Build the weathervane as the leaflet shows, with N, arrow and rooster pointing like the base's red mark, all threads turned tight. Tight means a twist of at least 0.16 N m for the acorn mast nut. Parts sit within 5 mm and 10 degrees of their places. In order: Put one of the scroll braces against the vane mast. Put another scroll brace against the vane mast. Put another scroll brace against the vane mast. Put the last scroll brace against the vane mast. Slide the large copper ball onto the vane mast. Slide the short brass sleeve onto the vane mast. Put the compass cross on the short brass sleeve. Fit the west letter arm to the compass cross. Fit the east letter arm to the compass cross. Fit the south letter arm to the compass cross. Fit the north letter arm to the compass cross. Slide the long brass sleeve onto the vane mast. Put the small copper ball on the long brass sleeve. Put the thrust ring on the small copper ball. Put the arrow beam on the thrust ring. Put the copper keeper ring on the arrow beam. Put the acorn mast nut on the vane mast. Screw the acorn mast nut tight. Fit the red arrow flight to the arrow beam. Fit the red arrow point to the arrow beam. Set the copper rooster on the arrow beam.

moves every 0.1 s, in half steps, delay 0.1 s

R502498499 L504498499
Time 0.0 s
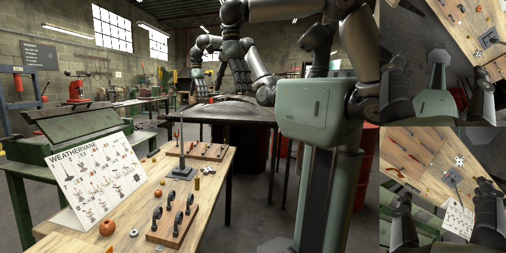C512 R510522547501600500544500410126t500425645i523574647m500574647r477574647e584453559 L533508423499600500458500591126t500576645i523426647m500426647r477426647e611449407

R502492499 L504494499
R504480499e496482499 L502482499e497484503
R504464499e498466501 L502466499e496466499
R504452499e496456499 L504452499e497458503
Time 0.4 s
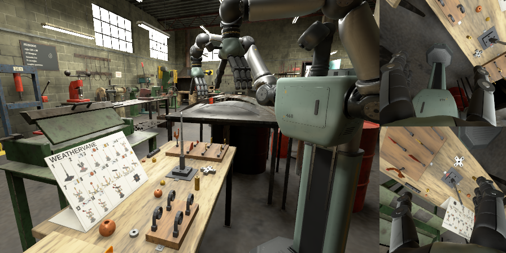C512 R510519547501600500544500410126t500425645i523574647m500574647r477574647e584451558 L533505423499600500458500591126t500576645i523426647m500426647r477426647e611447408

R504444499e496452491 L505444497e498458514
R502448499e496456493 L504450499e499460512
R502456499e496460499 L504456501e497462505
R502458499e496460501 L502458499e496460501
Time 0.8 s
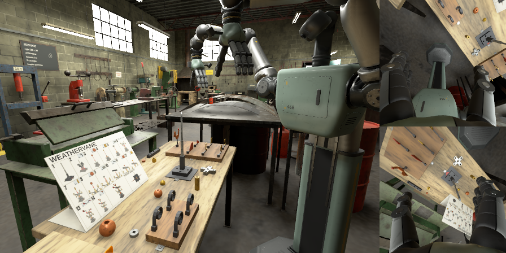C512 R510508547501600500544500410126t500425645i523574647m500574647r477574647e584441557 L533495423499600500458500591126t500576645i523426647m500426647r477426647e612437409

R502458499e496460501 L502460499e496460499
R504464499e497462505 L504466499e494462492
R504480499e496476507 L504480499e492474490
hold
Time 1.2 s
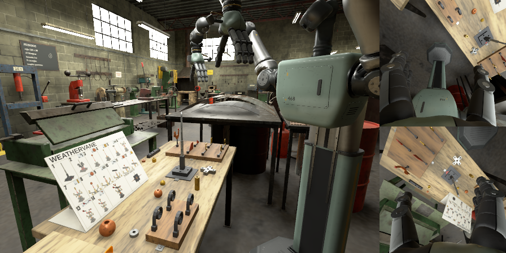C512 R510500547501600500544500410126t500425645i523574647m500574647r477574647e584432558 L533487423499600500458500591126t500576645i523426647m500426647r477426647e611428408

hold
hold
hold
hold
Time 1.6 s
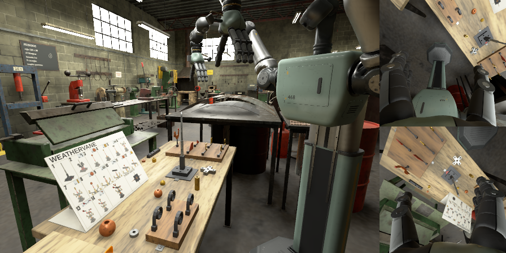C512 R510501547501600500544500410126t500425645i523574647m500574647r477574647e584431559 L533487423499600500458500591126t500576645i523426647m500426647r477426647e611427407

hold
R506498500
R507500504498500501500
R508502508496502501500
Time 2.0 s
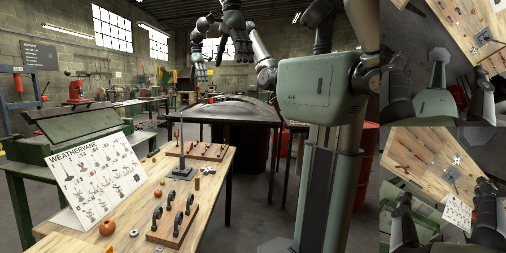C512 R510500547501600500544500410126t500425645i523574647m500574647r477574647e584431559 L533487423499600500458500591126t500576645i523426647m500426647r477426647e611427407

R510506511494502500500
R511508511491502502500
R515510514489502501500
R517514515487502501500
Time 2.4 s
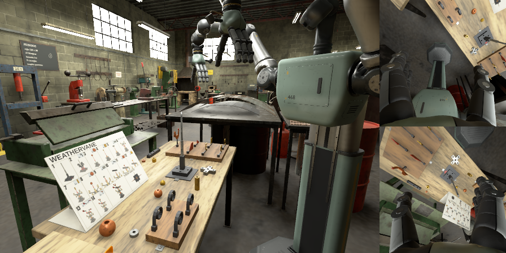C512 R512502550500600494543495410126t500425645i523574647m500574647r477574647e586434564 L533487423499600500458500591126t500576645i523426647m500426647r477426647e611427408

R517518513485502500500
R517522513485502502500
R516524510483500502500
R517528507481498501500
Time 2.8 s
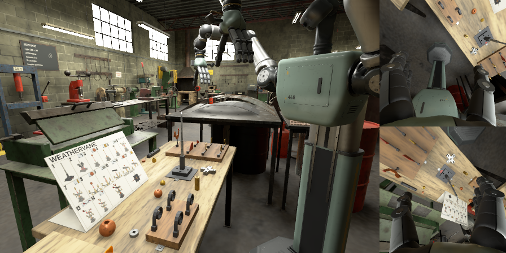C512 R515507553499598483541485410126t500425645i523574647m500574647r477574647e590440572 L533487423499600500458500591126t500576645i523426647m500426647r477426647e611427407

R516534500479498501500
R514536493479498503500
R512538485477494502500e502564546
R512540478475492502500e496570545
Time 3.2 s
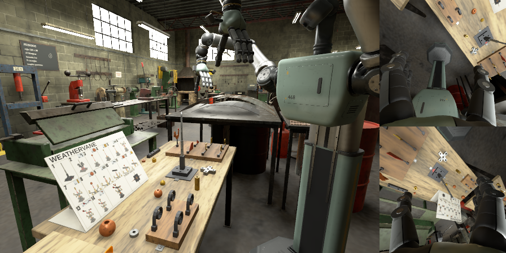C512 R517515552498594467544471415126t500425645i523574647m500574647r477574647e593451582 L533487423499600500458500591126t500576645i523426647m500426647r477426647e611427407

R508540469475490502500e492570539
R507538458475488502500e487572534
R506536448477486502500e480576530
R504532439477482502500e473576524
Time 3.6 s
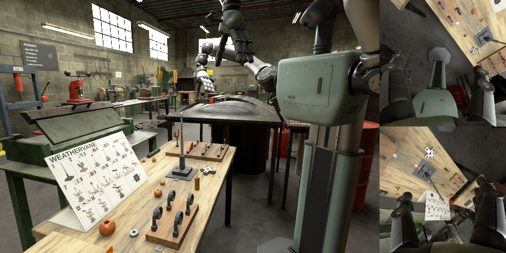C512 R518523544501586449551456426126t500425645i523574647m500574647r477574647e593466591 L533487423499600500458500591126t500576645i523426647m500426647r477426647e611427407

R502526432476480504500e467570516
R501522426478478504500e460568510
R503516420480476505500e451568504
R502510416481476507500e451566499
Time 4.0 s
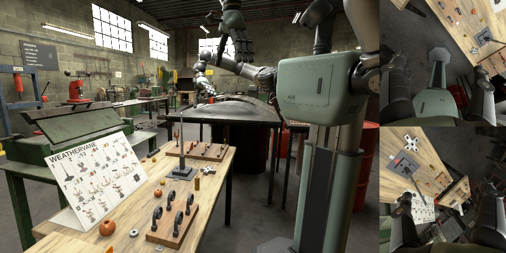C512 R519529528508577436563446443126t500425645i523574647m500574647r477574647e586482595 L533487423499600500458500591126t500576645i523426647m500426647r477426647e611427407

R502504416483474508500e446552492
R504500416487474509500e442542484
R505498419491476510500e443534481
R507496419493476512500e444528479
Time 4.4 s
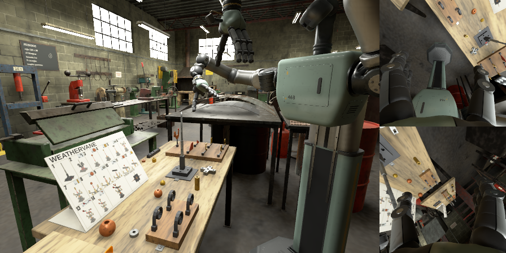C512 R519530510517570431575445463126t500425645i523574647m500574647r477574647e574494593 L533487423499600500458500591126t500576645i523426647m500426647r477426647e611427407

R507492421494474513500e443520474
R508488425496476514500e442508470
R510488430498476514500e446502469
R511484435502478515500e449494466
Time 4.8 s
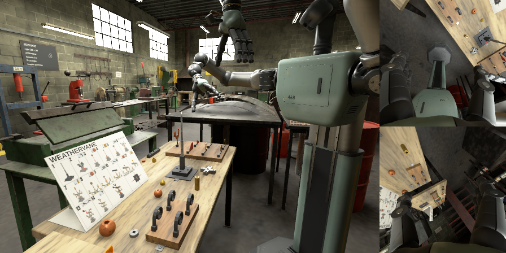C512 R520529494523570432586452480126t500425645i523574647m500574647r477574647e562499588 L533487423499600500458500591126t500576645i523426647m500426647r477426647e611427407

R513484437504478516500e451482466 Le497504505
R513482443506480516500e457474468
R515480446506480518500e462468465
R513482452507480519500e464464465
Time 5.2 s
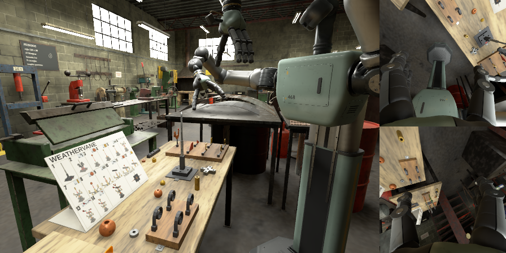C512 R522526481525575439593463493126t500425645i523574647m500574647r477574647e552495580 L533487423499600500458500591126t500576645i523426647m500426647r477426647e611427407

R513484460509482519500e469464469
R511484466509486519500e479458471
R510484472510488517500e483460477
R511484476508488517500e486460474
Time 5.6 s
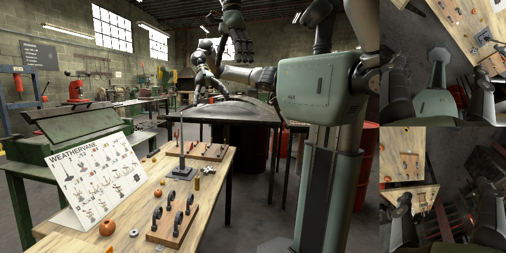C512 R524523473521582447597477503126t500425645i523574647m500574647r477574647e545487574 L533487423499600500458500591126t500576645i523426647m500426647r477426647e611427407

R510486480510488517500e490460477
R507488483510492515500e494460478
R506488487508494515500e497464481
R505488491509494513500e498466483
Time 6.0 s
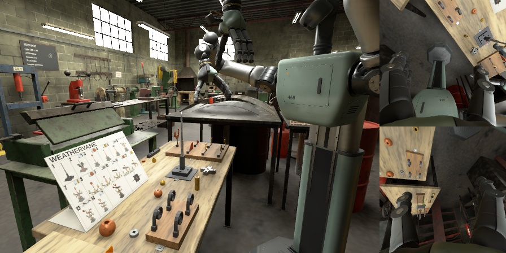C512 R525521469514588455599488509126t500425645i523574647m500574647r477574647e543478568 L533487423499600500458500591126t500576645i523426647m500426647r477426647e611427408

R504490493507494512500e500468484
R502490494506496510500e502472486
R503490497506496510500e503474488
R503492497506498508500e503478490
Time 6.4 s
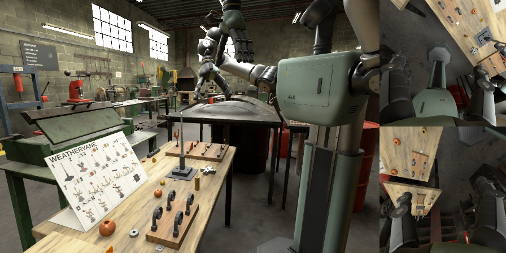C512 R524519468509591460599496512126t500425645i523574647m500574647r477574647e544471565 L533487423499600500458500591126t500576645i523426647m500426647r477426647e611427408

R503494497505498505500e500484492
R502496499503498505500
hold
hold
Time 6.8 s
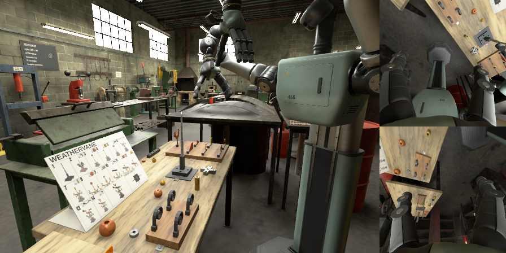C512 R524518468505593463599500514126t500425645i523574647m500574647r477574647e544467564 L533487423499600500458500591126t500576645i523426647m500426647r477426647e611427407

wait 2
R505496497
R507496496
hold
R504498499
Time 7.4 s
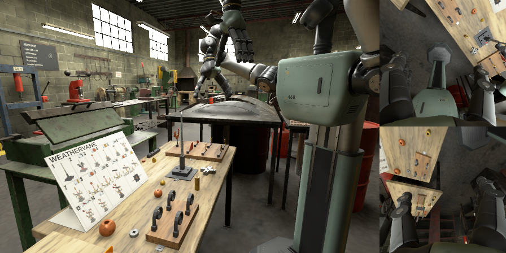C512 R525518468505593463599500514126t500425645i523574647m500574647r477574647e544467564 L533487423499600500458500591126t500576645i523426647m500426647r477426647e611427407

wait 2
Ri500501499r500501500
Ri500508497r500508497
Ri500517492r500514493
Ri500524486r500519489
Ri500519487r500515491
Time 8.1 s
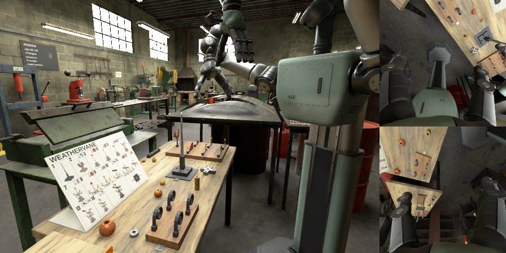C512 R525518468505593463599500514126t500425645i523585642m500574647r477583643e544467564 L533487423499600500458500591126t500576645i523426647m500426647r477426647e611427407

Ri500513490r500513491
Ri500507494r500511492
hold
hold
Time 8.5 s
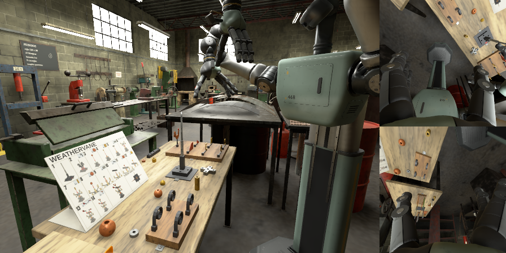C512 R525518468505593463599500514126t500424645i523602630m500574647r477600632e544467564 L533487423499600500458500591126t500576645i523426647m500426647r477426647e611427407

Li500499500r500499500
Li500493497r500493497
Li500486493r500486493
Li500482490r500482490
Li500480487r500480487
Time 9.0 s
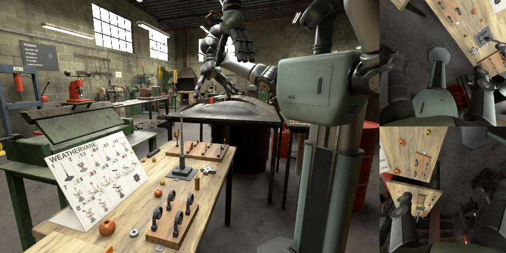C512 R525518468505593463599500514126t500424645i523603629m500574647r477602629e544467564 L533487423499600500458500591126t500576645i523420644m500426647r477420644e611427407

Li500485489r500485489
Li500490492r500490492
hold
hold
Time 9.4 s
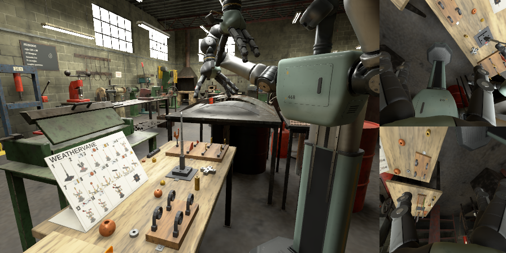C512 R525518468505593463599500514126t500424645i523603629m500574647r477602629e544467564 L533487423499600500458500591126t500576645i523400631m500426647r477400631e611427407

L507506489500492500500t500497500m500503500
L510514478501482498500t500494500m500506500e501500480
L513522466503470495500t500491500m500509500e504500468
L515526459505462495500t500490500m500510500e497504456
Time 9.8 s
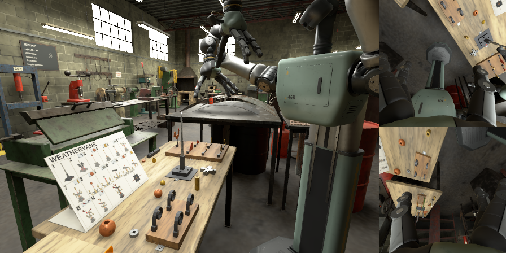C512 R525518468505593463599500514126t500424645i523603629m500574647r477602629e544467564 L534488421500600500452500588126t500573645i523398629m500429647r477398629e611427405

L517534451506454493500t500490500m500510500e496508439
L520538447506448493500t500492500m500511500e496510431
L521540444506446493500t500493500m500511500e499518419
L522540442507446496500t500494500m500511500e506518417
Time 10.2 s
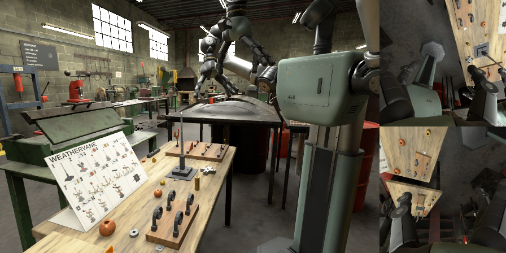C512 R525518468505593463599500514126t500424645i523603629m500574647r477602629e544467564 L536495411504600505425500566102t500561646i523398629m500442647r477398629e612428391

L521540444507446496500t500494499m500504500e510524416
L521540444507446496500t500493499m500504500
L522542442509444496500m500500499
L521540444509444498500t500496500i500502502m500515499r500502502
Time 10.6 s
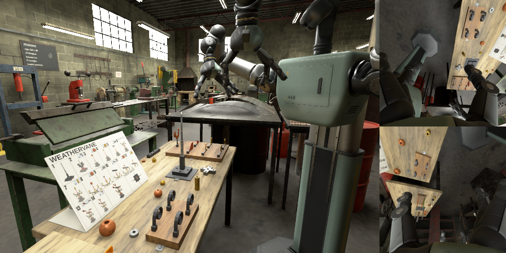C512 R525518468505593463599500514126t500424645i523603629m500574647r477602629e544468564 L540504399504599513405500530086t500554645i523398629m500451647r477398629e615433372

L524540442509444498500t500502500i500499500m500501500r500499500
L524540442508444500500t500499500
L523540444510446501500t500497500m500501500
L523540446510446503500m500497500
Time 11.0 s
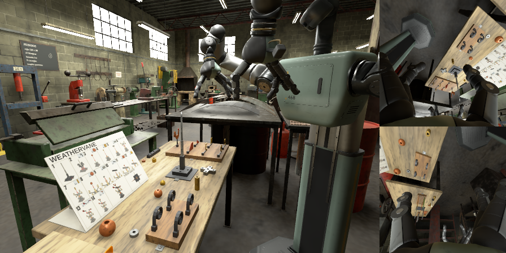C512 R525518468505593463599500514126t500424645i523603629m500574647r477602629e544468564 L544513386497598521401500487080t500553645i523397629m500455647r477397629e621443351

L523540446508446502500e550546437
L522538450507448504500e551542448
L518532455505454503500
L516526463505462503500
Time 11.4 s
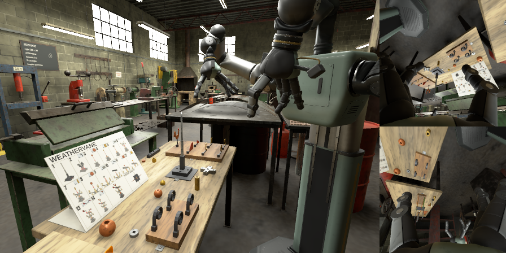C512 R525518468505593463599500514126t500424645i523603629m500574647r477602629e544468564 L548522374486596524414500449079t500550645i523399630m500453647r477399630e633454337

L512520472503470503500
L509514482501480502500
L506506491501490502500
hold
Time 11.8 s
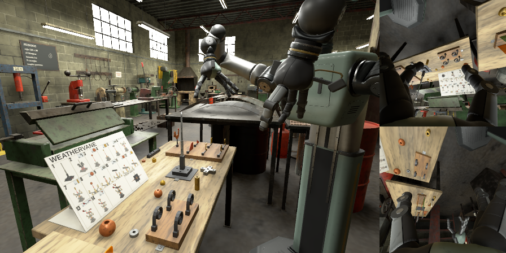C512 R525518468505593463599500514126t500424645i523603629m500574647r477602629e544468564 L550527367478595523428500430079t500550645i523399630m500453647r477399630e640460331

L502498501500500500500
hold
hold
B504505493
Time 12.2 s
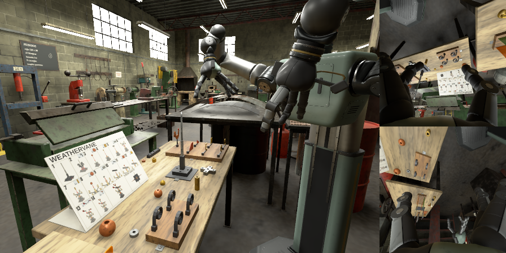C512 R525518468505593463599500514126t500424645i523603629m500574647r477602629e544468564 L550527367477595523429500429079t500550645i523399630m500453647r477399630e640461330

B511514482
L501500498 B519524469
B526532459
B533540449
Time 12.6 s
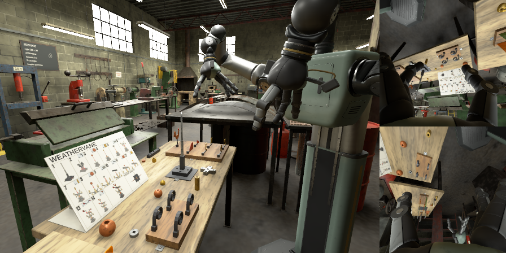C512 R524517469503592462600500509126t500424645i523603629m500574647r477602629e548468562 L544527366478595524426500433079t500550645i523399630m500453647r477399630e632461324

B537544443
B540548438
B542549435
B541548436
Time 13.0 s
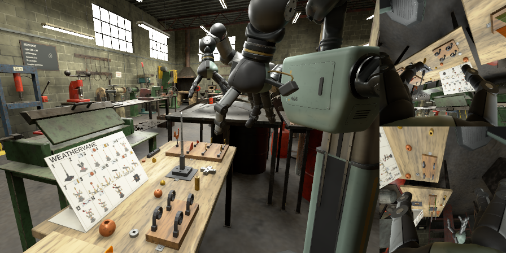C512 R519518464497593463600500492126t500424645i523603629m500574647r477602629e558468554 L522528360483595527416500446079t500550645i523399630m500453647r477399630e601461305

B537543442
B533539448
B528534455
B521525467
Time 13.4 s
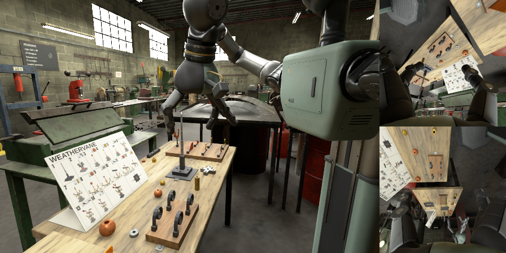C512 R512518462490593464597500474126t500424645i523603629m500574647r477602629e568468544 L496528359488595530407500463079t500550645i523399631m500453647r477399630e565461291

B513517478
B505507491
hold
L507496504
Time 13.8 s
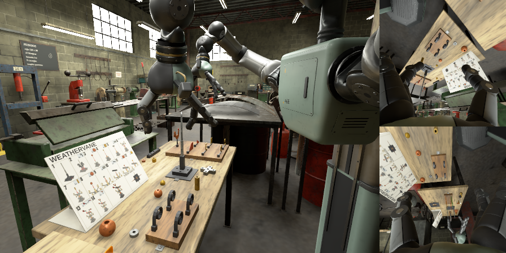C512 R510518462488593465594500467126t500424645i523603629m500574647r477602629e572468540 L486528360490595531405500470079t500550645i523399631m500453647r477399630e551461288

hold
hold
hold
hold
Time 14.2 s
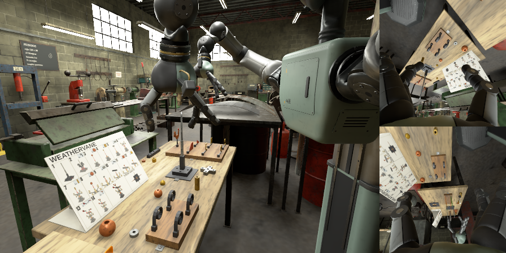C512 R511518463488593464594500467126t500424645i523603629m500574647r477602629e572468540 L488527361490595531405500469079t500550645i523399631m500453647r477399630e551461288

hold
hold
hold
R500516492t500501500m500499500e497496497
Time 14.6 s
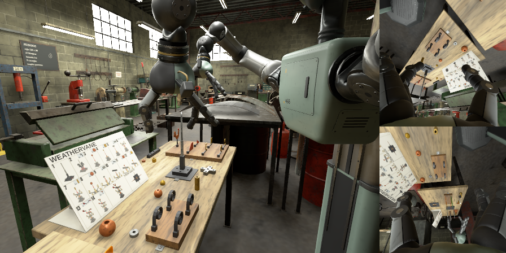C512 R511518463488593464594500467126t500424645i523603629m500574647r477602629e572468540 L487527361490595531405500469079t500550645i523399631m500453647r477399630e551461288

R495534480t500505500m500495500e493494494
R494554469t500508500m500492500e481502493
R491570462t500510500m500490500e469510492
R489586456t500510500m500490500e454522488
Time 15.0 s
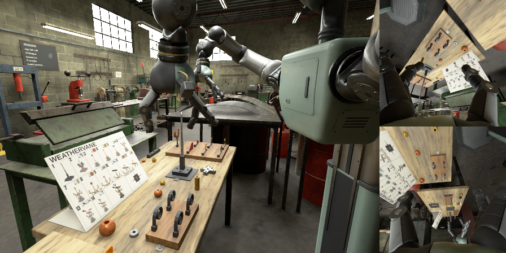C512 R509525459488593464594500467122t500429645i523603629m500568647r477602629e570467539 L487527361490595531405500469079t500550645i523399631m500453647r477399630e551461288

R488596451t500509500m500490500
R487600449t500507499m500490499
R487598449t500506499m500489499
R487600447t500506500m500489500
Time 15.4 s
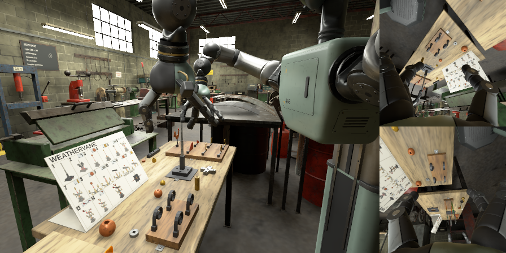C512 R506545449488593464595500467098t500440646i523603629m500556647r477602629e559472535 L487528361490595531405500469079t500550645i523399631m500453647r477399630e551461288

R487600449501502502500t500507500m500489500e434526460
R487602449t500508500m500489500
R487602449t500509500m500488500
R486600451t500509500m500488500
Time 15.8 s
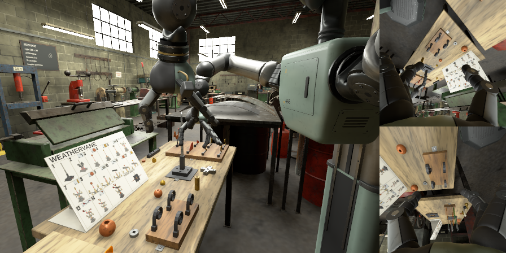C512 R503567437488593465594500467078t500447645i523603629m500543646r477602629e544479526 L487527361490595531405500469079t500550645i523399631m500453647r477399630e551461288

R487602449500500500500t500509500m500489500
R487600449t500509500m500495500e445554444
R486598451t500509500m500496500e450554439
R489586458t500509500
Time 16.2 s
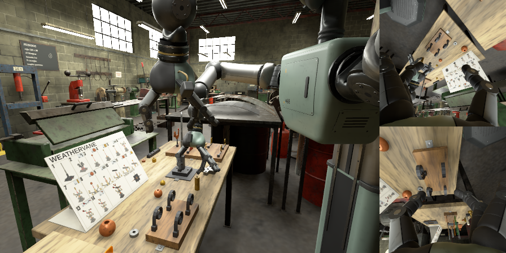C512 R500589426488593465594499467057t500456645i523603629m500531647r477602629e531491515 L487527361490595531405500469079t500550645i523399631m500453647r477399630e551461288

R491570464t500510500
R495554474t500503499m500495499
R496536482t500513497i500496503m500479494r500496503
R498516491t500503499i500499500m500500501r500500499
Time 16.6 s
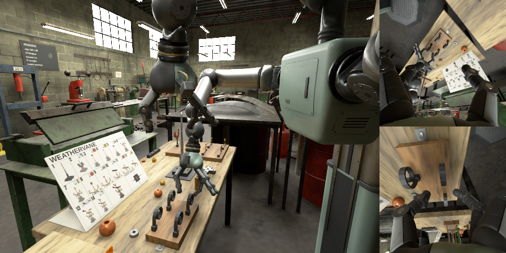C512 R497606417488593465594499467045t500465645i523603629m500528646r477602629e525501505 L487528361490595531405500469079t500550645i523399631m500453647r477399630e551461288

Rt500502500i500501499m500502501r500501499
Rt500500501m500510502
hold
hold
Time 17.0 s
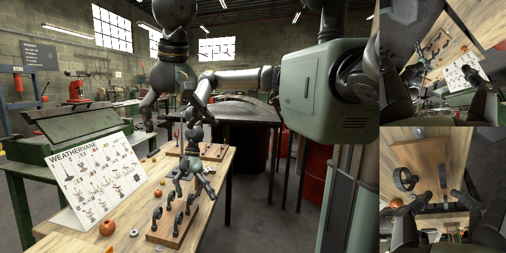C512 R497608416488593465594500467037t500470644i523602629m500524646r477602629e524503504 L487527361490595531405500469079t500550645i523399631m500453647r477399630e551461288

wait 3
R501500502
R501500504
hold
R501498502
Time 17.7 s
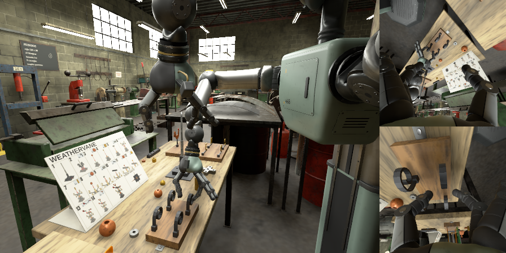C512 R497608416488593465594500467039t500470645i523603629m500527646r477603629e524503504 L487528361490595531405500469079t500550645i523399631m500453647r477399630e551461288

hold
hold
R504516499t500503500m500497500
R505536495500498500500t500504499i500499501m500495499r500499501
R505546495t500514496i500496504m500480494r500496504
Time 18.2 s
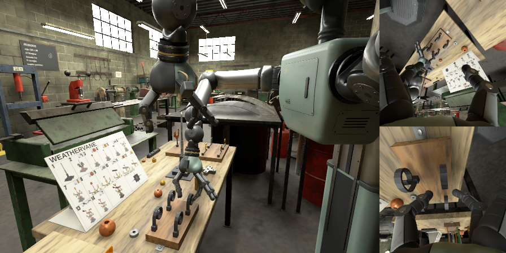C512 R497609416488593465594500467039t500471645i523603629m500527646r477603629e524504504 L487527361490595531405500469079t500550645i523399631m500453647r477399630e551461288

R503544497499498502500t500502500i500500501m500499500r500501500e495526486
R502542499t500500501m500500501r500501499
R504534501t500509498i500499501m500489497r500499501
R502520501t500499501i500501499m500502502r500501499
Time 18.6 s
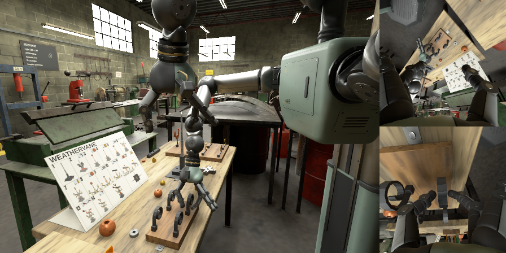C512 R497619415488593464595500468025t500477644i523601630m500520645r477602630e523510501 L487527361490595531405500469079t500550645i523399631m500453647r477399630e551461288

R502510501t500502501m500501502
Rt500503500i500501499m500495499r500501499
Rt500516494i500498502m500476489r500498501
Rt500519493i500494505m500473487r500494504
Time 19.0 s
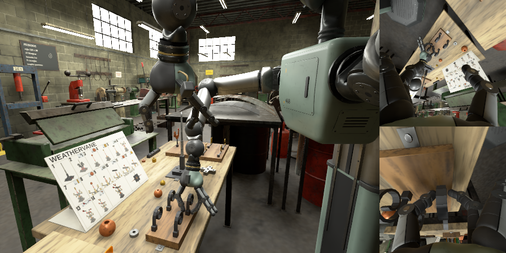C512 R497622415488593464595500468020t500480644i523601631m500517646r477601631e523512500 L487528361490595531405500469079t500550645i523399631m500453647r477399630e551461288

Rt500523489i500493505m500467480r500494505
Rt500526486i500493505m500462474r500496503
Rt500527485i500494504m500460473r500498502
R501496502i500493504r500498502
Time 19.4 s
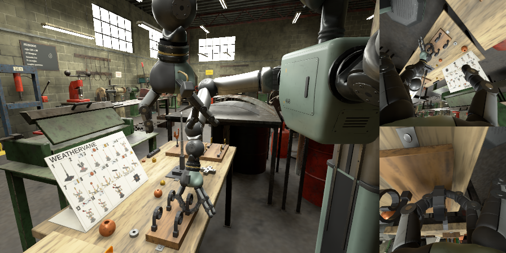C512 R498623415488593464595500468010t500485643i523593637m500512644r477592638e523512500 L487528361490595531405500469079t500550645i523399631m500453647r477399630e551461288

Ri500493504
Ri500493504r500498501
R501494502i500493504r500498501
R501482502i500493503r500496502
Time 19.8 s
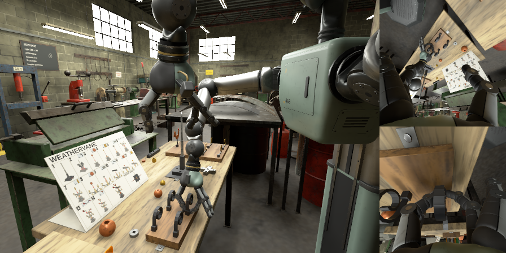C512 R498623415488593464595500468009t500485643i523586641m500512644r477589640e523512500 L487528361490595531405500469079t500550645i523399631m500453647r477399630e551461288

R501466502r500495503
R500450506500502500500i500496502r500495503
R502442515500508500500
R506444541502518499500e517464538
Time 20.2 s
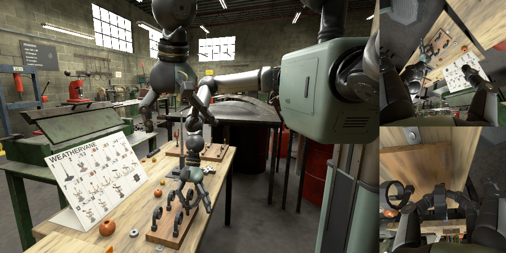C512 R497616416488593464595500468009t500485643i523579644m500512644r477585642e524508502 L487527361490595531405500469079t500550645i523399631m500453647r477399630e551461288

R506450564502530499500e526464550
R506458578500536500500e535470561
R508464585501540498500
R507468589501542498500
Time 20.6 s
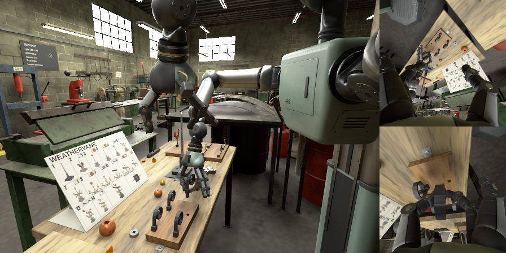C512 R498606428481593468586500450009t500485643i523578645m500512644r477583644e530501513 L487528361490595531405500469079t500550645i523399631m500453647r477399630e551461288

R505474588502542499500
R505482588502542499500
R505486590502542499500e551488549
R505492590502542499500e547490542
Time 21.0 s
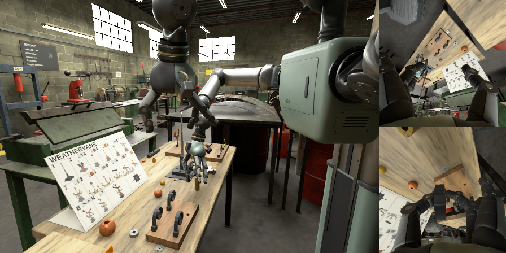C512 R498600447473593476566500425009t500485643i523577645m500512644r477583644e541498527 L487527361490595531405500469079t500550645i523399631m500453647r477399630e551461288

R505496588501544498500
R507498591501544498500
R507500589502542499500
R505504588502542499500
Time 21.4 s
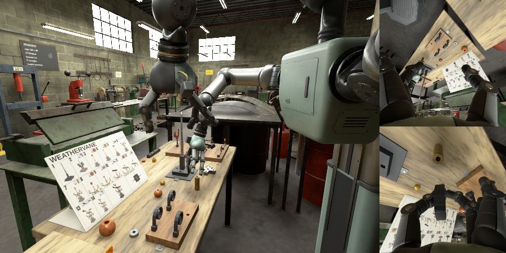C512 R499599467468594486538499407009t500485643i523577645m500512644r477583644e553497537 L487528361490595531405500469079t500550645i523399631m500453647r477399630e551461288

R503510588501542498500e539502523
R505516588501542498500e540506521
R504518586502542499500e538522521 Le497498503
R504524586502542499500
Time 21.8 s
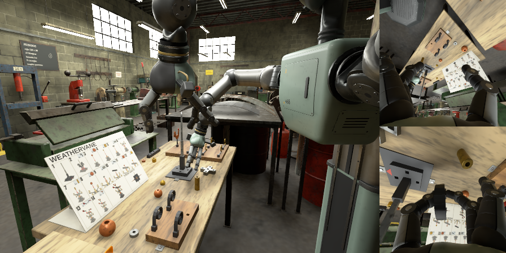C512 R499602487467594497507499400009t500485643i523577645m500512644r477583644e563499543 L487527361490595531405500469079t500550645i523399631m500453647r477399630e551461288

R505530582500540500500
R504528569500534500500
R505528559501528498500
R502520540500520500500
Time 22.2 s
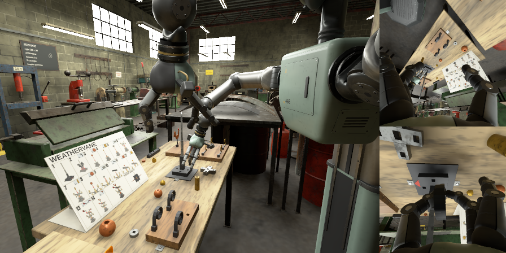C512 R500608505468595507477499403009t500485643i523577645m500512644r477583644e570503546 L487527361490595531405500469079t500550645i523399631m500453647r477399630e551461288

R503514526502514501500
R503506513
hold
R502496499500500500500
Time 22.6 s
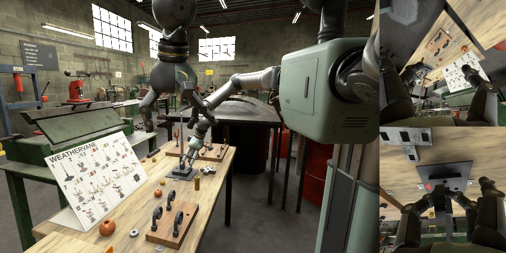C512 R500612512469595511467500406009t500485643i523577645m500512644r477583644e571505547 L487527361490595531405500469079t500550645i523399631m500453647r477399630e551461288

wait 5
R501498496
hold
hold
hold
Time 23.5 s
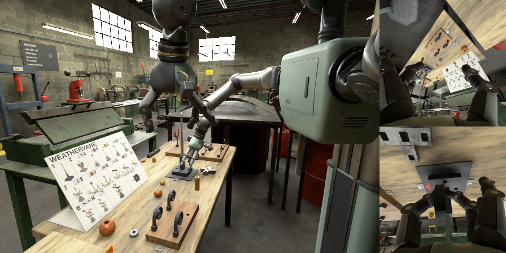C512 R500612511469595511467500406009t500485643i523577645m500512644r477583644e570505547 L487527361490595531405500469079t500550645i523399631m500453647r477399630e551461288

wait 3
R497506497501498498500
R491514494501496496500
R489518493499496496500
R488516497501498496500
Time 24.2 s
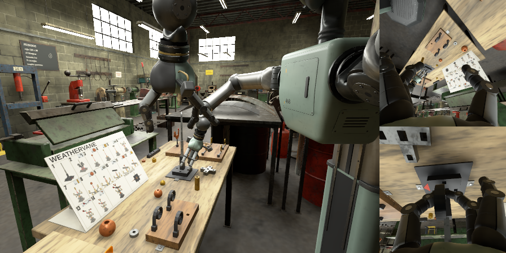C512 R499614511471595510468501405009t500485643i523577645m500512644r477583644e568505546 L487527361490595531405500469079t500550645i523399631m500453647r477399630e551461288

R492514500
R494514500
R498516501e485500494
R500514500
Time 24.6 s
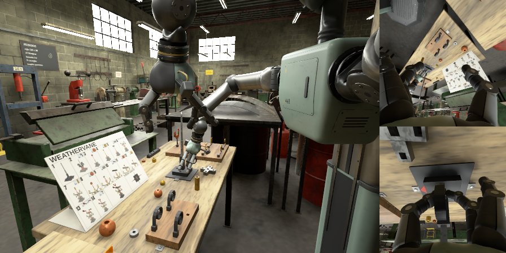C512 R496618511472596511469502405009t500485643i523577645m500512644r477583644e564507544 L487528361490595531405500469079t500550645i523399631m500453647r477399630e551461288

R500508500
hold
R502496499
hold
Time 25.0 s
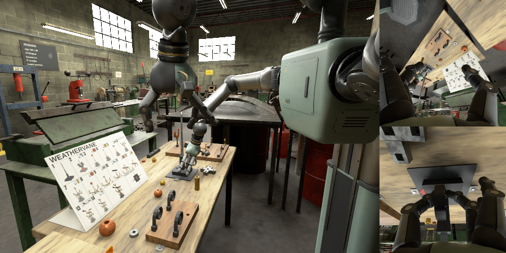C512 R496620511472596511469502405009t500485643i523577645m500512644r477583644e562507543 L487528361490595531405500469079t500550645i523399631m500453647r477399630e551461288

R502498499
R502506499
R502514499t500520490m500468480
R502512499t500507497m500488495
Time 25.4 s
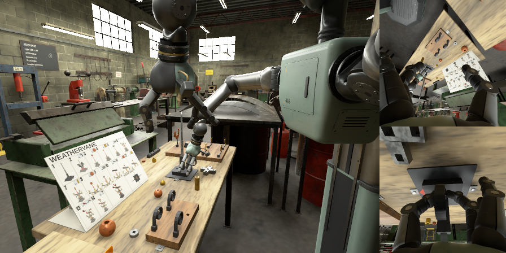C512 R496621511472596511469501405009t500485643i523577645m500512644r477583644e562507543 L487527361490595531405500469079t500550645i523399631m500453647r477399630e551461288

R502504499t500499500m500500501
Rm500501500
hold
Rt500499500m500500499
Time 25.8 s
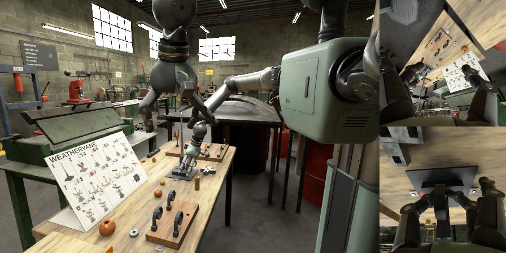C512 R496623511472595511469501405013t500483643i523577645m500514645r477583644e562508543 L487527361490595531405500469079t500550645i523399631m500453647r477399630e551461288

Rt500497500m500502500
Rt500495500m500503500
Rt500495500m500504500
Rt500496500m500502500
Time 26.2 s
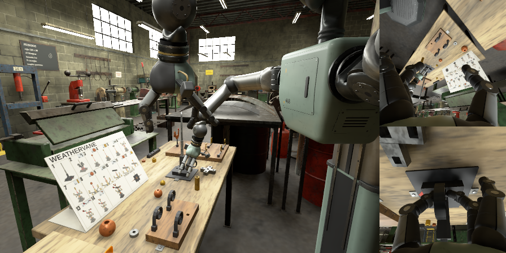C512 R496623511472596511469501405017t500481643i523577645m500516645r477583644e562508542 L487528361490595531405500469079t500550645i523399631m500453647r477399630e551461288

R502496501t500497500
R502480501
R502460499t500498501i500508496m500504501r500507496
R509442498500498500500t500494501i500514492m500509501r500511493
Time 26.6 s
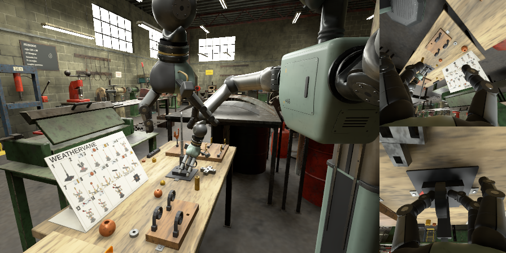C512 R496621511472596511469501405023t500477643i523577645m500517645r477583644e563507543 L487528361490595531405500469079t500550645i523399631m500453647r477399630e551461288

R516432496500496500500i500519488m500509501r500511493
R526422486499488502500t500495501i500515490m500507501r500509493
R531422471499480502500i500511492r500508493
R512436447499470502500i500507495r500507494e506476502
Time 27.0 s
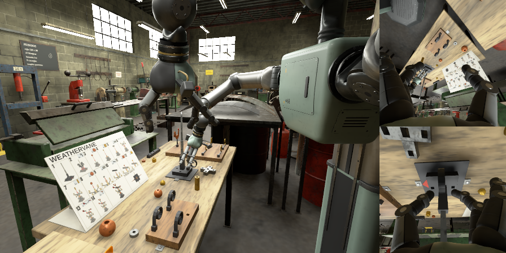C512 R499607510471595509473501404036t500472644i523595635m500526646r477595636e570503547 L487527361490595531405500469079t500550645i523399631m500453647r477399630e551461288

R487456424500460500500i500504496r500509492
R470470411500456500500r500508493
R466478410499456502500i500502499r500504496
R466478410499454502500r500504496
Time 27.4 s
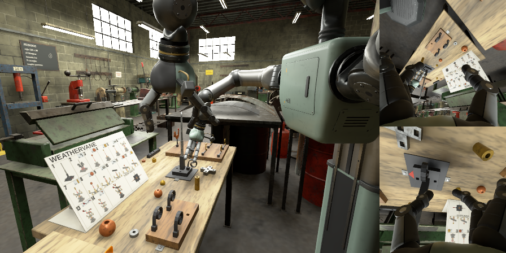C512 R498597495469595501500501400038t500471645i523601630m500527646r477600632e567499545 L487527361490595531405500469079t500550645i523399631m500453647r477399630e551461288

R468476413499456504500
R468476411497456503500e441486464
R466478410498456501500e441482459
R466480412499456502500e440486455
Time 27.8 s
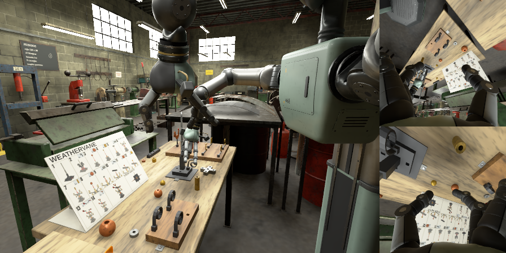C512 R491592475469594489534501406039t500471645i523603629m500527646r477599632e555496538 L487527361490595531405500469079t500550645i523399631m500453647r477399630e551461288

R464480410497456503500e444490454
R469488409497456503500e442492447
R472498412498456501500
R476512411498456501500t500499500
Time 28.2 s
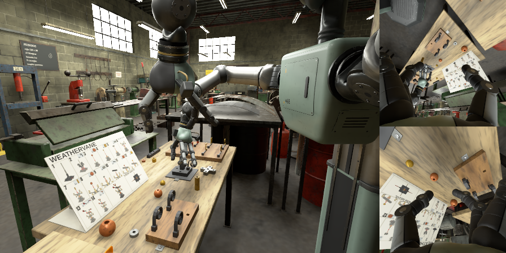C512 R483589456473594479563501422039t500471645i523603629m500527646r477599632e542493528 L487527361490595531405500469079t500550645i523399631m500453647r477399630e551461288

R480526412498458501500
R486540413498460501500
R491550419497462503500
R498554431497468503500e464532443
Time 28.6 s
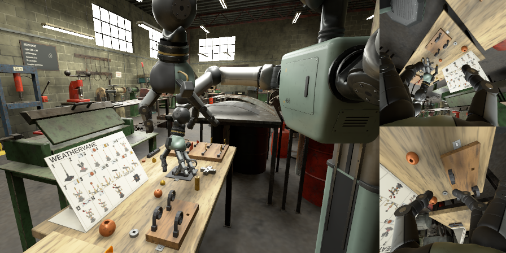C512 R479594436481594470584500446039t500471645i523603629m500527646r477599632e531497515 L487528361490595531405500469079t500550645i523399631m500453647r477399630e551460288

R502550447498476501500e468526450
R504538462498484501500
R502528476499488502500
R503514490500494500500
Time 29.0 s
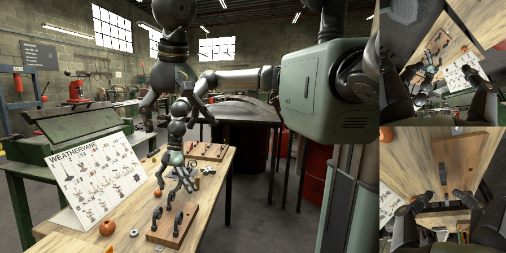C512 R478605423487593465593500464039t500471645i523603629m500527646r477599632e524503504 L487527361490595531405500469079t500550645i523399631m500453647r477399630e551461288

hold
hold
hold
R502498501
hold
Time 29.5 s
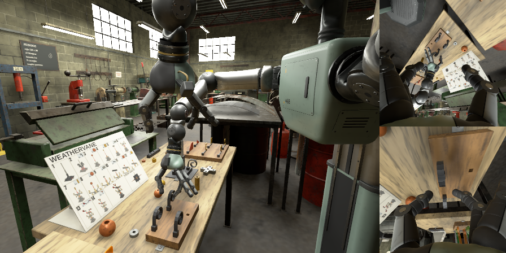C512 R478607421488593465594500467039t500471645i523603629m500527646r477599632e523504502 L487527361490595531405500469079t500550645i523399631m500453647r477399630e551461288

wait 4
R503498503
hold
R501498502
hold
hold
R502518501t500501500m500499500r500503497
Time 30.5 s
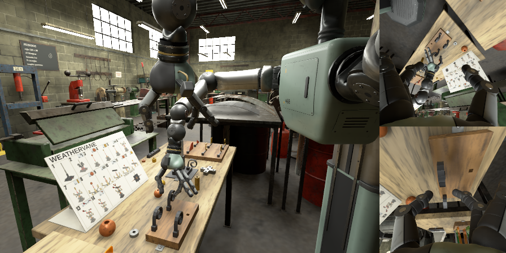C512 R479607422488593465594500467039t500471645i523603629m500527646r477599632e524504503 L487528361490595531405500469079t500550645i523399631m500453647r477399630e551461288

R502538501500498500500t500504500m500496500
R503548503
R501548502499498502500t500504500m500496500
R504544501m500496499
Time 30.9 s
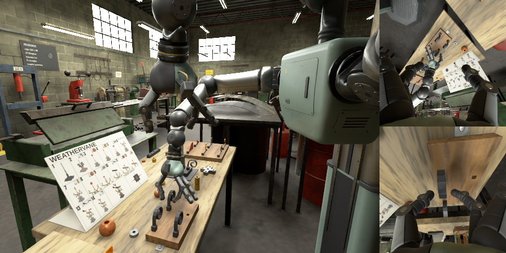C512 R479615422488593465595500468033t500473645i523603629m500524646r477599633e523508501 L487528361490595531405500469079t500550645i523399631m500453647r477399630e551461288

R504534501t500511497i500495504m500483495r500501499
R501520502500500500500t500502500i500500501m500498500r500504496
R502508501t500503501i500501499m500500502r500504496
Rt500506499i500500501m500492498r500503497
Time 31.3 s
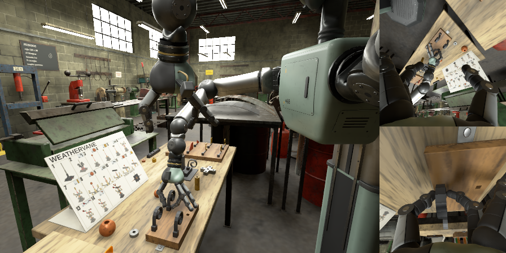C512 R479622422488593464595500468020t500479644i523601631m500516645r477598633e523513500 L487527361490595531405500469079t500550645i523399631m500453647r477399630e551461288

Rt500518493i500495504m500473487r500501500
Rt500521491i500494505m500469484r500497502
R499498502t500527485i500494505m500462474r500495503
Ri500494505r500494505
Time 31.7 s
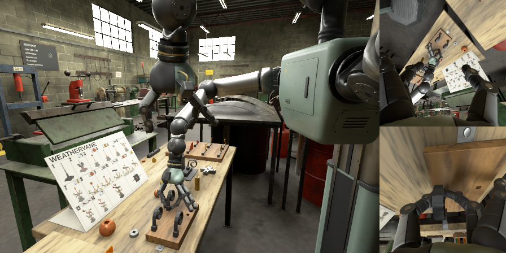C512 R479622421488593465595500468010t500484643i523597634m500512644r477596635e523514499 L487528361490595531405500469079t500550645i523399631m500453647r477399630e551461288

Rt500527486i500493505m500461474r500493504
Ri500493505r500493504
Ri500493504r500493504
Ri500494504r500493504
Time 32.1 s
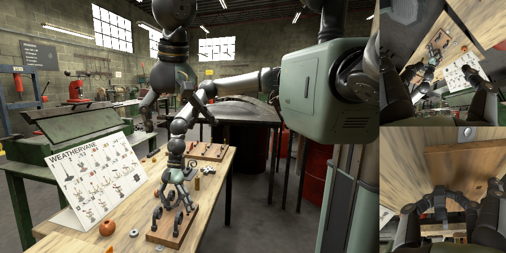C512 R479622421488593464595500468009t500485643i523590639m500512644r477587640e523514499 L487527361490595531405500469079t500550645i523399631m500453647r477399630e551461288

R501490502i500495503m500460473r500493504
R501474502i500496502r500494503
R501458504500504500500
R501448511500510500500r500497501e506468518
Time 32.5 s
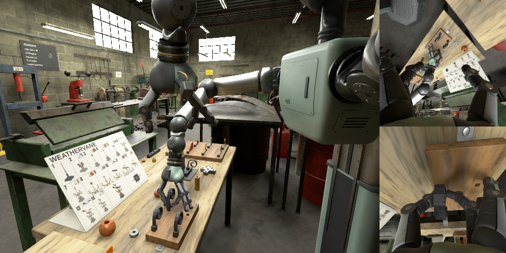C512 R479619422488593465595500468009t500485643i523583643m500512644r477580644e523512500 L487528361490595531405500469079t500550645i523399631m500453647r477399630e551461288

R504456524500526500500i500497501e511472528
R509478542500548500500
R510494555502562499500i500497501
R511498559502566499500i500497501
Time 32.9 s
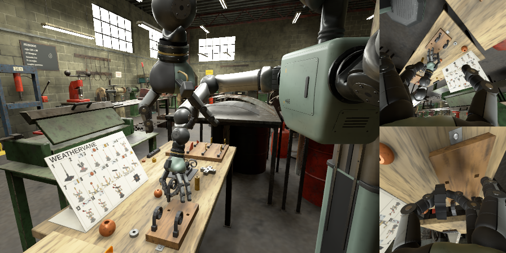C512 R479612429479593469583500444009t500485643i523580644m500512644r477578645e526508507 L487528361490595531405500469079t500550645i523399631m500453647r477399630e551461288

R507496558501566498500
R509498558501568498500e513504520
R507498558502568499500
R507498558502568499500
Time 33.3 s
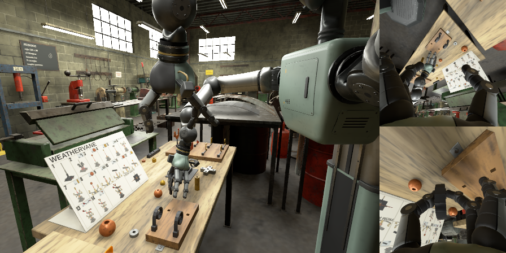C512 R480612442468593484545500411009t500485643i523578645m500512644r477578645e530509514 L487528361490595531405500469079t500550645i523399631m500453647r477399630e551461288

R507498558501568498500
R507498558501568498500
R506496555501566498500e497500497
R505496557501568498500e495500495
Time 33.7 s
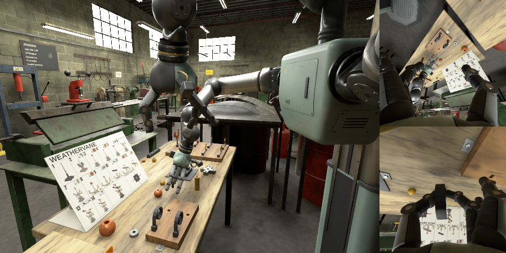C512 R481612455466594501496500400009t500485643i523577645m500512644r477578645e532511516 L487527361490595531405500469079t500550645i523399631m500453647r477399630e551461288

R505498557501570498500e493504488
R505498557501568498500e494508490
R505498559500568500500e496504493
R503496557500568500500e492490492
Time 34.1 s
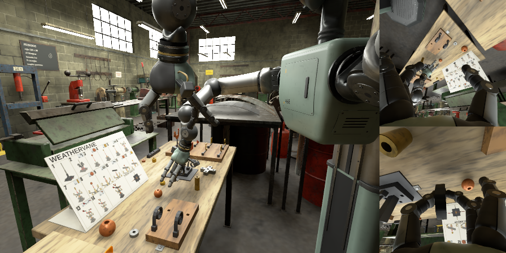C512 R481612468472594517447500415009t500485643i523577645m500512644r477578645e531512515 L487528361490595531405500469079t500550645i523399631m500453647r477399630e551461288

R503496557498568499500e486476482
R503496559498568499500e488474484
R503496559498566499500e491480487
R502496561498570499500e492486490
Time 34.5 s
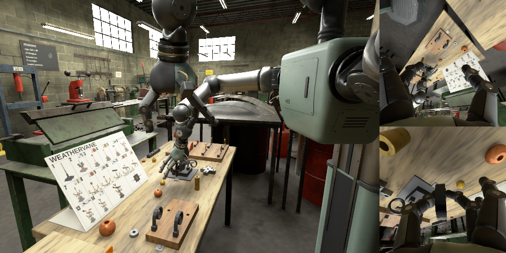C512 R482612481484595528412499452009t500485643i523577645m500512644r477578645e530508513 L487528361490595531405500469079t500550645i523399631m500453647r477399630e551461288

R502496561498568499500e494484492
R502496561500566500500e494490492
R502494554500562500500e499502498
R504498549500554500500e502506501
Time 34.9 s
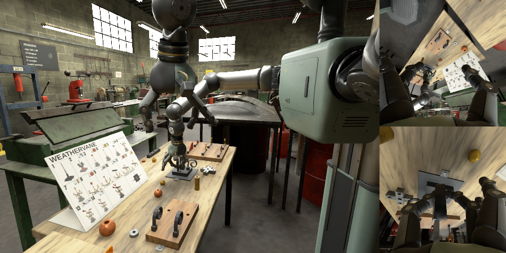C512 R482611494500595531400499501009t500485643i523577645m500512644r477578645e529504512 L487528361490595531405500469079t500550645i523399631m500453647r477399630e551460288

R504498540499542502500
R502496530499532502500
R502496517500518500500
R502498507500508500500
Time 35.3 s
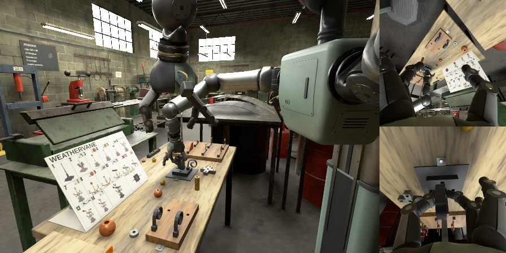C512 R482611502508595529405499530009t500485643i523577645m500512644r477578645e530505514 L487527361490595531405500469079t500550645i523399631m500453647r477399630e551461288

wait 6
R502498499
hold
hold
hold
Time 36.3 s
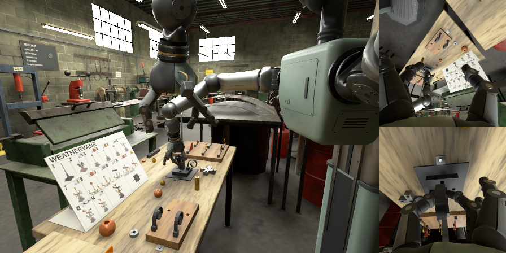C512 R483611502509595529405499532009t500485643i523577645m500512644r477578645e530506514 L487527361490595531405500469079t500550645i523399631m500453647r477399630e551461288

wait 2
R505508505498498499500
R506518510499498498500
R507520514
R505518512
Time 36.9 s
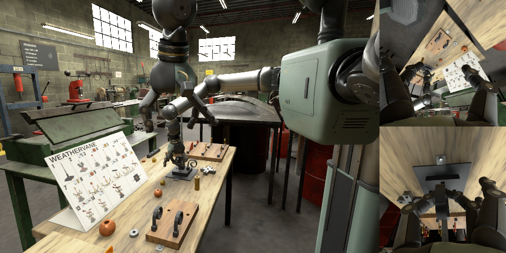C512 R483614503510595528405500531009t500485643i523577645m500512644r477578645e530507514 L487527361490595531405500469079t500550645i523399631m500453647r477399630e551461288

R505516512
R506514510
R505514505
R504514501
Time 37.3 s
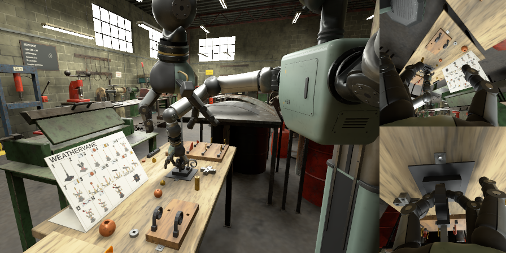C512 R484618506510595528405500531009t500485643i523577645m500512644r477578645e531509514 L487527361490595531405500469079t500550645i523399631m500453647r477399630e551461288

R502510499
hold
hold
hold
R502506501t500525487m500460472
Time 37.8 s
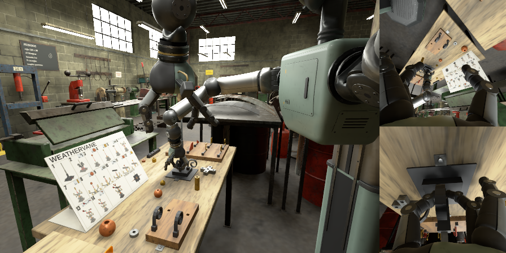C512 R484620505510595529405500531009t500485643i523577645m500512644r477578645e530511514 L487528361490595531405500469079t500550645i523399631m500453647r477399630e551461288

R502514501t500520491m500468481
R502512499t500507497m500488495
R502504501t500499500m500500501
R502502501m500501500
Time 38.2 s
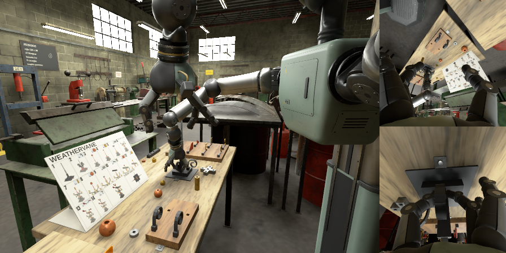C512 R484622505510595529405500531011t500484643i523577645m500512645r477578645e530512513 L487527361490595531405500469079t500550645i523399631m500453647r477399630e551461288

hold
Rt500500499m500500499
Rt500498500m500502500
Rt500496500m500504500
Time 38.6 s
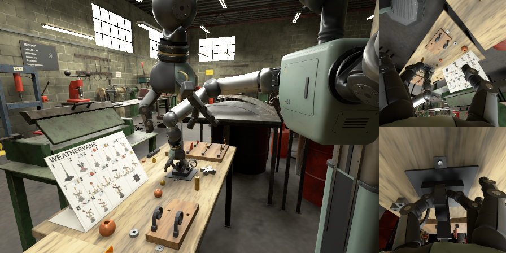C512 R484623505510595528405500531014t500483643i523577645m500514645r477578645e530512513 L487528361490595531405500469079t500550645i523399631m500453647r477399630e551461288

Rt500495500
Rm500502500
R502496499
R502480499t500498500
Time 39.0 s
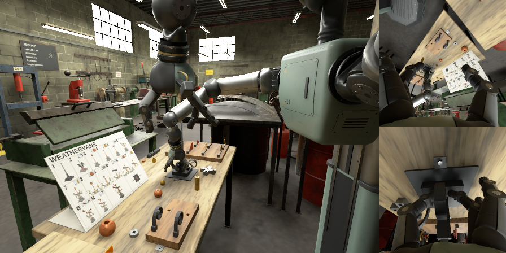C512 R484623505510595528405500531022t500479643i523577645m500518645r477578645e530512513 L487528361490595531405500469079t500550645i523399631m500453647r477399630e551461288

R502462501t500497501i500507497m500503501r500507497
R502446501500498500500t500493501i500516491m500508501r500516491
R504436499500496500500i500517491m500509501r500516490e502460509
R505422495500494500500t500495501i500515490m500507501r500515490e504444509
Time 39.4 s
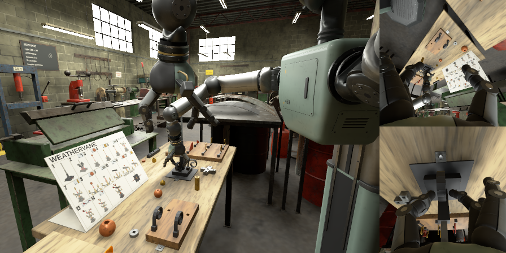C512 R484614505509595529405500530030t500474644i523587640m500522646r477588640e531509515 L487527361490595531405500469079t500550645i523399631m500453647r477399630e551461288

R507414489500490500500i500511492r500510493e505438505
R510426461500484500500i500507494r500507495e495436488
R515444429501480498500m500501500r500504496e482448468
R515478413502474499500i500501499m500501500r500503498e474476458
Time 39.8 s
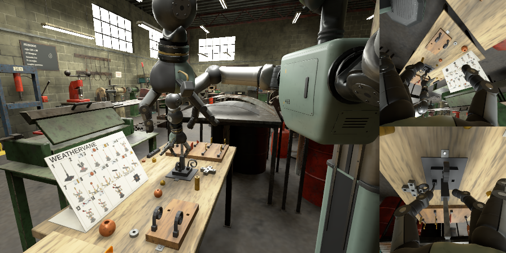C512 R485598500506595530402500520038t500471644i523601631m500527646r477600631e532495517 L487527361490595531405500469079t500550645i523399631m500453647r477399630e551461288

R514508409502468499500e471500455
R515528427502456499500e476512465
R515534450500446500500i500504496e487512480
R515534469498448499500e495512495
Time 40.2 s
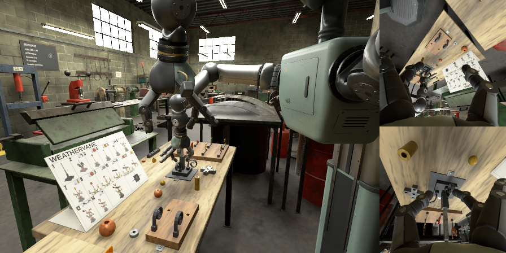C512 R488600483498595532400501491039t500471644i523600632m500528646r477603629e527493509 L487528361490595531405500469079t500550645i523399631m500453647r477399630e551460288

R513528481500456500500e501518504
R511522489499466502500i500504496
R506516491499476502500
R501506496500488500500i500504496
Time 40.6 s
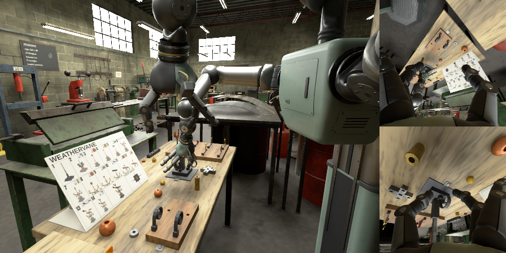C512 R490606479488595530408500462039t500471644i523600632m500528646r477603629e527496509 L487527361490595531405500469079t500550645i523399631m500453647r477399630e551461288

R502502499
hold
hold
B501500501
B507497507
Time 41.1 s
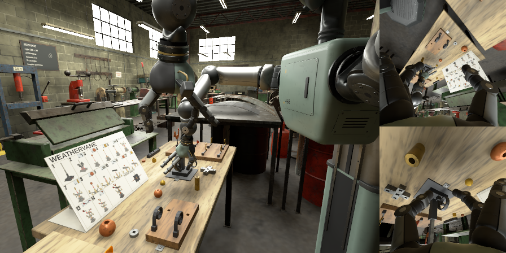C512 R490607478487595529409501459039t500471644i523600631m500528646r477603629e527496509 L487527361490595531405500469079t500550645i523399631m500453647r477399630e551461288

B519492518
B532488529
B539486536
B542485538
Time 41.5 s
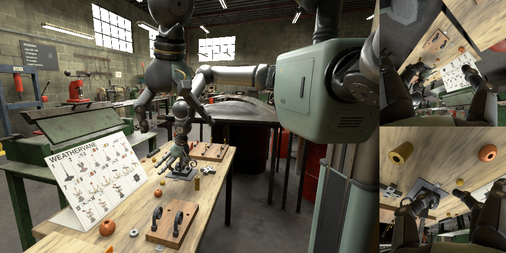C512 R480607474485595529411500454039t500471644i523600631m500528646r477603629e515496507 L484527357488595530406500465079t500550645i523399631m500453647r477399630e549461288

B537487534
B527490526
B513495514
hold
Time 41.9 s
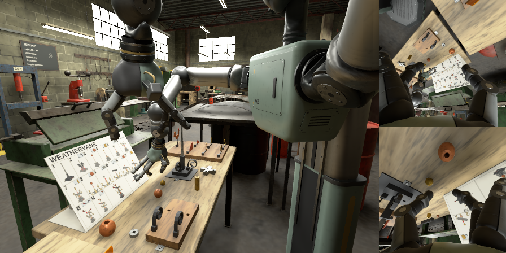C512 R456608466484595527416501445039t500471644i523600631m500528646r477603629e489496503 L471528350486595529411500455079t500550645i523399631m500453647r477399630e546461287

hold
hold
hold
hold
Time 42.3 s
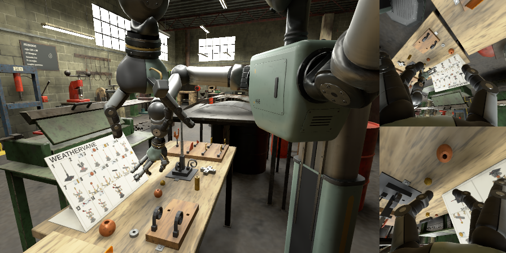C512 R458606465482595527417500445039t500471644i523600631m500528646r477603629e488496502 L474527349485595529411500455079t500550645i523399631m500453647r477399630e547461287

hold
hold
hold
hold
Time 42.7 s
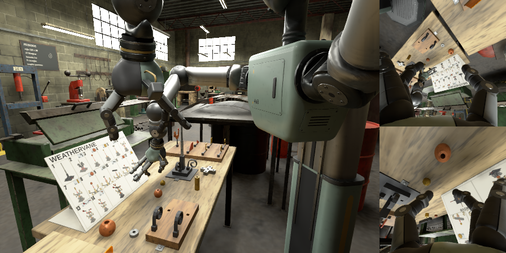C512 R456607465483595527416501445039t500471644i523600631m500528646r477603629e488496502 L472528349486595529411500455079t500550645i523399631m500453647r477399630e546461287

R511492490500492500500
R520488480500480500500
R531480469500470500500
R541474457500462500500
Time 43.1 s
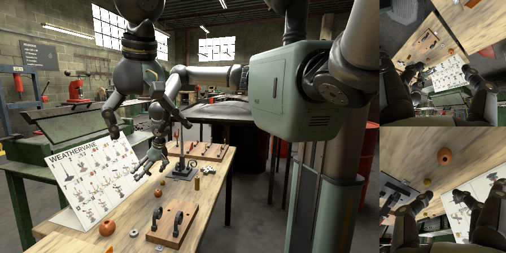C512 R459606463481595526421501439039t500471644i523600631m500528646r477603629e488495502 L472528349485595529411500455079t500550645i523399631m500453647r477399630e546461287

R547470446499452502500
R552470437499446502500e494480476
R549474434502446501500e491476464
R545478431502446501500
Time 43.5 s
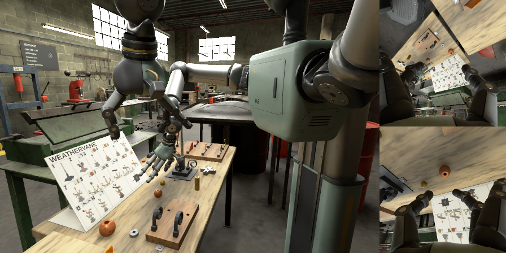C512 R468600452472594518446500416039t500471644i523600631m500528646r477603629e488491499 L472527349485595529411500455079t500550645i523399631m500453647r477399630e546461287

R542482428499446502500
R541484426499444502500
R539488425500446500500
R536490421498446499500e492496459
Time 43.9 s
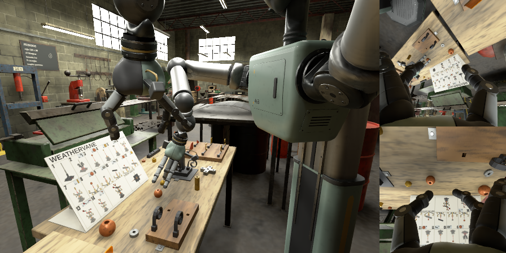C512 R477596436466594506485501401039t500471644i523600631m500528646r477603629e486488491 L472528349485595529411500455079t500550645i523399631m500453647r477399630e546461287

R529494421498448501500
R528498420499446502500
R528502420499446502500
R523504421498444501500
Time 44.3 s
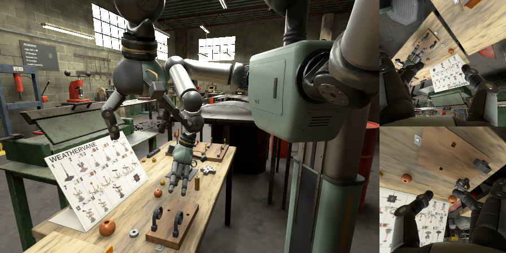C512 R484595418466594492526501403039t500471644i523600631m500528646r477603629e484488481 L472528349485595529411500455079t500550645i523399631m500453647r477399630e546461287

R518510426498444501500e496516484
R515518429498440501500e497516489
R509526436498438501500e497522495
R505530443498438501500
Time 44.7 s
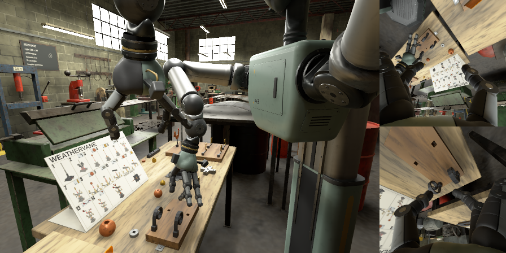C512 R488598401472593477564501423039t500471644i523600631m500528646r477603629e483491475 L472527349485595529411500455079t500550645i523399631m500453647r477399630e546461287

R502532455498444501500
R497530464498452501500
R497526474498462499500
R498518485498474499500
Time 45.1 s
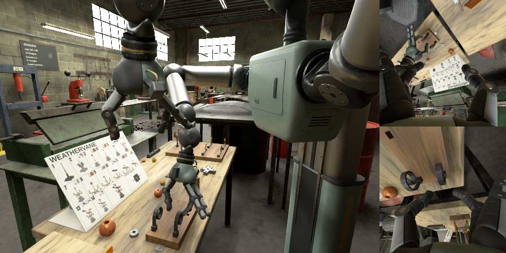C512 R489605390483593467590500456039t500471644i523600631m500528646r477603629e482497474 L472528349485595529411500455079t500550645i523399631m500453647r477399630e546461287

hold
R502502501
hold
hold
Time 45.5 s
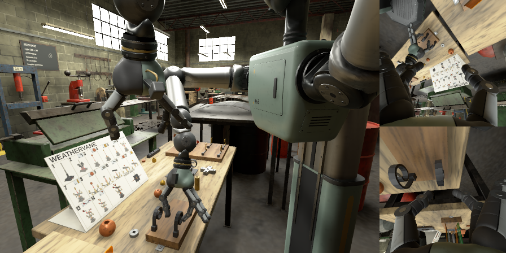C512 R488607387488593465594500466039t500471644i523600631m500528646r477603629e482499474 L472528349485595529411500455079t500550645i523399631m500453647r477399630e546461287

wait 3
R501498502500498500500
R501498504
hold
hold
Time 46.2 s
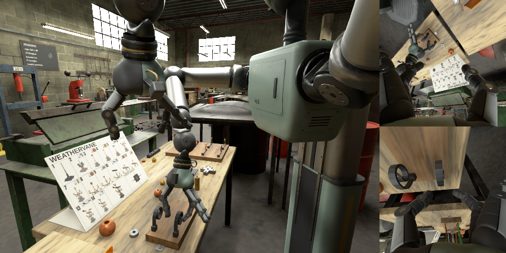C512 R488607388488593465594500467039t500471644i523600631m500528646r477603629e482499475 L472528349485595529411500455079t500550645i523399631m500453647r477399630e546461287

hold
R499518502t500502500i500503498m500497500
R499538504500498500500t500503500m500494499e500524494
R500548506t500513497i500499500m500479494r500496503e500530494
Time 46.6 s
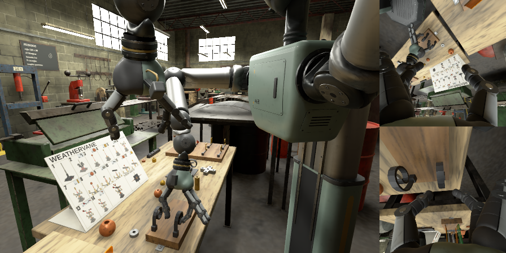C512 R488610388488593465594500467037t500472644i523601631m500526646r477603629e482500475 L472527349485595529411500455079t500550645i523399631m500453647r477399630e546461287

R500546506499498502500t500501500i500501499m500499500r500500499e501534496
R503544505t500500501m500502501r500501499e501534496
R501536504t500508499i500498502m500491498r500499501e501526496
R501522502t500499501i500501499m500501501r500501499
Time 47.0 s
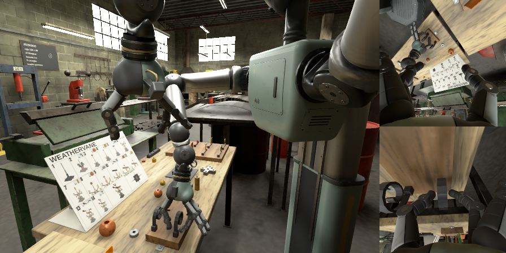C512 R488620388488593465595500469027t500476644i523602629m500520646r477602629e482507473 L472528349485595529411500455079t500550645i523399631m500453647r477399630e546461287

R501510502t500502501i500501499m500500502
R501502502t500504499i500501499m500495499r500501500
Rt500515495i500495504m500478491r500498502
Rt500518493i500494505m500473487r500494505
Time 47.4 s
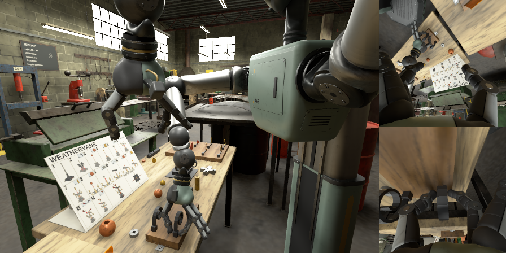C512 R488623388488593464595500468017t500480644i523602630m500515646r477602629e483509473 L472528349485595529411500455079t500550645i523399631m500453647r477399630e546461287

R499498502500500500500t500522489i500494505m500466480r500494505
Rt500526486i500494505m500461473r500494505
Ri500493505r500494505
Rt500526486i500493505m500460472r500493505
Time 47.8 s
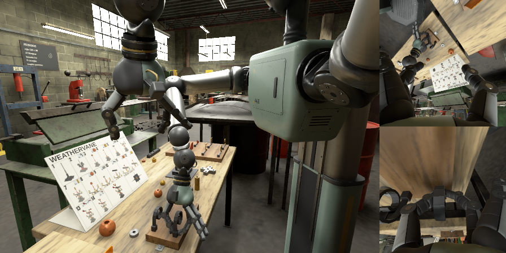C512 R488623388489593465595500469009t500485643i523595636m500512644r477595635e483509473 L472528349485595529411500455079t500550645i523399631m500453647r477399630e546461287

Ri500493504r500493504
Ri500493504r500493504
R499494502i500493504r500493504
R499480502i500493504r500493504
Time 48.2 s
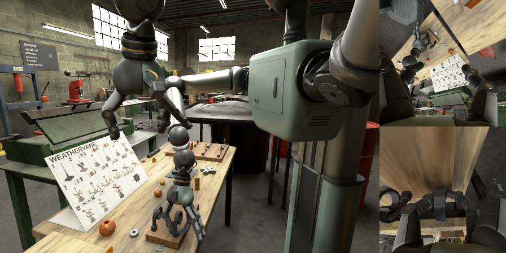C512 R488623388489593465595500469009t500485643i523586641m500512644r477587640e483509473 L472528349485595529411500455079t500550645i523399631m500453647r477399630e546461287

R501464504i500494503r500493504
R500448515500498500500
R500442529500494500500
R504452563500486500500i500498501e506456564
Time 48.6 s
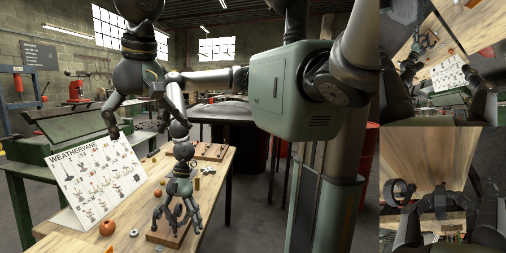C512 R488615390489593465595500470009t500485643i523580644m500512644r477580645e482505475 L472528349485595529411500455079t500550645i523399631m500453647r477399630e546461287

R504466594500480500500e516474602
R498474607500476500500e528490621
R491476611501472498500e539498624
R484480607501468498500e546502614
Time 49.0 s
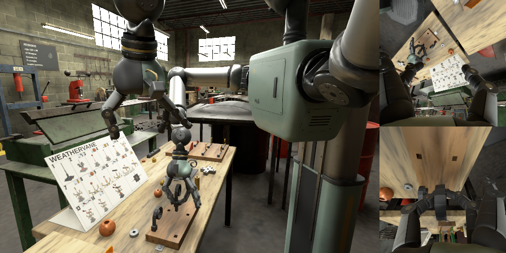C512 R487607410494593464599500485009t500485643i523578645m500512644r477579645e486498496 L472527349485595529411500455079t500550645i523399631m500453647r477399630e546461287

R478482604502466501500e551510603
R471484602502464501500
R467488599502462501500
R459488592502460501500
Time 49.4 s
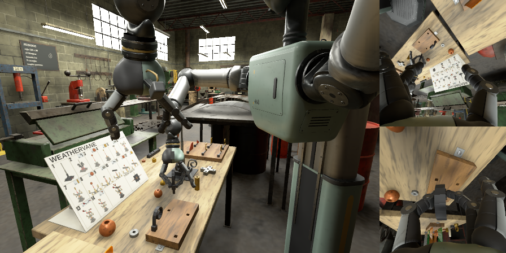C512 R482604433504593464599500511009t500485643i523578645m500512644r477579645e497499519 L472527349485595529411500455079t500550645i523399631m500453647r477399630e546461287

R455492591502458501500e520494526
R451494588501456502500e512498516
R451494588503456503500e505504505
R454494587504458501500
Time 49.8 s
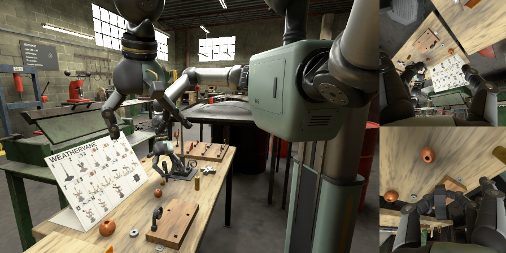C512 R471603453514594468591500542009t500485643i523578645m500512644r477579645e502496526 L472528349485595529411500455079t500550645i523399631m500453647r477399630e546461287

R456494586502458501500e490498485
R457496590501456502500e489500489
R465498590503458503500e489506489
R478502596503458503500e492508492
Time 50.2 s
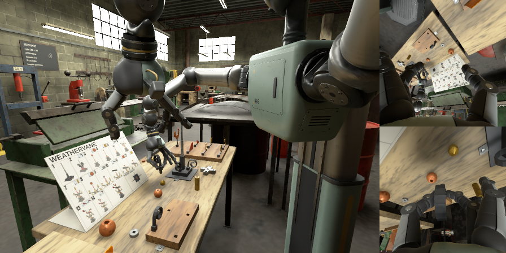C512 R462602472523594475573501568009t500485643i523578645m500512644r477579645e502496525 L472528349485595529411500455079t500550645i523399631m500453647r477399630e546461287

R492506599501458502500
R508512602501462502500e505506505
R521514601503466503500e514510518
R538520599501470502500e523506529
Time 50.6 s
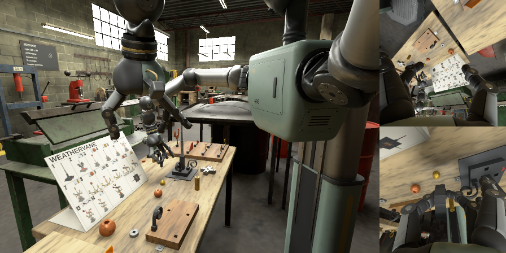C512 R460604494528595483550501586009t500485643i523578645m500512644r477579645e502497526 L472528349485595529411500455079t500550645i523399631m500453647r477399630e546461287

R545522593501474502500e529504533
R551522580501480502500e535512538
R551520565501486502500e539518539
R541514546502492501500
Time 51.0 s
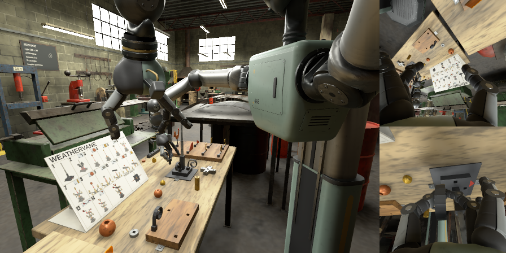C512 R470610513528595488535501594009t500485643i523578645m500512644r477579645e509499534 L472527350485595529411500455079t500550645i523399631m500453647r477399630e546461287

R528508528502494501500
R515502514
hold
hold
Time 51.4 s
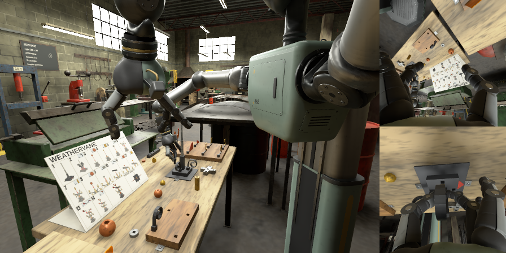C512 R475612519528595490531501595009t500485643i523578645m500512644r477579645e515501539 L472527350485595529411500455079t500550645i523399631m500453647r477399630e546461287

hold
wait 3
R503496497
hold
hold
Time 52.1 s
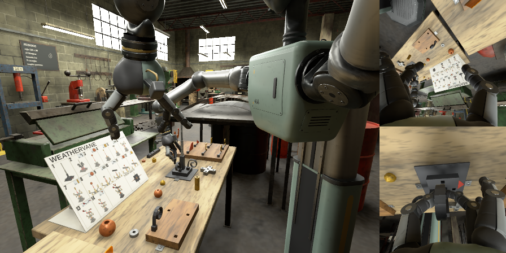C512 R475611519529595490531500595009t500485643i523578645m500512644r477579645e515501539 L472527350485595529411500455079t500550645i523399631m500453647r477399630e546461287

R501498498
hold
hold
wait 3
R509508498498500499500
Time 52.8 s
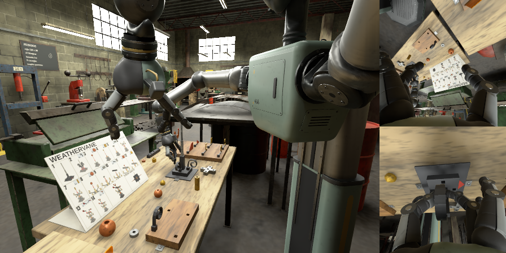C512 R475612519529595490531501595009t500485643i523578645m500512644r477579645e515501538 L472527350485595529411500455079t500550645i523399631m500453647r477399630e546461287

R513518497496498499500
R515520498
R513518497
R511516497500500500500e498516499
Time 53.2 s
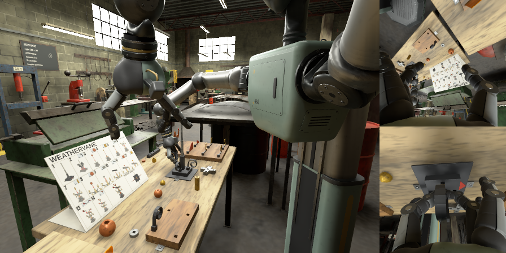C512 R477616518529595489530502595009t500485643i523578645m500512644r477579645e515503539 L472527350485595529411500455079t500550645i523399631m500453647r477399630e546461287

R511514497e500518500
R507514498
R502514499
R502510499
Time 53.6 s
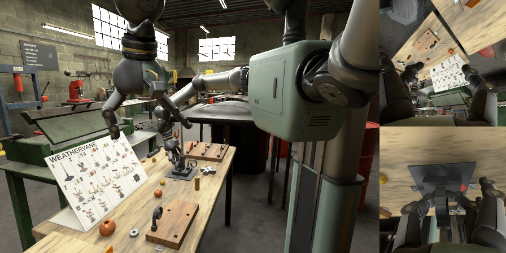C512 R478619518529595489530502595009t500485643i523578645m500512644r477579645e515505539 L472527350485595529411500455079t500550645i523399631m500453647r477399630e546461287

hold
hold
hold
R502506499
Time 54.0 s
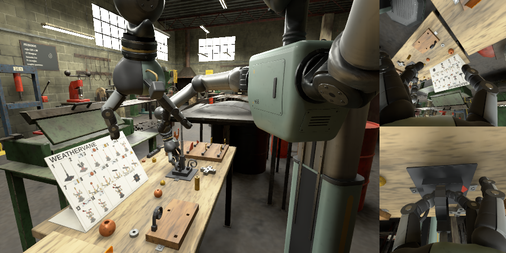C512 R478621518529595489530502595009t500485643i523578645m500512644r477579645e515506538 L472527350485595529411500455079t500550645i523399631m500453647r477399630e546461287

R502514501t500520491m500467481
R502512501t500507497m500488495
R502504499t500499500m500499500
Rm500501500
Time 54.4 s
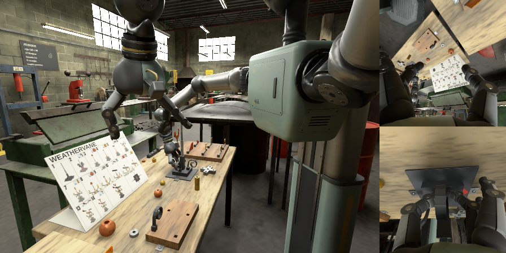C512 R478623518530595488530502595011t500485643i523578645m500513645r477579645e514507538 L472527349485595529411500455079t500550645i523399631m500453647r477399630e546461287

Rt500499500
R502500501
Rt500497500m500502500
Rt500496500m500504500
Rt500496500m500505500
Rt500496500
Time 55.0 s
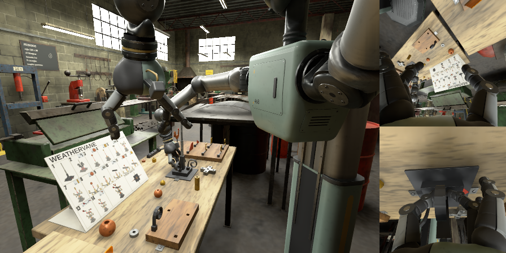C512 R478623518530595489530502595016t500482643i523578645m500515645r477579645e514507538 L472527350485595529411500455079t500550645i523399631m500453647r477399630e546461287

Rm500503500
R502496499
R502480499
R501460498t500497501i500507496m500504501r500507496
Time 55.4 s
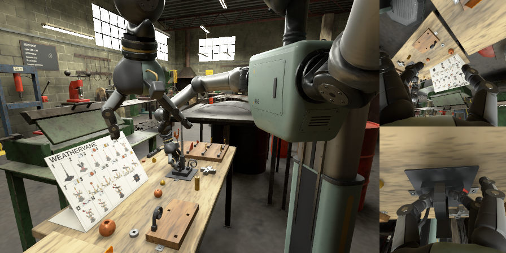C512 R478623518530595489530502595024t500478643i523578645m500519645r477579645e514507538 L472527350485595529411500455079t500550645i523399631m500453647r477399630e546461287

R494444500t500494501i500514492m500507501r500513492
R482436504500502500500t500494502i500516491m500507502r500517489
R462428509500506500500t500495501i500516490m500505501r500513491
R445424510501508498500i500511491m500503501r500510492
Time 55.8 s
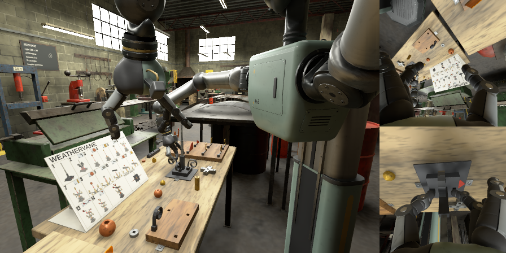C512 R475610519529595488531502595035t500473644i523593637m500526646r477593637e516503540 L472527350485595529411500455079t500550645i523399631m500453647r477399630e546461287

R433418503501512498500r500507494
R433418488501516498500i500504496r500505496e452466454
R441420466501524498500t500499500i500504496e458456456
R455430444500530500500i500504497e472456466
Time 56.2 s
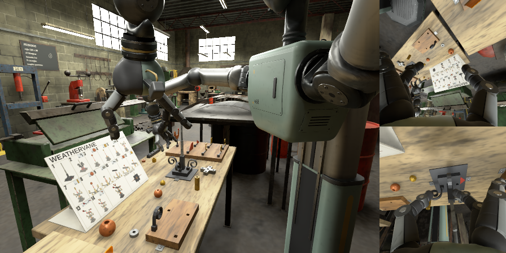C512 R460593518529595485542502591038t500471644i523597634m500527647r477601630e509496533 L472528350485595529411500455079t500550645i523399631m500453647r477399630e546461287

R473446422498532499500r500501500e485470479
R492464407499534498500
R506482400501534498500i500504496
R515492398499532498500
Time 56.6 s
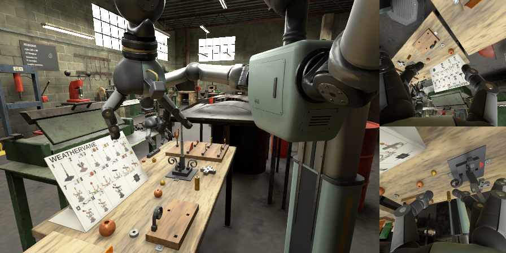C512 R455583501525594478563501578039t500471644i523600632m500527647r477603629e506490530 L472527349485595529411500455079t500550645i523399631m500453647r477399630e546461287

R520496396498532499500i500504497
R520498396498532499500i500503498
R522498396499532498500i500503497
R521498398499532498500e491508494
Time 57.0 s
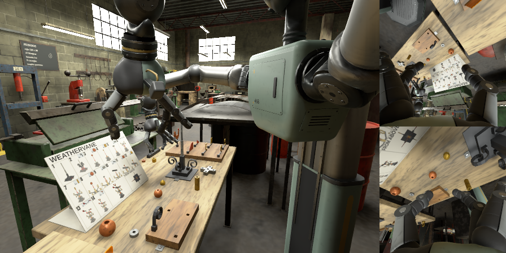C512 R459583478520594473580501561039t500471644i523602630m500527647r477603629e508493532 L472527350485595529411500455079t500550645i523399631m500453647r477399630e546461287

R522498396498534499500i500502498e490506491
R522496396498532499500
R522498396498532499500
R521502398498532499500
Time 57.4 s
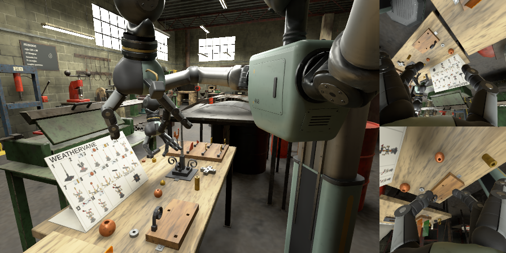C512 R464582455513594468592501540039t500471644i523601631m500527647r477603629e506494530 L472527349485595529411500455079t500550645i523399631m500453647r477399630e546461287

R519506399498532499500
R517510399498534499500
R516518401498534499500
R514526400498534499500
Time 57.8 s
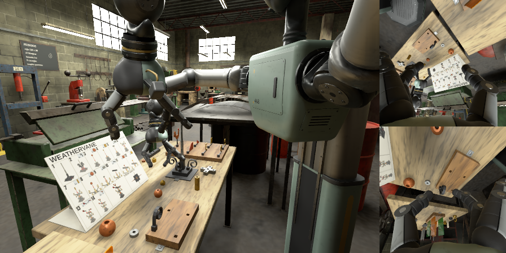C512 R467584432505594465599501515039t500471644i523601631m500527647r477603629e500498523 L472527349485595529411500455079t500550645i523399631m500453647r477399630e546461287

R511536404498534499500
R510544409498534499500
R507552413498534499500
R505556421498532499500
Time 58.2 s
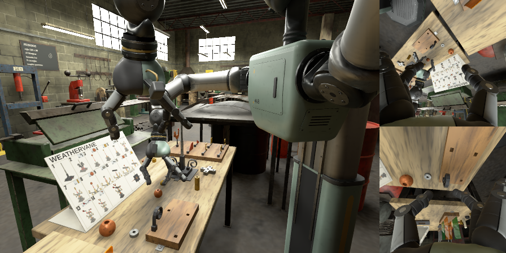C512 R469593411496593464599500490039t500471644i523601631m500527647r477603629e491506509 L472528349485595529411500455079t500550645i523399631m500453647r477399630e546461287

R504554433499528502500
R502548447499522502500e485532440
R500540461498518501500
R500528475500512500500
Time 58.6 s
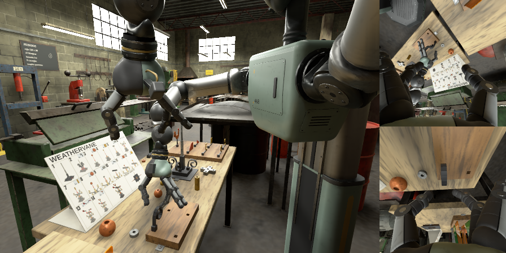C512 R469605397489593465596500471039t500471644i523601631m500527647r477603629e486515494 L472528349485595529411500455079t500550645i523399631m500453647r477399630e546461287

R501512490500506500500
R501502498
hold
hold
hold
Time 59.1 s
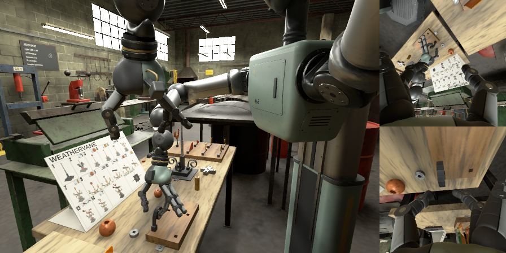C512 R469607394488593465594500467039t500471644i523601631m500527647r477603629e486517490 L472527349485595529411500455079t500550645i523399631m500453647r477399630e546461287

hold
R501498502
R501498504
hold
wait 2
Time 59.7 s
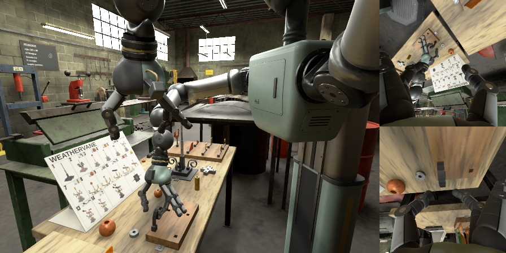C512 R469607395488593465594500467039t500471644i523601631m500527647r477603629e486517491 L472528349485595529411500455079t500550645i523399631m500453647r477399630e546461287

R501518502500498500500t500503501i500502498m500497500
R503538503t500503500i500501499m500494499
R503548503500498500500t500513496i500499501m500479493r500497503
R501548502499498502500t500502500i500502498m500498500r500500499
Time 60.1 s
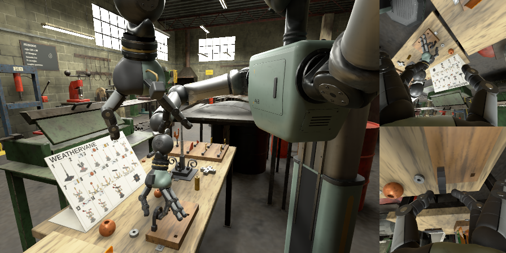C512 R469613395488593465595499468033t500473645i523601631m500523646r477603629e486520490 L472528349485595529411500455079t500550645i523399631m500453647r477399630e546461287

R503544503t500501500m500500501r500500499
R503534503t500509498i500500499m500490497r500498502
R501520502t500520493i500497502m500472487r500496504
R501508502t500498501i500503497m500503501r500501499
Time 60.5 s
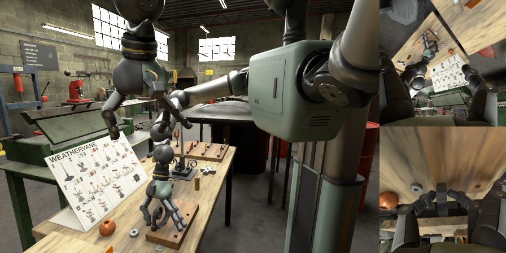C512 R469622395488593465595500468016t500480643i523598633m500514644r477601630e487525489 L472528349485595529411500455079t500550645i523399631m500453647r477399630e546461287

Rt500498502m500501502r500502498
Rt500503500i500504497m500492498r500499501
Rt500510497i500498501m500483494r500494505
R499498502t500512496i500495504m500481492r500494505
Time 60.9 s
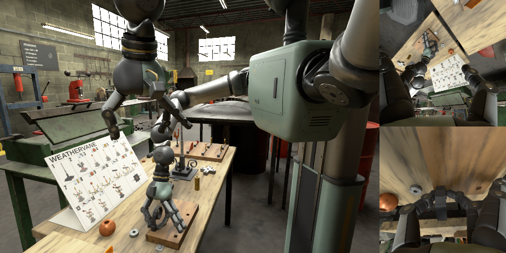C512 R469622395488593464595500468013t500483644i523598633m500513645r477601631e488526489 L472528349485595529411500455079t500550645i523399631m500453647r477399630e546461287

Rt500519491m500470483r500494505
Rt500525486i500493505m500461474r500493505
Ri500496503
Rt500527485i500497502m500460472r500495503
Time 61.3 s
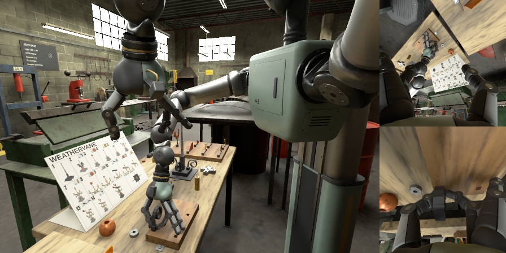C512 R469622395488593464595500468009t500485643i523591638m500512644r477592638e488526489 L472528349485595529411500455079t500550645i523399631m500453647r477399630e546461287

Ri500497502r500495503
Ri500498501r500494503
R499494502t500526486i500498501r500494503
R499480502i500498501r500495503
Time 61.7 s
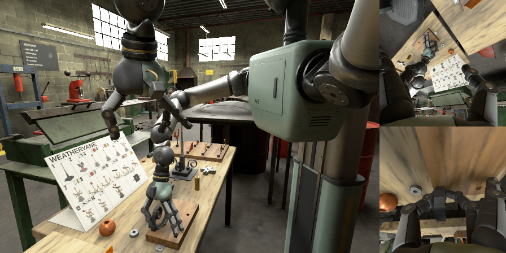C512 R469623395488593464595500468009t500485643i523588640m500512644r477585642e488526489 L472528349485595529411500455079t500550645i523399631m500453647r477399630e546461287

R499464502i500496502r500494503
R499448502e493468504
R499440502i500496502r500497501e492462506
R502444501i500496502r500498501
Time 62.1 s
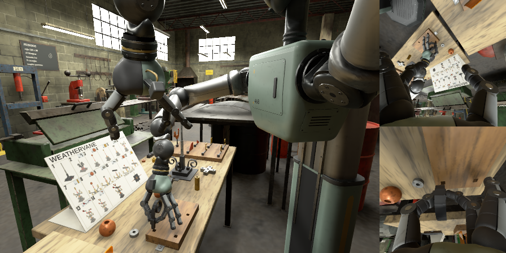C512 R469614395488593464595500468009t500485643i523585642m500512644r477579645e487522490 L472527349485595529411500455079t500550645i523399631m500453647r477399630e546461287

R502458499
R502474501i500497502
hold
hold
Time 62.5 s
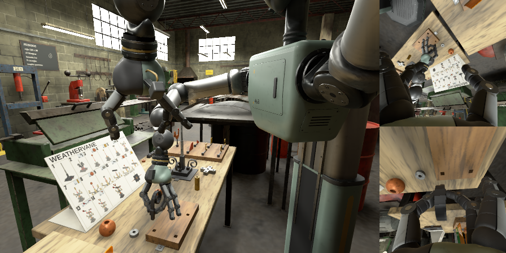C512 R469607395488593465595500468009t500485643i523581644m500512644r477578645e486517491 L472528349485595529411500455079t500550645i523399631m500453647r477399630e546461287

Ri500500499
B500500499
B501500493
Ri500498501 B502500482
B504500469
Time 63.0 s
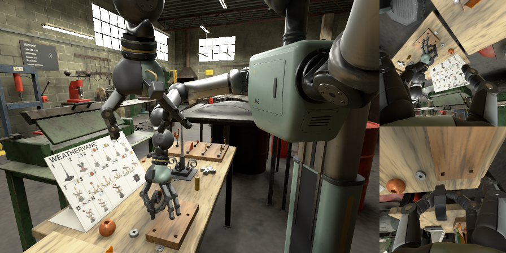C512 R469607396488593465595500468009t500485643i523580644m500512644r477578645e486517492 L472527350486595529410500456079t500550645i523399631m500453647r477399630e545461287

B505499456
B506499445
B507498437
B508498432
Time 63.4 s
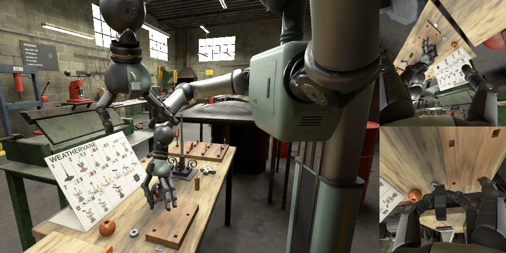C512 R465607412483593467590500456009t500485643i523578645m500512644r477578645e495517505 L462528366489595531406500467079t500550645i523399631m500453647r477399630e528461295

B509498426
B509499425
B509499426
B508499428
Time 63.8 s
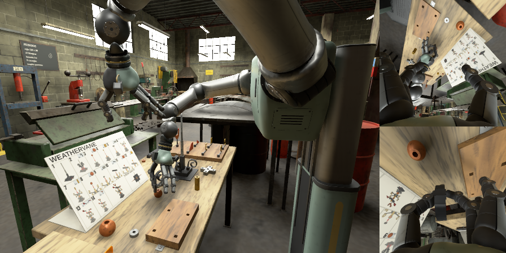C512 R464607440477593471578500438009t500485643i523578645m500512644r477578645e513517525 L451528396496595532401500488079t500550645i523399631m500453647r477399630e500461312

B507499434
B507498442
B506499453
B504499463
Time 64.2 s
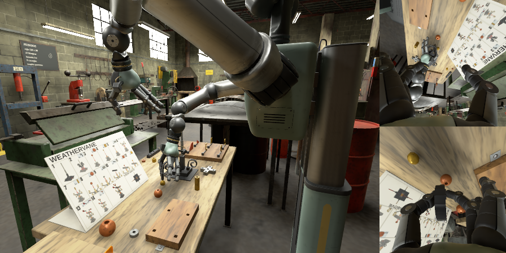C512 R468607466471593476564500423009t500485643i523578645m500512644r477578645e533517539 L447528425503595532400500508079t500550645i523399631m500453647r477399630e478461333

B502500475
B501500489
hold
hold
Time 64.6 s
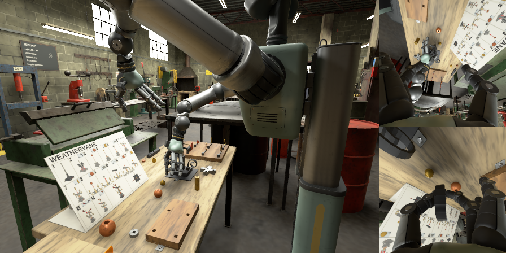C512 R472607476469593478558500418009t500485643i523578645m500512644r477578645e542517543 L447527437505595532401500516079t500550645i523399631m500453647r477399630e470461343

hold
hold
hold
hold
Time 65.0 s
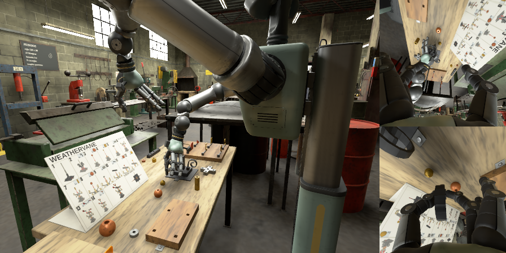C512 R472607476469593479558500418009t500485643i523578645m500512644r477578645e542517543 L447528437505595532401500516079t500550645i523399631m500453647r477399630e470461343

hold
R518492494500498500500
R538488491500494500500
R556482492502490501500
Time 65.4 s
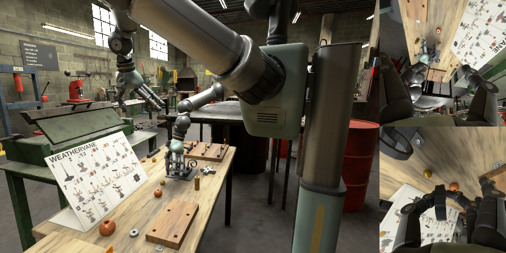C512 R474607475470593478559500419009t500485643i523578645m500512644r477578645e543517544 L447528437505595532401500516079t500550645i523399631m500453647r477399630e470461343

R571476496502486499500
R584472510501482498500
R590470526501480498500
R586470550502478499500
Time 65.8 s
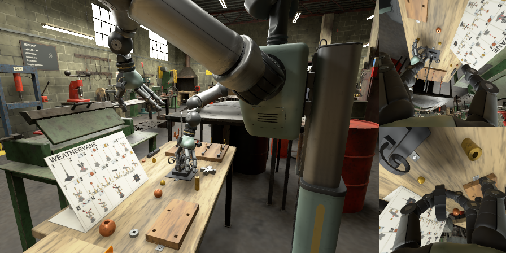C512 R490602476473593476568501426009t500485643i523578645m500512644r477578645e550514550 L447528437505595532401500516079t500550645i523399631m500453647r477399630e470461343

R574474570502478499500e587468546
R560478586502480499500e592468541
R547480595502480499500e591472533
R535486601502480499500
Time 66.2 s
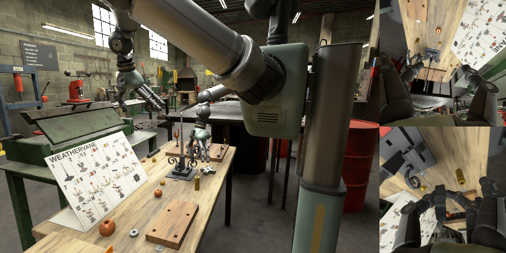C512 R504597492477594474578502438009t500485643i523578645m500512644r477578645e569508560 L447527437505595532401500516079t500550645i523399631m500453647r477399630e470461343

R526492602502480499500
R510504602502478499500
R493518597504476499500
R469538579504476499500
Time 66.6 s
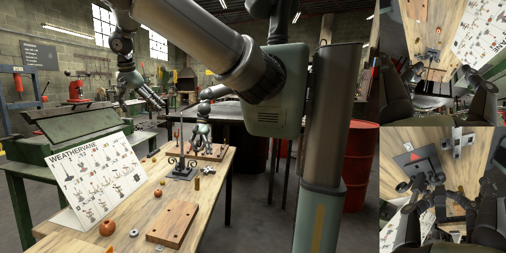C512 R508597514482594472587502451009t500485643i523578645m500512644r477578645e585505564 L447527437505595532401500516079t500550645i523399631m500453647r477399630e470461343

R449550561502478499500
R441550536502482501500
R445544518504486501500e429516481
R461534508504492501500e443508483
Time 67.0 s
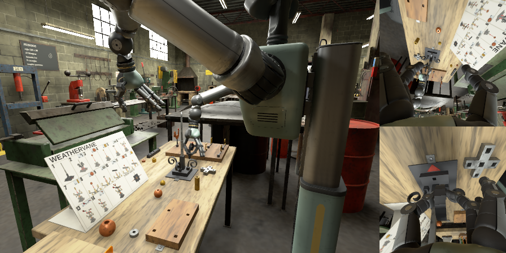C512 R497607526487595471594502465009t500485643i523578645m500512644r477578645e576508562 L447528437505595532401500516079t500550645i523399631m500453647r477399630e470461343

R472520503501496502500
R487510501
hold
hold
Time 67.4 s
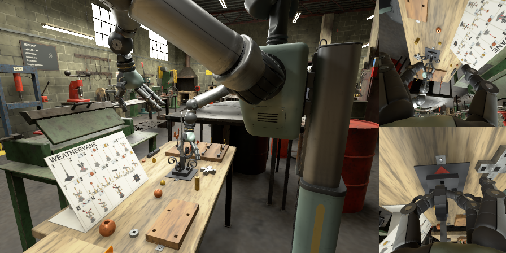C512 R492612527488595471595503468009t500485643i523578645m500512644r477578645e567510559 L447527437505595532401500516079t500550645i523399631m500453647r477399630e470461343

hold
hold
R499508496501498498500
R496518491
R497522489
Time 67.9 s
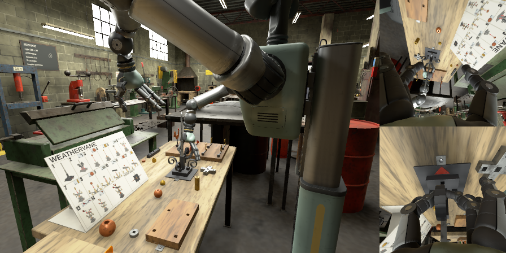C512 R491613526488595471595502469009t500485643i523578645m500512644r477578645e567510559 L447527437505595532401500516079t500550645i523399631m500453647r477399630e470461343

R497518489499500498500
R499514489
R499514489500500500500
R502516494
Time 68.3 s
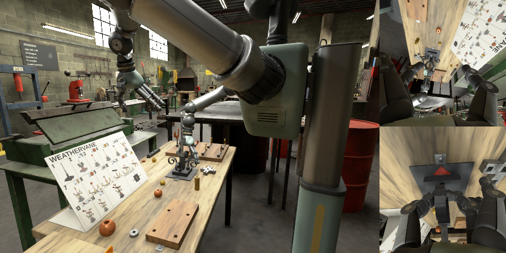C512 R490617524490595471595501469009t500485643i523578645m500512644r477578645e563513557 L447528437505595532401500516079t500550645i523399631m500453647r477399630e470461343

R502516499
R502510501
hold
hold
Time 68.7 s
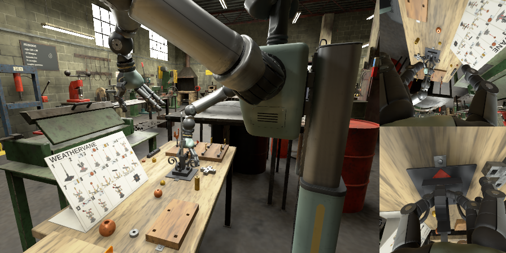C512 R490621524489595471595501469009t500485643i523578645m500512644r477578645e563515556 L447527437505595532401500516079t500550645i523399631m500453647r477399630e470461343

hold
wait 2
R501496498
hold
hold
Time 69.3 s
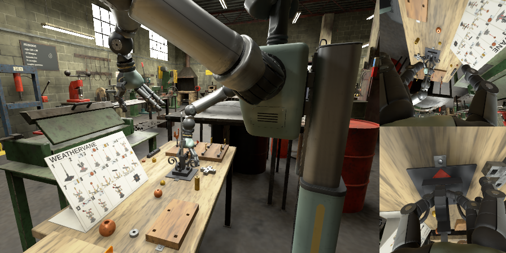C512 R490620524489595471595501469009t500485643i523578645m500512644r477578645e563515556 L447527437505595532401500516079t500550645i523399631m500453647r477399630e470461343

hold
R502506499
R502516499t500520491m500467481
R502514499t500507497m500488495
Rt500499500m500499500
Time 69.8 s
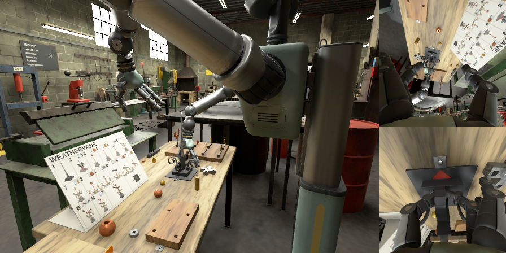C512 R490622524490595471595501469009t500485643i523578645m500512644r477578645e562516556 L447527437505595532401500516079t500550645i523399631m500453647r477399630e470461343

Rm500501500
Rt500499500
hold
R502502501t500497500m500502500
Rt500495500m500503499
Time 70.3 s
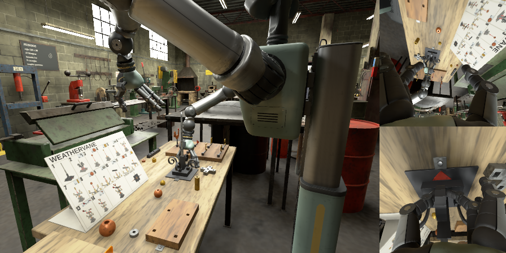C512 R490623524489595471595501469014t500483643i523578645m500514645r477578645e562516556 L447528437505595532401500516079t500550645i523399631m500453647r477399630e470461343

Rm500503499
Rt500495501m500503500
Rt500495501m500501500
R502490501 L501504496500496500500
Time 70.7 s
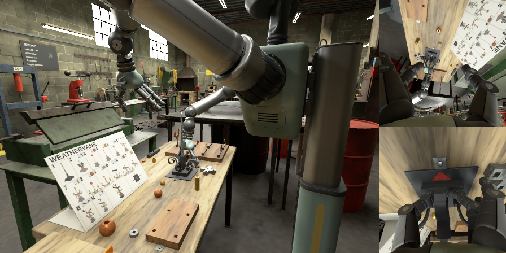C512 R491623524489595471595501469019t500481642i523578645m500517644r477578645e562516556 L447527437505595532401500516079t500550645i523399631m500453647r477399630e470461343

R500472500 L498516491502488501500
R505454505500502500500t500494501i500511494m500506501r500511494 L496530484504480499500
R516446519500504500500t500491502i500514492m500511502r500514492 L494544476506472500500
R528448541500508500500t500488502i500514492m500514502r500514492 L492558469506462502500
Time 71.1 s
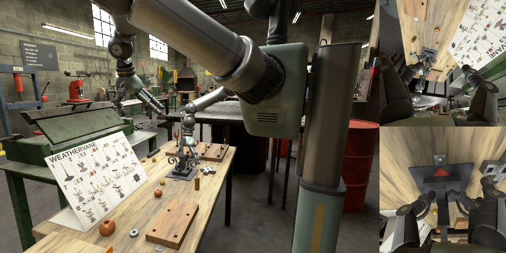C512 R491616525489595471595501468027t500475643i523583643m500520645r477583643e564513557 L446532435502594534400500505079t500550645i523399631m500453647r477399630e470464340

R546460566498514499500t500491501i500513491m500511501r500513491 L490566466506456502500
R556470583498518501500i500511492r500511491 L488572468508452502500
R563474596498520499500i500509493r500509493 L488576466508450502500e507548458
R563472596498518499500 L488574466508450502500e507542465
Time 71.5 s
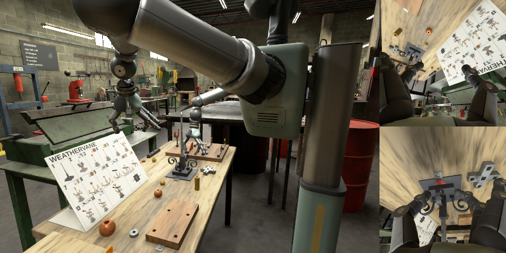C512 R501608540485595472591501458049t500466645i523599632m500532646r477598633e578509562 L442548428488592538404500471079t500550645i523399631m500453647r477399631e471475330

R562472593498518499500 L487572465507452504500e505540472
R562472593498520499500 L487574463507452506500e503538480
R563472596498520499500 L487576463507450506500
R561474591498518499500 L487576465507450506500e496544493
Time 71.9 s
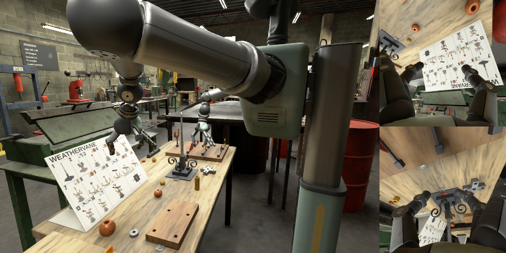C512 R514602561482594472583500445050t500465645i523603629m500533646r477603629e593505564 L439564420472589536421500438079t500550645i523399631m500453647r477399631e472484323

R552476578499516502500 L487576465504450507500e492540500
R543480563500514500500e523488498 L485576465504450507500
R531484546500510500500 L485572465504450509500e480532521
R517490527500506500500 L485572465504450509500e474540528
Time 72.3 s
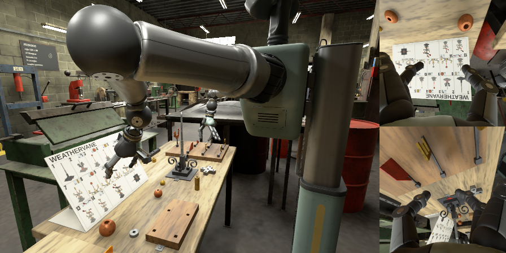C512 R524598578478594474577500436050t500465645i523603629m500533646r477602629e602503564 L435581413456586526450500413079t500550645i523399631m500453647r477399631e471492323

R510496511 L485578465502450509500
L482572466502452509500
L485574465499450510500
L485568469499454510500
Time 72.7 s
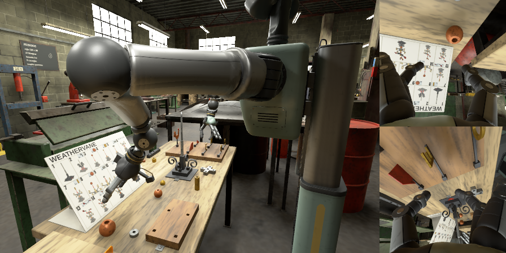C512 R526597580478594474575500434050t500465645i523603629m500533646r477602629e604503564 L431598405444582508486500401079t500550645i523399631m500453647r477399631e465500331

L486558474500460508500
L490546477498468506500
L493536481499476504500
L495520488499484502500e489510532
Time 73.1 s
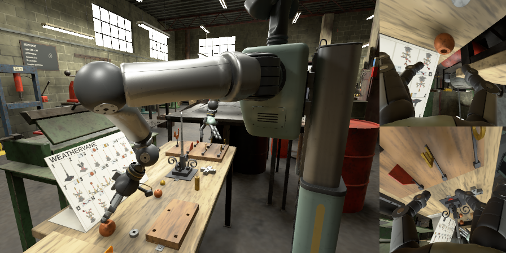C512 R526597580478594474575500434050t500465645i523603629m500533646r477602629e604503564 L428610400440579492513500401079t500550645i523399631m500453647r477399631e459507345

L500508494
hold
hold
hold
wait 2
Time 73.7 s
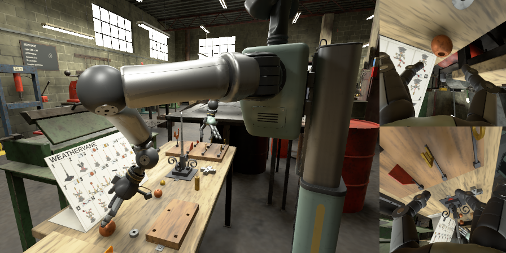C512 R526597580478594474575500434050t500465645i523603629m500533646r477602629e604503564 L427612399440579489518500402079t500550645i523399631m500453647r477399631e457508349

hold
L501498498
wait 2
L496516499t500499500m500501500
L489536501t500496500m500505500
L489544501e501532502
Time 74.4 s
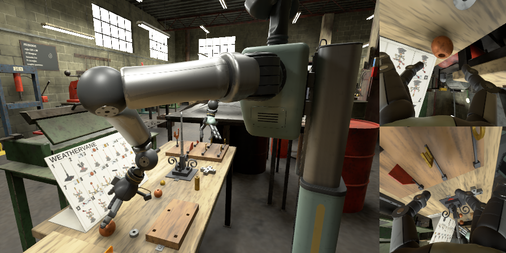C512 R526597580478594474575500434050t500465645i523603629m500533646r477602629e604503564 L427615399440579488518499402079t500549645i523399631m500453647r477399631e457509349

L494544500t500496500e504536499
L499542498t500497500
L501534498t500495500i500500499m500510499r500500499
L502520499t500502500i500499499m500501500r500499499
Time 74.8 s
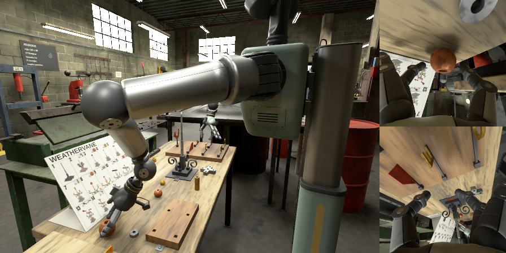C512 R526597580478594474575500434050t500465645i523603629m500533646r477602629e604503564 L425624399440579488519499402070t500545645i523399631m500458647r477399631e458516350

Lt500499500i500498498m500498500r500498498
Li500497498r500497498
Lt500499500i500496496r500496496
Li500497497m500499500r500497497
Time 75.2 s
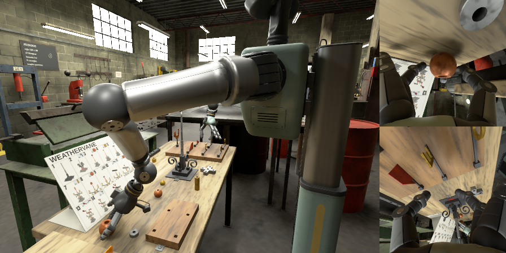C512 R526597580478594474575500434050t500465645i523603629m500533646r477602629e604503564 L425626399440579488518499402069t500544645i523399631m500458647r477399631e458517350

hold
hold
L502502499t500497500m500504500
L505504497t500498500m500503500r500500501
Lt500492499i500503503m500512499r500503503
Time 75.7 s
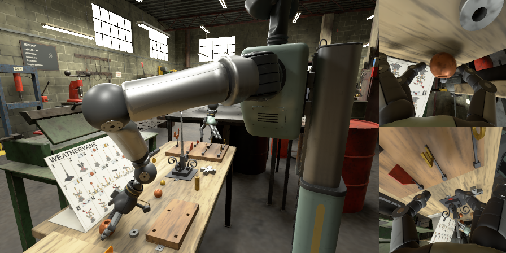C512 R526597580478594474575500434050t500465645i523603629m500533646r477602629e604503564 L425626399440579488518499402068t500544645i523397629m500458647r477397629e458517350

Lt500498500i500500501m500502500r500501501
L501500498t500496500m500503500
Lt500494500m500504500
Lt500491500m500505500
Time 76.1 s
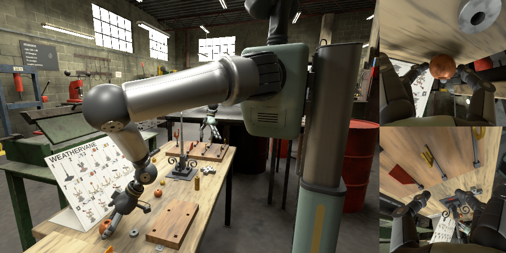C512 R526597580478594474575500434050t500465645i523603629m500533646r477602629e604503564 L426627399440579488518499402058t500540645i523398630m500464646r477399631e458518350

Lt500495500m500505500r500498498
Lt500499500m500501500
Lt500494499i500501500m500511498r500500499
Lt500487497i500503503m500521495r500503502
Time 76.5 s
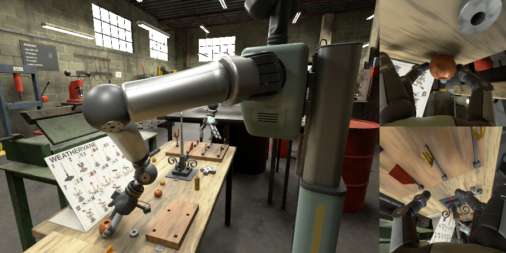C512 R526597580478594474575500434050t500465645i523603629m500533646r477602629e604503564 L426627399440579488518499402051t500535645i523399630m500467647r477399631e458518350

Lt500482496i500506505m500527492r500505504
Li500506505r500505504
Lt500481495i500507505m500527492r500504503
Lr500503502
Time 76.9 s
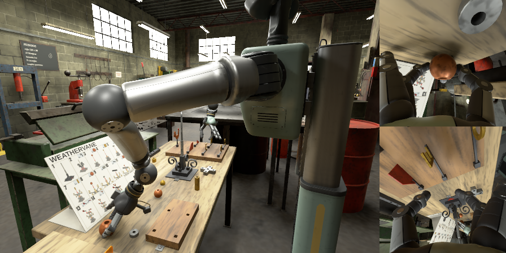C512 R526597580478594474575500434050t500465645i523603629m500533646r477602629e604503564 L425627399440579488518499402047t500534645i523405636m500469646r477408638e458518350

Li500504503
L501496498
L502480499
L503460503501502502500
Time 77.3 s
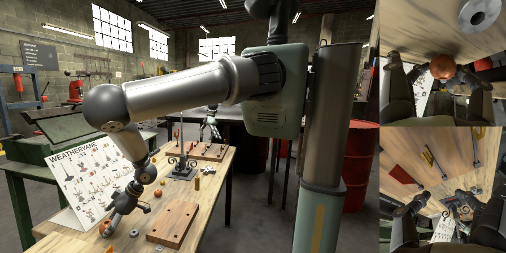C512 R526597580478594474575500434050t500465645i523603629m500533646r477602629e604503564 L426626399440579488518499402047t500533645i523412640m500469646r477413641e458518350

L514446516501508502500r500498499
L529440531500514500500
L545442549500522500500e490476522
L553446564500528500500
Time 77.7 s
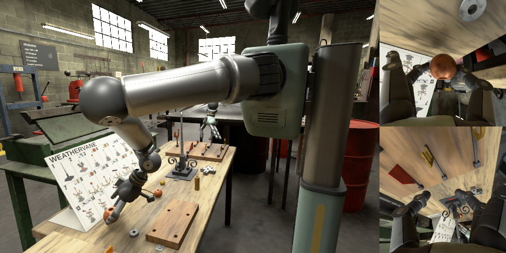C512 R526597580478594474575500434050t500465645i523603629m500533646r477602629e604503564 L430615404439579494510500401047t500533645i523411640m500469646r477412641e458514348

L556448569500532500500
L554448570500534500500
L550444569500534500500
L546442568500534500500e490470537
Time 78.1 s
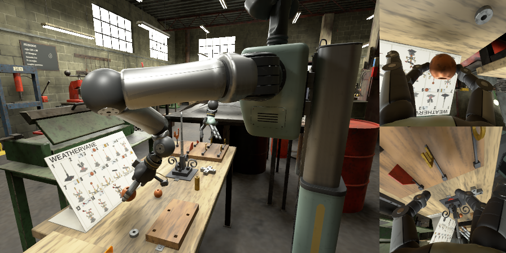C512 R526597580478594474575500434050t500465645i523603629m500533646r477602629e604503564 L442603420439579509485500401047t500533645i523411640m500469646r477411640e456510355

L542438567500536500500e496464530
L540436567500536500500e496464524
L536436566500536500500e498468516
L532434567500536500500e501464511
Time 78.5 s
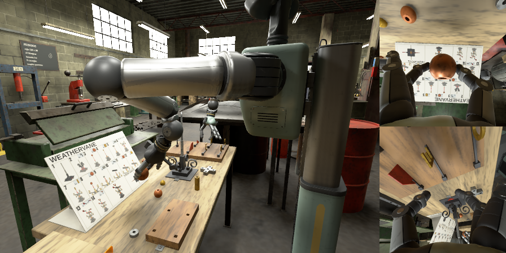C512 R526597580478594474575500434050t500465645i523603629m500533646r477602629e604503564 L451590436443579524460500408047t500533645i523411640m500469646r477411640e454503362

Re496500501 L529430568501538498500e502460501
L526428567501538498500
L525430563500538500500
L522424564502538501500
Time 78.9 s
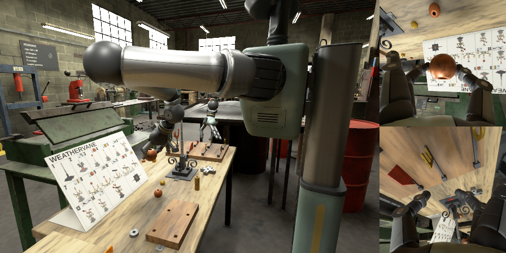C512 R526597580478594474575500434050t500465645i523603629m500533646r477602629e604503564 L457575451453579539436499423047t500533645i523411640m500469646r477411640e454494364

L522426564502538499500
L522426566502538499500
L522428566500538500500e503468511
L522428564500538500500e504468516
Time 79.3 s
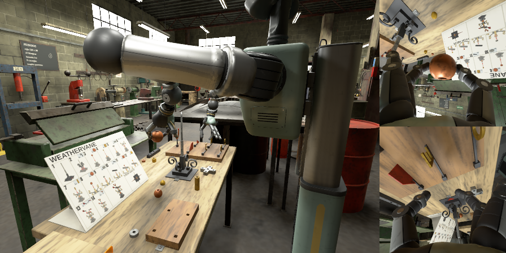C512 R526597580478594474575500434050t500465645i523603629m500533646r477602629e604503564 L462560466466579551417500445047t500533645i523411640m500469646r477411640e455488364

L523426568502540501500e505470520
L522428566502538501500
L524430566502538501500
L527434567501540498500
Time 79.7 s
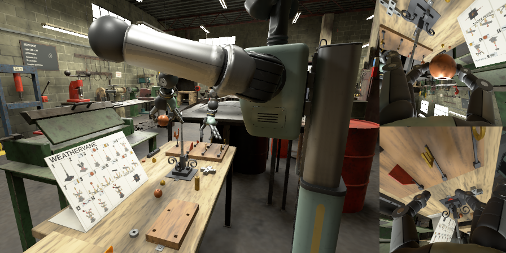C512 R526597580478594474575500434050t500465645i523603629m500533646r477602629e604503564 L467544481482579558404499471047t500533645i523411640m500469646r477411640e456481369

L533442571501542498500
L539452572502542501500
L543464572502542501500e510484565
L547472571502542501500e512486570
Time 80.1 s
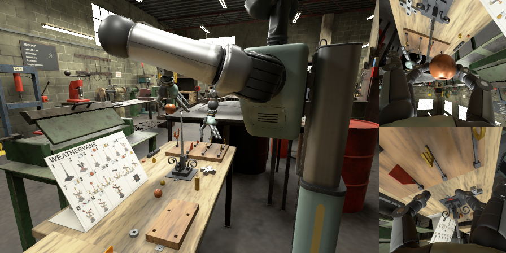C512 R526597580478594474575500434050t500465645i523603629m500533646r477602629e604503564 L475533498501579561400499502047t500533645i523411640m500469646r477411640e457477379

L544482561502536501500e511494565
L540492552502530501500e511500559
L531496537500524500500e512500549
L522498525501516498500e509502536
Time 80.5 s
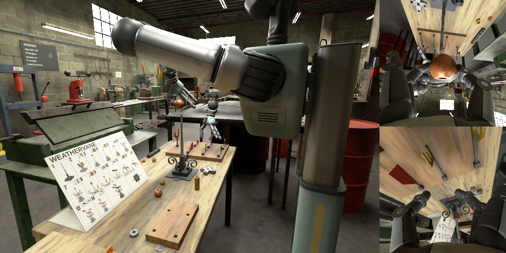C512 R526597580478594474575500434050t500465645i523603629m500533646r477602629e604502564 L485530511517579559404499528047t500533645i523411640m500469646r477411640e460475393

L510498509502508499500
L504498499502502501500
hold
hold
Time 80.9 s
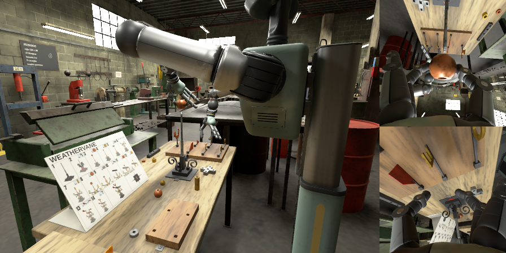C512 R526597580478594474575500434050t500465645i523603629m500533646r477602629e604503564 L487530514520579558406499534047t500533645i523411640m500469646r477411640e461475397

hold
L499510502499500504500
L498522506497500505500
L500524506
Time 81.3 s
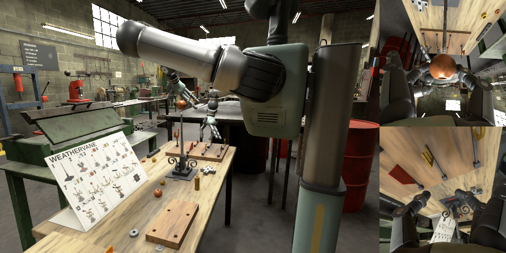C512 R526597580478594474575500434050t500465645i523603629m500533646r477602629e604503564 L487532515519580557406498534047t500533645i523411640m500469646r477411640e461475398

L504520507
L503516503
L501512496
L500506494
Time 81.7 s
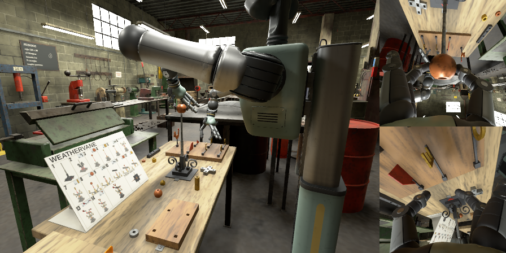C512 R526597580478594474575500434050t500465645i523603629m500533646r477602629e604503564 L487537516518580556406498533047t500533645i523411640m500469646r477411640e461477401

hold
hold
hold
L502514499
L503534497
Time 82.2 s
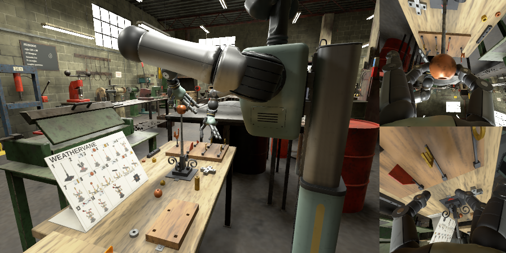C512 R526597580478594474575500434050t500465645i523603629m500533646r477602629e604503564 L487538516518580557406498533047t500533645i523411640m500469646r477411640e461477400

L501552496
L499564496
L502570494
L503574495e495538509
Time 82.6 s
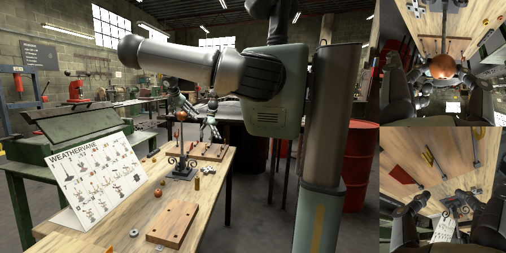C512 R526597580478594474575500434050t500465645i523603629m500533646r477602629e604503564 L487549516518580557406498533047t500533645i523411640m500469646r477411640e460484401

L503574497
L501572496
L502574494
L501572496
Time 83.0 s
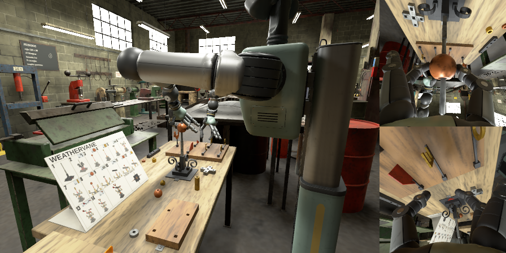C512 R526597580478594474575500434050t500465645i523603629m500533646r477602629e604502564 L487565516518581556406498533047t500533645i523411640m500469646r477411640e458493402

L501572496
L503572497e503540513
L503572497
L503568497
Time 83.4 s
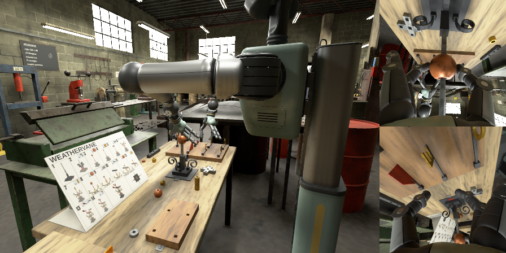C512 R526597580478594474575500434050t500465645i523603629m500533646r477602629e604502564 L487582516518581556406498533047t500534645i523411640m500469646r477411640e458502404

L503558495
L503546497
L503534497
L503524497t500486497m500521494
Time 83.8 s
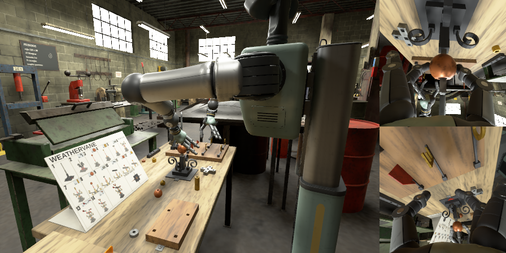C512 R526597580478594474575500434050t500465645i523603629m500533646r477602629e604502564 L487596516518581556406498533047t500534645i523411640m500469646r477411640e459510405

L503512497t500495499m500507499
L503506497t500501500m500499500
hold
Lm500499500
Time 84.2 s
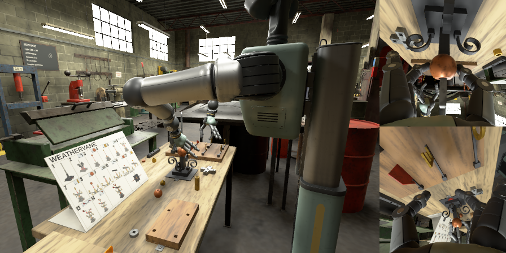C512 R526597580478594474575500434050t500465645i523603629m500533646r477602629e604502564 L487599516518580557406497533049t500535645i523411640m500468646r477411640e460513406

Lt500500499m500499500
Lt500502500m500497500
Lt500506500i500496497m500493500r500496497
Lt500510500i500491493m500491500r500493495
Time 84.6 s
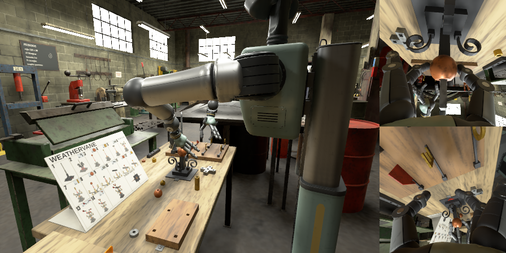C512 R526597580478594474575500434050t500465645i523603629m500533646r477602629e604502564 L487600516518581556406498533053t500537644i523411640m500467646r477411640e460513406

L499496496t500508500r500490492
Lt500504500i500494495
Lm500498500
L501496498t500499500i500496497r500496497
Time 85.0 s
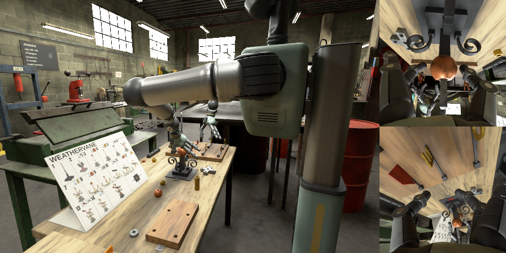C512 R526597580478594474575500434050t500465645i523603629m500533646r477602629e604502564 L487599516518581556406498533069t500545645i523407637m500458646r477404635e460513405

Li500489491
Li500490491
R493500496500504500500 L499494489i500494494r500496496
R477502492499510502500 L495486474i500497497r500496496
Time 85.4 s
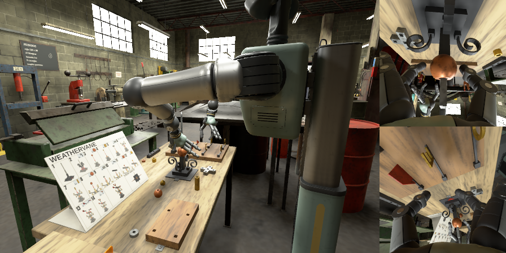C512 R526597580478594474575500434050t500465645i523603629m500533646r477602629e604502564 L487599516518581556406498533069t500544645i523400631m500458646r477401633e460513405

R458504487499516504500 L489480458t500496500m500504500
R440508484497524505500 L484478444t500493500i500497497m500505500
R425512480497530505500 L483484431498504499500t500495500i500497497m500505500e483476448
R413514477497534505500 L485494417496506501500t500495500m500505500
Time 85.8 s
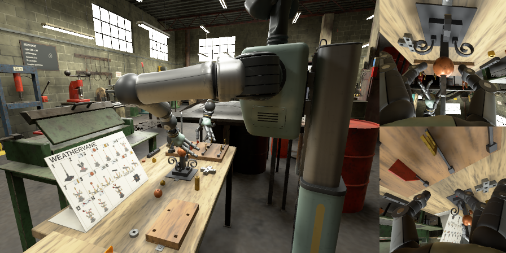C512 R515599578471593476565500424050t500465645i523603629m500533646r477602629e600504565 L484595506518581556406497533062t500541645i523401632m500461646r477402633e457510397

R409516476496538507500 L488504406494508500500t500495500m500505500
R405516477495540509500 L487508395493508502500m500505500
R403516474497540510500 L486510389491510502500t500498500
R405516475500538508500 L488510389491510502500t500492499i500498498m500512498r500498498
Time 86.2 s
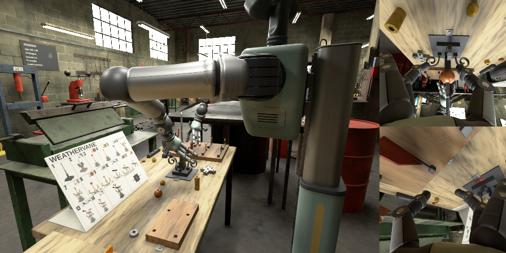C512 R494603573461590482541499409050t500465645i523603629m500533646r477602629e591509564 L481597485519584551408497539052t500536645i523401633m500467647r477402633e454506382

R405518475500538508500 L487510387491510502500t500498500i500496496m500501500r500496496e500486421
R405516475499540510500e436524485 L486510389493510502500i500497498r500498498e503482420
R405516475499540510500 L488510389493510502500i500497498e509482422
R403516474500538508500 L488510389491510502500i500496496
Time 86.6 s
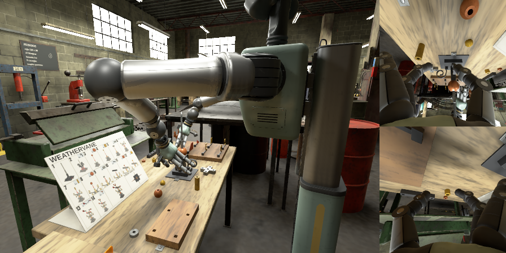C512 R473607568452587494512500401050t500465645i523603629m500533646r477602629e579515562 L477599461521587545411498546046t500533645i523401632m500469646r477403634e454503363

R405518475502538509500 L488512391491510502500r500497498
R403516474502538509500 L486510391493508504500i500497497
R414516475502536509500 L488512391493508504500r500496497
R425512478504532507500 L488510391493510504500r500496496
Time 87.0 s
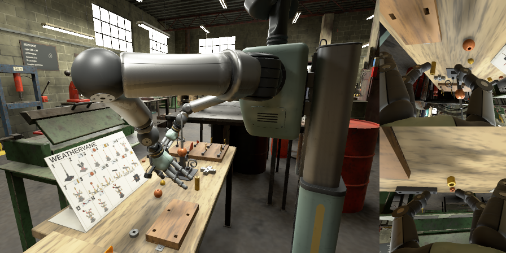C512 R451611563447584508484499401050t500465645i523603629m500533646r477602629e563522555 L474602437522590538414499552047t500533645i523401632m500468646r477401633e458501345

R442510484503524505500 L489510394493510504500
R458504489503518505500 L489510396491510504500r500497497
R475504493501512504500 L489510402493508502500i500496496r500498498
R492502498501504502500 L492508415493508502500
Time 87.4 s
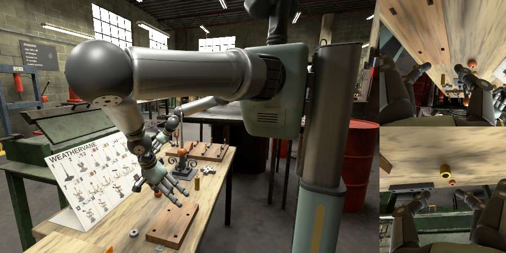C512 R439613560446582519467500406050t500465645i523603629m500533646r477602629e550526547 L471605413522593531419499558048t500533645i523400632m500468646r477401633e467501328

L493506432495506503500
R504498501 L495504451495504503500
L497502472r500498498e512512487
L501500490r500495496e503506497
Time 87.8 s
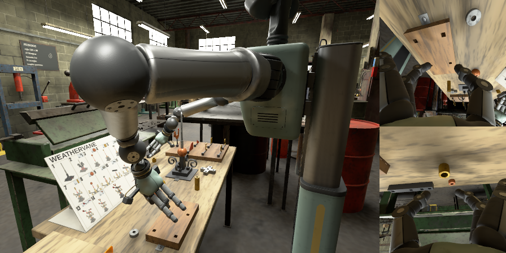C512 R439614560446582519467500406050t500465645i523603629m500533646r477602629e549527546 L469606399521594527421500561048t500533645i523400632m500468646r477402634e474502318

Le499504502
hold
hold
L502498501r500498498
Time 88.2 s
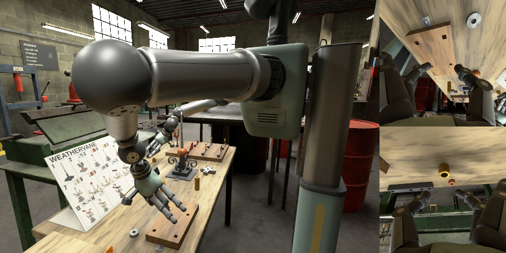C512 R439614560446582519467500406050t500465645i523603629m500533646r477602629e549527546 L469607399521594527421500561048t500533645i523400632m500468646r477399630e475503316

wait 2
L503500503r500497498
hold
Lr500498498
hold
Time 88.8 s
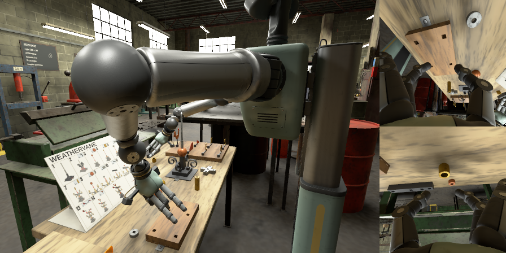C512 R439614560446582519467500406050t500465645i523603629m500533646r477602629e549527546 L469607399521594527421500561048t500533645i523400632m500468646r477398629e475503317

hold
R501516496t500503500m500498500
R500534494t500506499i500499501m500491499r500499501
R500544494t500501500i500500499m500499500r500500499
R499542496t500503500m500498500
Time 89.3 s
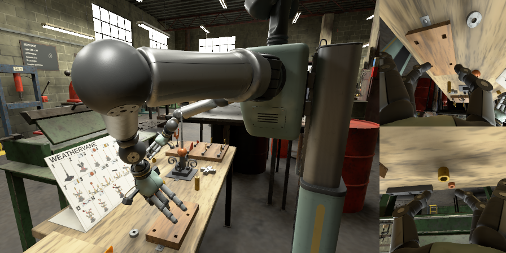C512 R438617559446582519467500406046t500467645i523602629m500531646r477602630e548529544 L469607399521594527421500561048t500533645i523400632m500468646r477397629e475504317

R502540499t500509498i500499500m500487497r500499500
R502532499t500500501i500502498m500500501r500503498 L502498501
R504520499t500505499m500494499r500503497
Rt500497501m500506502
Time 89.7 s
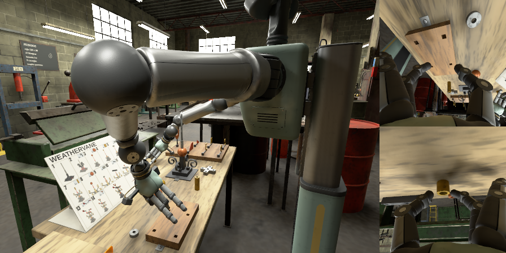C512 R438626558446582519467500406033t500472644i523598633m500523645r477598633e546534540 L469607399521594527421500561048t500533645i523400632m500468646r477397629e475503317

Rr500504496
Rt500498501r500502498
hold
hold
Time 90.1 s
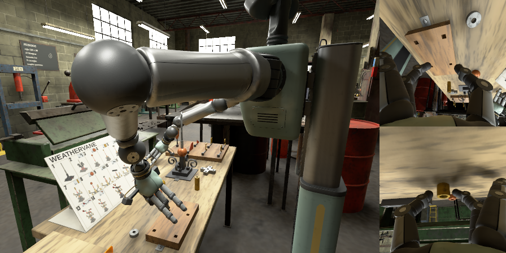C512 R438627558446582519467500406041t500470645i523599633m500528647r477597634e546535540 L469607399521594527421500561048t500533645i523400632m500468646r477397629e475503317

R502500499t500503500m500496500r500505495
R501502498t500502499m500496499
Rt500506499i500502498m500490498r500504497
Rt500503500i500504497m500498500r500505495
Rt500505501m500497501
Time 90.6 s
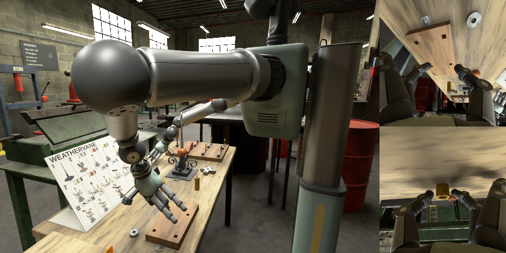C512 R438628558446582519467500406034t500472644i523599633m500524646r477598633e546535540 L469607399521594527421500561048t500533645i523400632m500468646r477397629e475503317

Rt500507501m500495501
Rt500510500m500496500
Rt500506500m500494500
Rt500503499m500493498r500500501
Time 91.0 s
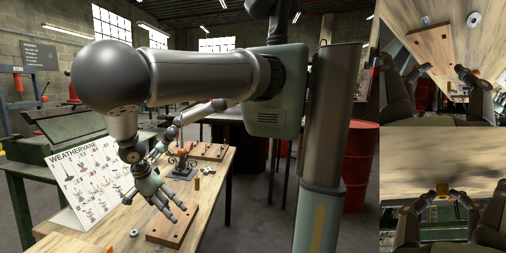C512 R438628558446582519467500406024t500478645i523602630m500520647r477602629e546535540 L469607399521594527421500561048t500533645i523400632m500468646r477397629e475503317

Rt500507496i500496503m500485494r500498502
Rt500512495i500494505m500478491r500494505
Ri500494505m500480492r500494505
Rt500513495i500494505m500480492r500494505
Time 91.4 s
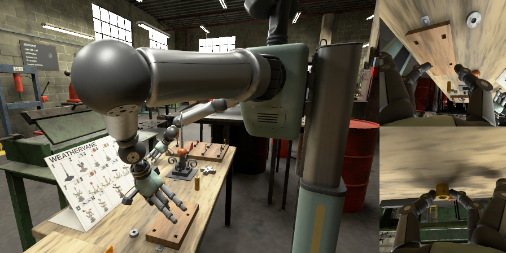C512 R438628558446582519467500406022t500479645i523599632m500518646r477600631e546535540 L469607399521594527421500561048t500533645i523400632m500468646r477397629e475504317

Ri500494505r500494505
Ri500493505r500493505
Ri500493504r500493504
Ri500496503r500493504
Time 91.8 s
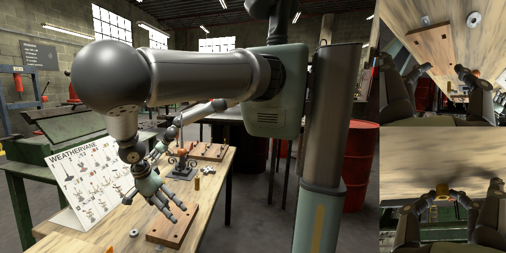C512 R438628558446582519467500406021t500479645i523592638m500518646r477593637e546535540 L469607399521594527421500561048t500533645i523400632m500468646r477397629e475503317

Ri500495503r500493504
R504496501i500495503r500493504
Ri500498501r500493504
Ri500498501r500494503
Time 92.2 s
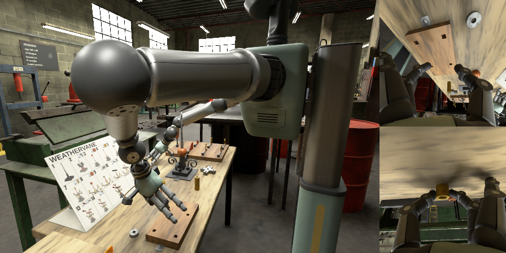C512 R438628558446582519467500406021t500479645i523586642m500518646r477584642e546535540 L469607399521594527421500561048t500533645i523400632m500468646r477397629e475503317

hold
hold
R504480499i500498501r500498501
R504460499e502474515
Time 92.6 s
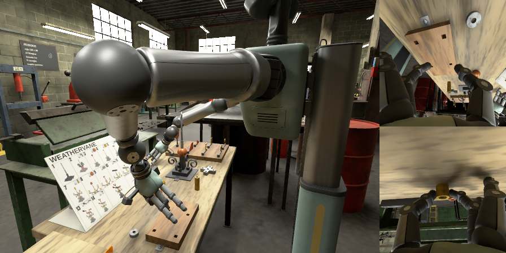C512 R438628558446582519467500406021t500479645i523585642m500518646r477579645e546535540 L469607399521594527421500561048t500533645i523400632m500468646r477397629e475503317

R509436496
R517422492i500498501
R526408486
R534398482
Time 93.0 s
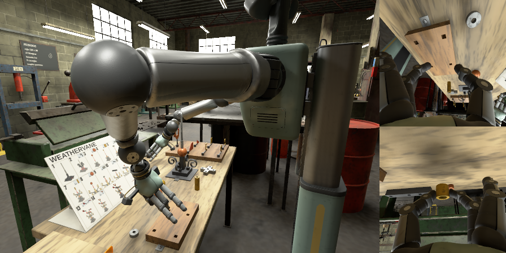C512 R440616557446582519467500406021t500479645i523583643m500518646r477577645e550528546 L469607399521594527421500561048t500533645i523400632m500468646r477397629e475504317

R537394479498498499500
R537392477
R537392479e529446524
R537392479
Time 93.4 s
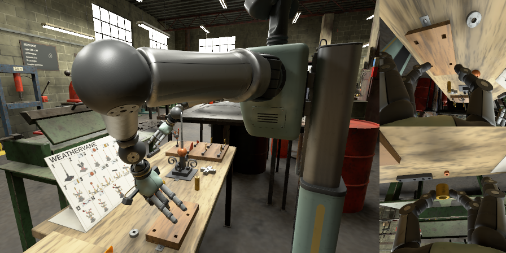C512 R447593553445582519468500405021t500479645i523582644m500518646r477577645e560518555 L469607399521594527421500561048t500533645i523400632m500468646r477397629e475504317

R537392477498498499500
R540392475
R541396472501496498500
R543400464501494498500
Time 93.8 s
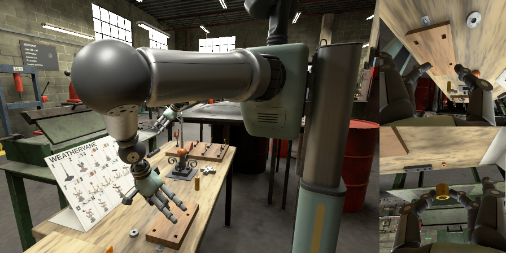C512 R456570549445581518469500405021t500479645i523582644m500518646r477577645e566507559 L469607399521594527421500561048t500533645i523400632m500468646r477397629e475503317

R545406454498494499500e515456506
R548412445498490499500e516442502
R551422435498488499500e524430502
R555430426498486499500e524420496
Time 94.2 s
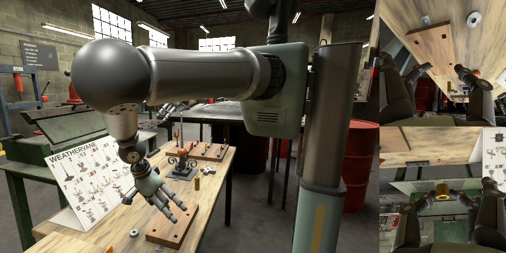C512 R465550539444581515474500403021t500479645i523582644m500518646r477577645e571496560 L469607399521594527421500561048t500533645i523400632m500468646r477397629e475503317

R554436423501484498500e520424493
R555444426501482498500e521438491
R554454436498484499500e527452493
R554464452498488499500e532464496
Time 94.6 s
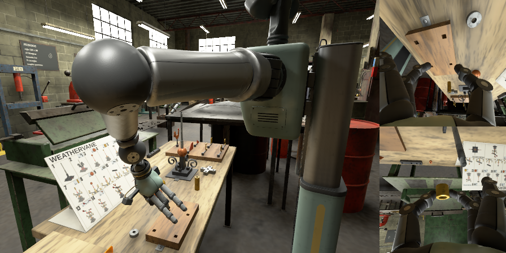C512 R477536523443581509485501401021t500479645i523582644m500518646r477577645e577481560 L469607399521594527421500561048t500533645i523400632m500468646r477397629e475503317

R548480476499492498500e533478501
R538490489498494499500e531486500
R521498497e518496501
Re502502501
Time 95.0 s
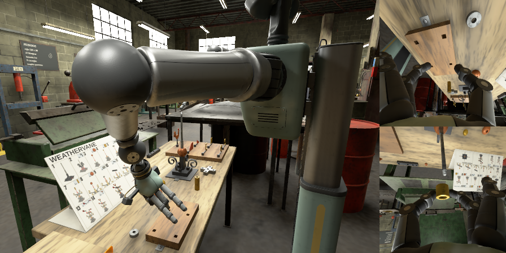C512 R487532517443582505492500400021t500479645i523582644m500518646r477577645e585475559 L469607399521594527421500561048t500533645i523400632m500468646r477397629e475503317

hold
hold
hold
hold
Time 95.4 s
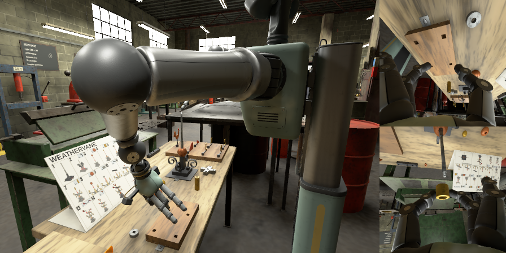C512 R488532517443582505492500400021t500479645i523582644m500518646r477577645e586475560 L469607399521594527421500561048t500533645i523400632m500468646r477397629e475503317

R510506494501500498500
R513516489501500496500
R509520490
R504518493501500498500
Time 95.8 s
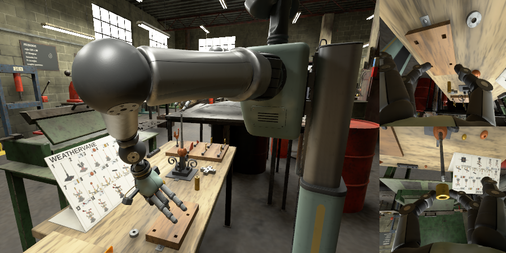C512 R489534515444583505492501400021t500479645i523582644m500518646r477577645e585475560 L469607399521594527421500561048t500533645i523400632m500468646r477397629e475503317

R499516496
R496514499
R498514501
R502514501
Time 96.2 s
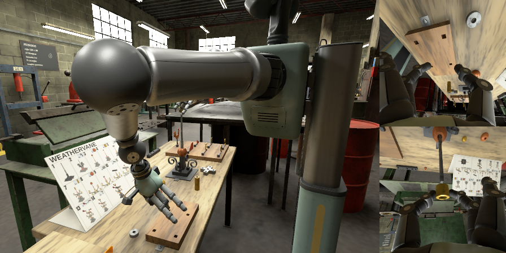C512 R488538515445583505492501400021t500479645i523582644m500518646r477577645e583477560 L469607399521594527421500561048t500533645i523400632m500468646r477397629e475503317

hold
hold
hold
R504518499
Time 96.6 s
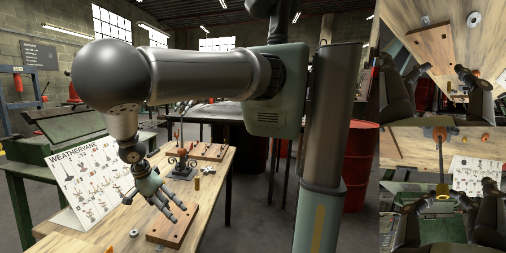C512 R488540515445583505492501400021t500479645i523582644m500518646r477577645e583478560 L469607399521594527421500561048t500533645i523400632m500468646r477397629e475503317

R504542501
R502562501
R502574501e492534506
R504582499e492538506
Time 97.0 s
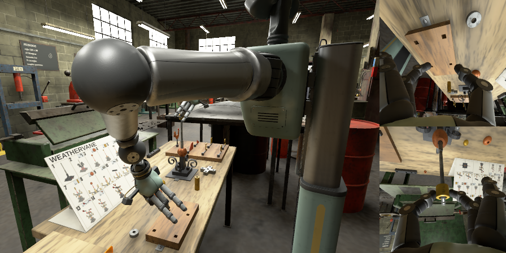C512 R488550515445583505492501400021t500479645i523582644m500518646r477577645e582482561 L469607399521594527421500561048t500533645i523400632m500468646r477397629e475503317

R506582500e489540503
R504582499
R504580501500500500500
R504580501
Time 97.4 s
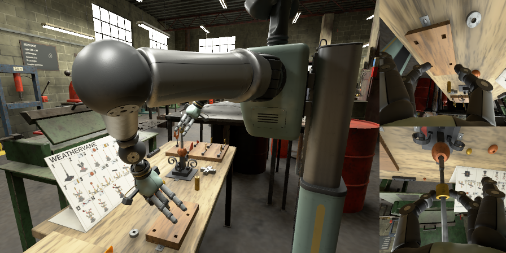C512 R488568515445583505492500400021t500479645i523582644m500518646r477577645e580491562 L469607399521594527421500561048t500533645i523400632m500468646r477397629e475504317

R504578501
R504570499
R504554501502500501500
R506542502e494516500
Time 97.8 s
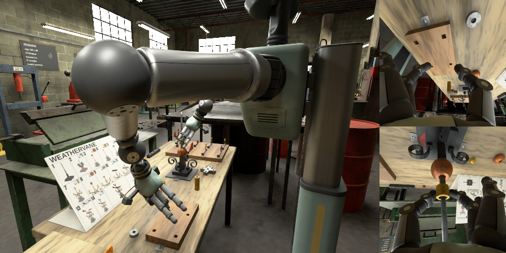C512 R488584515445583505492500400021t500480645i523582644m500518646r477577645e579501563 L469607399521594527421500561048t500533645i523400632m500468646r477397629e475504317

R505528503t500510497i500499500m500485495e498508501
R503514503t500503499m500495499e499508502
R504506501t500499500i500501500m500500499
Ri500501500m500501500
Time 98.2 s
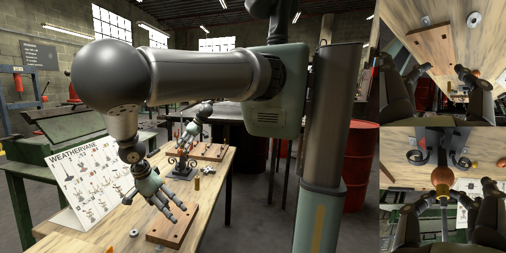C512 R488589515445583505492501400023t500479645i523581644m500519647r477577645e578503563 L469607399521594527421500561048t500533645i523400632m500468646r477397629e475503317

Rt500499500
Rt500499500
Rt500496500m500502500
Rt500493500i500507496m500507500r500508496
Rt500493500i500511493m500509500r500514492
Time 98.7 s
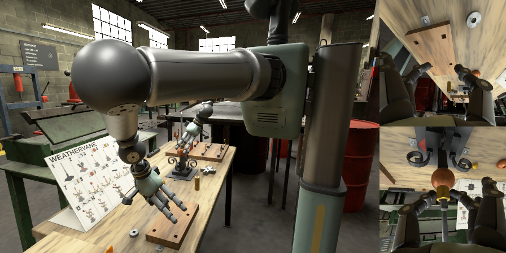C512 R489590515445583505492501400027t500477645i523582644m500521647r477577645e578504562 L469607399521594527421500561048t500533645i523400632m500468646r477397629e475503317

R502498501i500511493m500506500r500514492
Rt500497500i500510493r500513491
R506496500i500510492r500512492
R517490498i500509493r500509493
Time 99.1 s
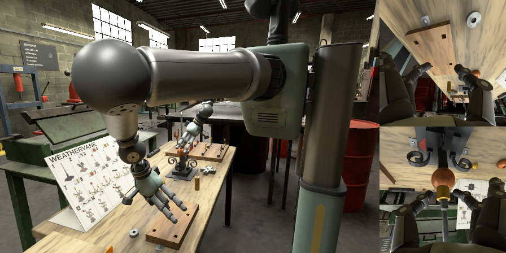C512 R489590515445583505492501400040t500471645i523593637m500529647r477592637e578504563 L469607399521594527421500561048t500533645i523400632m500468646r477397629e475503317

R532484498t500498500m500501500r500507495
R547482496t500494500m500505500
R557488497500504500500t500491500i500501499m500508500
R560512500499512498500t500489500m500511500
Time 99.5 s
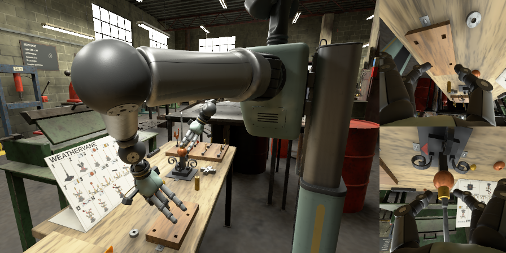C512 R494588514445583505492501400044t500469645i523602630m500530647r477602630e584503564 L469607399521594527421500561048t500533645i523400632m500468646r477397629e475503317

R561538504499518496500t500488500m500512500
R562558506499522496500t500487500m500512500
R566566509499524496500t500487500m500512500e520530501
R568568510499526496500t500487500m500512500e519530499
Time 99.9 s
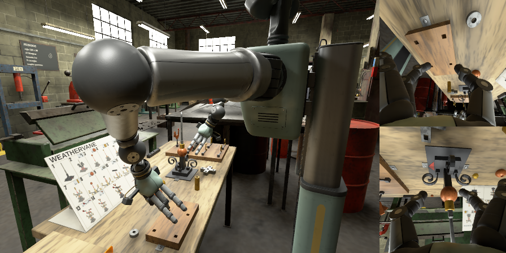C512 R507594515448584511480500402069t500456645i523602629m500543647r477603629e590507564 L469607399521594527421500561048t500533645i523400632m500468646r477397629e475503317

R564562509499524496500t500487500m500512500e521532497
R556554507499520498500t500487500m500511500e524526496
R548546507499518498500t500487500m500511500e521522497
R534532505501514498500
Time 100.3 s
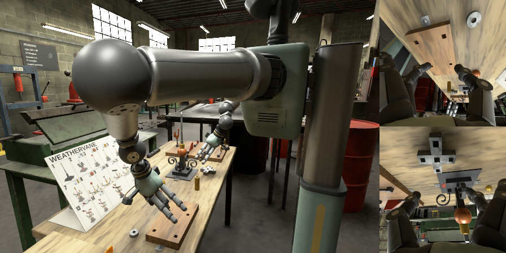C512 R521608517453586519463500407098t500442645i523602629m500558647r477603629e595513564 L469607399521594527421500561048t500533645i523400632m500468646r477397629e475503317

R524522502501508498500m500504499
R512510501t500498499
R504502501
hold
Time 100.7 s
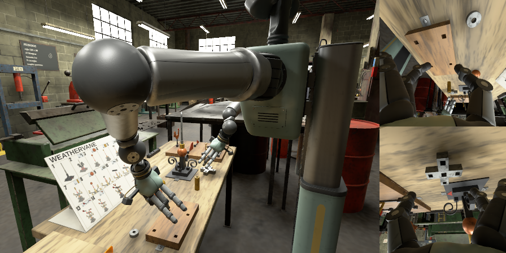C512 R526614518455587522456500410113t500434645i523602629m500564647r477603629e598516563 L469607399521594527421500561048t500533645i523400632m500468646r477397629e475503317

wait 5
R501500498
hold
hold
R502502501t500501500m500499500
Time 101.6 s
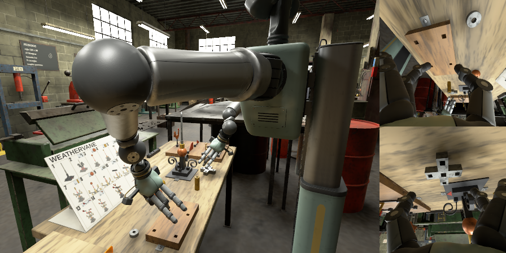C512 R526614518455587522457500410114t500433644i523602629m500565646r477603629e597516563 L469607399521594527421500561048t500533645i523400632m500468646r477397629e475503317

R501518498t500503501m500497501
R499536496t500507502i500498502m500491502r500498502
R501544496499498502500t500503500i500500499m500497500r500500499
R501544496t500502501i500499500m500497501r500499500
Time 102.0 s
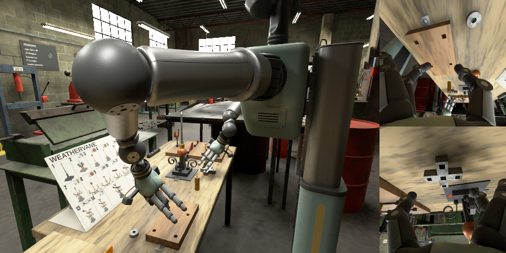C512 R525618518455587522456500410108t500436645i523602630m500562647r477602629e596518563 L469607399521594527421500561048t500533645i523400632m500468646r477397629e475503317

R502540499t500506501i500498502m500490501r500498502
R502534499t500500499i500503498m500501499r500503498
R502520499t500502500m500498500
Rt500498499m500506499
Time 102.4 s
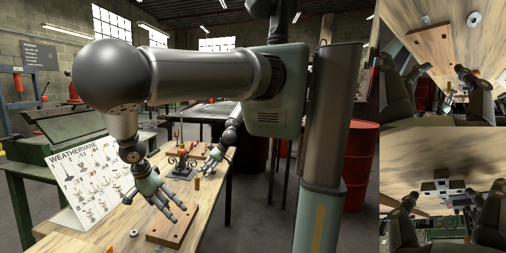C512 R525627517455587521457500410097t500440646i523599632m500554648r477599632e596523562 L469607399521594527421500561048t500533645i523400632m500468646r477397629e475503317

R502500501i500503497
Rm500503499
hold
Ri500503497
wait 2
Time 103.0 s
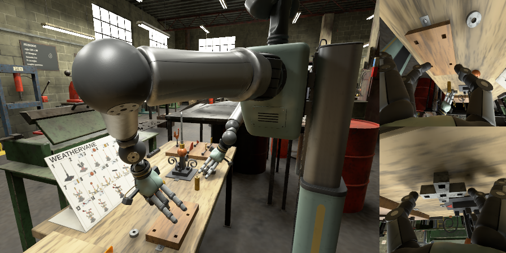C512 R525628517455587521457500410104t500438645i523600631m500560647r477601631e596523562 L469607399521594527421500561048t500533645i523400632m500468646r477397629e475503317

Rt500504500i500502498m500497500
R501500498500498500500m500494501
Rt500516501i500500499m500476501r500499500
R502500501t500501500i500503497m500498500r500502498
Rt500502500m500502499
Rt500504500i500504496m500487499r500503497
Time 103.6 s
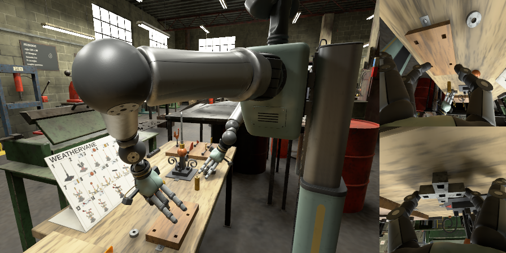C512 R525628517454587521458500409087t500446646i523598633m500550648r477598633e596523562 L469607399521594527421500561048t500533645i523400632m500468646r477397629e475503317

Rt500521500i500501499m500464495r500500499
Rt500535496i500498502m500446485r500497503
Rt500536496i500495504m500448485r500495504
Rt500540493i500495504m500446482r500495504
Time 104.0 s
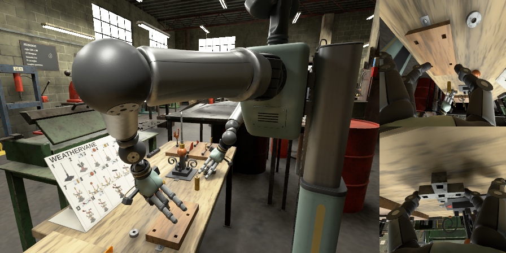C512 R525628517455587521458500409084t500446645i523596635m500547647r477596635e596523562 L469607399521594527421500561048t500533645i523400632m500468646r477397629e475503317

Ri500495504r500495504
Rt500538494i500496503m500446483r500496503
Rt500536495i500497502m500448485r500497502
Rt500533495m500451486
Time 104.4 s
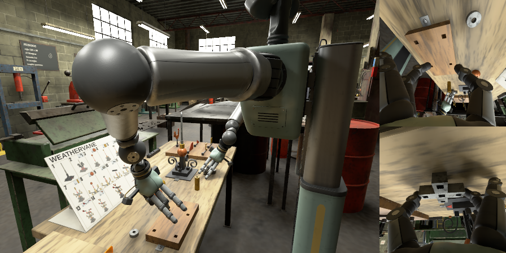C512 R525628517455587521458500409083t500447645i523591639m500548647r477591639e596523562 L469607399521594527421500561048t500533645i523400632m500468646r477397629e475503317

R502496499t500531496m500453488
R502480499i500499501m500455489r500499501
R501458498t500530497i500498501m500456489r500498501
R494432498500494500500i500499500m500457490r500499500
R493414496500484500500t500529497
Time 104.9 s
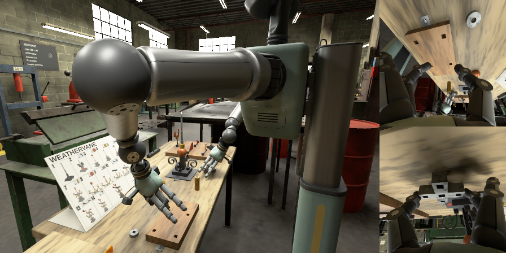C512 R525624517455587521458500409083t500447645i523588640m500548647r477588640e597522562 L469607399521594527421500561048t500533645i523400632m500468646r477397629e475503317

R486400496500474500500
R483396495500466500500
R480394499500462500500
R479394501500460500500
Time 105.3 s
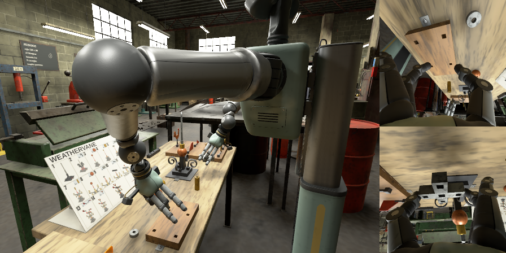C512 R522604516451587512476500403083t500447645i523583643m500547647r477583643e604512564 L469607399521594527421500561048t500533645i523400632m500468646r477397629e475503317

R479394503500460500500e529452500
R478394504500458500500e526454497
R475394508500456500500t500532497m500454488
R477400508500454500500t500535496m500450486
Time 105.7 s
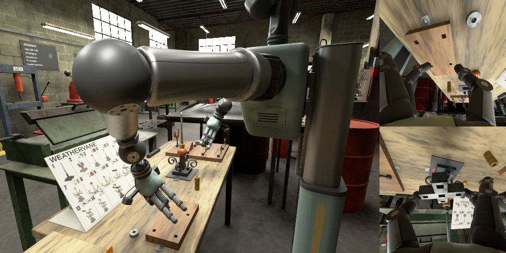C512 R518582517450587497506500400083t500447645i523583643m500548647r477583644e611502564 L469607399521594527421500561048t500533645i523400632m500468646r477397629e475503317

R474398512499452502500t500538494m500447483
R474398514499452502500t500539494m500446483
R476402514500452500500m500446482
R476402514500452500500e468462502
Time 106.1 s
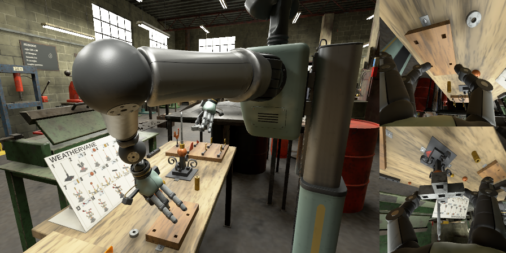C512 R513562519455587480540500408083t500447645i523583643m500547647r477583644e613496563 L469607399521594527421500561048t500533645i523400632m500468646r477397629e475503317

R474402512499452502500e459456499
R473406509499452502500
R463418498500448500500
R454432488500444500500
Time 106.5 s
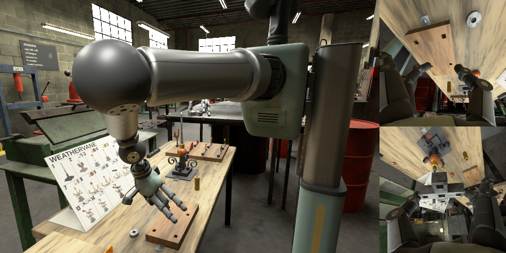C512 R507541522465587465571500429083t500447645i523583643m500547647r477583644e605487563 L469607399521594527421500561048t500533645i523400632m500468646r477397629e475503317

R449460474500450500500e407450485
R451480468501458502500e417448478
R463494469501470502500e435464480
R477500477501482502500e454482486
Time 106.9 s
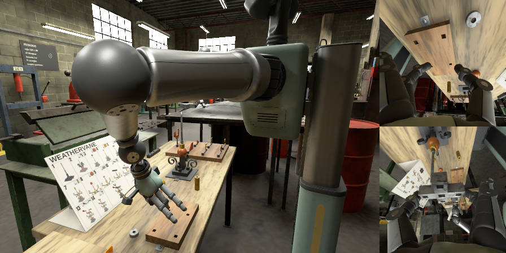C512 R496532517481587455592500461083t500447645i523583643m500547647r477583644e586476560 L469607399521594527421501561048t500533645i523400632m500468646r477397629e475503317

R490502489500492500500
R501498498500498500500
hold
hold
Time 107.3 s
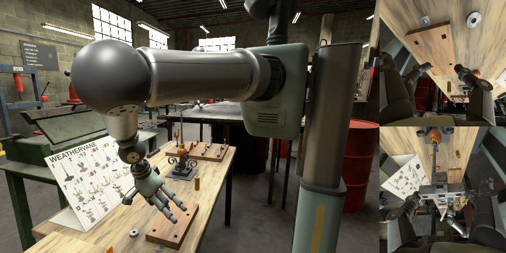C512 R493533514485587454595500469083t500447645i523583643m500547647r477583644e580474558 L469607399521594527421500561048t500533645i523400632m500468646r477397629e475503317

hold
R492500506
R484506512502500501500
R482510512504500501500
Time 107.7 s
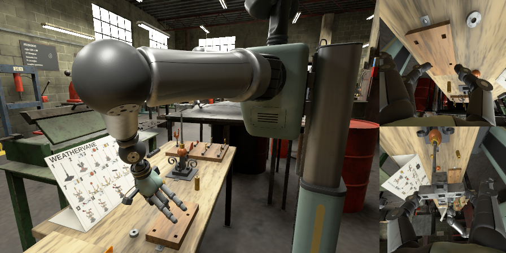C512 R492533515485587454595500469083t500447645i523583643m500547647r477583644e579474558 L469607399521594527421500561048t500533645i523400632m500468646r477397629e475503317

R486512505
R494512498
R500512494
R502510494
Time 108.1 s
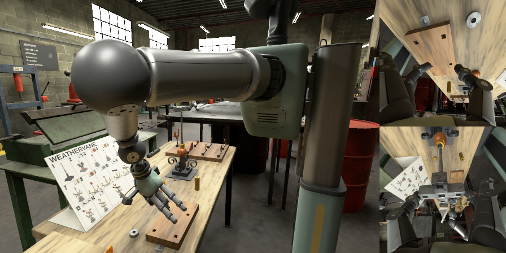C512 R489537516485588455595501469083t500447645i523583643m500547647r477583644e576475557 L469607399521594527421500561048t500533645i523400632m500468646r477397629e475503317

R502510499
R504506501
hold
hold
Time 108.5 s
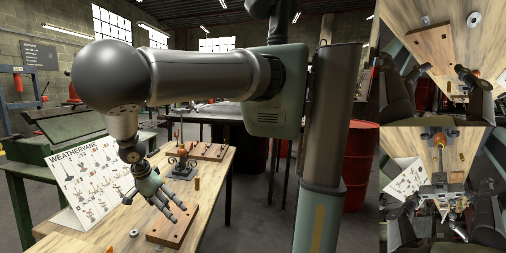C512 R489539515484588455595501469083t500447645i523583643m500547647r477583644e576476558 L469607399521594527421500561048t500533645i523400632m500468646r477397629e475503317

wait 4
R504494499
hold
hold
hold
R502514501
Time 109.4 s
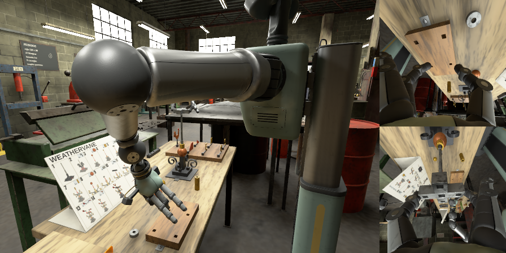C512 R489539515484588455595501469083t500447645i523583643m500547647r477583644e576476558 L469607399521594527421500561048t500533645i523400632m500468646r477397629e475503317

R502534501
R504554499
R504566501
R504576501
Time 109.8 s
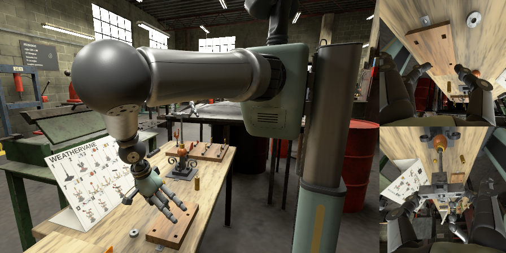C512 R489547515484588455595501469083t500447645i523583643m500547647r477583644e576480559 L469607399521594527421500561048t500533645i523400632m500468646r477397629e475503317

R504580499e489530503
R504578499
R504574501502500501500
R504562501
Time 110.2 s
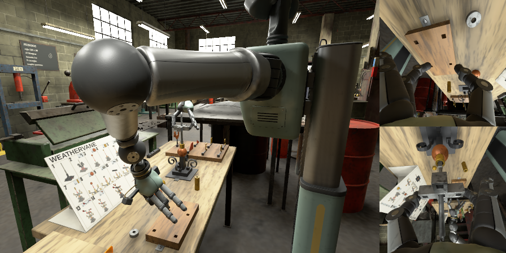C512 R489565515485588455595501469083t500447645i523583644m500547647r477583644e574487560 L469607399521594527421500561048t500533645i523400632m500468646r477397629e475503317

R504548501
R504534501
R504522499
R504518499
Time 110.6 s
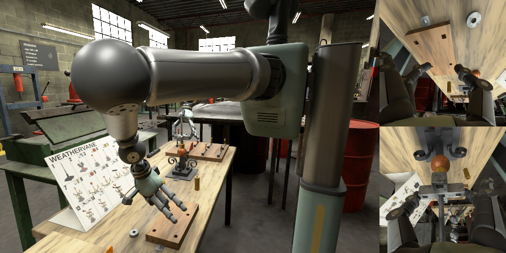C512 R489577515485588455595501469083t500447645i523583643m500547647r477583644e572493560 L469607399521594527421500561048t500533645i523400632m500468646r477397629e475503317

R504516501
hold
hold
hold
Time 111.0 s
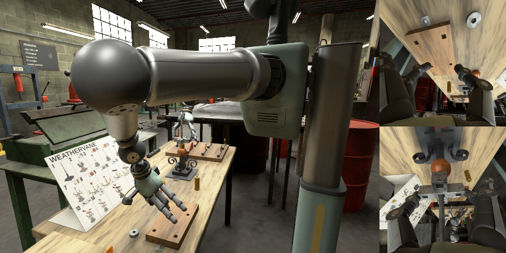C512 R488580515484588455595501469083t500447645i523583643m500547647r477583644e572494560 L469607399521594527421500561048t500533645i523400632m500468646r477397629e475503317

hold
R504504501t500538494m500447483
R504514499t500529498i500504497m500459491r500504497
R506512502t500510500i500502499m500485499r500502499
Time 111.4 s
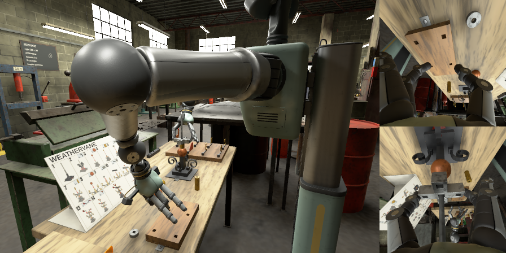C512 R488582515484588455595501469083t500446645i523583644m500547647r477583644e572495560 L469607399521594527421500561048t500533645i523400632m500468646r477397629e475503317

R506504502t500499500i500501500m500500501r500501500
Rm500501500
R504500501
Rt500500501m500501500
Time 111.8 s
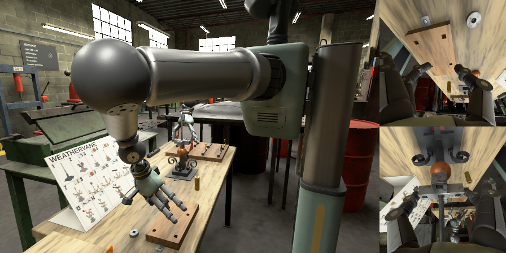C512 R489583515484588455595501469088t500444645i523583643m500549647r477583643e572496560 L469607399521594527421500561048t500533645i523400632m500468646r477397629e475503317

Rt500499500i500503498m500504500r500503498
Rt500495500i500508495m500509500r500508495
Rt500491500i500513491m500510500r500513491
Rt500493500i500513491r500513491
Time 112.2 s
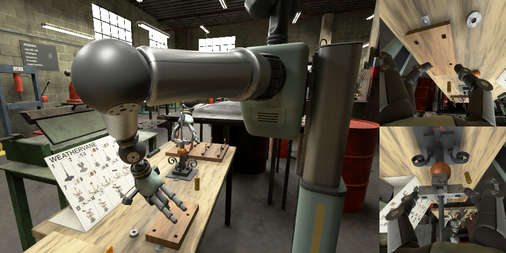C512 R489583515485588455595501469096t500441645i523589640m500555647r477589640e571496560 L469607399521594527421500561048t500533645i523400632m500468646r477397629e475503317

R504494507t500497500i500509493r500509493
R511486522t500502500i500507494r500507494
R516478540i500505495m500498500r500505495
R521474551500502500500t500505500m500494500
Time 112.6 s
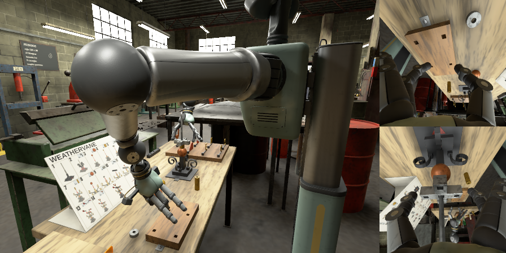C512 R490581519485588455595501469105t500437645i523600632m500560647r477600632e573495561 L469607399521594527421500561048t500533645i523400632m500468646r477397629e475503317

R530478564500506500500t500508500m500491500
R541488577502512499500t500510500m500489500e549490511
R556500583502514499500t500510500m500489500e558494509
R569516583504512499500t500508500m500489500
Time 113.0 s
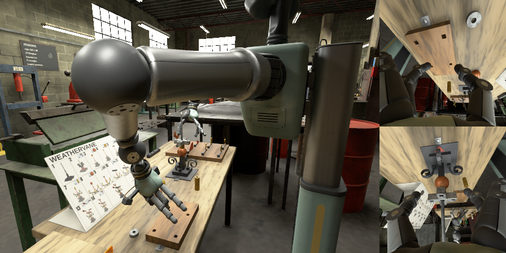C512 R497578534482589457593501463087t500445645i523598633m500550647r477598633e582493563 L469607399521594527421500561048t500533645i523400632m500468646r477397629e475503317

R581534576505508497500t500506500m500489500
R586548558507500496500t500507500m500489500
R591560545510494494500t500508500m500488500
R590564536509492496500t500509500m500490500
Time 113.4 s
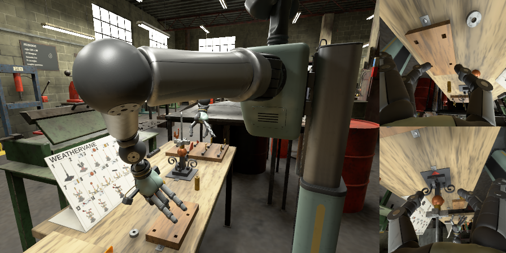C512 R514587549483591462592501460067t500452645i523598633m500537647r477598633e596495564 L469607399521594527421500561048t500533645i523400632m500468646r477397629e475503317

R590564535507492496500t500509500m500495500
R592562535507492496500t500509500m500496500
R586554533507494496500t500510500
R580546532507498496500t500502500i500504496m500495499
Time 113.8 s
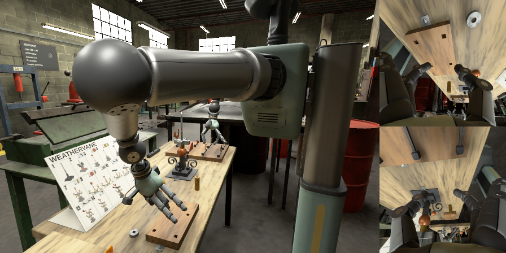C512 R533601557487593466594500466050t500462645i523598633m500529647r477598633e607500564 L469607399521594527421500561048t500533645i523400632m500468646r477397629e475503317

R567534528507498498500t500512497i500502498m500481494r500502498
R550524522t500502500i500504496m500501500r500504496
R529514514502500499500t500502500m500504501
Rt500501501m500510503
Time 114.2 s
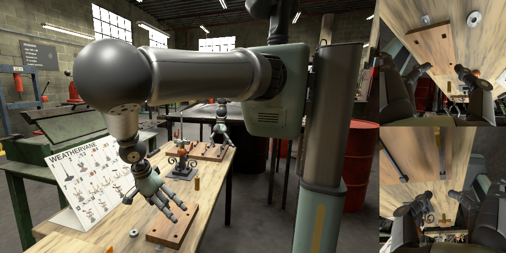C512 R546608563489594469594500467034t500469644i523597634m500521645r477597634e615503563 L469607399521594527421500561048t500533645i523400632m500468646r477397629e475503317

R502500499
Rm500502500
hold
hold
hold
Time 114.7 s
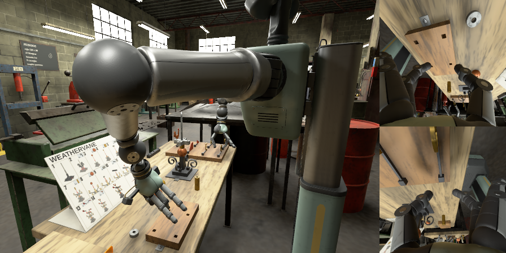C512 R547608564489595469594500467040t500470645i523597634m500528647r477597634e616503563 L469607399521594527421500561048t500533645i523400632m500468646r477397629e475503317

hold
hold
R499498498
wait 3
R499516498t500504500m500497500
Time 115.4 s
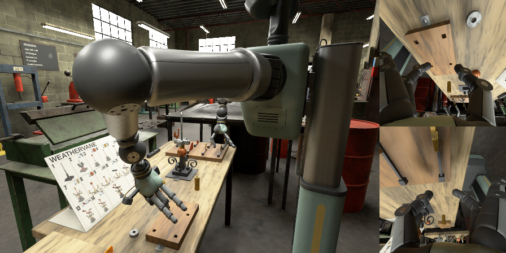C512 R547608563489595469594500467040t500470645i523597634m500528647r477597634e616503563 L469607399521594527421500561048t500533645i523400632m500468646r477397629e475503317

R497534497500498500500t500504499m500494499
R497544497t500515496i500503498m500478493r500503498
R499544498502498501500t500502500i500505495m500498500r500505495
R501542498t500502500i500505496m500498500r500505496
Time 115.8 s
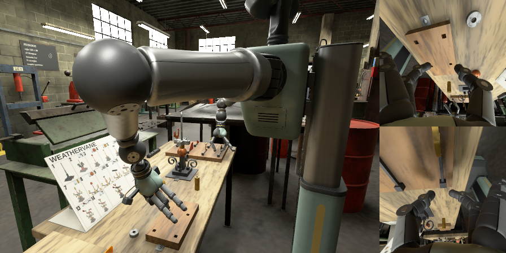C512 R545616563490594469595499468020t500478643i523599633m500516644r477599633e612505563 L469607399521594527421500561048t500533645i523400632m500468646r477397629e475503317

R502534499t500510497i500499500m500488496r500499500e487520501
R501520498t500499501i500502499m500502502r500502499
R502506499t500501501m500505502
R500500500t500503500i500499501m500494499r500499501
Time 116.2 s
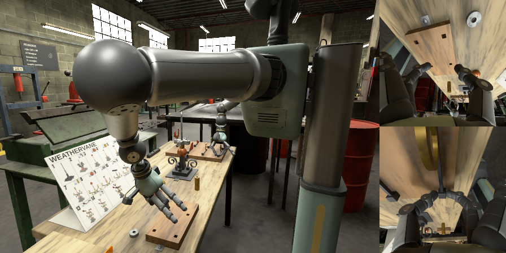C512 R545622563490595469595500468017t500481643i523601630m500515645r477601630e609508564 L469607399521594527421500561048t500533645i523400632m500468646r477397629e475504317

Rt500512496i500494505m500481492r500494505
Rm500481492
Rt500502500i500502498m500498500r500502498
Rt500513495i500501500m500481491r500501500
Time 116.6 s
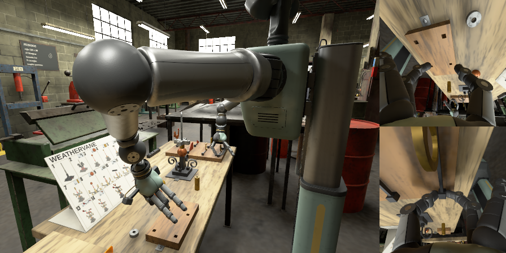C512 R546623563490595469595500468011t500483643i523597634m500512644r477597634e609508564 L469607399521594527421500561048t500533645i523400632m500468646r477397629e475503317

Rt500524488i500495504m500465479r500495504
Rt500528485i500494505m500460473r500494505
Ri500494505m500460472r500494505
Rt500527485i500493505r500493505
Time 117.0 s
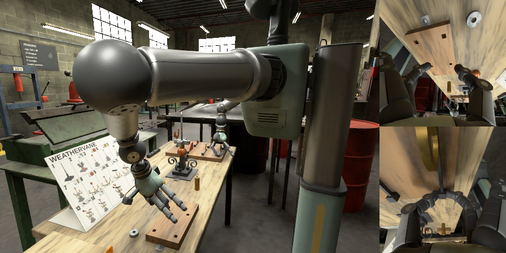C512 R546623563490595469595500468009t500485643i523594636m500512644r477594636e609508564 L469607399521594527421500561048t500533645i523400632m500468646r477397629e475503317

hold
Ri500497502r500497502
Ri500497502r500497502
R500494500
R500482500
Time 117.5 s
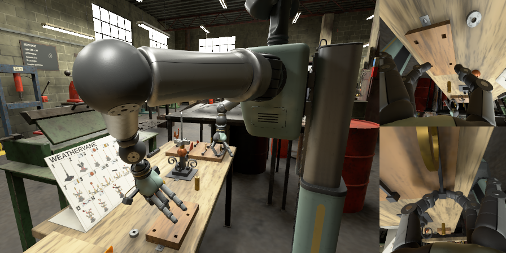C512 R546623563490595469595500468009t500485643i523589640m500512644r477589640e609508564 L469607399521594527421500561048t500533645i523400632m500468646r477397629e475503317

R499464498
R493448496500496500500
R486436492500488500500
R466436487500474500500
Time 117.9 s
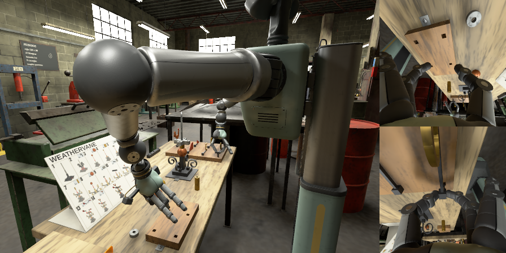C512 R545616563490595469595500469009t500485643i523587641m500512644r477587641e611506563 L469607399521594527421500561048t500533645i523400632m500468646r477397629e475503317

R446436479502460501500
R434436474504452499500
R429438471504452499500
R428440468502454499500
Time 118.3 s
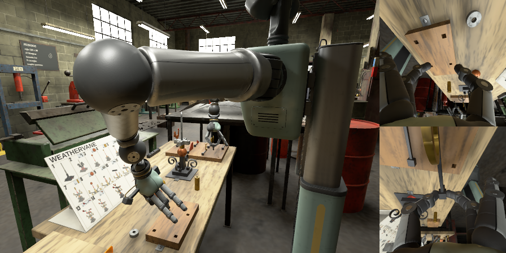C512 R535602559498595469600501495009t500485643i523587641m500512644r477587641e602502565 L469607399521594527421500561048t500533645i523400632m500468646r477397629e475503317

R428442466502456501500
R423444463504458501500e403458484
R422446460504460501500e399446475
R420446460503460503500e399448467
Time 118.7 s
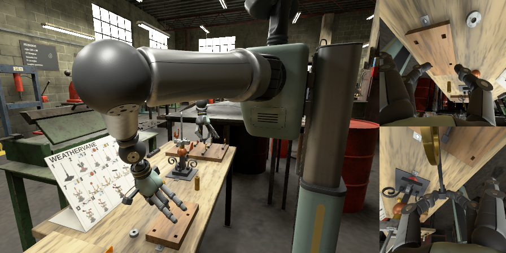C512 R519590552508596473596500529009t500485643i523587641m500512644r477587641e582494563 L469607399521594527421500561048t500533645i523400632m500468646r477397629e475504317

R416446457503462503500e403458461
R419450455503464503500e403452451
R417450453505462503500e404450441
R424454453505460503500
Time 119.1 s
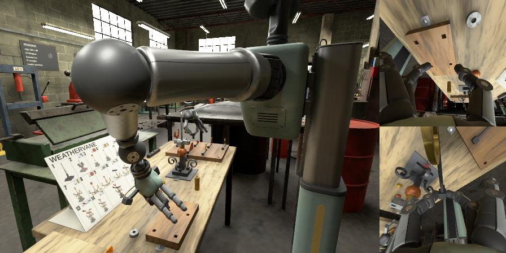C512 R501579543514597478583501555009t500485643i523587641m500512644r477587641e561483554 L469607399521594527421500561048t500533645i523400632m500468646r477397629e475503317

R427460447503458505500
R435466443503454505500
R442472439503452505500
R455480442501456504500
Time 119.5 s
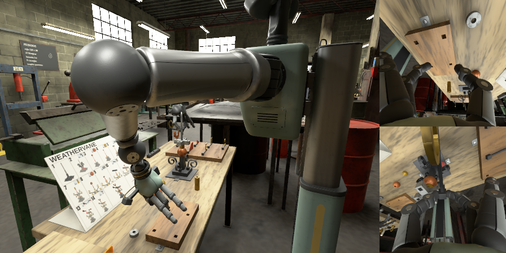C512 R484571532517598486561500579009t500485643i523587641m500512644r477587641e544476541 L469607399521594527421500561048t500533645i523400632m500468646r477397629e475503317

R466486449501460504500
R479492463501470502500
R486494474501480502500
R495496486499490502500
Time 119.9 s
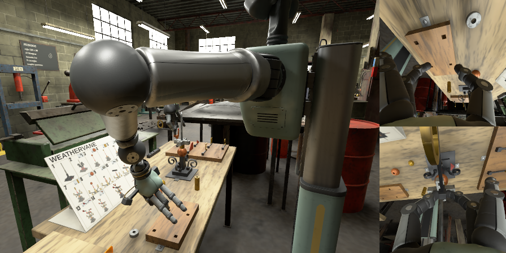C512 R476568521519598493535500594009t500485643i523587641m500512644r477587641e534473530 L469607399521594527421500561048t500533645i523400632m500468646r477397629e475503317

hold
hold
hold
hold
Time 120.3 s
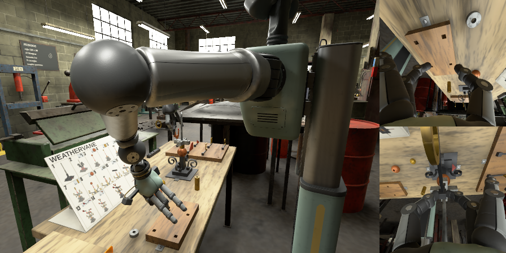C512 R475567519519598493531501595009t500485643i523587641m500512644r477587641e533472529 L469607399521594527421500561048t500533645i523400632m500468646r477397629e475503317

hold
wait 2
R506500502
hold
R504498501
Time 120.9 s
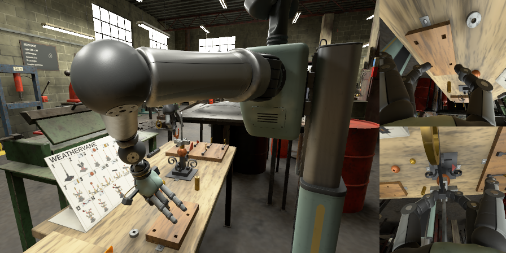C512 R475568519519598493531501595009t500485643i523587641m500512644r477587641e534473529 L469607399521594527421500561048t500533645i523400632m500468646r477397629e475503317

hold
hold
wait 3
R510508501498502501500
R516520500496502501500
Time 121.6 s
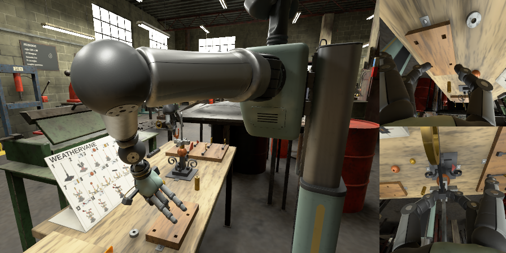C512 R475568519519598493531501595009t500485643i523587641m500512644r477587641e534473529 L469607399521594527421500561048t500533645i523400632m500468646r477397629e475503317

R517522498496502499500
R515520498498502499500
R516518496
R513514497
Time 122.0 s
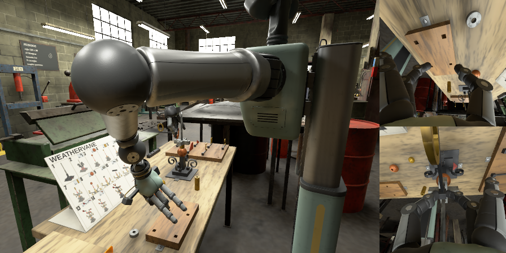C512 R478572519519598490533503594009t500485643i523587641m500512644r477587641e535475532 L469607399521594527421500561048t500533645i523400632m500468646r477397629e475503317

R509514498
R504516501
R504512501
hold
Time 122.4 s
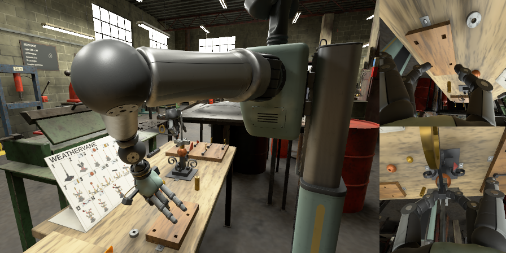C512 R479576518519598490533503594009t500485643i523587641m500512644r477587641e536477534 L469607399521594527421500561048t500533645i523400632m500468646r477397629e475503317

hold
R504498501
R504500501
R502508501
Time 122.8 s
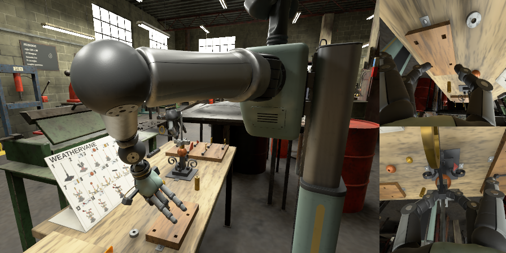C512 R479577519519598490533503594009t500485643i523587641m500512644r477587641e536478534 L469607399521594527421500561048t500533645i523400632m500468646r477397629e475503317

R502514501500498500500t500521490m500468481
R502512501500496500500t500507497m500488495
Rt500499500m500500501
R504502499m500501500
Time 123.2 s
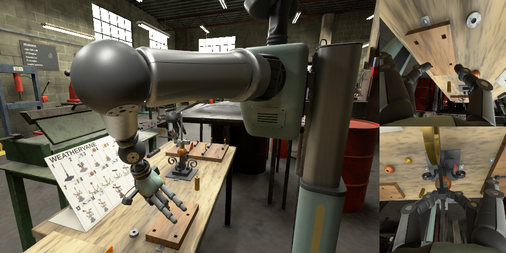C512 R479579519519598491532503595010t500485643i523587641m500512645r477587641e535479533 L469607399521594527421500561048t500533645i523400632m500468646r477397629e475503317

hold
Rt500499500m500500499
Rt500497500m500502499
Rt500494500i500505497m500506500r500505497
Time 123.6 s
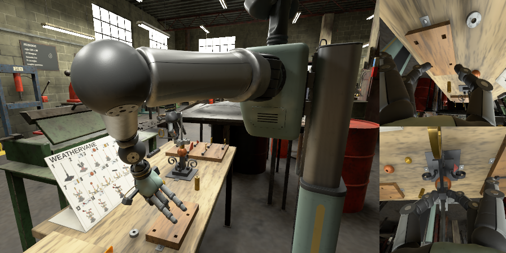C512 R479579518519598491531503595014t500483643i523587641m500515645r477587641e535479533 L469607399521594527421500561048t500533645i523400632m500468646r477397629e475503317

Rt500493501i500508494m500508501r500508494
Rt500495501i500511492m500506502r500511492
R504496501i500511492r500511492
R504480501i500508493r500508493
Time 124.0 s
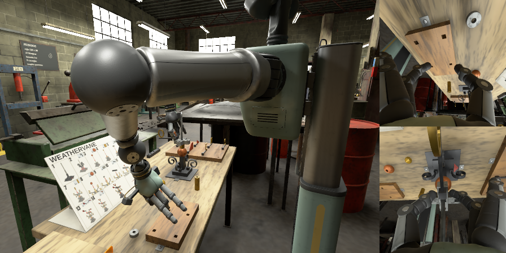C512 R479579518519598491531503595027t500477644i523594637m500521646r477594637e535479533 L469607399521594527421500561048t500533645i523400632m500468646r477397629e475503317

R503462503500502500500t500497500i500505496m500503500r500505496
R507452514500508500500t500494500i500504496m500505500r500504496
R513456530498518499500i500504496m500505500r500504496
R520476551499532498500i500504496r500504496
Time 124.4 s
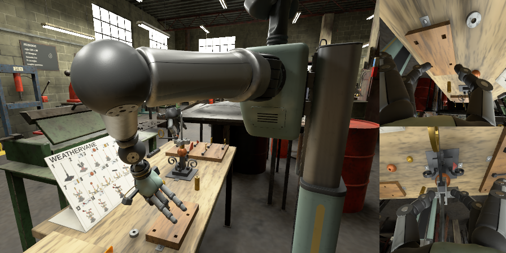C512 R479573520519598491534503594033t500474644i523599632m500525646r477599632e536475534 L469607399521594527421500561048t500533645i523400632m500468646r477397629e475503317

R527500569499544498500i500502498r500502498
R535516580499552496500
R538524581499552496500
R540534575499552498500
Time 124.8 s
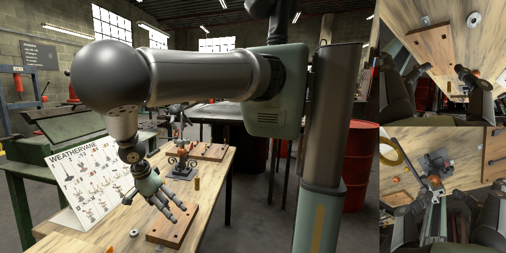C512 R484571533517597484561503580040t500471644i523599633m500528647r477599633e544477541 L469607399521594527421500561048t500533645i523400632m500468646r477397629e475503317

R540540569499550498500i500502498r500502498
R544548568499550498500
R545554564499548498500
R544558561499548498500i500502498r500505495
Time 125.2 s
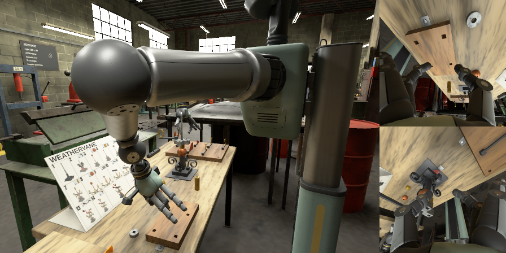C512 R492580549511597477586502550040t500471644i523597634m500528647r477597634e554485551 L469607399521594527421500561048t500533645i523400632m500468646r477397629e475503317

R544558559497548497500
R546558562496548499500
R546556560498548499500
R552554551498548499500
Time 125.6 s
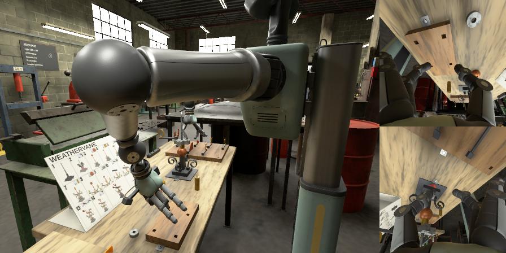C512 R501593562504596472599501516040t500470644i523595635m500528647r477598634e564495558 L469607399521594527421500561048t500533645i523400632m500468646r477397629e475503317

R558550540496548499500
R561542529496544501500
R558530514498536501500
R549520503498526499500e553506510
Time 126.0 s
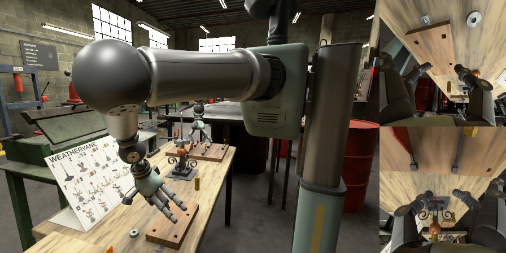C512 R512604571494595469598500480040t500470644i523595635m500528647r477598633e578503562 L469607399521594527421500561048t500533645i523400632m500468646r477397629e475503317

R533510499498518499500i500505496
R518504496
hold
R501498498500500500500i500504496
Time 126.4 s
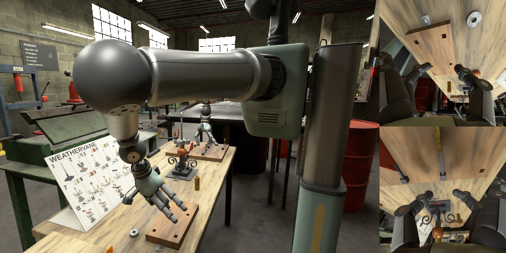C512 R520608572489595469594500466040t500470644i523598633m500528647r477598633e588504564 L469607399521594527421500561048t500533645i523400632m500468646r477397629e475504317

Ri500503497
Ri500503497
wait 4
R501498498
hold
R501498496
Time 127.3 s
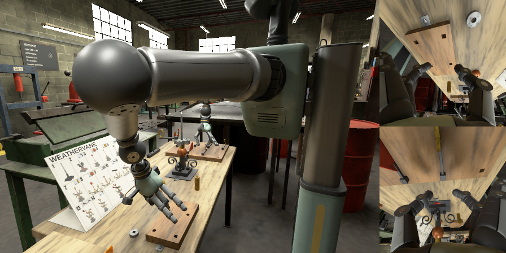C512 R520608572489595469594500466040t500470644i523599632m500528647r477598633e588504564 L469607399521594527421500561048t500533645i523400632m500468646r477397629e475504317

hold
hold
R502518501500498500500t500501500m500498500
R502538501500496500500t500504500m500495500
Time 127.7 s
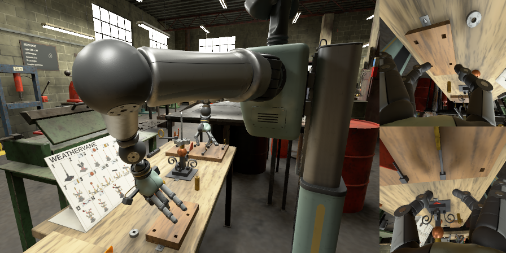C512 R519608572489595469594500466040t500470644i523599632m500528647r477598633e588504564 L469607399521594527421500561048t500533645i523400632m500468646r477397629e475504317

R502550499
R502548499t500504500m500496500
R502542499502498501500t500500501m500499500
R502534499t500506499i500502498m500489497r500503497
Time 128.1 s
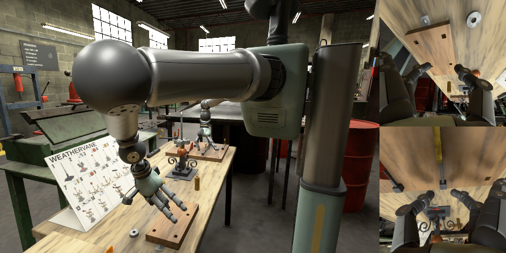C512 R519617572490594469595499468032t500474644i523599632m500523646r477598633e584509563 L469607399521594527421500561048t500533645i523400632m500468646r477397629e475504317

R502520499t500500501i500503497m500499500r500505496
R502508499t500503500m500497500
Rt500502500m500498500
Rt500514495i500502499m500479492r500501499
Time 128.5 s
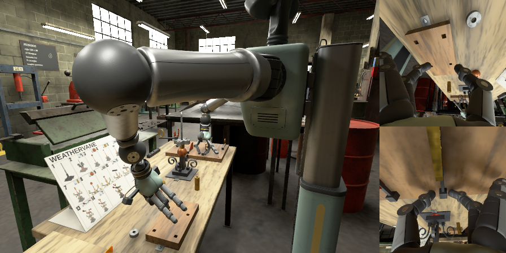C512 R520623572490595469595500469026t500476645i523599633m500519646r477600632e582511563 L469607399521594527421500561048t500533645i523400632m500468646r477397629e475504317

Rt500519493i500498502m500473488r500496503
Rt500525489i500495504m500467481r500493505
Rt500526486i500494505m500464475r500493505
Ri500494505r500496503
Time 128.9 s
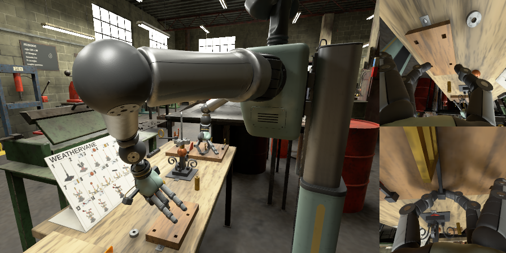C512 R520623572490595469595500469010t500483643i523597634m500511643r477595636e582512563 L469607399521594527421500561048t500533645i523400632m500468646r477397629e475504317

Rt500527486i500495504m500462474r500499501
Rt500526486i500496503
Rr500501499
hold
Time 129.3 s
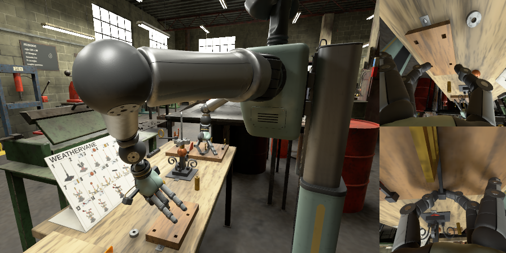C512 R520623572490595469595500469009t500484642i523591639m500511643r477589640e582512563 L469607399521594527421500561048t500533645i523400632m500468646r477397629e475504317

hold
R500480500r500497502
R499462498r500496503
R492448490499504502500
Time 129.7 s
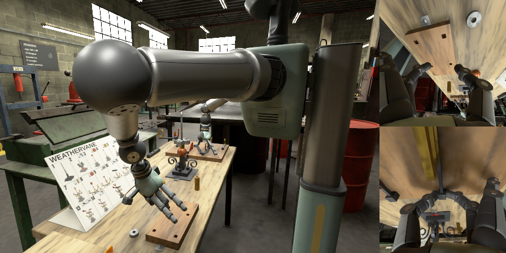C512 R520622572490595469595500469009t500484642i523590640m500511643r477589640e583511563 L469607399521594527421500561048t500533645i523400632m500468646r477397629e475504317

R485438479500510500500r500499500
R478438459502522499500t500526487r500502498
R467440437504536499500
R473440433504544499500
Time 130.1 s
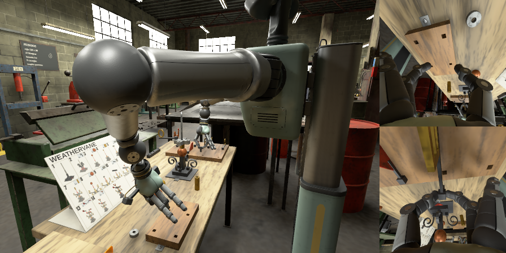C512 R516610567487595471592500461009t500484642i523590640m500511643r477584643e588506564 L469607399521594527421500561048t500533645i523400632m500468646r477397629e475503317

R484434436505550497500
R497428441505554497500e537478502 Le498500501
R502426445503554497500e531476500
R505426443503556497500e521480499 Le497498503
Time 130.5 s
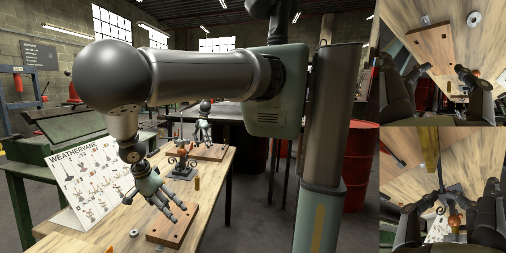C512 R512596554480596481572502431009t500484643i523590640m500511644r477583643e597502565 L469607399521594527421500561048t500533645i523400632m500468646r477397629e475504317

R503430443503556497500e506484500
R497434441501556496500e482478497
R490440435502556494500
R484446429502554494500
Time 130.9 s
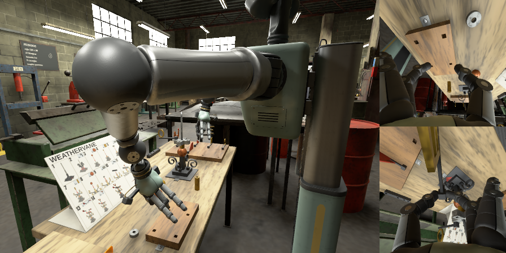C512 R513581542476597493537503407009t500484643i523590640m500511644r477583643e600498564 L469607399521594527421500561048t500533645i523400632m500468646r477397629e475503317

R476450421501554496500e418450490
R468460417499552496500e402426480
R465468420499548496500e393416465
R466478427499542498500e402422457
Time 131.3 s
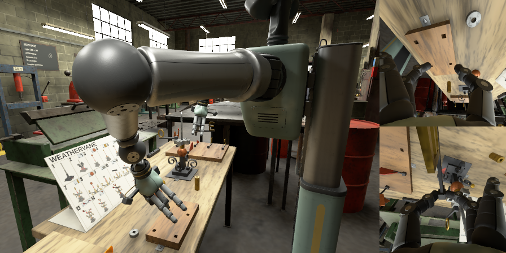C512 R507571526478598504498503400009t500484643i523590640m500511644r477583643e583487562 L469607399521594527421500561048t500533645i523400632m500468646r477397629e475503317

R466484433499536498500e411442455
R476492452499526498500e433470465
R484494467500516500500e455478474
R494496484499508502500e477486484
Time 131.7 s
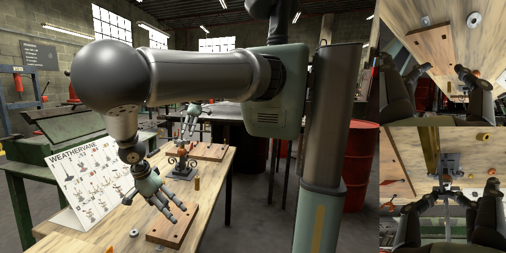C512 R500567512482598509472504404009t500484643i523590640m500511644r477583643e565474553 L469607399521594527421500561048t500533645i523400632m500468646r477397629e475503317

hold
R504498501498500499500
hold
hold
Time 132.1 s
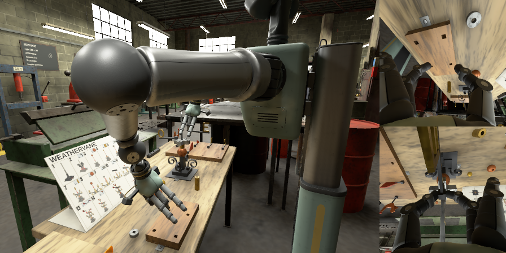C512 R499567510482598509468503405009t500484643i523590640m500511644r477583643e562472551 L469607399521594527421500561048t500533645i523400632m500468646r477397629e475503317

R502498501
hold
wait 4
R503498503
hold
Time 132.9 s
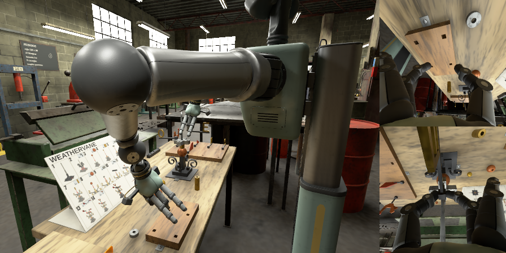C512 R499567510482598509469503405009t500484643i523590640m500511644r477583643e562472551 L469607399521594527421500561048t500533645i523400632m500468646r477397629e475503317

hold
hold
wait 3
R498510501502500499500
R493520504504500499500
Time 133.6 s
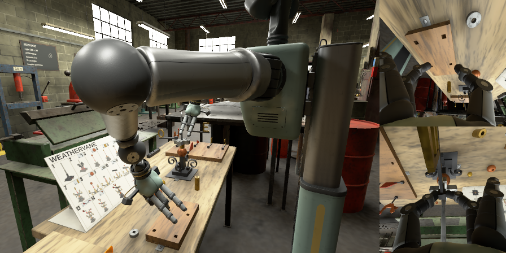C512 R499567511482598509468503405009t500484643i523590640m500511644r477583643e563472552 L469607399521594527421500561048t500533645i523400632m500468646r477397629e475503317

R491524504504500499500
R491520504
R493518504
R495516505
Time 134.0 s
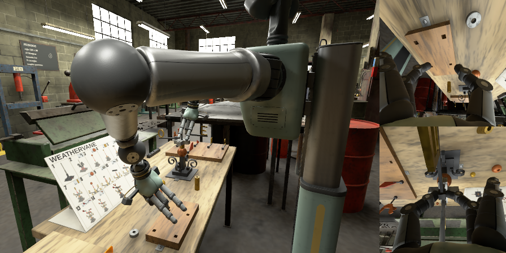C512 R497573511483598512468506405009t500484643i523590640m500511644r477583643e558475550 L469607399521594527421500561048t500533645i523400632m500468646r477397629e475503317

R497516503
R502516501
hold
hold
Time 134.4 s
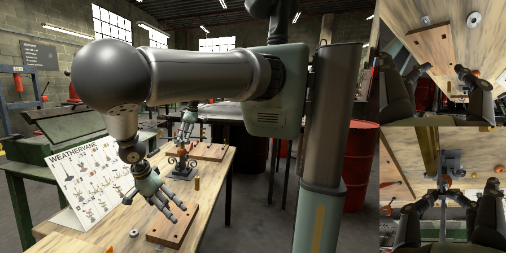C512 R496576512483598512469506405009t500484643i523590640m500511644r477583643e557477550 L469607399521594527421500561048t500533645i523400632m500468646r477397629e475503317

R502498501
hold
hold
R504508501t500525487i500499500m500461473
R504516499t500519491m500469482r500504497
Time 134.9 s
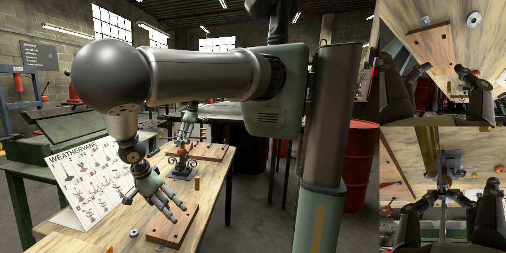C512 R496577512483598512469506405009t500484643i523590640m500511644r477583643e557477551 L469607399521594527421500561048t500533645i523400632m500468646r477397629e475503317

R504512499t500507497i500501500m500488495r500502499
R502504501t500499500i500499501m500500501r500501500
Rm500501500
Ri500500501
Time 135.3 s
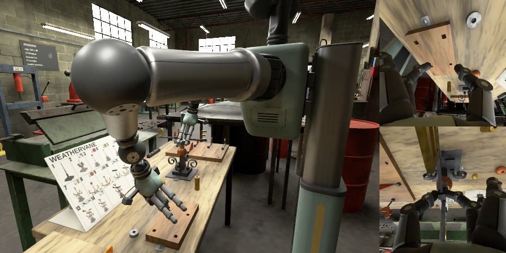C512 R496579512483598512469506405012t500483643i523589640m500512644r477584643e556479551 L469607399521594527421500561048t500533645i523400632m500468646r477397629e475503317

Rt500500499i500501499m500500499
Rt500497500i500504497m500504500r500503498
Rt500495500m500505500
R502496501
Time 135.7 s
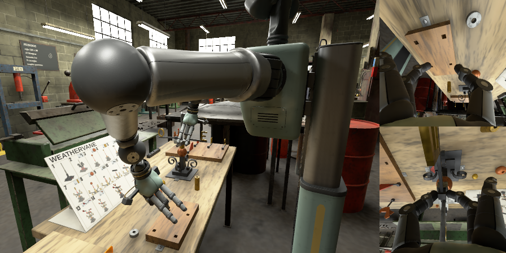C512 R496579512483598512468506405015t500482643i523587641m500515644r477584643e556479551 L469607399521594527421500561048t500533645i523400632m500468646r477397629e475503317

R502480499t500497501i500509494m500504501r500508495
R504462501t500497501i500507495m500505501r500512492e509474496
R507446506500496500500t500493502i500512491m500508502
R513436512500492500500i500509493m500508501
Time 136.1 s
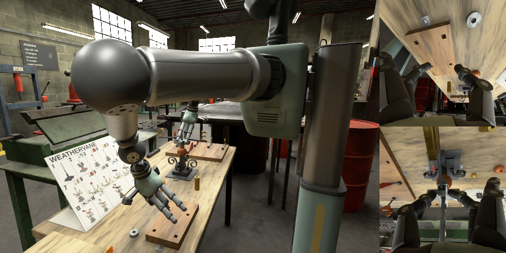C512 R496575512483598512469506405025t500477644i523592638m500520645r477592638e557476550 L469607399521594527421500561048t500533645i523400632m500468646r477397629e475503317

R523432529499484502500i500507494r500504497
R535432549499476502500t500497500r500504497
R540442567499468502500i500503497r500504497
R538454581499462504500r500504496e608508531
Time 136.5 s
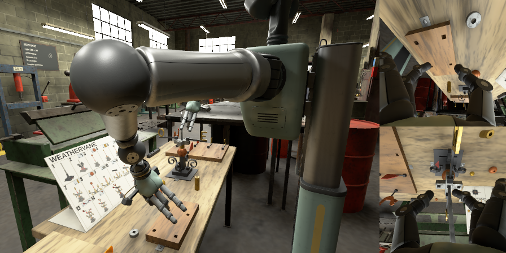C512 R500561518480598510480505402038t500472645i523600632m500527646r477597634e570471554 L469607399521594527421500561048t500533645i523400632m500468646r477397629e475503317

R534478590499462504500i500502498r500504496e600522527
R530496597499460504500e587534521
R525512598499460504500e572540517
R522522597499462504500e557536511
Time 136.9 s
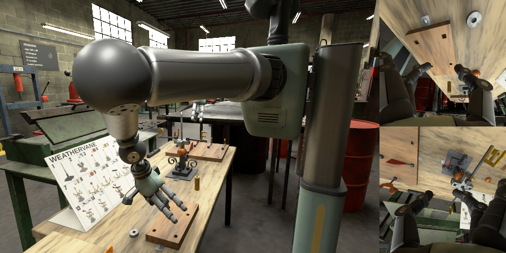C512 R507555537476597502509504400040t500471645i523602629m500528646r477601630e593475560 L469607399521594527421500561048t500533645i523400632m500468646r477397629e475503317

R522526597499462504500
R524526597499462504500
R529528593499462504500
R534534590499460504500
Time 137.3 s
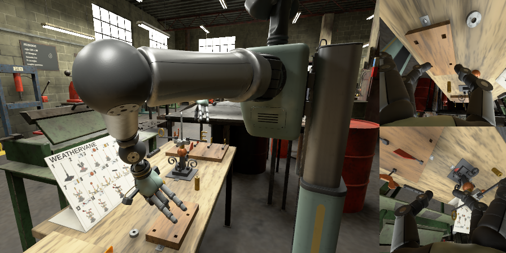C512 R511561558474596492536502407040t500471645i523602629m500528646r477602629e604483562 L469607399521594527421500561048t500533645i523400632m500468646r477397629e475503317

R541542586499462504500
R545546578499464502500
R555552573499464502500
R558554563499466502500
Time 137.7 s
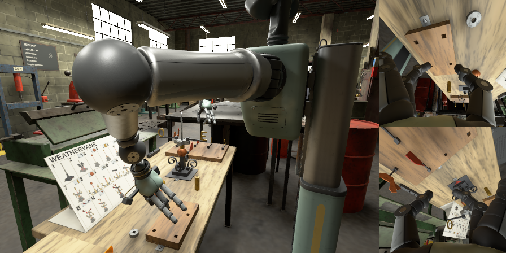C512 R520570577476596483561501421040t500471645i523602629m500528646r477602629e606488563 L469607399521594527421500561048t500533645i523400632m500468646r477397629e475503317

R565560557498466501500
R568562547500468500500e486530505
R572566540500472500500
R576570535500474500500
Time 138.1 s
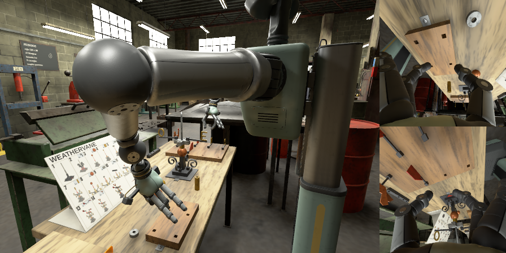C512 R533583590480595476579501439040t500471645i523602629m500528646r477602629e605493564 L469607399521594527421500561048t500533645i523400632m500468646r477397629e475503317

R572568532500474500500e489532503
R573566528500474500500e487540501
R564558523500478500500
R554548521500482500500
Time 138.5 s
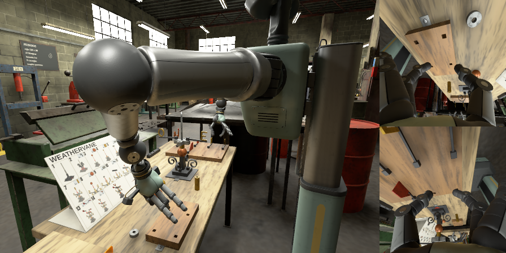C512 R549599597486595471590500456040t500471645i523602629m500528646r477602629e604500564 L469607399521594527421500561048t500533645i523400632m500468646r477397629e475503317

R541536517500486500500
R530524510502490501500e487520503
R515510504502494501500e494512500 Le496502499
Re498508501
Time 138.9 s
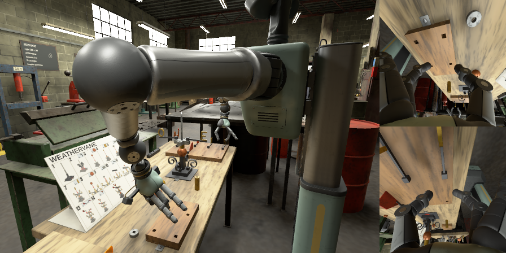C512 R558607601489594469594500466040t500471645i523602629m500528646r477602629e600505564 L469607399521594527421500561048t500533645i523400632m500468646r477397629e474502317

hold
hold
hold
hold
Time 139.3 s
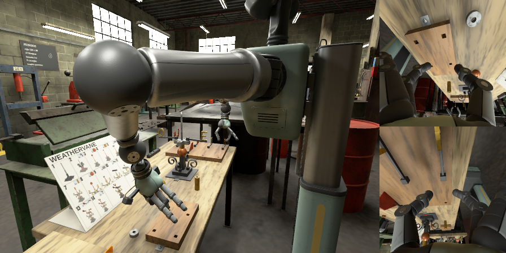C512 R558608601489595469594500467040t500471645i523602629m500528646r477602629e601505564 L469607399521594527421500561048t500533645i523400632m500468646r477397629e475504317

hold
R501498496
R500498494
hold
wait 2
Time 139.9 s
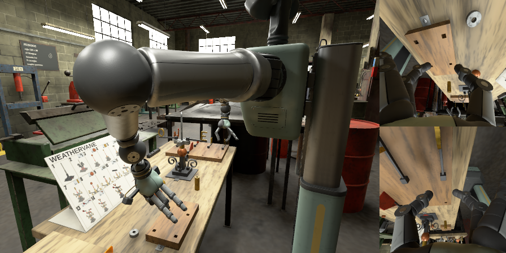C512 R558608601489595469594500467040t500471645i523602629m500528646r477602629e601505564 L469607399521594527421500561048t500533645i523400632m500468646r477397629e475504317

R501516496t500503500m500498500
R503536495500498500500m500496500
R503546497t500513496i500496503m500480494r500497503
R503546497500498500500t500502500i500501500m500499500r500501500
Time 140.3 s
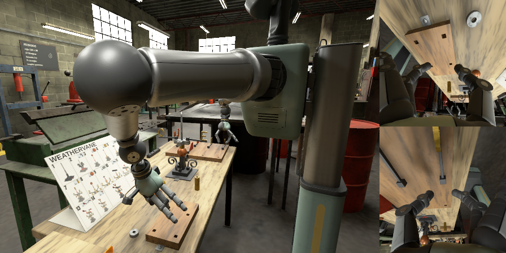C512 R559613600489594469594500467035t500473645i523602629m500525646r477602629e600507564 L469607399521594527421500561048t500533645i523400632m500468646r477397629e475504317

R501540496t500502501m500500502
R502534499t500507499i500498502m500492499r500498502
R501520498t500499501i500501500m500501501r500500499
Rt500502501m500499501r500501499
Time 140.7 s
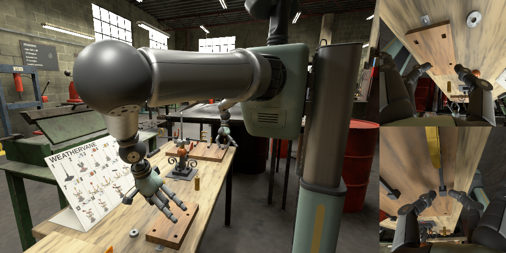C512 R559622600490594469595500468020t500479644i523601630m500516645r477601631e596512564 L469607399521594527421500561048t500533645i523400632m500468646r477397629e475504317

R501500498t500505499i500499500m500492498r500501499
Rt500516494i500496503m500476490r500499501
Rt500500501i500502498m500502501r500504497
Rt500502500i500504497m500498500r500503497
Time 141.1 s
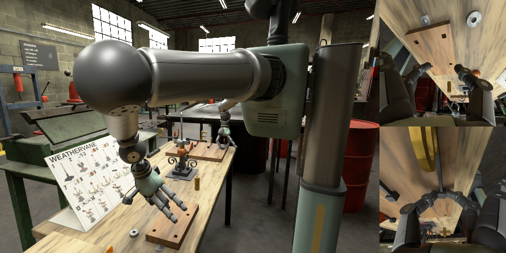C512 R559623600489594469595500468011t500483643i523597634m500512644r477599632e596513564 L469607399521594527421500561048t500533645i523400632m500468646r477397629e475504317

Rt500514494i500503498m500479490r500500499
Rt500526487i500498502m500462477r500496503
Rt500528484i500493506m500460472r500494505
Rt500528484i500492506m500460472r500495504
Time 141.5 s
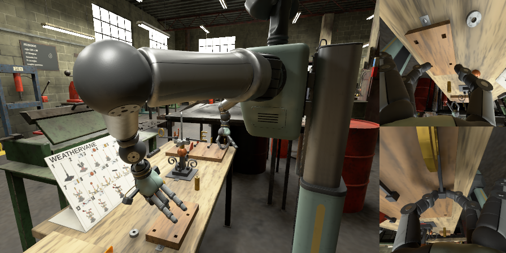C512 R559623600489594469595500468010t500484643i523599633m500512645r477595636e596513564 L469607399521594527421500561048t500533645i523400632m500468646r477397629e475504317

Ri500493505r500497502
Ri500495504r500497502
Rt500527485i500494504m500459472
Rr500497502
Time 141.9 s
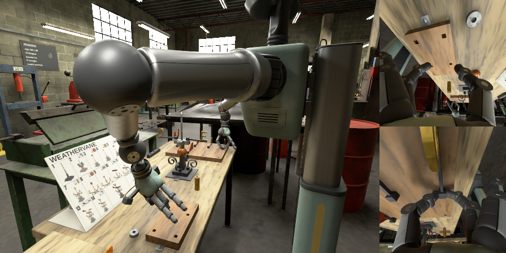C512 R559623600489594469595500468009t500485643i523591639m500512645r477590639e596513564 L469607399521594527421500561048t500533645i523400632m500468646r477397629e475504317

hold
hold
R501496498
R500494500
hold
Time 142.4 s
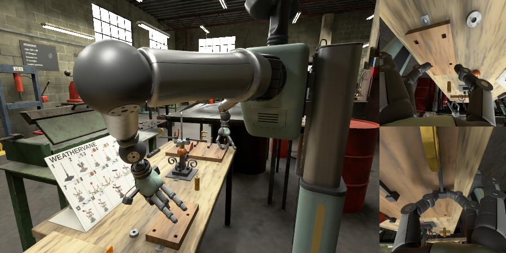C512 R559623600489594469595500468009t500485643i523587641m500512645r477588641e596513564 L469607399521594527421500561048t500533645i523400632m500468646r477397629e475504317

hold
hold
R499482498
R499462498
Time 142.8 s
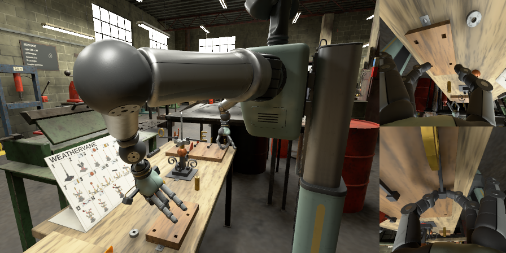C512 R559622600490594469595500468009t500485643i523587641m500512645r477588641e596513564 L469607399521594527421500561048t500533645i523400632m500468646r477397629e475504317

R495444497500504500500
R486432492500508500500
R469422483502520501500
R452418477502530501500
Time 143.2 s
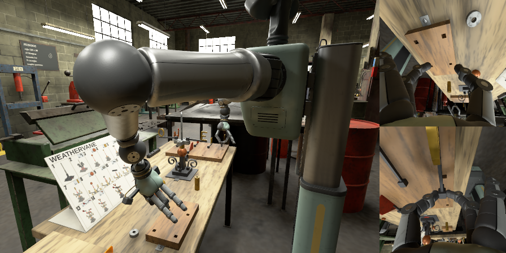C512 R556610600488595470593500463009t500485643i523587641m500512645r477588641e600508564 L469607399521594527421500561048t500533645i523400632m500468646r477397629e475504317

R445414475500534500500
R439414473501536498500
R439416473501538498500e515474498
R439416471500538500500e511472497
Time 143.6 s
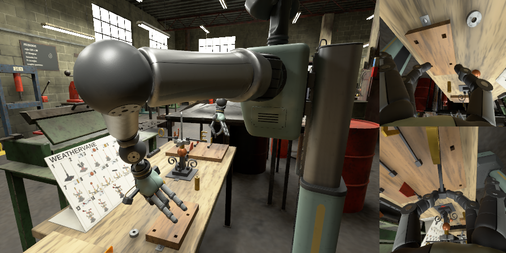C512 R544592595481595475580500440009t500485643i523587641m500512645r477588641e609502564 L469607399521594527421500561048t500533645i523400632m500468646r477397629e475504317

R441416466500538500500e511482499
R443420458501540498500e506488500
R449430449501542498500e505488497
R448432440500544500500e507486498
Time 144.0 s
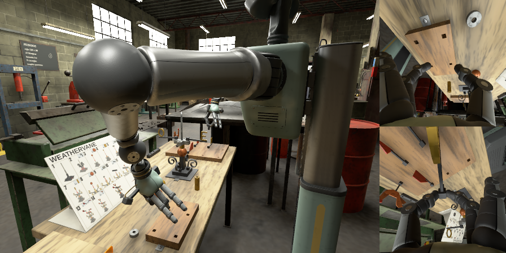C512 R531575587475595483559501419009t500485643i523587641m500512645r477588641e612497563 L469607399521594527421500561048t500533645i523400632m500468646r477397629e475503317

R454440432501544498500e502486499
R459446423499546498500
R465456416499546498500
R468464411499546498500
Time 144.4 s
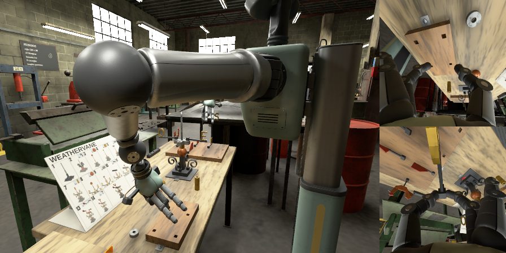C512 R521563572472596492529501404009t500485643i523587641m500512645r477588641e613495563 L469607399521594527421500561048t500533645i523400632m500468646r477397629e475504317

R473470406499544498500e470480502
R477476399499544498500e463462500
R478478397499546498500e451444497
R479480399499546498500e437428489
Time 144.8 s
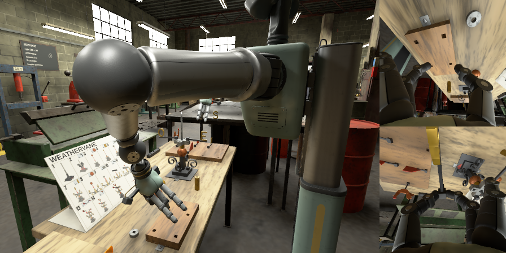C512 R516557552473596502496501400009t500485643i523587641m500512645r477588641e608490563 L469607399521594527421500561048t500533645i523400632m500468646r477397629e475503317

R479480401499544498500e426418482
R481480402499544496500e414416475
R481480402497544497500e407414461
R481480400497546497500i500498501m500459470r500499501e403422453
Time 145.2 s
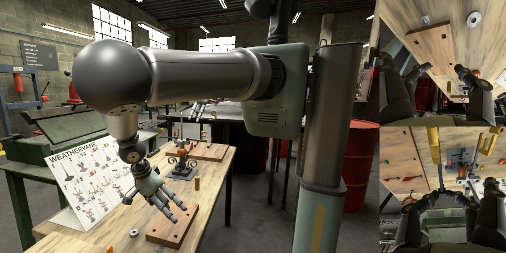C512 R511553531477597511463501407009t500485643i523587641m500512645r477588641e593473559 L469607399521594527421500561048t500533645i523400632m500468646r477397629e475504317

R479478399499546498500e398424440
R479480401499546498500e399428429
R475486406497550497500i500498501r500501499e402446426
R471494416496554499500e405466429
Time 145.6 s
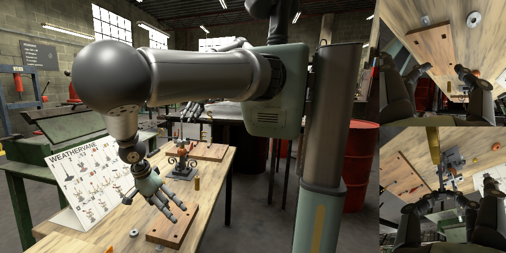C512 R506550509483597517434502425009t500485643i523584642m500512645r477587641e571455546 L469607399521594527421500561048t500533645i523400632m500468646r477397629e475504317

R465504431496560499500e414470421
R462514448496566499500e420486427
R458526470496568499500e425514449
R455536490498568499500e430532467
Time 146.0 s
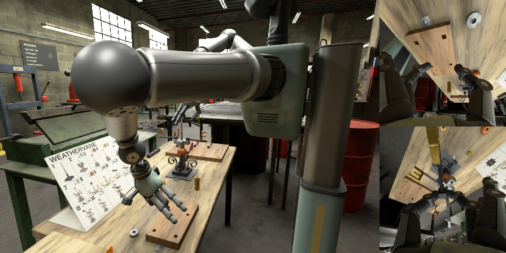C512 R498552496493597521407502463009t500485643i523583643m500512645r477584643e552449530 L469607399521594527421500561048t500533645i523400632m500468646r477397629e475504317

R453544512498566499500e440544478
R456548525498562499500e451548489
R463544529498554501500e462546496
R469538529499544502500e471540499
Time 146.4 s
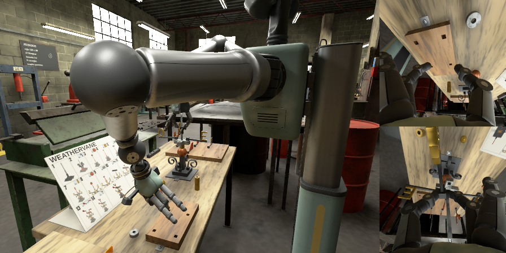C512 R488562498504598521401502511009t500485643i523583643m500512645r477584643e539457524 L469607399521594527421500561048t500533645i523400632m500468646r477397629e475504317

R477528525499532502500e478532498
R487518517499520502500
R495508509499510502500
hold
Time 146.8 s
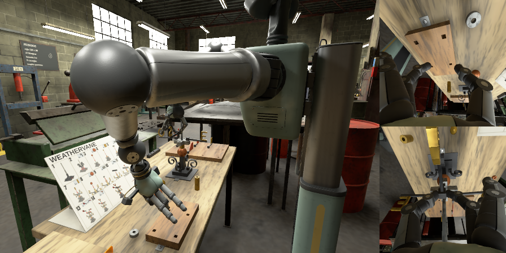C512 R483568502508598519405502532009t500485643i523583643m500512645r477584643e534464524 L469607399521594527421500561048t500533645i523400632m500468646r477397629e475503317

hold
hold
hold
hold
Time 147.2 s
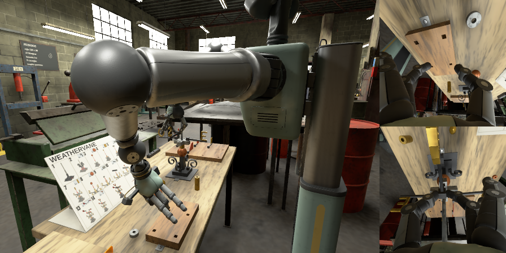C512 R483568503508598519405501532009t500485643i523583643m500512645r477584643e534465524 L469607399521594527421500561048t500533645i523400632m500468646r477397629e475504317

hold
R504498501
R506498502
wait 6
R506510508501500502500
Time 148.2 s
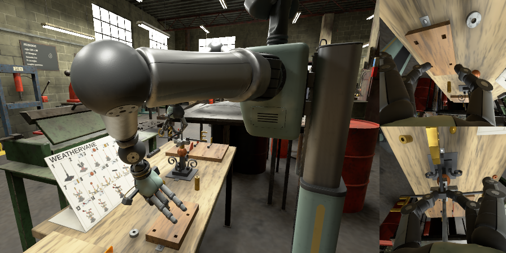C512 R483568503508598519405501532009t500485643i523583643m500512645r477584643e534464525 L469607399521594527421500561048t500533645i523400632m500468646r477397629e475504317

R508520517501500504500
R507522519501500504500
R508520517
R507518512
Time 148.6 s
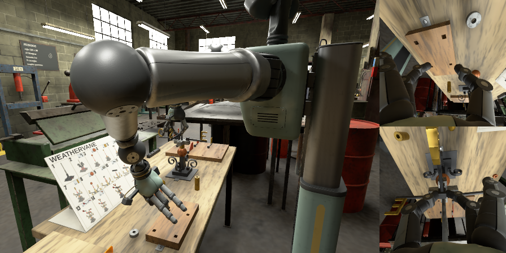C512 R484571505506598520405499532009t500485643i523583643m500512645r477584643e535466527 L469607399521594527421500561048t500533645i523400632m500468646r477397629e475504317

R506514510
R505516505
R504516501499498502500
R504510501
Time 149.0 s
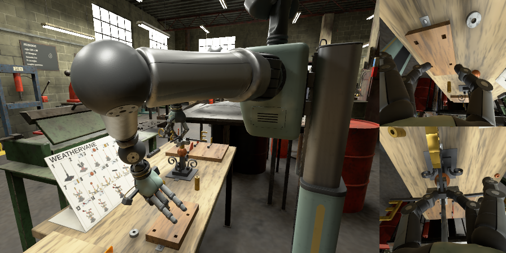C512 R485575507506598520405499532009t500485643i523583643m500512645r477584643e535469528 L469607399521594527421500561048t500533645i523400632m500468646r477397629e475504317

hold
hold
hold
R502508501
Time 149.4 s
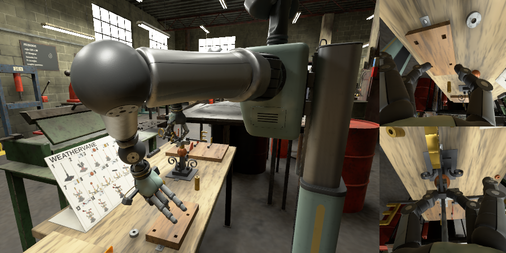C512 R485577507505598520405498531009t500485643i523583643m500512645r477584643e535470529 L469607399521594527421500561048t500533645i523400632m500468646r477397629e475504317

R502516501t500521490i500499500m500467479r500504498
R504512501t500507498m500487495r500501499
R504504501t500499500i500501500m500500501r500499500
Ri500501500m500501500r500499501
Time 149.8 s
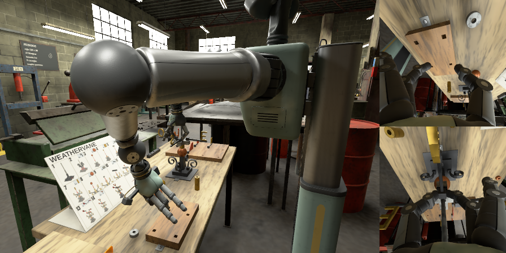C512 R484579507505598520405498531010t500485643i523582643m500512645r477586642e534471529 L469607399521594527421500561048t500533645i523400632m500468646r477397629e475503317

R503504503t500499500r500497502
Rm500500499
Rt500497500i500503498m500503500r500503498
Rt500493500i500509494m500508500r500510494
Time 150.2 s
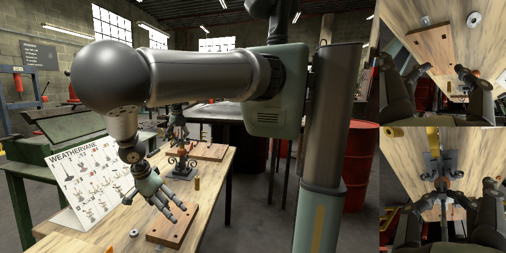C512 R484579507505598520405498531014t500483644i523583643m500514645r477583644e534471529 L469607399521594527421500561048t500533645i523400632m500468646r477397629e475504317

Rt500491501i500510493m500509501r500513491
Rt500494501i500511492m500506501r500513491
R502496501t500498501i500511492r500509493
R502480501i500509493r500507494e500486492
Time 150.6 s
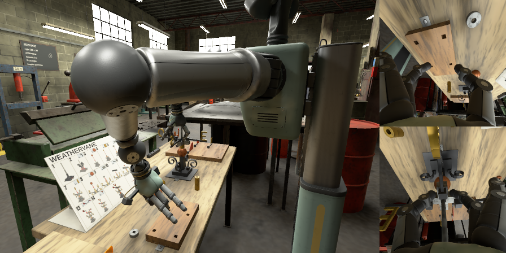C512 R485579507505598520405498531029t500476644i523593637m500522646r477595636e534471529 L469607399521594527421500561048t500533645i523400632m500468646r477397629e475504317

R504462499t500498500m500503500
R513450491500496500500t500495500i500502498m500505500
R522446481500492500500i500503497r500504496
R536452466500482500500
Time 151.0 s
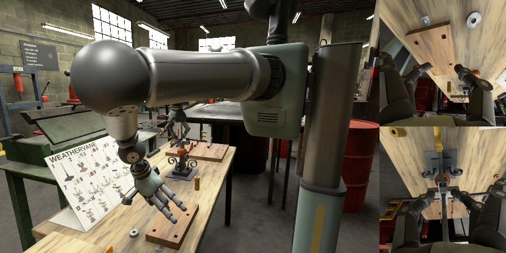C512 R485573506505598520405498530034t500474645i523600632m500525646r477599633e536467528 L469607399521594527421500561048t500533645i523400632m500468646r477397629e475503317

R554462454502470501500e522462496
R564466455502458499500r500502498
R568466464501450498500
R563470488500444500500
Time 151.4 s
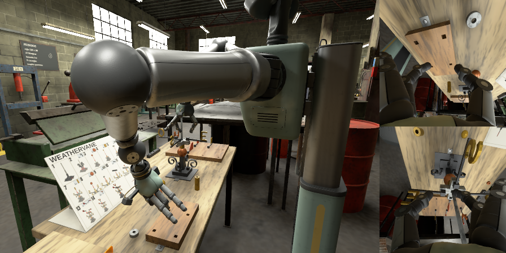C512 R495564498500598522400498509040t500471645i523600632m500528647r477598633e542458528 L469607399521594527421500561048t500533645i523400632m500468646r477397629e475504317

R555474513502438501500r500502498
R542480536502438499500e566482540
R533486554502438501500e576492547
R526490567502438501500
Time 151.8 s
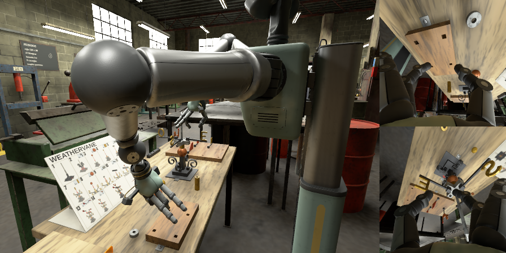C512 R507558499490597521407498464040t500470645i523600632m500528647r477596635e554453535 L469607399521594527421500561048t500533645i523400632m500468646r477397629e475504317

R520492574502442501500
R519494577502442501500
R517494577503442503500
R517494577503442503500
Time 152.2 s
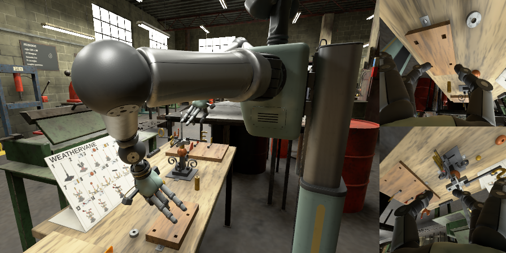C512 R510557514481597516431499427040t500470645i523600632m500528647r477596635e574457548 L469607399521594527421500561048t500533645i523400632m500468646r477397629e475504317

R517498577503440503500e595562546
R515506574503442503500
R512518572501442502500e573570530
R508536562501442502500e553572525
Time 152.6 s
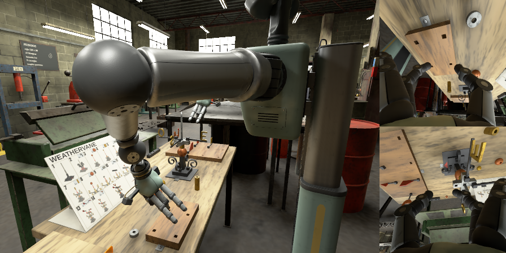C512 R513557531474596507469499405040t500470645i523600631m500528647r477595635e595469558 L469607399521594527421500561048t500533645i523400632m500468646r477397629e475504317

R506554553503446503500e535566518
R501574542503450503500e517560515
R496588524501458502500e499554512
R493596511501468502500e483550510
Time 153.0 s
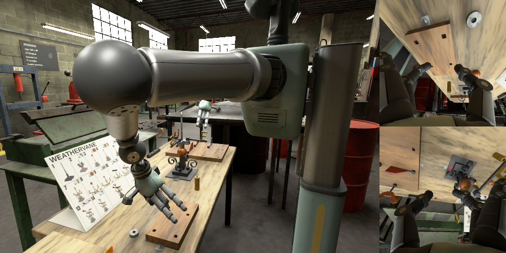C512 R514568542472596496509499400040t500470645i523600631m500528647r477595635e604484562 L469607399521594527421500561048t500533645i523400632m500468646r477397629e475504317

R492598500501476502500
R490588491501484502500e471542507
R492576490501490502500
R494556490499492502500
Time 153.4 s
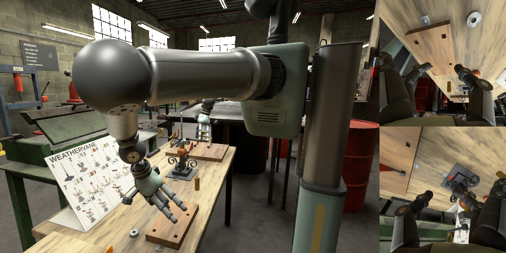C512 R511589543472596491528499404040t500470645i523600631m500528647r477595635e600494564 L469607399521594527421500561048t500533645i523400632m500468646r477397629e475503317

R498536493
R501518496500498500500
R502504499
hold
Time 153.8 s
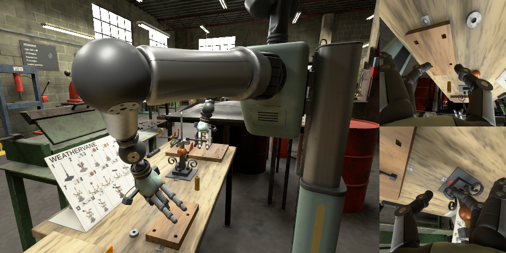C512 R510598542472596490532499405040t500470645i523600631m500528647r477595635e596498565 L469607399521594527421500561048t500533645i523400632m500468646r477397629e475503317

hold
hold
R500498500
R499498498
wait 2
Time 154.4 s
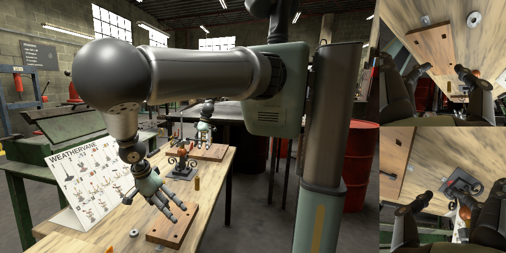C512 R510598541472596490532499405040t500470645i523600631m500528647r477595635e596498565 L469607399521594527421500561048t500533645i523400632m500468646r477397629e475503317

hold
B500497501
B499489503
B499478507
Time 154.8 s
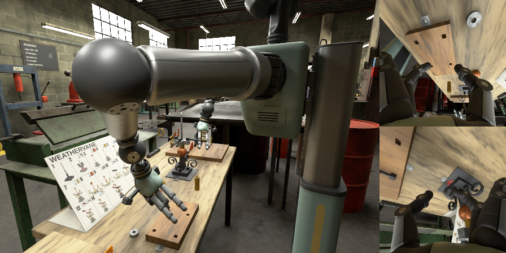C512 R510598541472596490532499405040t500470645i523600631m500528647r477595635e596498565 L469607399521594527421500561048t500533645i523400632m500468646r477397629e475503317

B498467510
B498456514
B498448516
B498442518
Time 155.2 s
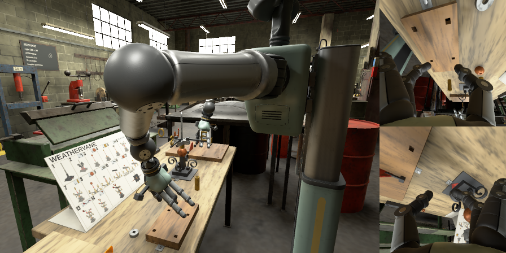C512 R513598550473596489535499406040t500470645i523600631m500528647r477595635e599498577 L477607407520594528419500558048t500533645i523400632m500468646r477397629e485503326

B497438519
B497436520
B497435521
B498437520
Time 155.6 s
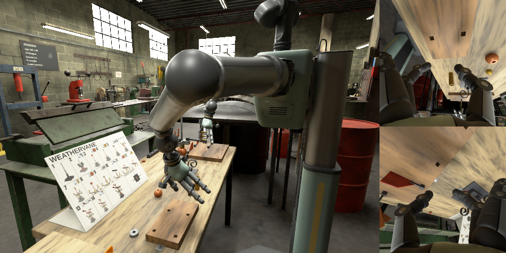C512 R519598569473596488540499408040t500470645i523600631m500528647r477595635e603498600 L492607424519594529416500554048t500533645i523400632m500468646r477397629e504503343

B498441518
B498447516
B498454515
B498463512
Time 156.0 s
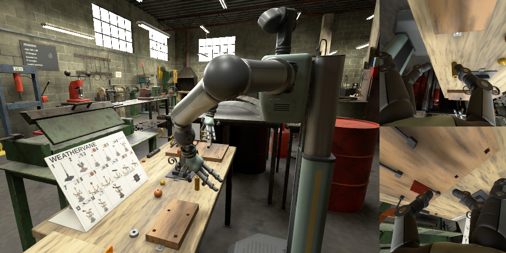C512 R524599589474596486545499411040t500470645i523600631m500528647r477595635e606498624 L505607442517594529413500549048t500533645i523400632m500468646r477397629e522503361

B498475508
B499486504
hold
hold
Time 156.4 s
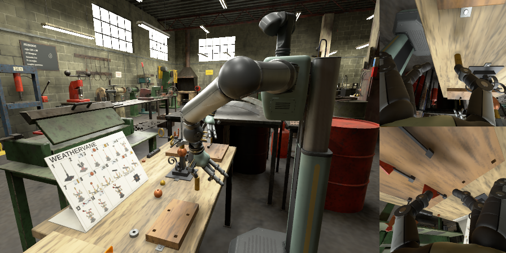C512 R526598597474595485548499412040t500470645i523600631m500528647r477595635e607498634 L511606450516594530411500546048t500533645i523400632m500468646r477397629e530503370

hold
hold
hold
hold
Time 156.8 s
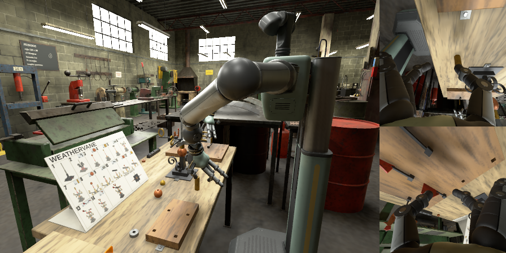C512 R526598596475596485548499412040t500470645i523600631m500528647r477595635e607498634 L510607449516594530411500546048t500533645i523400632m500468646r477397629e530503370

hold
hold
R505502505500490500500
R509508513499478502500
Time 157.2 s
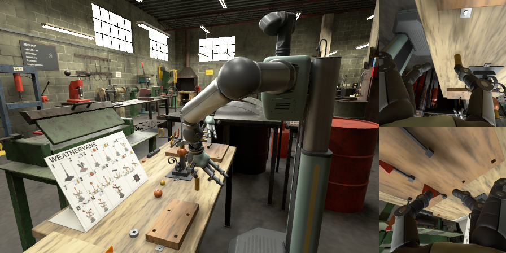C512 R526598597475596485548499412040t500470645i523600631m500528647r477595635e607498634 L510607450516594530411500546048t500533645i523400632m500468646r477397629e530503370

R513514520499468502500
R514518524499458502500
R516522531499448502500
R518524534499444504500
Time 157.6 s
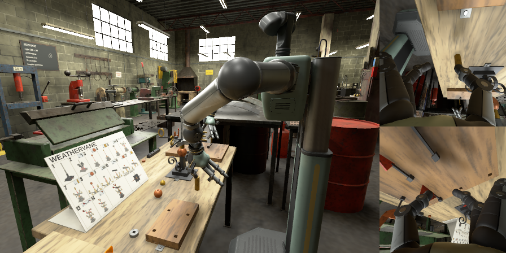C512 R528601601478595479567499426040t500470645i523600631m500528647r477595635e608499635 L510607450516594530411500546048t500533645i523400632m500468646r477397629e530503370

R516522531498448501500
R516518527498454501500e484512498
R512512518499466502500e486506498
R510508511499478502500e488502497
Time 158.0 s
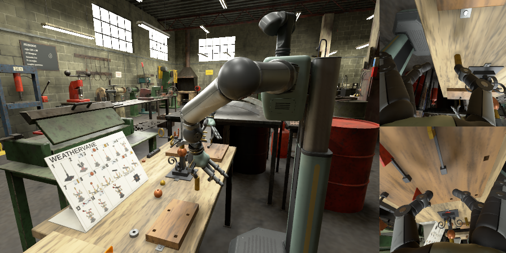C512 R531606607486595471590499457040t500470645i523600631m500528647r477595635e607500634 L510607450516594530411500546048t500533645i523400632m500468646r477397629e530503370

R503502505500488500500
hold
R502498501
hold
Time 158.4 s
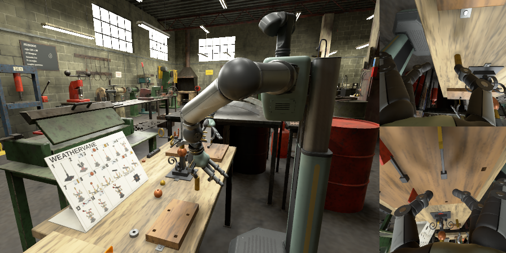C512 R532608609489594469594500467040t500470645i523600631m500528647r477595635e605500634 L510607450516594530411500546048t500533645i523400632m500468646r477397629e530503370

hold
hold
R504518501500498500500t500503500i500503498m500497500r500507494
R508538502500496500500m500495499
R510548503t500514496i500499500m500479493r500504497
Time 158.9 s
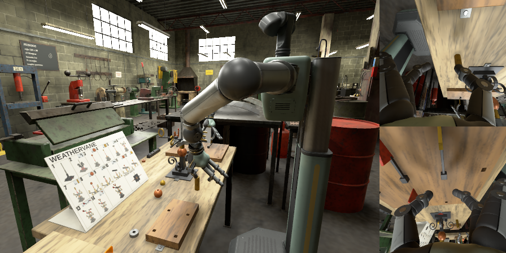C512 R533609609490595469594500467039t500471645i523601631m500527647r477596635e605501634 L510607450516594530411500546048t500533645i523400632m500468646r477397629e530503370

R507548504501498502500t500501500i500501499m500498500r500504496e490534499
R504542501501498502500t500500501m500502501
R504534501t500508498i500498502m500491498r500500499
R502520501t500499501i500501500m500501501r500502498
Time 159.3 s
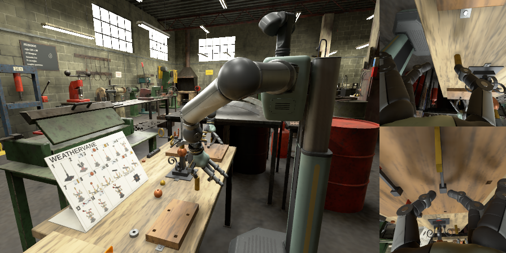C512 R534620610490594469595500469026t500476644i523602630m500519645r477601631e603507633 L510607450516594530411500546048t500533645i523400632m500468646r477397629e530503370

R502510499t500502501m500500502
Rt500503500i500500499m500496500r500501500
Rt500515495i500497503m500478491r500497503
Rt500519493i500494505m500473487r500494505
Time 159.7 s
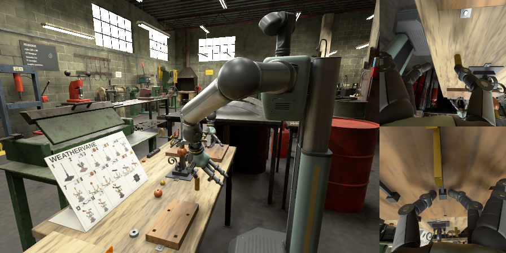C512 R534623610490595469595500469021t500479644i523601630m500517646r477603629e602508633 L510607450516594530411500546048t500533645i523400632m500468646r477397629e530503370

Rt500523489i500494505m500468481r500494505
Rt500527485i500494505m500462474r500494505
Ri500494504r500494505
Rt500527485m500461473r500493505
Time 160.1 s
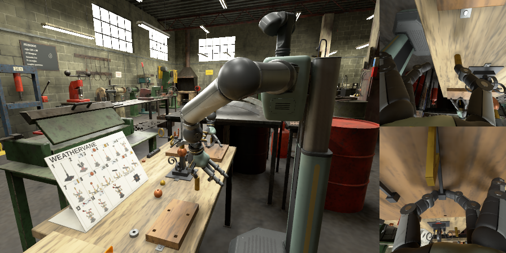C512 R534623610490595469595500469010t500484643i523594636m500511644r477597634e602508633 L510607450516594530411500546048t500533645i523400632m500468646r477397629e530503370

Ri500496503r500493505
Ri500494503
R500494500i500495503r500496503
R500482500
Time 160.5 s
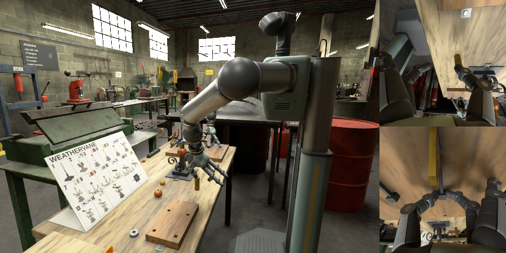C512 R534623610490595469595500469009t500485643i523589640m500511644r477589640e602508633 L510607450516594530411500546048t500533645i523400632m500468646r477397629e530503370

R501466498i500496502r500499500
R497448489
R490438477
R476440450502500499500i500497501r500504497
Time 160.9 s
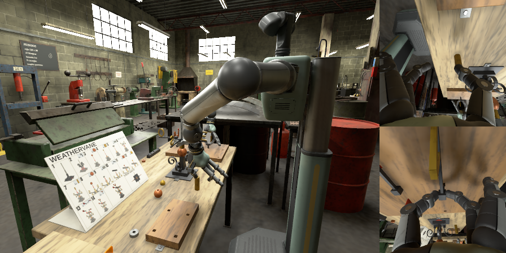C512 R533616609490594469595500469009t500485643i523583643m500511644r477585643e604506634 L510607450516594530411500546048t500533645i523400632m500468646r477397629e530503370

R462446424504500499500
R455448411504500499500i500497501
R453446407504500499500e439478480
R455446407e436478477
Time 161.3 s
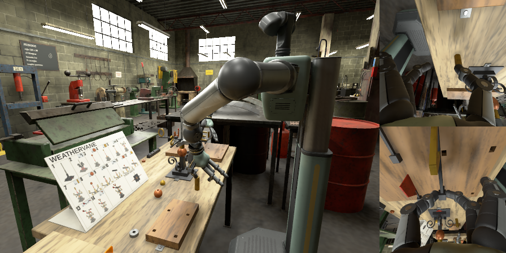C512 R526604595490595471595501469009t500485643i523579644m500511644r477583644e599502632 L510607450516594530411500546048t500533645i523400632m500468646r477397629e530503370

R453444405504500501500e431478471
R455446405504500499500e428476468
R455446407504500499500e422476458
R455448405504500499500e423474455
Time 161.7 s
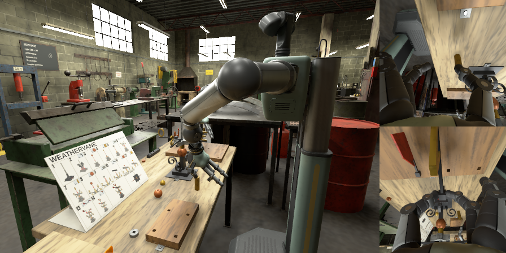C512 R516593575490596475595502469009t500485643i523579645m500511644r477583643e585497627 L510607450516594530411500546048t500533645i523400632m500468646r477397629e530503370

R455448407504500501500e423472446
R454446409504500501500e428472443
R455444407504500501500e428470435
R457446406504500499500e428472427
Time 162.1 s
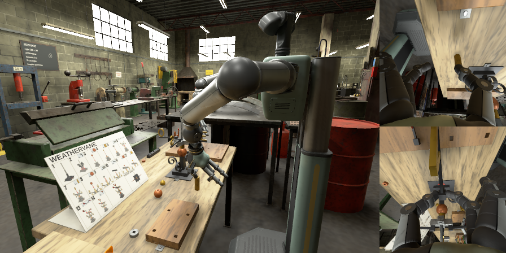C512 R506582554490597478595503469009t500485643i523579645m500511644r477583643e568490616 L510607450516594530411500546048t500533645i523400632m500468646r477397629e530503370

R456448409e435472425
R461454421504500501500
R470460436
R479470453502502501500
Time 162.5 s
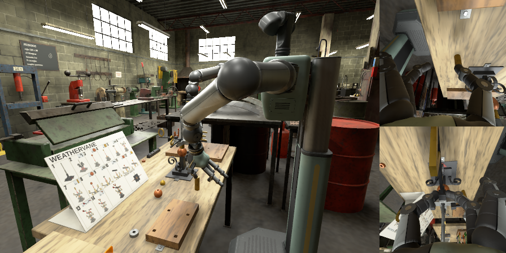C512 R496571535490598481595504469009t500485643i523579645m500511644r477583643e555484600 L510607450516594530411500546048t500533645i523400632m500468646r477397629e530503370

R485478469
R493488486
hold
hold
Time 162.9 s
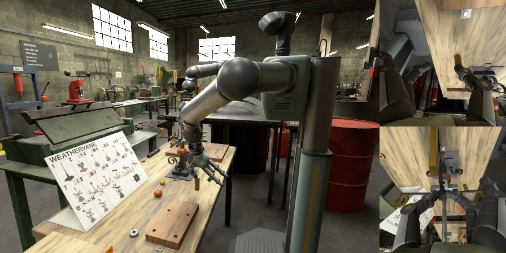C512 R492567527490598482595504468009t500485643i523579645m500511644r477583643e550482593 L510607450516594530411500546048t500533645i523400632m500468646r477397629e530503370

hold
hold
hold
hold
hold
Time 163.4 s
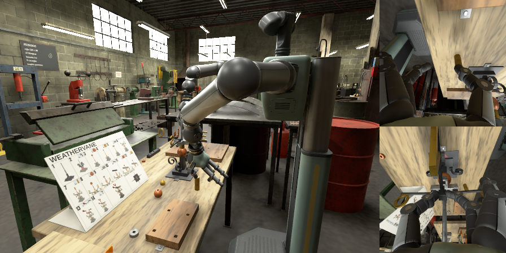C512 R492567527490598482595504468009t500485643i523579645m500511644r477583643e550482593 L510607450516594530411500546048t500533645i523400632m500468646r477397629e530503370

R505498503
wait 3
R502498501
hold
hold
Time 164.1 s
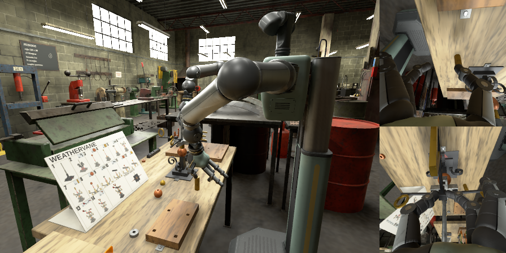C512 R492567527490598482595504468009t500485643i523579645m500511644r477583643e551482593 L510607450516594530411500546048t500533645i523400632m500468646r477397629e530503370

hold
R502512499502498501500
R502524494502496499500
R500528492
R500522492500498500500
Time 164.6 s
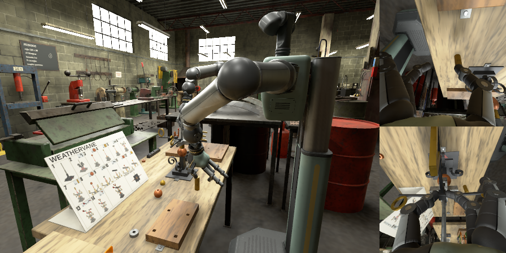C512 R492570527490598482595504469009t500485643i523579645m500511644r477583643e549483592 L510607450516594530411500546048t500533645i523400632m500468646r477397629e530503370

R500520492
R500516492
R501514496
R504516499
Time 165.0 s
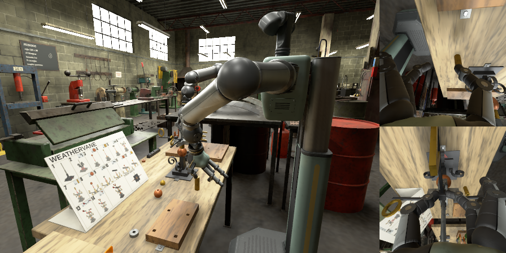C512 R491575524491598482595504470009t500485643i523579645m500511644r477583643e548486590 L510607450516594530411500546048t500533645i523400632m500468646r477397629e530503370

R504510501
hold
hold
hold
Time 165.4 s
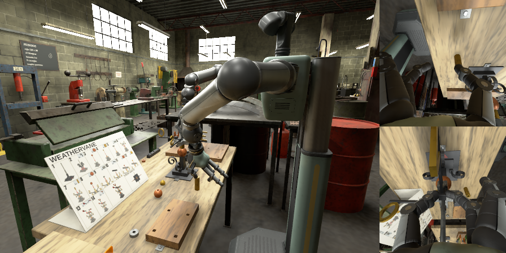C512 R491577524491598482595504470009t500485643i523579645m500511644r477583643e547488590 L510607450516594530411500546048t500533645i523400632m500468646r477397629e530503370

R503506503
R503514503500502500500t500520490m500468481r500504497
R503512503t500507497m500488495r500502499
R504504501t500499500m500499500r500501500
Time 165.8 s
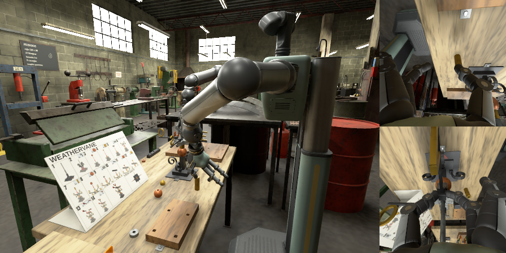C512 R492579524491598482595504469010t500484643i523579645m500512644r477583644e547489590 L510607450516594530411500546048t500533645i523400632m500468646r477397629e530503370

R504504501m500501500
hold
Rt500499500
Rt500497500i500504498m500504500r500503498
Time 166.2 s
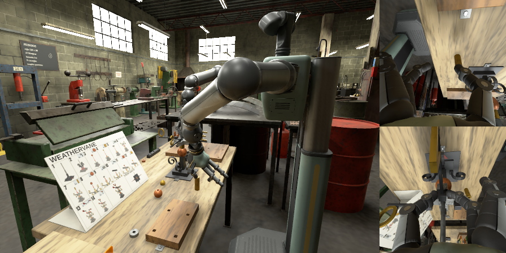C512 R492580524491598482595504469014t500482643i523579645m500514645r477584643e547489590 L510607450516594530411500546048t500533645i523400632m500468646r477397629e530503370

Rt500495500m500506500
Rt500495500i500504498r500502499
Rt500497501i500510494m500504501r500508495
Rt500498501i500511493m500503501r500509493
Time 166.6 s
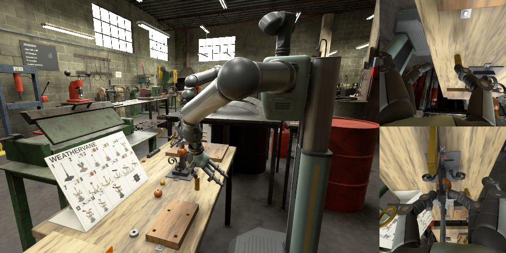C512 R492580524491598482595504469023t500478643i523583643m500519645r477587641e547489590 L510607450516594530411500546048t500533645i523400632m500468646r477397629e530503370

Rt500492504i500506497m500509504r500505497
Rt500475507i500496503m500525506r500495503
Rt500459504i500487507m500542503r500487507
Rt500455498i500484508m500542498r500487507
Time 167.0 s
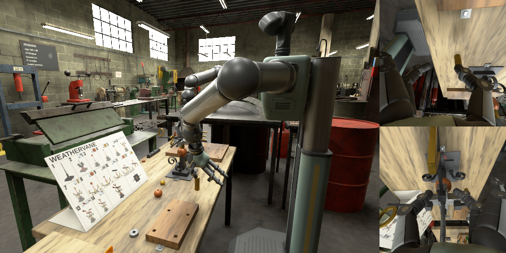C512 R492580524491598482595504469054t500464649i523588640m500536651r477589640e547489590 L510607450516594530411500546048t500533645i523400632m500468646r477397629e530503370

Rr500488505
Rm500516496
hold
Rt500496498
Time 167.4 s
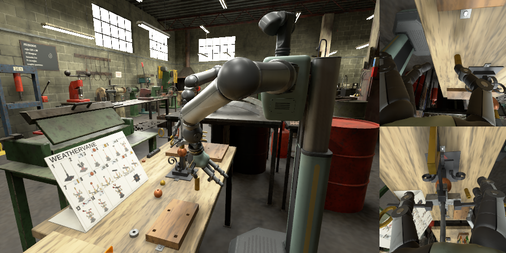C512 R492580524491598482595504469126t500427646i523575646m500572647r477575646e547489590 L510607450516594530411500546048t500533645i523400632m500468646r477397629e530503370

R502494501t500499499i500498500m500499499r500498500 L501498502
R502478501t500503499i500494500m500495500r500494500 L500496515505502497500
R503460503t500507500i500492500m500492500r500492500 L496492530510504494500
R507444514500498500500t500510500i500490500m500490500r500490500 L492490545515508492500
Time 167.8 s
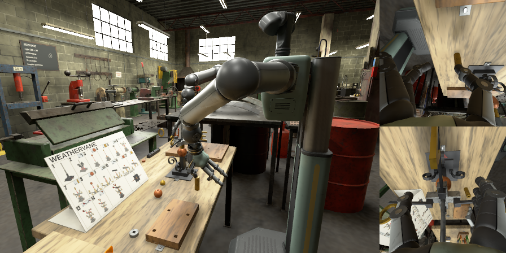C512 R492577524491598482595504469124t500428645i523570647m500570647r477570647e547488590 L510606452518593532412500547048t500533645i523400632m500468646r477397629e529503370

R509436527500494500500t500510500i500490500m500490500r500490500e520458518 L491488558519510491500
R516438556500490500500t500508500i500490500m500489500r500489500 L489488563520510489500
R525444583500490500500t500507500i500489500m500489500r500489500 L490488560520510489500
R533460602498492499500t500506500i500489500m500489500r500489500 L491490547515508492500
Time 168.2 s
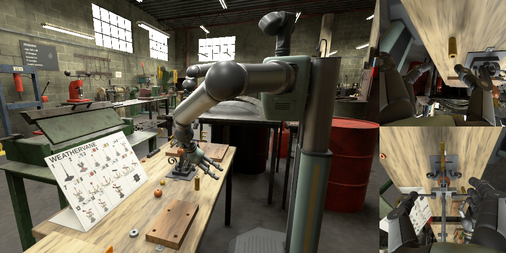C512 R494564533491598482597504474100t500439646i523557647m500557647r477557647e552480595 L507604464528586543416501554048t500533645i523400632m500468646r477397629e523504376

R539480610501498498500t500506500i500489500m500489500r500489500 L495492534510506494500
R541506610501506498500t500507499i500489500m500489500r500489500 L500496516
R542528605501510498500t500508499i500489500m500489500r500489500e558518561 L501498504
R543546601502516499500t500509499i500488500m500489500r500488500e556524554
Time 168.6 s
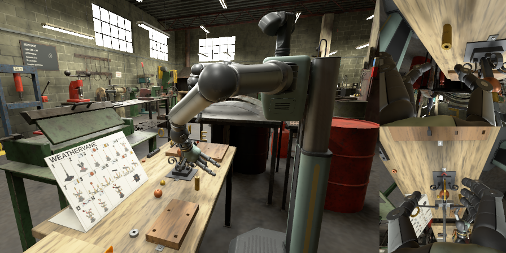C512 R501562556492598482596503473080t500446646i523544647m500543647r477544647e565479610 L506603470533582547418501557048t500533645i523400632m500468646r477397629e519505381

R540554598502518499500t500510500i500490500m500490500r500490500e555528550
R540560598501520498500t500510500i500495500m500495500r500495500e553532543
R537558593502522499500t500510500i500496500m500496500r500496500
R536560590502526499500t500510500r500498500
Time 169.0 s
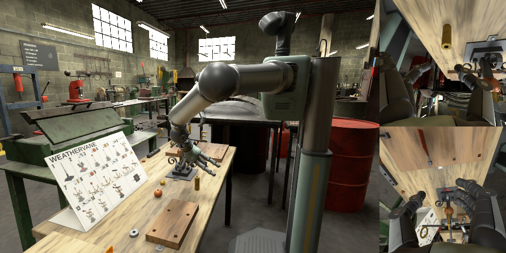C512 R509574578491598484592502460060t500456645i523534647m500534647r477534647e578484622 L506603470533582547418500557048t500533645i523400632m500468646r477397629e519505381

R532558583502528499500t500502499m500497499r500497499 L502498501502500501500
R526556573502528499500t500512498i500492498m500492498r500492498
R521550561500528500500t500502500i500499500m500500499r500500499
R515538543500522500500t500502500m500501500r500501500
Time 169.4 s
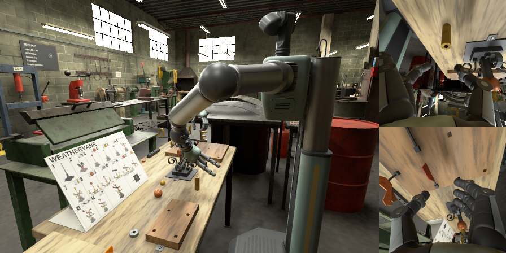C512 R515587595489599487582502442046t500465644i523529646m500528646r477529646e589492628 L506603470533582548418500557048t500533645i523400632m500468646r477397629e519505380

R511524528502514501500t500500501i500503501m500504501r500504501
R505510514502508501500i500502500
hold
hold
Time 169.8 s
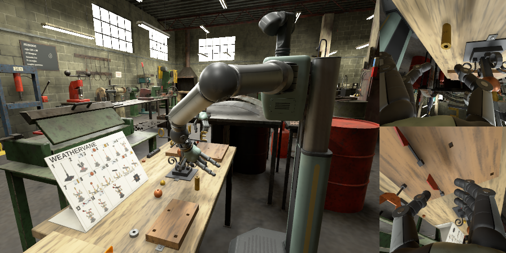C512 R516592600487599488576502435048t500466645i523531647m500532647r477532646e592495630 L506603470533582548418500557048t500533645i523400632m500468646r477397629e519505380

hold
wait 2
R501498496
hold
hold
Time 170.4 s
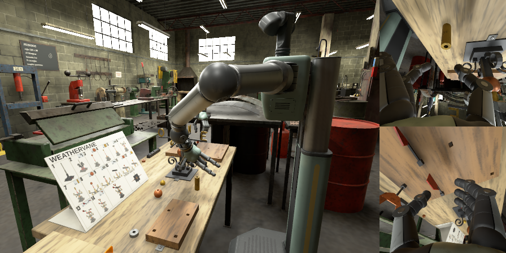C512 R516592600487599488576502435048t500466645i523532647m500532647r477532646e592495630 L506603470533582548418500557048t500533645i523400632m500468646r477397629e519505380

hold
L496518499i500497497
L492538498t500496500i500498498m500506499r500502502
L494546498t500499500i500497497m500501500r500501500
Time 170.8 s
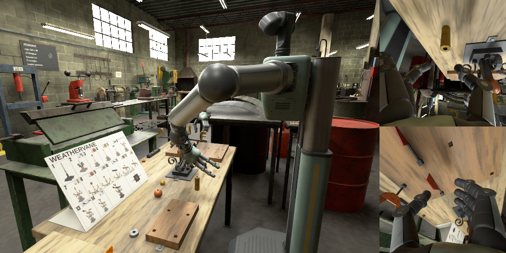C512 R516592600487599488576502435048t500466645i523532647m500532647r477532646e592495630 L506606470533582547418500557047t500533645i523400632m500468646r477397629e518505381

L496544499t500496500m500504500
L499542498t500494499i500497498m500508499r500501501
L501536498t500499500i500496497m500501500r500499499e487510519
L502520499t500498500m500503500e490502514
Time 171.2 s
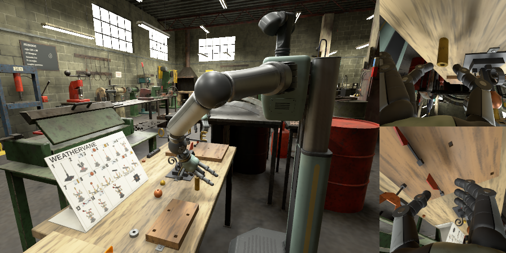C512 R516592600488599488576502435048t500466645i523532647m500532647r477532646e592495630 L505616470533582547418500557037t500529644i523400631m500475646r477398629e516510385

L500504500t500500501m500497501e497502505
hold
Lr500499500
Li500498498m500499500
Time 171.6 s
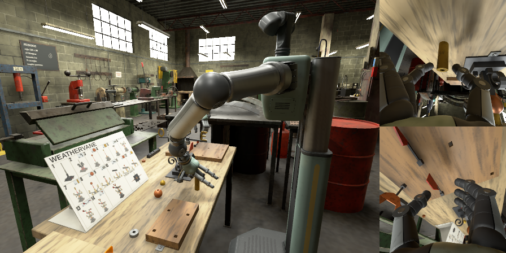C512 R516592600487599488576502435048t500466645i523532647m500532647r477532646e592495630 L504618470533582547418500557038t500529645i523399631m500473647r477398629e515510386

hold
hold
L502500501t500496500m500504500
L502502501t500497499i500499499m500503499
Lt500493498i500501500m500510498r500502502
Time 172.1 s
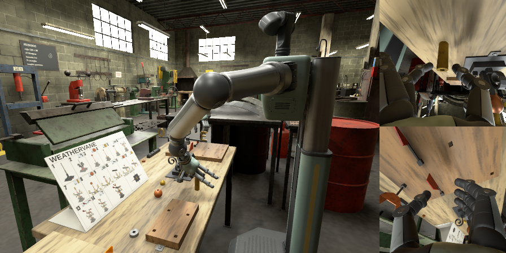C512 R516592600487599488576502435048t500466645i523532647m500532647r477532646e592495630 L504618470533582548418500557038t500528645i523399631m500473647r477397629e515510386

Lt500497500i500498498m500502500r500501500
Lt500495500m500503501
Lt500493501m500505501r500499499
Lt500490500m500509500
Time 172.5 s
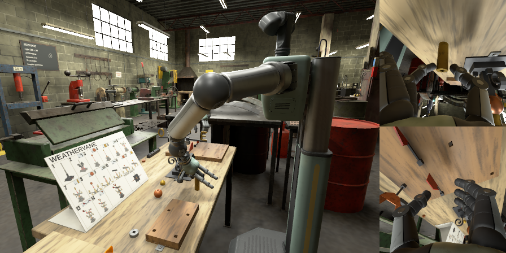C512 R516592600487599488576502435048t500466645i523532647m500532647r477532646e592495630 L504618470533582548418500557028t500523645i523401632m500478646r477400632e515511386

Lt500495500m500505500
Lt500498499m500505498
Lt500494497i500500499m500513495r500500499
Lt500489495i500503503m500519492r500504503
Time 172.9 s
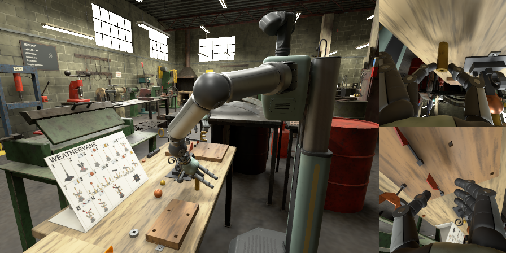C512 R516592600487599488576502435048t500466645i523532647m500532647r477532646e592495630 L504618470533582548418500557021t500519646i523400632m500481647r477400631e515511386

Lt500487495i500506505m500519492r500506505
Lt500487495i500506504m500520492r500506504
Li500506504r500504503
Li500505503r500503502
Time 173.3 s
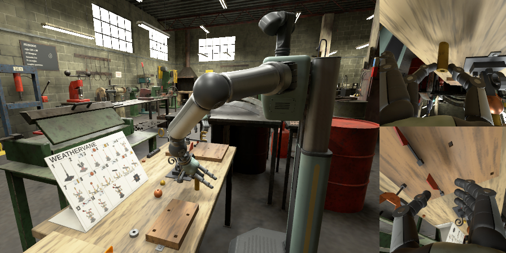C512 R516592600487599488576502435048t500466645i523532647m500532647r477532646e592495630 L504618470533582547418500557019t500519645i523406636m500482646r477407637e515511386

Li500507504r500505503
L502496501i500507504r500503502
L502482501i500507504r500503502
L503462503i500506503r500503502
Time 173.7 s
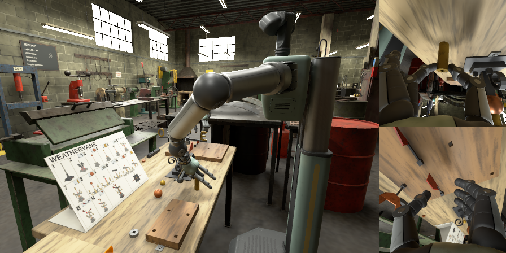C512 R516592600487599488576502435048t500466645i523532647m500532647r477532646e592495630 L505618470533582547418500557019t500519645i523415642m500482646r477412641e515511386

L502442509500496500500i500505502r500502501
L503428519500494500500
L503416536500492500500i500503501
L502410548498486499500r500502501
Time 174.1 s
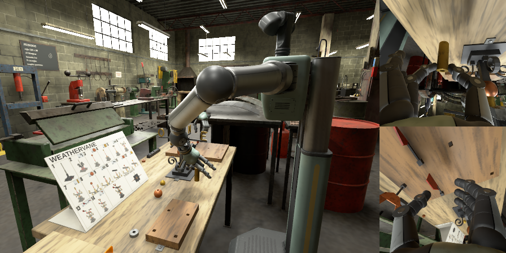C512 R516592600487599488576502435048t500466645i523532647m500532647r477532646e592495630 L505604474531582549416500554019t500519645i523421644m500482646r477415642e517506383

L500408554498482499500
Re498500499 L499406551500480500500e497468505
L495406548500480500500
L494404546500476500500
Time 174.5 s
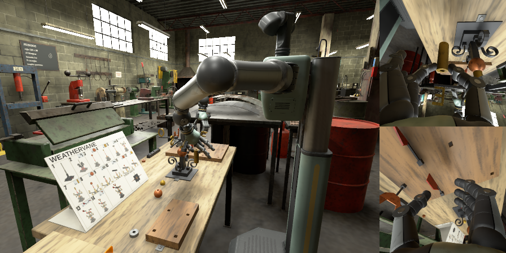C512 R516592600487599488576502435048t500466645i523532647m500532647r477532646e592495630 L504585485524582552409500542019t500519645i523422645m500482646r477416643e517500382

L491406543500474500500r500502501
L487406540500472500500
L484408535500470500500e496466507
L481408532500466500500e497462512
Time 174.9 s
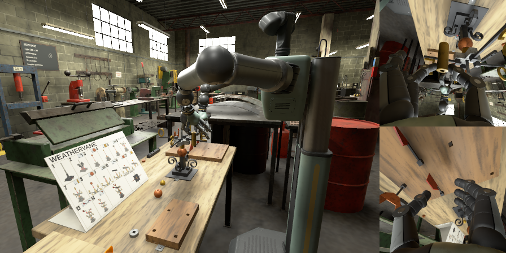C512 R516592600487599488576502435048t500466645i523532647m500532647r477532646e592495630 L501564494513582556403500523019t500519645i523422645m500482646r477418643e517494383

L478410529500464500500e495460517
L476408527500464500500
L477412525500464500500
L475412524500462500500
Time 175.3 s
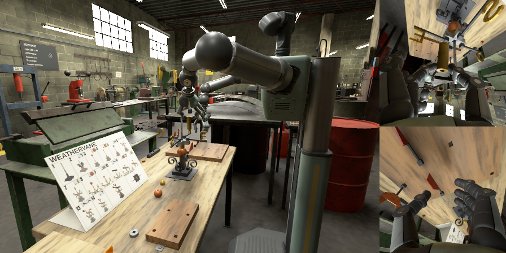C512 R516592600487599488576502435048t500466645i523532647m500532647r477532646e592495630 L496545501498582557400500496019t500519645i523422645m500482646r477418644e516485386

L474410526500462500500
L476416527500464500500
L482432535500468500500e489448549
L489452541499472502500
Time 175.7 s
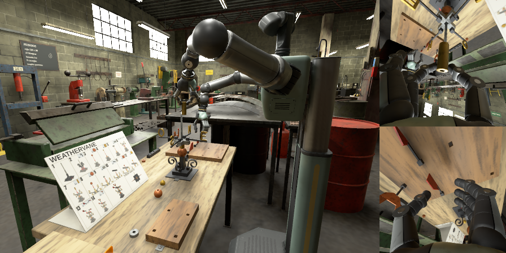C512 R516592600487599488576502435048t500466645i523532647m500532647r477532646e592496630 L490526507482582555405501469019t500519645i523422645m500483646r477418644e514476392

L493474540499480502500
L499490533500488500500
L502498515
hold
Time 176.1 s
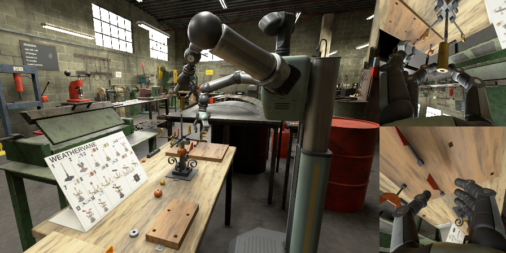C512 R516592600487599488576502435048t500466645i523532647m500532647r477532646e592496630 L489522515476582552410500457019t500519645i523422645m500482646r477418644e512469403

L503496497
hold
hold
hold
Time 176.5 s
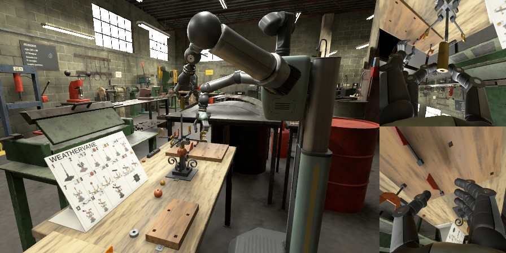C512 R516592600487599488576502435048t500466645i523532647m500532647r477532646e592495630 L489522515476582552410500457019t500519645i523422645m500482646r477418644e511468404

hold
hold
L502498494
hold
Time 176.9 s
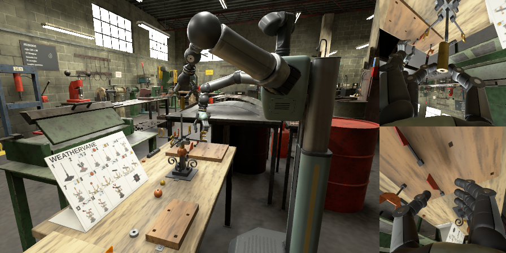C512 R516592600487599488576502435048t500466645i523532647m500532647r477532646e592495630 L489522515476582552410500457019t500519645i523422645m500482646r477418644e511468404

hold
hold
hold
hold
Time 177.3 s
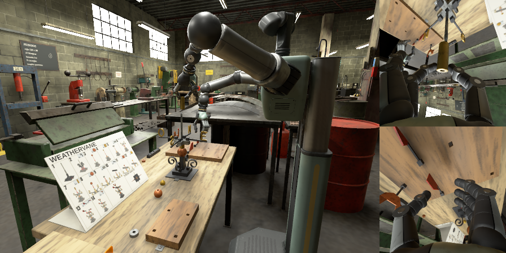C512 R516592600487599488576502435048t500466645i523532647m500532647r477532646e592495630 L489522515476582552410500457019t500519645i523422645m500482646r477418644e512469403

hold
L497504497502500499500
L493512496504500499500
L492518500
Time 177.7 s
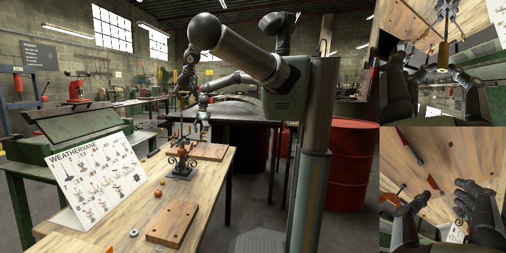C512 R516592600487599488576502435048t500466645i523532647m500532647r477532646e592495630 L488523515476581553410501457019t500519645i523422645m500483646r477418644e511469403

L495516505502500499500
L499514504
L502514499
hold
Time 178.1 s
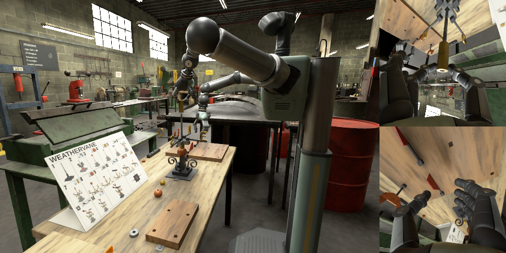C512 R516592600487599488576502435048t500466645i523532647m500532647r477532646e592495630 L486527516477581554410503457019t500519645i523422645m500482646r477418644e510472403

hold
hold
L502498499
L502500499
L502516499
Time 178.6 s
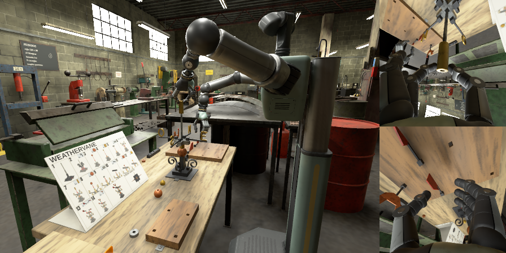C512 R516592600487599488576502435048t500466645i523532647m500532647r477532646e592495630 L487528515477581554410503457019t500519645i523422645m500483646r477418644e510473402

L504534499
L503556497
L501574496e489530503
L503576497
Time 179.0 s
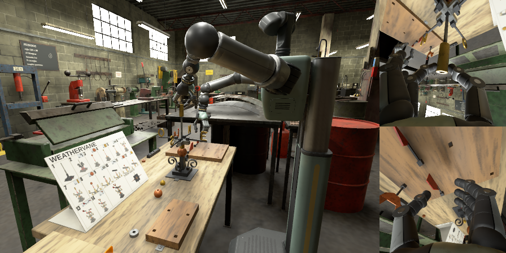C512 R517592600487599488576502435048t500466645i523532647m500532647r477532646e592496630 L487535516476581554410502457018t500518644i523422645m500483646r477418644e509477402

L504576499
L502578499
L502572501
L504562501
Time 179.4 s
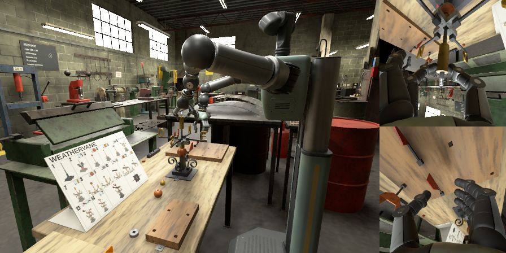C512 R516592600488599488576502435048t500466645i523532647m500532647r477532646e592495630 L487552515477581554410502457018t500518644i523422645m500483646r477418644e507484402

L504548499e494522507
L504534501
L504526501t500490497m500515495r500501500
L504514501t500497499m500505499
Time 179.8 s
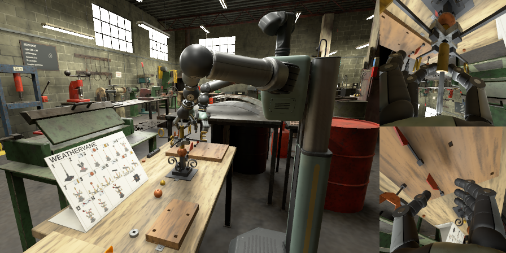C512 R516592600487599488576502435048t500466645i523532647m500532647r477532646e592495630 L487564515476581554410502457018t500519645i523422645m500483646r477418644e505490403

L502506501t500501500m500499500r500499500
Lr500499500
Lm500499500
Lt500501500m500499500
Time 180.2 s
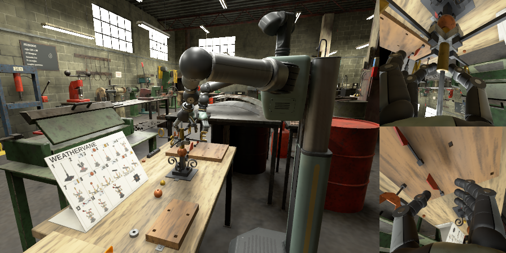C512 R516592600487599488576502435048t500466645i523532647m500532647r477532646e592495630 L487566515476581554410502457022t500520645i523422645m500481647r477417644e505492403

Lt500503500m500497500
Lt500507500i500492496m500493500r500493496
Lt500508500i500487493m500493500r500487491
Lt500506500i500486492r500486490
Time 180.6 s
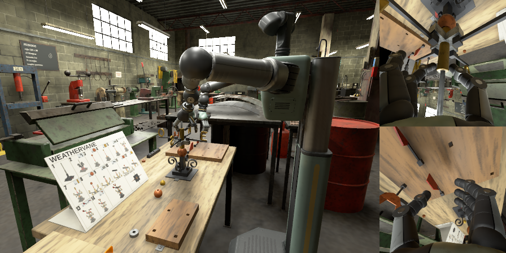C512 R516592600487599488576502435048t500466645i523532647m500532647r477532646e592495630 L487566516476581554410502457028t500523645i523421644m500478647r477417643e505492403

Li500487492r500487490
L503498495i500489493r500491493
L509490484i500491493r500494495
L514482471t500501500i500495495m500499500
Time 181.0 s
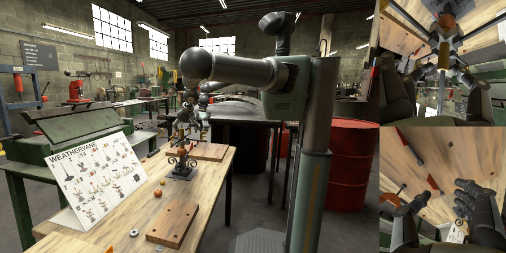C512 R516592600487599488576502435048t500466645i523532647m500532647r477532646e592495630 L487566515476581554410502457038t500529645i523403634m500473647r477401632e505492403

L516476457500498500500t500504500i500497497m500495500
L512474447496496499500t500508500i500497498m500492500r500499499
L491474440493490496500t500510500i500498498m500489500
L470476436489486495500t500509500i500496496
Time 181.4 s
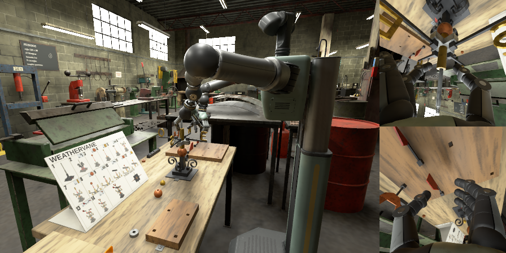C512 R516592600487599488576502435048t500466645i523532647m500532647r477532646e592495630 L489562507476581553410502456045t500532645i523401632m500469647r477398629e509490395

L461478428486482492500i500497498e519478476
L465480420484482491500e520474479
L474482412482484491500
L485488411480488489500
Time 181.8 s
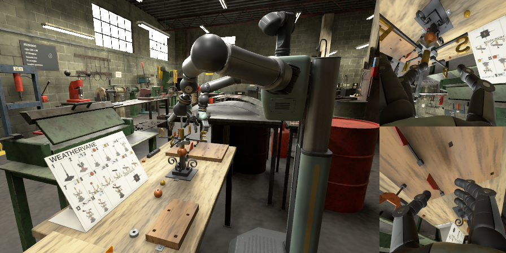C512 R516592600488599488576502435048t500466645i523532647m500532647r477532646e592496630 L482557491474587542417502445061t500540645i523397629m500462647r477398629e514486388

L486502411480490489500m500499500
L485522415482490489500
L478552428486492490500
L474576443488494491500
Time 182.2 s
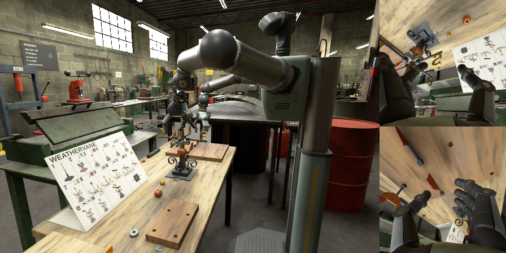C512 R516592600487599488576502435048t500466645i523532647m500532647r477532646e592496630 L478558471479594527422501438062t500540645i523399630m500461647r477398629e519485383

L473590462491496494500e487524509
L473596476494498498500e484526514
L472602480496500499500e480534520
L472604480496500499500e480538521
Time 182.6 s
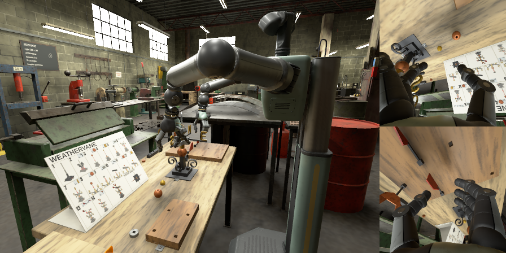C512 R516592600487599488576502435048t500466645i523532647m500532647r477532646e592495630 L472577462484597520424501435062t500541645i523399630m500461647r477398629e517491383

L474600483496500499500e479536525
L474598483496500499500e478538527
L476584483498500499500e483536526
L481570487498498499500e486532523
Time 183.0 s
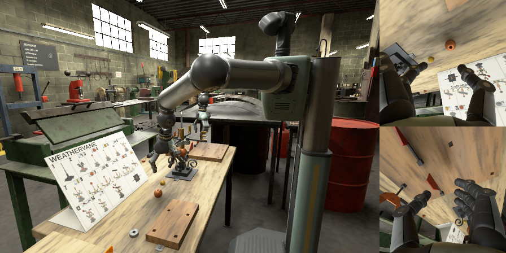C512 R516592600487599488576502435048t500466645i523532647m500532647r477532646e592495630 L465600458486598517424500435062t500541645i523399630m500461647r477398629e513499388

Re494496498 L488552491e484524521
L491532494500500500500
L497516497
hold
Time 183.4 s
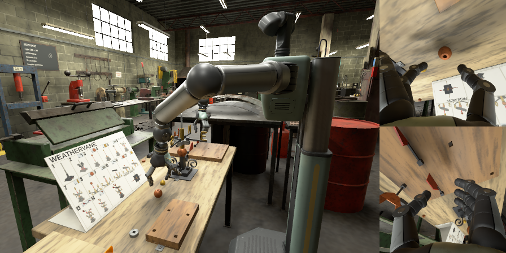C512 R516592600488599488576502435048t500466645i523532647m500532647r477532646e592495630 L462613455487598516424500435062t500541645i523399630m500461647r477398629e511504392

hold
hold
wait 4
L502496501
hold
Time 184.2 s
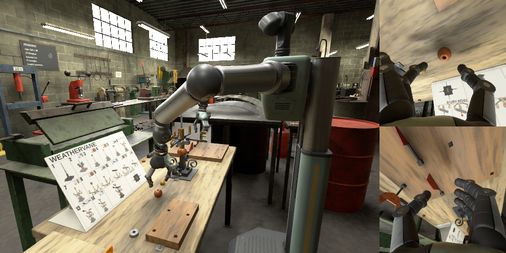C512 R516592600488599488576502435048t500466645i523532647m500532647r477532646e592495630 L462613455486598516424500435062t500541645i523399630m500461647r477398629e510505392

hold
hold
L496518501m500501500
L493536502t500496499i500500499m500506499r500501501
L494544500t500499500i500499499m500501500r500499500
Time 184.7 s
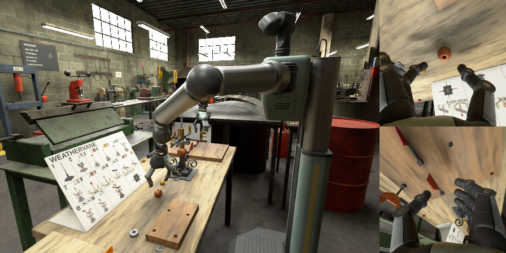C512 R516592600487599488576502435048t500466645i523532647m500532647r477532646e592495630 L461615456486598516424500435062t500541645i523399630m500461647r477398629e510505393

L496542499t500496500m500503500
L498538499t500495499i500498498m500507499r500502501
L502532501t500499500i500497497m500501500r500501501
L502518501t500497500m500504500
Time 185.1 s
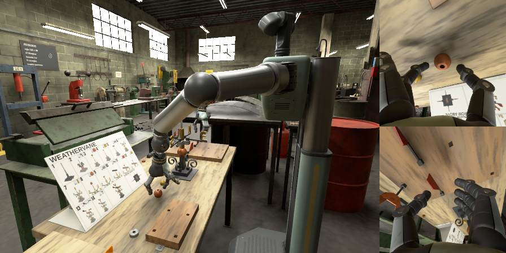C512 R516592600488599488576502435048t500466645i523532647m500532647r477532646e592495630 L460624456487598516424500435054t500537645i523400632m500465646r477398630e509510396

L502506499t500500501m500498501r500496496
Lm500499500r500498498
L502498499
Lr500497497
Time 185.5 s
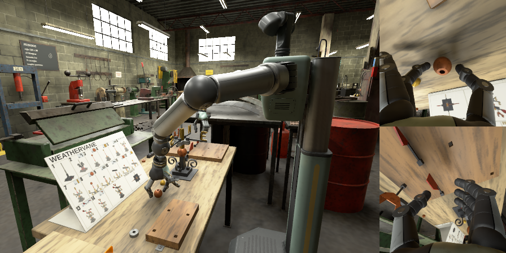C512 R516592600487599488576502435048t500466645i523532647m500532647r477532646e592495630 L460627456487598516424500435052t500536645i523401632m500466647r477399631e508512397

Lr500497497
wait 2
L502500501t500496499m500503500r500498498
L502502501t500497499i500497497
Lt500493499i500499499m500510499r500500499
L502500499t500498500i500497497m500502500r500497497
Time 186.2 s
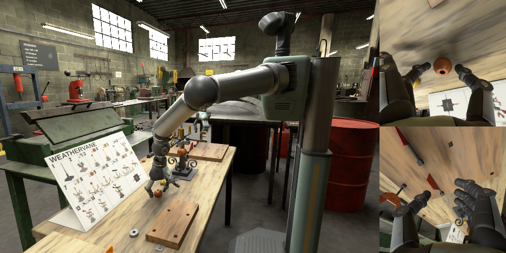C512 R516592600487599488576502435048t500466645i523532647m500532647r477532646e592495630 L460627456487598516424500435048t500534645i523401632m500468646r477400632e508512397

Lt500495500m500503500
Lt500493500m500504500
Lt500490500m500504500
Lt500496500m500504500
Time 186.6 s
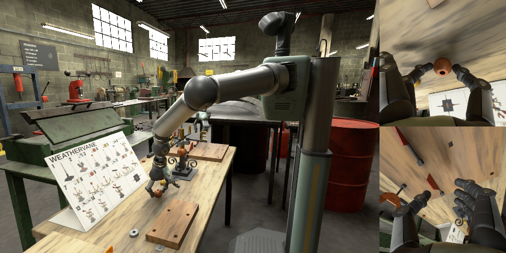C512 R516592600487599488576502435048t500466645i523532647m500532647r477532646e592495630 L460628456487598516424500435037t500528645i523402633m500473646r477401632e508512397

Lt500499500r500497497
Lt500496498i500498498m500511497r500499499
Lt500490497i500501501m500518494r500502502
Lt500488496i500504503m500520493r500505504
Lt500487496i500505504m500519494r500506504
Li500506504r500506504
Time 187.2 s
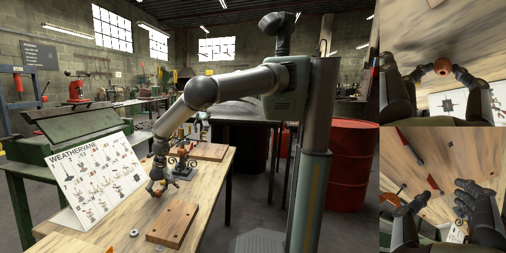C512 R516592600488599488576502435048t500466645i523532647m500532647r477532646e592495630 L460628456487598516424500435033t500526644i523405636m500476646r477405636e508512397

Li500506504r500506504
Lr500507504
L500496500i500505503r500507504
L502480501
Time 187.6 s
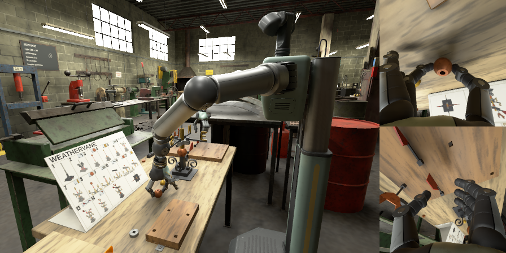C512 R516592600487599488576502435048t500466645i523532647m500532647r477532646e592495630 L460628456487598516424500435032t500526644i523411640m500476646r477413641e508512397

L504460501i500505503r500506503
L511442507500502500500e503466490
L523428514
L536416526500502500500i500502501r500504502
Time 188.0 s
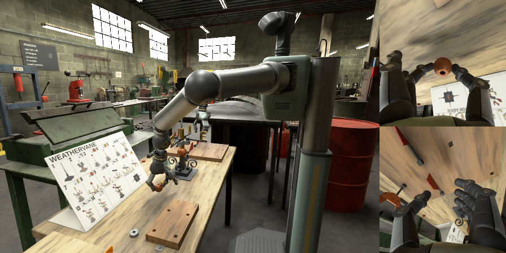C512 R516592600488599488576502435048t500466645i523532647m500532647r477532646e592495630 L461618457487598516423500436032t500526644i523416643m500476646r477419644e509508395

L547414531
L551408534498498499500
L551406532498494499500
L550404530500490500500i500501500e501458502
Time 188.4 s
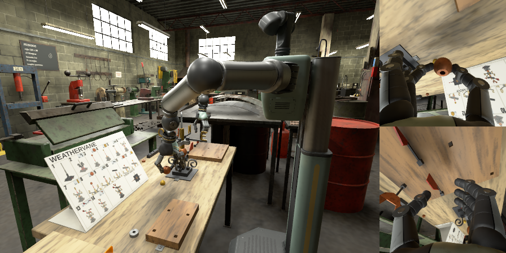C512 R516592600488599488576502435048t500466645i523532647m500532647r477532646e592495630 L471599464486598516424500435032t500526644i523417643m500476646r477422645e511500391

L548402529501488498500e501454504
L547404527499488498500i500502501e497458510
L549402528498488499500i500503501e498454516
L548400529500488500500e499442520
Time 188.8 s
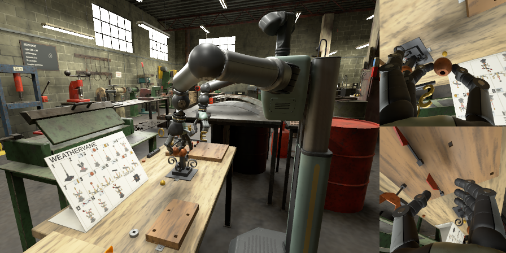C512 R516592600488599488576502435048t500466645i523532647m500532647r477532646e592495630 L481578470485598515430500429032t500526644i523419644m500476646r477422645e512491391

L548402529499488498500e503420528
L546400531499488498500e511396536
L545404535498488499500e514402539
L538404545500488500500e517410546
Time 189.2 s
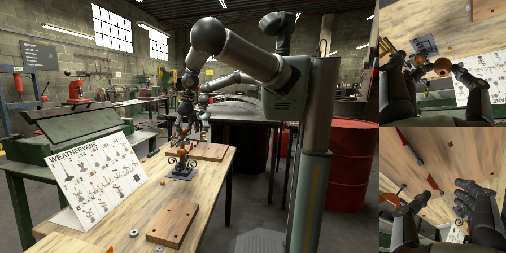C512 R516592600488599488576502435048t500466645i523532647m500532647r477532646e592495630 L491557477484598513436500423032t500526644i523422645m500476646r477422645e513474395

L529408555501488498500e516416556
L511418567500490500500e508430570
L499430582500494500500e506436585
L484448591501496498500e506444595
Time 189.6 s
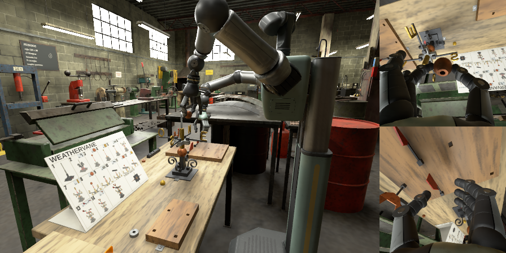C512 R516592600487599488576502435048t500466645i523532647m500532647r477532646e592495630 L496538490482598512443500418032t500526644i523422645m500476646r477422645e517456407

L471460594500498500500e500460599
L465476584e495484590
L467488568e493498573
L475494547
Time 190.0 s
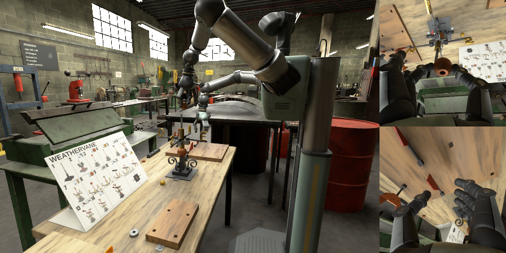C512 R516592600488599488576502435048t500466645i523532647m500532647r477532646e592495630 L490531510483598511444500417032t500526644i523422645m500476646r477422645e517447427

L483496531
L492496514
hold
hold
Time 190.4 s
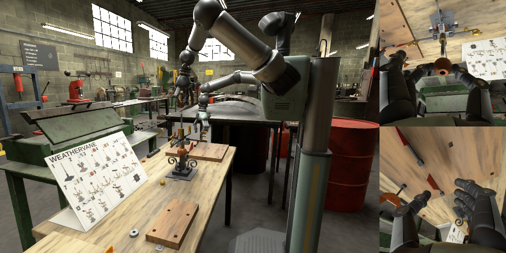C512 R516592600487599488576502435048t500466645i523532647m500532647r477532646e592495630 L487531517483598511444500417032t500526644i523422645m500476646r477422645e516447436

hold
hold
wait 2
L502500494
hold
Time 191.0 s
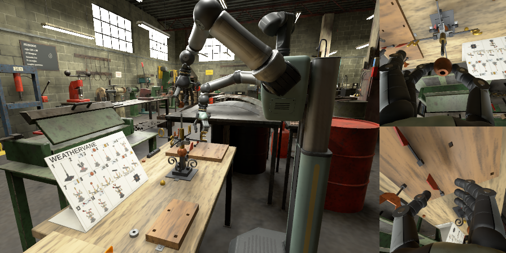C512 R516592600487599488576502435048t500466645i523532647m500532647r477532646e592495630 L487531517483598512444500417032t500526644i523422645m500476646r477422645e516447436

hold
hold
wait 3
L505510497
L507520498501500498500
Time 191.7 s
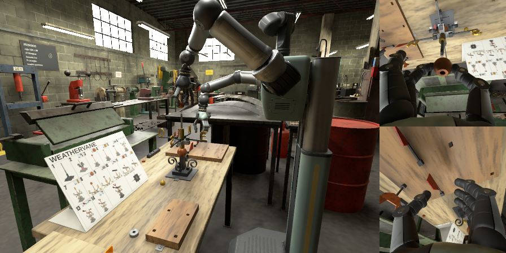C512 R516592600487599488576502435048t500466645i523532647m500532647r477532646e592495630 L487531516483598512444500417032t500526644i523422645m500476646r477422645e516447435

L502524499
L498520501502500499500
L498516501
L501514498
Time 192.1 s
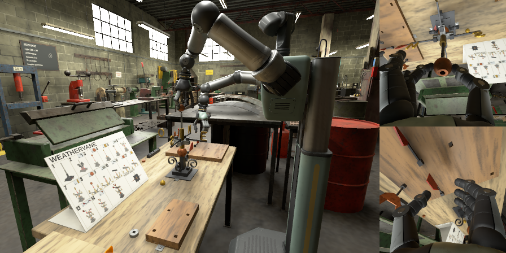C512 R516592600487599488576502435048t500466645i523532647m500532647r477532646e592495630 L487536517484598512444501417032t500526644i523422645m500476646r477422645e514450436

L503508497
hold
hold
L501516496
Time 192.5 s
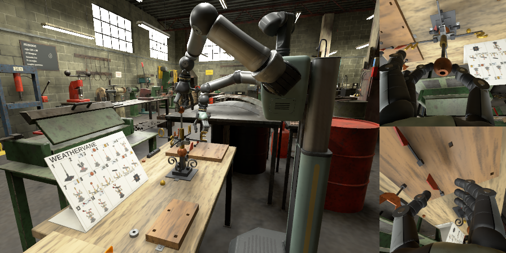C512 R516592600487599488576502435048t500466645i523532647m500532647r477532646e592495630 L487538517484598513444502417032t500526644i523422645m500476646r477422645e513451436

L503536497
L503556497e482524512
L501566496e482528514
L501562496
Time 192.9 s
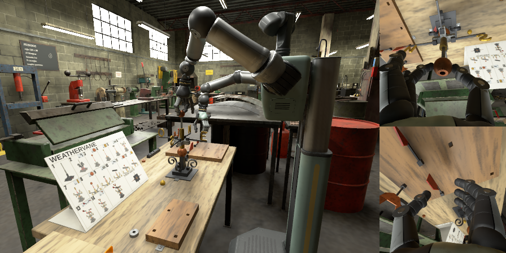C512 R516592600487599488576502435048t500466645i523532647m500532647r477532646e592495630 L487545517484598512444501417032t500526644i523422645m500476646r477422645e511454436

L501552496
L501538496
L501524496t500490497i500501500m500514496
L501514498t500497499i500501500m500505499
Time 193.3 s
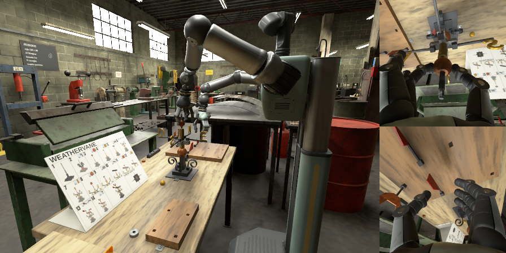C512 R516592600487599488576502435048t500466645i523532647m500532647r477532646e592495630 L487557517484598513444502417032t500526644i523422645m500476646r477422645e508460438

Lt500501500i500499500m500499500
Li500499500
Lt500501500
Lt500501500m500500499
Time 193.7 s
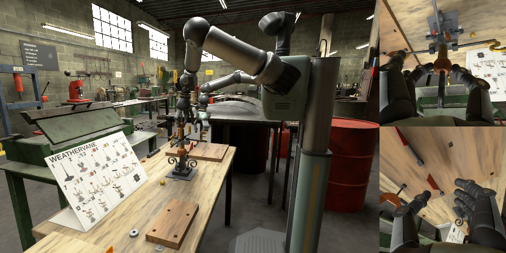C512 R516592600487599488576502435048t500466645i523532647m500532647r477532646e592495630 L487559517484598513444501417036t500527644i523421645m500474646r477422645e507461438

L503500497t500503500m500498500
Lt500508500i500492496m500493500r500492496
Lt500508500i500486492m500492500r500486492
Li500484491m500494500r500481488
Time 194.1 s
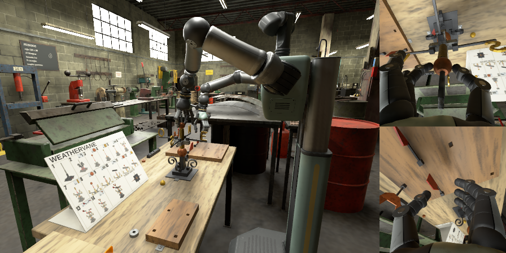C512 R516592600487599488576502435048t500466645i523532647m500532647r477532646e592495630 L487559517484598513444502417041t500530644i523420644m500472646r477421645e507461438

Li500487491r500487491
L501494498i500489492r500489492
L501480498i500495496r500493494
L501462498i500493494r500495496
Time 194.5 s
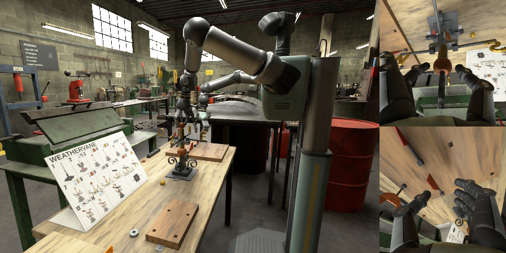C512 R516592600487599488576502435048t500466645i523532647m500532647r477532646e592495630 L487559517484598513444502417052t500535644i523404635m500466646r477403634e507461438

L501446496i500496496
L503438497e519468499
L503436497i500499499
L506438493498502499500t500502501m500499501
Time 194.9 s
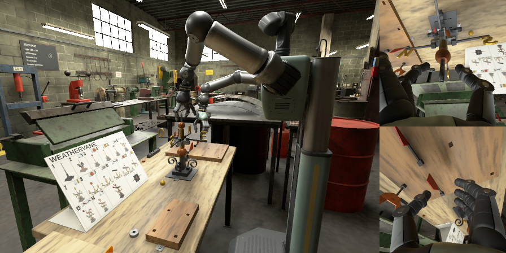C512 R516592600487599488576502435048t500466645i523532647m500532647r477532646e592495630 L487549517484598513444502417052t500536644i523399630m500466646r477398629e510456437

L521464475498504499500
L538498452500504500500t500501500
L544528429501504498500
L540546413501504498500e497522427
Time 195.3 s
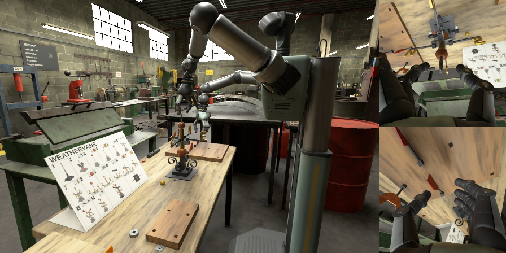C512 R516592600487598488576502435048t500466645i523532647m500532647r477532646e592495630 L491541512484598512442501419055t500537645i523397629m500465647r477398629e513452430

L521556406e497530425
L501558405500498500500e498538421
L479556409500496500500e501542428
L466556410498494499500e502544430
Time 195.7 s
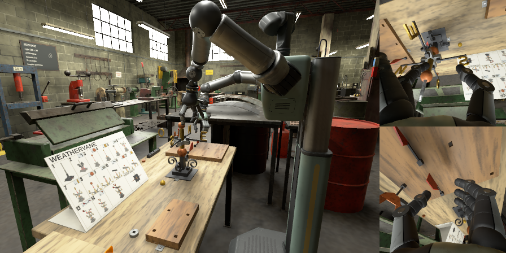C512 R516592600487599488576502435048t500466645i523532647m500532647r477532646e592495630 L495553493485598513441501419055t500537645i523397629m500465647r477398629e513458413

L462554411498492499500e505544435
L462554411500492500500e508558432
L462552411500492500500e510566430
L460554411500492500500e515564438
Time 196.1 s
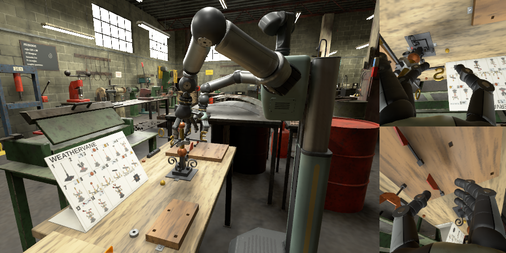C512 R516592600487599488576502435048t500466645i523532647m500532647r477532646e592495630 L486565473484598511445501416055t500537645i523397629m500465647r477398629e515469397

L459552412498492499500e517562443
L461552413498490499500e520560449
L461554413499490502500e523560454
L461554415499488502500e523548461
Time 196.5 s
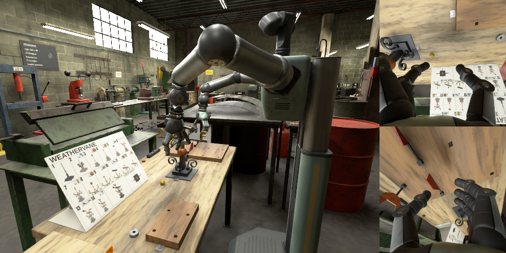C512 R516592600487599488576502435048t500466645i523532647m500532647r477532646e592495630 L477577453485598510451501413055t500537645i523397629m500465647r477398629e519483383

L461552415500486500500e521546468
L461554415500486500500e520546472
L460554417499486502500e515532481
L461554415498482501500
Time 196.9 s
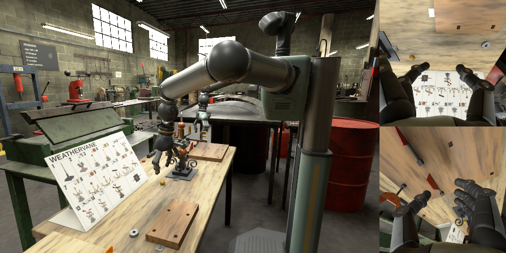C512 R516592600487599488576502435048t500466645i523532647m500532647r477532646e592495630 L468589434484598508460501409055t500537645i523397629m500465647r477398629e524494375

L462552417498480501500
L462554419499480502500
L462554419499480502500
L464552420500478500500
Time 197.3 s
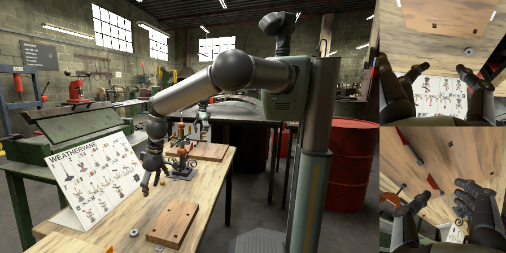C512 R516592600487599488576502435048t500466645i523532647m500532647r477532646e592495630 L459602416483598505473500404055t500537645i523397629m500465647r477398629e526499373

L467546431500478500500
L474538443499482502500
L480528457498488501500
L489518472498492501500
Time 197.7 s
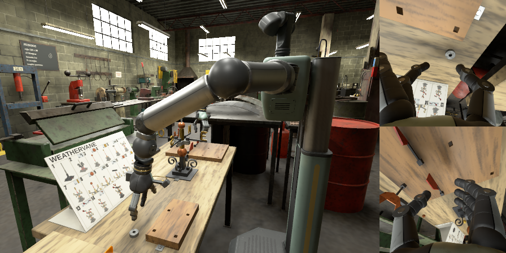C512 R516592600488599488576502435048t500466645i523532647m500532647r477532646e592495630 L452612400483599503488501401055t500537645i523397629m500465647r477398629e524503375

L495508486499494502500
hold
L502496501500500500500
hold
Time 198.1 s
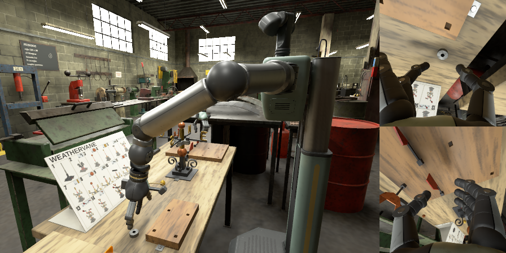C512 R516592600488599488576502435048t500466645i523532647m500532647r477532646e592495630 L450615396483598501493500400055t500537645i523397629m500465647r477398629e523504375

hold
hold
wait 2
L503496503
L503496505
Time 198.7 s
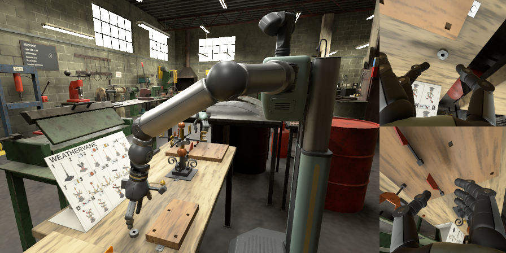C512 R516592600488599488576502435048t500466645i523532647m500532647r477532646e592495630 L450615396483599501492500400055t500537645i523397629m500465647r477398629e523504376

hold
hold
hold
L498516499t500497500m500503499
L494534500i500501501m500506499r500501501
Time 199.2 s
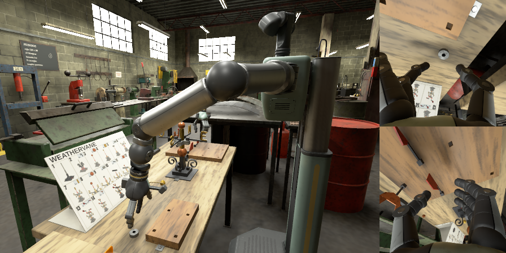C512 R516592600488599488576502435048t500466645i523532647m500532647r477532646e592495630 L450615397483599501492500400055t500537645i523397629m500465647r477398629e523504376

L496542501t500499500i500500499m500501500r500500499
L498540499t500497500i500500499m500502500
L501538498t500495499i500501500m500506499r500501500
L502532501t500499500i500499500m500501500r500499499
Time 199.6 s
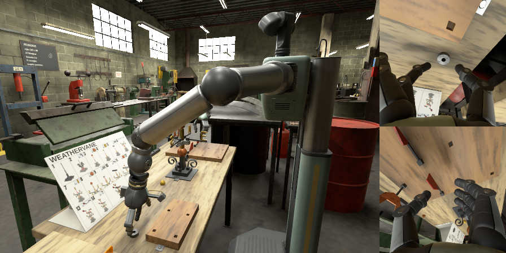C512 R516592600488599488576502435048t500466645i523532647m500532647r477532646e592495630 L448624397483599501492500400050t500535645i523398629m500468646r477399630e520508379

L502516501t500498500m500502500
L502504501m500498501r500500501
Lr500500501
Lr500500501
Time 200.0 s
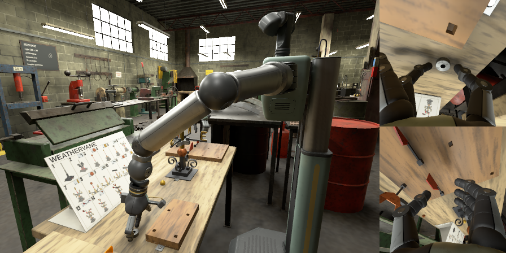C512 R516592600488599488576502435048t500466645i523532647m500532647r477532646e592495630 L448629397483599501492500400044t500532645i523397629m500470646r477397629e519511381

hold
hold
L502500499t500497501m500504500r500499499
L502504499t500499500m500503499
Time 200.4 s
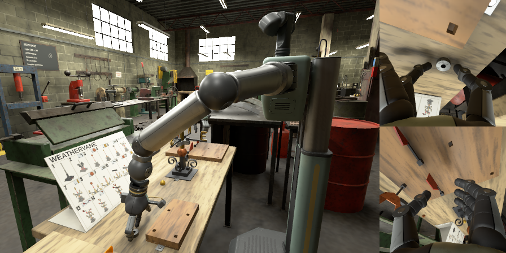C512 R516592600488599488576502435048t500466645i523532647m500532647r477532646e592495630 L448629397483599501492500400045t500532645i523398629m500469647r477399631e519511381

Lt500494499i500501501m500510498r500500499
Lt500498500i500500499m500502500r500498498
Lt500495500m500504500
L502498501t500493501i500499499m500505501
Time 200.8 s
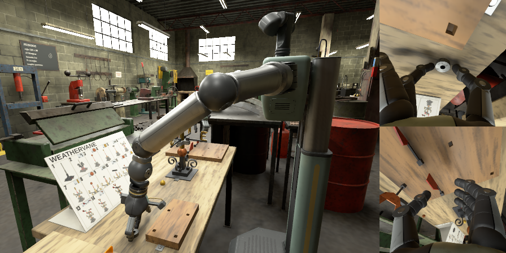C512 R516592600488599488576502435048t500466645i523532647m500532647r477532646e592495630 L448629397483599501492500400034t500528644i523398630m500476646r477401632e519511381

Lt500490500
Lt500495500
Lt500498499m500505498
Lt500494497i500501500m500513495r500501500
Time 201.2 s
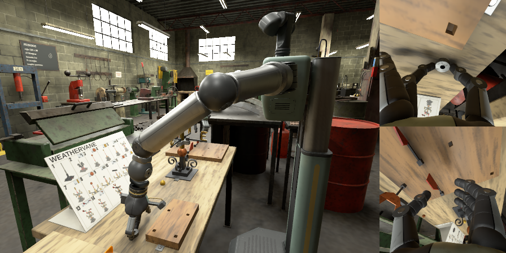C512 R516592600487599488576502435048t500466645i523532647m500532647r477532646e592495630 L448629397483599501492500400028t500523645i523400631m500478647r477400631e519511381

Lt500489496i500504503m500520493r500504503
Lt500487496i500507505m500519493r500506505
Lt500487496i500505504m500519493r500505504
Li500503502r500503502
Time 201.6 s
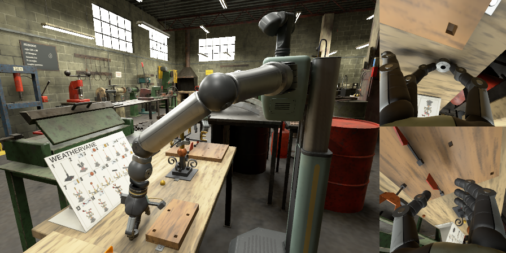C512 R516592600488599488576502435048t500466645i523532647m500532647r477532646e592495630 L448629397483599501492500400025t500523645i523407637m500480646r477406637e519511381

Li500501501r500503502
hold
L502494501i500502501r500503502
L501478502
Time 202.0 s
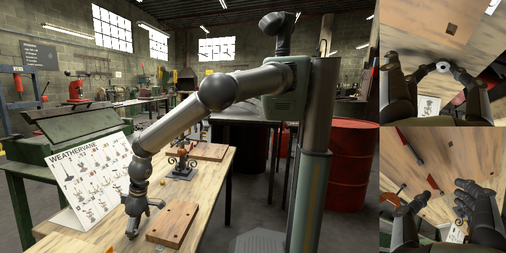C512 R516592600488599488576502435048t500466645i523532647m500532647r477532646e592495630 L448629397483599501492500400025t500523645i523410639m500480646r477410639e519511381

L503458505
L508438515500498500500i500503502
L517424529500496500500i500504502
L524416550500496500500
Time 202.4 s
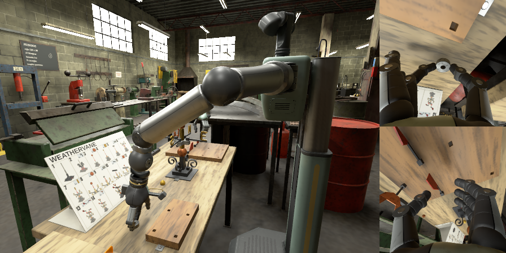C512 R516592600488599488576502435048t500466645i523532647m500532647r477532646e592495630 L449619399483598501493500400025t500523645i523413641m500480646r477412641e521507378

L530412564500494500500
L535410571i500503501r500501500
L535412571499496498500i500504502e499466502
L533412577i500504502r500502501
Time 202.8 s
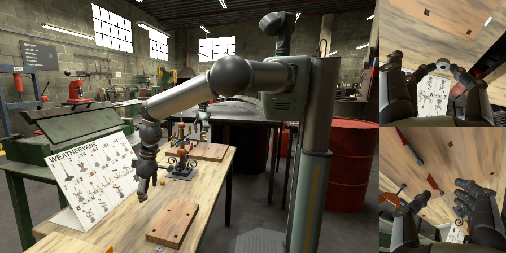C512 R516592600488599488576502435048t500466645i523532647m500532647r477532646e592495630 L456600413482598501496500400025t500523645i523418643m500480646r477413641e525501374

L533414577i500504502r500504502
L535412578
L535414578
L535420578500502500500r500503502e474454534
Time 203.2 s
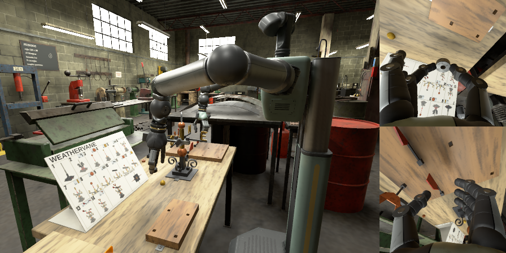C512 R516592600488599488576502435048t500466645i523532647m500532647r477532646e592495630 L463582429482598500497500400025t500523645i523422645m500480646r477417643e524495376

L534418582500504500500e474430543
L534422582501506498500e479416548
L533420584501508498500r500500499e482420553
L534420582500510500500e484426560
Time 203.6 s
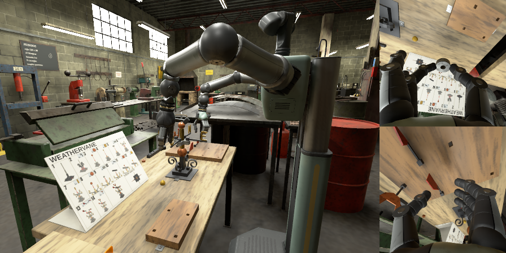C512 R516592600488599488576502435048t500466645i523532647m500532647r477532646e592495630 L470565447482598501494500400025t500523645i523422645m500480646r477419644e519481383

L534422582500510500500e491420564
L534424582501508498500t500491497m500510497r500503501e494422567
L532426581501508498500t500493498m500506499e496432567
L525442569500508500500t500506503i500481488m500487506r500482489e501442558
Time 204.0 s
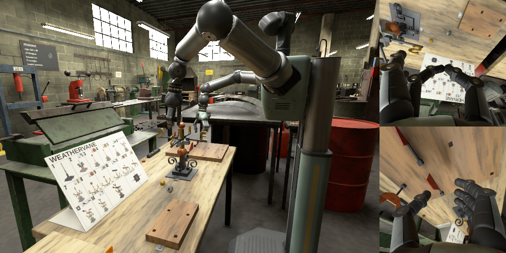C512 R516592600487599488576502435048t500466645i523532647m500532647r477532646e592495630 L477548466483598502487500401000t500512641i523422645m500497640r477420644e518464396

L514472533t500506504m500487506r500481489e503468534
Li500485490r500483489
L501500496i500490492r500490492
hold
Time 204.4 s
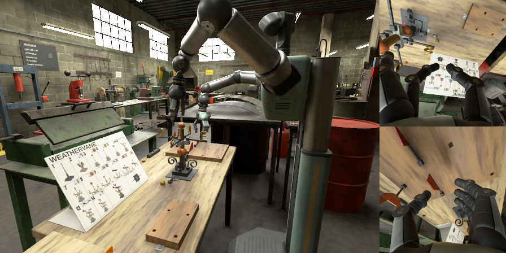C512 R516592600487599488576502435048t500466645i523532647m500532647r477532646e592495630 L480542473482598502484499401014t500516645i523404634m500485646r477402633e519456403

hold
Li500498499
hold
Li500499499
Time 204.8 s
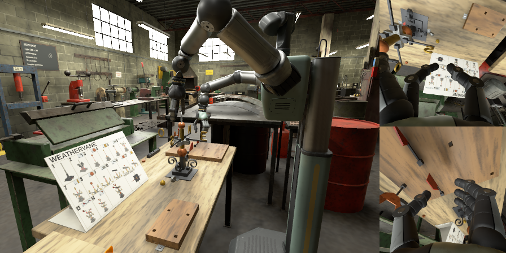C512 R516592600487599488576502435048t500466645i523532647m500532647r477532646e592495630 L479542473482598503484500401015t500517645i523399630m500484647r477398629e518456403

L501500504501494498500t500504500i500499499m500496500
L496500514500486494500t500507500m500493500
L491500525499474489500t500510500m500490500
L489504532500462484500t500512500m500489500
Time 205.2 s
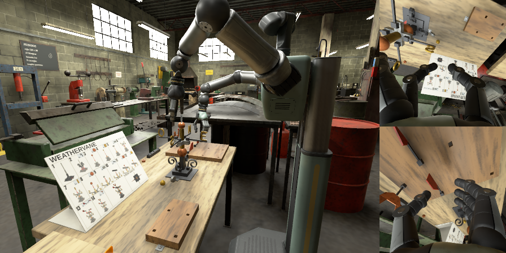C512 R516592600487599488576502435048t500466645i523532647m500532647r477532646e592495630 L479542475486599501492500400024t500521645i523398629m500480647r477398629e517456406

L487510532503452480500t500512500m500488500e477504554
L487514524504446476500e483502547
L487518509508440477500e484516523
L489522495512438478500e483534493
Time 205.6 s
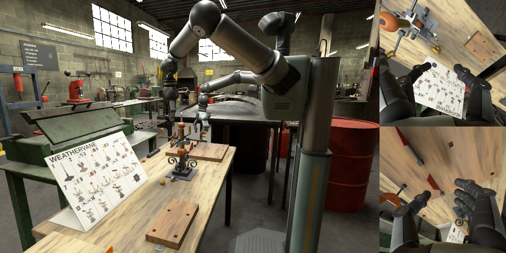C512 R516592600488599488576502435048t500466645i523532647m500532647r477532646e592495630 L476545482502600502529501404048t500533646i523398629m500468647r477398629e513456416

L489528478513440481500
L492532469515440481500
L497538466517442484500
L499542467520442487500
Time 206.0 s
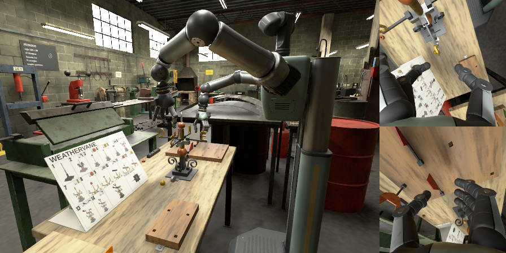C512 R516592600487599488576502435048t500466645i523532647m500532647r477532646e592495630 L474552478513598516569503428050t500534645i523398629m500467647r477398629e511465409

L503548474522444487500
L507552481522444489500
L511560489520446493500
L513564497522448496500
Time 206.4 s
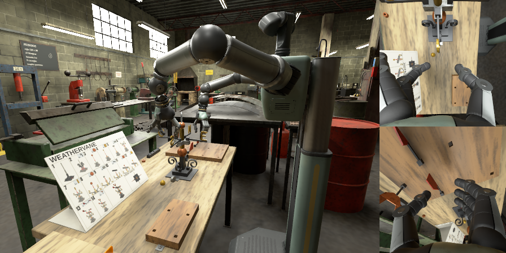C512 R516592600487599488576502435048t500466645i523532647m500532647r477532646e592495630 L474563473510593536593504464050t500535645i523398629m500467647r477398629e514480392

L515566504523450498500
L520572510523452500500
L523572514522454502500
L524574519522454504500e527546470
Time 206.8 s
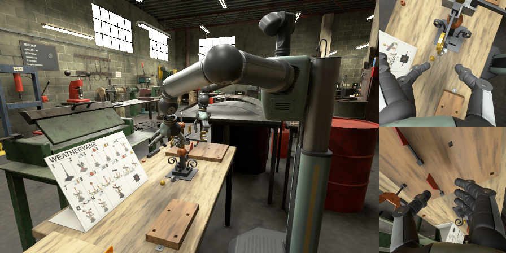C512 R516592600487599488576502435048t500466645i523532647m500532647r477532646e592495630 L476578474495585552600505501050t500535645i523398629m500467647r477398629e521494378

L522574518521456506500e517540482
L522574518521456508500
L524576519520454510500
L524576519520454511500
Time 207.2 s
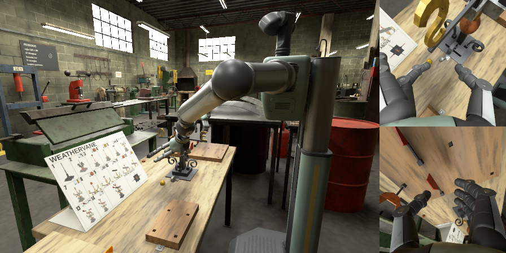C512 R516592600487599488576502435048t500466645i523532647m500532647r477532646e592495630 L480594478473576559594507535050t500535645i523398629m500467647r477398629e526504373

L523576521517456513500e493576519
L521574520517456515500e490590528
L520568518515460514500
L519560515510464515500
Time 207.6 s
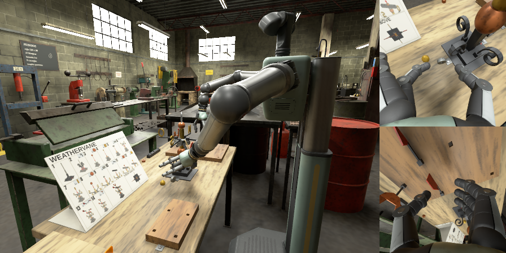C512 R516592600487599488576502435048t500466645i523532647m500532647r477532646e592495630 L484611482447565555576507564050t500535645i523398629m500467647r477398629e526519376

L515546514507472512500
L511534511504482509500
L507518506502490507500
L506506502
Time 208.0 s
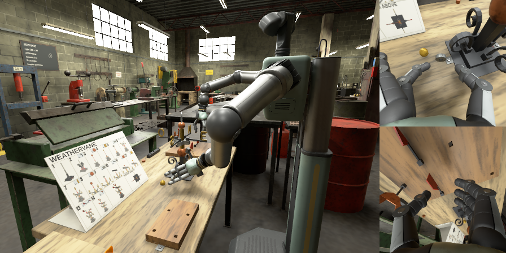C512 R516592600487599488576502435048t500466645i523532647m500532647r477532646e592495630 L486620484433558547562509578050t500535645i523398629m500467647r477398629e524535385

hold
hold
hold
L490510506500496500500t500498500m500503500
L478520511500492500500t500496499i500500501m500504499r500501500e486514529
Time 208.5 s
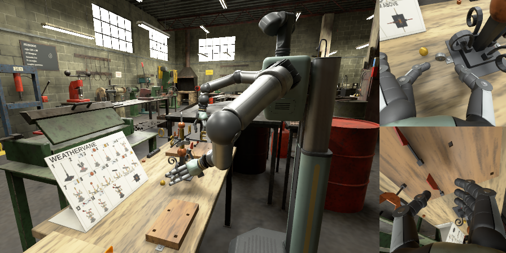C512 R516592600487599488576502435048t500466645i523532647m500532647r477532646e592495630 L486620484432557547562509578050t500535645i523398629m500467647r477398629e524537386

L476524514500492500500t500492498i500503503m500511498r500504503
L476520512500494500500t500498500i500500501m500501500r500499500
L481518509500496500500t500501500
L483514510i500499499
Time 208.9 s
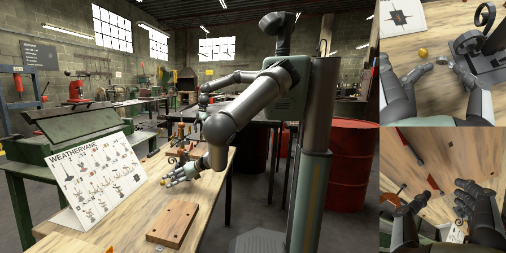C512 R516592600488599488576502435048t500466645i523532647m500532647r477532646e592495630 L481625487430557543557509581039t500530644i523399630m500474646r477400631e522540391

L485514510i500499499
L487512511
L490506506
hold
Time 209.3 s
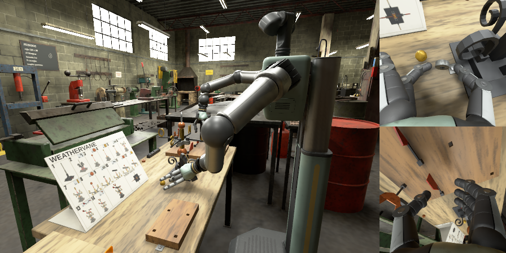C512 R516592600487599488576502435048t500466645i523532647m500532647r477532646e592495630 L477628489430557542557509582044t500532645i523399631m500470646r477397629e521542395

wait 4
Lt500501501
L501500498
Lt500502501
hold
hold
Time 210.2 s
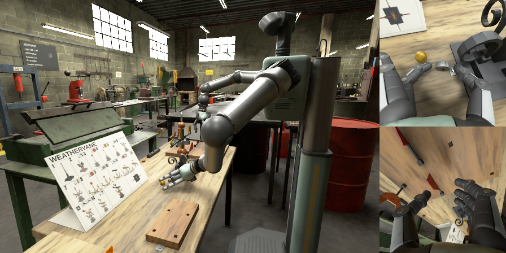C512 R516592600487599488576502435048t500466645i523532647m500532647r477532646e592495630 L476629489430557543557509582044t500532645i523399631m500470646r477397629e521542395

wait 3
Lt500496500m500503500
Lt500497499i500499499
Lt500493498i500501500m500510498r500504503
Lt500488497i500504503m500516496r500506505
Lt500486496i500506505m500519494r500506505
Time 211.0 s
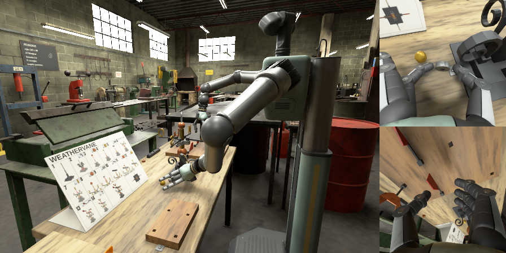C512 R516592600487599488576502435048t500466645i523532647m500532647r477532646e592495630 L476629490430557543557509582035t500528644i523401632m500476646r477399631e521542395

Lt500501501i500498498m500495502r500497498
Lt500500501i500492493m500500501r500496497
Lt500495499i500494495m500508498r500501500
Lt500490498i500499499m500516495r500506505
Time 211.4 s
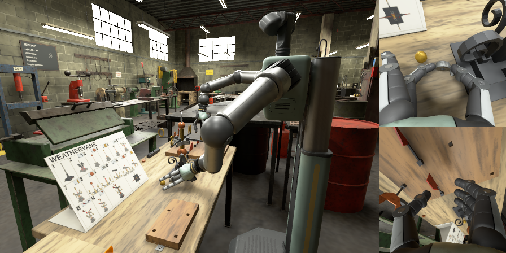C512 R516592600487599488576502435048t500466645i523532647m500532647r477532646e592495630 L476629489430557542557509582029t500525644i523403634m500478646r477399630e521542395

Lt500495499i500504503m500508498r500506505
Lt500493498i500506504m500508498r500506505
Lt500492498i500504503m500510497r500507505
Lt500491497i500502501m500513496r500507505
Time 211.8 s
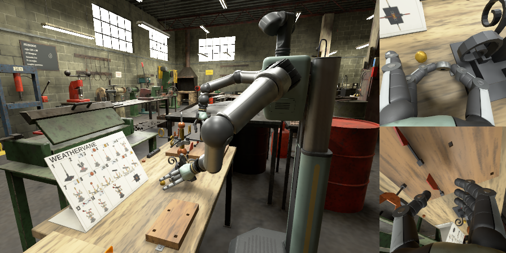C512 R516592600487599488576502435048t500466645i523532647m500532647r477532646e592495630 L476629489430557542556509582027t500525644i523410639m500480645r477406636e521542395

Lt500490497m500515495r500506504
Lt500489497r500505503
L502494499t500487496i500503502m500517494
L505482497i500505503r500503502
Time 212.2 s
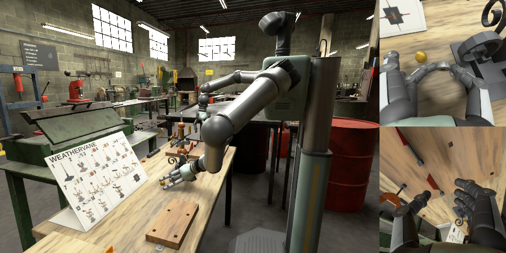C512 R516592600487599488576502435048t500466645i523532647m500532647r477532646e592495630 L476629489430557542556509582026t500524644i523411640m500481645r477413641e521542395

L513472491r500503502
L523466485
L534466480i500502501r500501500
L539466477
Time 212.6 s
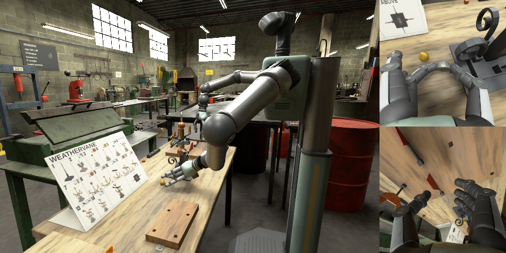C512 R516592600488599488576502435048t500466645i523532647m500532647r477532646e592495630 L480623487430557542557509582024t500523644i523416643m500481645r477416643e522540391

L535470478
L527476484i500502501r500502501
L518484488
Lr500504502
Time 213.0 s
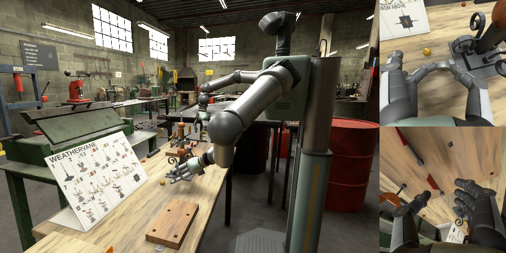C512 R516592600487599488576502435048t500466645i523532647m500532647r477532646e592495630 L487617483430557543557509582024t500523644i523417643m500481645r477417643e525538386

hold
hold
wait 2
L501486496499506498500
L498472493496514493500
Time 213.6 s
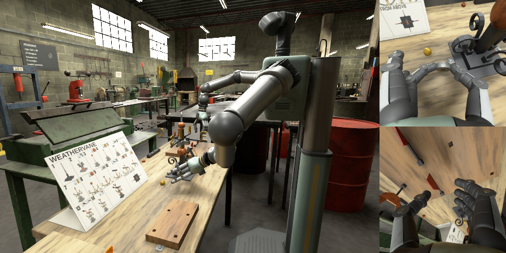C512 R516592600488599488576502435048t500466645i523532647m500532647r477532646e592495630 L487617483430557542557509582024t500523644i523418644m500481645r477420645e525538385

L493458488494522490500
L492446485491530487500
L493434481488538484500
L489426478484542481500
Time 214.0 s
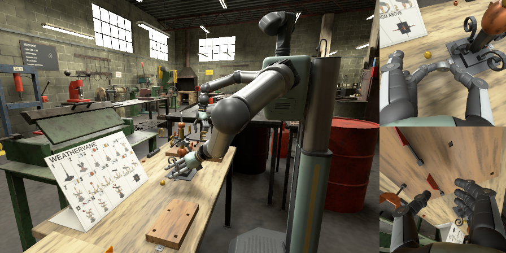C512 R516592600488599488576502435048t500466645i523532647m500532647r477532646e592495630 L485609481441563550569508572024t500523644i523418644m500481645r477420645e527525376

L488424476480544482500
L488424476479544484500e498436491
L486424476477544486500e489450501
L485426477476542489500e480462513
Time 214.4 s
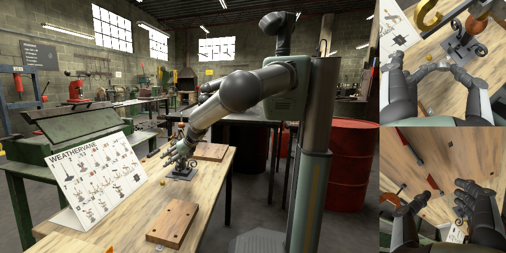C512 R516592600488599488576502435048t500466645i523532647m500532647r477532646e592495630 L483594476466576555589507545024t500523644i523418644m500481645r477420645e530509370

L487426480477542492500e470460521
L486424482477544494500
L486420482474546495500
L486422482474544495500
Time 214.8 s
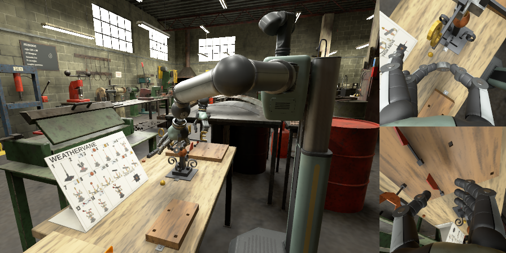C512 R516592600487599488576502435048t500466645i523532647m500532647r477532646e592495630 L480578472488587548599506514024t500523644i523418644m500481645r477420645e526500373

L486422484475544500500
L488420484477546502500e460442558
L490422485477544502500e468424558
L490424485476544504500e476414560
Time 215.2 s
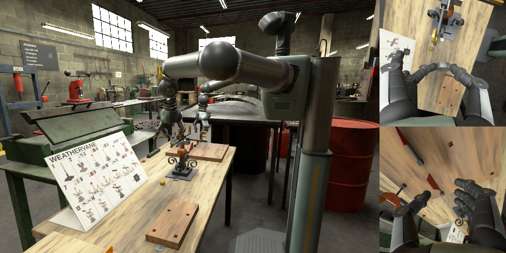C512 R516592600488599488576502435048t500466645i523532647m500532647r477532646e592495630 L478562467502594533598505481024t500523644i523418644m500481645r477420645e518490382

L493422488477544508500e486410560
L496422491478544511500e497406559
L506420502478544511500e506402562
L516420517481542509500e514402564
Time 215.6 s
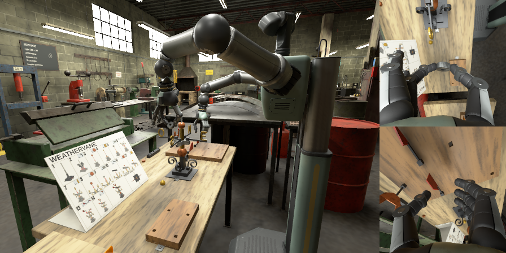C512 R516592600488599488576502435048t500466645i523532647m500532647r477532646e592495630 L476545464505599515586503449024t500523644i523418644m500481645r477420645e516471393

L530424535485538510500e526402565
L540426550489536510500e538400568
L548434559492530508500e538416566
L552442568492528508500e536428568
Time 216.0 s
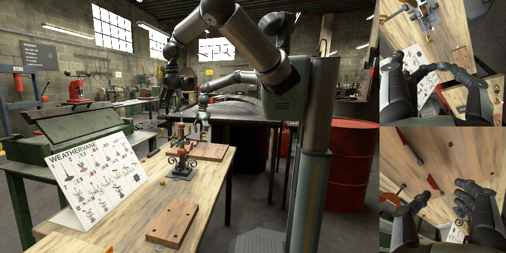C512 R516592600488599488576502435048t500466645i523532647m500532647r477532646e592495630 L482529471500600503567502426024t500523644i523418644m500481645r477420645e522449406

L547454573494530509500e534438573
L542464575493534512500e530452574
L530480572489536518500e520468574
L520498565488540522500e512478570
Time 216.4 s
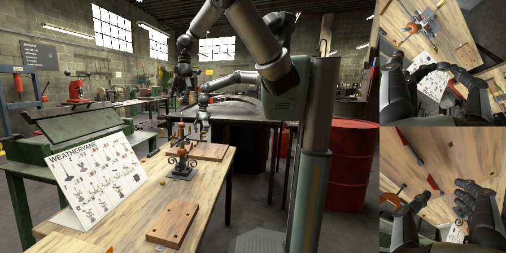C512 R516592600488599488576502435048t500466645i523532647m500532647r477532646e592495630 L492519487492600497548501412024t500523644i523418644m500481645r477420645e530435421

L506516555491542525500e501490556
L496528547493542527500e492500545
L490536539494540529500e492504539
L488540536496542532500e495506534
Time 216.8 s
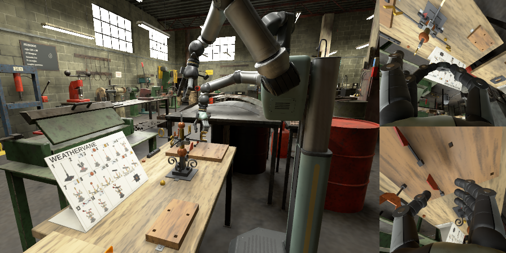C512 R516592600487599488576502435048t500466645i523532647m500532647r477532646e592495630 L493521501472596494518499402024t500523644i523418644m500481645r477420645e531432434

L488540536498542531500e492508529
L488538536500540529500e489508524
L490534530503536528500
L491530525504532524500
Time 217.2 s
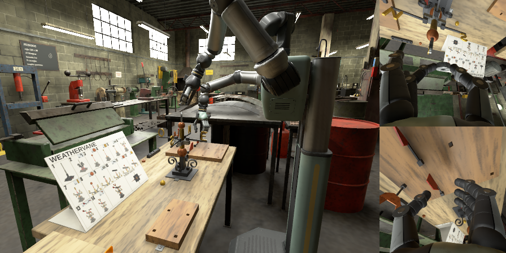C512 R516592600487599488576502435048t500466645i523532647m500532647r477532646e592495630 L490530510450587504488498401024t500523644i523418644m500481645r477420645e530433441

L493522517504524516500
L495512511503516511500t500490497i500501500m500513497r500501500
L499506504t500493498m500507499r500502500
L502500499501502502500t500495499i500501500m500506499
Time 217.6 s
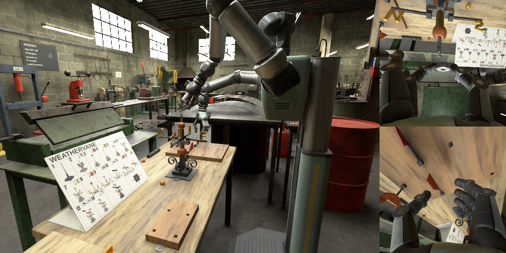C512 R516592600487599488576502435048t500466645i523532647m500532647r477532646e592495630 L488535515441579516470497405025t500523644i523419644m500481646r477421645e528435443

Li500502500r500499500
L501498496i500501500
Lr500498499
Lt500494498i500499500m500509497
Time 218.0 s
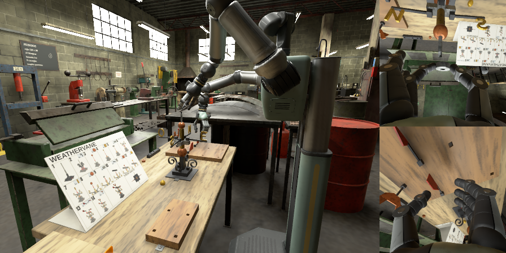C512 R516592600487599488576502435048t500466645i523532647m500532647r477532646e592495630 L488535515440578517469497405026t500523644i523421644m500480647r477420645e528436443

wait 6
L503498497
hold
hold
L501498496
hold
hold
L508502500505500497500
L514506502507500496500
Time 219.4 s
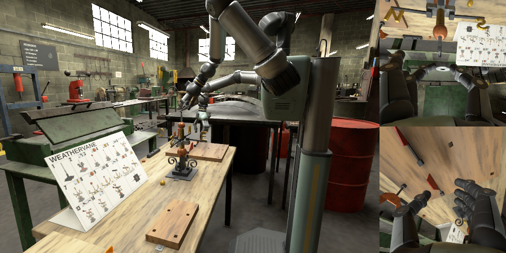C512 R516592600487599488576502435048t500466645i523532647m500532647r477532646e592495630 L488535515440578517469497405025t500523644i523420644m500480647r477420644e528436442

L510508501507500496500
L506510502507500498500
L499512502
L496514501
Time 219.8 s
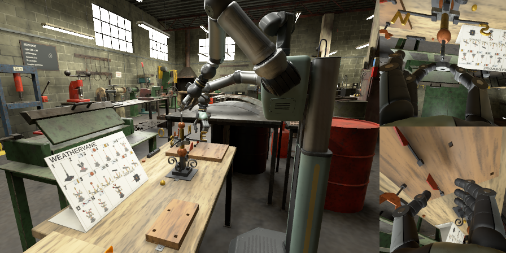C512 R516592600487599488576502435048t500466645i523532647m500532647r477532646e592495630 L490537516442579521469503405025t500523644i523420644m500480647r477420644e526437441

L496514499t500493498m500511496r500501501e493506511
L501514498t500492498i500501500m500513496
L503508497t500491498i500502501m500515495r500502501
Lt500489497m500517494
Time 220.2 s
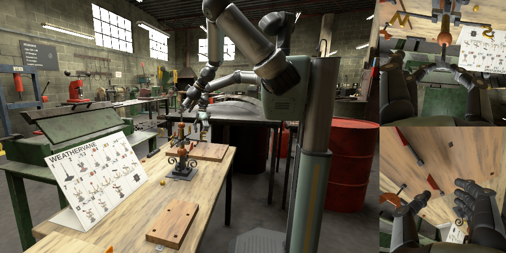C512 R516592600487599488576502435048t500466645i523532647m500532647r477532646e592495630 L489541517442579521469503405025t500523644i523420644m500480646r477420644e524438442

Lt500488496m500518493
Lt500487496m500519493
L501500498t500488496
L501516498
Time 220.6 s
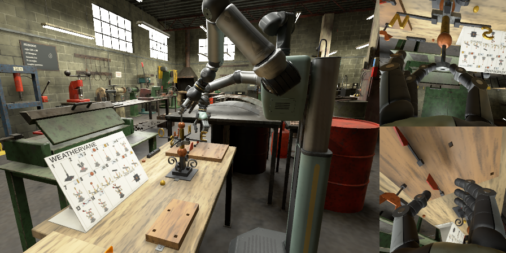C512 R516592600487599488576502435048t500466645i523532647m500532647r477532646e592495630 L489541517443579521469503405024t500522644i523422645m500481646r477422645e524439443

L501534496
L501544496
L499548498
L499538498t500491498m500510497e487520519
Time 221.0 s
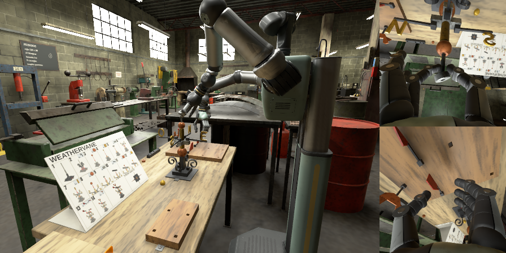C512 R517592600487599488576502435048t500466645i523532647m500532647r477532646e592495630 L489548517443579522469503405004t500515642i523422645m500493642r477422645e521442445

L500528494e490514514
L498516493t500500501i500494497m500500501r500494497e492510508
L495508495t500512502i500486492m500487503r500484491
L495504497t500520503i500482489m500477504r500482489
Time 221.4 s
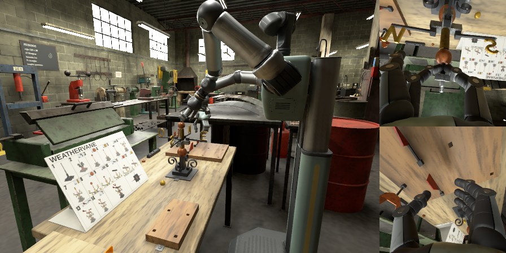C512 R517592600487598488576502435048t500466645i523532647m500532647r477532646e592495630 L490553517443579522469503405002t500512642i523419644m500493643r477419644e519445449

Lt500519503i500484489m500477504
Lt500514502i500488491r500489492
L505498497t500507500i500492494r500492494
Lt500502500m500499500
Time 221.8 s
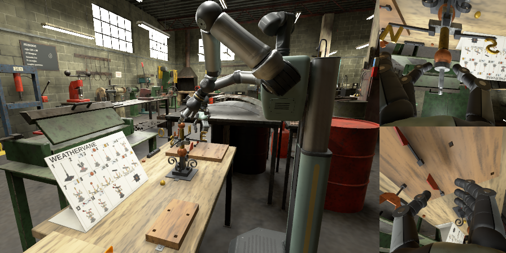C512 R516592600488599488576502435048t500466645i523532647m500532647r477532646e592495630 L488554517443579521469503405044t500531645i523400632m500470647r477401632e519445449

hold
R503494505 L510494494
R508486517500504500500 L523486490
R513474535500506500500 L538480481500502500500t500503500m500497500
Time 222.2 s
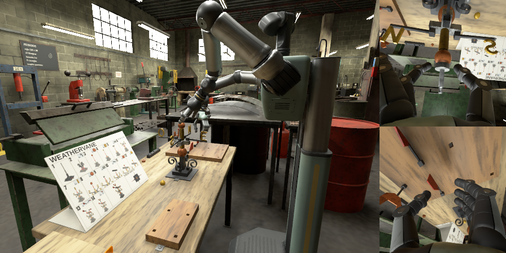C512 R517591601488599488575502434048t500466645i523532647m500532647r477532646e592495630 L490553516443579521469503405045t500532645i523397629m500469647r477397629e519445449

R520464549500508500500 L548478469500506500500
R525456561501510498500 L538488452499514496500
R526450571501512498500 L516504434498526493500e474528381
R524452571501512498500 L497520418498536491500e462564332
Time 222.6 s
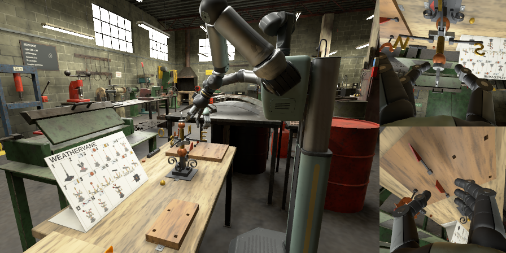C512 R521583613487599489571501429048t500466645i523532647m500532647r477532646e599493632 L498550509446580525462503408050t500534645i523397629m500467647r477397629e522441442

R521458561502510499500 L487528410496542491500
R517466546502508499500 L484524415496548493500
R515474535 L481520424496552493500
R512484524500504500500 L475518431495556495500e540610349
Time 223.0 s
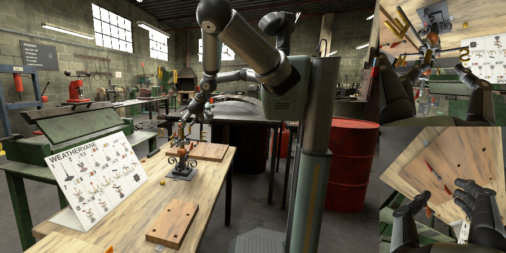C512 R525575626487599490566501425048t500466645i523532647m500532647r477532646e606491634 L494556490461584537434503425051t500535645i523397629m500467647r477397629e518457402

R506494510 L469516438495558497500e536612390
L463518438493558496500e528594425
L458518439492558498500e517566461
L458522439492558500500e504540486
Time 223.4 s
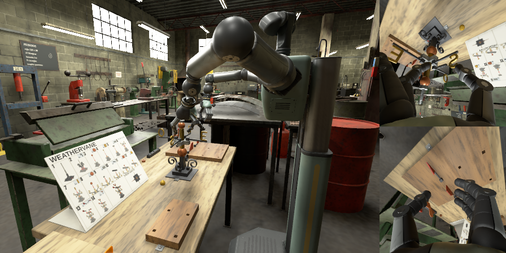C512 R526574628487599491565501424048t500466645i523532647m500532647r477532646e608490634 L487560476482587545409502459051t500535645i523397629m500466647r477397629e527480376

L460526440490554499500e492520500
R502498499 L461534438489548501500e485514510
L460542433491544502500
L461550429491538502500e479516517
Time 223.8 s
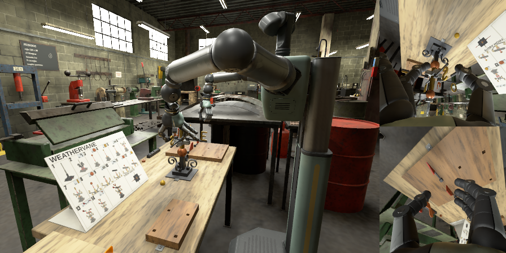C512 R526574628487599491565501424048t500466645i523532647m500532647r477532646e608490634 L478567462500591542400501496051t500535645i523397629m500466647r477397629e526487374

L463556430491532504500
L468560435493526504500
L473554445495518505500
L479546455495512503500e487522511
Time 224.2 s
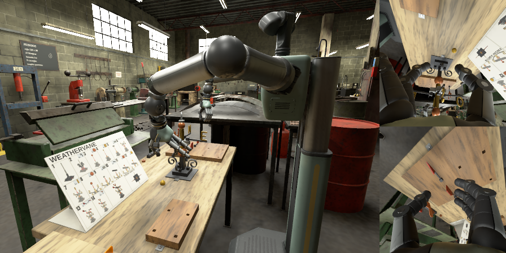C512 R526574628487599491565501424048t500466645i523532647m500532647r477532646e608490634 L470580447507593536402500519051t500535645i523397629m500466647r477397629e523490377

L486532467495508503500
L493520480
hold
hold
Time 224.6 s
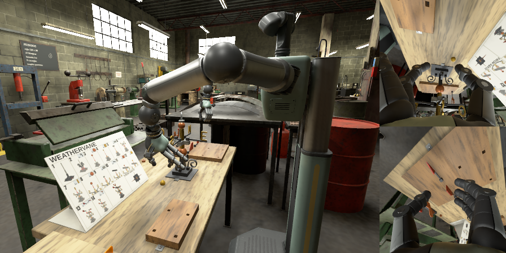C512 R526574628487599491565501424048t500466645i523532647m500532647r477532646e608490634 L467587441508594533403500524051t500535645i523397629m500466647r477397629e521493378

hold
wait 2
L499498502
hold
hold
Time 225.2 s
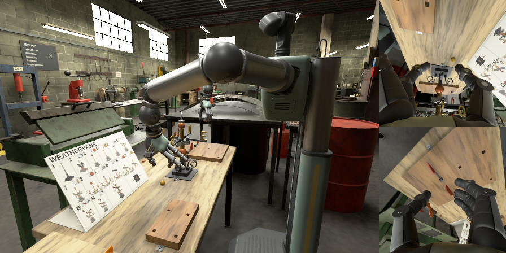C512 R526574628487599491565501424048t500466645i523532647m500532647r477532646e608490634 L467586442508594533403500524051t500535645i523397629m500466647r477397629e521493378

hold
B500499503
B500497511
B500494522
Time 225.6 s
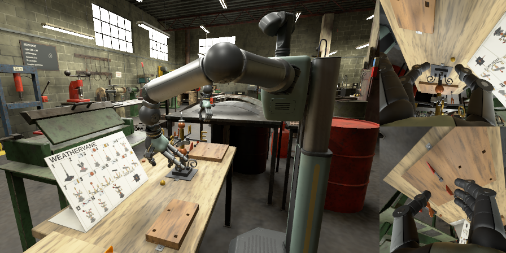C512 R525574628487599491565501424048t500466645i523532647m500532647r477532646e607490634 L468586441508594533403500523051t500535645i523397629m500466647r477397629e522493378

B500490534
B500487545
B501485555
B501482563
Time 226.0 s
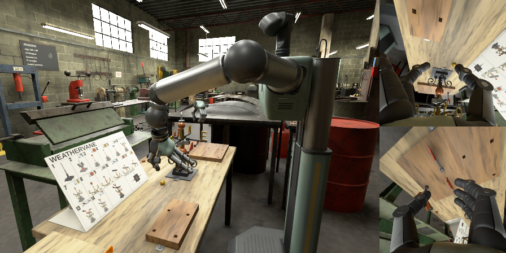C512 R511574620488599489573501432048t500466645i523532647m500532647r477532646e595490636 L475586428504594534401500512051t500535645i523397629m500466647r477397629e534493373

B501481567
B501479574
B502478578
B501479577
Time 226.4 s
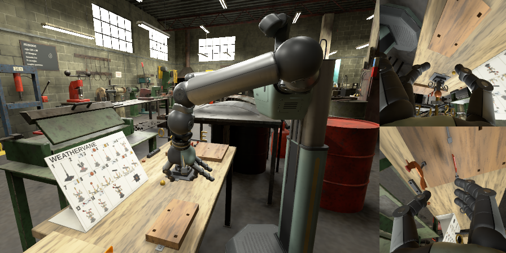C512 R487574602491599487586501449048t500466645i523532647m500532647r477532646e567490635 L493587407496594534400500490051t500535645i523397629m500466647r477397629e561493365

B501479577
B501479574
B501480569
B501483563
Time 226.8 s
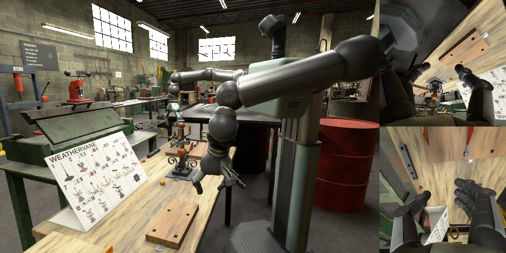C512 R466574578494599485595501470048t500466645i523532647m500532647r477532646e536490628 L517587389489594532405500468051t500535645i523397629m500466647r477397629e593493364

B501485555
B501487545
B500490535
B500494524
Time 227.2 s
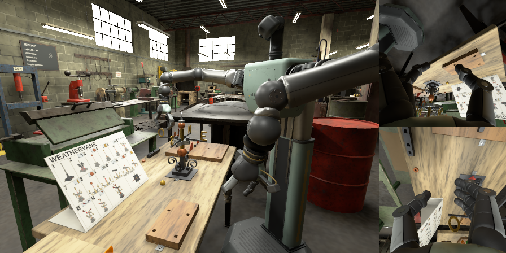C512 R455574559497599485599501486048t500466645i523532647m500532647r477532646e515490618 L535587380484594530411500454051t500535645i523397629m500466647r477397629e616493368

B500497513
hold
hold
hold
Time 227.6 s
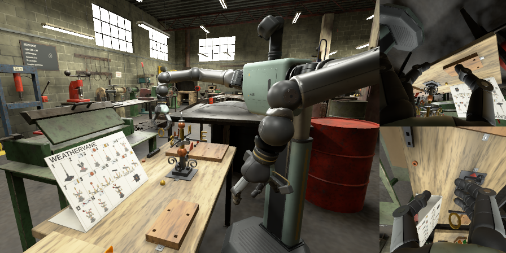C512 R454574554497599484599501489048t500466645i523532647m500532647r477532646e510490615 L539586379483594529413500451051t500535645i523397629m500466647r477397629e622493370

hold
R496510514500502500500
R488524528500504500500
R480538542500506500500
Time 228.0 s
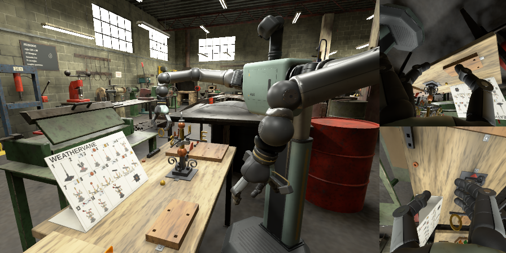C512 R453576556497599484599501488048t500466645i523532647m500532647r477532646e510491615 L539587379483594529413500451051t500535645i523397629m500466647r477397629e622493369

R473548553500508500500
R468560566502510501500
R464566571502512501500
R463570577502512501500
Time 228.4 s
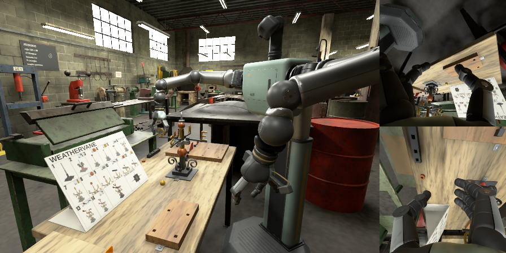C512 R446587568497599485598501481048t500466645i523532647m500532647r477532646e510495616 L539586379483594529413500451051t500535645i523397629m500466647r477397629e622493369

R463568575502510501500
R463568575502512501500
R464566571500512500500
R468558566499510502500
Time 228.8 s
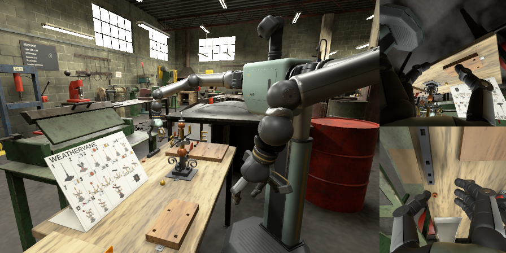C512 R437603585496599486596500473048t500466645i523532647m500532647r477532646e507501613 L539586379483594529413500451051t500535645i523397629m500466647r477397629e622493369

R473548555501508502500
R481536540502506501500
R488524528502504501500
R494510513
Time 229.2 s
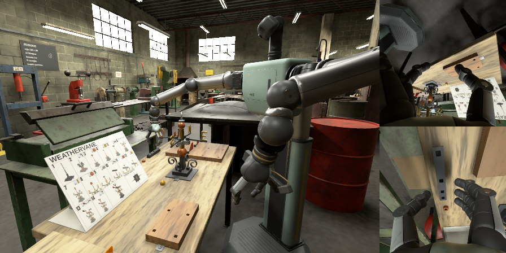C512 R431613595496599486595499468048t500466645i523532647m500532647r477532646e504508606 L539586379483594529413500451051t500535645i523397629m500466647r477397629e622493369

hold
hold
hold
hold
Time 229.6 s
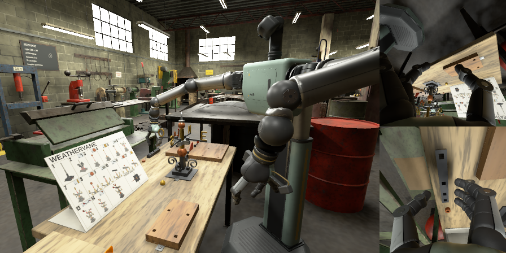C512 R431614596495599487594500467048t500466645i523532647m500532647r477532646e503510605 L539586379483594529413500451051t500535645i523397629m500466647r477397629e622493369

R502498501
hold
R502508499t500503500i500497500m500497500r500497500
R504526493t500507499
R503540490t500502500i500499500m500499500r500499500
R502544492500498500500t500503500i500497500m500497500r500497500
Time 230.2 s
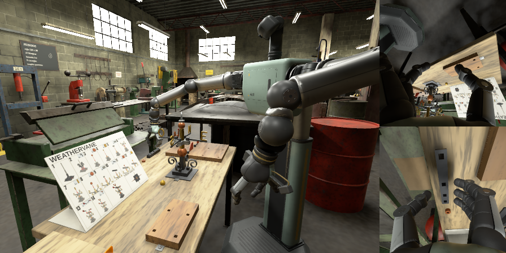C512 R431617596496599487594500467044t500468645i523530647m500530647r477530647e503512604 L539586379483594529413500451051t500535645i523397629m500466647r477397629e622493369

R501544496t500509498i500495499m500495499r500495499
R502538501t500501500i500499500m500499500r500499500
R504526501t500504500i500498500m500498500r500498500
Rt500497501i500500501m500500501r500500501
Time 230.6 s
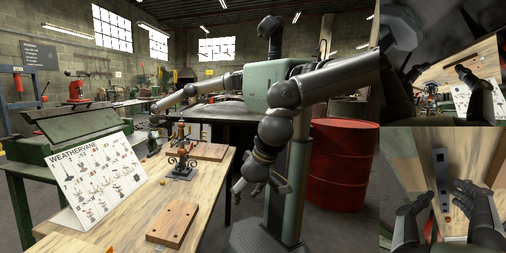C512 R431627594496599487595499468035t500474644i523527646m500527646r477527646e501518599 L539587379483594529413500451051t500535645i523397629m500466647r477397629e622493369

R502500501
Rt500498500
hold
hold
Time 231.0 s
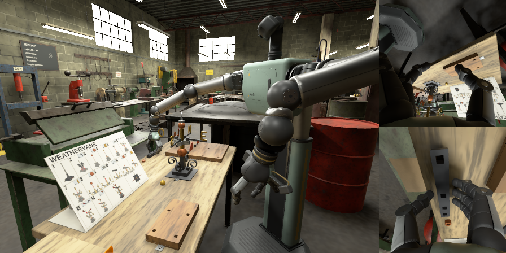C512 R431629594496599487595500468038t500472645i523527647m500527647r477527647e501520598 L539586379483594529413500451051t500535645i523397629m500466647r477397629e622493369

R502500501t500504500i500496499m500496499r500496499
R502500499t500504499m500497499r500497499
R502500499t500514496i500491498m500492498r500492498
Rt500501500i500498500m500498500r500498500
Rt500502501i500496501m500495501r500496501
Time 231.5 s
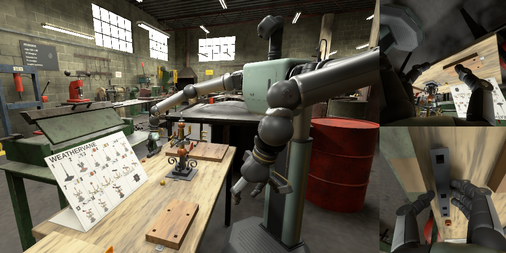C512 R431629594496599487595500468029t500476644i523523646m500523646r477523646e501520597 L539586379483594529413500451051t500535645i523397629m500466647r477397629e622493369

Rt500503502i500502501m500494501r500494501
Rt500508501i500501500m500491500r500490500
Rt500504501m500500499r500500499
Rt500506498i500495499m500496498r500496498
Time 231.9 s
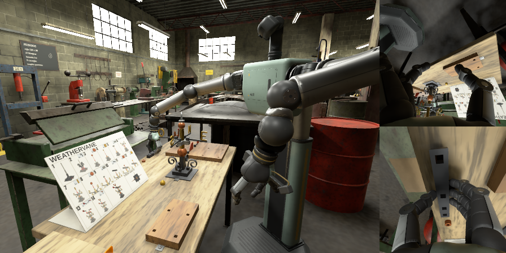C512 R431629594496599487595500468021t500480645i523522647m500519647r477519647e501520597 L539586379483594529413500451051t500535645i523397629m500466647r477397629e622493369

Rt500518492i500488497m500489496r500490496
Rt500528484i500483494m500481493r500483493
Rt500530483i500483494m500480493r500481493
Rt500530483i500483494m500480493r500481493
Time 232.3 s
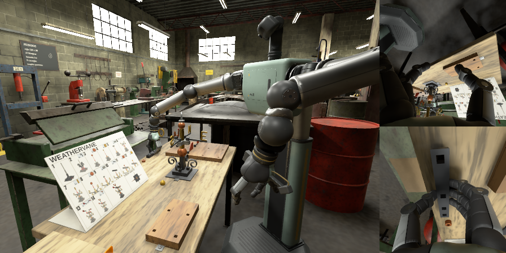C512 R430629594496599487595500468018t500482645i523519646m500518647r477518646e501520597 L539586379483594529413500451051t500535645i523397629m500466647r477397629e622493369

hold
hold
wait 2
R504496499
hold
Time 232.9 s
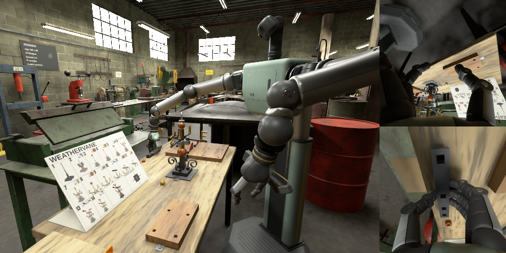C512 R431629594496599487595500468018t500483644i523518646m500518647r477517646e501520597 L539586379483594529413500451051t500535645i523397629m500466647r477397629e622493369

R504496499
hold
hold
R504478499
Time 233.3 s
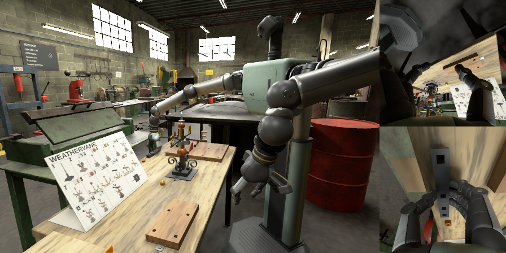C512 R431629594496599487595500468018t500483644i523518646m500518647r477517646e501520598 L539586379483594529413500451051t500535645i523397629m500466647r477397629e622493369

R505458497e503464519
R508434492499498502500
R521414485
R533402471498498499500
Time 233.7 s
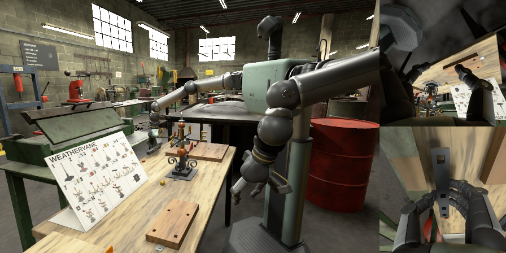C512 R432620593496599487595500469018t500483644i523519646m500518647r477518646e502513603 L539586379483594529413500451051t500535645i523397629m500466647r477397629e622493369

R541400463498496499500
R546396459
R547394457501496498500
R547396457499496498500
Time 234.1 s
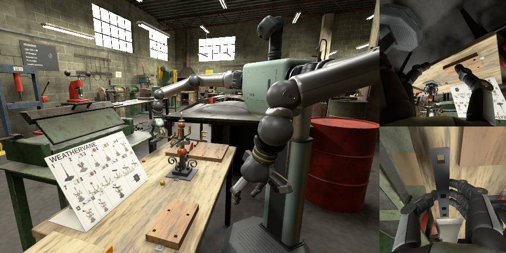C512 R441599586495599487596500471018t500483644i523519646m500518647r477518646e510501616 L539586379483594529413500451051t500535645i523397629m500466647r477397629e622493369

R545396456499496498500
R547398457499496498500e517466515
R545398454499496498500e511466507
R547400448e506458500
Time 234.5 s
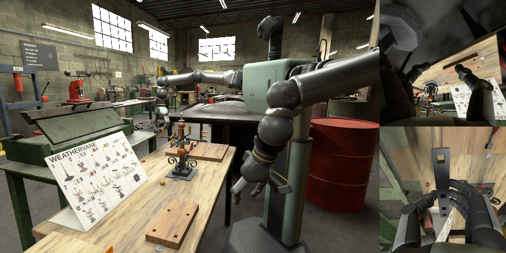C512 R450577577497599486597500474018t500483644i523519646m500518647r477518646e516494623 L539586379483594529413500451051t500535645i523397629m500466647r477397629e622493369

R549406443e503452495
R551410435e499450487
R550416431499500498500e499440481
R549422424499502498500e495440474
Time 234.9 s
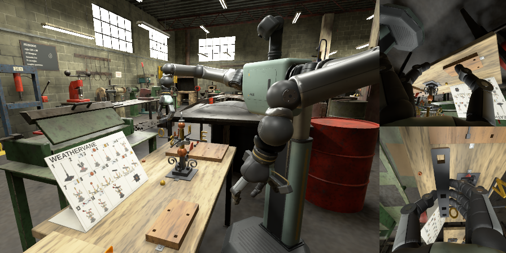C512 R461558565497599486597499474018t500483644i523519646m500518647r477518646e518485623 L539586379483594529413500451051t500535645i523397629m500466647r477397629e622493369

R551426418499504498500e493436465
R552434415499506498500e490442460
R551438412499508498500e492438454
R550444408499510498500e489438447
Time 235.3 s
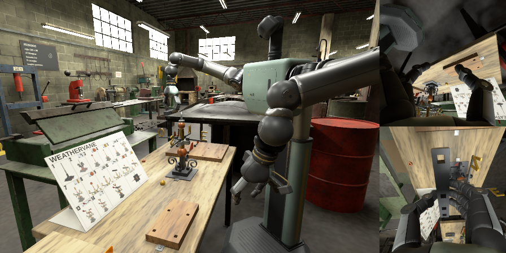C512 R472544547498599486596498471018t500483644i523519646m500518647r477518646e517472617 L539587379483594529413500451051t500535645i523397629m500466647r477397629e622493369

R550446408499510498500e488446445
R551448410499508498500e493446442
R553450411499506498500e498442439
R554466423499502498500e498458448
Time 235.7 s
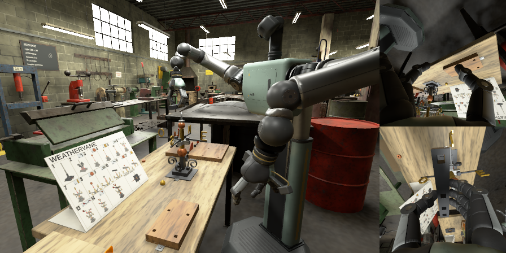C512 R483533527498599486593497464018t500483644i523519646m500518647r477518646e516460606 L539587379483594529413500451051t500535645i523397629m500466647r477397629e622493369

R552484444499496498500e493480463
R545496464497494497500e493492480
R532502482496494499500e494500490
R518502494498494499500e497502495
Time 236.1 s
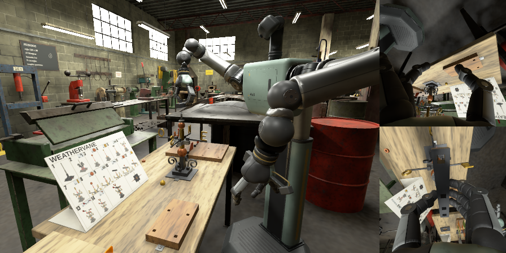C512 R493531516500599486594495466018t500483644i523519646m500518647r477518646e515454598 L539587378483594530413500451051t500535645i523397629m500466647r477397629e622493369

R506498502e499500496
Re499498496
hold
hold
hold
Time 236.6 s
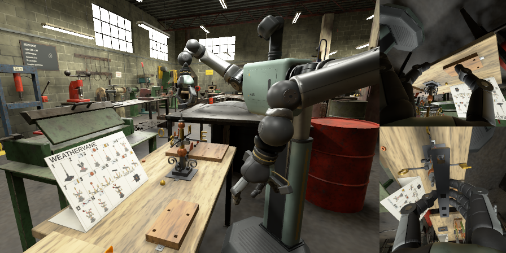C512 R494532515500599485595495468018t500483644i523519646m500518647r477518646e515454598 L539587379483594529413500451051t500535645i523397629m500466647r477397629e622493369

hold
R501496504
hold
hold
R501496502
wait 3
Ri500482493m500480491r500482493
hold
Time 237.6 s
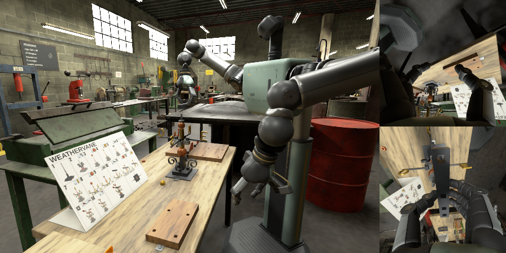C512 R494532515500599485595495468018t500483644i523519646m500518647r477518646e515454598 L539587379483594529413500451051t500535645i523397629m500466647r477397629e622493369

hold
R492502508
R478510513502498501500
R476516512501496502500
R480516507501496502500
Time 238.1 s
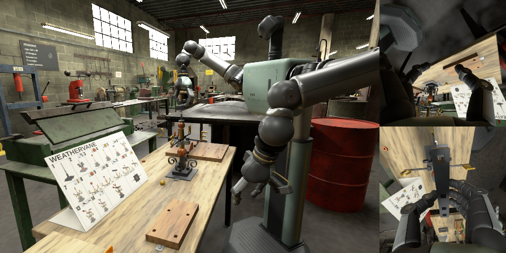C512 R490534517500599486595495469018t500483644i523519646m500518647r477518646e514455598 L539587379483594529413500451051t500535645i523397629m500466647r477397629e622493369

R487514501
R497512495
R501512496
R502510501
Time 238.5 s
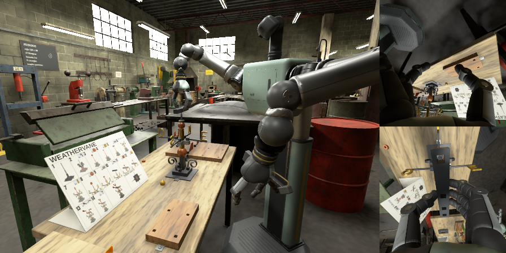C512 R488538516500599487595496470018t500483644i523519646m500518647r477518646e513456597 L539587379483594529413500451051t500535645i523397629m500466647r477397629e622493369

hold
R503498505
R503496503
hold
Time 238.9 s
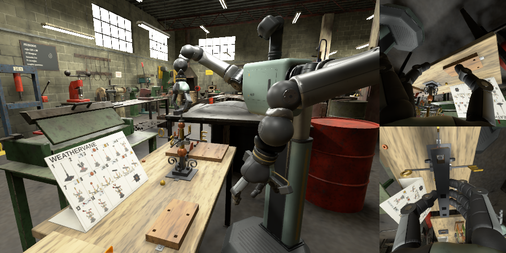C512 R488540516500599486595496470018t500483644i523519646m500518647r477518646e512457597 L539587379483594529413500451051t500535645i523397629m500466647r477397629e622493369

hold
hold
R501508502
R501522502
R503530505e491510494
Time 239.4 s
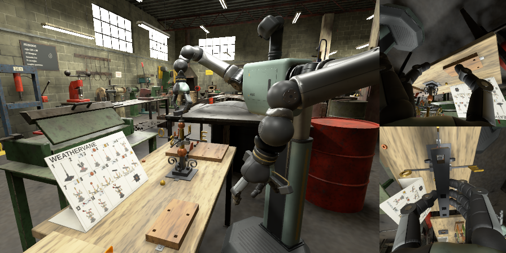C512 R488542516500599486595496470018t500483644i523518646m500518647r477518646e512458597 L539587379483594529413500451051t500535645i523397629m500466647r477397629e622493369

R503528505e493508494
R503524503e491508494
R503520503t500523489i500486495m500485495r500487496e491508494
R503512503t500508497i500495499m500495499r500495499
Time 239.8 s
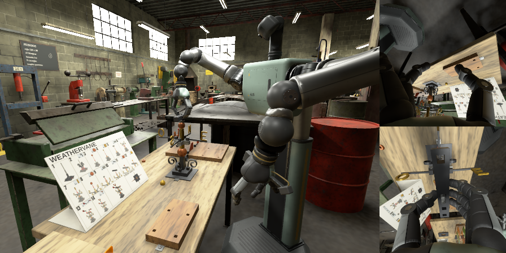C512 R488548516500599486595496470018t500483644i523519646m500518647r477518646e510460596 L539587378483594530413500451051t500535645i523397629m500466647r477397629e622493369

R501504504t500499500i500501500m500501500r500501500
hold
Ri500501500
R503500503t500500499m500501500r500501500
Rt500498500i500503500m500503500r500503500
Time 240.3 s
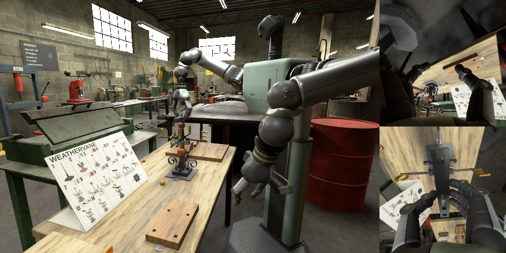C512 R488550516500599486595496470022t500480645i523520647m500520647r477520647e509461596 L539587378483594530413500451051t500535645i523397629m500466647r477397629e622493369

Rt500493500i500507500m500507500r500507500
Rt500492501i500510501m500508500r500509501
Rt500481505i500525503m500517503r500524503
Rt500466505i500545500m500532503r500551498
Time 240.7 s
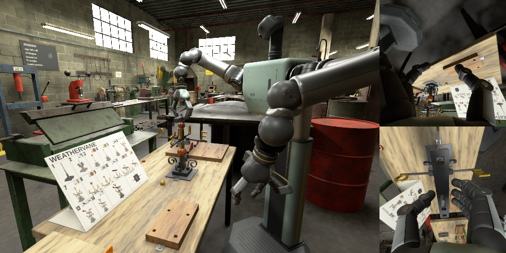C512 R488550516500599486595496470035t500474645i523528647m500527647r477527648e509461596 L539587379483594529413500451051t500535645i523397629m500466647r477397629e622493369

Rt500456500i500565485m500541499r500563487
Rt500465497i500554481m500535496r500550484
Rt500479496i500528486
Rt500487496i500513491r500513491
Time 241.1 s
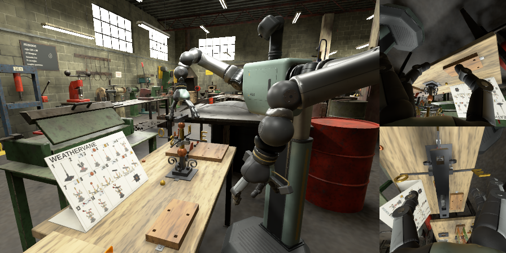C512 R488550516500599486595496470118t500434648i523594636m500569648r477592638e509461596 L539587379483594529413500451051t500535645i523397629m500466647r477397629e622493369

Ri500507494r500507494
hold
R501488502t500501499m500496500r500504496
R501470502t500506500i500501499m500493500r500504496
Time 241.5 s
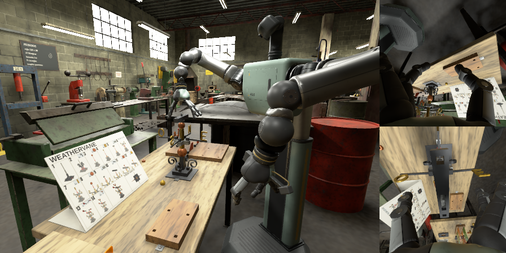C512 R488550516500599486595496470126t500425645i523602629m500574647r477599633e509461596 L539587379483594529413500451051t500535645i523397629m500466647r477397629e622493369

R502452509t500509500m500490500
R505444520500498500500t500511500m500490500
R504450547t500509500m500490500
R501472581500498500500t500508500m500490500
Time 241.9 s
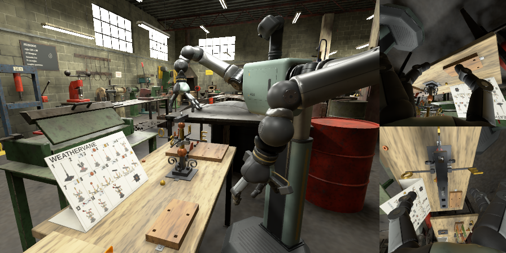C512 R488539519499599486596497471108t500436646i523603629m500562647r477598633e512458599 L539587378483594530413500451051t500535645i523397629m500466647r477397629e622493369

R478490596499502502500t500506500m500489500e532520567
R445500589499512502500t500506499m500489500e521520545
R417504571499522502500t500506499m500489500e506514518
R402506550499528502500t500507499m500489500e489508493
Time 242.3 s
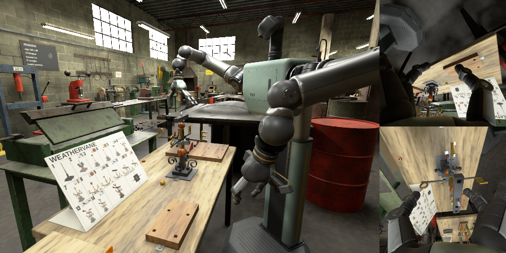C512 R480537538498599485594497466088t500443646i523603629m500549647r477598633e519462612 L539586379483594529413500451051t500535645i523397629m500466647r477397629e622493369

R396510538501528502500t500508500m500488500
R395512536501530502500t500509500m500488500
R397522537501530504500t500509500m500495500
R403532536501530504500t500509500m500495500
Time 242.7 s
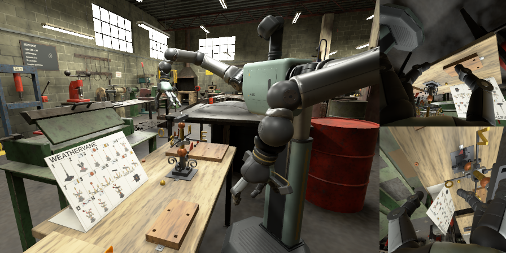C512 R458540546494599486584497446066t500452645i523603629m500536647r477598633e515464609 L539587379483594529413500451051t500535645i523397629m500466647r477397629e622493369

R410548534501530504500t500509500
R415564531501528504500t500509500
R429580526501526504500t500502500e462550471
R442592524499524504500t500508499i500498502m500485497r500503497e462566479
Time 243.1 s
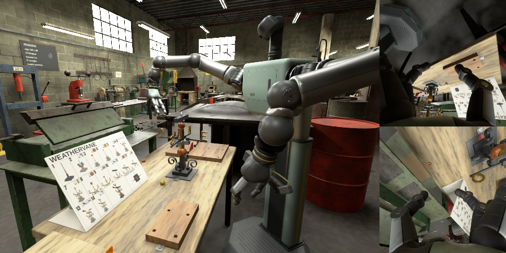C512 R438552553490599488571499430054t500461645i523603629m500533647r477598633e509468602 L539586379483594529413500451051t500535645i523397629m500466647r477397629e622493369

R453602521499522504500t500501500i500500501m500499500r500504496e467572485
R466608520501518502500t500504500m500502500e471576484
R476610514501516502500t500503500e477568484
R480616513499516502500
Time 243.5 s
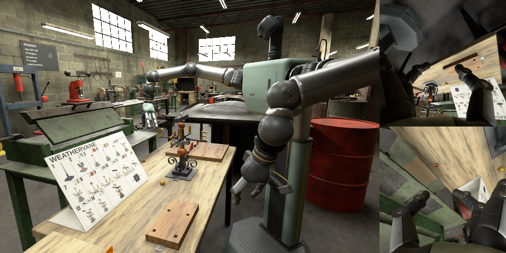C512 R428575557488599490560500420048t500464645i523602630m500530646r477598633e502483599 L539587379483594529413500451051t500535645i523397629m500466647r477397629e622493369

R480610511499514504500i500501499
R480612511499514502500t500501500
R483606510499514502500
R485592508501512502500i500502498
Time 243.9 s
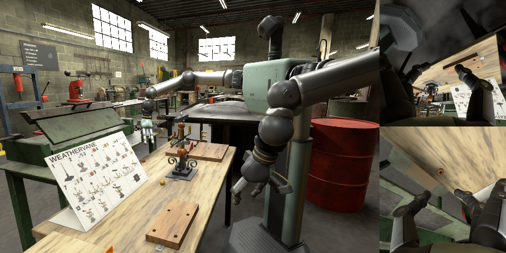C512 R423600559486599491550499413047t500466645i523601631m500531646r477598633e498497594 L539586379483594529413500451051t500535645i523397629m500466647r477397629e622493369

R490572508501510502500
R493550504499506502500
R497528503499504502500
R501510502
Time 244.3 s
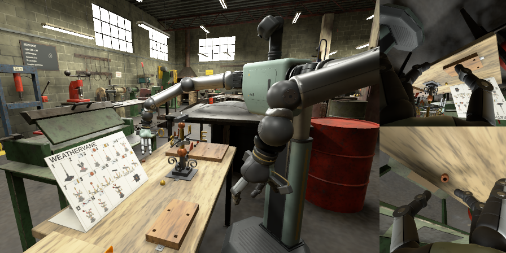C512 R420614561485599493544500410047t500467645i523601631m500531646r477598633e496508588 L539587379483594529413500451051t500535645i523397629m500466647r477397629e622493369

hold
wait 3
R502498501
hold
R502498499
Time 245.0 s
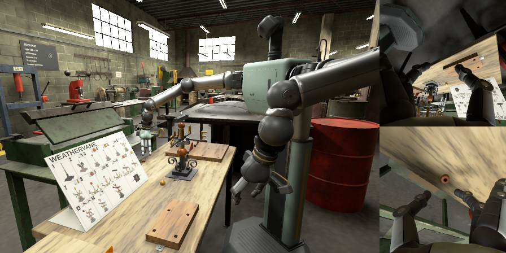C512 R420615561484599493544500410047t500467645i523601631m500531646r477598633e496509587 L539586379483594529413500451051t500535645i523397629m500466647r477397629e622493369

hold
hold
hold
R503516497i500502498
R506534491t500507499i500501499m500490498r500504497
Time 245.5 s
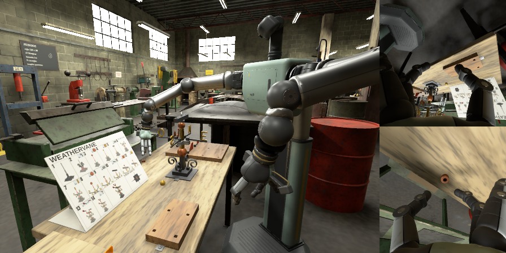C512 R420615560484599493544500410047t500467645i523601631m500531646r477598633e496509587 L539587379483594529413500451051t500535645i523397629m500466647r477397629e622493369

R506544491t500501500i500502498m500499500r500505496
R503542495t500504500m500497500
R504542499t500510498i500501499m500487497r500501499
R504534501t500501500i500502498m500500501r500501499
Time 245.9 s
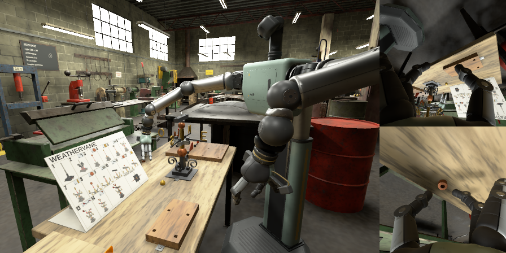C512 R421624559485599493544500410041t500469645i523600631m500528646r477601630e495515583 L539587379483594529413500451051t500535645i523397629m500466647r477397629e622493369

R502518501t500504499m500495499
R502504501t500498501i500504496m500506502r500503497
Rt500498501
hold
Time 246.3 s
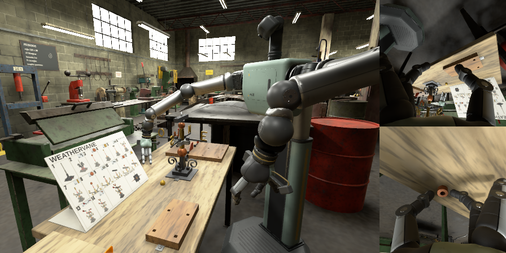C512 R421629559485599493544500410031t500474644i523599632m500523646r477601631e496518581 L539586379483594529413500451051t500535645i523397629m500466647r477397629e622493369

Ri500503498
hold
Ri500503497
hold
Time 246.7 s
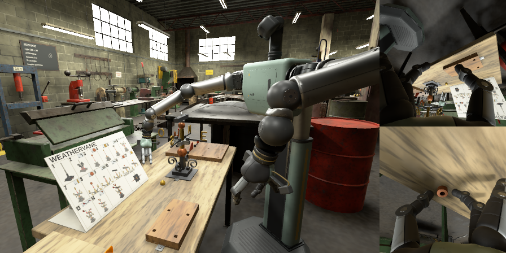C512 R421629559484599493544500410037t500472645i523601631m500526647r477601631e496518581 L539586379483594529413500451051t500535645i523397629m500466647r477397629e622493369

Rt500502500i500501499m500498500r500502498
R503500503t500501500
R503502503t500505499i500498502m500493498r500501499
R501502502t500502500i500500501m500498500r500502498
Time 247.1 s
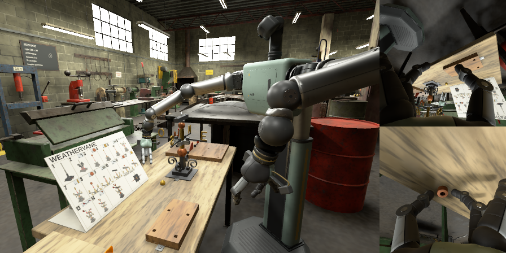C512 R421629559484599493544500410034t500473645i523603629m500525647r477600631e496518581 L539587379483594529413500451051t500535645i523397629m500466647r477397629e622493369

Rt500504500m500496500
Rt500507500m500495501r500503497
Rt500510500m500491500
Rt500501500i500501499m500498500
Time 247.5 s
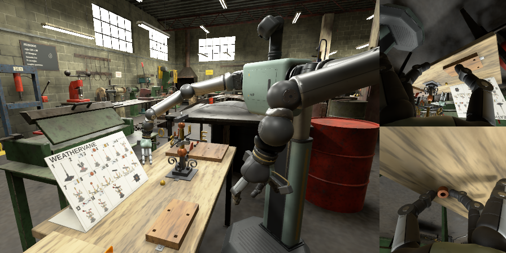C512 R421630559485599493544500410024t500478645i523601630m500519647r477599632e496519581 L539587379483594529413500451051t500535645i523397629m500466647r477397629e622493369

Rt500505498i500499500m500492497r500502498
Rt500508497i500496503m500486494r500498501
Rt500510496i500494505m500484494r500495504
Rt500510496i500494504r500494504
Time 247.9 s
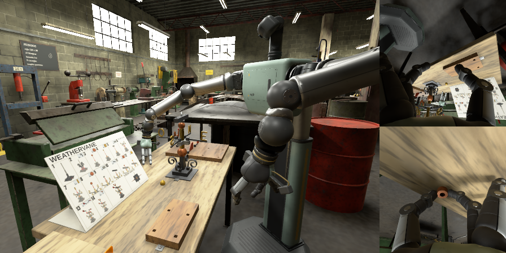C512 R421630559485599493544500410018t500480645i523596635m500516646r477596635e496519581 L539587379483594529413500451051t500535645i523397629m500466647r477397629e622493369

Ri500496503r500496503
Rt500510497i500497502r500498501
hold
R504494501m500485494r500501500
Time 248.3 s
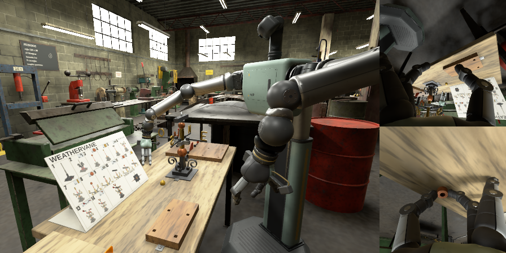C512 R421630559484599493544500410018t500481644i523589640m500517646r477588641e496519581 L539586379483594529413500451051t500535645i523397629m500466647r477397629e622493369

R504478501
R504460501e495468509
R506440500500496500500i500502499r500499500
R511422499500492500500r500497502
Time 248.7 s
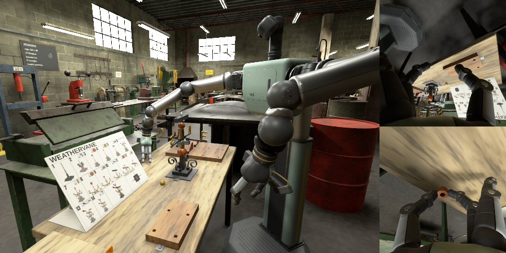C512 R421624559484599493544500410018t500481644i523587641m500517646r477588640e495515583 L539586379483594529413500451051t500535645i523397629m500466647r477397629e622493369

R518406496498486499500
R522398494498480499500r500496502
R525392492501478498500r500499500
R525390492501478498500e513452528
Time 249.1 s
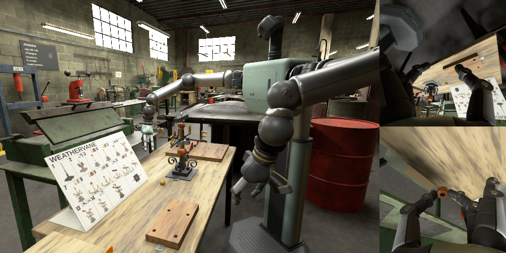C512 R425603558485598490555500416018t500481644i523589640m500517646r477584643e497502593 L539586379483594529413500451051t500535645i523397629m500466647r477397629e622493369

R523392490501478498500r500498501e514454524
R523392490500478500500r500496502
R525392490500478500500
R527392491499478498500
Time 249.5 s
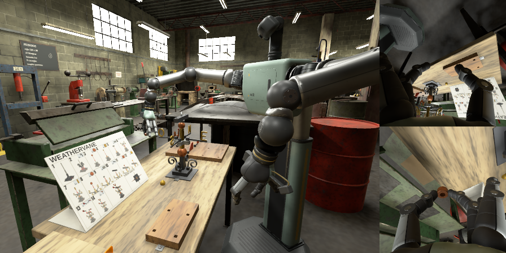C512 R430579556486598488568501427018t500481644i523589640m500517646r477582643e501490600 L539586379483594529413500451051t500535645i523397629m500466647r477397629e622493369

R533396486499476498500r500497501e514448504
R541398480501474498500e515448504
R552408475501474498500e517456507
R560414469500472500500e519458507
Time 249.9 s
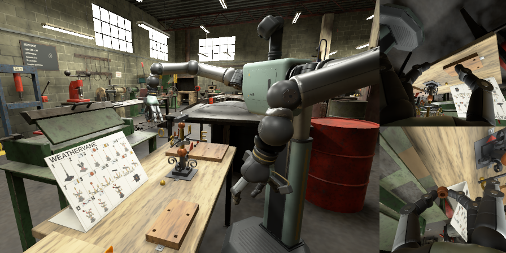C512 R437557552489598486580500441018t500481644i523589640m500517646r477579645e505480604 L539586379483594529413500451051t500535645i523397629m500466647r477397629e622493369

R568424464500470500500e519456505
R575432460501470498500e520452501
R578442455501470498500e519458499
R582450449501470498500e519460497
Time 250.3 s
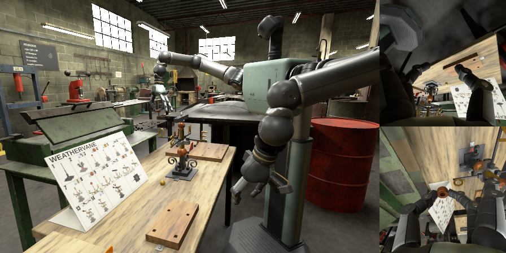C512 R452542544492598484592501460018t500481644i523589640m500517646r477578645e511470607 L539586379483594529413500451051t500535645i523397629m500466647r477397629e622493369

R583460446499472498500e517460492
R586466440498474499500e511466489
R586478434500476500500e503476482
R583486431501478498500e495482474
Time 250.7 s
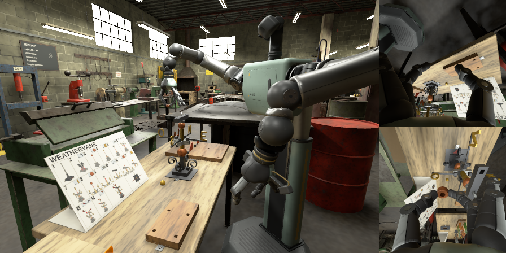C512 R471534532496599483598501480018t500481644i523589640m500517646r477578645e515462607 L539586379483594529413500451051t500535645i523397629m500466647r477397629e622493369

R573494437499482498500e491486471
R561498444498488499500e491488473
R544500458498492499500e492492475
R530502473499494498500
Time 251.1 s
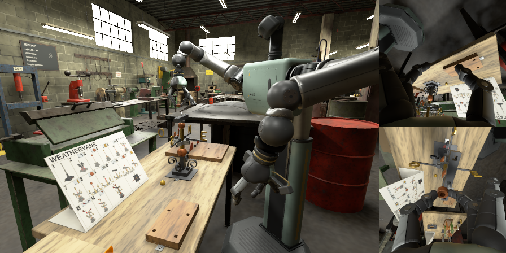C512 R485533519498599484600501491018t500481644i523589640m500517646r477578645e514458602 L539587378483594530413500451051t500535645i523397629m500466647r477397629e622493369

R516500488
hold
R501498502
hold
hold
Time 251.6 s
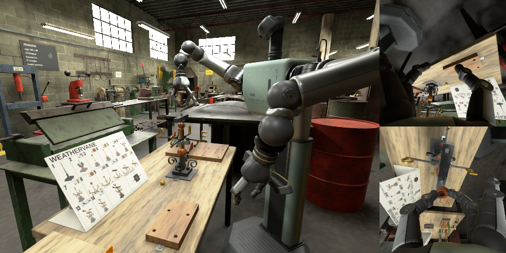C512 R488533516499599483600500493018t500481644i523589640m500517646r477578645e513458599 L539586379483594529413500451051t500535645i523397629m500466647r477397629e622493369

hold
hold
R501500504
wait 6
R502512507499500502500
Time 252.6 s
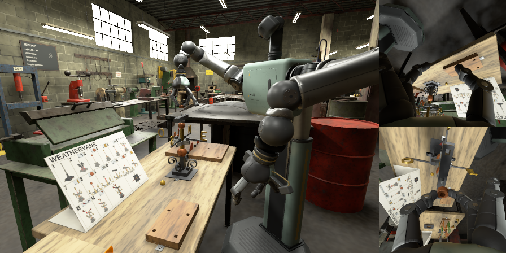C512 R488533516499599483600499493018t500481644i523589640m500517646r477578645e513458600 L539587379483594529413500451051t500535645i523397629m500466647r477397629e622493369

R504524509497500503500
R503524503
R503520497
R501518496
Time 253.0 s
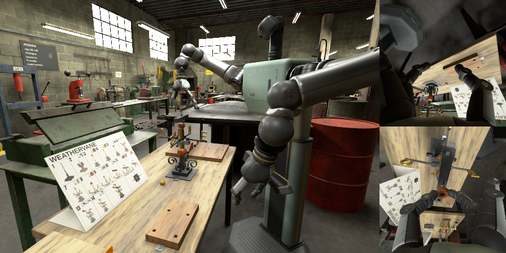C512 R488537517498598482600501493018t500481644i523589640m500517646r477578645e513460601 L539586379483594529413500451051t500535645i523397629m500466647r477397629e622493369

R502516501
hold
hold
R501498502
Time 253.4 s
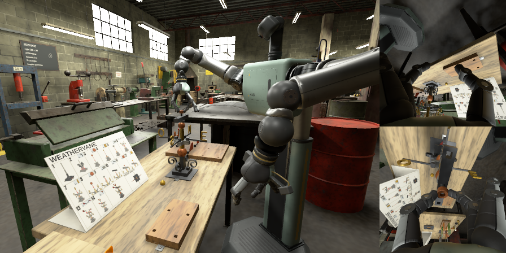C512 R488541516498598482600501493018t500481644i523589640m500517646r477578645e511462601 L539587378483594530413500451051t500535645i523397629m500466647r477397629e622493369

hold
R502500501
R501508502
R501514502
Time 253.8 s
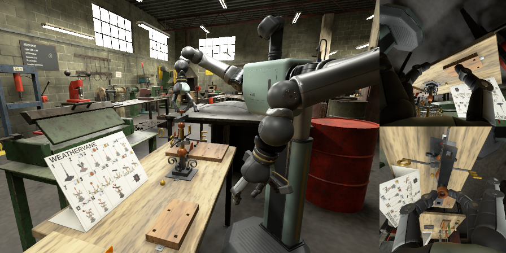C512 R488541516498598482600501493018t500481644i523589640m500517646r477578645e511462601 L539587379483594529413500451051t500535645i523397629m500466647r477397629e622493369

R503516503
R503514503t500507497m500489496r500499500
R501510502t500503499m500496499r500499500
R501506502t500499500m500501500r500501500
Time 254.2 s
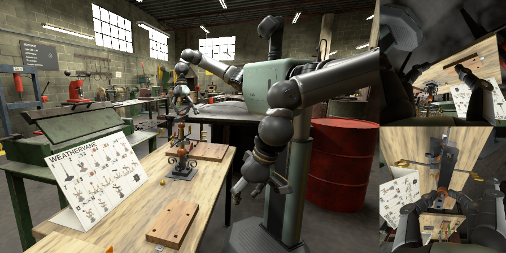C512 R488545516498598482600501493018t500481644i523589640m500517646r477578645e511463601 L539587379483594529413500451051t500535645i523397629m500466647r477397629e622493369

Rr500501500
Rt500499500m500501500
Rt500499500
Rt500497500m500503500
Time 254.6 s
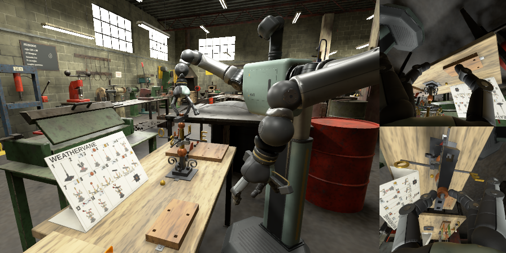C512 R488545516498598482600501493022t500479645i523589640m500519646r477579645e510464601 L539587379483594529413500451051t500535645i523397629m500466647r477397629e622493369

R501498502t500492500i500504497m500507500r500508496
Ri500507495m500507500r500514492
Rt500495500i500510492r500514492
Rr500513491
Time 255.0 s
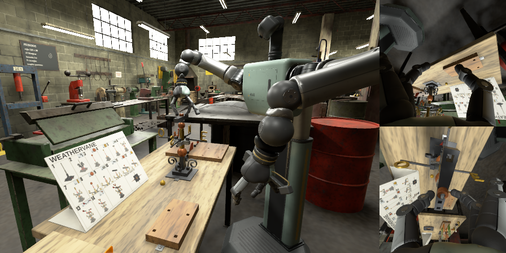C512 R488545516498598482600501493034t500473645i523594637m500525647r477588640e510464601 L539587379483594529413500451051t500535645i523397629m500466647r477397629e622493369

R501490502r500511492
R501474504500502500500i500504497m500501500r500509493
R502462517500508500500t500498500i500503497m500502500e514482508
R500460537500520500500i500504497
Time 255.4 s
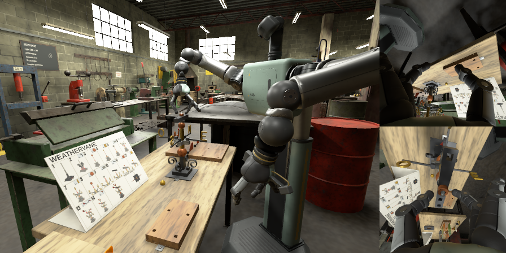C512 R488542517498598482600501492037t500472645i523597634m500526647r477601630e511463601 L539587379483594530413500451051t500535645i523397629m500466647r477397629e622493369

R497466559500534500500i500506494r500501499
R488476575500544500500i500507494
R480486584501550498500i500504496e533506548
R472496580502550499500i500504496e531502539
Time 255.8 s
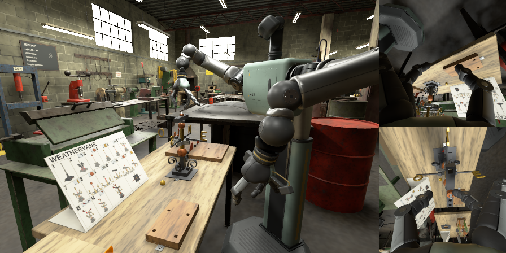C512 R486535530493598483594501465040t500470645i523600632m500528647r477602630e517463611 L539586379483594530413500451051t500535645i523397629m500466647r477397629e622493369

R463502575502552499500i500502498e519512530
R456510571502552499500r500502498e510520525
R450514569502552501500e504520518
R446518568502552501500e501520513
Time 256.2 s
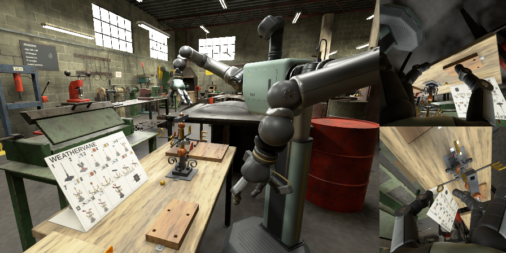C512 R477536546488598487573500432040t500470645i523603629m500528647r477601631e522466619 L539586379483594530413500451051t500535645i523397629m500466647r477397629e622493369

R447520565502550501500e498516508
R449522565502550501500e497516505
R447524565502552501500e495514503
R450530563502552501500e492516500
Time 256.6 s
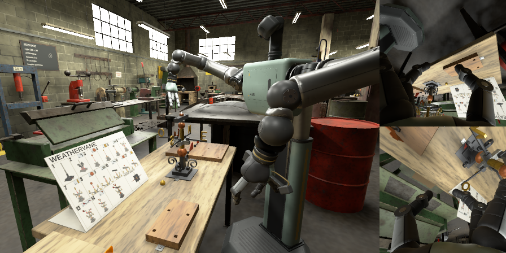C512 R465541560484599493542500409040t500470645i523603629m500528647r477601631e522471622 L539586379483594529413500451051t500535645i523397629m500466647r477397629e622493369

R455538560500552500500e490514497
R460544558500552500500
R462548556502552501500
R466554551502552501500
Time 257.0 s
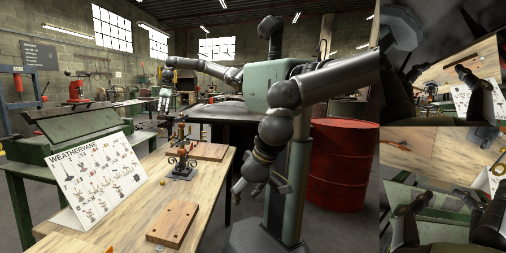C512 R454550573484599499503500400040t500470645i523603629m500528647r477601631e521474622 L539586379483594529413500451051t500535645i523397629m500466647r477397629e622493369

R471560548500550500500
R474566545500550500500
R479566540502546501500
R485558531501540502500
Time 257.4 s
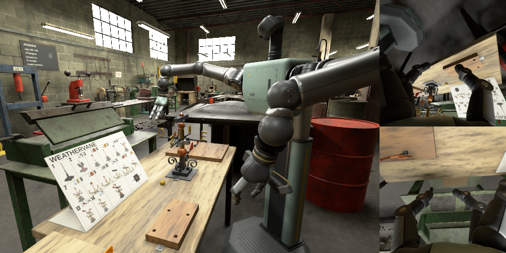C512 R447564583486599506465500406040t500470645i523603629m500528647r477601631e517479621 L539586379483594529413500451051t500535645i523397629m500466647r477397629e622493369

R491550525499532502500
R495534517499522502500
R499522512500514500500
hold
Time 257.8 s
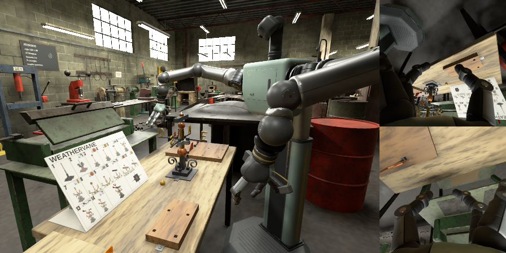C512 R445574588487599509445500416040t500470645i523603629m500528647r477601631e515483619 L539586379483594529413500451051t500535645i523397629m500466647r477397629e622493369

hold
R502498499
hold
R502498501
hold
R502496499
hold
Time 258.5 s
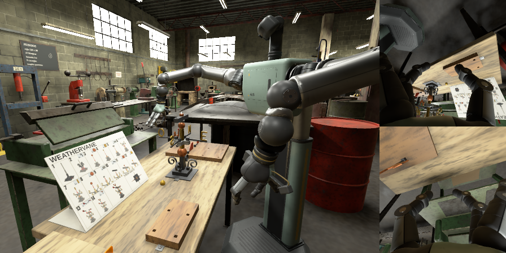C512 R445575589487599509445500417040t500470645i523603629m500528647r477601631e514484619 L539586379483594529413500451051t500535645i523397629m500466647r477397629e622493369

hold
hold
B500501498
B502504489
B504508475
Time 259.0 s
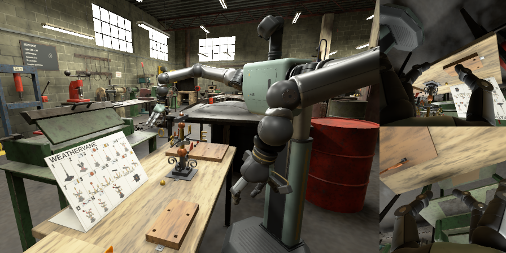C512 R445575589487599509444500417040t500470645i523603629m500528647r477601631e515484619 L538586379483594529413500451051t500535645i523397629m500466647r477397629e622493369

B507512462
B509515450
B511518441
B513520433
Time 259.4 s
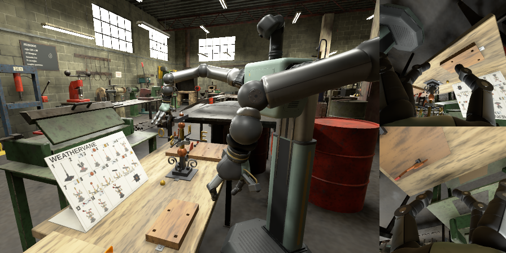C512 R455575604488599511434500425040t500470645i523603629m500528647r477601631e525483624 L521586384487594531407500462051t500535645i523397629m500466647r477397629e605493365

B514522427
B514523426
B514522427
B514521429
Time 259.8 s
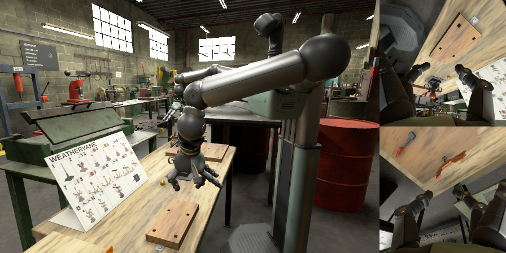C512 R475575626491599513420500441040t500470645i523603629m500528647r477601631e548484631 L492587397494594534401500483051t500535645i523397629m500466647r477397629e571493360

B512520433
B510518442
B508514453
B507511464
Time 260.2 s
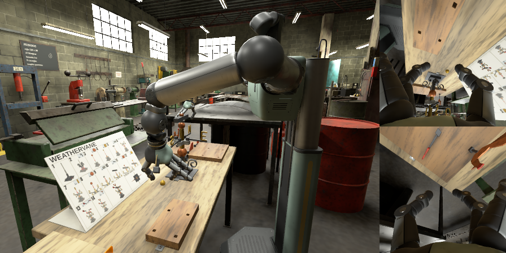C512 R497575642493599514410500457040t500470645i523603629m500528647r477601631e571484633 L470587414501594534400500503051t500535645i523397629m500466647r477397629e539493363

B504507478
B501503491
hold
hold
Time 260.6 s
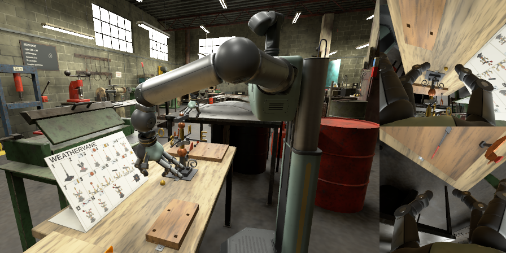C512 R504575646494599515407500462040t500470645i523603629m500528647r477601631e580484632 L464587420503594534400500508051t500535645i523397629m500466647r477397629e528493365

hold
hold
hold
L501506513500504500500
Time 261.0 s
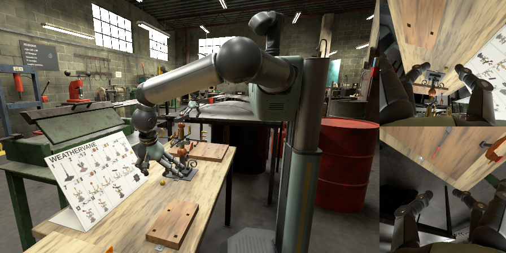C512 R505575646494599515407500462040t500470645i523603629m500528647r477601631e579484632 L465586420502594534400500508051t500535645i523397629m500466647r477397629e528493365

L502512532500508500500
L499520549502512501500
L499528564502514501500
L498536578500518500500
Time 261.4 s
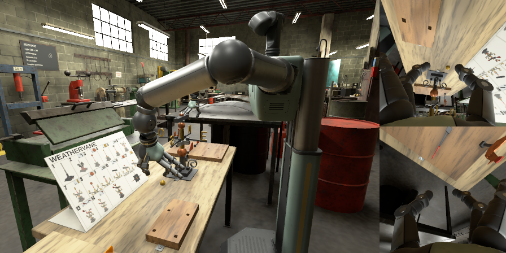C512 R505574646494599515407500462040t500470645i523603629m500528647r477601631e579483632 L464590428505594534401500515051t500535645i523397629m500466647r477397629e524494369

L498540586500522500500
L496540592502522501500
L496542592502522499500e440518575
L497540590502522499500e443516580
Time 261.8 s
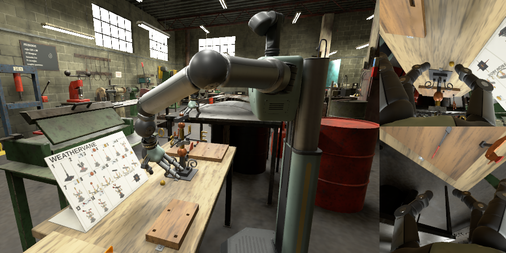C512 R504575646494599515407500462040t500470645i523603629m500528647r477601631e579484632 L463599447511594534405500530051t500535645i523397629m500466647r477397629e512497381

L497540590502522501500
L497540590502522501500
L497540588502520501500
L496534578502518501500
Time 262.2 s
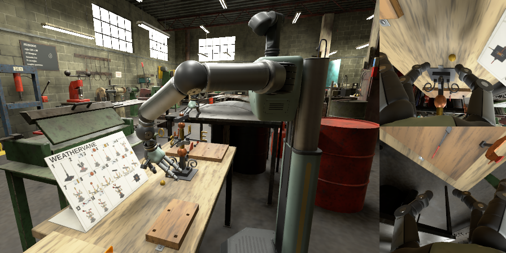C512 R505575646494599515407500462040t500470645i523603629m500528647r477601631e580484632 L462609468517593532411501546051t500535645i523397629m500466647r477397629e501501399

L496528563502516501500
L498520547502512501500
L500514531500506500500
L501506513499502502500
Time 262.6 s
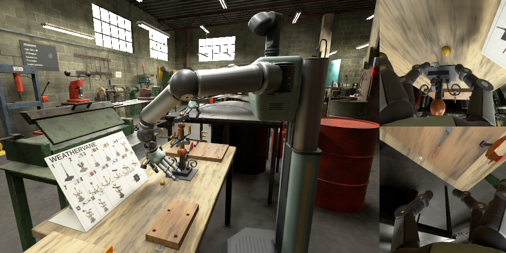C512 R505575646494599515407500462040t500470645i523603629m500528647r477601631e580484632 L461615481521593531417501555051t500535645i523397629m500466647r477397629e496507414

L502500501
L502498499502500501500
L501498498
hold
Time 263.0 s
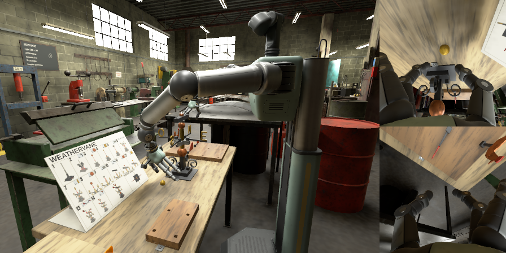C512 R505575646494599515407500462040t500470645i523603629m500528647r477601631e580484632 L461615482521593531417500556051t500535645i523397629m500466647r477397629e496507416

hold
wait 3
L503498497
L503498495
hold
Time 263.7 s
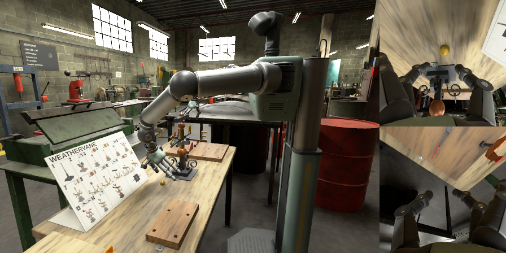C512 R505575646494599515407500462040t500470645i523603629m500528647r477601631e580484632 L461615482521593531417500556051t500535645i523397629m500466647r477397629e496507416

hold
hold
L499518502t500499500m500501500
L499536504t500496500i500501501m500507499r500501501
L501544502t500499500i500500499m500502500r500500499
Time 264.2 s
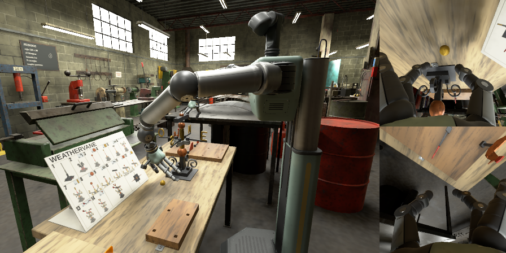C512 R505575646494599515407500462040t500470645i523603629m500528647r477601631e580484632 L461616482521593531417500556050t500535645i523397629m500467647r477397629e496508417

L499542502t500496500m500503500
L501540498t500495499i500501500m500507499r500500499
L502532499t500499500i500498498m500501500r500498498
L502518499t500498500m500503500
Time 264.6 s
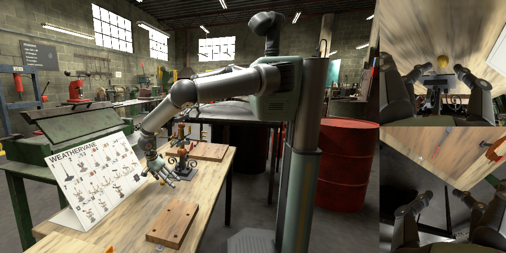C512 R505575646494599515407500462040t500470645i523603629m500528647r477601631e580484632 L461626483521593531417500556042t500531645i523401632m500471647r477401632e496515421

Lt500500501m500498500
hold
hold
hold
L501502498t500496499m500503500
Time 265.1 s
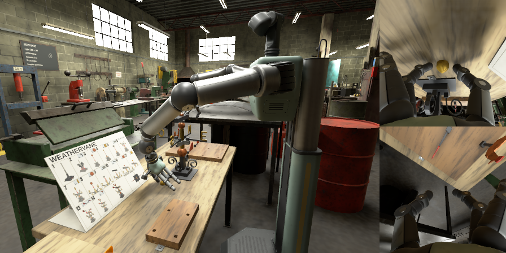C512 R505575646494599515407500462040t500470645i523603629m500528647r477601631e580484632 L461629483521593531417500556041t500530645i523401632m500472646r477401633e496517422

L501504498
Lt500492498i500499499m500509498r500498498
L502500501t500497500i500496497m500501500r500496497
Lt500496501m500503501
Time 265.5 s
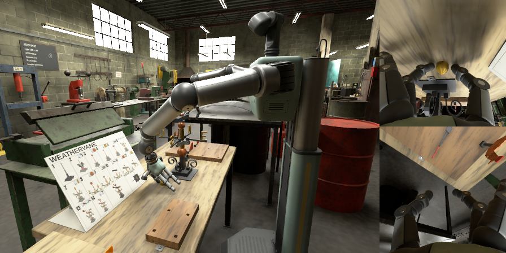C512 R505575646494599515407500462040t500470645i523603629m500528647r477601631e580484632 L461630483521593531417500556031t500525644i523402633m500477645r477402633e496517422

L502498499t500494501m500504501
Lt500491501m500509501
Lt500495500m500505500
Lt500497499m500504499
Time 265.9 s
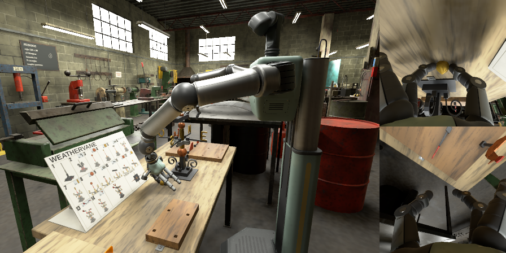C512 R505575646494599515407500462040t500470645i523603629m500528647r477601631e580484632 L461629483521593531417500556024t500521646i523397629m500479648r477398629e496517422

Lt500493497i500503503m500511495r500503502
Lt500488495i500506505m500518492r500506505
Lt500491496i500506505m500514494r500506505
Lt500495498i500506505m500508497r500506505
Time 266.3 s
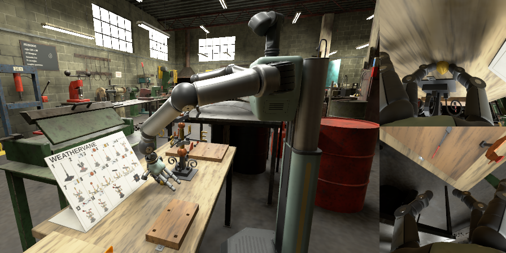C512 R505575646494599515407500462040t500470645i523603629m500528647r477601631e580484632 L461630483521593531417500556022t500520645i523401632m500481646r477401632e496517422

Li500506505r500506505
Li500506505r500507505
Lr500507504
L501496498r500503502
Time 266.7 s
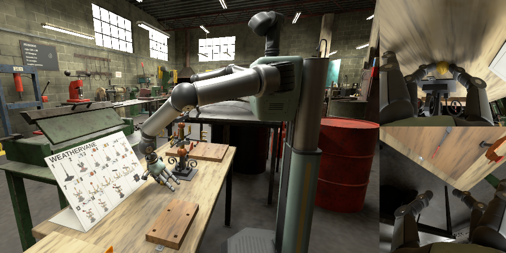C512 R505575646494599515407500462040t500470645i523603629m500528647r477601631e580484632 L461630483521593531417500556023t500521645i523408638m500480646r477409638e496517422

L501480498r500504503
L503460497r500505503
L505436491500494500500r500502501
L505420481500488500500t500494498i500501501m500509497r500499499
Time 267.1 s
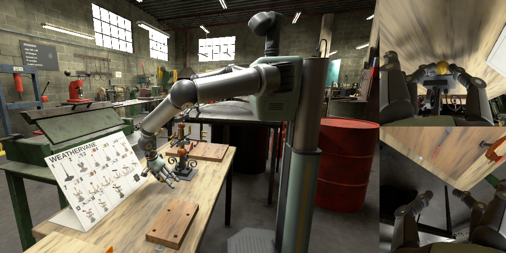C512 R504575646494599515407500462040t500470645i523603629m500528647r477601631e580484632 L461624483521593531417500555023t500521645i523409639m500480646r477415642e496514420

L508408471500482500500t500492497m500511496r500501500e512440439
L510402461500476500500t500491497i500502501m500513495r500503502
L511400459501472498500t500490497m500515495r500504502
L510396461501472498500t500489496m500517494r500504502
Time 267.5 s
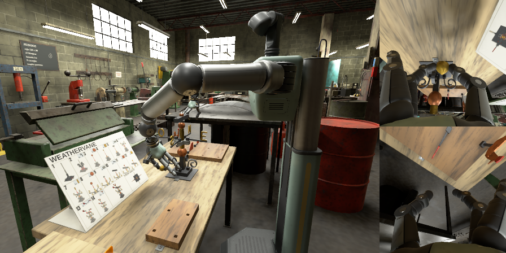C512 R505575646494599515407500462040t500470645i523603629m500528647r477601631e580483632 L462604477515593534409499542022t500520645i523412641m500480646r477416642e499502406

L515394467501470498500t500488496m500519493r500502501
L519394474500468500500r500502501
L524398486498468499500r500502501
L528398495499468498500
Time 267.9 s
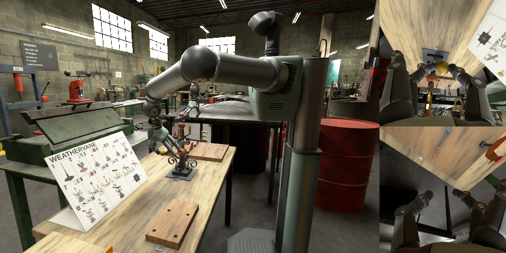C512 R505575646494599515407500462040t500470645i523603629m500528647r477601631e580483632 L465581470506593537402499519022t500520645i523416643m500481646r477419644e507493390

L533400509501466498500e526460474
L538406519500466500500
L544410530498466499500
L547416540499466498500
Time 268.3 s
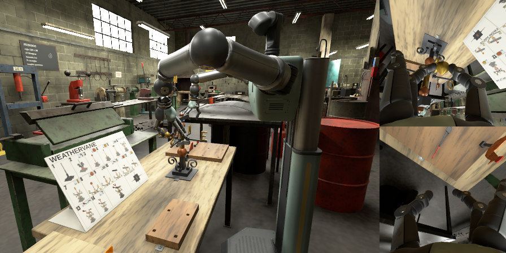C512 R505575646494599515407500462040t500470645i523603629m500528647r477601631e579484632 L472560473497593537400499493022t500520645i523416643m500481646r477420644e513484382

L547418548501464498500
L546424554500464500500
L543434565498464499500e481450555
L538444574498464499500e476444574
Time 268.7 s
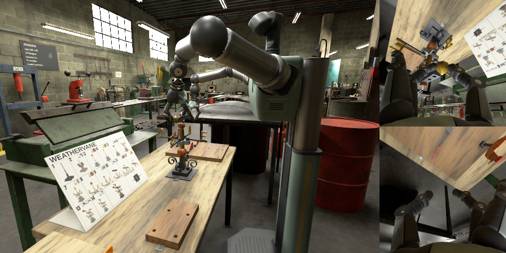C512 R505575646494599515407500462040t500470645i523603629m500528647r477601631e579484632 L482543484487593535406500467022t500520645i523416643m500481646r477420644e513476386

L531454587500464500500e473448592
L523468591500466500500e473458600
L514482587500470500500e481460603
L507490574500476500500e495456590
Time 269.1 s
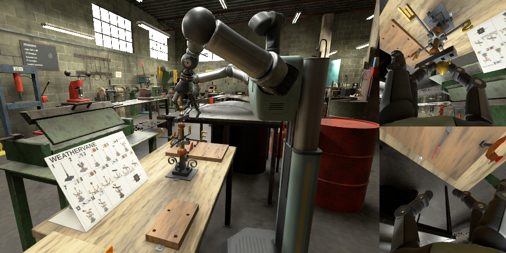C512 R505575646494599515407500462040t500470645i523603629m500528647r477601631e579484632 L488534504479593531417500444022t500520645i523416643m500481646r477420645e507465405

L504496555502482501500e500468570
L503498536502488501500
L502500515
hold
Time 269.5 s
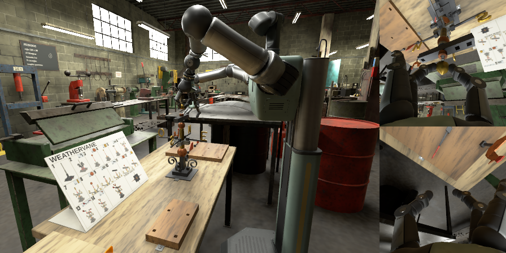C512 R505575646494599515407500462040t500470645i523603629m500528647r477601631e579483632 L488534515476593528425500434022t500520645i523416643m500481646r477420645e507458420

hold
hold
L502498499
hold
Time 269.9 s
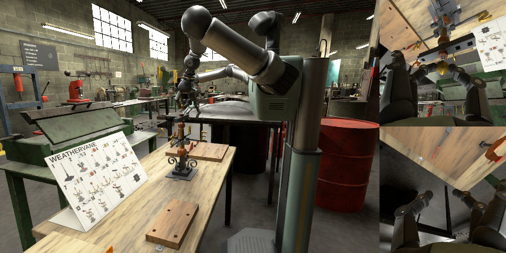C512 R505575646494599515407500462040t500470645i523603629m500528647r477601631e579483632 L488534515476593528424500434022t500520645i523416643m500481646r477420645e506458421

hold
hold
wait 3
L501504496504500499500
L501510496507500498500
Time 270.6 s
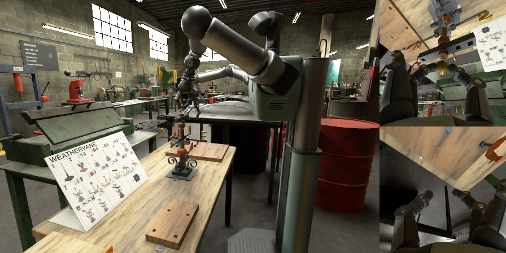C512 R505575646494599515407500462040t500470645i523603629m500528647r477601631e579483632 L488534515476593528424500435022t500520645i523416643m500481646r477420645e506458421

L502514494507500498500
L501516496
L501514496
L502514499
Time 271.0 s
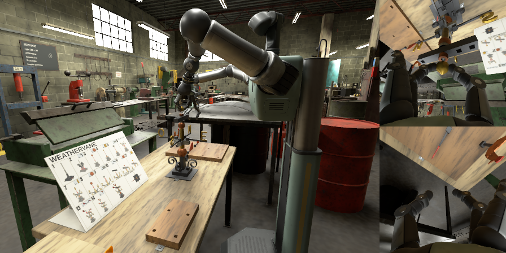C512 R505575646494599515407500462040t500470645i523603629m500528647r477601631e579483632 L488537515477592532424504435022t500520645i523416643m500481646r477420645e505462418

L502508499
hold
Lt500488496r500501500
hold
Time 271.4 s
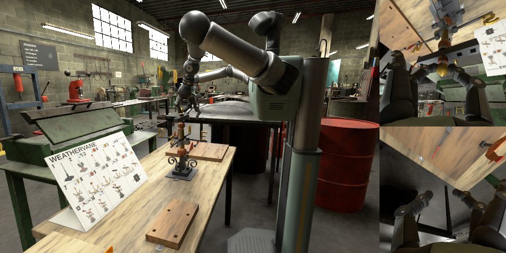C512 R505575646494599515407500462040t500470645i523603629m500528647r477601631e579483632 L488539515477592532424504435019t500519644i523416643m500483646r477420645e505463418

L500498500500504500500
L499496498500528500500r500501500
L497496497502556501500
L495496497502568501500e501512473
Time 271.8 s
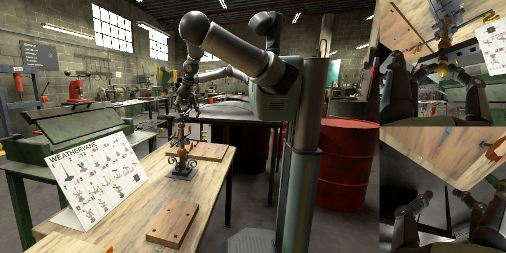C512 R505575646494599515407500462040t500470645i523603629m500528647r477601631e579483632 L488539515480592533419504441019t500519644i523416643m500483646r477421645e504464417

L496496499502570501500
L496496501499570502500
L496494501500570500500
L496494501500572500500
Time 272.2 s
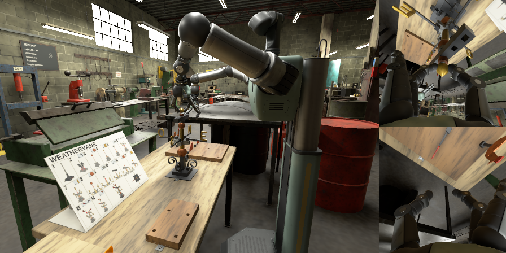C512 R505575646494599515407500462040t500470645i523603629m500528647r477601631e579483632 L487539514498592539401503488019t500519645i523416643m500483646r477422645e504466413

L498494501502570501500
L498494501501568502500e502478546
L497494503499570502500
L497494503499570502500
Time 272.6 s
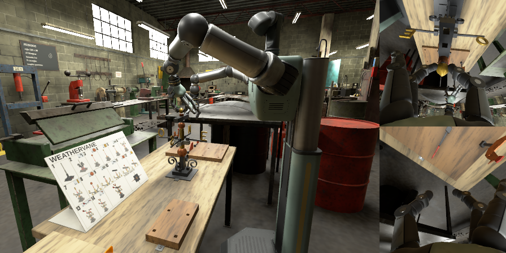C512 R504575646494599515407500462040t500470645i523603629m500528647r477601631e580484632 L486540514517592534408502539019t500519645i523416643m500483646r477422645e504464419

L499492504500564500500
L499492502502540501500
L502492499502514501500
hold
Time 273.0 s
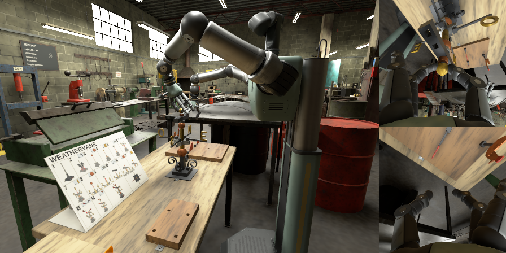C512 R504575646494599515407500462040t500470645i523603629m500528647r477601631e580484632 L485540515529593523433502574019t500519645i523416643m500482646r477422645e505459431

hold
L504494499500504500500t500491496i500497498m500513495
L504494499499506502500t500497499i500499499m500504499
L506494500497496505500t500501500i500499500m500499500
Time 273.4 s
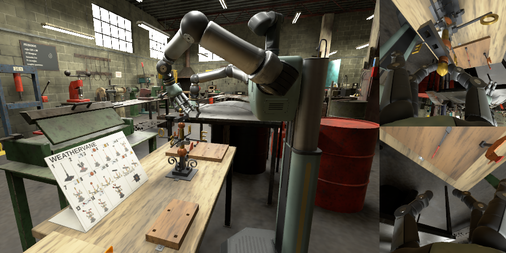C512 R504575646494599515407500462040t500470645i523603629m500528647r477601631e580484632 L485540515530593523435502576019t500519645i523416643m500483646r477422645e506458432

L506494500494482509500
L508496500489466511500t500501500i500498499
L509498498483454516500m500500499
L508500500477444517500t500503500i500496498m500498500r500495498
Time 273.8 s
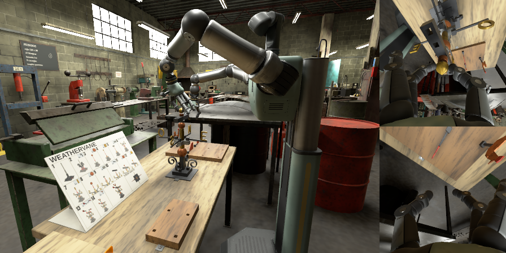C512 R505575646494599515407500462040t500470645i523603629m500528647r477601631e580484632 L486539516522595521426502567024t500521645i523416643m500480647r477422645e506457432

L508500502473438517500t500505500i500492495m500496500r500489494e513480545
L505500503476444514500t500506499i500494496m500495500r500484491e514480556
L503498503478452511500t500503499i500489492m500497500r500484490
L502498499482464506500t500501500i500493495m500499500r500487491e516486550
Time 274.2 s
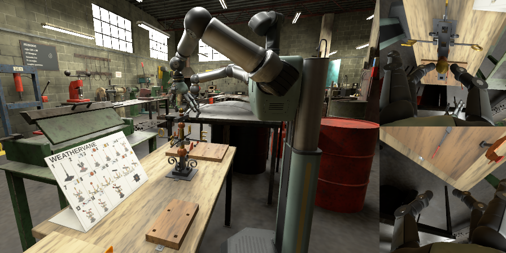C512 R505575646494599515407500462040t500470645i523603629m500528647r477601631e579483632 L487539516503600509405501530031t500525645i523411640m500476646r477413640e509453439

L503498497487474503500i500489491r500491493e520482543
hold
Li500493494
L501498498500500500500i500496496
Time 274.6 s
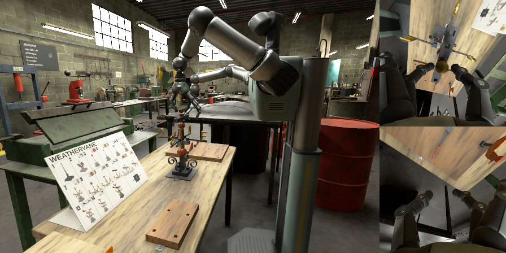C512 R505575646494599515407500462040t500470645i523603629m500528647r477601631e579484632 L487539517500600500401500510034t500527645i523402633m500475646r477399631e512450446

Li500496496r500499499
Li500498498
hold
hold
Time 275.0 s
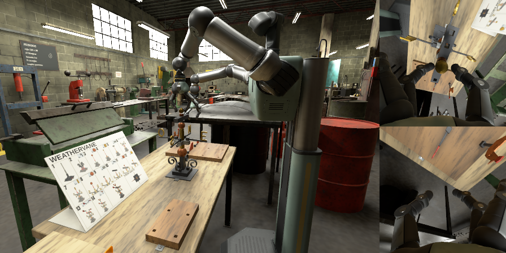C512 R505575646494599515407500462040t500470645i523603629m500528647r477601631e579483632 L487539517500600500401500510034t500526645i523398629m500475646r477398630e512450446

L503500497500492500500
L503500497500456500500e501500504
L503498497499418502500e499500504
L503498497499400502500e499500504
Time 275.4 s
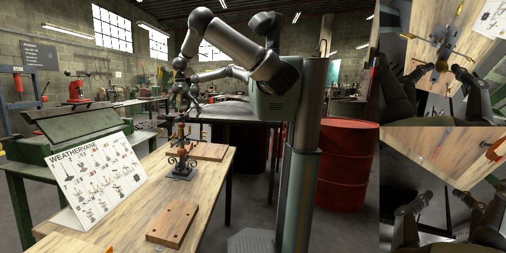C512 R505575646494599515407500462040t500470645i523603629m500528647r477601631e579484632 L487539517500600500400500496034t500526645i523397629m500475646r477398629e512450446

L501498496499396502500e499504504
L501498496499396502500e501502504
L502498499500396500500e498504506
L502498499500398500500e500500506
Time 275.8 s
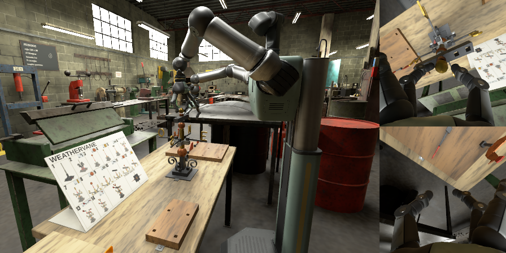C512 R505575646494599515407500462040t500470645i523603629m500528647r477601631e579484632 L487539517500600500431500427034t500526645i523397629m500475646r477398629e512450446

L501498496499398502500e497504505
L503498497499398502500e501500504
L503500497500396500500t500498500m500501500
L503498497499396502500t500495500m500504500e500502506
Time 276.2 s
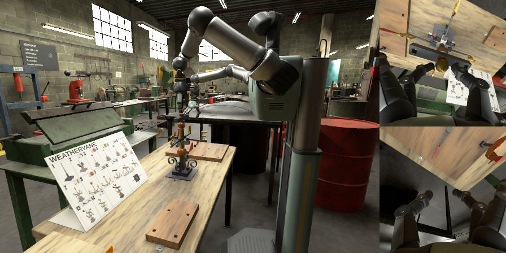C512 R505575646494599515407500462040t500470645i523603629m500528647r477601631e579483632 L487539517500600500502500400034t500526645i523397629m500475646r477398629e512450446

L501498496499404502500t500495500m500504500
L502498499500440500500t500495500m500504500e498504506
L501500498500486500500t500498500
L501498496500546500500t500494498i500503503m500509497r500503502
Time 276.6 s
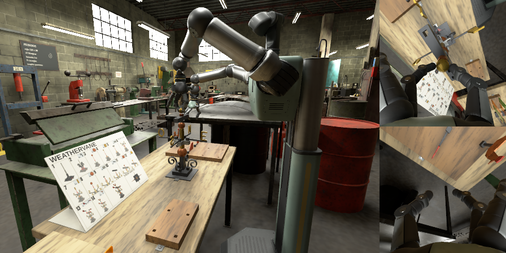C512 R505575646494599515407500462040t500470645i523603629m500528647r477601631e579484632 L487539517500600500562500422026t500522645i523397629m500479646r477398629e511451446

L503498497501592498500t500489496i500506505m500515494r500506505
L503498497502612499500t500487495i500506505m500518493r500506505
L503498497502616499500t500488496i500506505m500518494r500506505
L503498495502614501500i500506505r500506505
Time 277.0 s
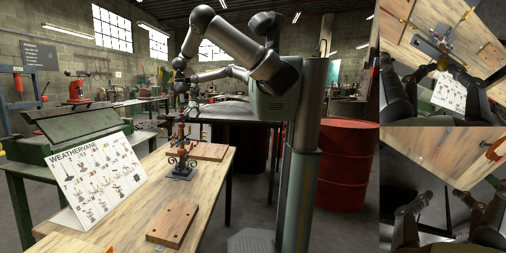C512 R504575646494599515407500462040t500470645i523603629m500528647r477601631e579484632 L487539517500600500511500401022t500520644i523402633m500481646r477402633e513448447

L503498495500616500500i500506505m500519493r500507505
L503498495501614498500i500507505r500507504e524476517
L503498495501616498500r500507504
L504498493501616498500r500507504
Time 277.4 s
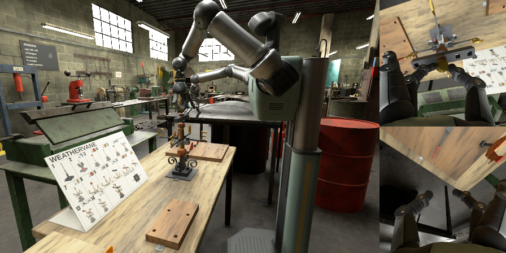C512 R505575646494599515407500462040t500470645i523603629m500528647r477601631e580483632 L487540517500600500431500427021t500519644i523408638m500480646r477410639e518443448

L503496490501614498500i500502501r500507504e526478517
L503496490502614499500i500502501m500519493r500507504e530476518
L503496490502614501500
L501496490502614501500i500503502r500503501
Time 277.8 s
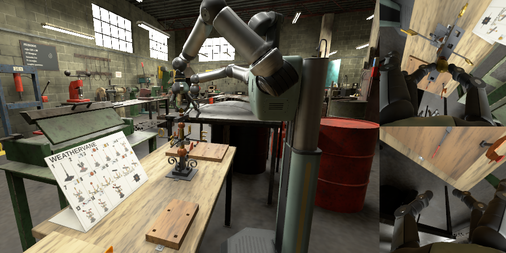C512 R505575647494599515407500462040t500470645i523603629m500528647r477601631e580483632 L487540518501600500400501506021t500519644i523412641m500480646r477418643e524438451

L501496490501614498500
L498498491501616498500t500490497i500503502m500517494r500501500
L498498491502614501500i500501500m500515494r500501500e513494514
L498496491502612501500t500490497m500514495e501502504
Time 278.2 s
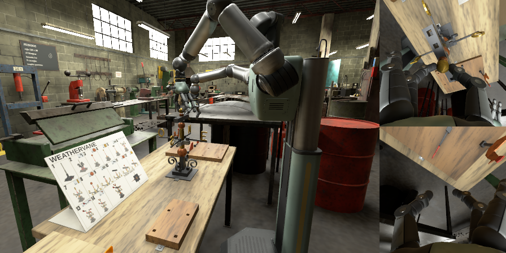C512 R505575646494599515407500462040t500470645i523603629m500528647r477601631e579483632 L487540517501600500441501580021t500520645i523415642m500481646r477421645e530434455

L498498491502614499500t500490496m500513495e495504503
L498498493501616498500t500491497i500503501m500511496e498502506
L498498493502616501500t500491497i500504502m500510497e500502508
L498498493502612501500i500504502e499504504
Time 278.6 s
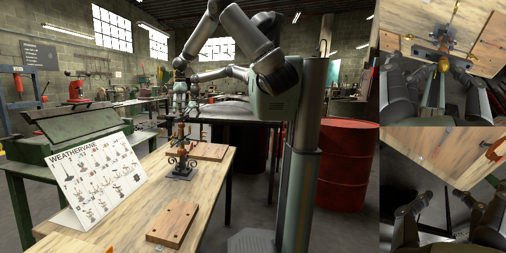C512 R505575646494599515407500462040t500470645i523603629m500528647r477601631e579483632 L487540517501600500523500597022t500522645i523416642m500482646r477422645e530434455

L498498493502612501500i500504502e495506503
L500498494500614500500
L500498494500610500500t500493498m500507498
L500498494500572500500t500498499i500499500m500502499e507498512
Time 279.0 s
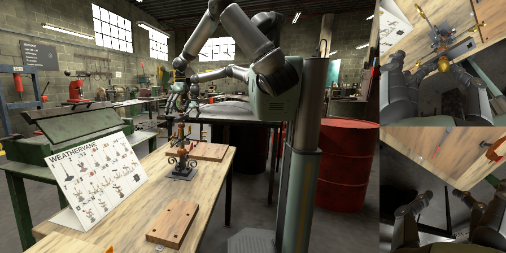C512 R505575646494599515407500462040t500470645i523603629m500528647r477601631e579483632 L487540517500600500589500547022t500522645i523421645m500482646r477422645e531433455

L500498494500528500500t500501500i500498499m500499500
L500498494500508500500
Lt500501500
Lm500499500
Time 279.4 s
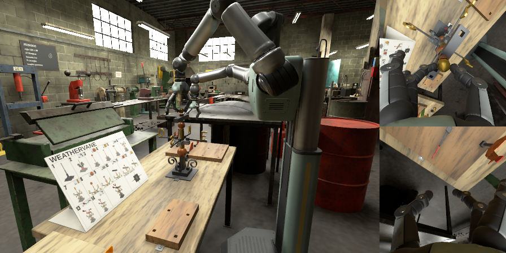C512 R505575646494599515407500462040t500470645i523603629m500528647r477601631e579483632 L487540517500600499599500514025t500524645i523420644m500481646r477422645e533433457

Lt500502500i500498499m500496500r500498499
Lt500503500
Lt500503499
Lt500501500i500497498m500498500r500496498
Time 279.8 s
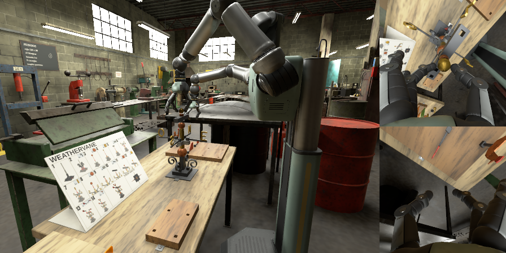C512 R505575646494599515407500462040t500470645i523603629m500528647r477601631e579483632 L487540517500600499599500514030t500526646i523419644m500479646r477421644e533433457

Li500489493r500489494
L503498497502494501500t500499500i500487492m500499500r500487492
L502500499502458501500i500485490m500499500r500484490e462522479
L502500499500414500500r500487492e442536470
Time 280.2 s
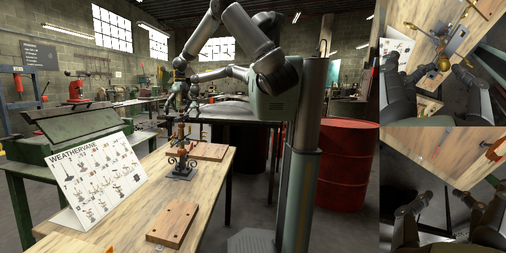C512 R505575646494599515407500462040t500470645i523603629m500528647r477601631e579483632 L487540517500600500599500516033t500527645i523410638m500477646r477412640e533433456

L499500496498392499500i500493494r500491493
L501500496498388501500i500496496r500495496
L504498499498386501500
L504498499499388502500
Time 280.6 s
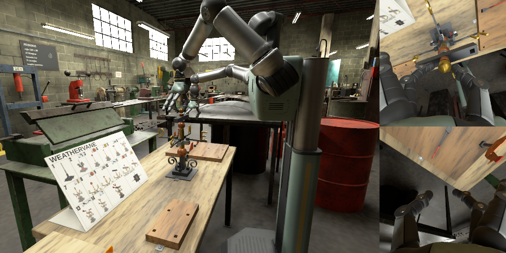C512 R504575646494599515407500462040t500470645i523603629m500528647r477601631e579483632 L487540516500600500562500578033t500527645i523399631m500476646r477399631e523439450

L502500499499388502500
L501500498499386502500i500499500
L501500498498388501500
L502498499498384501500
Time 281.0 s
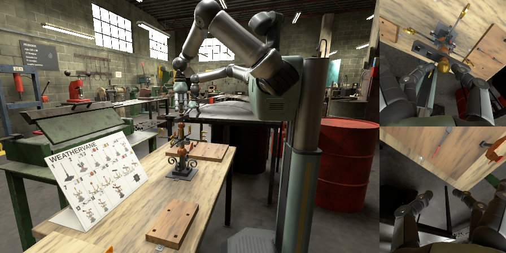C512 R505575646494599515407500462040t500470645i523603629m500528647r477601631e579483632 L487540517500600500483500598033t500527645i523398629m500476646r477398629e517444447

L502498499499388502500e485520500
L503500497499388502500
L503500497500388500500e483522502
L503498497500386500500e493510504
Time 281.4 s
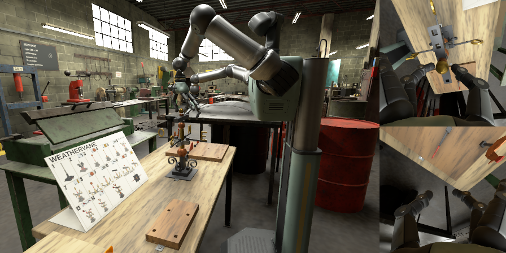C512 R505575646494599515407500462040t500470645i523603629m500528647r477601631e579484632 L487540517500600500414500551033t500527645i523397629m500476646r477398629e513449446

L501498496498386501500e496506507
L502498499498384501500e498504508
L502498499499384502500e500500506
L503498497499386502500e503498505
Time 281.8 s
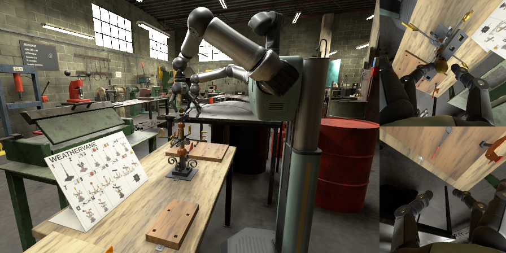C512 R505575646494599515407500462040t500470645i523603629m500528647r477601631e579483632 L487540517500600500405500468033t500527645i523397629m500476646r477398629e511451446

L503498497499386502500e499502504
L503500497500388500500t500498499m500501500e501500504
L501500498500388500500t500494499m500504500e499504504
L501498498499392502500t500495500e500502506
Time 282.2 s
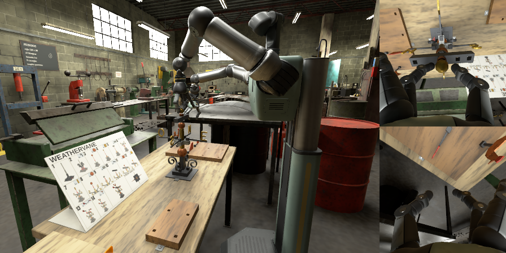C512 R505575646494599515407500462040t500470645i523603629m500528647r477601631e579483632 L487540517500600500463500407033t500526645i523397629m500476646r477398629e512450446

L503498497499430502500t500495500m500504500
L503498497500478500500t500498500m500504499
L503498497501538498500t500495498i500503502m500511497r500504503e508490508
L503498497501586498500t500490496i500506505m500517493r500506505
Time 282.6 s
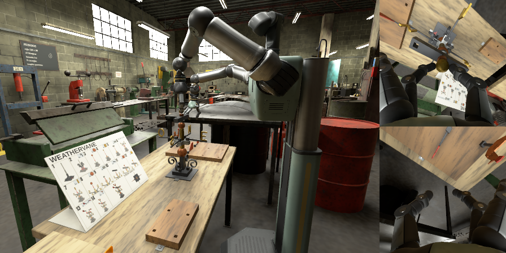C512 R505575646494599515407500462040t500470645i523603629m500528647r477601631e579484632 L487540517500600500513500401025t500522645i523397629m500479647r477398629e512451446

L503498497502606501500t500489496i500506505m500518493r500506505
L503498495502610501500t500488496i500506505m500519493r500506505
L503498495501612498500i500506505r500506505
L502498494501614498500i500507505r500507505
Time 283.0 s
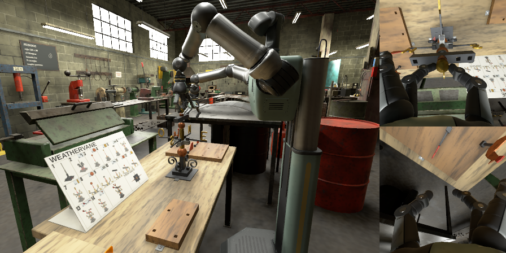C512 R505575646494599515407500462040t500470645i523603629m500528647r477601631e579483632 L487540517500600500445500417022t500520644i523404634m500480646r477404635e515446447

L502496492502610499500i500507505r500507504
L502498492502610501500t500490497r500504503
L502498492500610500500i500504503m500520493r500505503e528476518
L503496490500612500500i500502501r500505503e532476521
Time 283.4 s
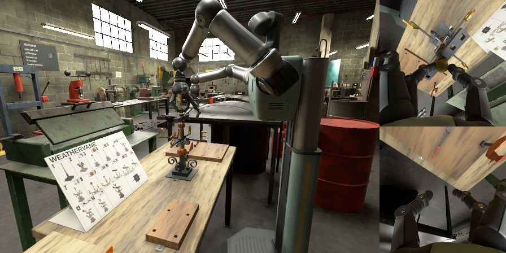C512 R505575646494599515407500462040t500470645i523603629m500528647r477601631e580483632 L487540517500600500401500486022t500519644i523411640m500480646r477412640e519442449

L501496490501612498500i500501500r500502501e530478520
L499498489501610498500i500499499m500518493r500502501e523484516
L499498489502610501500t500490496m500516494r500502501e508496508
L498498491502610501500t500492497m500514495e499502504
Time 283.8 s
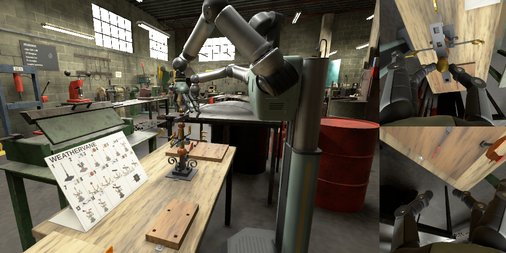C512 R505575647494599515407500462040t500470645i523603629m500528647r477601631e579483632 L487540518501600500424501565022t500520645i523416643m500481646r477415642e525437452

L496498491501610498500t500492497m500512495r500502501e500502506
L496498493501612498500t500492497m500511496r500502501e500502506
L498498493502612501500e499504504
L500498494502612501500t500487496m500515495e497502503
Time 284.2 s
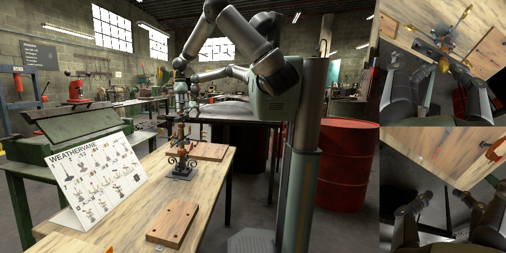C512 R505575646494599515407500462040t500470645i523603629m500528647r477601631e579483632 L487540517501600500498500600023t500522645i523416643m500482646r477417643e526437452

L500498494502612501500t500486495m500516494r500501500e500502506
L500498494500610500500e500502508
L500498494500610500500t500487495m500514494r500502500e497504505
L500498494501612498500t500487496r500503501
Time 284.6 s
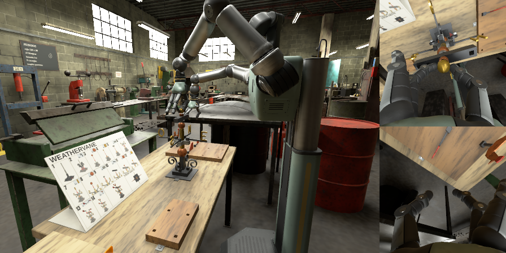C512 R505575646494599515407500462040t500470645i523603629m500528647r477601631e579484632 L487540517500600500573500569022t500522645i523416643m500483646r477419644e526437452

L500498494502610499500
L502498494502608501500t500490497m500511496
L502496492500574500500t500496499i500498499m500504499r500499500
L500498492500532500500t500501500i500499500m500501500
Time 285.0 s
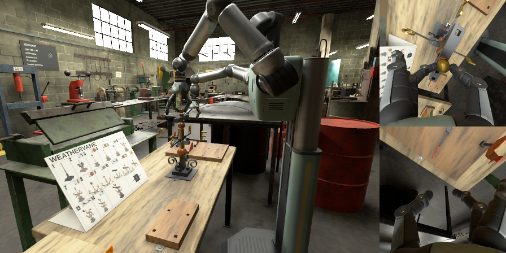C512 R505575646494599515407500462040t500470645i523603629m500528647r477601631e579483632 L487540517500600500600500492022t500522645i523416643m500482646r477422645e530434454

L500498494m500501500
Lt500501500m500500499
L502498499500500500500t500501500i500501500
Lt500503500i500497498m500496500r500496498
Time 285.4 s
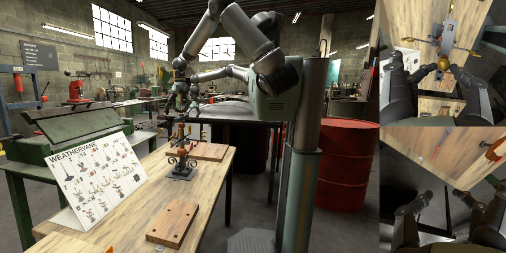C512 R504575646494599515407500462040t500470645i523603629m500528647r477601631e579483632 L487540516500600500598500478025t500523645i523416643m500481646r477420644e531434455

Lt500504500i500498499m500495500
Lt500503500r500495497
L501498496t500501500i500491494r500489493
L501498496500478500500i500489492r500487491
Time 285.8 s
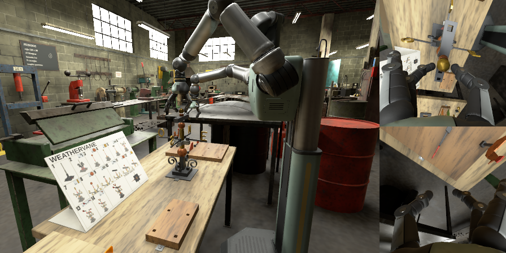C512 R505575646494599515407500462040t500470645i523603629m500528647r477601631e579483632 L487540517500600500598500478032t500527645i523413641m500477646r477417643e531434455

L501498498500434500500i500491494m500499501r500487491
L502500499499402502500i500495496r500491493
L503500497499390502500i500495495r500494495
L503500497499390502500i500494495r500495496
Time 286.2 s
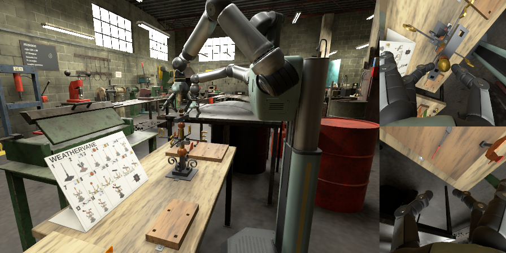C512 R505575646494599515407500462040t500470645i523603629m500528647r477601631e579483632 L487540517500600500598500521034t500527645i523404635m500475647r477403633e527436453

L502500499498388501500r500497498
L502498499498386501500i500497497
L502498499499388502500r500499500
L502500499499390502500i500499499
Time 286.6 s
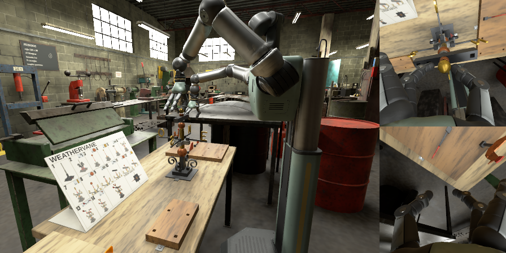C512 R505575646494599515407500462040t500470645i523603629m500528647r477601631e579483632 L487540517500600500549500587034t500527645i523398630m500475647r477398629e521440450

L503500497500390500500i500496496
L502500499500386500500i500496496
L501498498498390501500
L502498499498390501500i500498498r500498498
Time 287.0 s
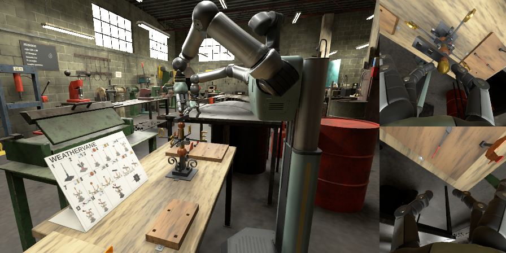C512 R505575646494599515407500462040t500470645i523603629m500528647r477601631e579483632 L487540517500600500467500595034t500527645i523400631m500475647r477399630e515446447

L502500499499390502500e483522502
L501500498499388502500e489514503
L503498497499386502500e495508505
L503498497499388502500e500502506
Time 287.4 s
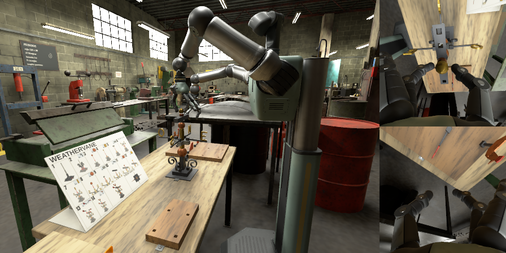C512 R505575646494599515407500462040t500470645i523603629m500528647r477601631e579483632 L487540517500600500408500538034t500527645i523401632m500475647r477399631e511451446

L503498497500390500500e500502506
L502498499500388500500e502500507
L501498498499386502500e500502506
L501498496498388501500e500502508
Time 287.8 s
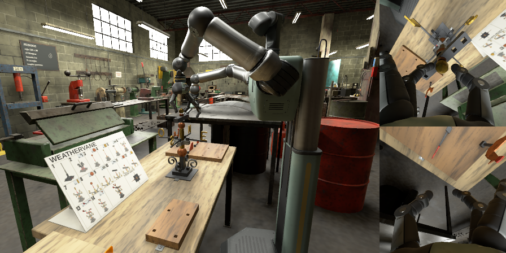C512 R505575646494599515407500462040t500470645i523603629m500528647r477601631e579484632 L487540517500600500410500456034t500527645i523401632m500475647r477399631e512451446

L503498497500388500500e500500506
L503500497500390500500e497504503
L503500497499388502500e500502506
L503498497499388502500t500497500m500504500r500498498e497506505
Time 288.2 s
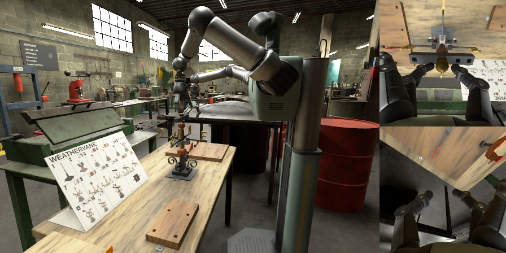C512 R505575646494599515407500462040t500470645i523603629m500528647r477601631e579483632 L487540517500600500473500404034t500527645i523401632m500475647r477399631e512451446

L503498497499386502500t500495500m500506500e498502506
L501498496500408500500t500495500
L501498498500452500500t500499499m500502499r500498498e498502506
L501498496500508500500t500496498i500498498m500508497r500499499
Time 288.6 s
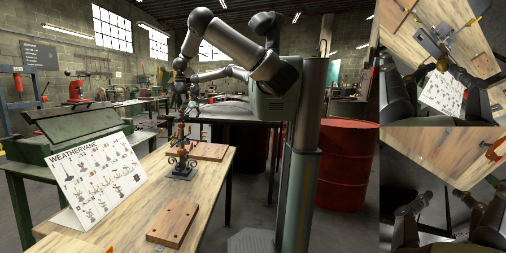C512 R505575646494599515407500462040t500470645i523603629m500528647r477601631e579483632 L487540517500600500548500413027t500523645i523401632m500479647r477399631e511451446

L503498497500564500500t500492497i500501501m500514495r500502502
L505498497502598499500i500505504r500505504
L503498497502610499500t500492498i500506505m500515495r500507505
L503498495501612498500t500492498i500506505m500516494r500507505
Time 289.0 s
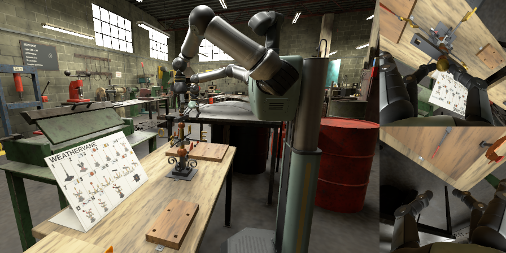C512 R505575646494599515407500462040t500470645i523603629m500528647r477601631e579483632 L486540517500600500515500401022t500521644i523403634m500481646r477402633e513449446

L503498495500612500500t500491497i500506504m500518493r500507505
L504498493500612500500r500507504e524476513
L504498493501612498500m500519492r500507504e527476514
L503498490501610498500r500505503e525478515
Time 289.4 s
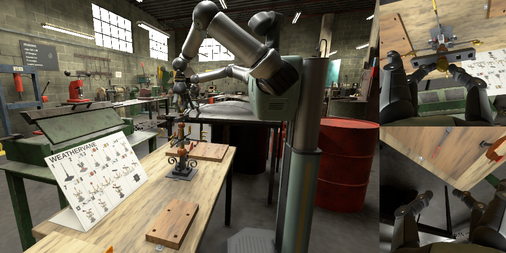C512 R505575646494599515407500462040t500470645i523603629m500528647r477601631e580483632 L487540517500600500436500423022t500520644i523413641m500481646r477411640e517444448

L503498490502610499500i500497498r500506503e525478515
L501498490502612499500
L501498490500610500500
L501498490500610500500r500504502
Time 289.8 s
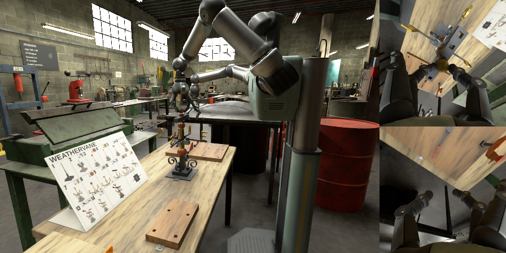C512 R505575646494599515407500462040t500470645i523603629m500528647r477601631e579483632 L487540518500600500400500496021t500520644i523415643m500481646r477418643e523439450

L498498491501610498500e511494511
L498498491502610499500e501500504
L498498491502612499500e499502504
L498498491502612501500e499502504
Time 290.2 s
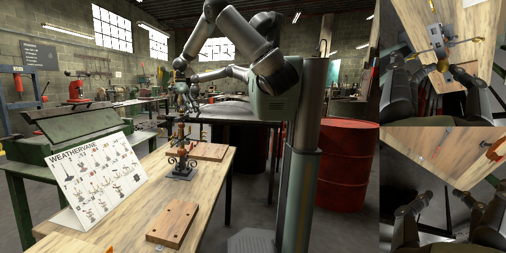C512 R505575646494599515407500462040t500470645i523603629m500528647r477601631e579483632 L487540517501600500430500571022t500521644i523415642m500481646r477422645e526437452

L498498493500612500500e498504506
L498498493500610500500t500489497m500516494e498504506
L497498495502610501500e500502506
L497498495502610501500e499502504
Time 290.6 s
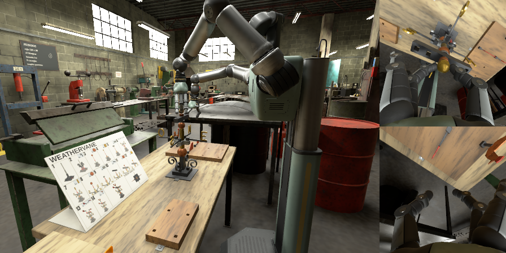C512 R505575646494599515407500462040t500470645i523603629m500528647r477601631e579483632 L487540517500600500506500600022t500522644i523415642m500483646r477422645e526437452

L497498495500612500500e497504505
L499498496501610498500e498502508
L499498496501610498500e502500507
L499498496502610501500
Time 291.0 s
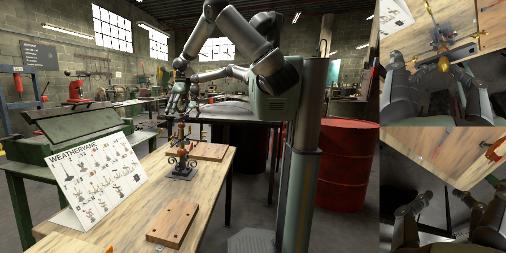C512 R505575646494599515407500462040t500470645i523603629m500528647r477601631e579483632 L487540517500600500578500563022t500522644i523414642m500483646r477422645e526437452

L502498494502610501500
L502498494500594500500t500493498i500498499m500508497
L500498494500550500500t500499500i500499500m500501500
L500498494500520500500t500501500m500500499
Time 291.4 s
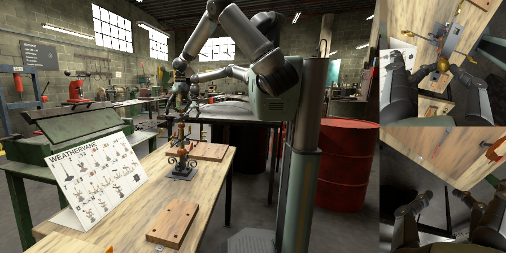C512 R505575646494599515407500462040t500470645i523603629m500528647r477601631e579483632 L487540517500600500600500490022t500522644i523414642m500482646r477422645e530434455

Lt500502500m500500499
L501498496
Lt500501500m500499500
Lt500503500i500497498m500497501r500497499
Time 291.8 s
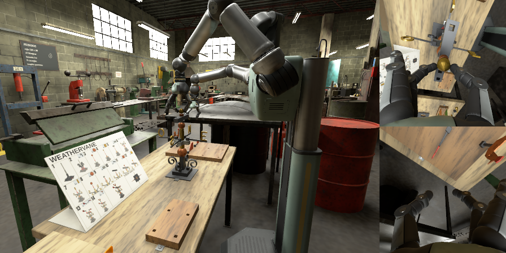C512 R504575646494599515407500462040t500470645i523603629m500528647r477601631e579483632 L487540516500600500598500481026t500524645i523415643m500481645r477422645e530434455

hold
Lt500502500i500495497m500497500r500495497
Lt500500499i500494496m500497500r500489493
L501498496500494500500t500499500i500489492r500484489
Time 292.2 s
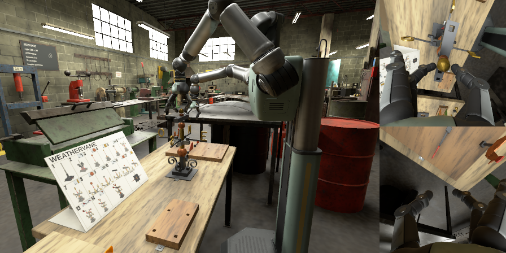C512 R505575646494599515407500462040t500470645i523603629m500528647r477601631e579483632 L487540517500600499598500481031t500527645i523414642m500479646r477419644e531434455

L501498496500458500500i500492494r500487491
L502498499500414500500i500488490r500490493
L502500499499394502500r500494495
L503500497499388502500r500495496
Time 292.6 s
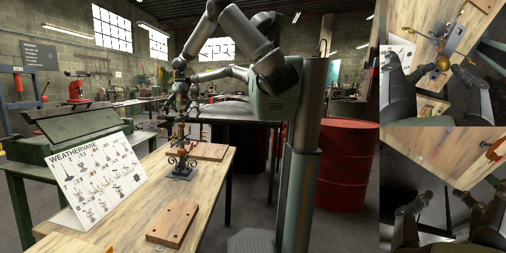C512 R505575646494599515407500462040t500470645i523603629m500528647r477601631e579483632 L487540517500600500599500514032t500526645i523407637m500477646r477404634e528435454

L503500497499388502500i500494495r500496497
L502500499498390501500i500494495
L502500499498388501500i500494495
L502500499499388502500i500496496
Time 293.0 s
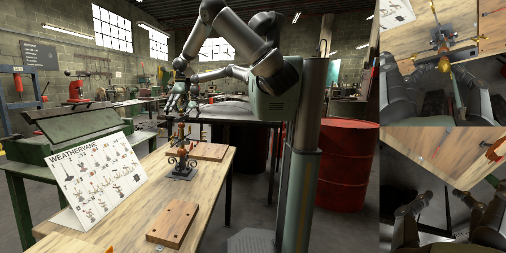C512 R505575646494599515407500462040t500470645i523603629m500528647r477601631e579483632 L487540517500600500556500583032t500526645i523402633m500476646r477398629e522440450

L501498498499388502500
L503498497499390502500i500499499
L502498499499388502500e480524499
L502500499500390500500
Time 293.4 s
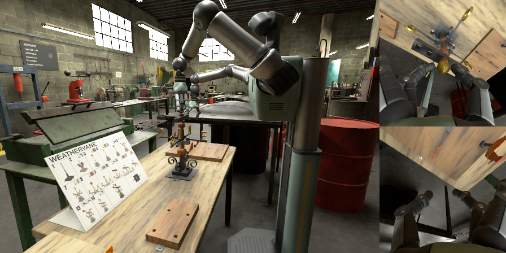C512 R505575646494599515407500462040t500470645i523603629m500528647r477601631e579483632 L487540517500600500474500597032t500526645i523398630m500476646r477398629e516446447

L502500499498388499500m500499500
L502500499498388501500
L502498499499390502500e495508505
L503498497499388502500e501500504
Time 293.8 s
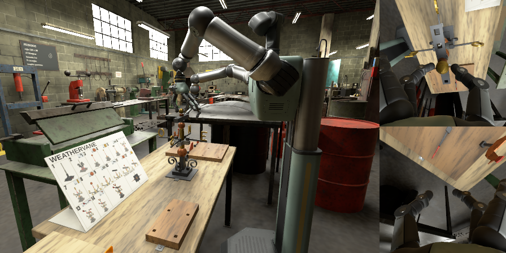C512 R505575646494599515407500462040t500470645i523603629m500528647r477601631e579483632 L487540517500600500411500546032t500526645i523398629m500476646r477398629e511451446

L503498497499388502500e500500506
L501498496499386502500e500502506
L501498496500388500500e500502506
L501498498500388500500e498504506
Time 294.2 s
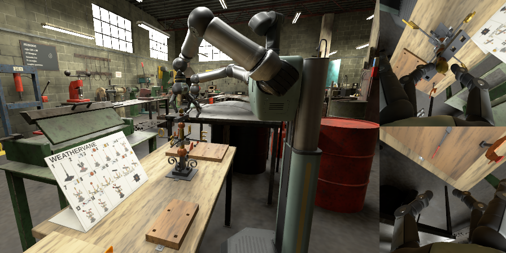C512 R505575646494599515407500462040t500470645i523603629m500528647r477601631e579484632 L487540517500600500407500464033t500526645i523398629m500476646r477398629e511451446

L501498498499388502500e496506507
L503500497498386501500e500500506
L503500497500388500500e498502506
L503498497499388502500t500499500e501500504
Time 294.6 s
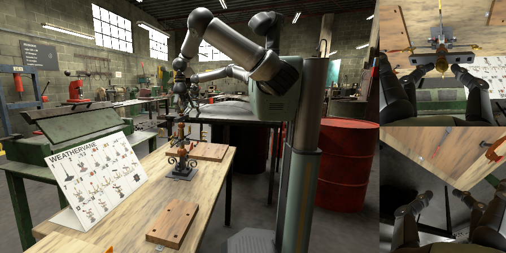C512 R505575646494599515407500462040t500470645i523603629m500528647r477601631e579483632 L487540517500600500466500406033t500526645i523398629m500476646r477398629e511451446

L503498497499388502500t500495500m500504500e499502504
L502498499499394502500e500502506
L502498499500430500500t500495500
L503498497500480500500t500499500m500500501
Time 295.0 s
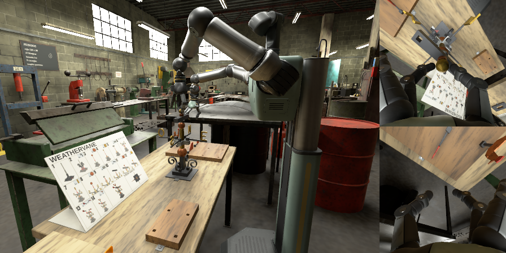C512 R505575646494599515407500462040t500470645i523603629m500528647r477601631e579483632 L487540517500600500547500412027t500523645i523398629m500478646r477398629e511451446

L501498496502538501500t500496498i500502501m500506498r500502501
L501498496502586499500t500493498i500506505m500510497r500506505
L503498497501606498500t500494498i500506505m500509497r500506505
L503498497500612500500t500494498i500506505m500510497r500506505
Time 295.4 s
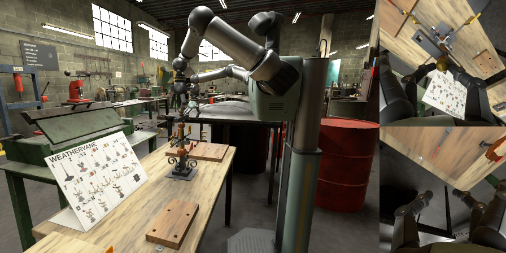C512 R505575646494599515407500462040t500470645i523603629m500528647r477601631e579484632 L487540517500600500528500404024t500521644i523400631m500480646r477400631e512450446

L503498497500612500500t500493498i500506505m500512496r500506505e521476514
L503498495501610498500t500492497i500507505m500514495r500507505
L503498495501610498500t500491497i500507504m500516494r500507504e523478514
L503498495502610499500t500490496i500507504m500518493r500506504
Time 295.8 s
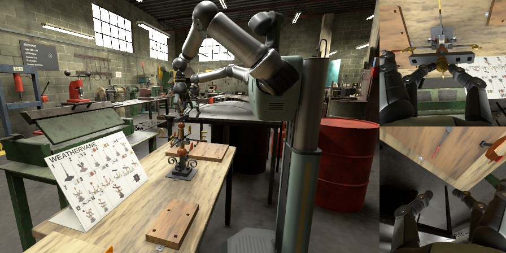C512 R505575646494599515407500462040t500470645i523603629m500528647r477601631e579483632 L487540517500600500446500416022t500520644i523407637m500480646r477407637e516445448

L504498493502610499500i500507504r500507504
L502498492501610498500i500507504r500507504e528478518
L502498492500610500500t500491497i500507504r500505503e531476523
L503496490500612500500r500504502
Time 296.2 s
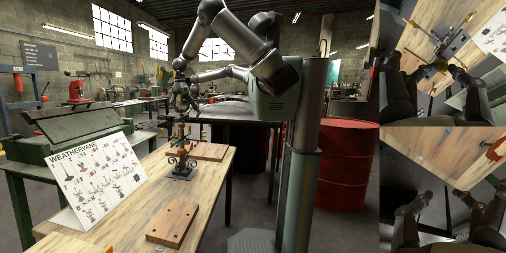C512 R505575646494599515407500462040t500470645i523603629m500528647r477601631e580483632 L487540517500600500401500483022t500519644i523416642m500480646r477416642e522440450

L501496490502610499500e512492509
L500498492502610499500e501500504
L498498491502610499500e498502506
L498498491500610500500t500490496i500501500m500516494r500501500e497504505
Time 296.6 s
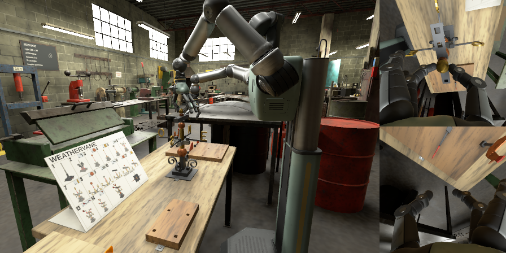C512 R505575646494599515407500462040t500470645i523603629m500528647r477601631e579483632 L487540517500600500422500563022t500520644i523420645m500481646r477420644e526437452

L500498492500610500500e497504505
L500498494502610501500t500488496i500501500r500502501e502500507
L500498494502610499500e502502507
L500498494500612500500e497506505
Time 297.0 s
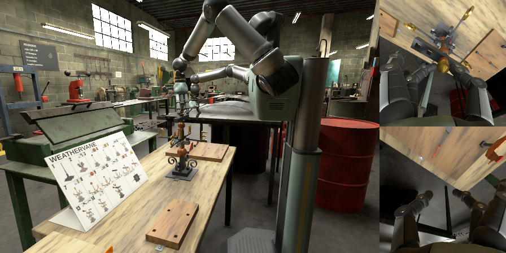C512 R505575646494599515407500462040t500470645i523603629m500528647r477601631e579483632 L487540517500600500494500600022t500521644i523422645m500482645r477421645e526437452

L500498494500610500500e495506505
L500498494502610499500e498502506
L500498494502610499500t500488496i500501500m500513495e500502506
L500498494500612500500
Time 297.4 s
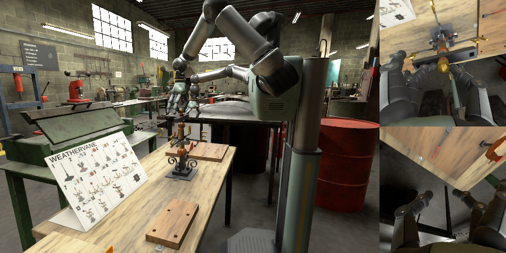C512 R505575646494599515407500462040t500470645i523603629m500528647r477601631e579483632 L487540517500600500570500572022t500522645i523422645m500482645r477422645e526437452

L500496494500610500500
L500496492502608499500t500490496m500510496
L500496492502570499500t500496499m500504499
L500496492500532500500t500501500m500501500
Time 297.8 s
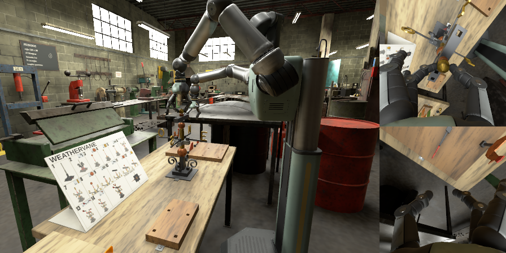C512 R505575646494599515407500462040t500470645i523603629m500528647r477601631e579483632 L487541517500600500600500496022t500522645i523423645m500482645r477422645e530434455

L500496494499508502500m500500499
L499498496t500501500m500500499
L501500498500500500500t500501500m500499500
Lt500502500i500498499m500497501r500498499
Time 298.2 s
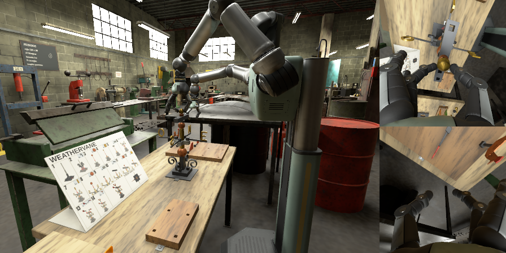C512 R505574646494599515407500462040t500470645i523603629m500528647r477601631e579483632 L487540516500600500598500482025t500524645i523423645m500481645r477422645e531434456

L502498499t500503500
Lm500498500
L503498497500494500500t500501500i500496499r500496498
L503498497500458500500i500489494m500498500r500487493
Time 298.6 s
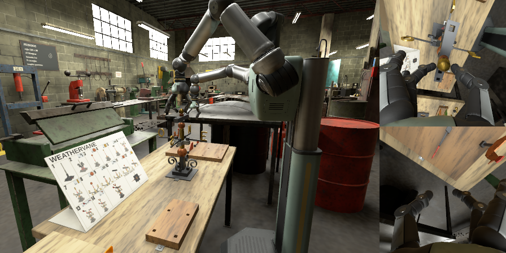C512 R505575646494599515407500462040t500470645i523603629m500528647r477601631e579484632 L487540517500600500598500482030t500526645i523422644m500479646r477421645e531434456

L502500499500414500500i500486492r500486492
L501500498499392502500i500487492m500498501r500487492
L501500498499390502500i500489493r500492494
L502498499499390502500i500491494r500494495
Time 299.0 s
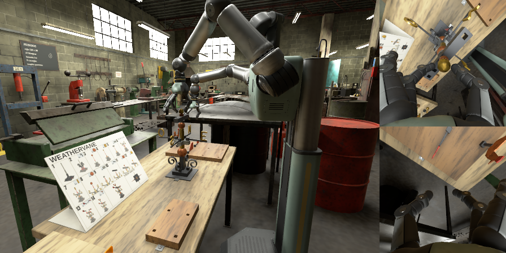C512 R505575646494599515407500462040t500470645i523603629m500528647r477601631e579484632 L487540517500600500594500535032t500526645i523408637m500477646r477407637e527436453

L505498497499386502500i500493495
L502500499498386501500r500496497
L502500499498386501500
L501498498499390502500i500499499r500496497
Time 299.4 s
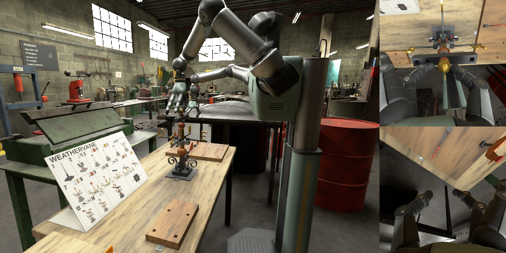C512 R505575646494599515407500462040t500470645i523603629m500528647r477601631e579484632 L487540517500600500536500593033t500526645i523399631m500476647r477403634e520441450

L503498497499388502500i500498498r500496496
L503500497499388502500
L502500499499388502500r500497497
L502500499498390499500i500497497r500498498e481524503
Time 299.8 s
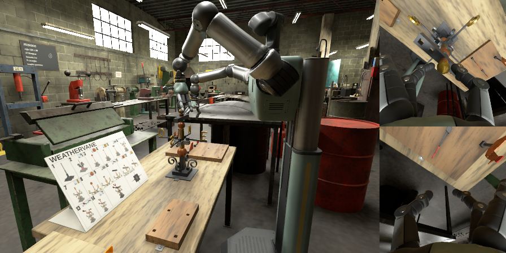C512 R505575646494599515407500462040t500470645i523603629m500528647r477601631e579484632 L487540517500600500454500589033t500526645i523399631m500476647r477401632e515447447

L502498499498388499500
L502498499499390502500e491514504
L503500497499388502500e495508503
L503498497499388502500r500497498e502500507
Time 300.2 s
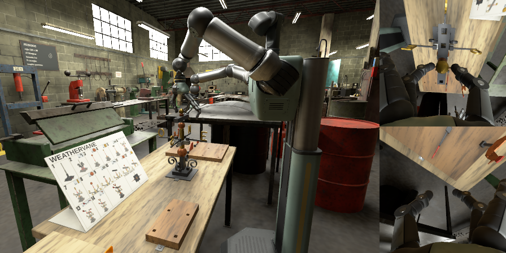C512 R505575646494599515407500462040t500470645i523603629m500528647r477601631e579483632 L487540517500600500403500525033t500526645i523399631m500476647r477402633e511451446

L501498498499388502500e500502506
L501498498499390502500r500496496e500500506
L503498497500388500500r500497497e500500506
L503498497500388500500e498502506
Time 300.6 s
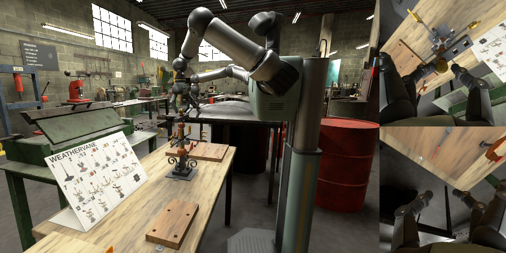C512 R505575646494599515407500462040t500470645i523603629m500528647r477601631e579483632 L487540517500600500417500445033t500526645i523399631m500476647r477400631e511451446

L501498496499386502500e498504506
L501498496499388502500e497506505
L503500497500386500500t500498500i500498498m500502500e500502506
L502498499500388500500t500495500m500505500e498504506
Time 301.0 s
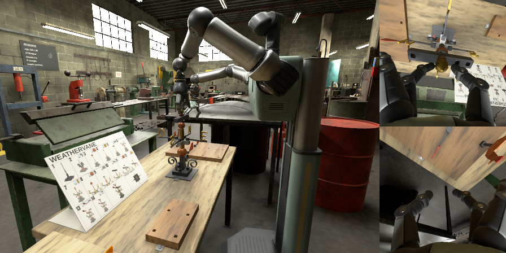C512 R505575646494599515407500462040t500470645i523603629m500528647r477601631e579484632 L487540517500600500487500401033t500526645i523399631m500476647r477398629e511451446

L502498499498392501500t500491500m500508500e502500509
L503498497499432502500t500495500m500505500
L503498497500480500500m500500499
L503500497501538498500t500489496i500499499m500517493r500502502e509490506
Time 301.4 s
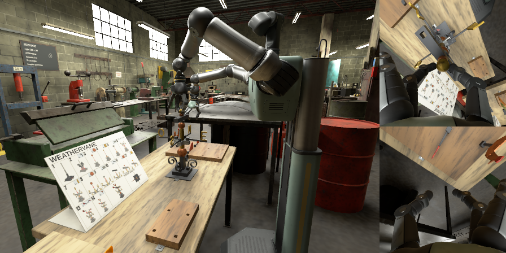C512 R505575646494599515407500462040t500470645i523603629m500528647r477601631e579483632 L487540517500600500555500416024t500522646i523400632m500480647r477398629e511451446

L502500499502586499500t500477490i500501501m500535482r500505505
L503498497502608499500t500468482i500504503m500546470r500506505
L505496497502612501500i500506505r500506505
L505496495500614500500i500507505m500545470r500506505
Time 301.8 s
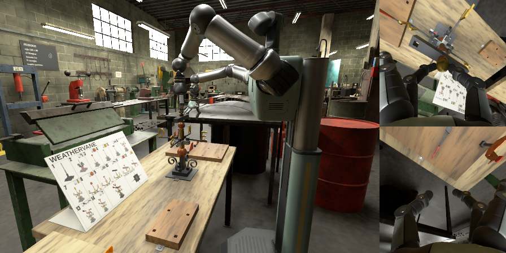C512 R504575646494599515407500462040t500470645i523603629m500528647r477601631e579483632 L486541517500600500508500400020t500519644i523402634m500482646r477401633e514448447

L506496493501612498500t500470484i500507505r500507505
L506494493501612498500t500471484r500507505
L506494491500616500500i500505503e528474518
L505494491500612500500i500504503m500546470r500505503e530474520
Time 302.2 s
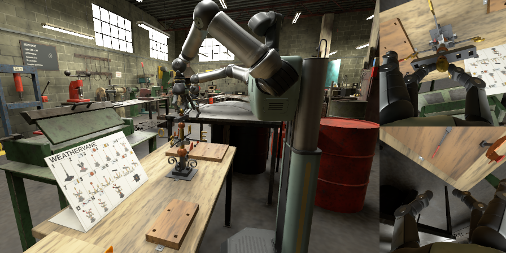C512 R505575647494599515407500462040t500470645i523603629m500528647r477601631e580483632 L486541518500600500429501429019t500518644i523410639m500481646r477409639e518444448

L503494488500614500500e530476520
L501494488500612500500e528480520
L502494486500612500500i500499499m500545471r500503502e528480520
L500494485500612500500e523486516
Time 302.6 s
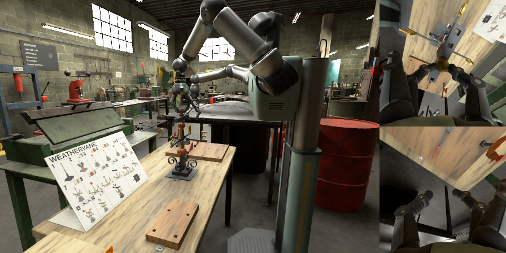C512 R505575647494599515407500462040t500470645i523603629m500528647r477601631e580483632 L487541518500600500400500507019t500518644i523413642m500482646r477414641e524438452

L498494485500612500500e510496509
L497494487502610501500e501500504
L495494486502610499500e497502503
L493494488502612501500r500499499e500500506
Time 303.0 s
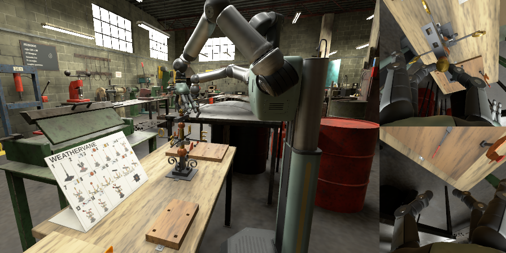C512 R505575647494599515407500462040t500470645i523603629m500528647r477601631e579483632 L488541518500600500439500580019t500519644i523416643m500482646r477416643e527436453

L492494490502606501500e500502506
L492494490499568502500e499502504
Lt500469484r500502501e499502504
hold
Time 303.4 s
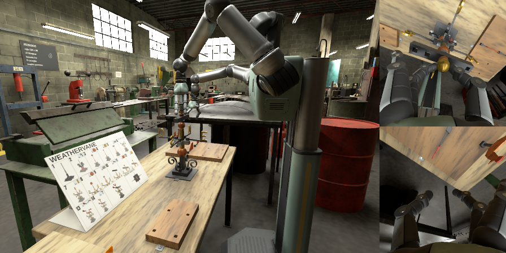C512 R505575646494599515407500462040t500470645i523603629m500528647r477601631e579483632 L488541517501600500507500600019t500520644i523416643m500483646r477415642e527436453

L491494494502500501500
hold
hold
L491494494501500502500t500474488m500537479r500501500
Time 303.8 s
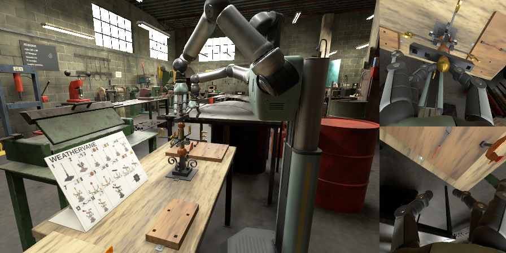C512 R505575646494599515407500462040t500470645i523603629m500528647r477601631e579483632 L488541517501600500509500600019t500520644i523416643m500483646r477417643e526437453

L491494494501502502500t500490496i500498499m500516494
Lt500501500i500499500m500500501r500499500e496504501
Lm500499500
hold
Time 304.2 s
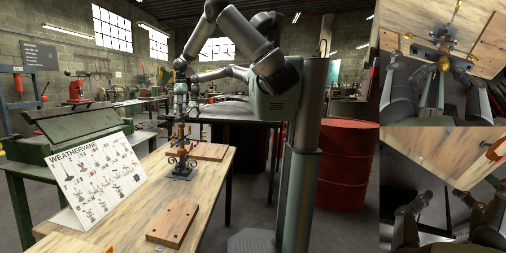C512 R505575646494599515407500462040t500470645i523603629m500528647r477601631e579483632 L488541517501600500510500599022t500522645i523416643m500482646r477418643e526437453

Lt500499499i500501500m500500499
Lt500500499i500497498m500497499r500497498
Lt500505499i500492495m500493500r500493495
Lt500508500i500487491m500491501r500488492
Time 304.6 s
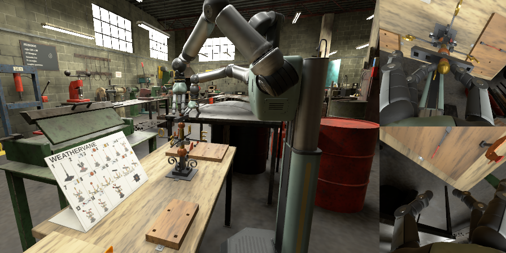C512 R504575646494599515407500462040t500470645i523603629m500528647r477601631e579483632 L486541517500600500510500599026t500524645i523416643m500481646r477416643e526437452

L503498497500500500500t500508500r500486490
Lt500504500i500492494r500489492
R503498497 L502496499t500500501i500492494m500498500r500493494
R510506484500502500500 L502480499i500494495r500496496
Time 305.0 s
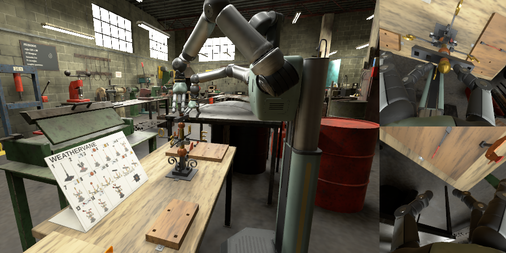C512 R505575646494599515407500462040t500470645i523603629m500528647r477601631e579483632 L487540517500600500510500599041t500531645i523404635m500473647r477402633e526436452

R520514470500504500500 L499462496t500499500r500498498
R531522454500506500500 L484454491500498500500i500498498r500496496e500498494
R534530437500510500500 L467456483500494500500r500496496e491506495
R531536417500514500500e503526505 L444472462500490500500e480514489
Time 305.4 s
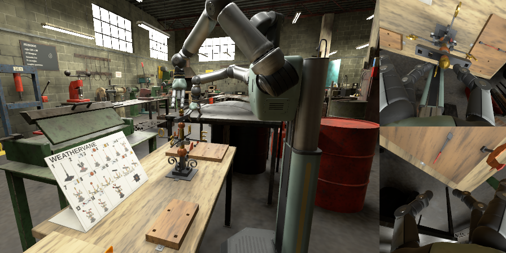C512 R508578641495599515406500465040t500470645i523603629m500528647r477601631e582485633 L485534516500600500510500600041t500530645i523399630m500472647r477401633e527435451

R523538405498518499500e487522501 L429490440500490500500i500497497e466524474
R512534402498522499500e465506493 L447516420e454532446
R499528396500524500500e443496483 L473534402e451536419
R491526396500526500500e428494476 L493544395r500496496e464534410
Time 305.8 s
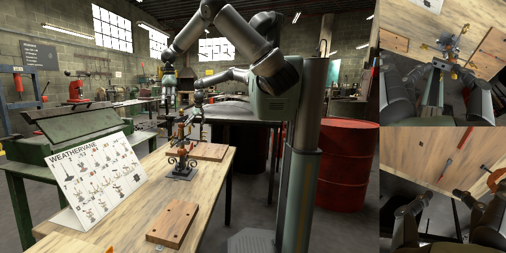C512 R513586622497599515403500477040t500470645i523603629m500528647r477601631e580489633 L473532505500600500504500600041t500530645i523400631m500472647r477402633e521439443

R482528398498528499500e416498467 L506546394500504500500e473534406
R473534408498530499500e411504462 L511548397500506500500e479536407
R465540414498532501500e407512454 L510550399500506500500e480544406
R457544422498534501500 L508550401500504500500r500494494e488544412
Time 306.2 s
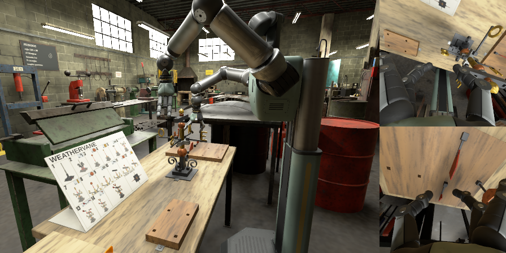C512 R509593600500599515400501498040t500470645i523603629m500528647r477601631e562488626 L472542482500600500506500600041t500530645i523399631m500472647r477402633e515447421

R452544431500532500500 L507550398500504500500e495550412
R453540442500528500500 L509548399500504500500r500496496e502548416
R461536452499526502500 L506546400500504500500r500496496
R472526466499520502500 L498538415
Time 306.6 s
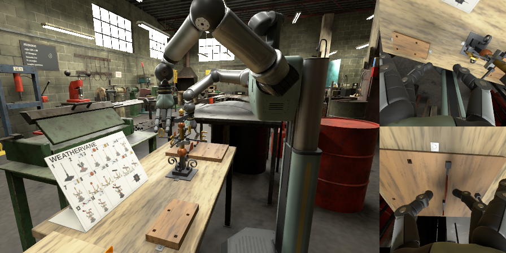C512 R499603585504599514402501522040t500470645i523603629m500528647r477601631e544493615 L472553460500600501509499600041t500530645i523399631m500472647r477401632e514457401

R481518476499512502500 L488532430498502499500r500496496e501540457
L482522452e497534472
R498502499 L484514469
R502498501 L492504485
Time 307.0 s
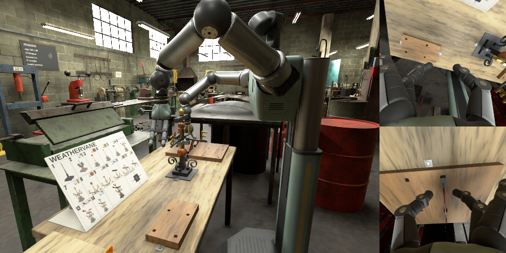C512 R495608580505599514405500532040t500470645i523603629m500528647r477601631e539497610 L470561444501600500511500599041t500530645i523399631m500472647r477402633e516464390

Lr500496496
hold
L502498501
hold
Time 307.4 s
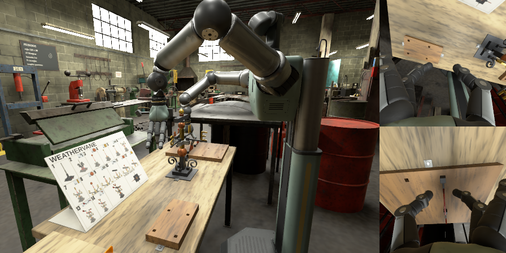C512 R495608580504599513405500531040t500470645i523603629m500528647r477601631e539497610 L469561442500600500511500599041t500530645i523399631m500472647r477402633e516465389

Lr500494494
hold
Lr500496496
Lr500496496
R503500503 L503498503
Lr500496496
hold
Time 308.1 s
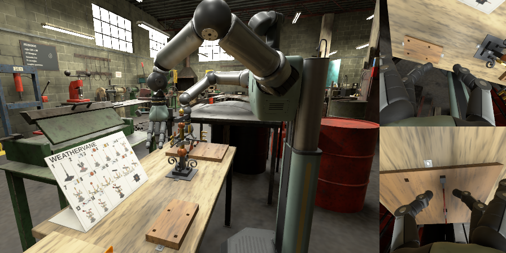C512 R495608580504599513405500531040t500470645i523603629m500528647r477601631e539497610 L468561442500600500511500599041t500530645i523399631m500472647r477402633e516465390

hold
R502516501t500501500m500498500r500502498
R504536501500502500500t500505500m500495500 Lr500496496
R504546501e495548497
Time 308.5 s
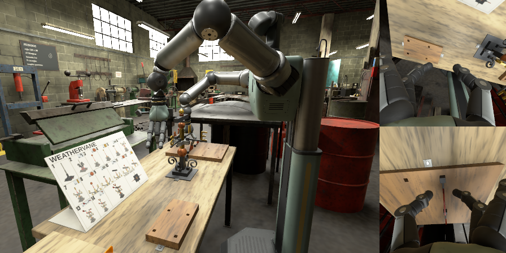C512 R495609580504599513405500531040t500470645i523603629m500528647r477601631e539498610 L469561442500600500511500599041t500530645i523399631m500472647r477402633e516465390

R504546501m500496500r500502498e502554501
R505542503t500503500i500499501m500494499 L502496501
R503534503t500510497i500495504m500484495r500499500 Lr500496496
R502522501t500502500i500499500m500498500r500502498
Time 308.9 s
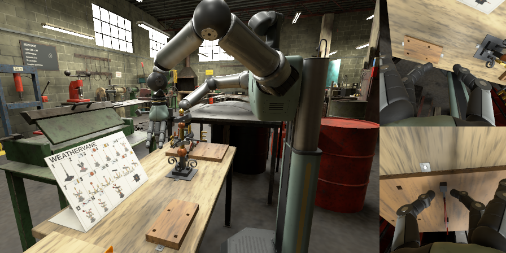C512 R495619580505599513405500532030t500475645i523603629m500522646r477600631e539507610 L468561442500600500511500599041t500530645i523399631m500472647r477402633e516464390

R501508498t500501500i500501499m500501501r500503497
Rt500507498i500500501m500490497r500503497
Rt500516494i500496503m500475489r500499501 Lr500496496
Rt500525489i500494505m500464479r500497503
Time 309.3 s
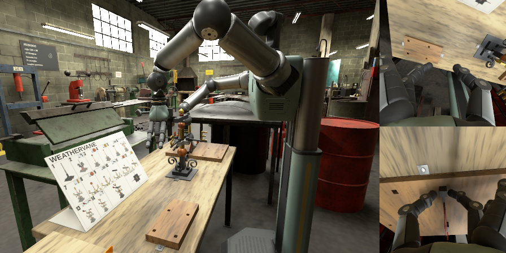C512 R495623580505599513405500532019t500480644i523602630m500516645r477598633e538509609 L468561442500600500511500599041t500530645i523399631m500472647r477402634e516465390

Rt500526486i500494505m500462474r500495504
R504498499i500494505r500495504
Rt500526486i500493505m500461473r500495503
Ri500493504r500496503 Lr500496496
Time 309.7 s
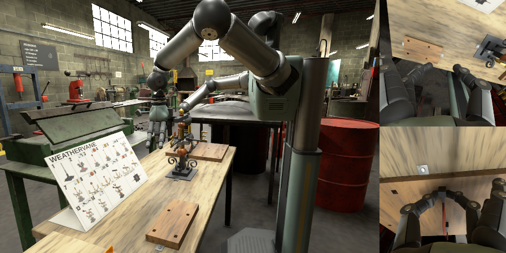C512 R495623580504599513405500532010t500485642i523595635m500512644r477593637e538509609 L468561442500600500511500599041t500530645i523399631m500472647r477403634e516465390

Ri500493504r500497502
Ri500493504r500496503
Ri500493504r500498501
R502496499i500493504 Lr500496497
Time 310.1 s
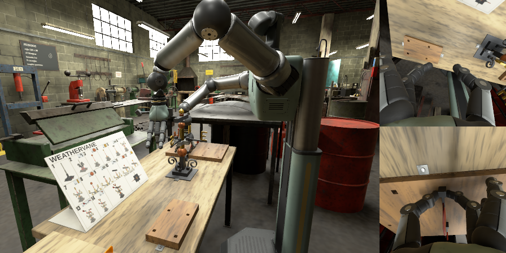C512 R495623580504599513405500532009t500485642i523586641m500512644r477589640e538509609 L468561442500600500511500599041t500530645i523399631m500472647r477403634e516465390

R502482499
R502464499i500496502r500503498
R497444495500496500500 Lr500496496
R488432491500492500500
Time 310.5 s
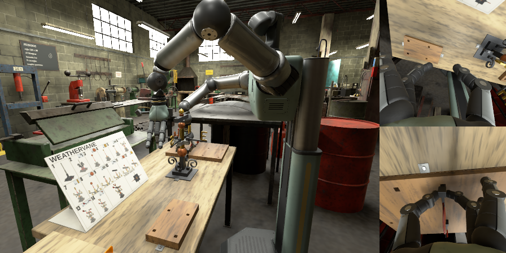C512 R495619580504599513405500532009t500485642i523580644m500512644r477584643e539507610 L468561442500600500511500599041t500530645i523399631m500472647r477401632e516465390

R466424480500484500500 Lr500496497
R448422471502474499500e468454466 Lr500498498
R440420467502468499500e460448450 Lr500496497
R437416464502466499500e461436444
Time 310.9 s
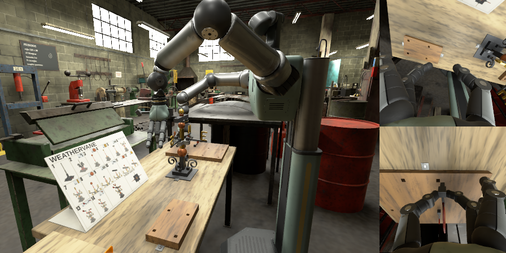C512 R488604577503599514402500520009t500485642i523579645m500512644r477585642e537499608 L469561442500600500511500599041t500530645i523399631m500472647r477399631e516464390

R439416465502468501500e467438444 Lr500499499
R437414464502468501500e472442443
R443418464502464501500e474438435 Lr500499499
R446420463502462501500e480440437 L502498501
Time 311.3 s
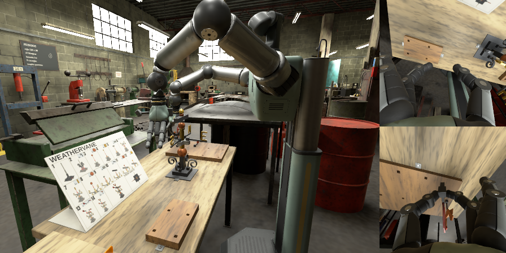C512 R474586569500599516400500495009t500485642i523579645m500512644r477585642e530485596 L468561442500600500511500599041t500530645i523399631m500472647r477399631e516465390

R455422461502458501500e486450444
R462422457502452501500
R473428455502448501500
R479430453501444502500
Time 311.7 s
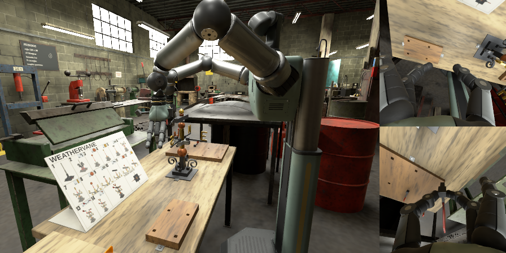C512 R463569560494599516407501464009t500485642i523579645m500512644r477586642e527473585 L468561442500600500511500599041t500530645i523399631m500472647r477399631e516465390

R490438452501442502500
R497442449503440503500
R505448450501438502500e513460483
R512452449501434502500e517464492
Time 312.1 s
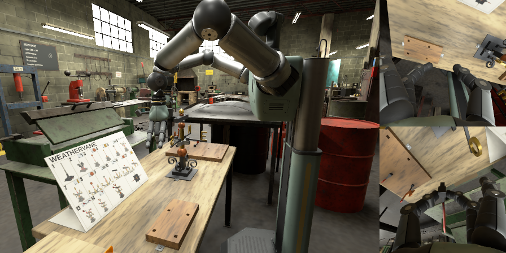C512 R460555549487598514431501427009t500485642i523579645m500512644r477586642e529464580 L468561442500600500511500599041t500530645i523399631m500472647r477399631e516465390

R517456451501436502500e514476502
R517456451501434502500e514478502
R517456451499434504500e516476500
R518456449499434504500e519474499
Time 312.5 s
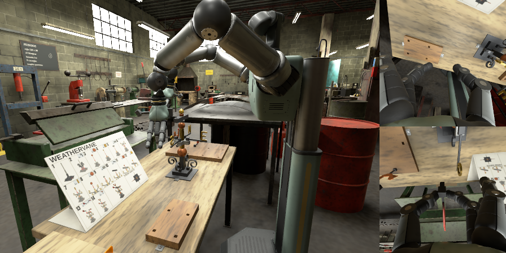C512 R463546538480598507474501403009t500485642i523579645m500512644r477586642e533457580 L468561442500600500511500599041t500530645i523399631m500472647r477399631e516465390

R520458449499434502500
R520456449499434502500
R518456449499434504500
R517458451499434504500
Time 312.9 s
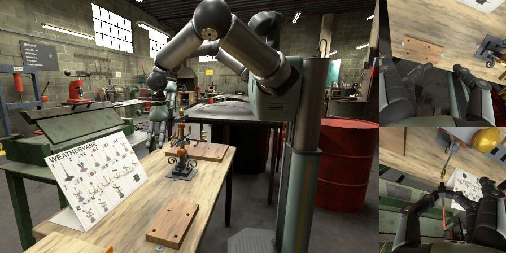C512 R466537526478597496524501403009t500485642i523579645m500512644r477586642e537451579 L468561442500600500511500599041t500530645i523399631m500472647r477399631e516465390

R517456453499434504500
R517458451497432503500e510478484
R520470447497434503500
R527486445497436503500
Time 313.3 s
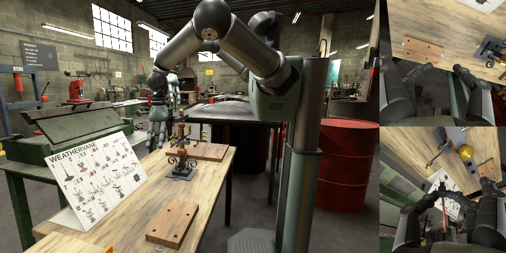C512 R470528515481597484568501426009t500485642i523579645m500512644r477586642e540446577 L468561442500600500511500599041t500530645i523399631m500472647r477399631e516465390

R529510452495448503500
R530526458495458503500
R524530471495472503500
R519524482495484503500
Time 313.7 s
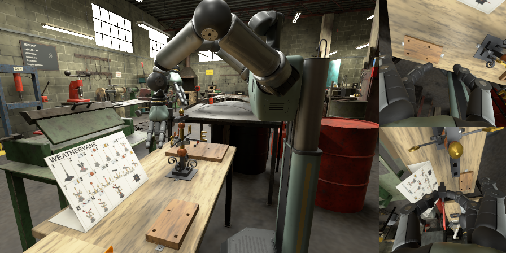C512 R475530504487596476591502459009t500485642i523579645m500512644r477586642e539446576 L468561442500600500511500599041t500530645i523399631m500472647r477399631e516465390

R512512493498494501500
R506502500500498500500
hold
hold
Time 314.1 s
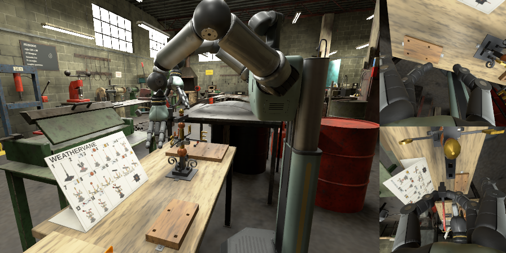C512 R478533501489596473594502466009t500485642i523579645m500512644r477586642e538448576 L468561442500600500511500599041t500530645i523399631m500472647r477399631e516465390

hold
hold
hold
R503498503
hold
R503498503
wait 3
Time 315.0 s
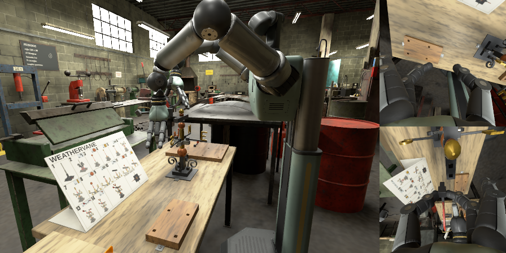C512 R477533502489596473594502466009t500485642i523579645m500512644r477586642e538448576 L468561442500600500511500599041t500530645i523399631m500472647r477399631e516465390

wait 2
R515508500500498500500
R526518495502496499500
R529524493503496497500
R523524492503496497500
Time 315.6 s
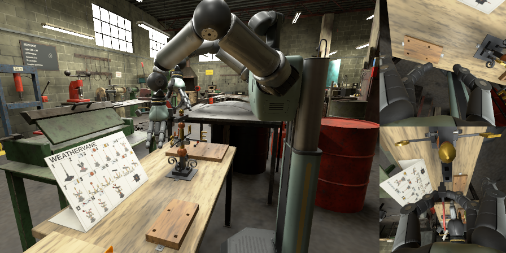C512 R481536501490596474595501468009t500485642i523579645m500512644r477586642e538449577 L468561442500600500511500599041t500530645i523399631m500472647r477399631e516465390

R513522491t500525487i500499500m500460472
R505518491500498500500e491504487
R503518495
R504516501
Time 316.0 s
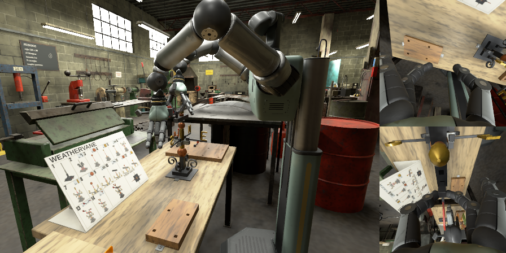C512 R482541499492597475595500470009t500485642i523577645m500512644r477586642e536450575 L468561442500600500511500599041t500530645i523399631m500472647r477399631e516465390

R503510503
hold
hold
hold
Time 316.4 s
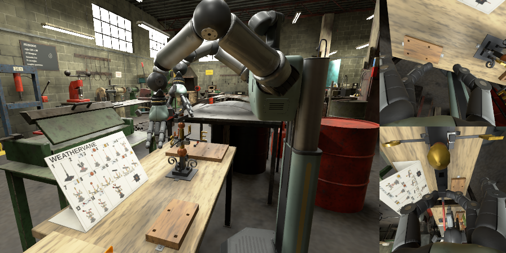C512 R483543499492597475595501470009t500485642i523577645m500512644r477586642e535451575 L468561442500600500511500599041t500530645i523399631m500472647r477399631e516465390

R503506503
R503514503t500519491m500468481r500502499
R503512503t500507497m500488495r500501500
R501504502t500499500m500500501
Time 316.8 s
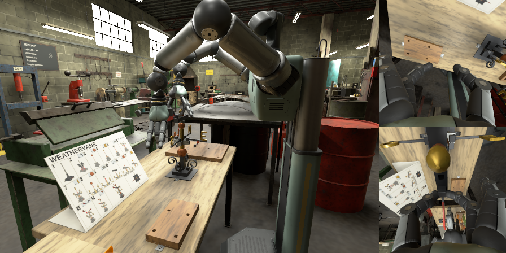C512 R483545499492597475595500470010t500485642i523577645m500512644r477587641e535451575 L468561442500600500511500599041t500530645i523399631m500472647r477399631e516465390

Rm500500499
Rt500499500m500500499
Rm500500499
Rt500497500i500502499m500502500r500502499
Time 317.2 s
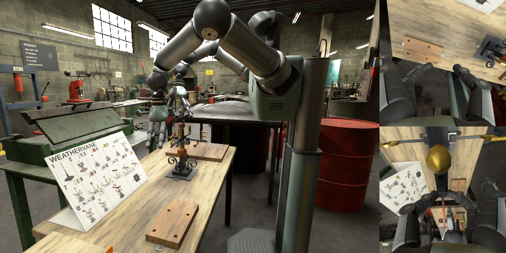C512 R483545499492596475595501470014t500482643i523577645m500514645r477586642e534452575 L468561442500600500511500599041t500530645i523399631m500472647r477399631e516465390

Rt500496500m500503500
Rm500503500
Rt500497501i500509495m500504501r500506496
R504496501i500513493m500505501r500507495
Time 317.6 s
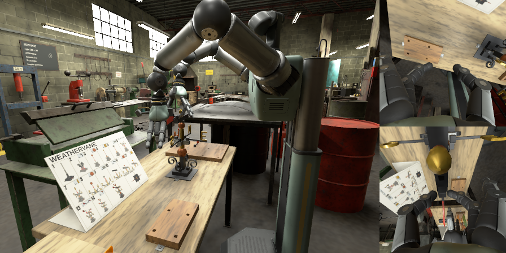C512 R483545499492596475595501470020t500479643i523579644m500517645r477587641e534452575 L468561442500600500511500599041t500530645i523399631m500472647r477399631e516465390

R504478501t500497502i500514492
R503460505t500496501i500514491m500505501r500505496
R502446515t500493501i500510493m500507501r500510492
R502438530500502500500i500508494
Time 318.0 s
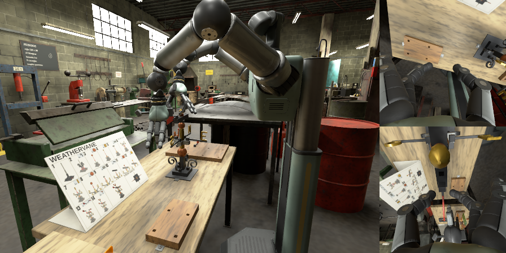C512 R483540499492597475595501470029t500476644i523596634m500522646r477592638e536450575 L468561442500600500511500599041t500530645i523399631m500472647r477399631e516465390

R501440558502504501500
R501450587502504499500m500502500r500504496e543478541
R505468605502506499500i500501499r500502498e546486552
R507484614502510499500m500501500r500502498e542496559
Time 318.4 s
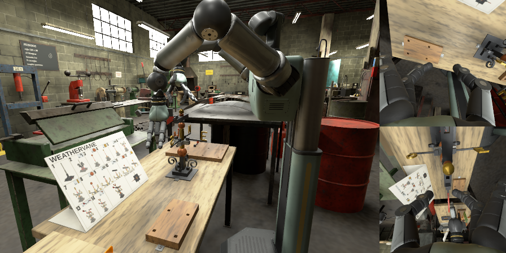C512 R482528514491597476594501467038t500471645i523602630m500527646r477600631e544445582 L468562442500600500511500599041t500530645i523399631m500472647r477399631e516465390

R509510612502512499500r500504496e534508559
R512534611504514499500e528518557
R514552601505514497500i500502498e521526553
R516562595503514497500r500502498e511546559
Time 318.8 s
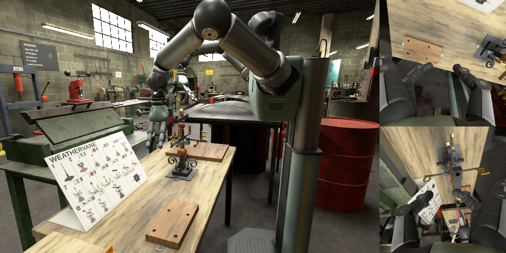C512 R484532538490597479591501458039t500471645i523601631m500528646r477600631e553446596 L468561442500600500511500599041t500530645i523399631m500472647r477399631e516465390

R516570593502516499500e508560564
R516572593504516499500e508566562
R517568590505512497500e510570556
R519570590505512497500e515566552
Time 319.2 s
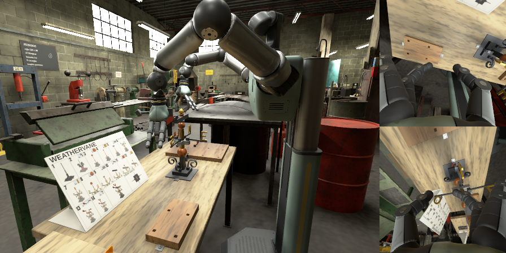C512 R487547558489598482586500449039t500471645i523601631m500528646r477599632e556458610 L468561442500600500511500599041t500530645i523399631m500472647r477399631e516465390

R520572588504510499500e520566549
R522574587504506499500e522562543
R526578588502502499500e525560538
R527576586502498499500e526560534
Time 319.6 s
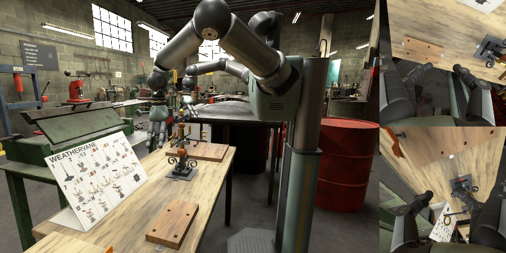C512 R491564578490598485583500444039t500471645i523601631m500528646r477599632e561472621 L468561442500600500511500599041t500530645i523399631m500472647r477399631e516465390

R530578582502494499500e527556530
R532580581504492499500e530560529
R536580576504488499500
R537578572502484499500e523548516
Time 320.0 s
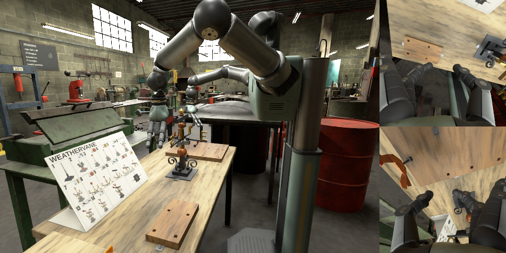C512 R497581596492599486586500448039t500471645i523601631m500528646r477599632e569485629 L468561442500600500511500599041t500530645i523399631m500472647r477399631e516465390

R537578572502482501500e525546515
R537578570502480501500
R533568561502482501500
R528558551502486501500e509534505
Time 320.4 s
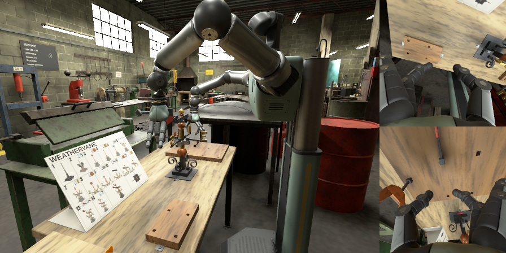C512 R504599611494599486592500461039t500471645i523601631m500528646r477599632e575495632 L468561442500600500511500599041t500530645i523399631m500472647r477399631e516465390

R521542537502488501500
R516528525502492501500
R510512511502496501500
R504502501
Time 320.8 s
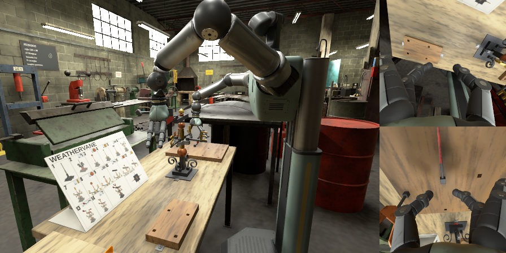C512 R508608619496599486595500468039t500471645i523601631m500528646r477599632e577500633 L468561442500600500511500599041t500530645i523399631m500472647r477399631e516465390

hold
hold
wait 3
R502496494
hold
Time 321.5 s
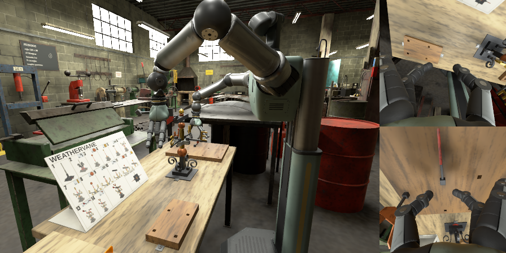C512 R508608619496599487595500468039t500471645i523601631m500528646r477599632e577500633 L468561442500600500511500599041t500530645i523399631m500472647r477399631e516465390

R501498496
hold
hold
R501516498t500501500i500502498m500499500
R501536496500498500500t500504500m500496500
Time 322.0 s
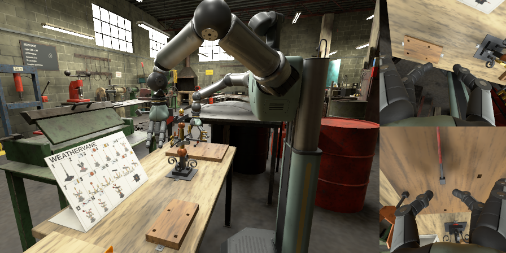C512 R508608619496599487595500468039t500471645i523601631m500528646r477599632e577500633 L468561442500600500511500599041t500530645i523399631m500472647r477399631e516465390

R501546496t500505500
R501546496m500496500
R503544497t500507498i500501499m500489497r500502498
R502534499t500501500i500502498m500499500r500503497
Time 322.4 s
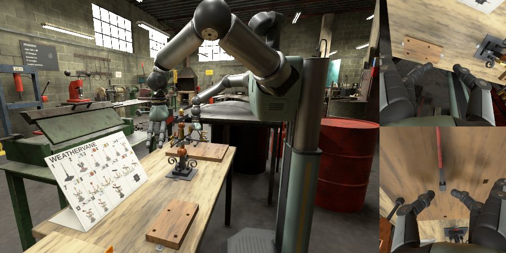C512 R507617618496599486595500469032t500475645i523600631m500524646r477599632e573504632 L468561442500600500511500599041t500530645i523399631m500472647r477399631e516465390

R502520499t500503501m500498501
R500508500t500503500m500496500
Rt500515495i500501499m500478491r500502499
R502498499t500501500i500503497m500499500r500504496
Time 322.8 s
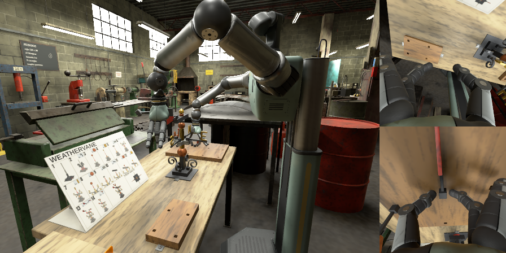C512 R507623618496599486595500469024t500478645i523599632m500519646r477598633e571506631 L468561442500600500511500599041t500530645i523399631m500472647r477399631e516465390

Rt500505499i500502498m500494499r500503497
Rt500515494i500500499m500479490r500498501
Rt500526486i500497502m500463476r500494505
Rt500527485i500496503m500462474r500494505
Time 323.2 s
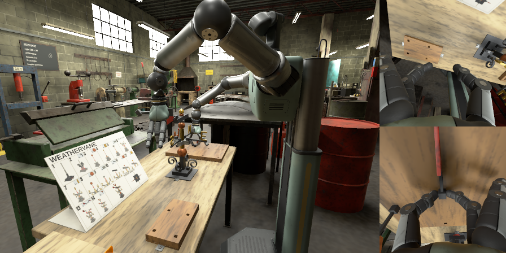C512 R508623618496599486595500469011t500483643i523598634m500512645r477600631e571506631 L468561442500600500511500599041t500530645i523399631m500472647r477399631e516465390

Rt500528485i500496503m500461474r500494505
Ri500498502r500493505
Ri500499501r500493504
Rm500460473r500493504
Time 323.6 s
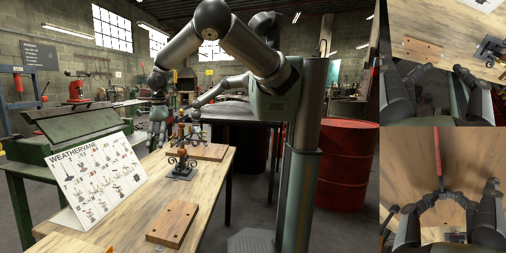C512 R507623618496599486595500469009t500486643i523590640m500512644r477593637e571506631 L468561442500600500511500599041t500530645i523399631m500472647r477399631e516465390

Rt500526486i500499500r500493504
R502494499r500493504
R502482499r500493504
R501466496
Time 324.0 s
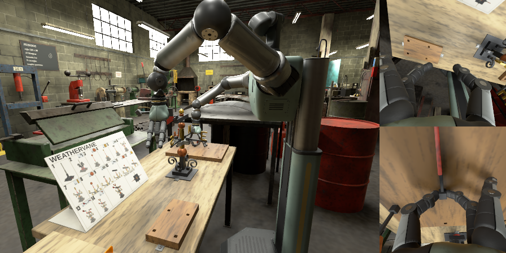C512 R508622618496599486595500469009t500486643i523586642m500512644r477584642e571506631 L468561442500600500511500599041t500530645i523399631m500472647r477399631e516465390

R498450491r500496502
R496436484
R493430463502500499500
R490426437e489470495
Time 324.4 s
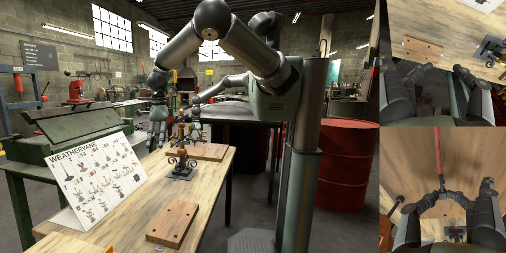C512 R507613617495599486595500469009t500486643i523584643m500512644r477579645e575503633 L468561442500600500511500599041t500530645i523399631m500472647r477399631e516465390

R485422426502500499500e479466492
R485416426502500499500
R486412428502500499500
R490410431502500499500
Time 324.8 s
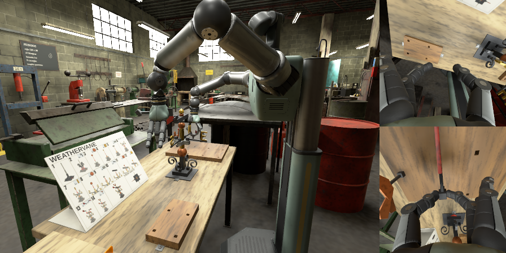C512 R504596602496599489595500469009t500486643i523584643m500512644r477578645e573496632 L468561442500600500511500599041t500530645i523399631m500472647r477399631e516465390

R493406434503500497500
R492402436e465446476
R493402440502500499500e470432473
R495404443504500499500e473422468
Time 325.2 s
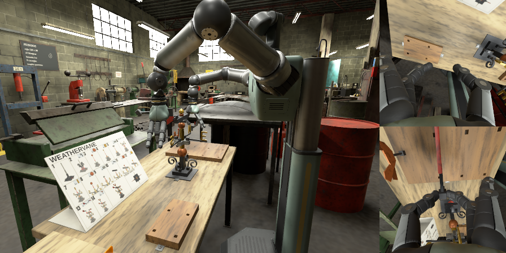C512 R502576588497600491595500469009t500486643i523584643m500512644r477578645e567487629 L468561442500600499511500599041t500530645i523399631m500472647r477399631e516465390

R494404438e472416459
R491406433502500499500e468416450
R488414428e466418441
R484420421502500499500e463428438
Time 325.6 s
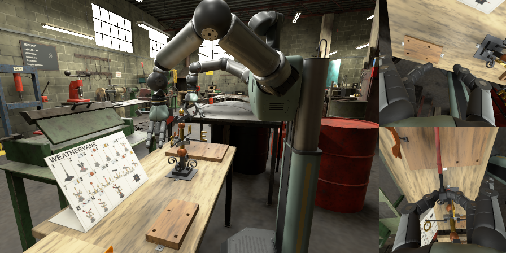C512 R501556575497600494595500469009t500486643i523584643m500512644r477578645e563469621 L468561442500600500511500599041t500530645i523399631m500472647r477399631e516465390

R480428414502500499500e459434429
R479440409e459440423
R476450404501500498500e455452422
R476462404e452470425
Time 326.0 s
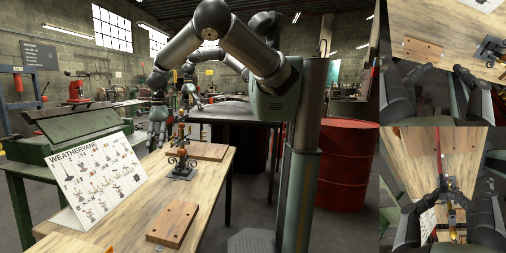C512 R496541557499600496595500468009t500486643i523584643m500512644r477578645e555454606 L468561442500600500511500599041t500530645i523399631m500472647r477399631e516465390

R477474415500500500500
R480482428
R485488446
R491492462500498500500
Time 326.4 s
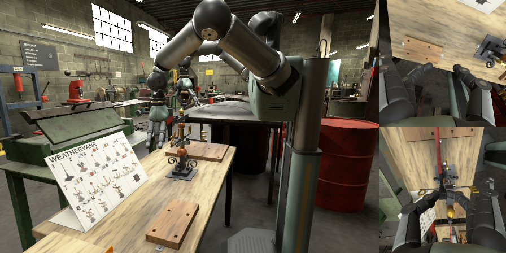C512 R491535538499600497595499468009t500486643i523584643m500512644r477578645e546449592 L468561442500600500511500599041t500530645i523399631m500472647r477399631e516465390

R498496483
hold
hold
hold
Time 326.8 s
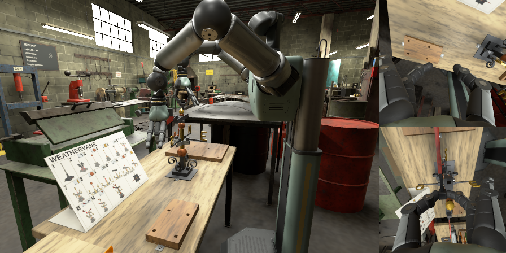C512 R490534533500600497595499469009t500486643i523584643m500512644r477578645e544449587 L468561442500600500511500599041t500530645i523399631m500472647r477399631e516465390

hold
hold
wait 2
R503498503
R503498505
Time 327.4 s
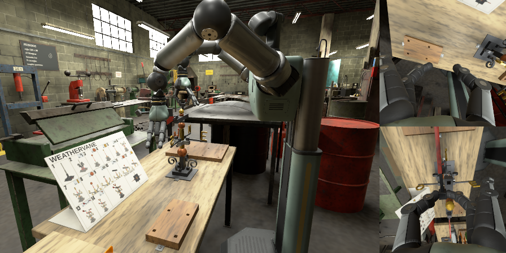C512 R490534533500600497595499469009t500486643i523584643m500512644r477578645e544449588 L468561442500600500511500599041t500530645i523399631m500472647r477399631e516465390

hold
hold
R504498501
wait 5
R515506500500502500500
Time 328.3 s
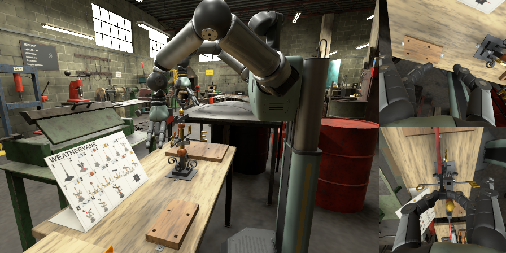C512 R490534534499600497595499469009t500486643i523584643m500512644r477578645e544449588 L468561442500600500511500599041t500530645i523399631m500472647r477399631e516465390

R523516498501502498500
R526518497
R520518495499500498500
R510516492
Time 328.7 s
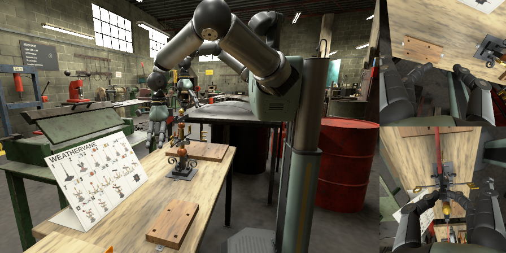C512 R493537533500600497595499468009t500486643i523584643m500512644r477578645e544450590 L468561442500600500511500599041t500530645i523399631m500472647r477399631e516465390

R502516492
R501516496
R502518499
R504510501
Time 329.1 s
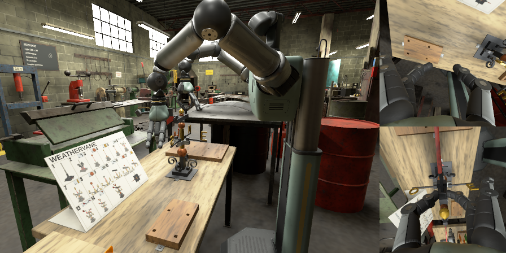C512 R494541532501600496595498468009t500486643i523584643m500512644r477578645e542452590 L468561442500600500511500599041t500530645i523399631m500472647r477399631e516465390

hold
hold
hold
R501508502
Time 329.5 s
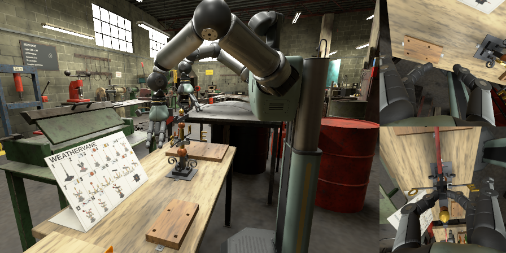C512 R494543532501600496595498468009t500486643i523584643m500512644r477578645e542453590 L468561442500600500511500599041t500530645i523399631m500472647r477399631e516465390

R501518504t500520491i500504498m500468481
R501516502500498500500t500507497i500501499m500488495
R501508502t500499500i500499500m500500501
Ri500499501m500501500e501496496
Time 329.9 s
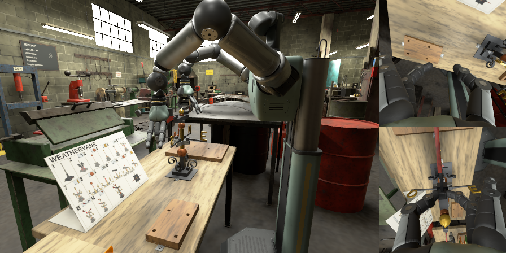C512 R494545532501600496595498469010t500485643i523585642m500512645r477578645e541454590 L468561442500600500511500599041t500530645i523399631m500472647r477399631e516465390

hold
Rt500499500m500500499
Rt500496500i500502499m500503500r500504498
Rt500494500i500503498m500505500
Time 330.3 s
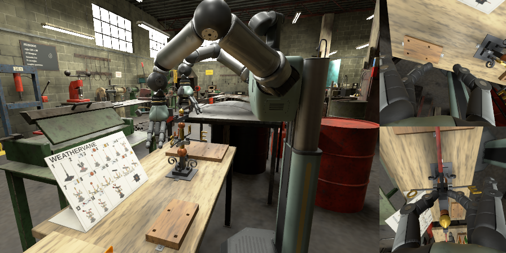C512 R494546532501600496595498469014t500483643i523585643m500515645r477578645e541454590 L468561442500600500511500599041t500530645i523399631m500472647r477399631e516465390

Rm500505500r500504498
R504498501t500497501i500507495m500504501r500511494
R504490501t500498501i500513491m500503501r500514492
R504472501t500498501i500511492r500513491
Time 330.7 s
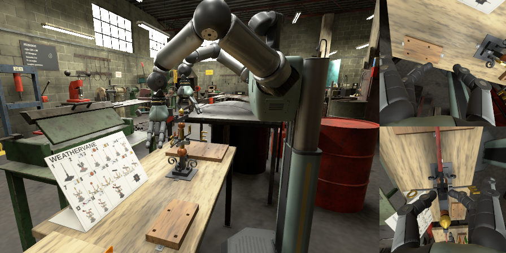C512 R494546532501600496595498469024t500478643i523586642m500520645r477584642e541454590 L468561442500600500511500599041t500530645i523399631m500472647r477399631e516465390

R503454505t500498501m500502501r500509493
R503440513498496501500i500504497r500508493
R503436534498492501500i500504497
R504442563495488503500i500504497r500504497
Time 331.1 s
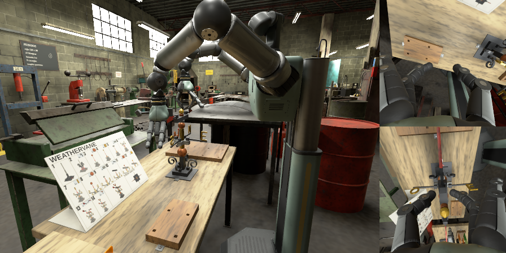C512 R494537533501600496595498470028t500476644i523594636m500522646r477598633e545450591 L468561442500600500511500599041t500530645i523399631m500472647r477399631e516465390

R503456590493488502500i500504496
R501480606489490503500i500504496r500501499e550506559
R495504612486494505500
R492528608486500505500i500503498
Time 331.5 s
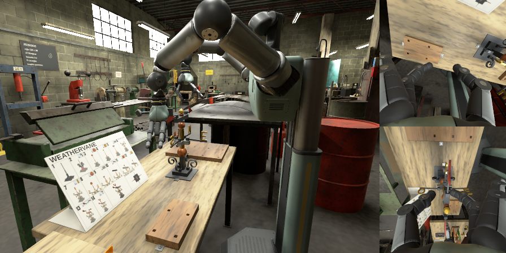C512 R494528551500599490598498478029t500476645i523597634m500522647r477603629e556449602 L468561442500600500511500599041t500530645i523399631m500472647r477399631e516465390

R491546603486502505500
R488556600486504505500i500504497
R485560595488506505500i500504496r500503498
R482564588491506504500
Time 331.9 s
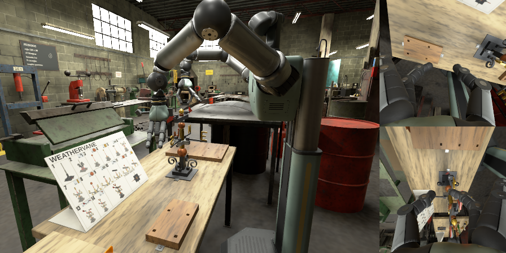C512 R491537573496598478598499478029t500476645i523599632m500522647r477599632e564459616 L468561442500600500511500599041t500530645i523399631m500472647r477399631e516465390

R481570586491506504500i500503497r500503497
R478574583491504504500i500502498e493562525
R474580580493504504500e484570521
R473584576495506505500e477562510
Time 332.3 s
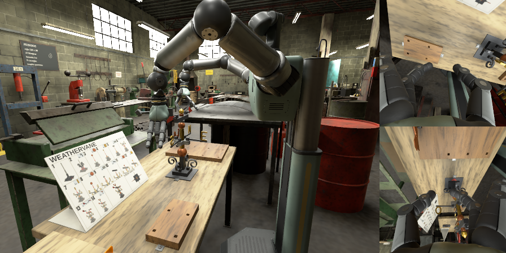C512 R486552592493595471597499475029t500476645i523599633m500522647r477602630e565471623 L468561442500600500511500599041t500530645i523399631m500472647r477399631e516465390

R471586571495506503500e470560502
R470588564495506503500i500502498
R472584557497506503500i500505496
R475572547499504504500e460552485
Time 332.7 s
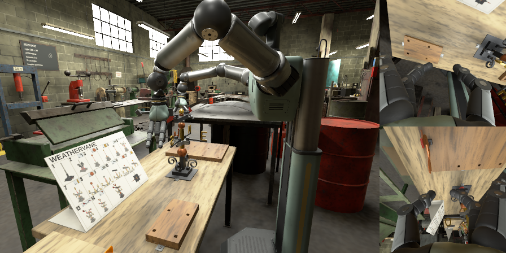C512 R479571608491594466596499471029t500476645i523597634m500522647r477602629e559484624 L468561442500600500511500599041t500530645i523399631m500472647r477399631e516465390

R480556536499502502500
R486542527499502502500
R491524516499502502500i500502498
R498510508
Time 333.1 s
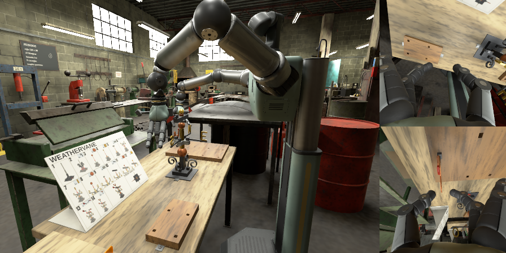C512 R473584616489593464595500469029t500476645i523601631m500522647r477602629e552493621 L468561442500600500511500599041t500530645i523399631m500472647r477399631e516465390

hold
Ri500503498
R503498497
Ri500502498
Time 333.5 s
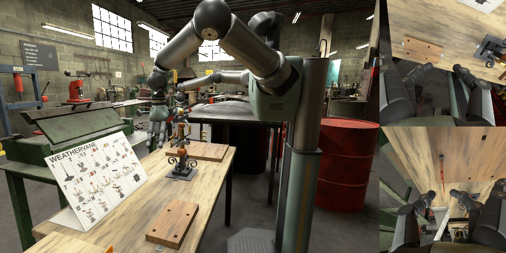C512 R473586617488593464595500468029t500476645i523601631m500522647r477602629e552494621 L469561442500600500511500599041t500530645i523399631m500472647r477399631e516465390

hold
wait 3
R501496496
hold
hold
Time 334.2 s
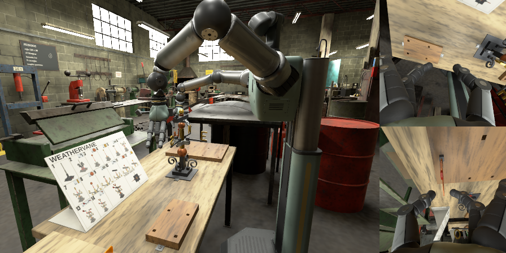C512 R473586617488593464595500468029t500476645i523603629m500522647r477602629e552494621 L468561442500600500511500599041t500530645i523399631m500472647r477399631e516465390

R503498497
hold
Rt500501500m500498500
R502512499m500499500
R504528501500502500500t500506499i500498502m500489497r500498502
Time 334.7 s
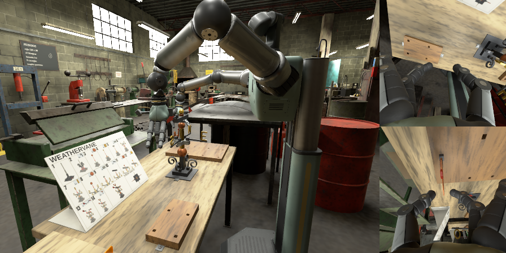C512 R473586617488593464595500468028t500476645i523603629m500522647r477602629e552494621 L468561442500600500511500599041t500530645i523399631m500472647r477399631e516465390

R504544501t500500501i500499500m500499500r500501500
R504550501500502500500t500503500m500498500
R504550499t500503499i500499500m500496499r500499500
R502542501501502502500t500512496i500498502m500483493r500497503
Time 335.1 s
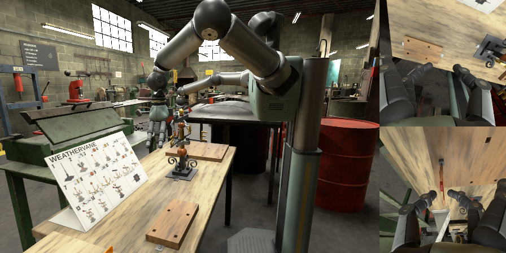C512 R473595617488593464595499467022t500478645i523601630m500518646r477603629e550499620 L468561442500600500511500599041t500530645i523399631m500472647r477399631e516465390

R502534499501502502500t500502501i500501500m500500501r500501499
R504528499t500504499i500501500m500496499r500502498
R502518499t500504499i500496503m500496499r500500499
R501506498t500506498i500495504m500491497r500499501
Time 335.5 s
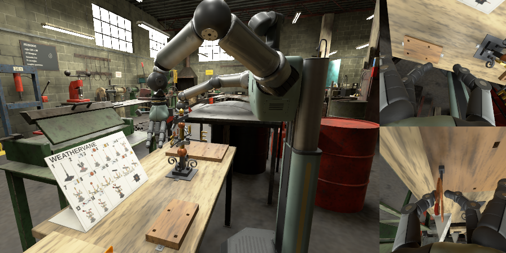C512 R473603617487593465594500466010t500484644i523602629m500511645r477600632e550504620 L468561442500600500511500599041t500530645i523399631m500472647r477399631e516465390

R502500499t500506498i500495504m500492497r500499501
R502498499500500500500t500506499i500494504m500493498r500499500
Rt500507498i500494504m500492497r500499501
Rt500507498i500495504m500490496
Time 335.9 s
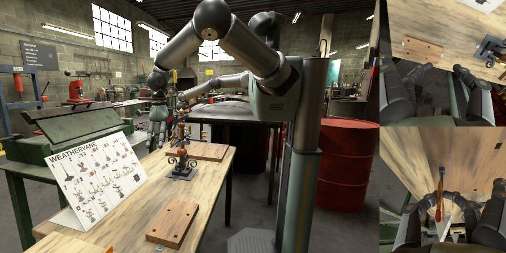C512 R473605617487593465594500466000t500488643i523596634m500506643r477597634e549504619 L468561442500600500511500599041t500530645i523399631m500472647r477399631e516465390

Rt500508497m500488495r500497502
Rt500509496m500486494r500499501
Rt500510496i500498501m500485493
Rt500511495i500499500m500484492r500499501
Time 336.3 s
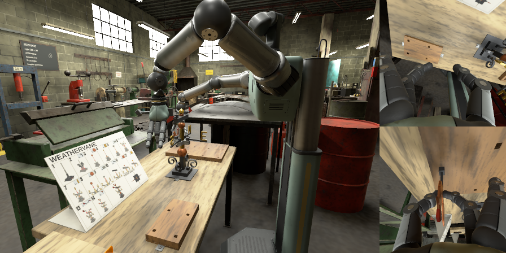C512 R473605617487593465594500466000t500489643i523591638m500505643r477596635e549504619 L468561442500600500511500599041t500530645i523399631m500472647r477399631e516465390

Rt500512495i500499500m500483492r500499500
R502492499t500513495i500499501m500482491
R502478499t500514494m500481490
R501458496t500515493i500498501m500479488r500502498
R498442493t500516492i500498501m500478487
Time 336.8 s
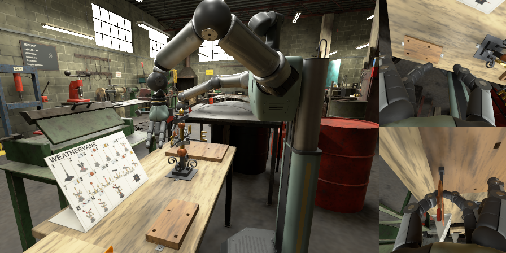C512 R473603617487593465594500466000t500489643i523590639m500505644r477591639e550503620 L468561442500600500511500599041t500530645i523399631m500472647r477399631e516465390

R491428481500498500500t500517492i500498501m500476486r500504497
R477418463500496500500
R465414447500494500500t500518491i500498501m500474484r500504497
R460414440500494500500t500519490i500498501m500473483r500503498
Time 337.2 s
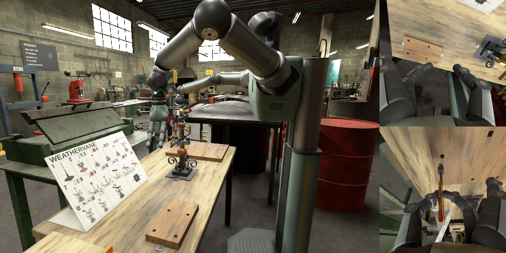C512 R470589614488593465595500468000t500489643i523588640m500505644r477590639e550496620 L469561442500600499511500599041t500530645i523399631m500472647r477399631e516465390

R461414436500494500500t500520490i500498501m500472482
R467414431499492502500t500520489i500498501m500471481r500502499
R474416427499492502500
R478418420499492502500t500522488i500498501m500469479
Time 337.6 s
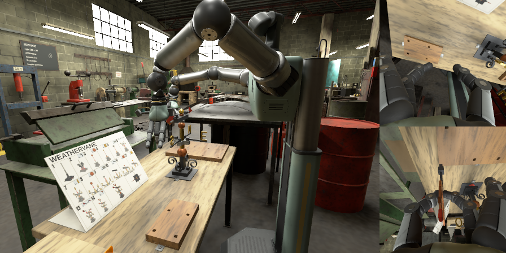C512 R462571600489593464596501472000t500490643i523586641m500505644r477592638e544487614 L468561442501600500511500599041t500530645i523399631m500472647r477399631e516465390

R484424413500492500500
R491432411500490500500t500523487i500498501m500467477r500499501
R496436408499490502500e482464468
R503442404499490502500t500524486i500497502m500466475e485466471
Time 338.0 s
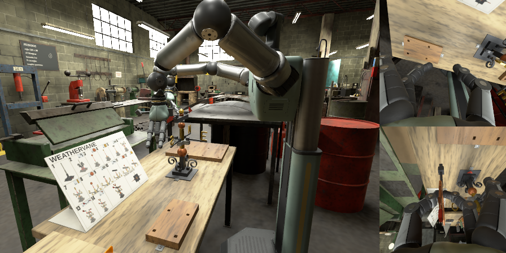C512 R458555582491593464598502479000t500490643i523584642m500505644r477592638e541479608 L468561442500600500511500599041t500530645i523399631m500472647r477399631e516465390

R508446401499488502500t500525485m500465474
R514452400499488502500
R517456399498490499500t500526484i500498501m500463472r500499500
R521456398498492499500
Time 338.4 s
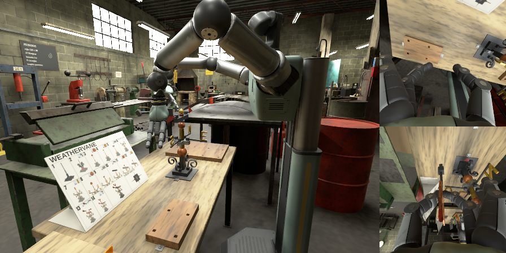C512 R459543561492593464599503487000t500490643i523581644m500505644r477591639e539472603 L468561442500600500511500599041t500530645i523399631m500472647r477399631e516465390

R525456399499494502500t500527483i500498501m500462470r500499500
R531454401
R537452402499502502500
R540450405498506501500e496478478
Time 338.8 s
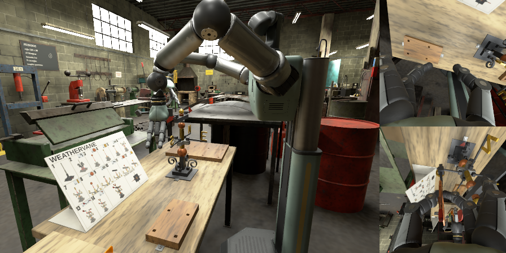C512 R464534539493593464600504491000t500490643i523579645m500505644r477585643e537469598 L468561442500600500511500599041t500530645i523399631m500472647r477399631e516465390

R545448411498512499500
R549448416500516500500i500499500e502470478
R550450422499520502500e508462479
R546458438499520502500e507468481
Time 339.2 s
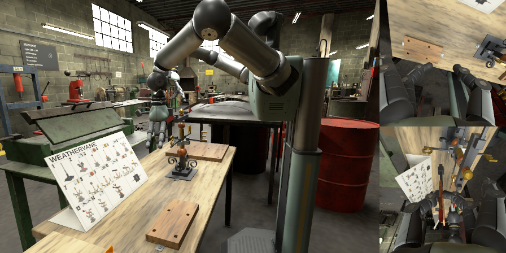C512 R473524519489593464598505483000t500490643i523579645m500505644r477584643e538463594 L468561442500600500511500599041t500530645i523399631m500472647r477399631e516465390

R537466454500516500500e502480484
R527474470498512499500e499490487
R519484482498508499500e500494492
R510492494
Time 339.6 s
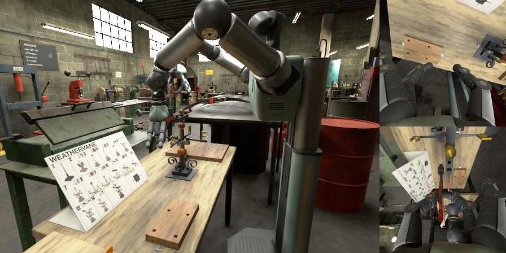C512 R481516508484593466595506471000t500490643i523578645m500505644r477584643e539457591 L468561442500600500511500599041t500530645i523399631m500472647r477399631e516465390

R504496499
hold
hold
hold
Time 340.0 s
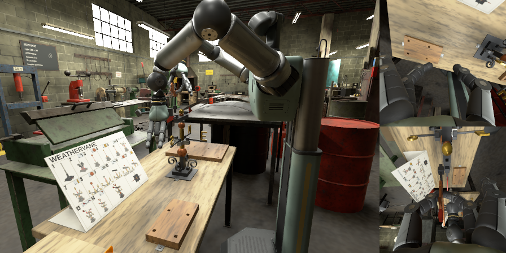C512 R482516506484593466595505469000t500490643i523578645m500505644r477584643e539457591 L468561442500600500511500599041t500530645i523399631m500472647r477399631e516465390

hold
R503498503
R503498505
R503498505
R503498503500502500500
hold
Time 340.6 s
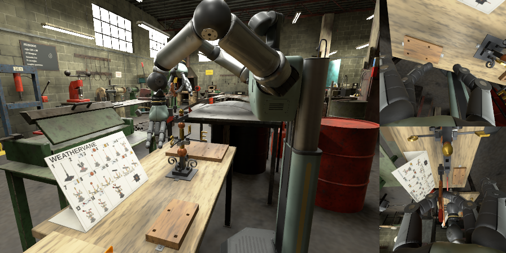C512 R482516507484593466595505469000t500490643i523578645m500505644r477584643e539457591 L468561442500600500511500599041t500530645i523399631m500472647r477399631e516465390

hold
hold
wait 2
R512506503499496498500
R520514503497494495500
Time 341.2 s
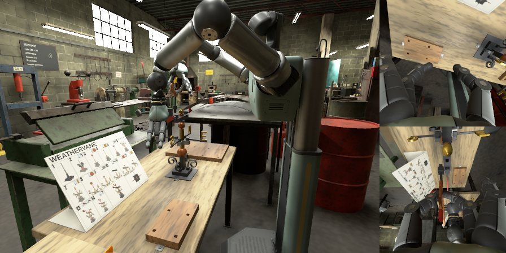C512 R482516507484593466595505469000t500490643i523578645m500505644r477584643e539457591 L468561442500600500511500599041t500530645i523399631m500472647r477399631e516465390

R520518501495494495500
R516518500497496497500
R509516496
R502514492
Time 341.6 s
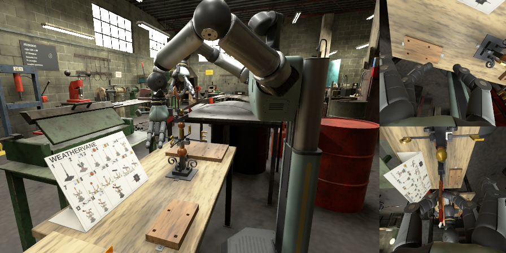C512 R485521507488592463596501472000t500490643i523578645m500505644r477584643e539460594 L468561442500600500511500599041t500530645i523399631m500472647r477399631e516465390

R502516492
R502516499
R503510503
hold
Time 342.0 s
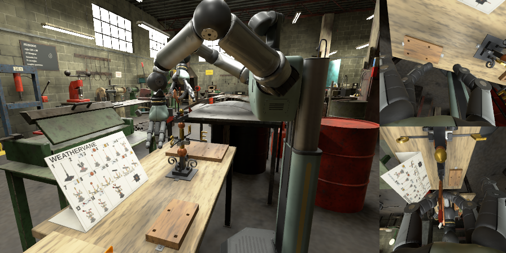C512 R485524506488592463596501472000t500490643i523578645m500505644r477584643e537462594 L468561442500600500511500599041t500530645i523399631m500472647r477399631e516465390

hold
hold
hold
R504504501
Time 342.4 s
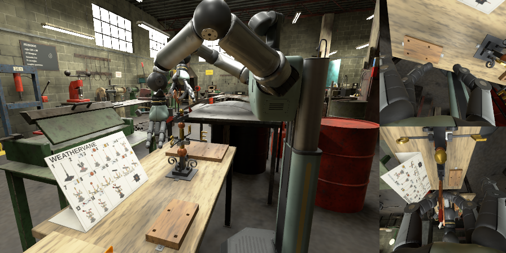C512 R485525506488592463596501472000t500490643i523578645m500505644r477584643e537463594 L468561442500600500511500599041t500530645i523399631m500472647r477399631e516465390

R503512503t500521489m500469479r500504498
R503510503t500507497m500488495r500501499
R503504503t500499500m500500501r500499500
R504500501500498500500m500501500r500499501
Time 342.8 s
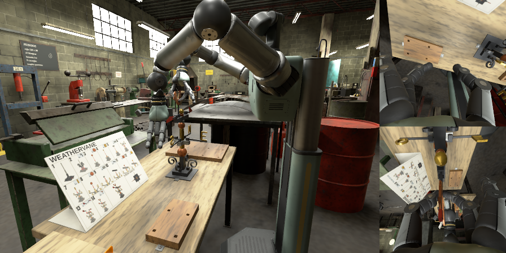C512 R485527506488592463596501472000t500489644i523578645m500505644r477585643e537464594 L468561442500600500511500599041t500530645i523399631m500472647r477399631e516465390

Rt500500499
Rt500500499m500500499
Rt500497500i500504498m500504500r500502499
Rt500493501i500511494m500509501r500508495
Rt500491501i500514492m500510501r500512491
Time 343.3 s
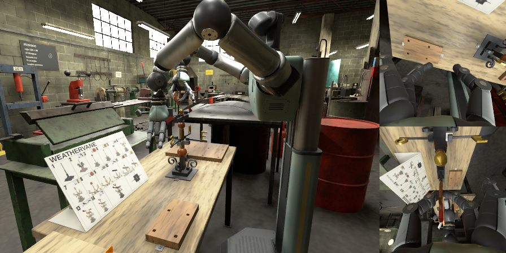C512 R485527506489592463596501473003t500487644i523579645m500508645r477585643e537464594 L468561442500600500511500599041t500530645i523399631m500472647r477399631e516465390

Rt500494501i500514492m500507501r500508494
Rt500498501i500511493m500504501r500511491
R502496501i500510493r500511491 L503498497
R502482501i500507494r500509493 L501492482
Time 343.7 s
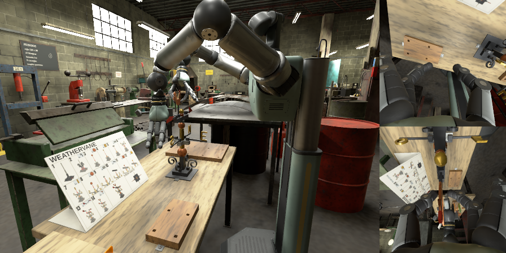C512 R485527506489592463596501473020t500480645i523595635m500517646r477593637e537464594 L468561442500600500511500599041t500530645i523399631m500472647r477399631e516465390

R502464501t500498500m500503501r500507494 L500486461
R504448501t500494500i500502498m500506501 L501482442
R504436499t500491500m500509500r500502498 L502480430
R502426499t500489500i500503498m500511500e517458482 L502482440502500501500
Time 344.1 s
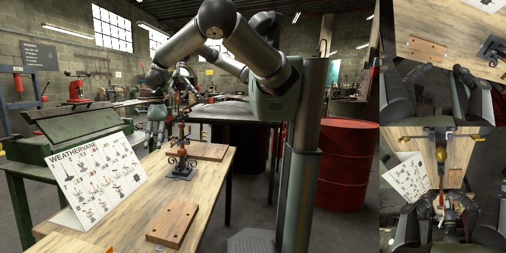C512 R485520506489592463596501473024t500479645i523599632m500520647r477602630e538461593 L468559434500600500511500599041t500530645i523399631m500472647r477399631e519465384

R502416501t500491500i500504496e529440477 L500486454
R503420503i500502498e528444474 L501492480
R503426503e523456475 L502496494
R501444504498500499500e520464479
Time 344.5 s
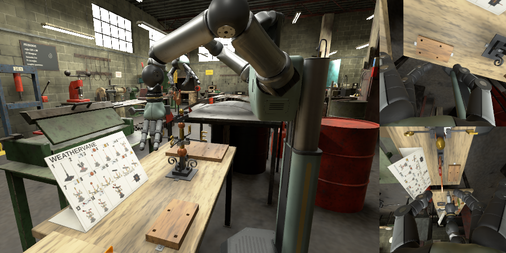C512 R485503506488592463596501473044t500468645i523602630m500530647r477603629e544450589 L468556424500600501511499599041t500530645i523399631m500472647r477399631e524466379

R501460502m500501500e519468482
R504478501e511482489
hold
hold
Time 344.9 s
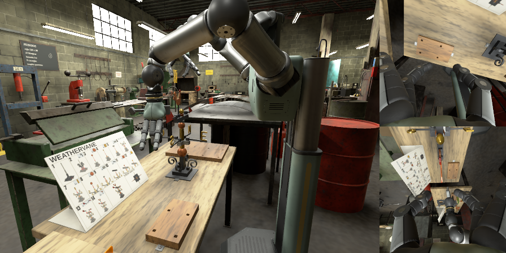C512 R485495506489592463596501473046t500467645i523602629m500531647r477603629e548443586 L468557424500600500511500599041t500530645i523399631m500472647r477399631e524466379

hold
hold
hold
hold
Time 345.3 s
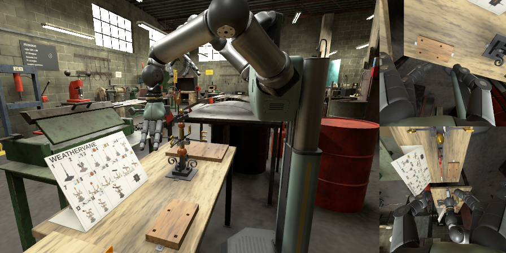C512 R485495506489592463596501473046t500467645i523602629m500531647r477603629e548443586 L468557424500600500511500599041t500530645i523399631m500472647r477399631e524466379

hold
hold
hold
hold
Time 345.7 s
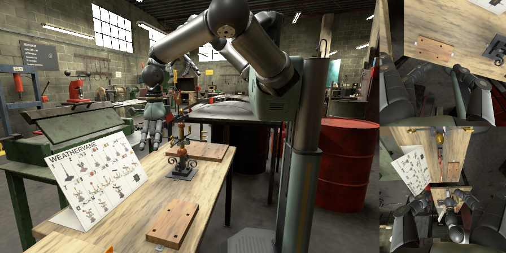C512 R485495506489592463596501473046t500467645i523602629m500531647r477603629e548443586 L468557424500600500511500599041t500530645i523399631m500472647r477399631e524466379

hold
hold
hold
hold
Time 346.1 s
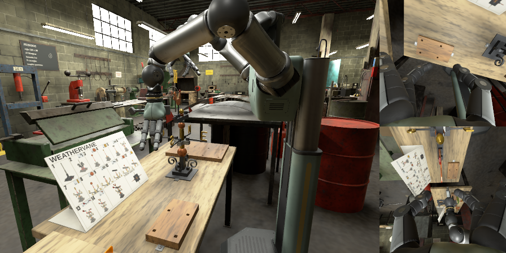C512 R485495506489592463596501473046t500467645i523602629m500531647r477603629e548443586 L468557424500600500511500599041t500530645i523399631m500472647r477399631e524466379

done
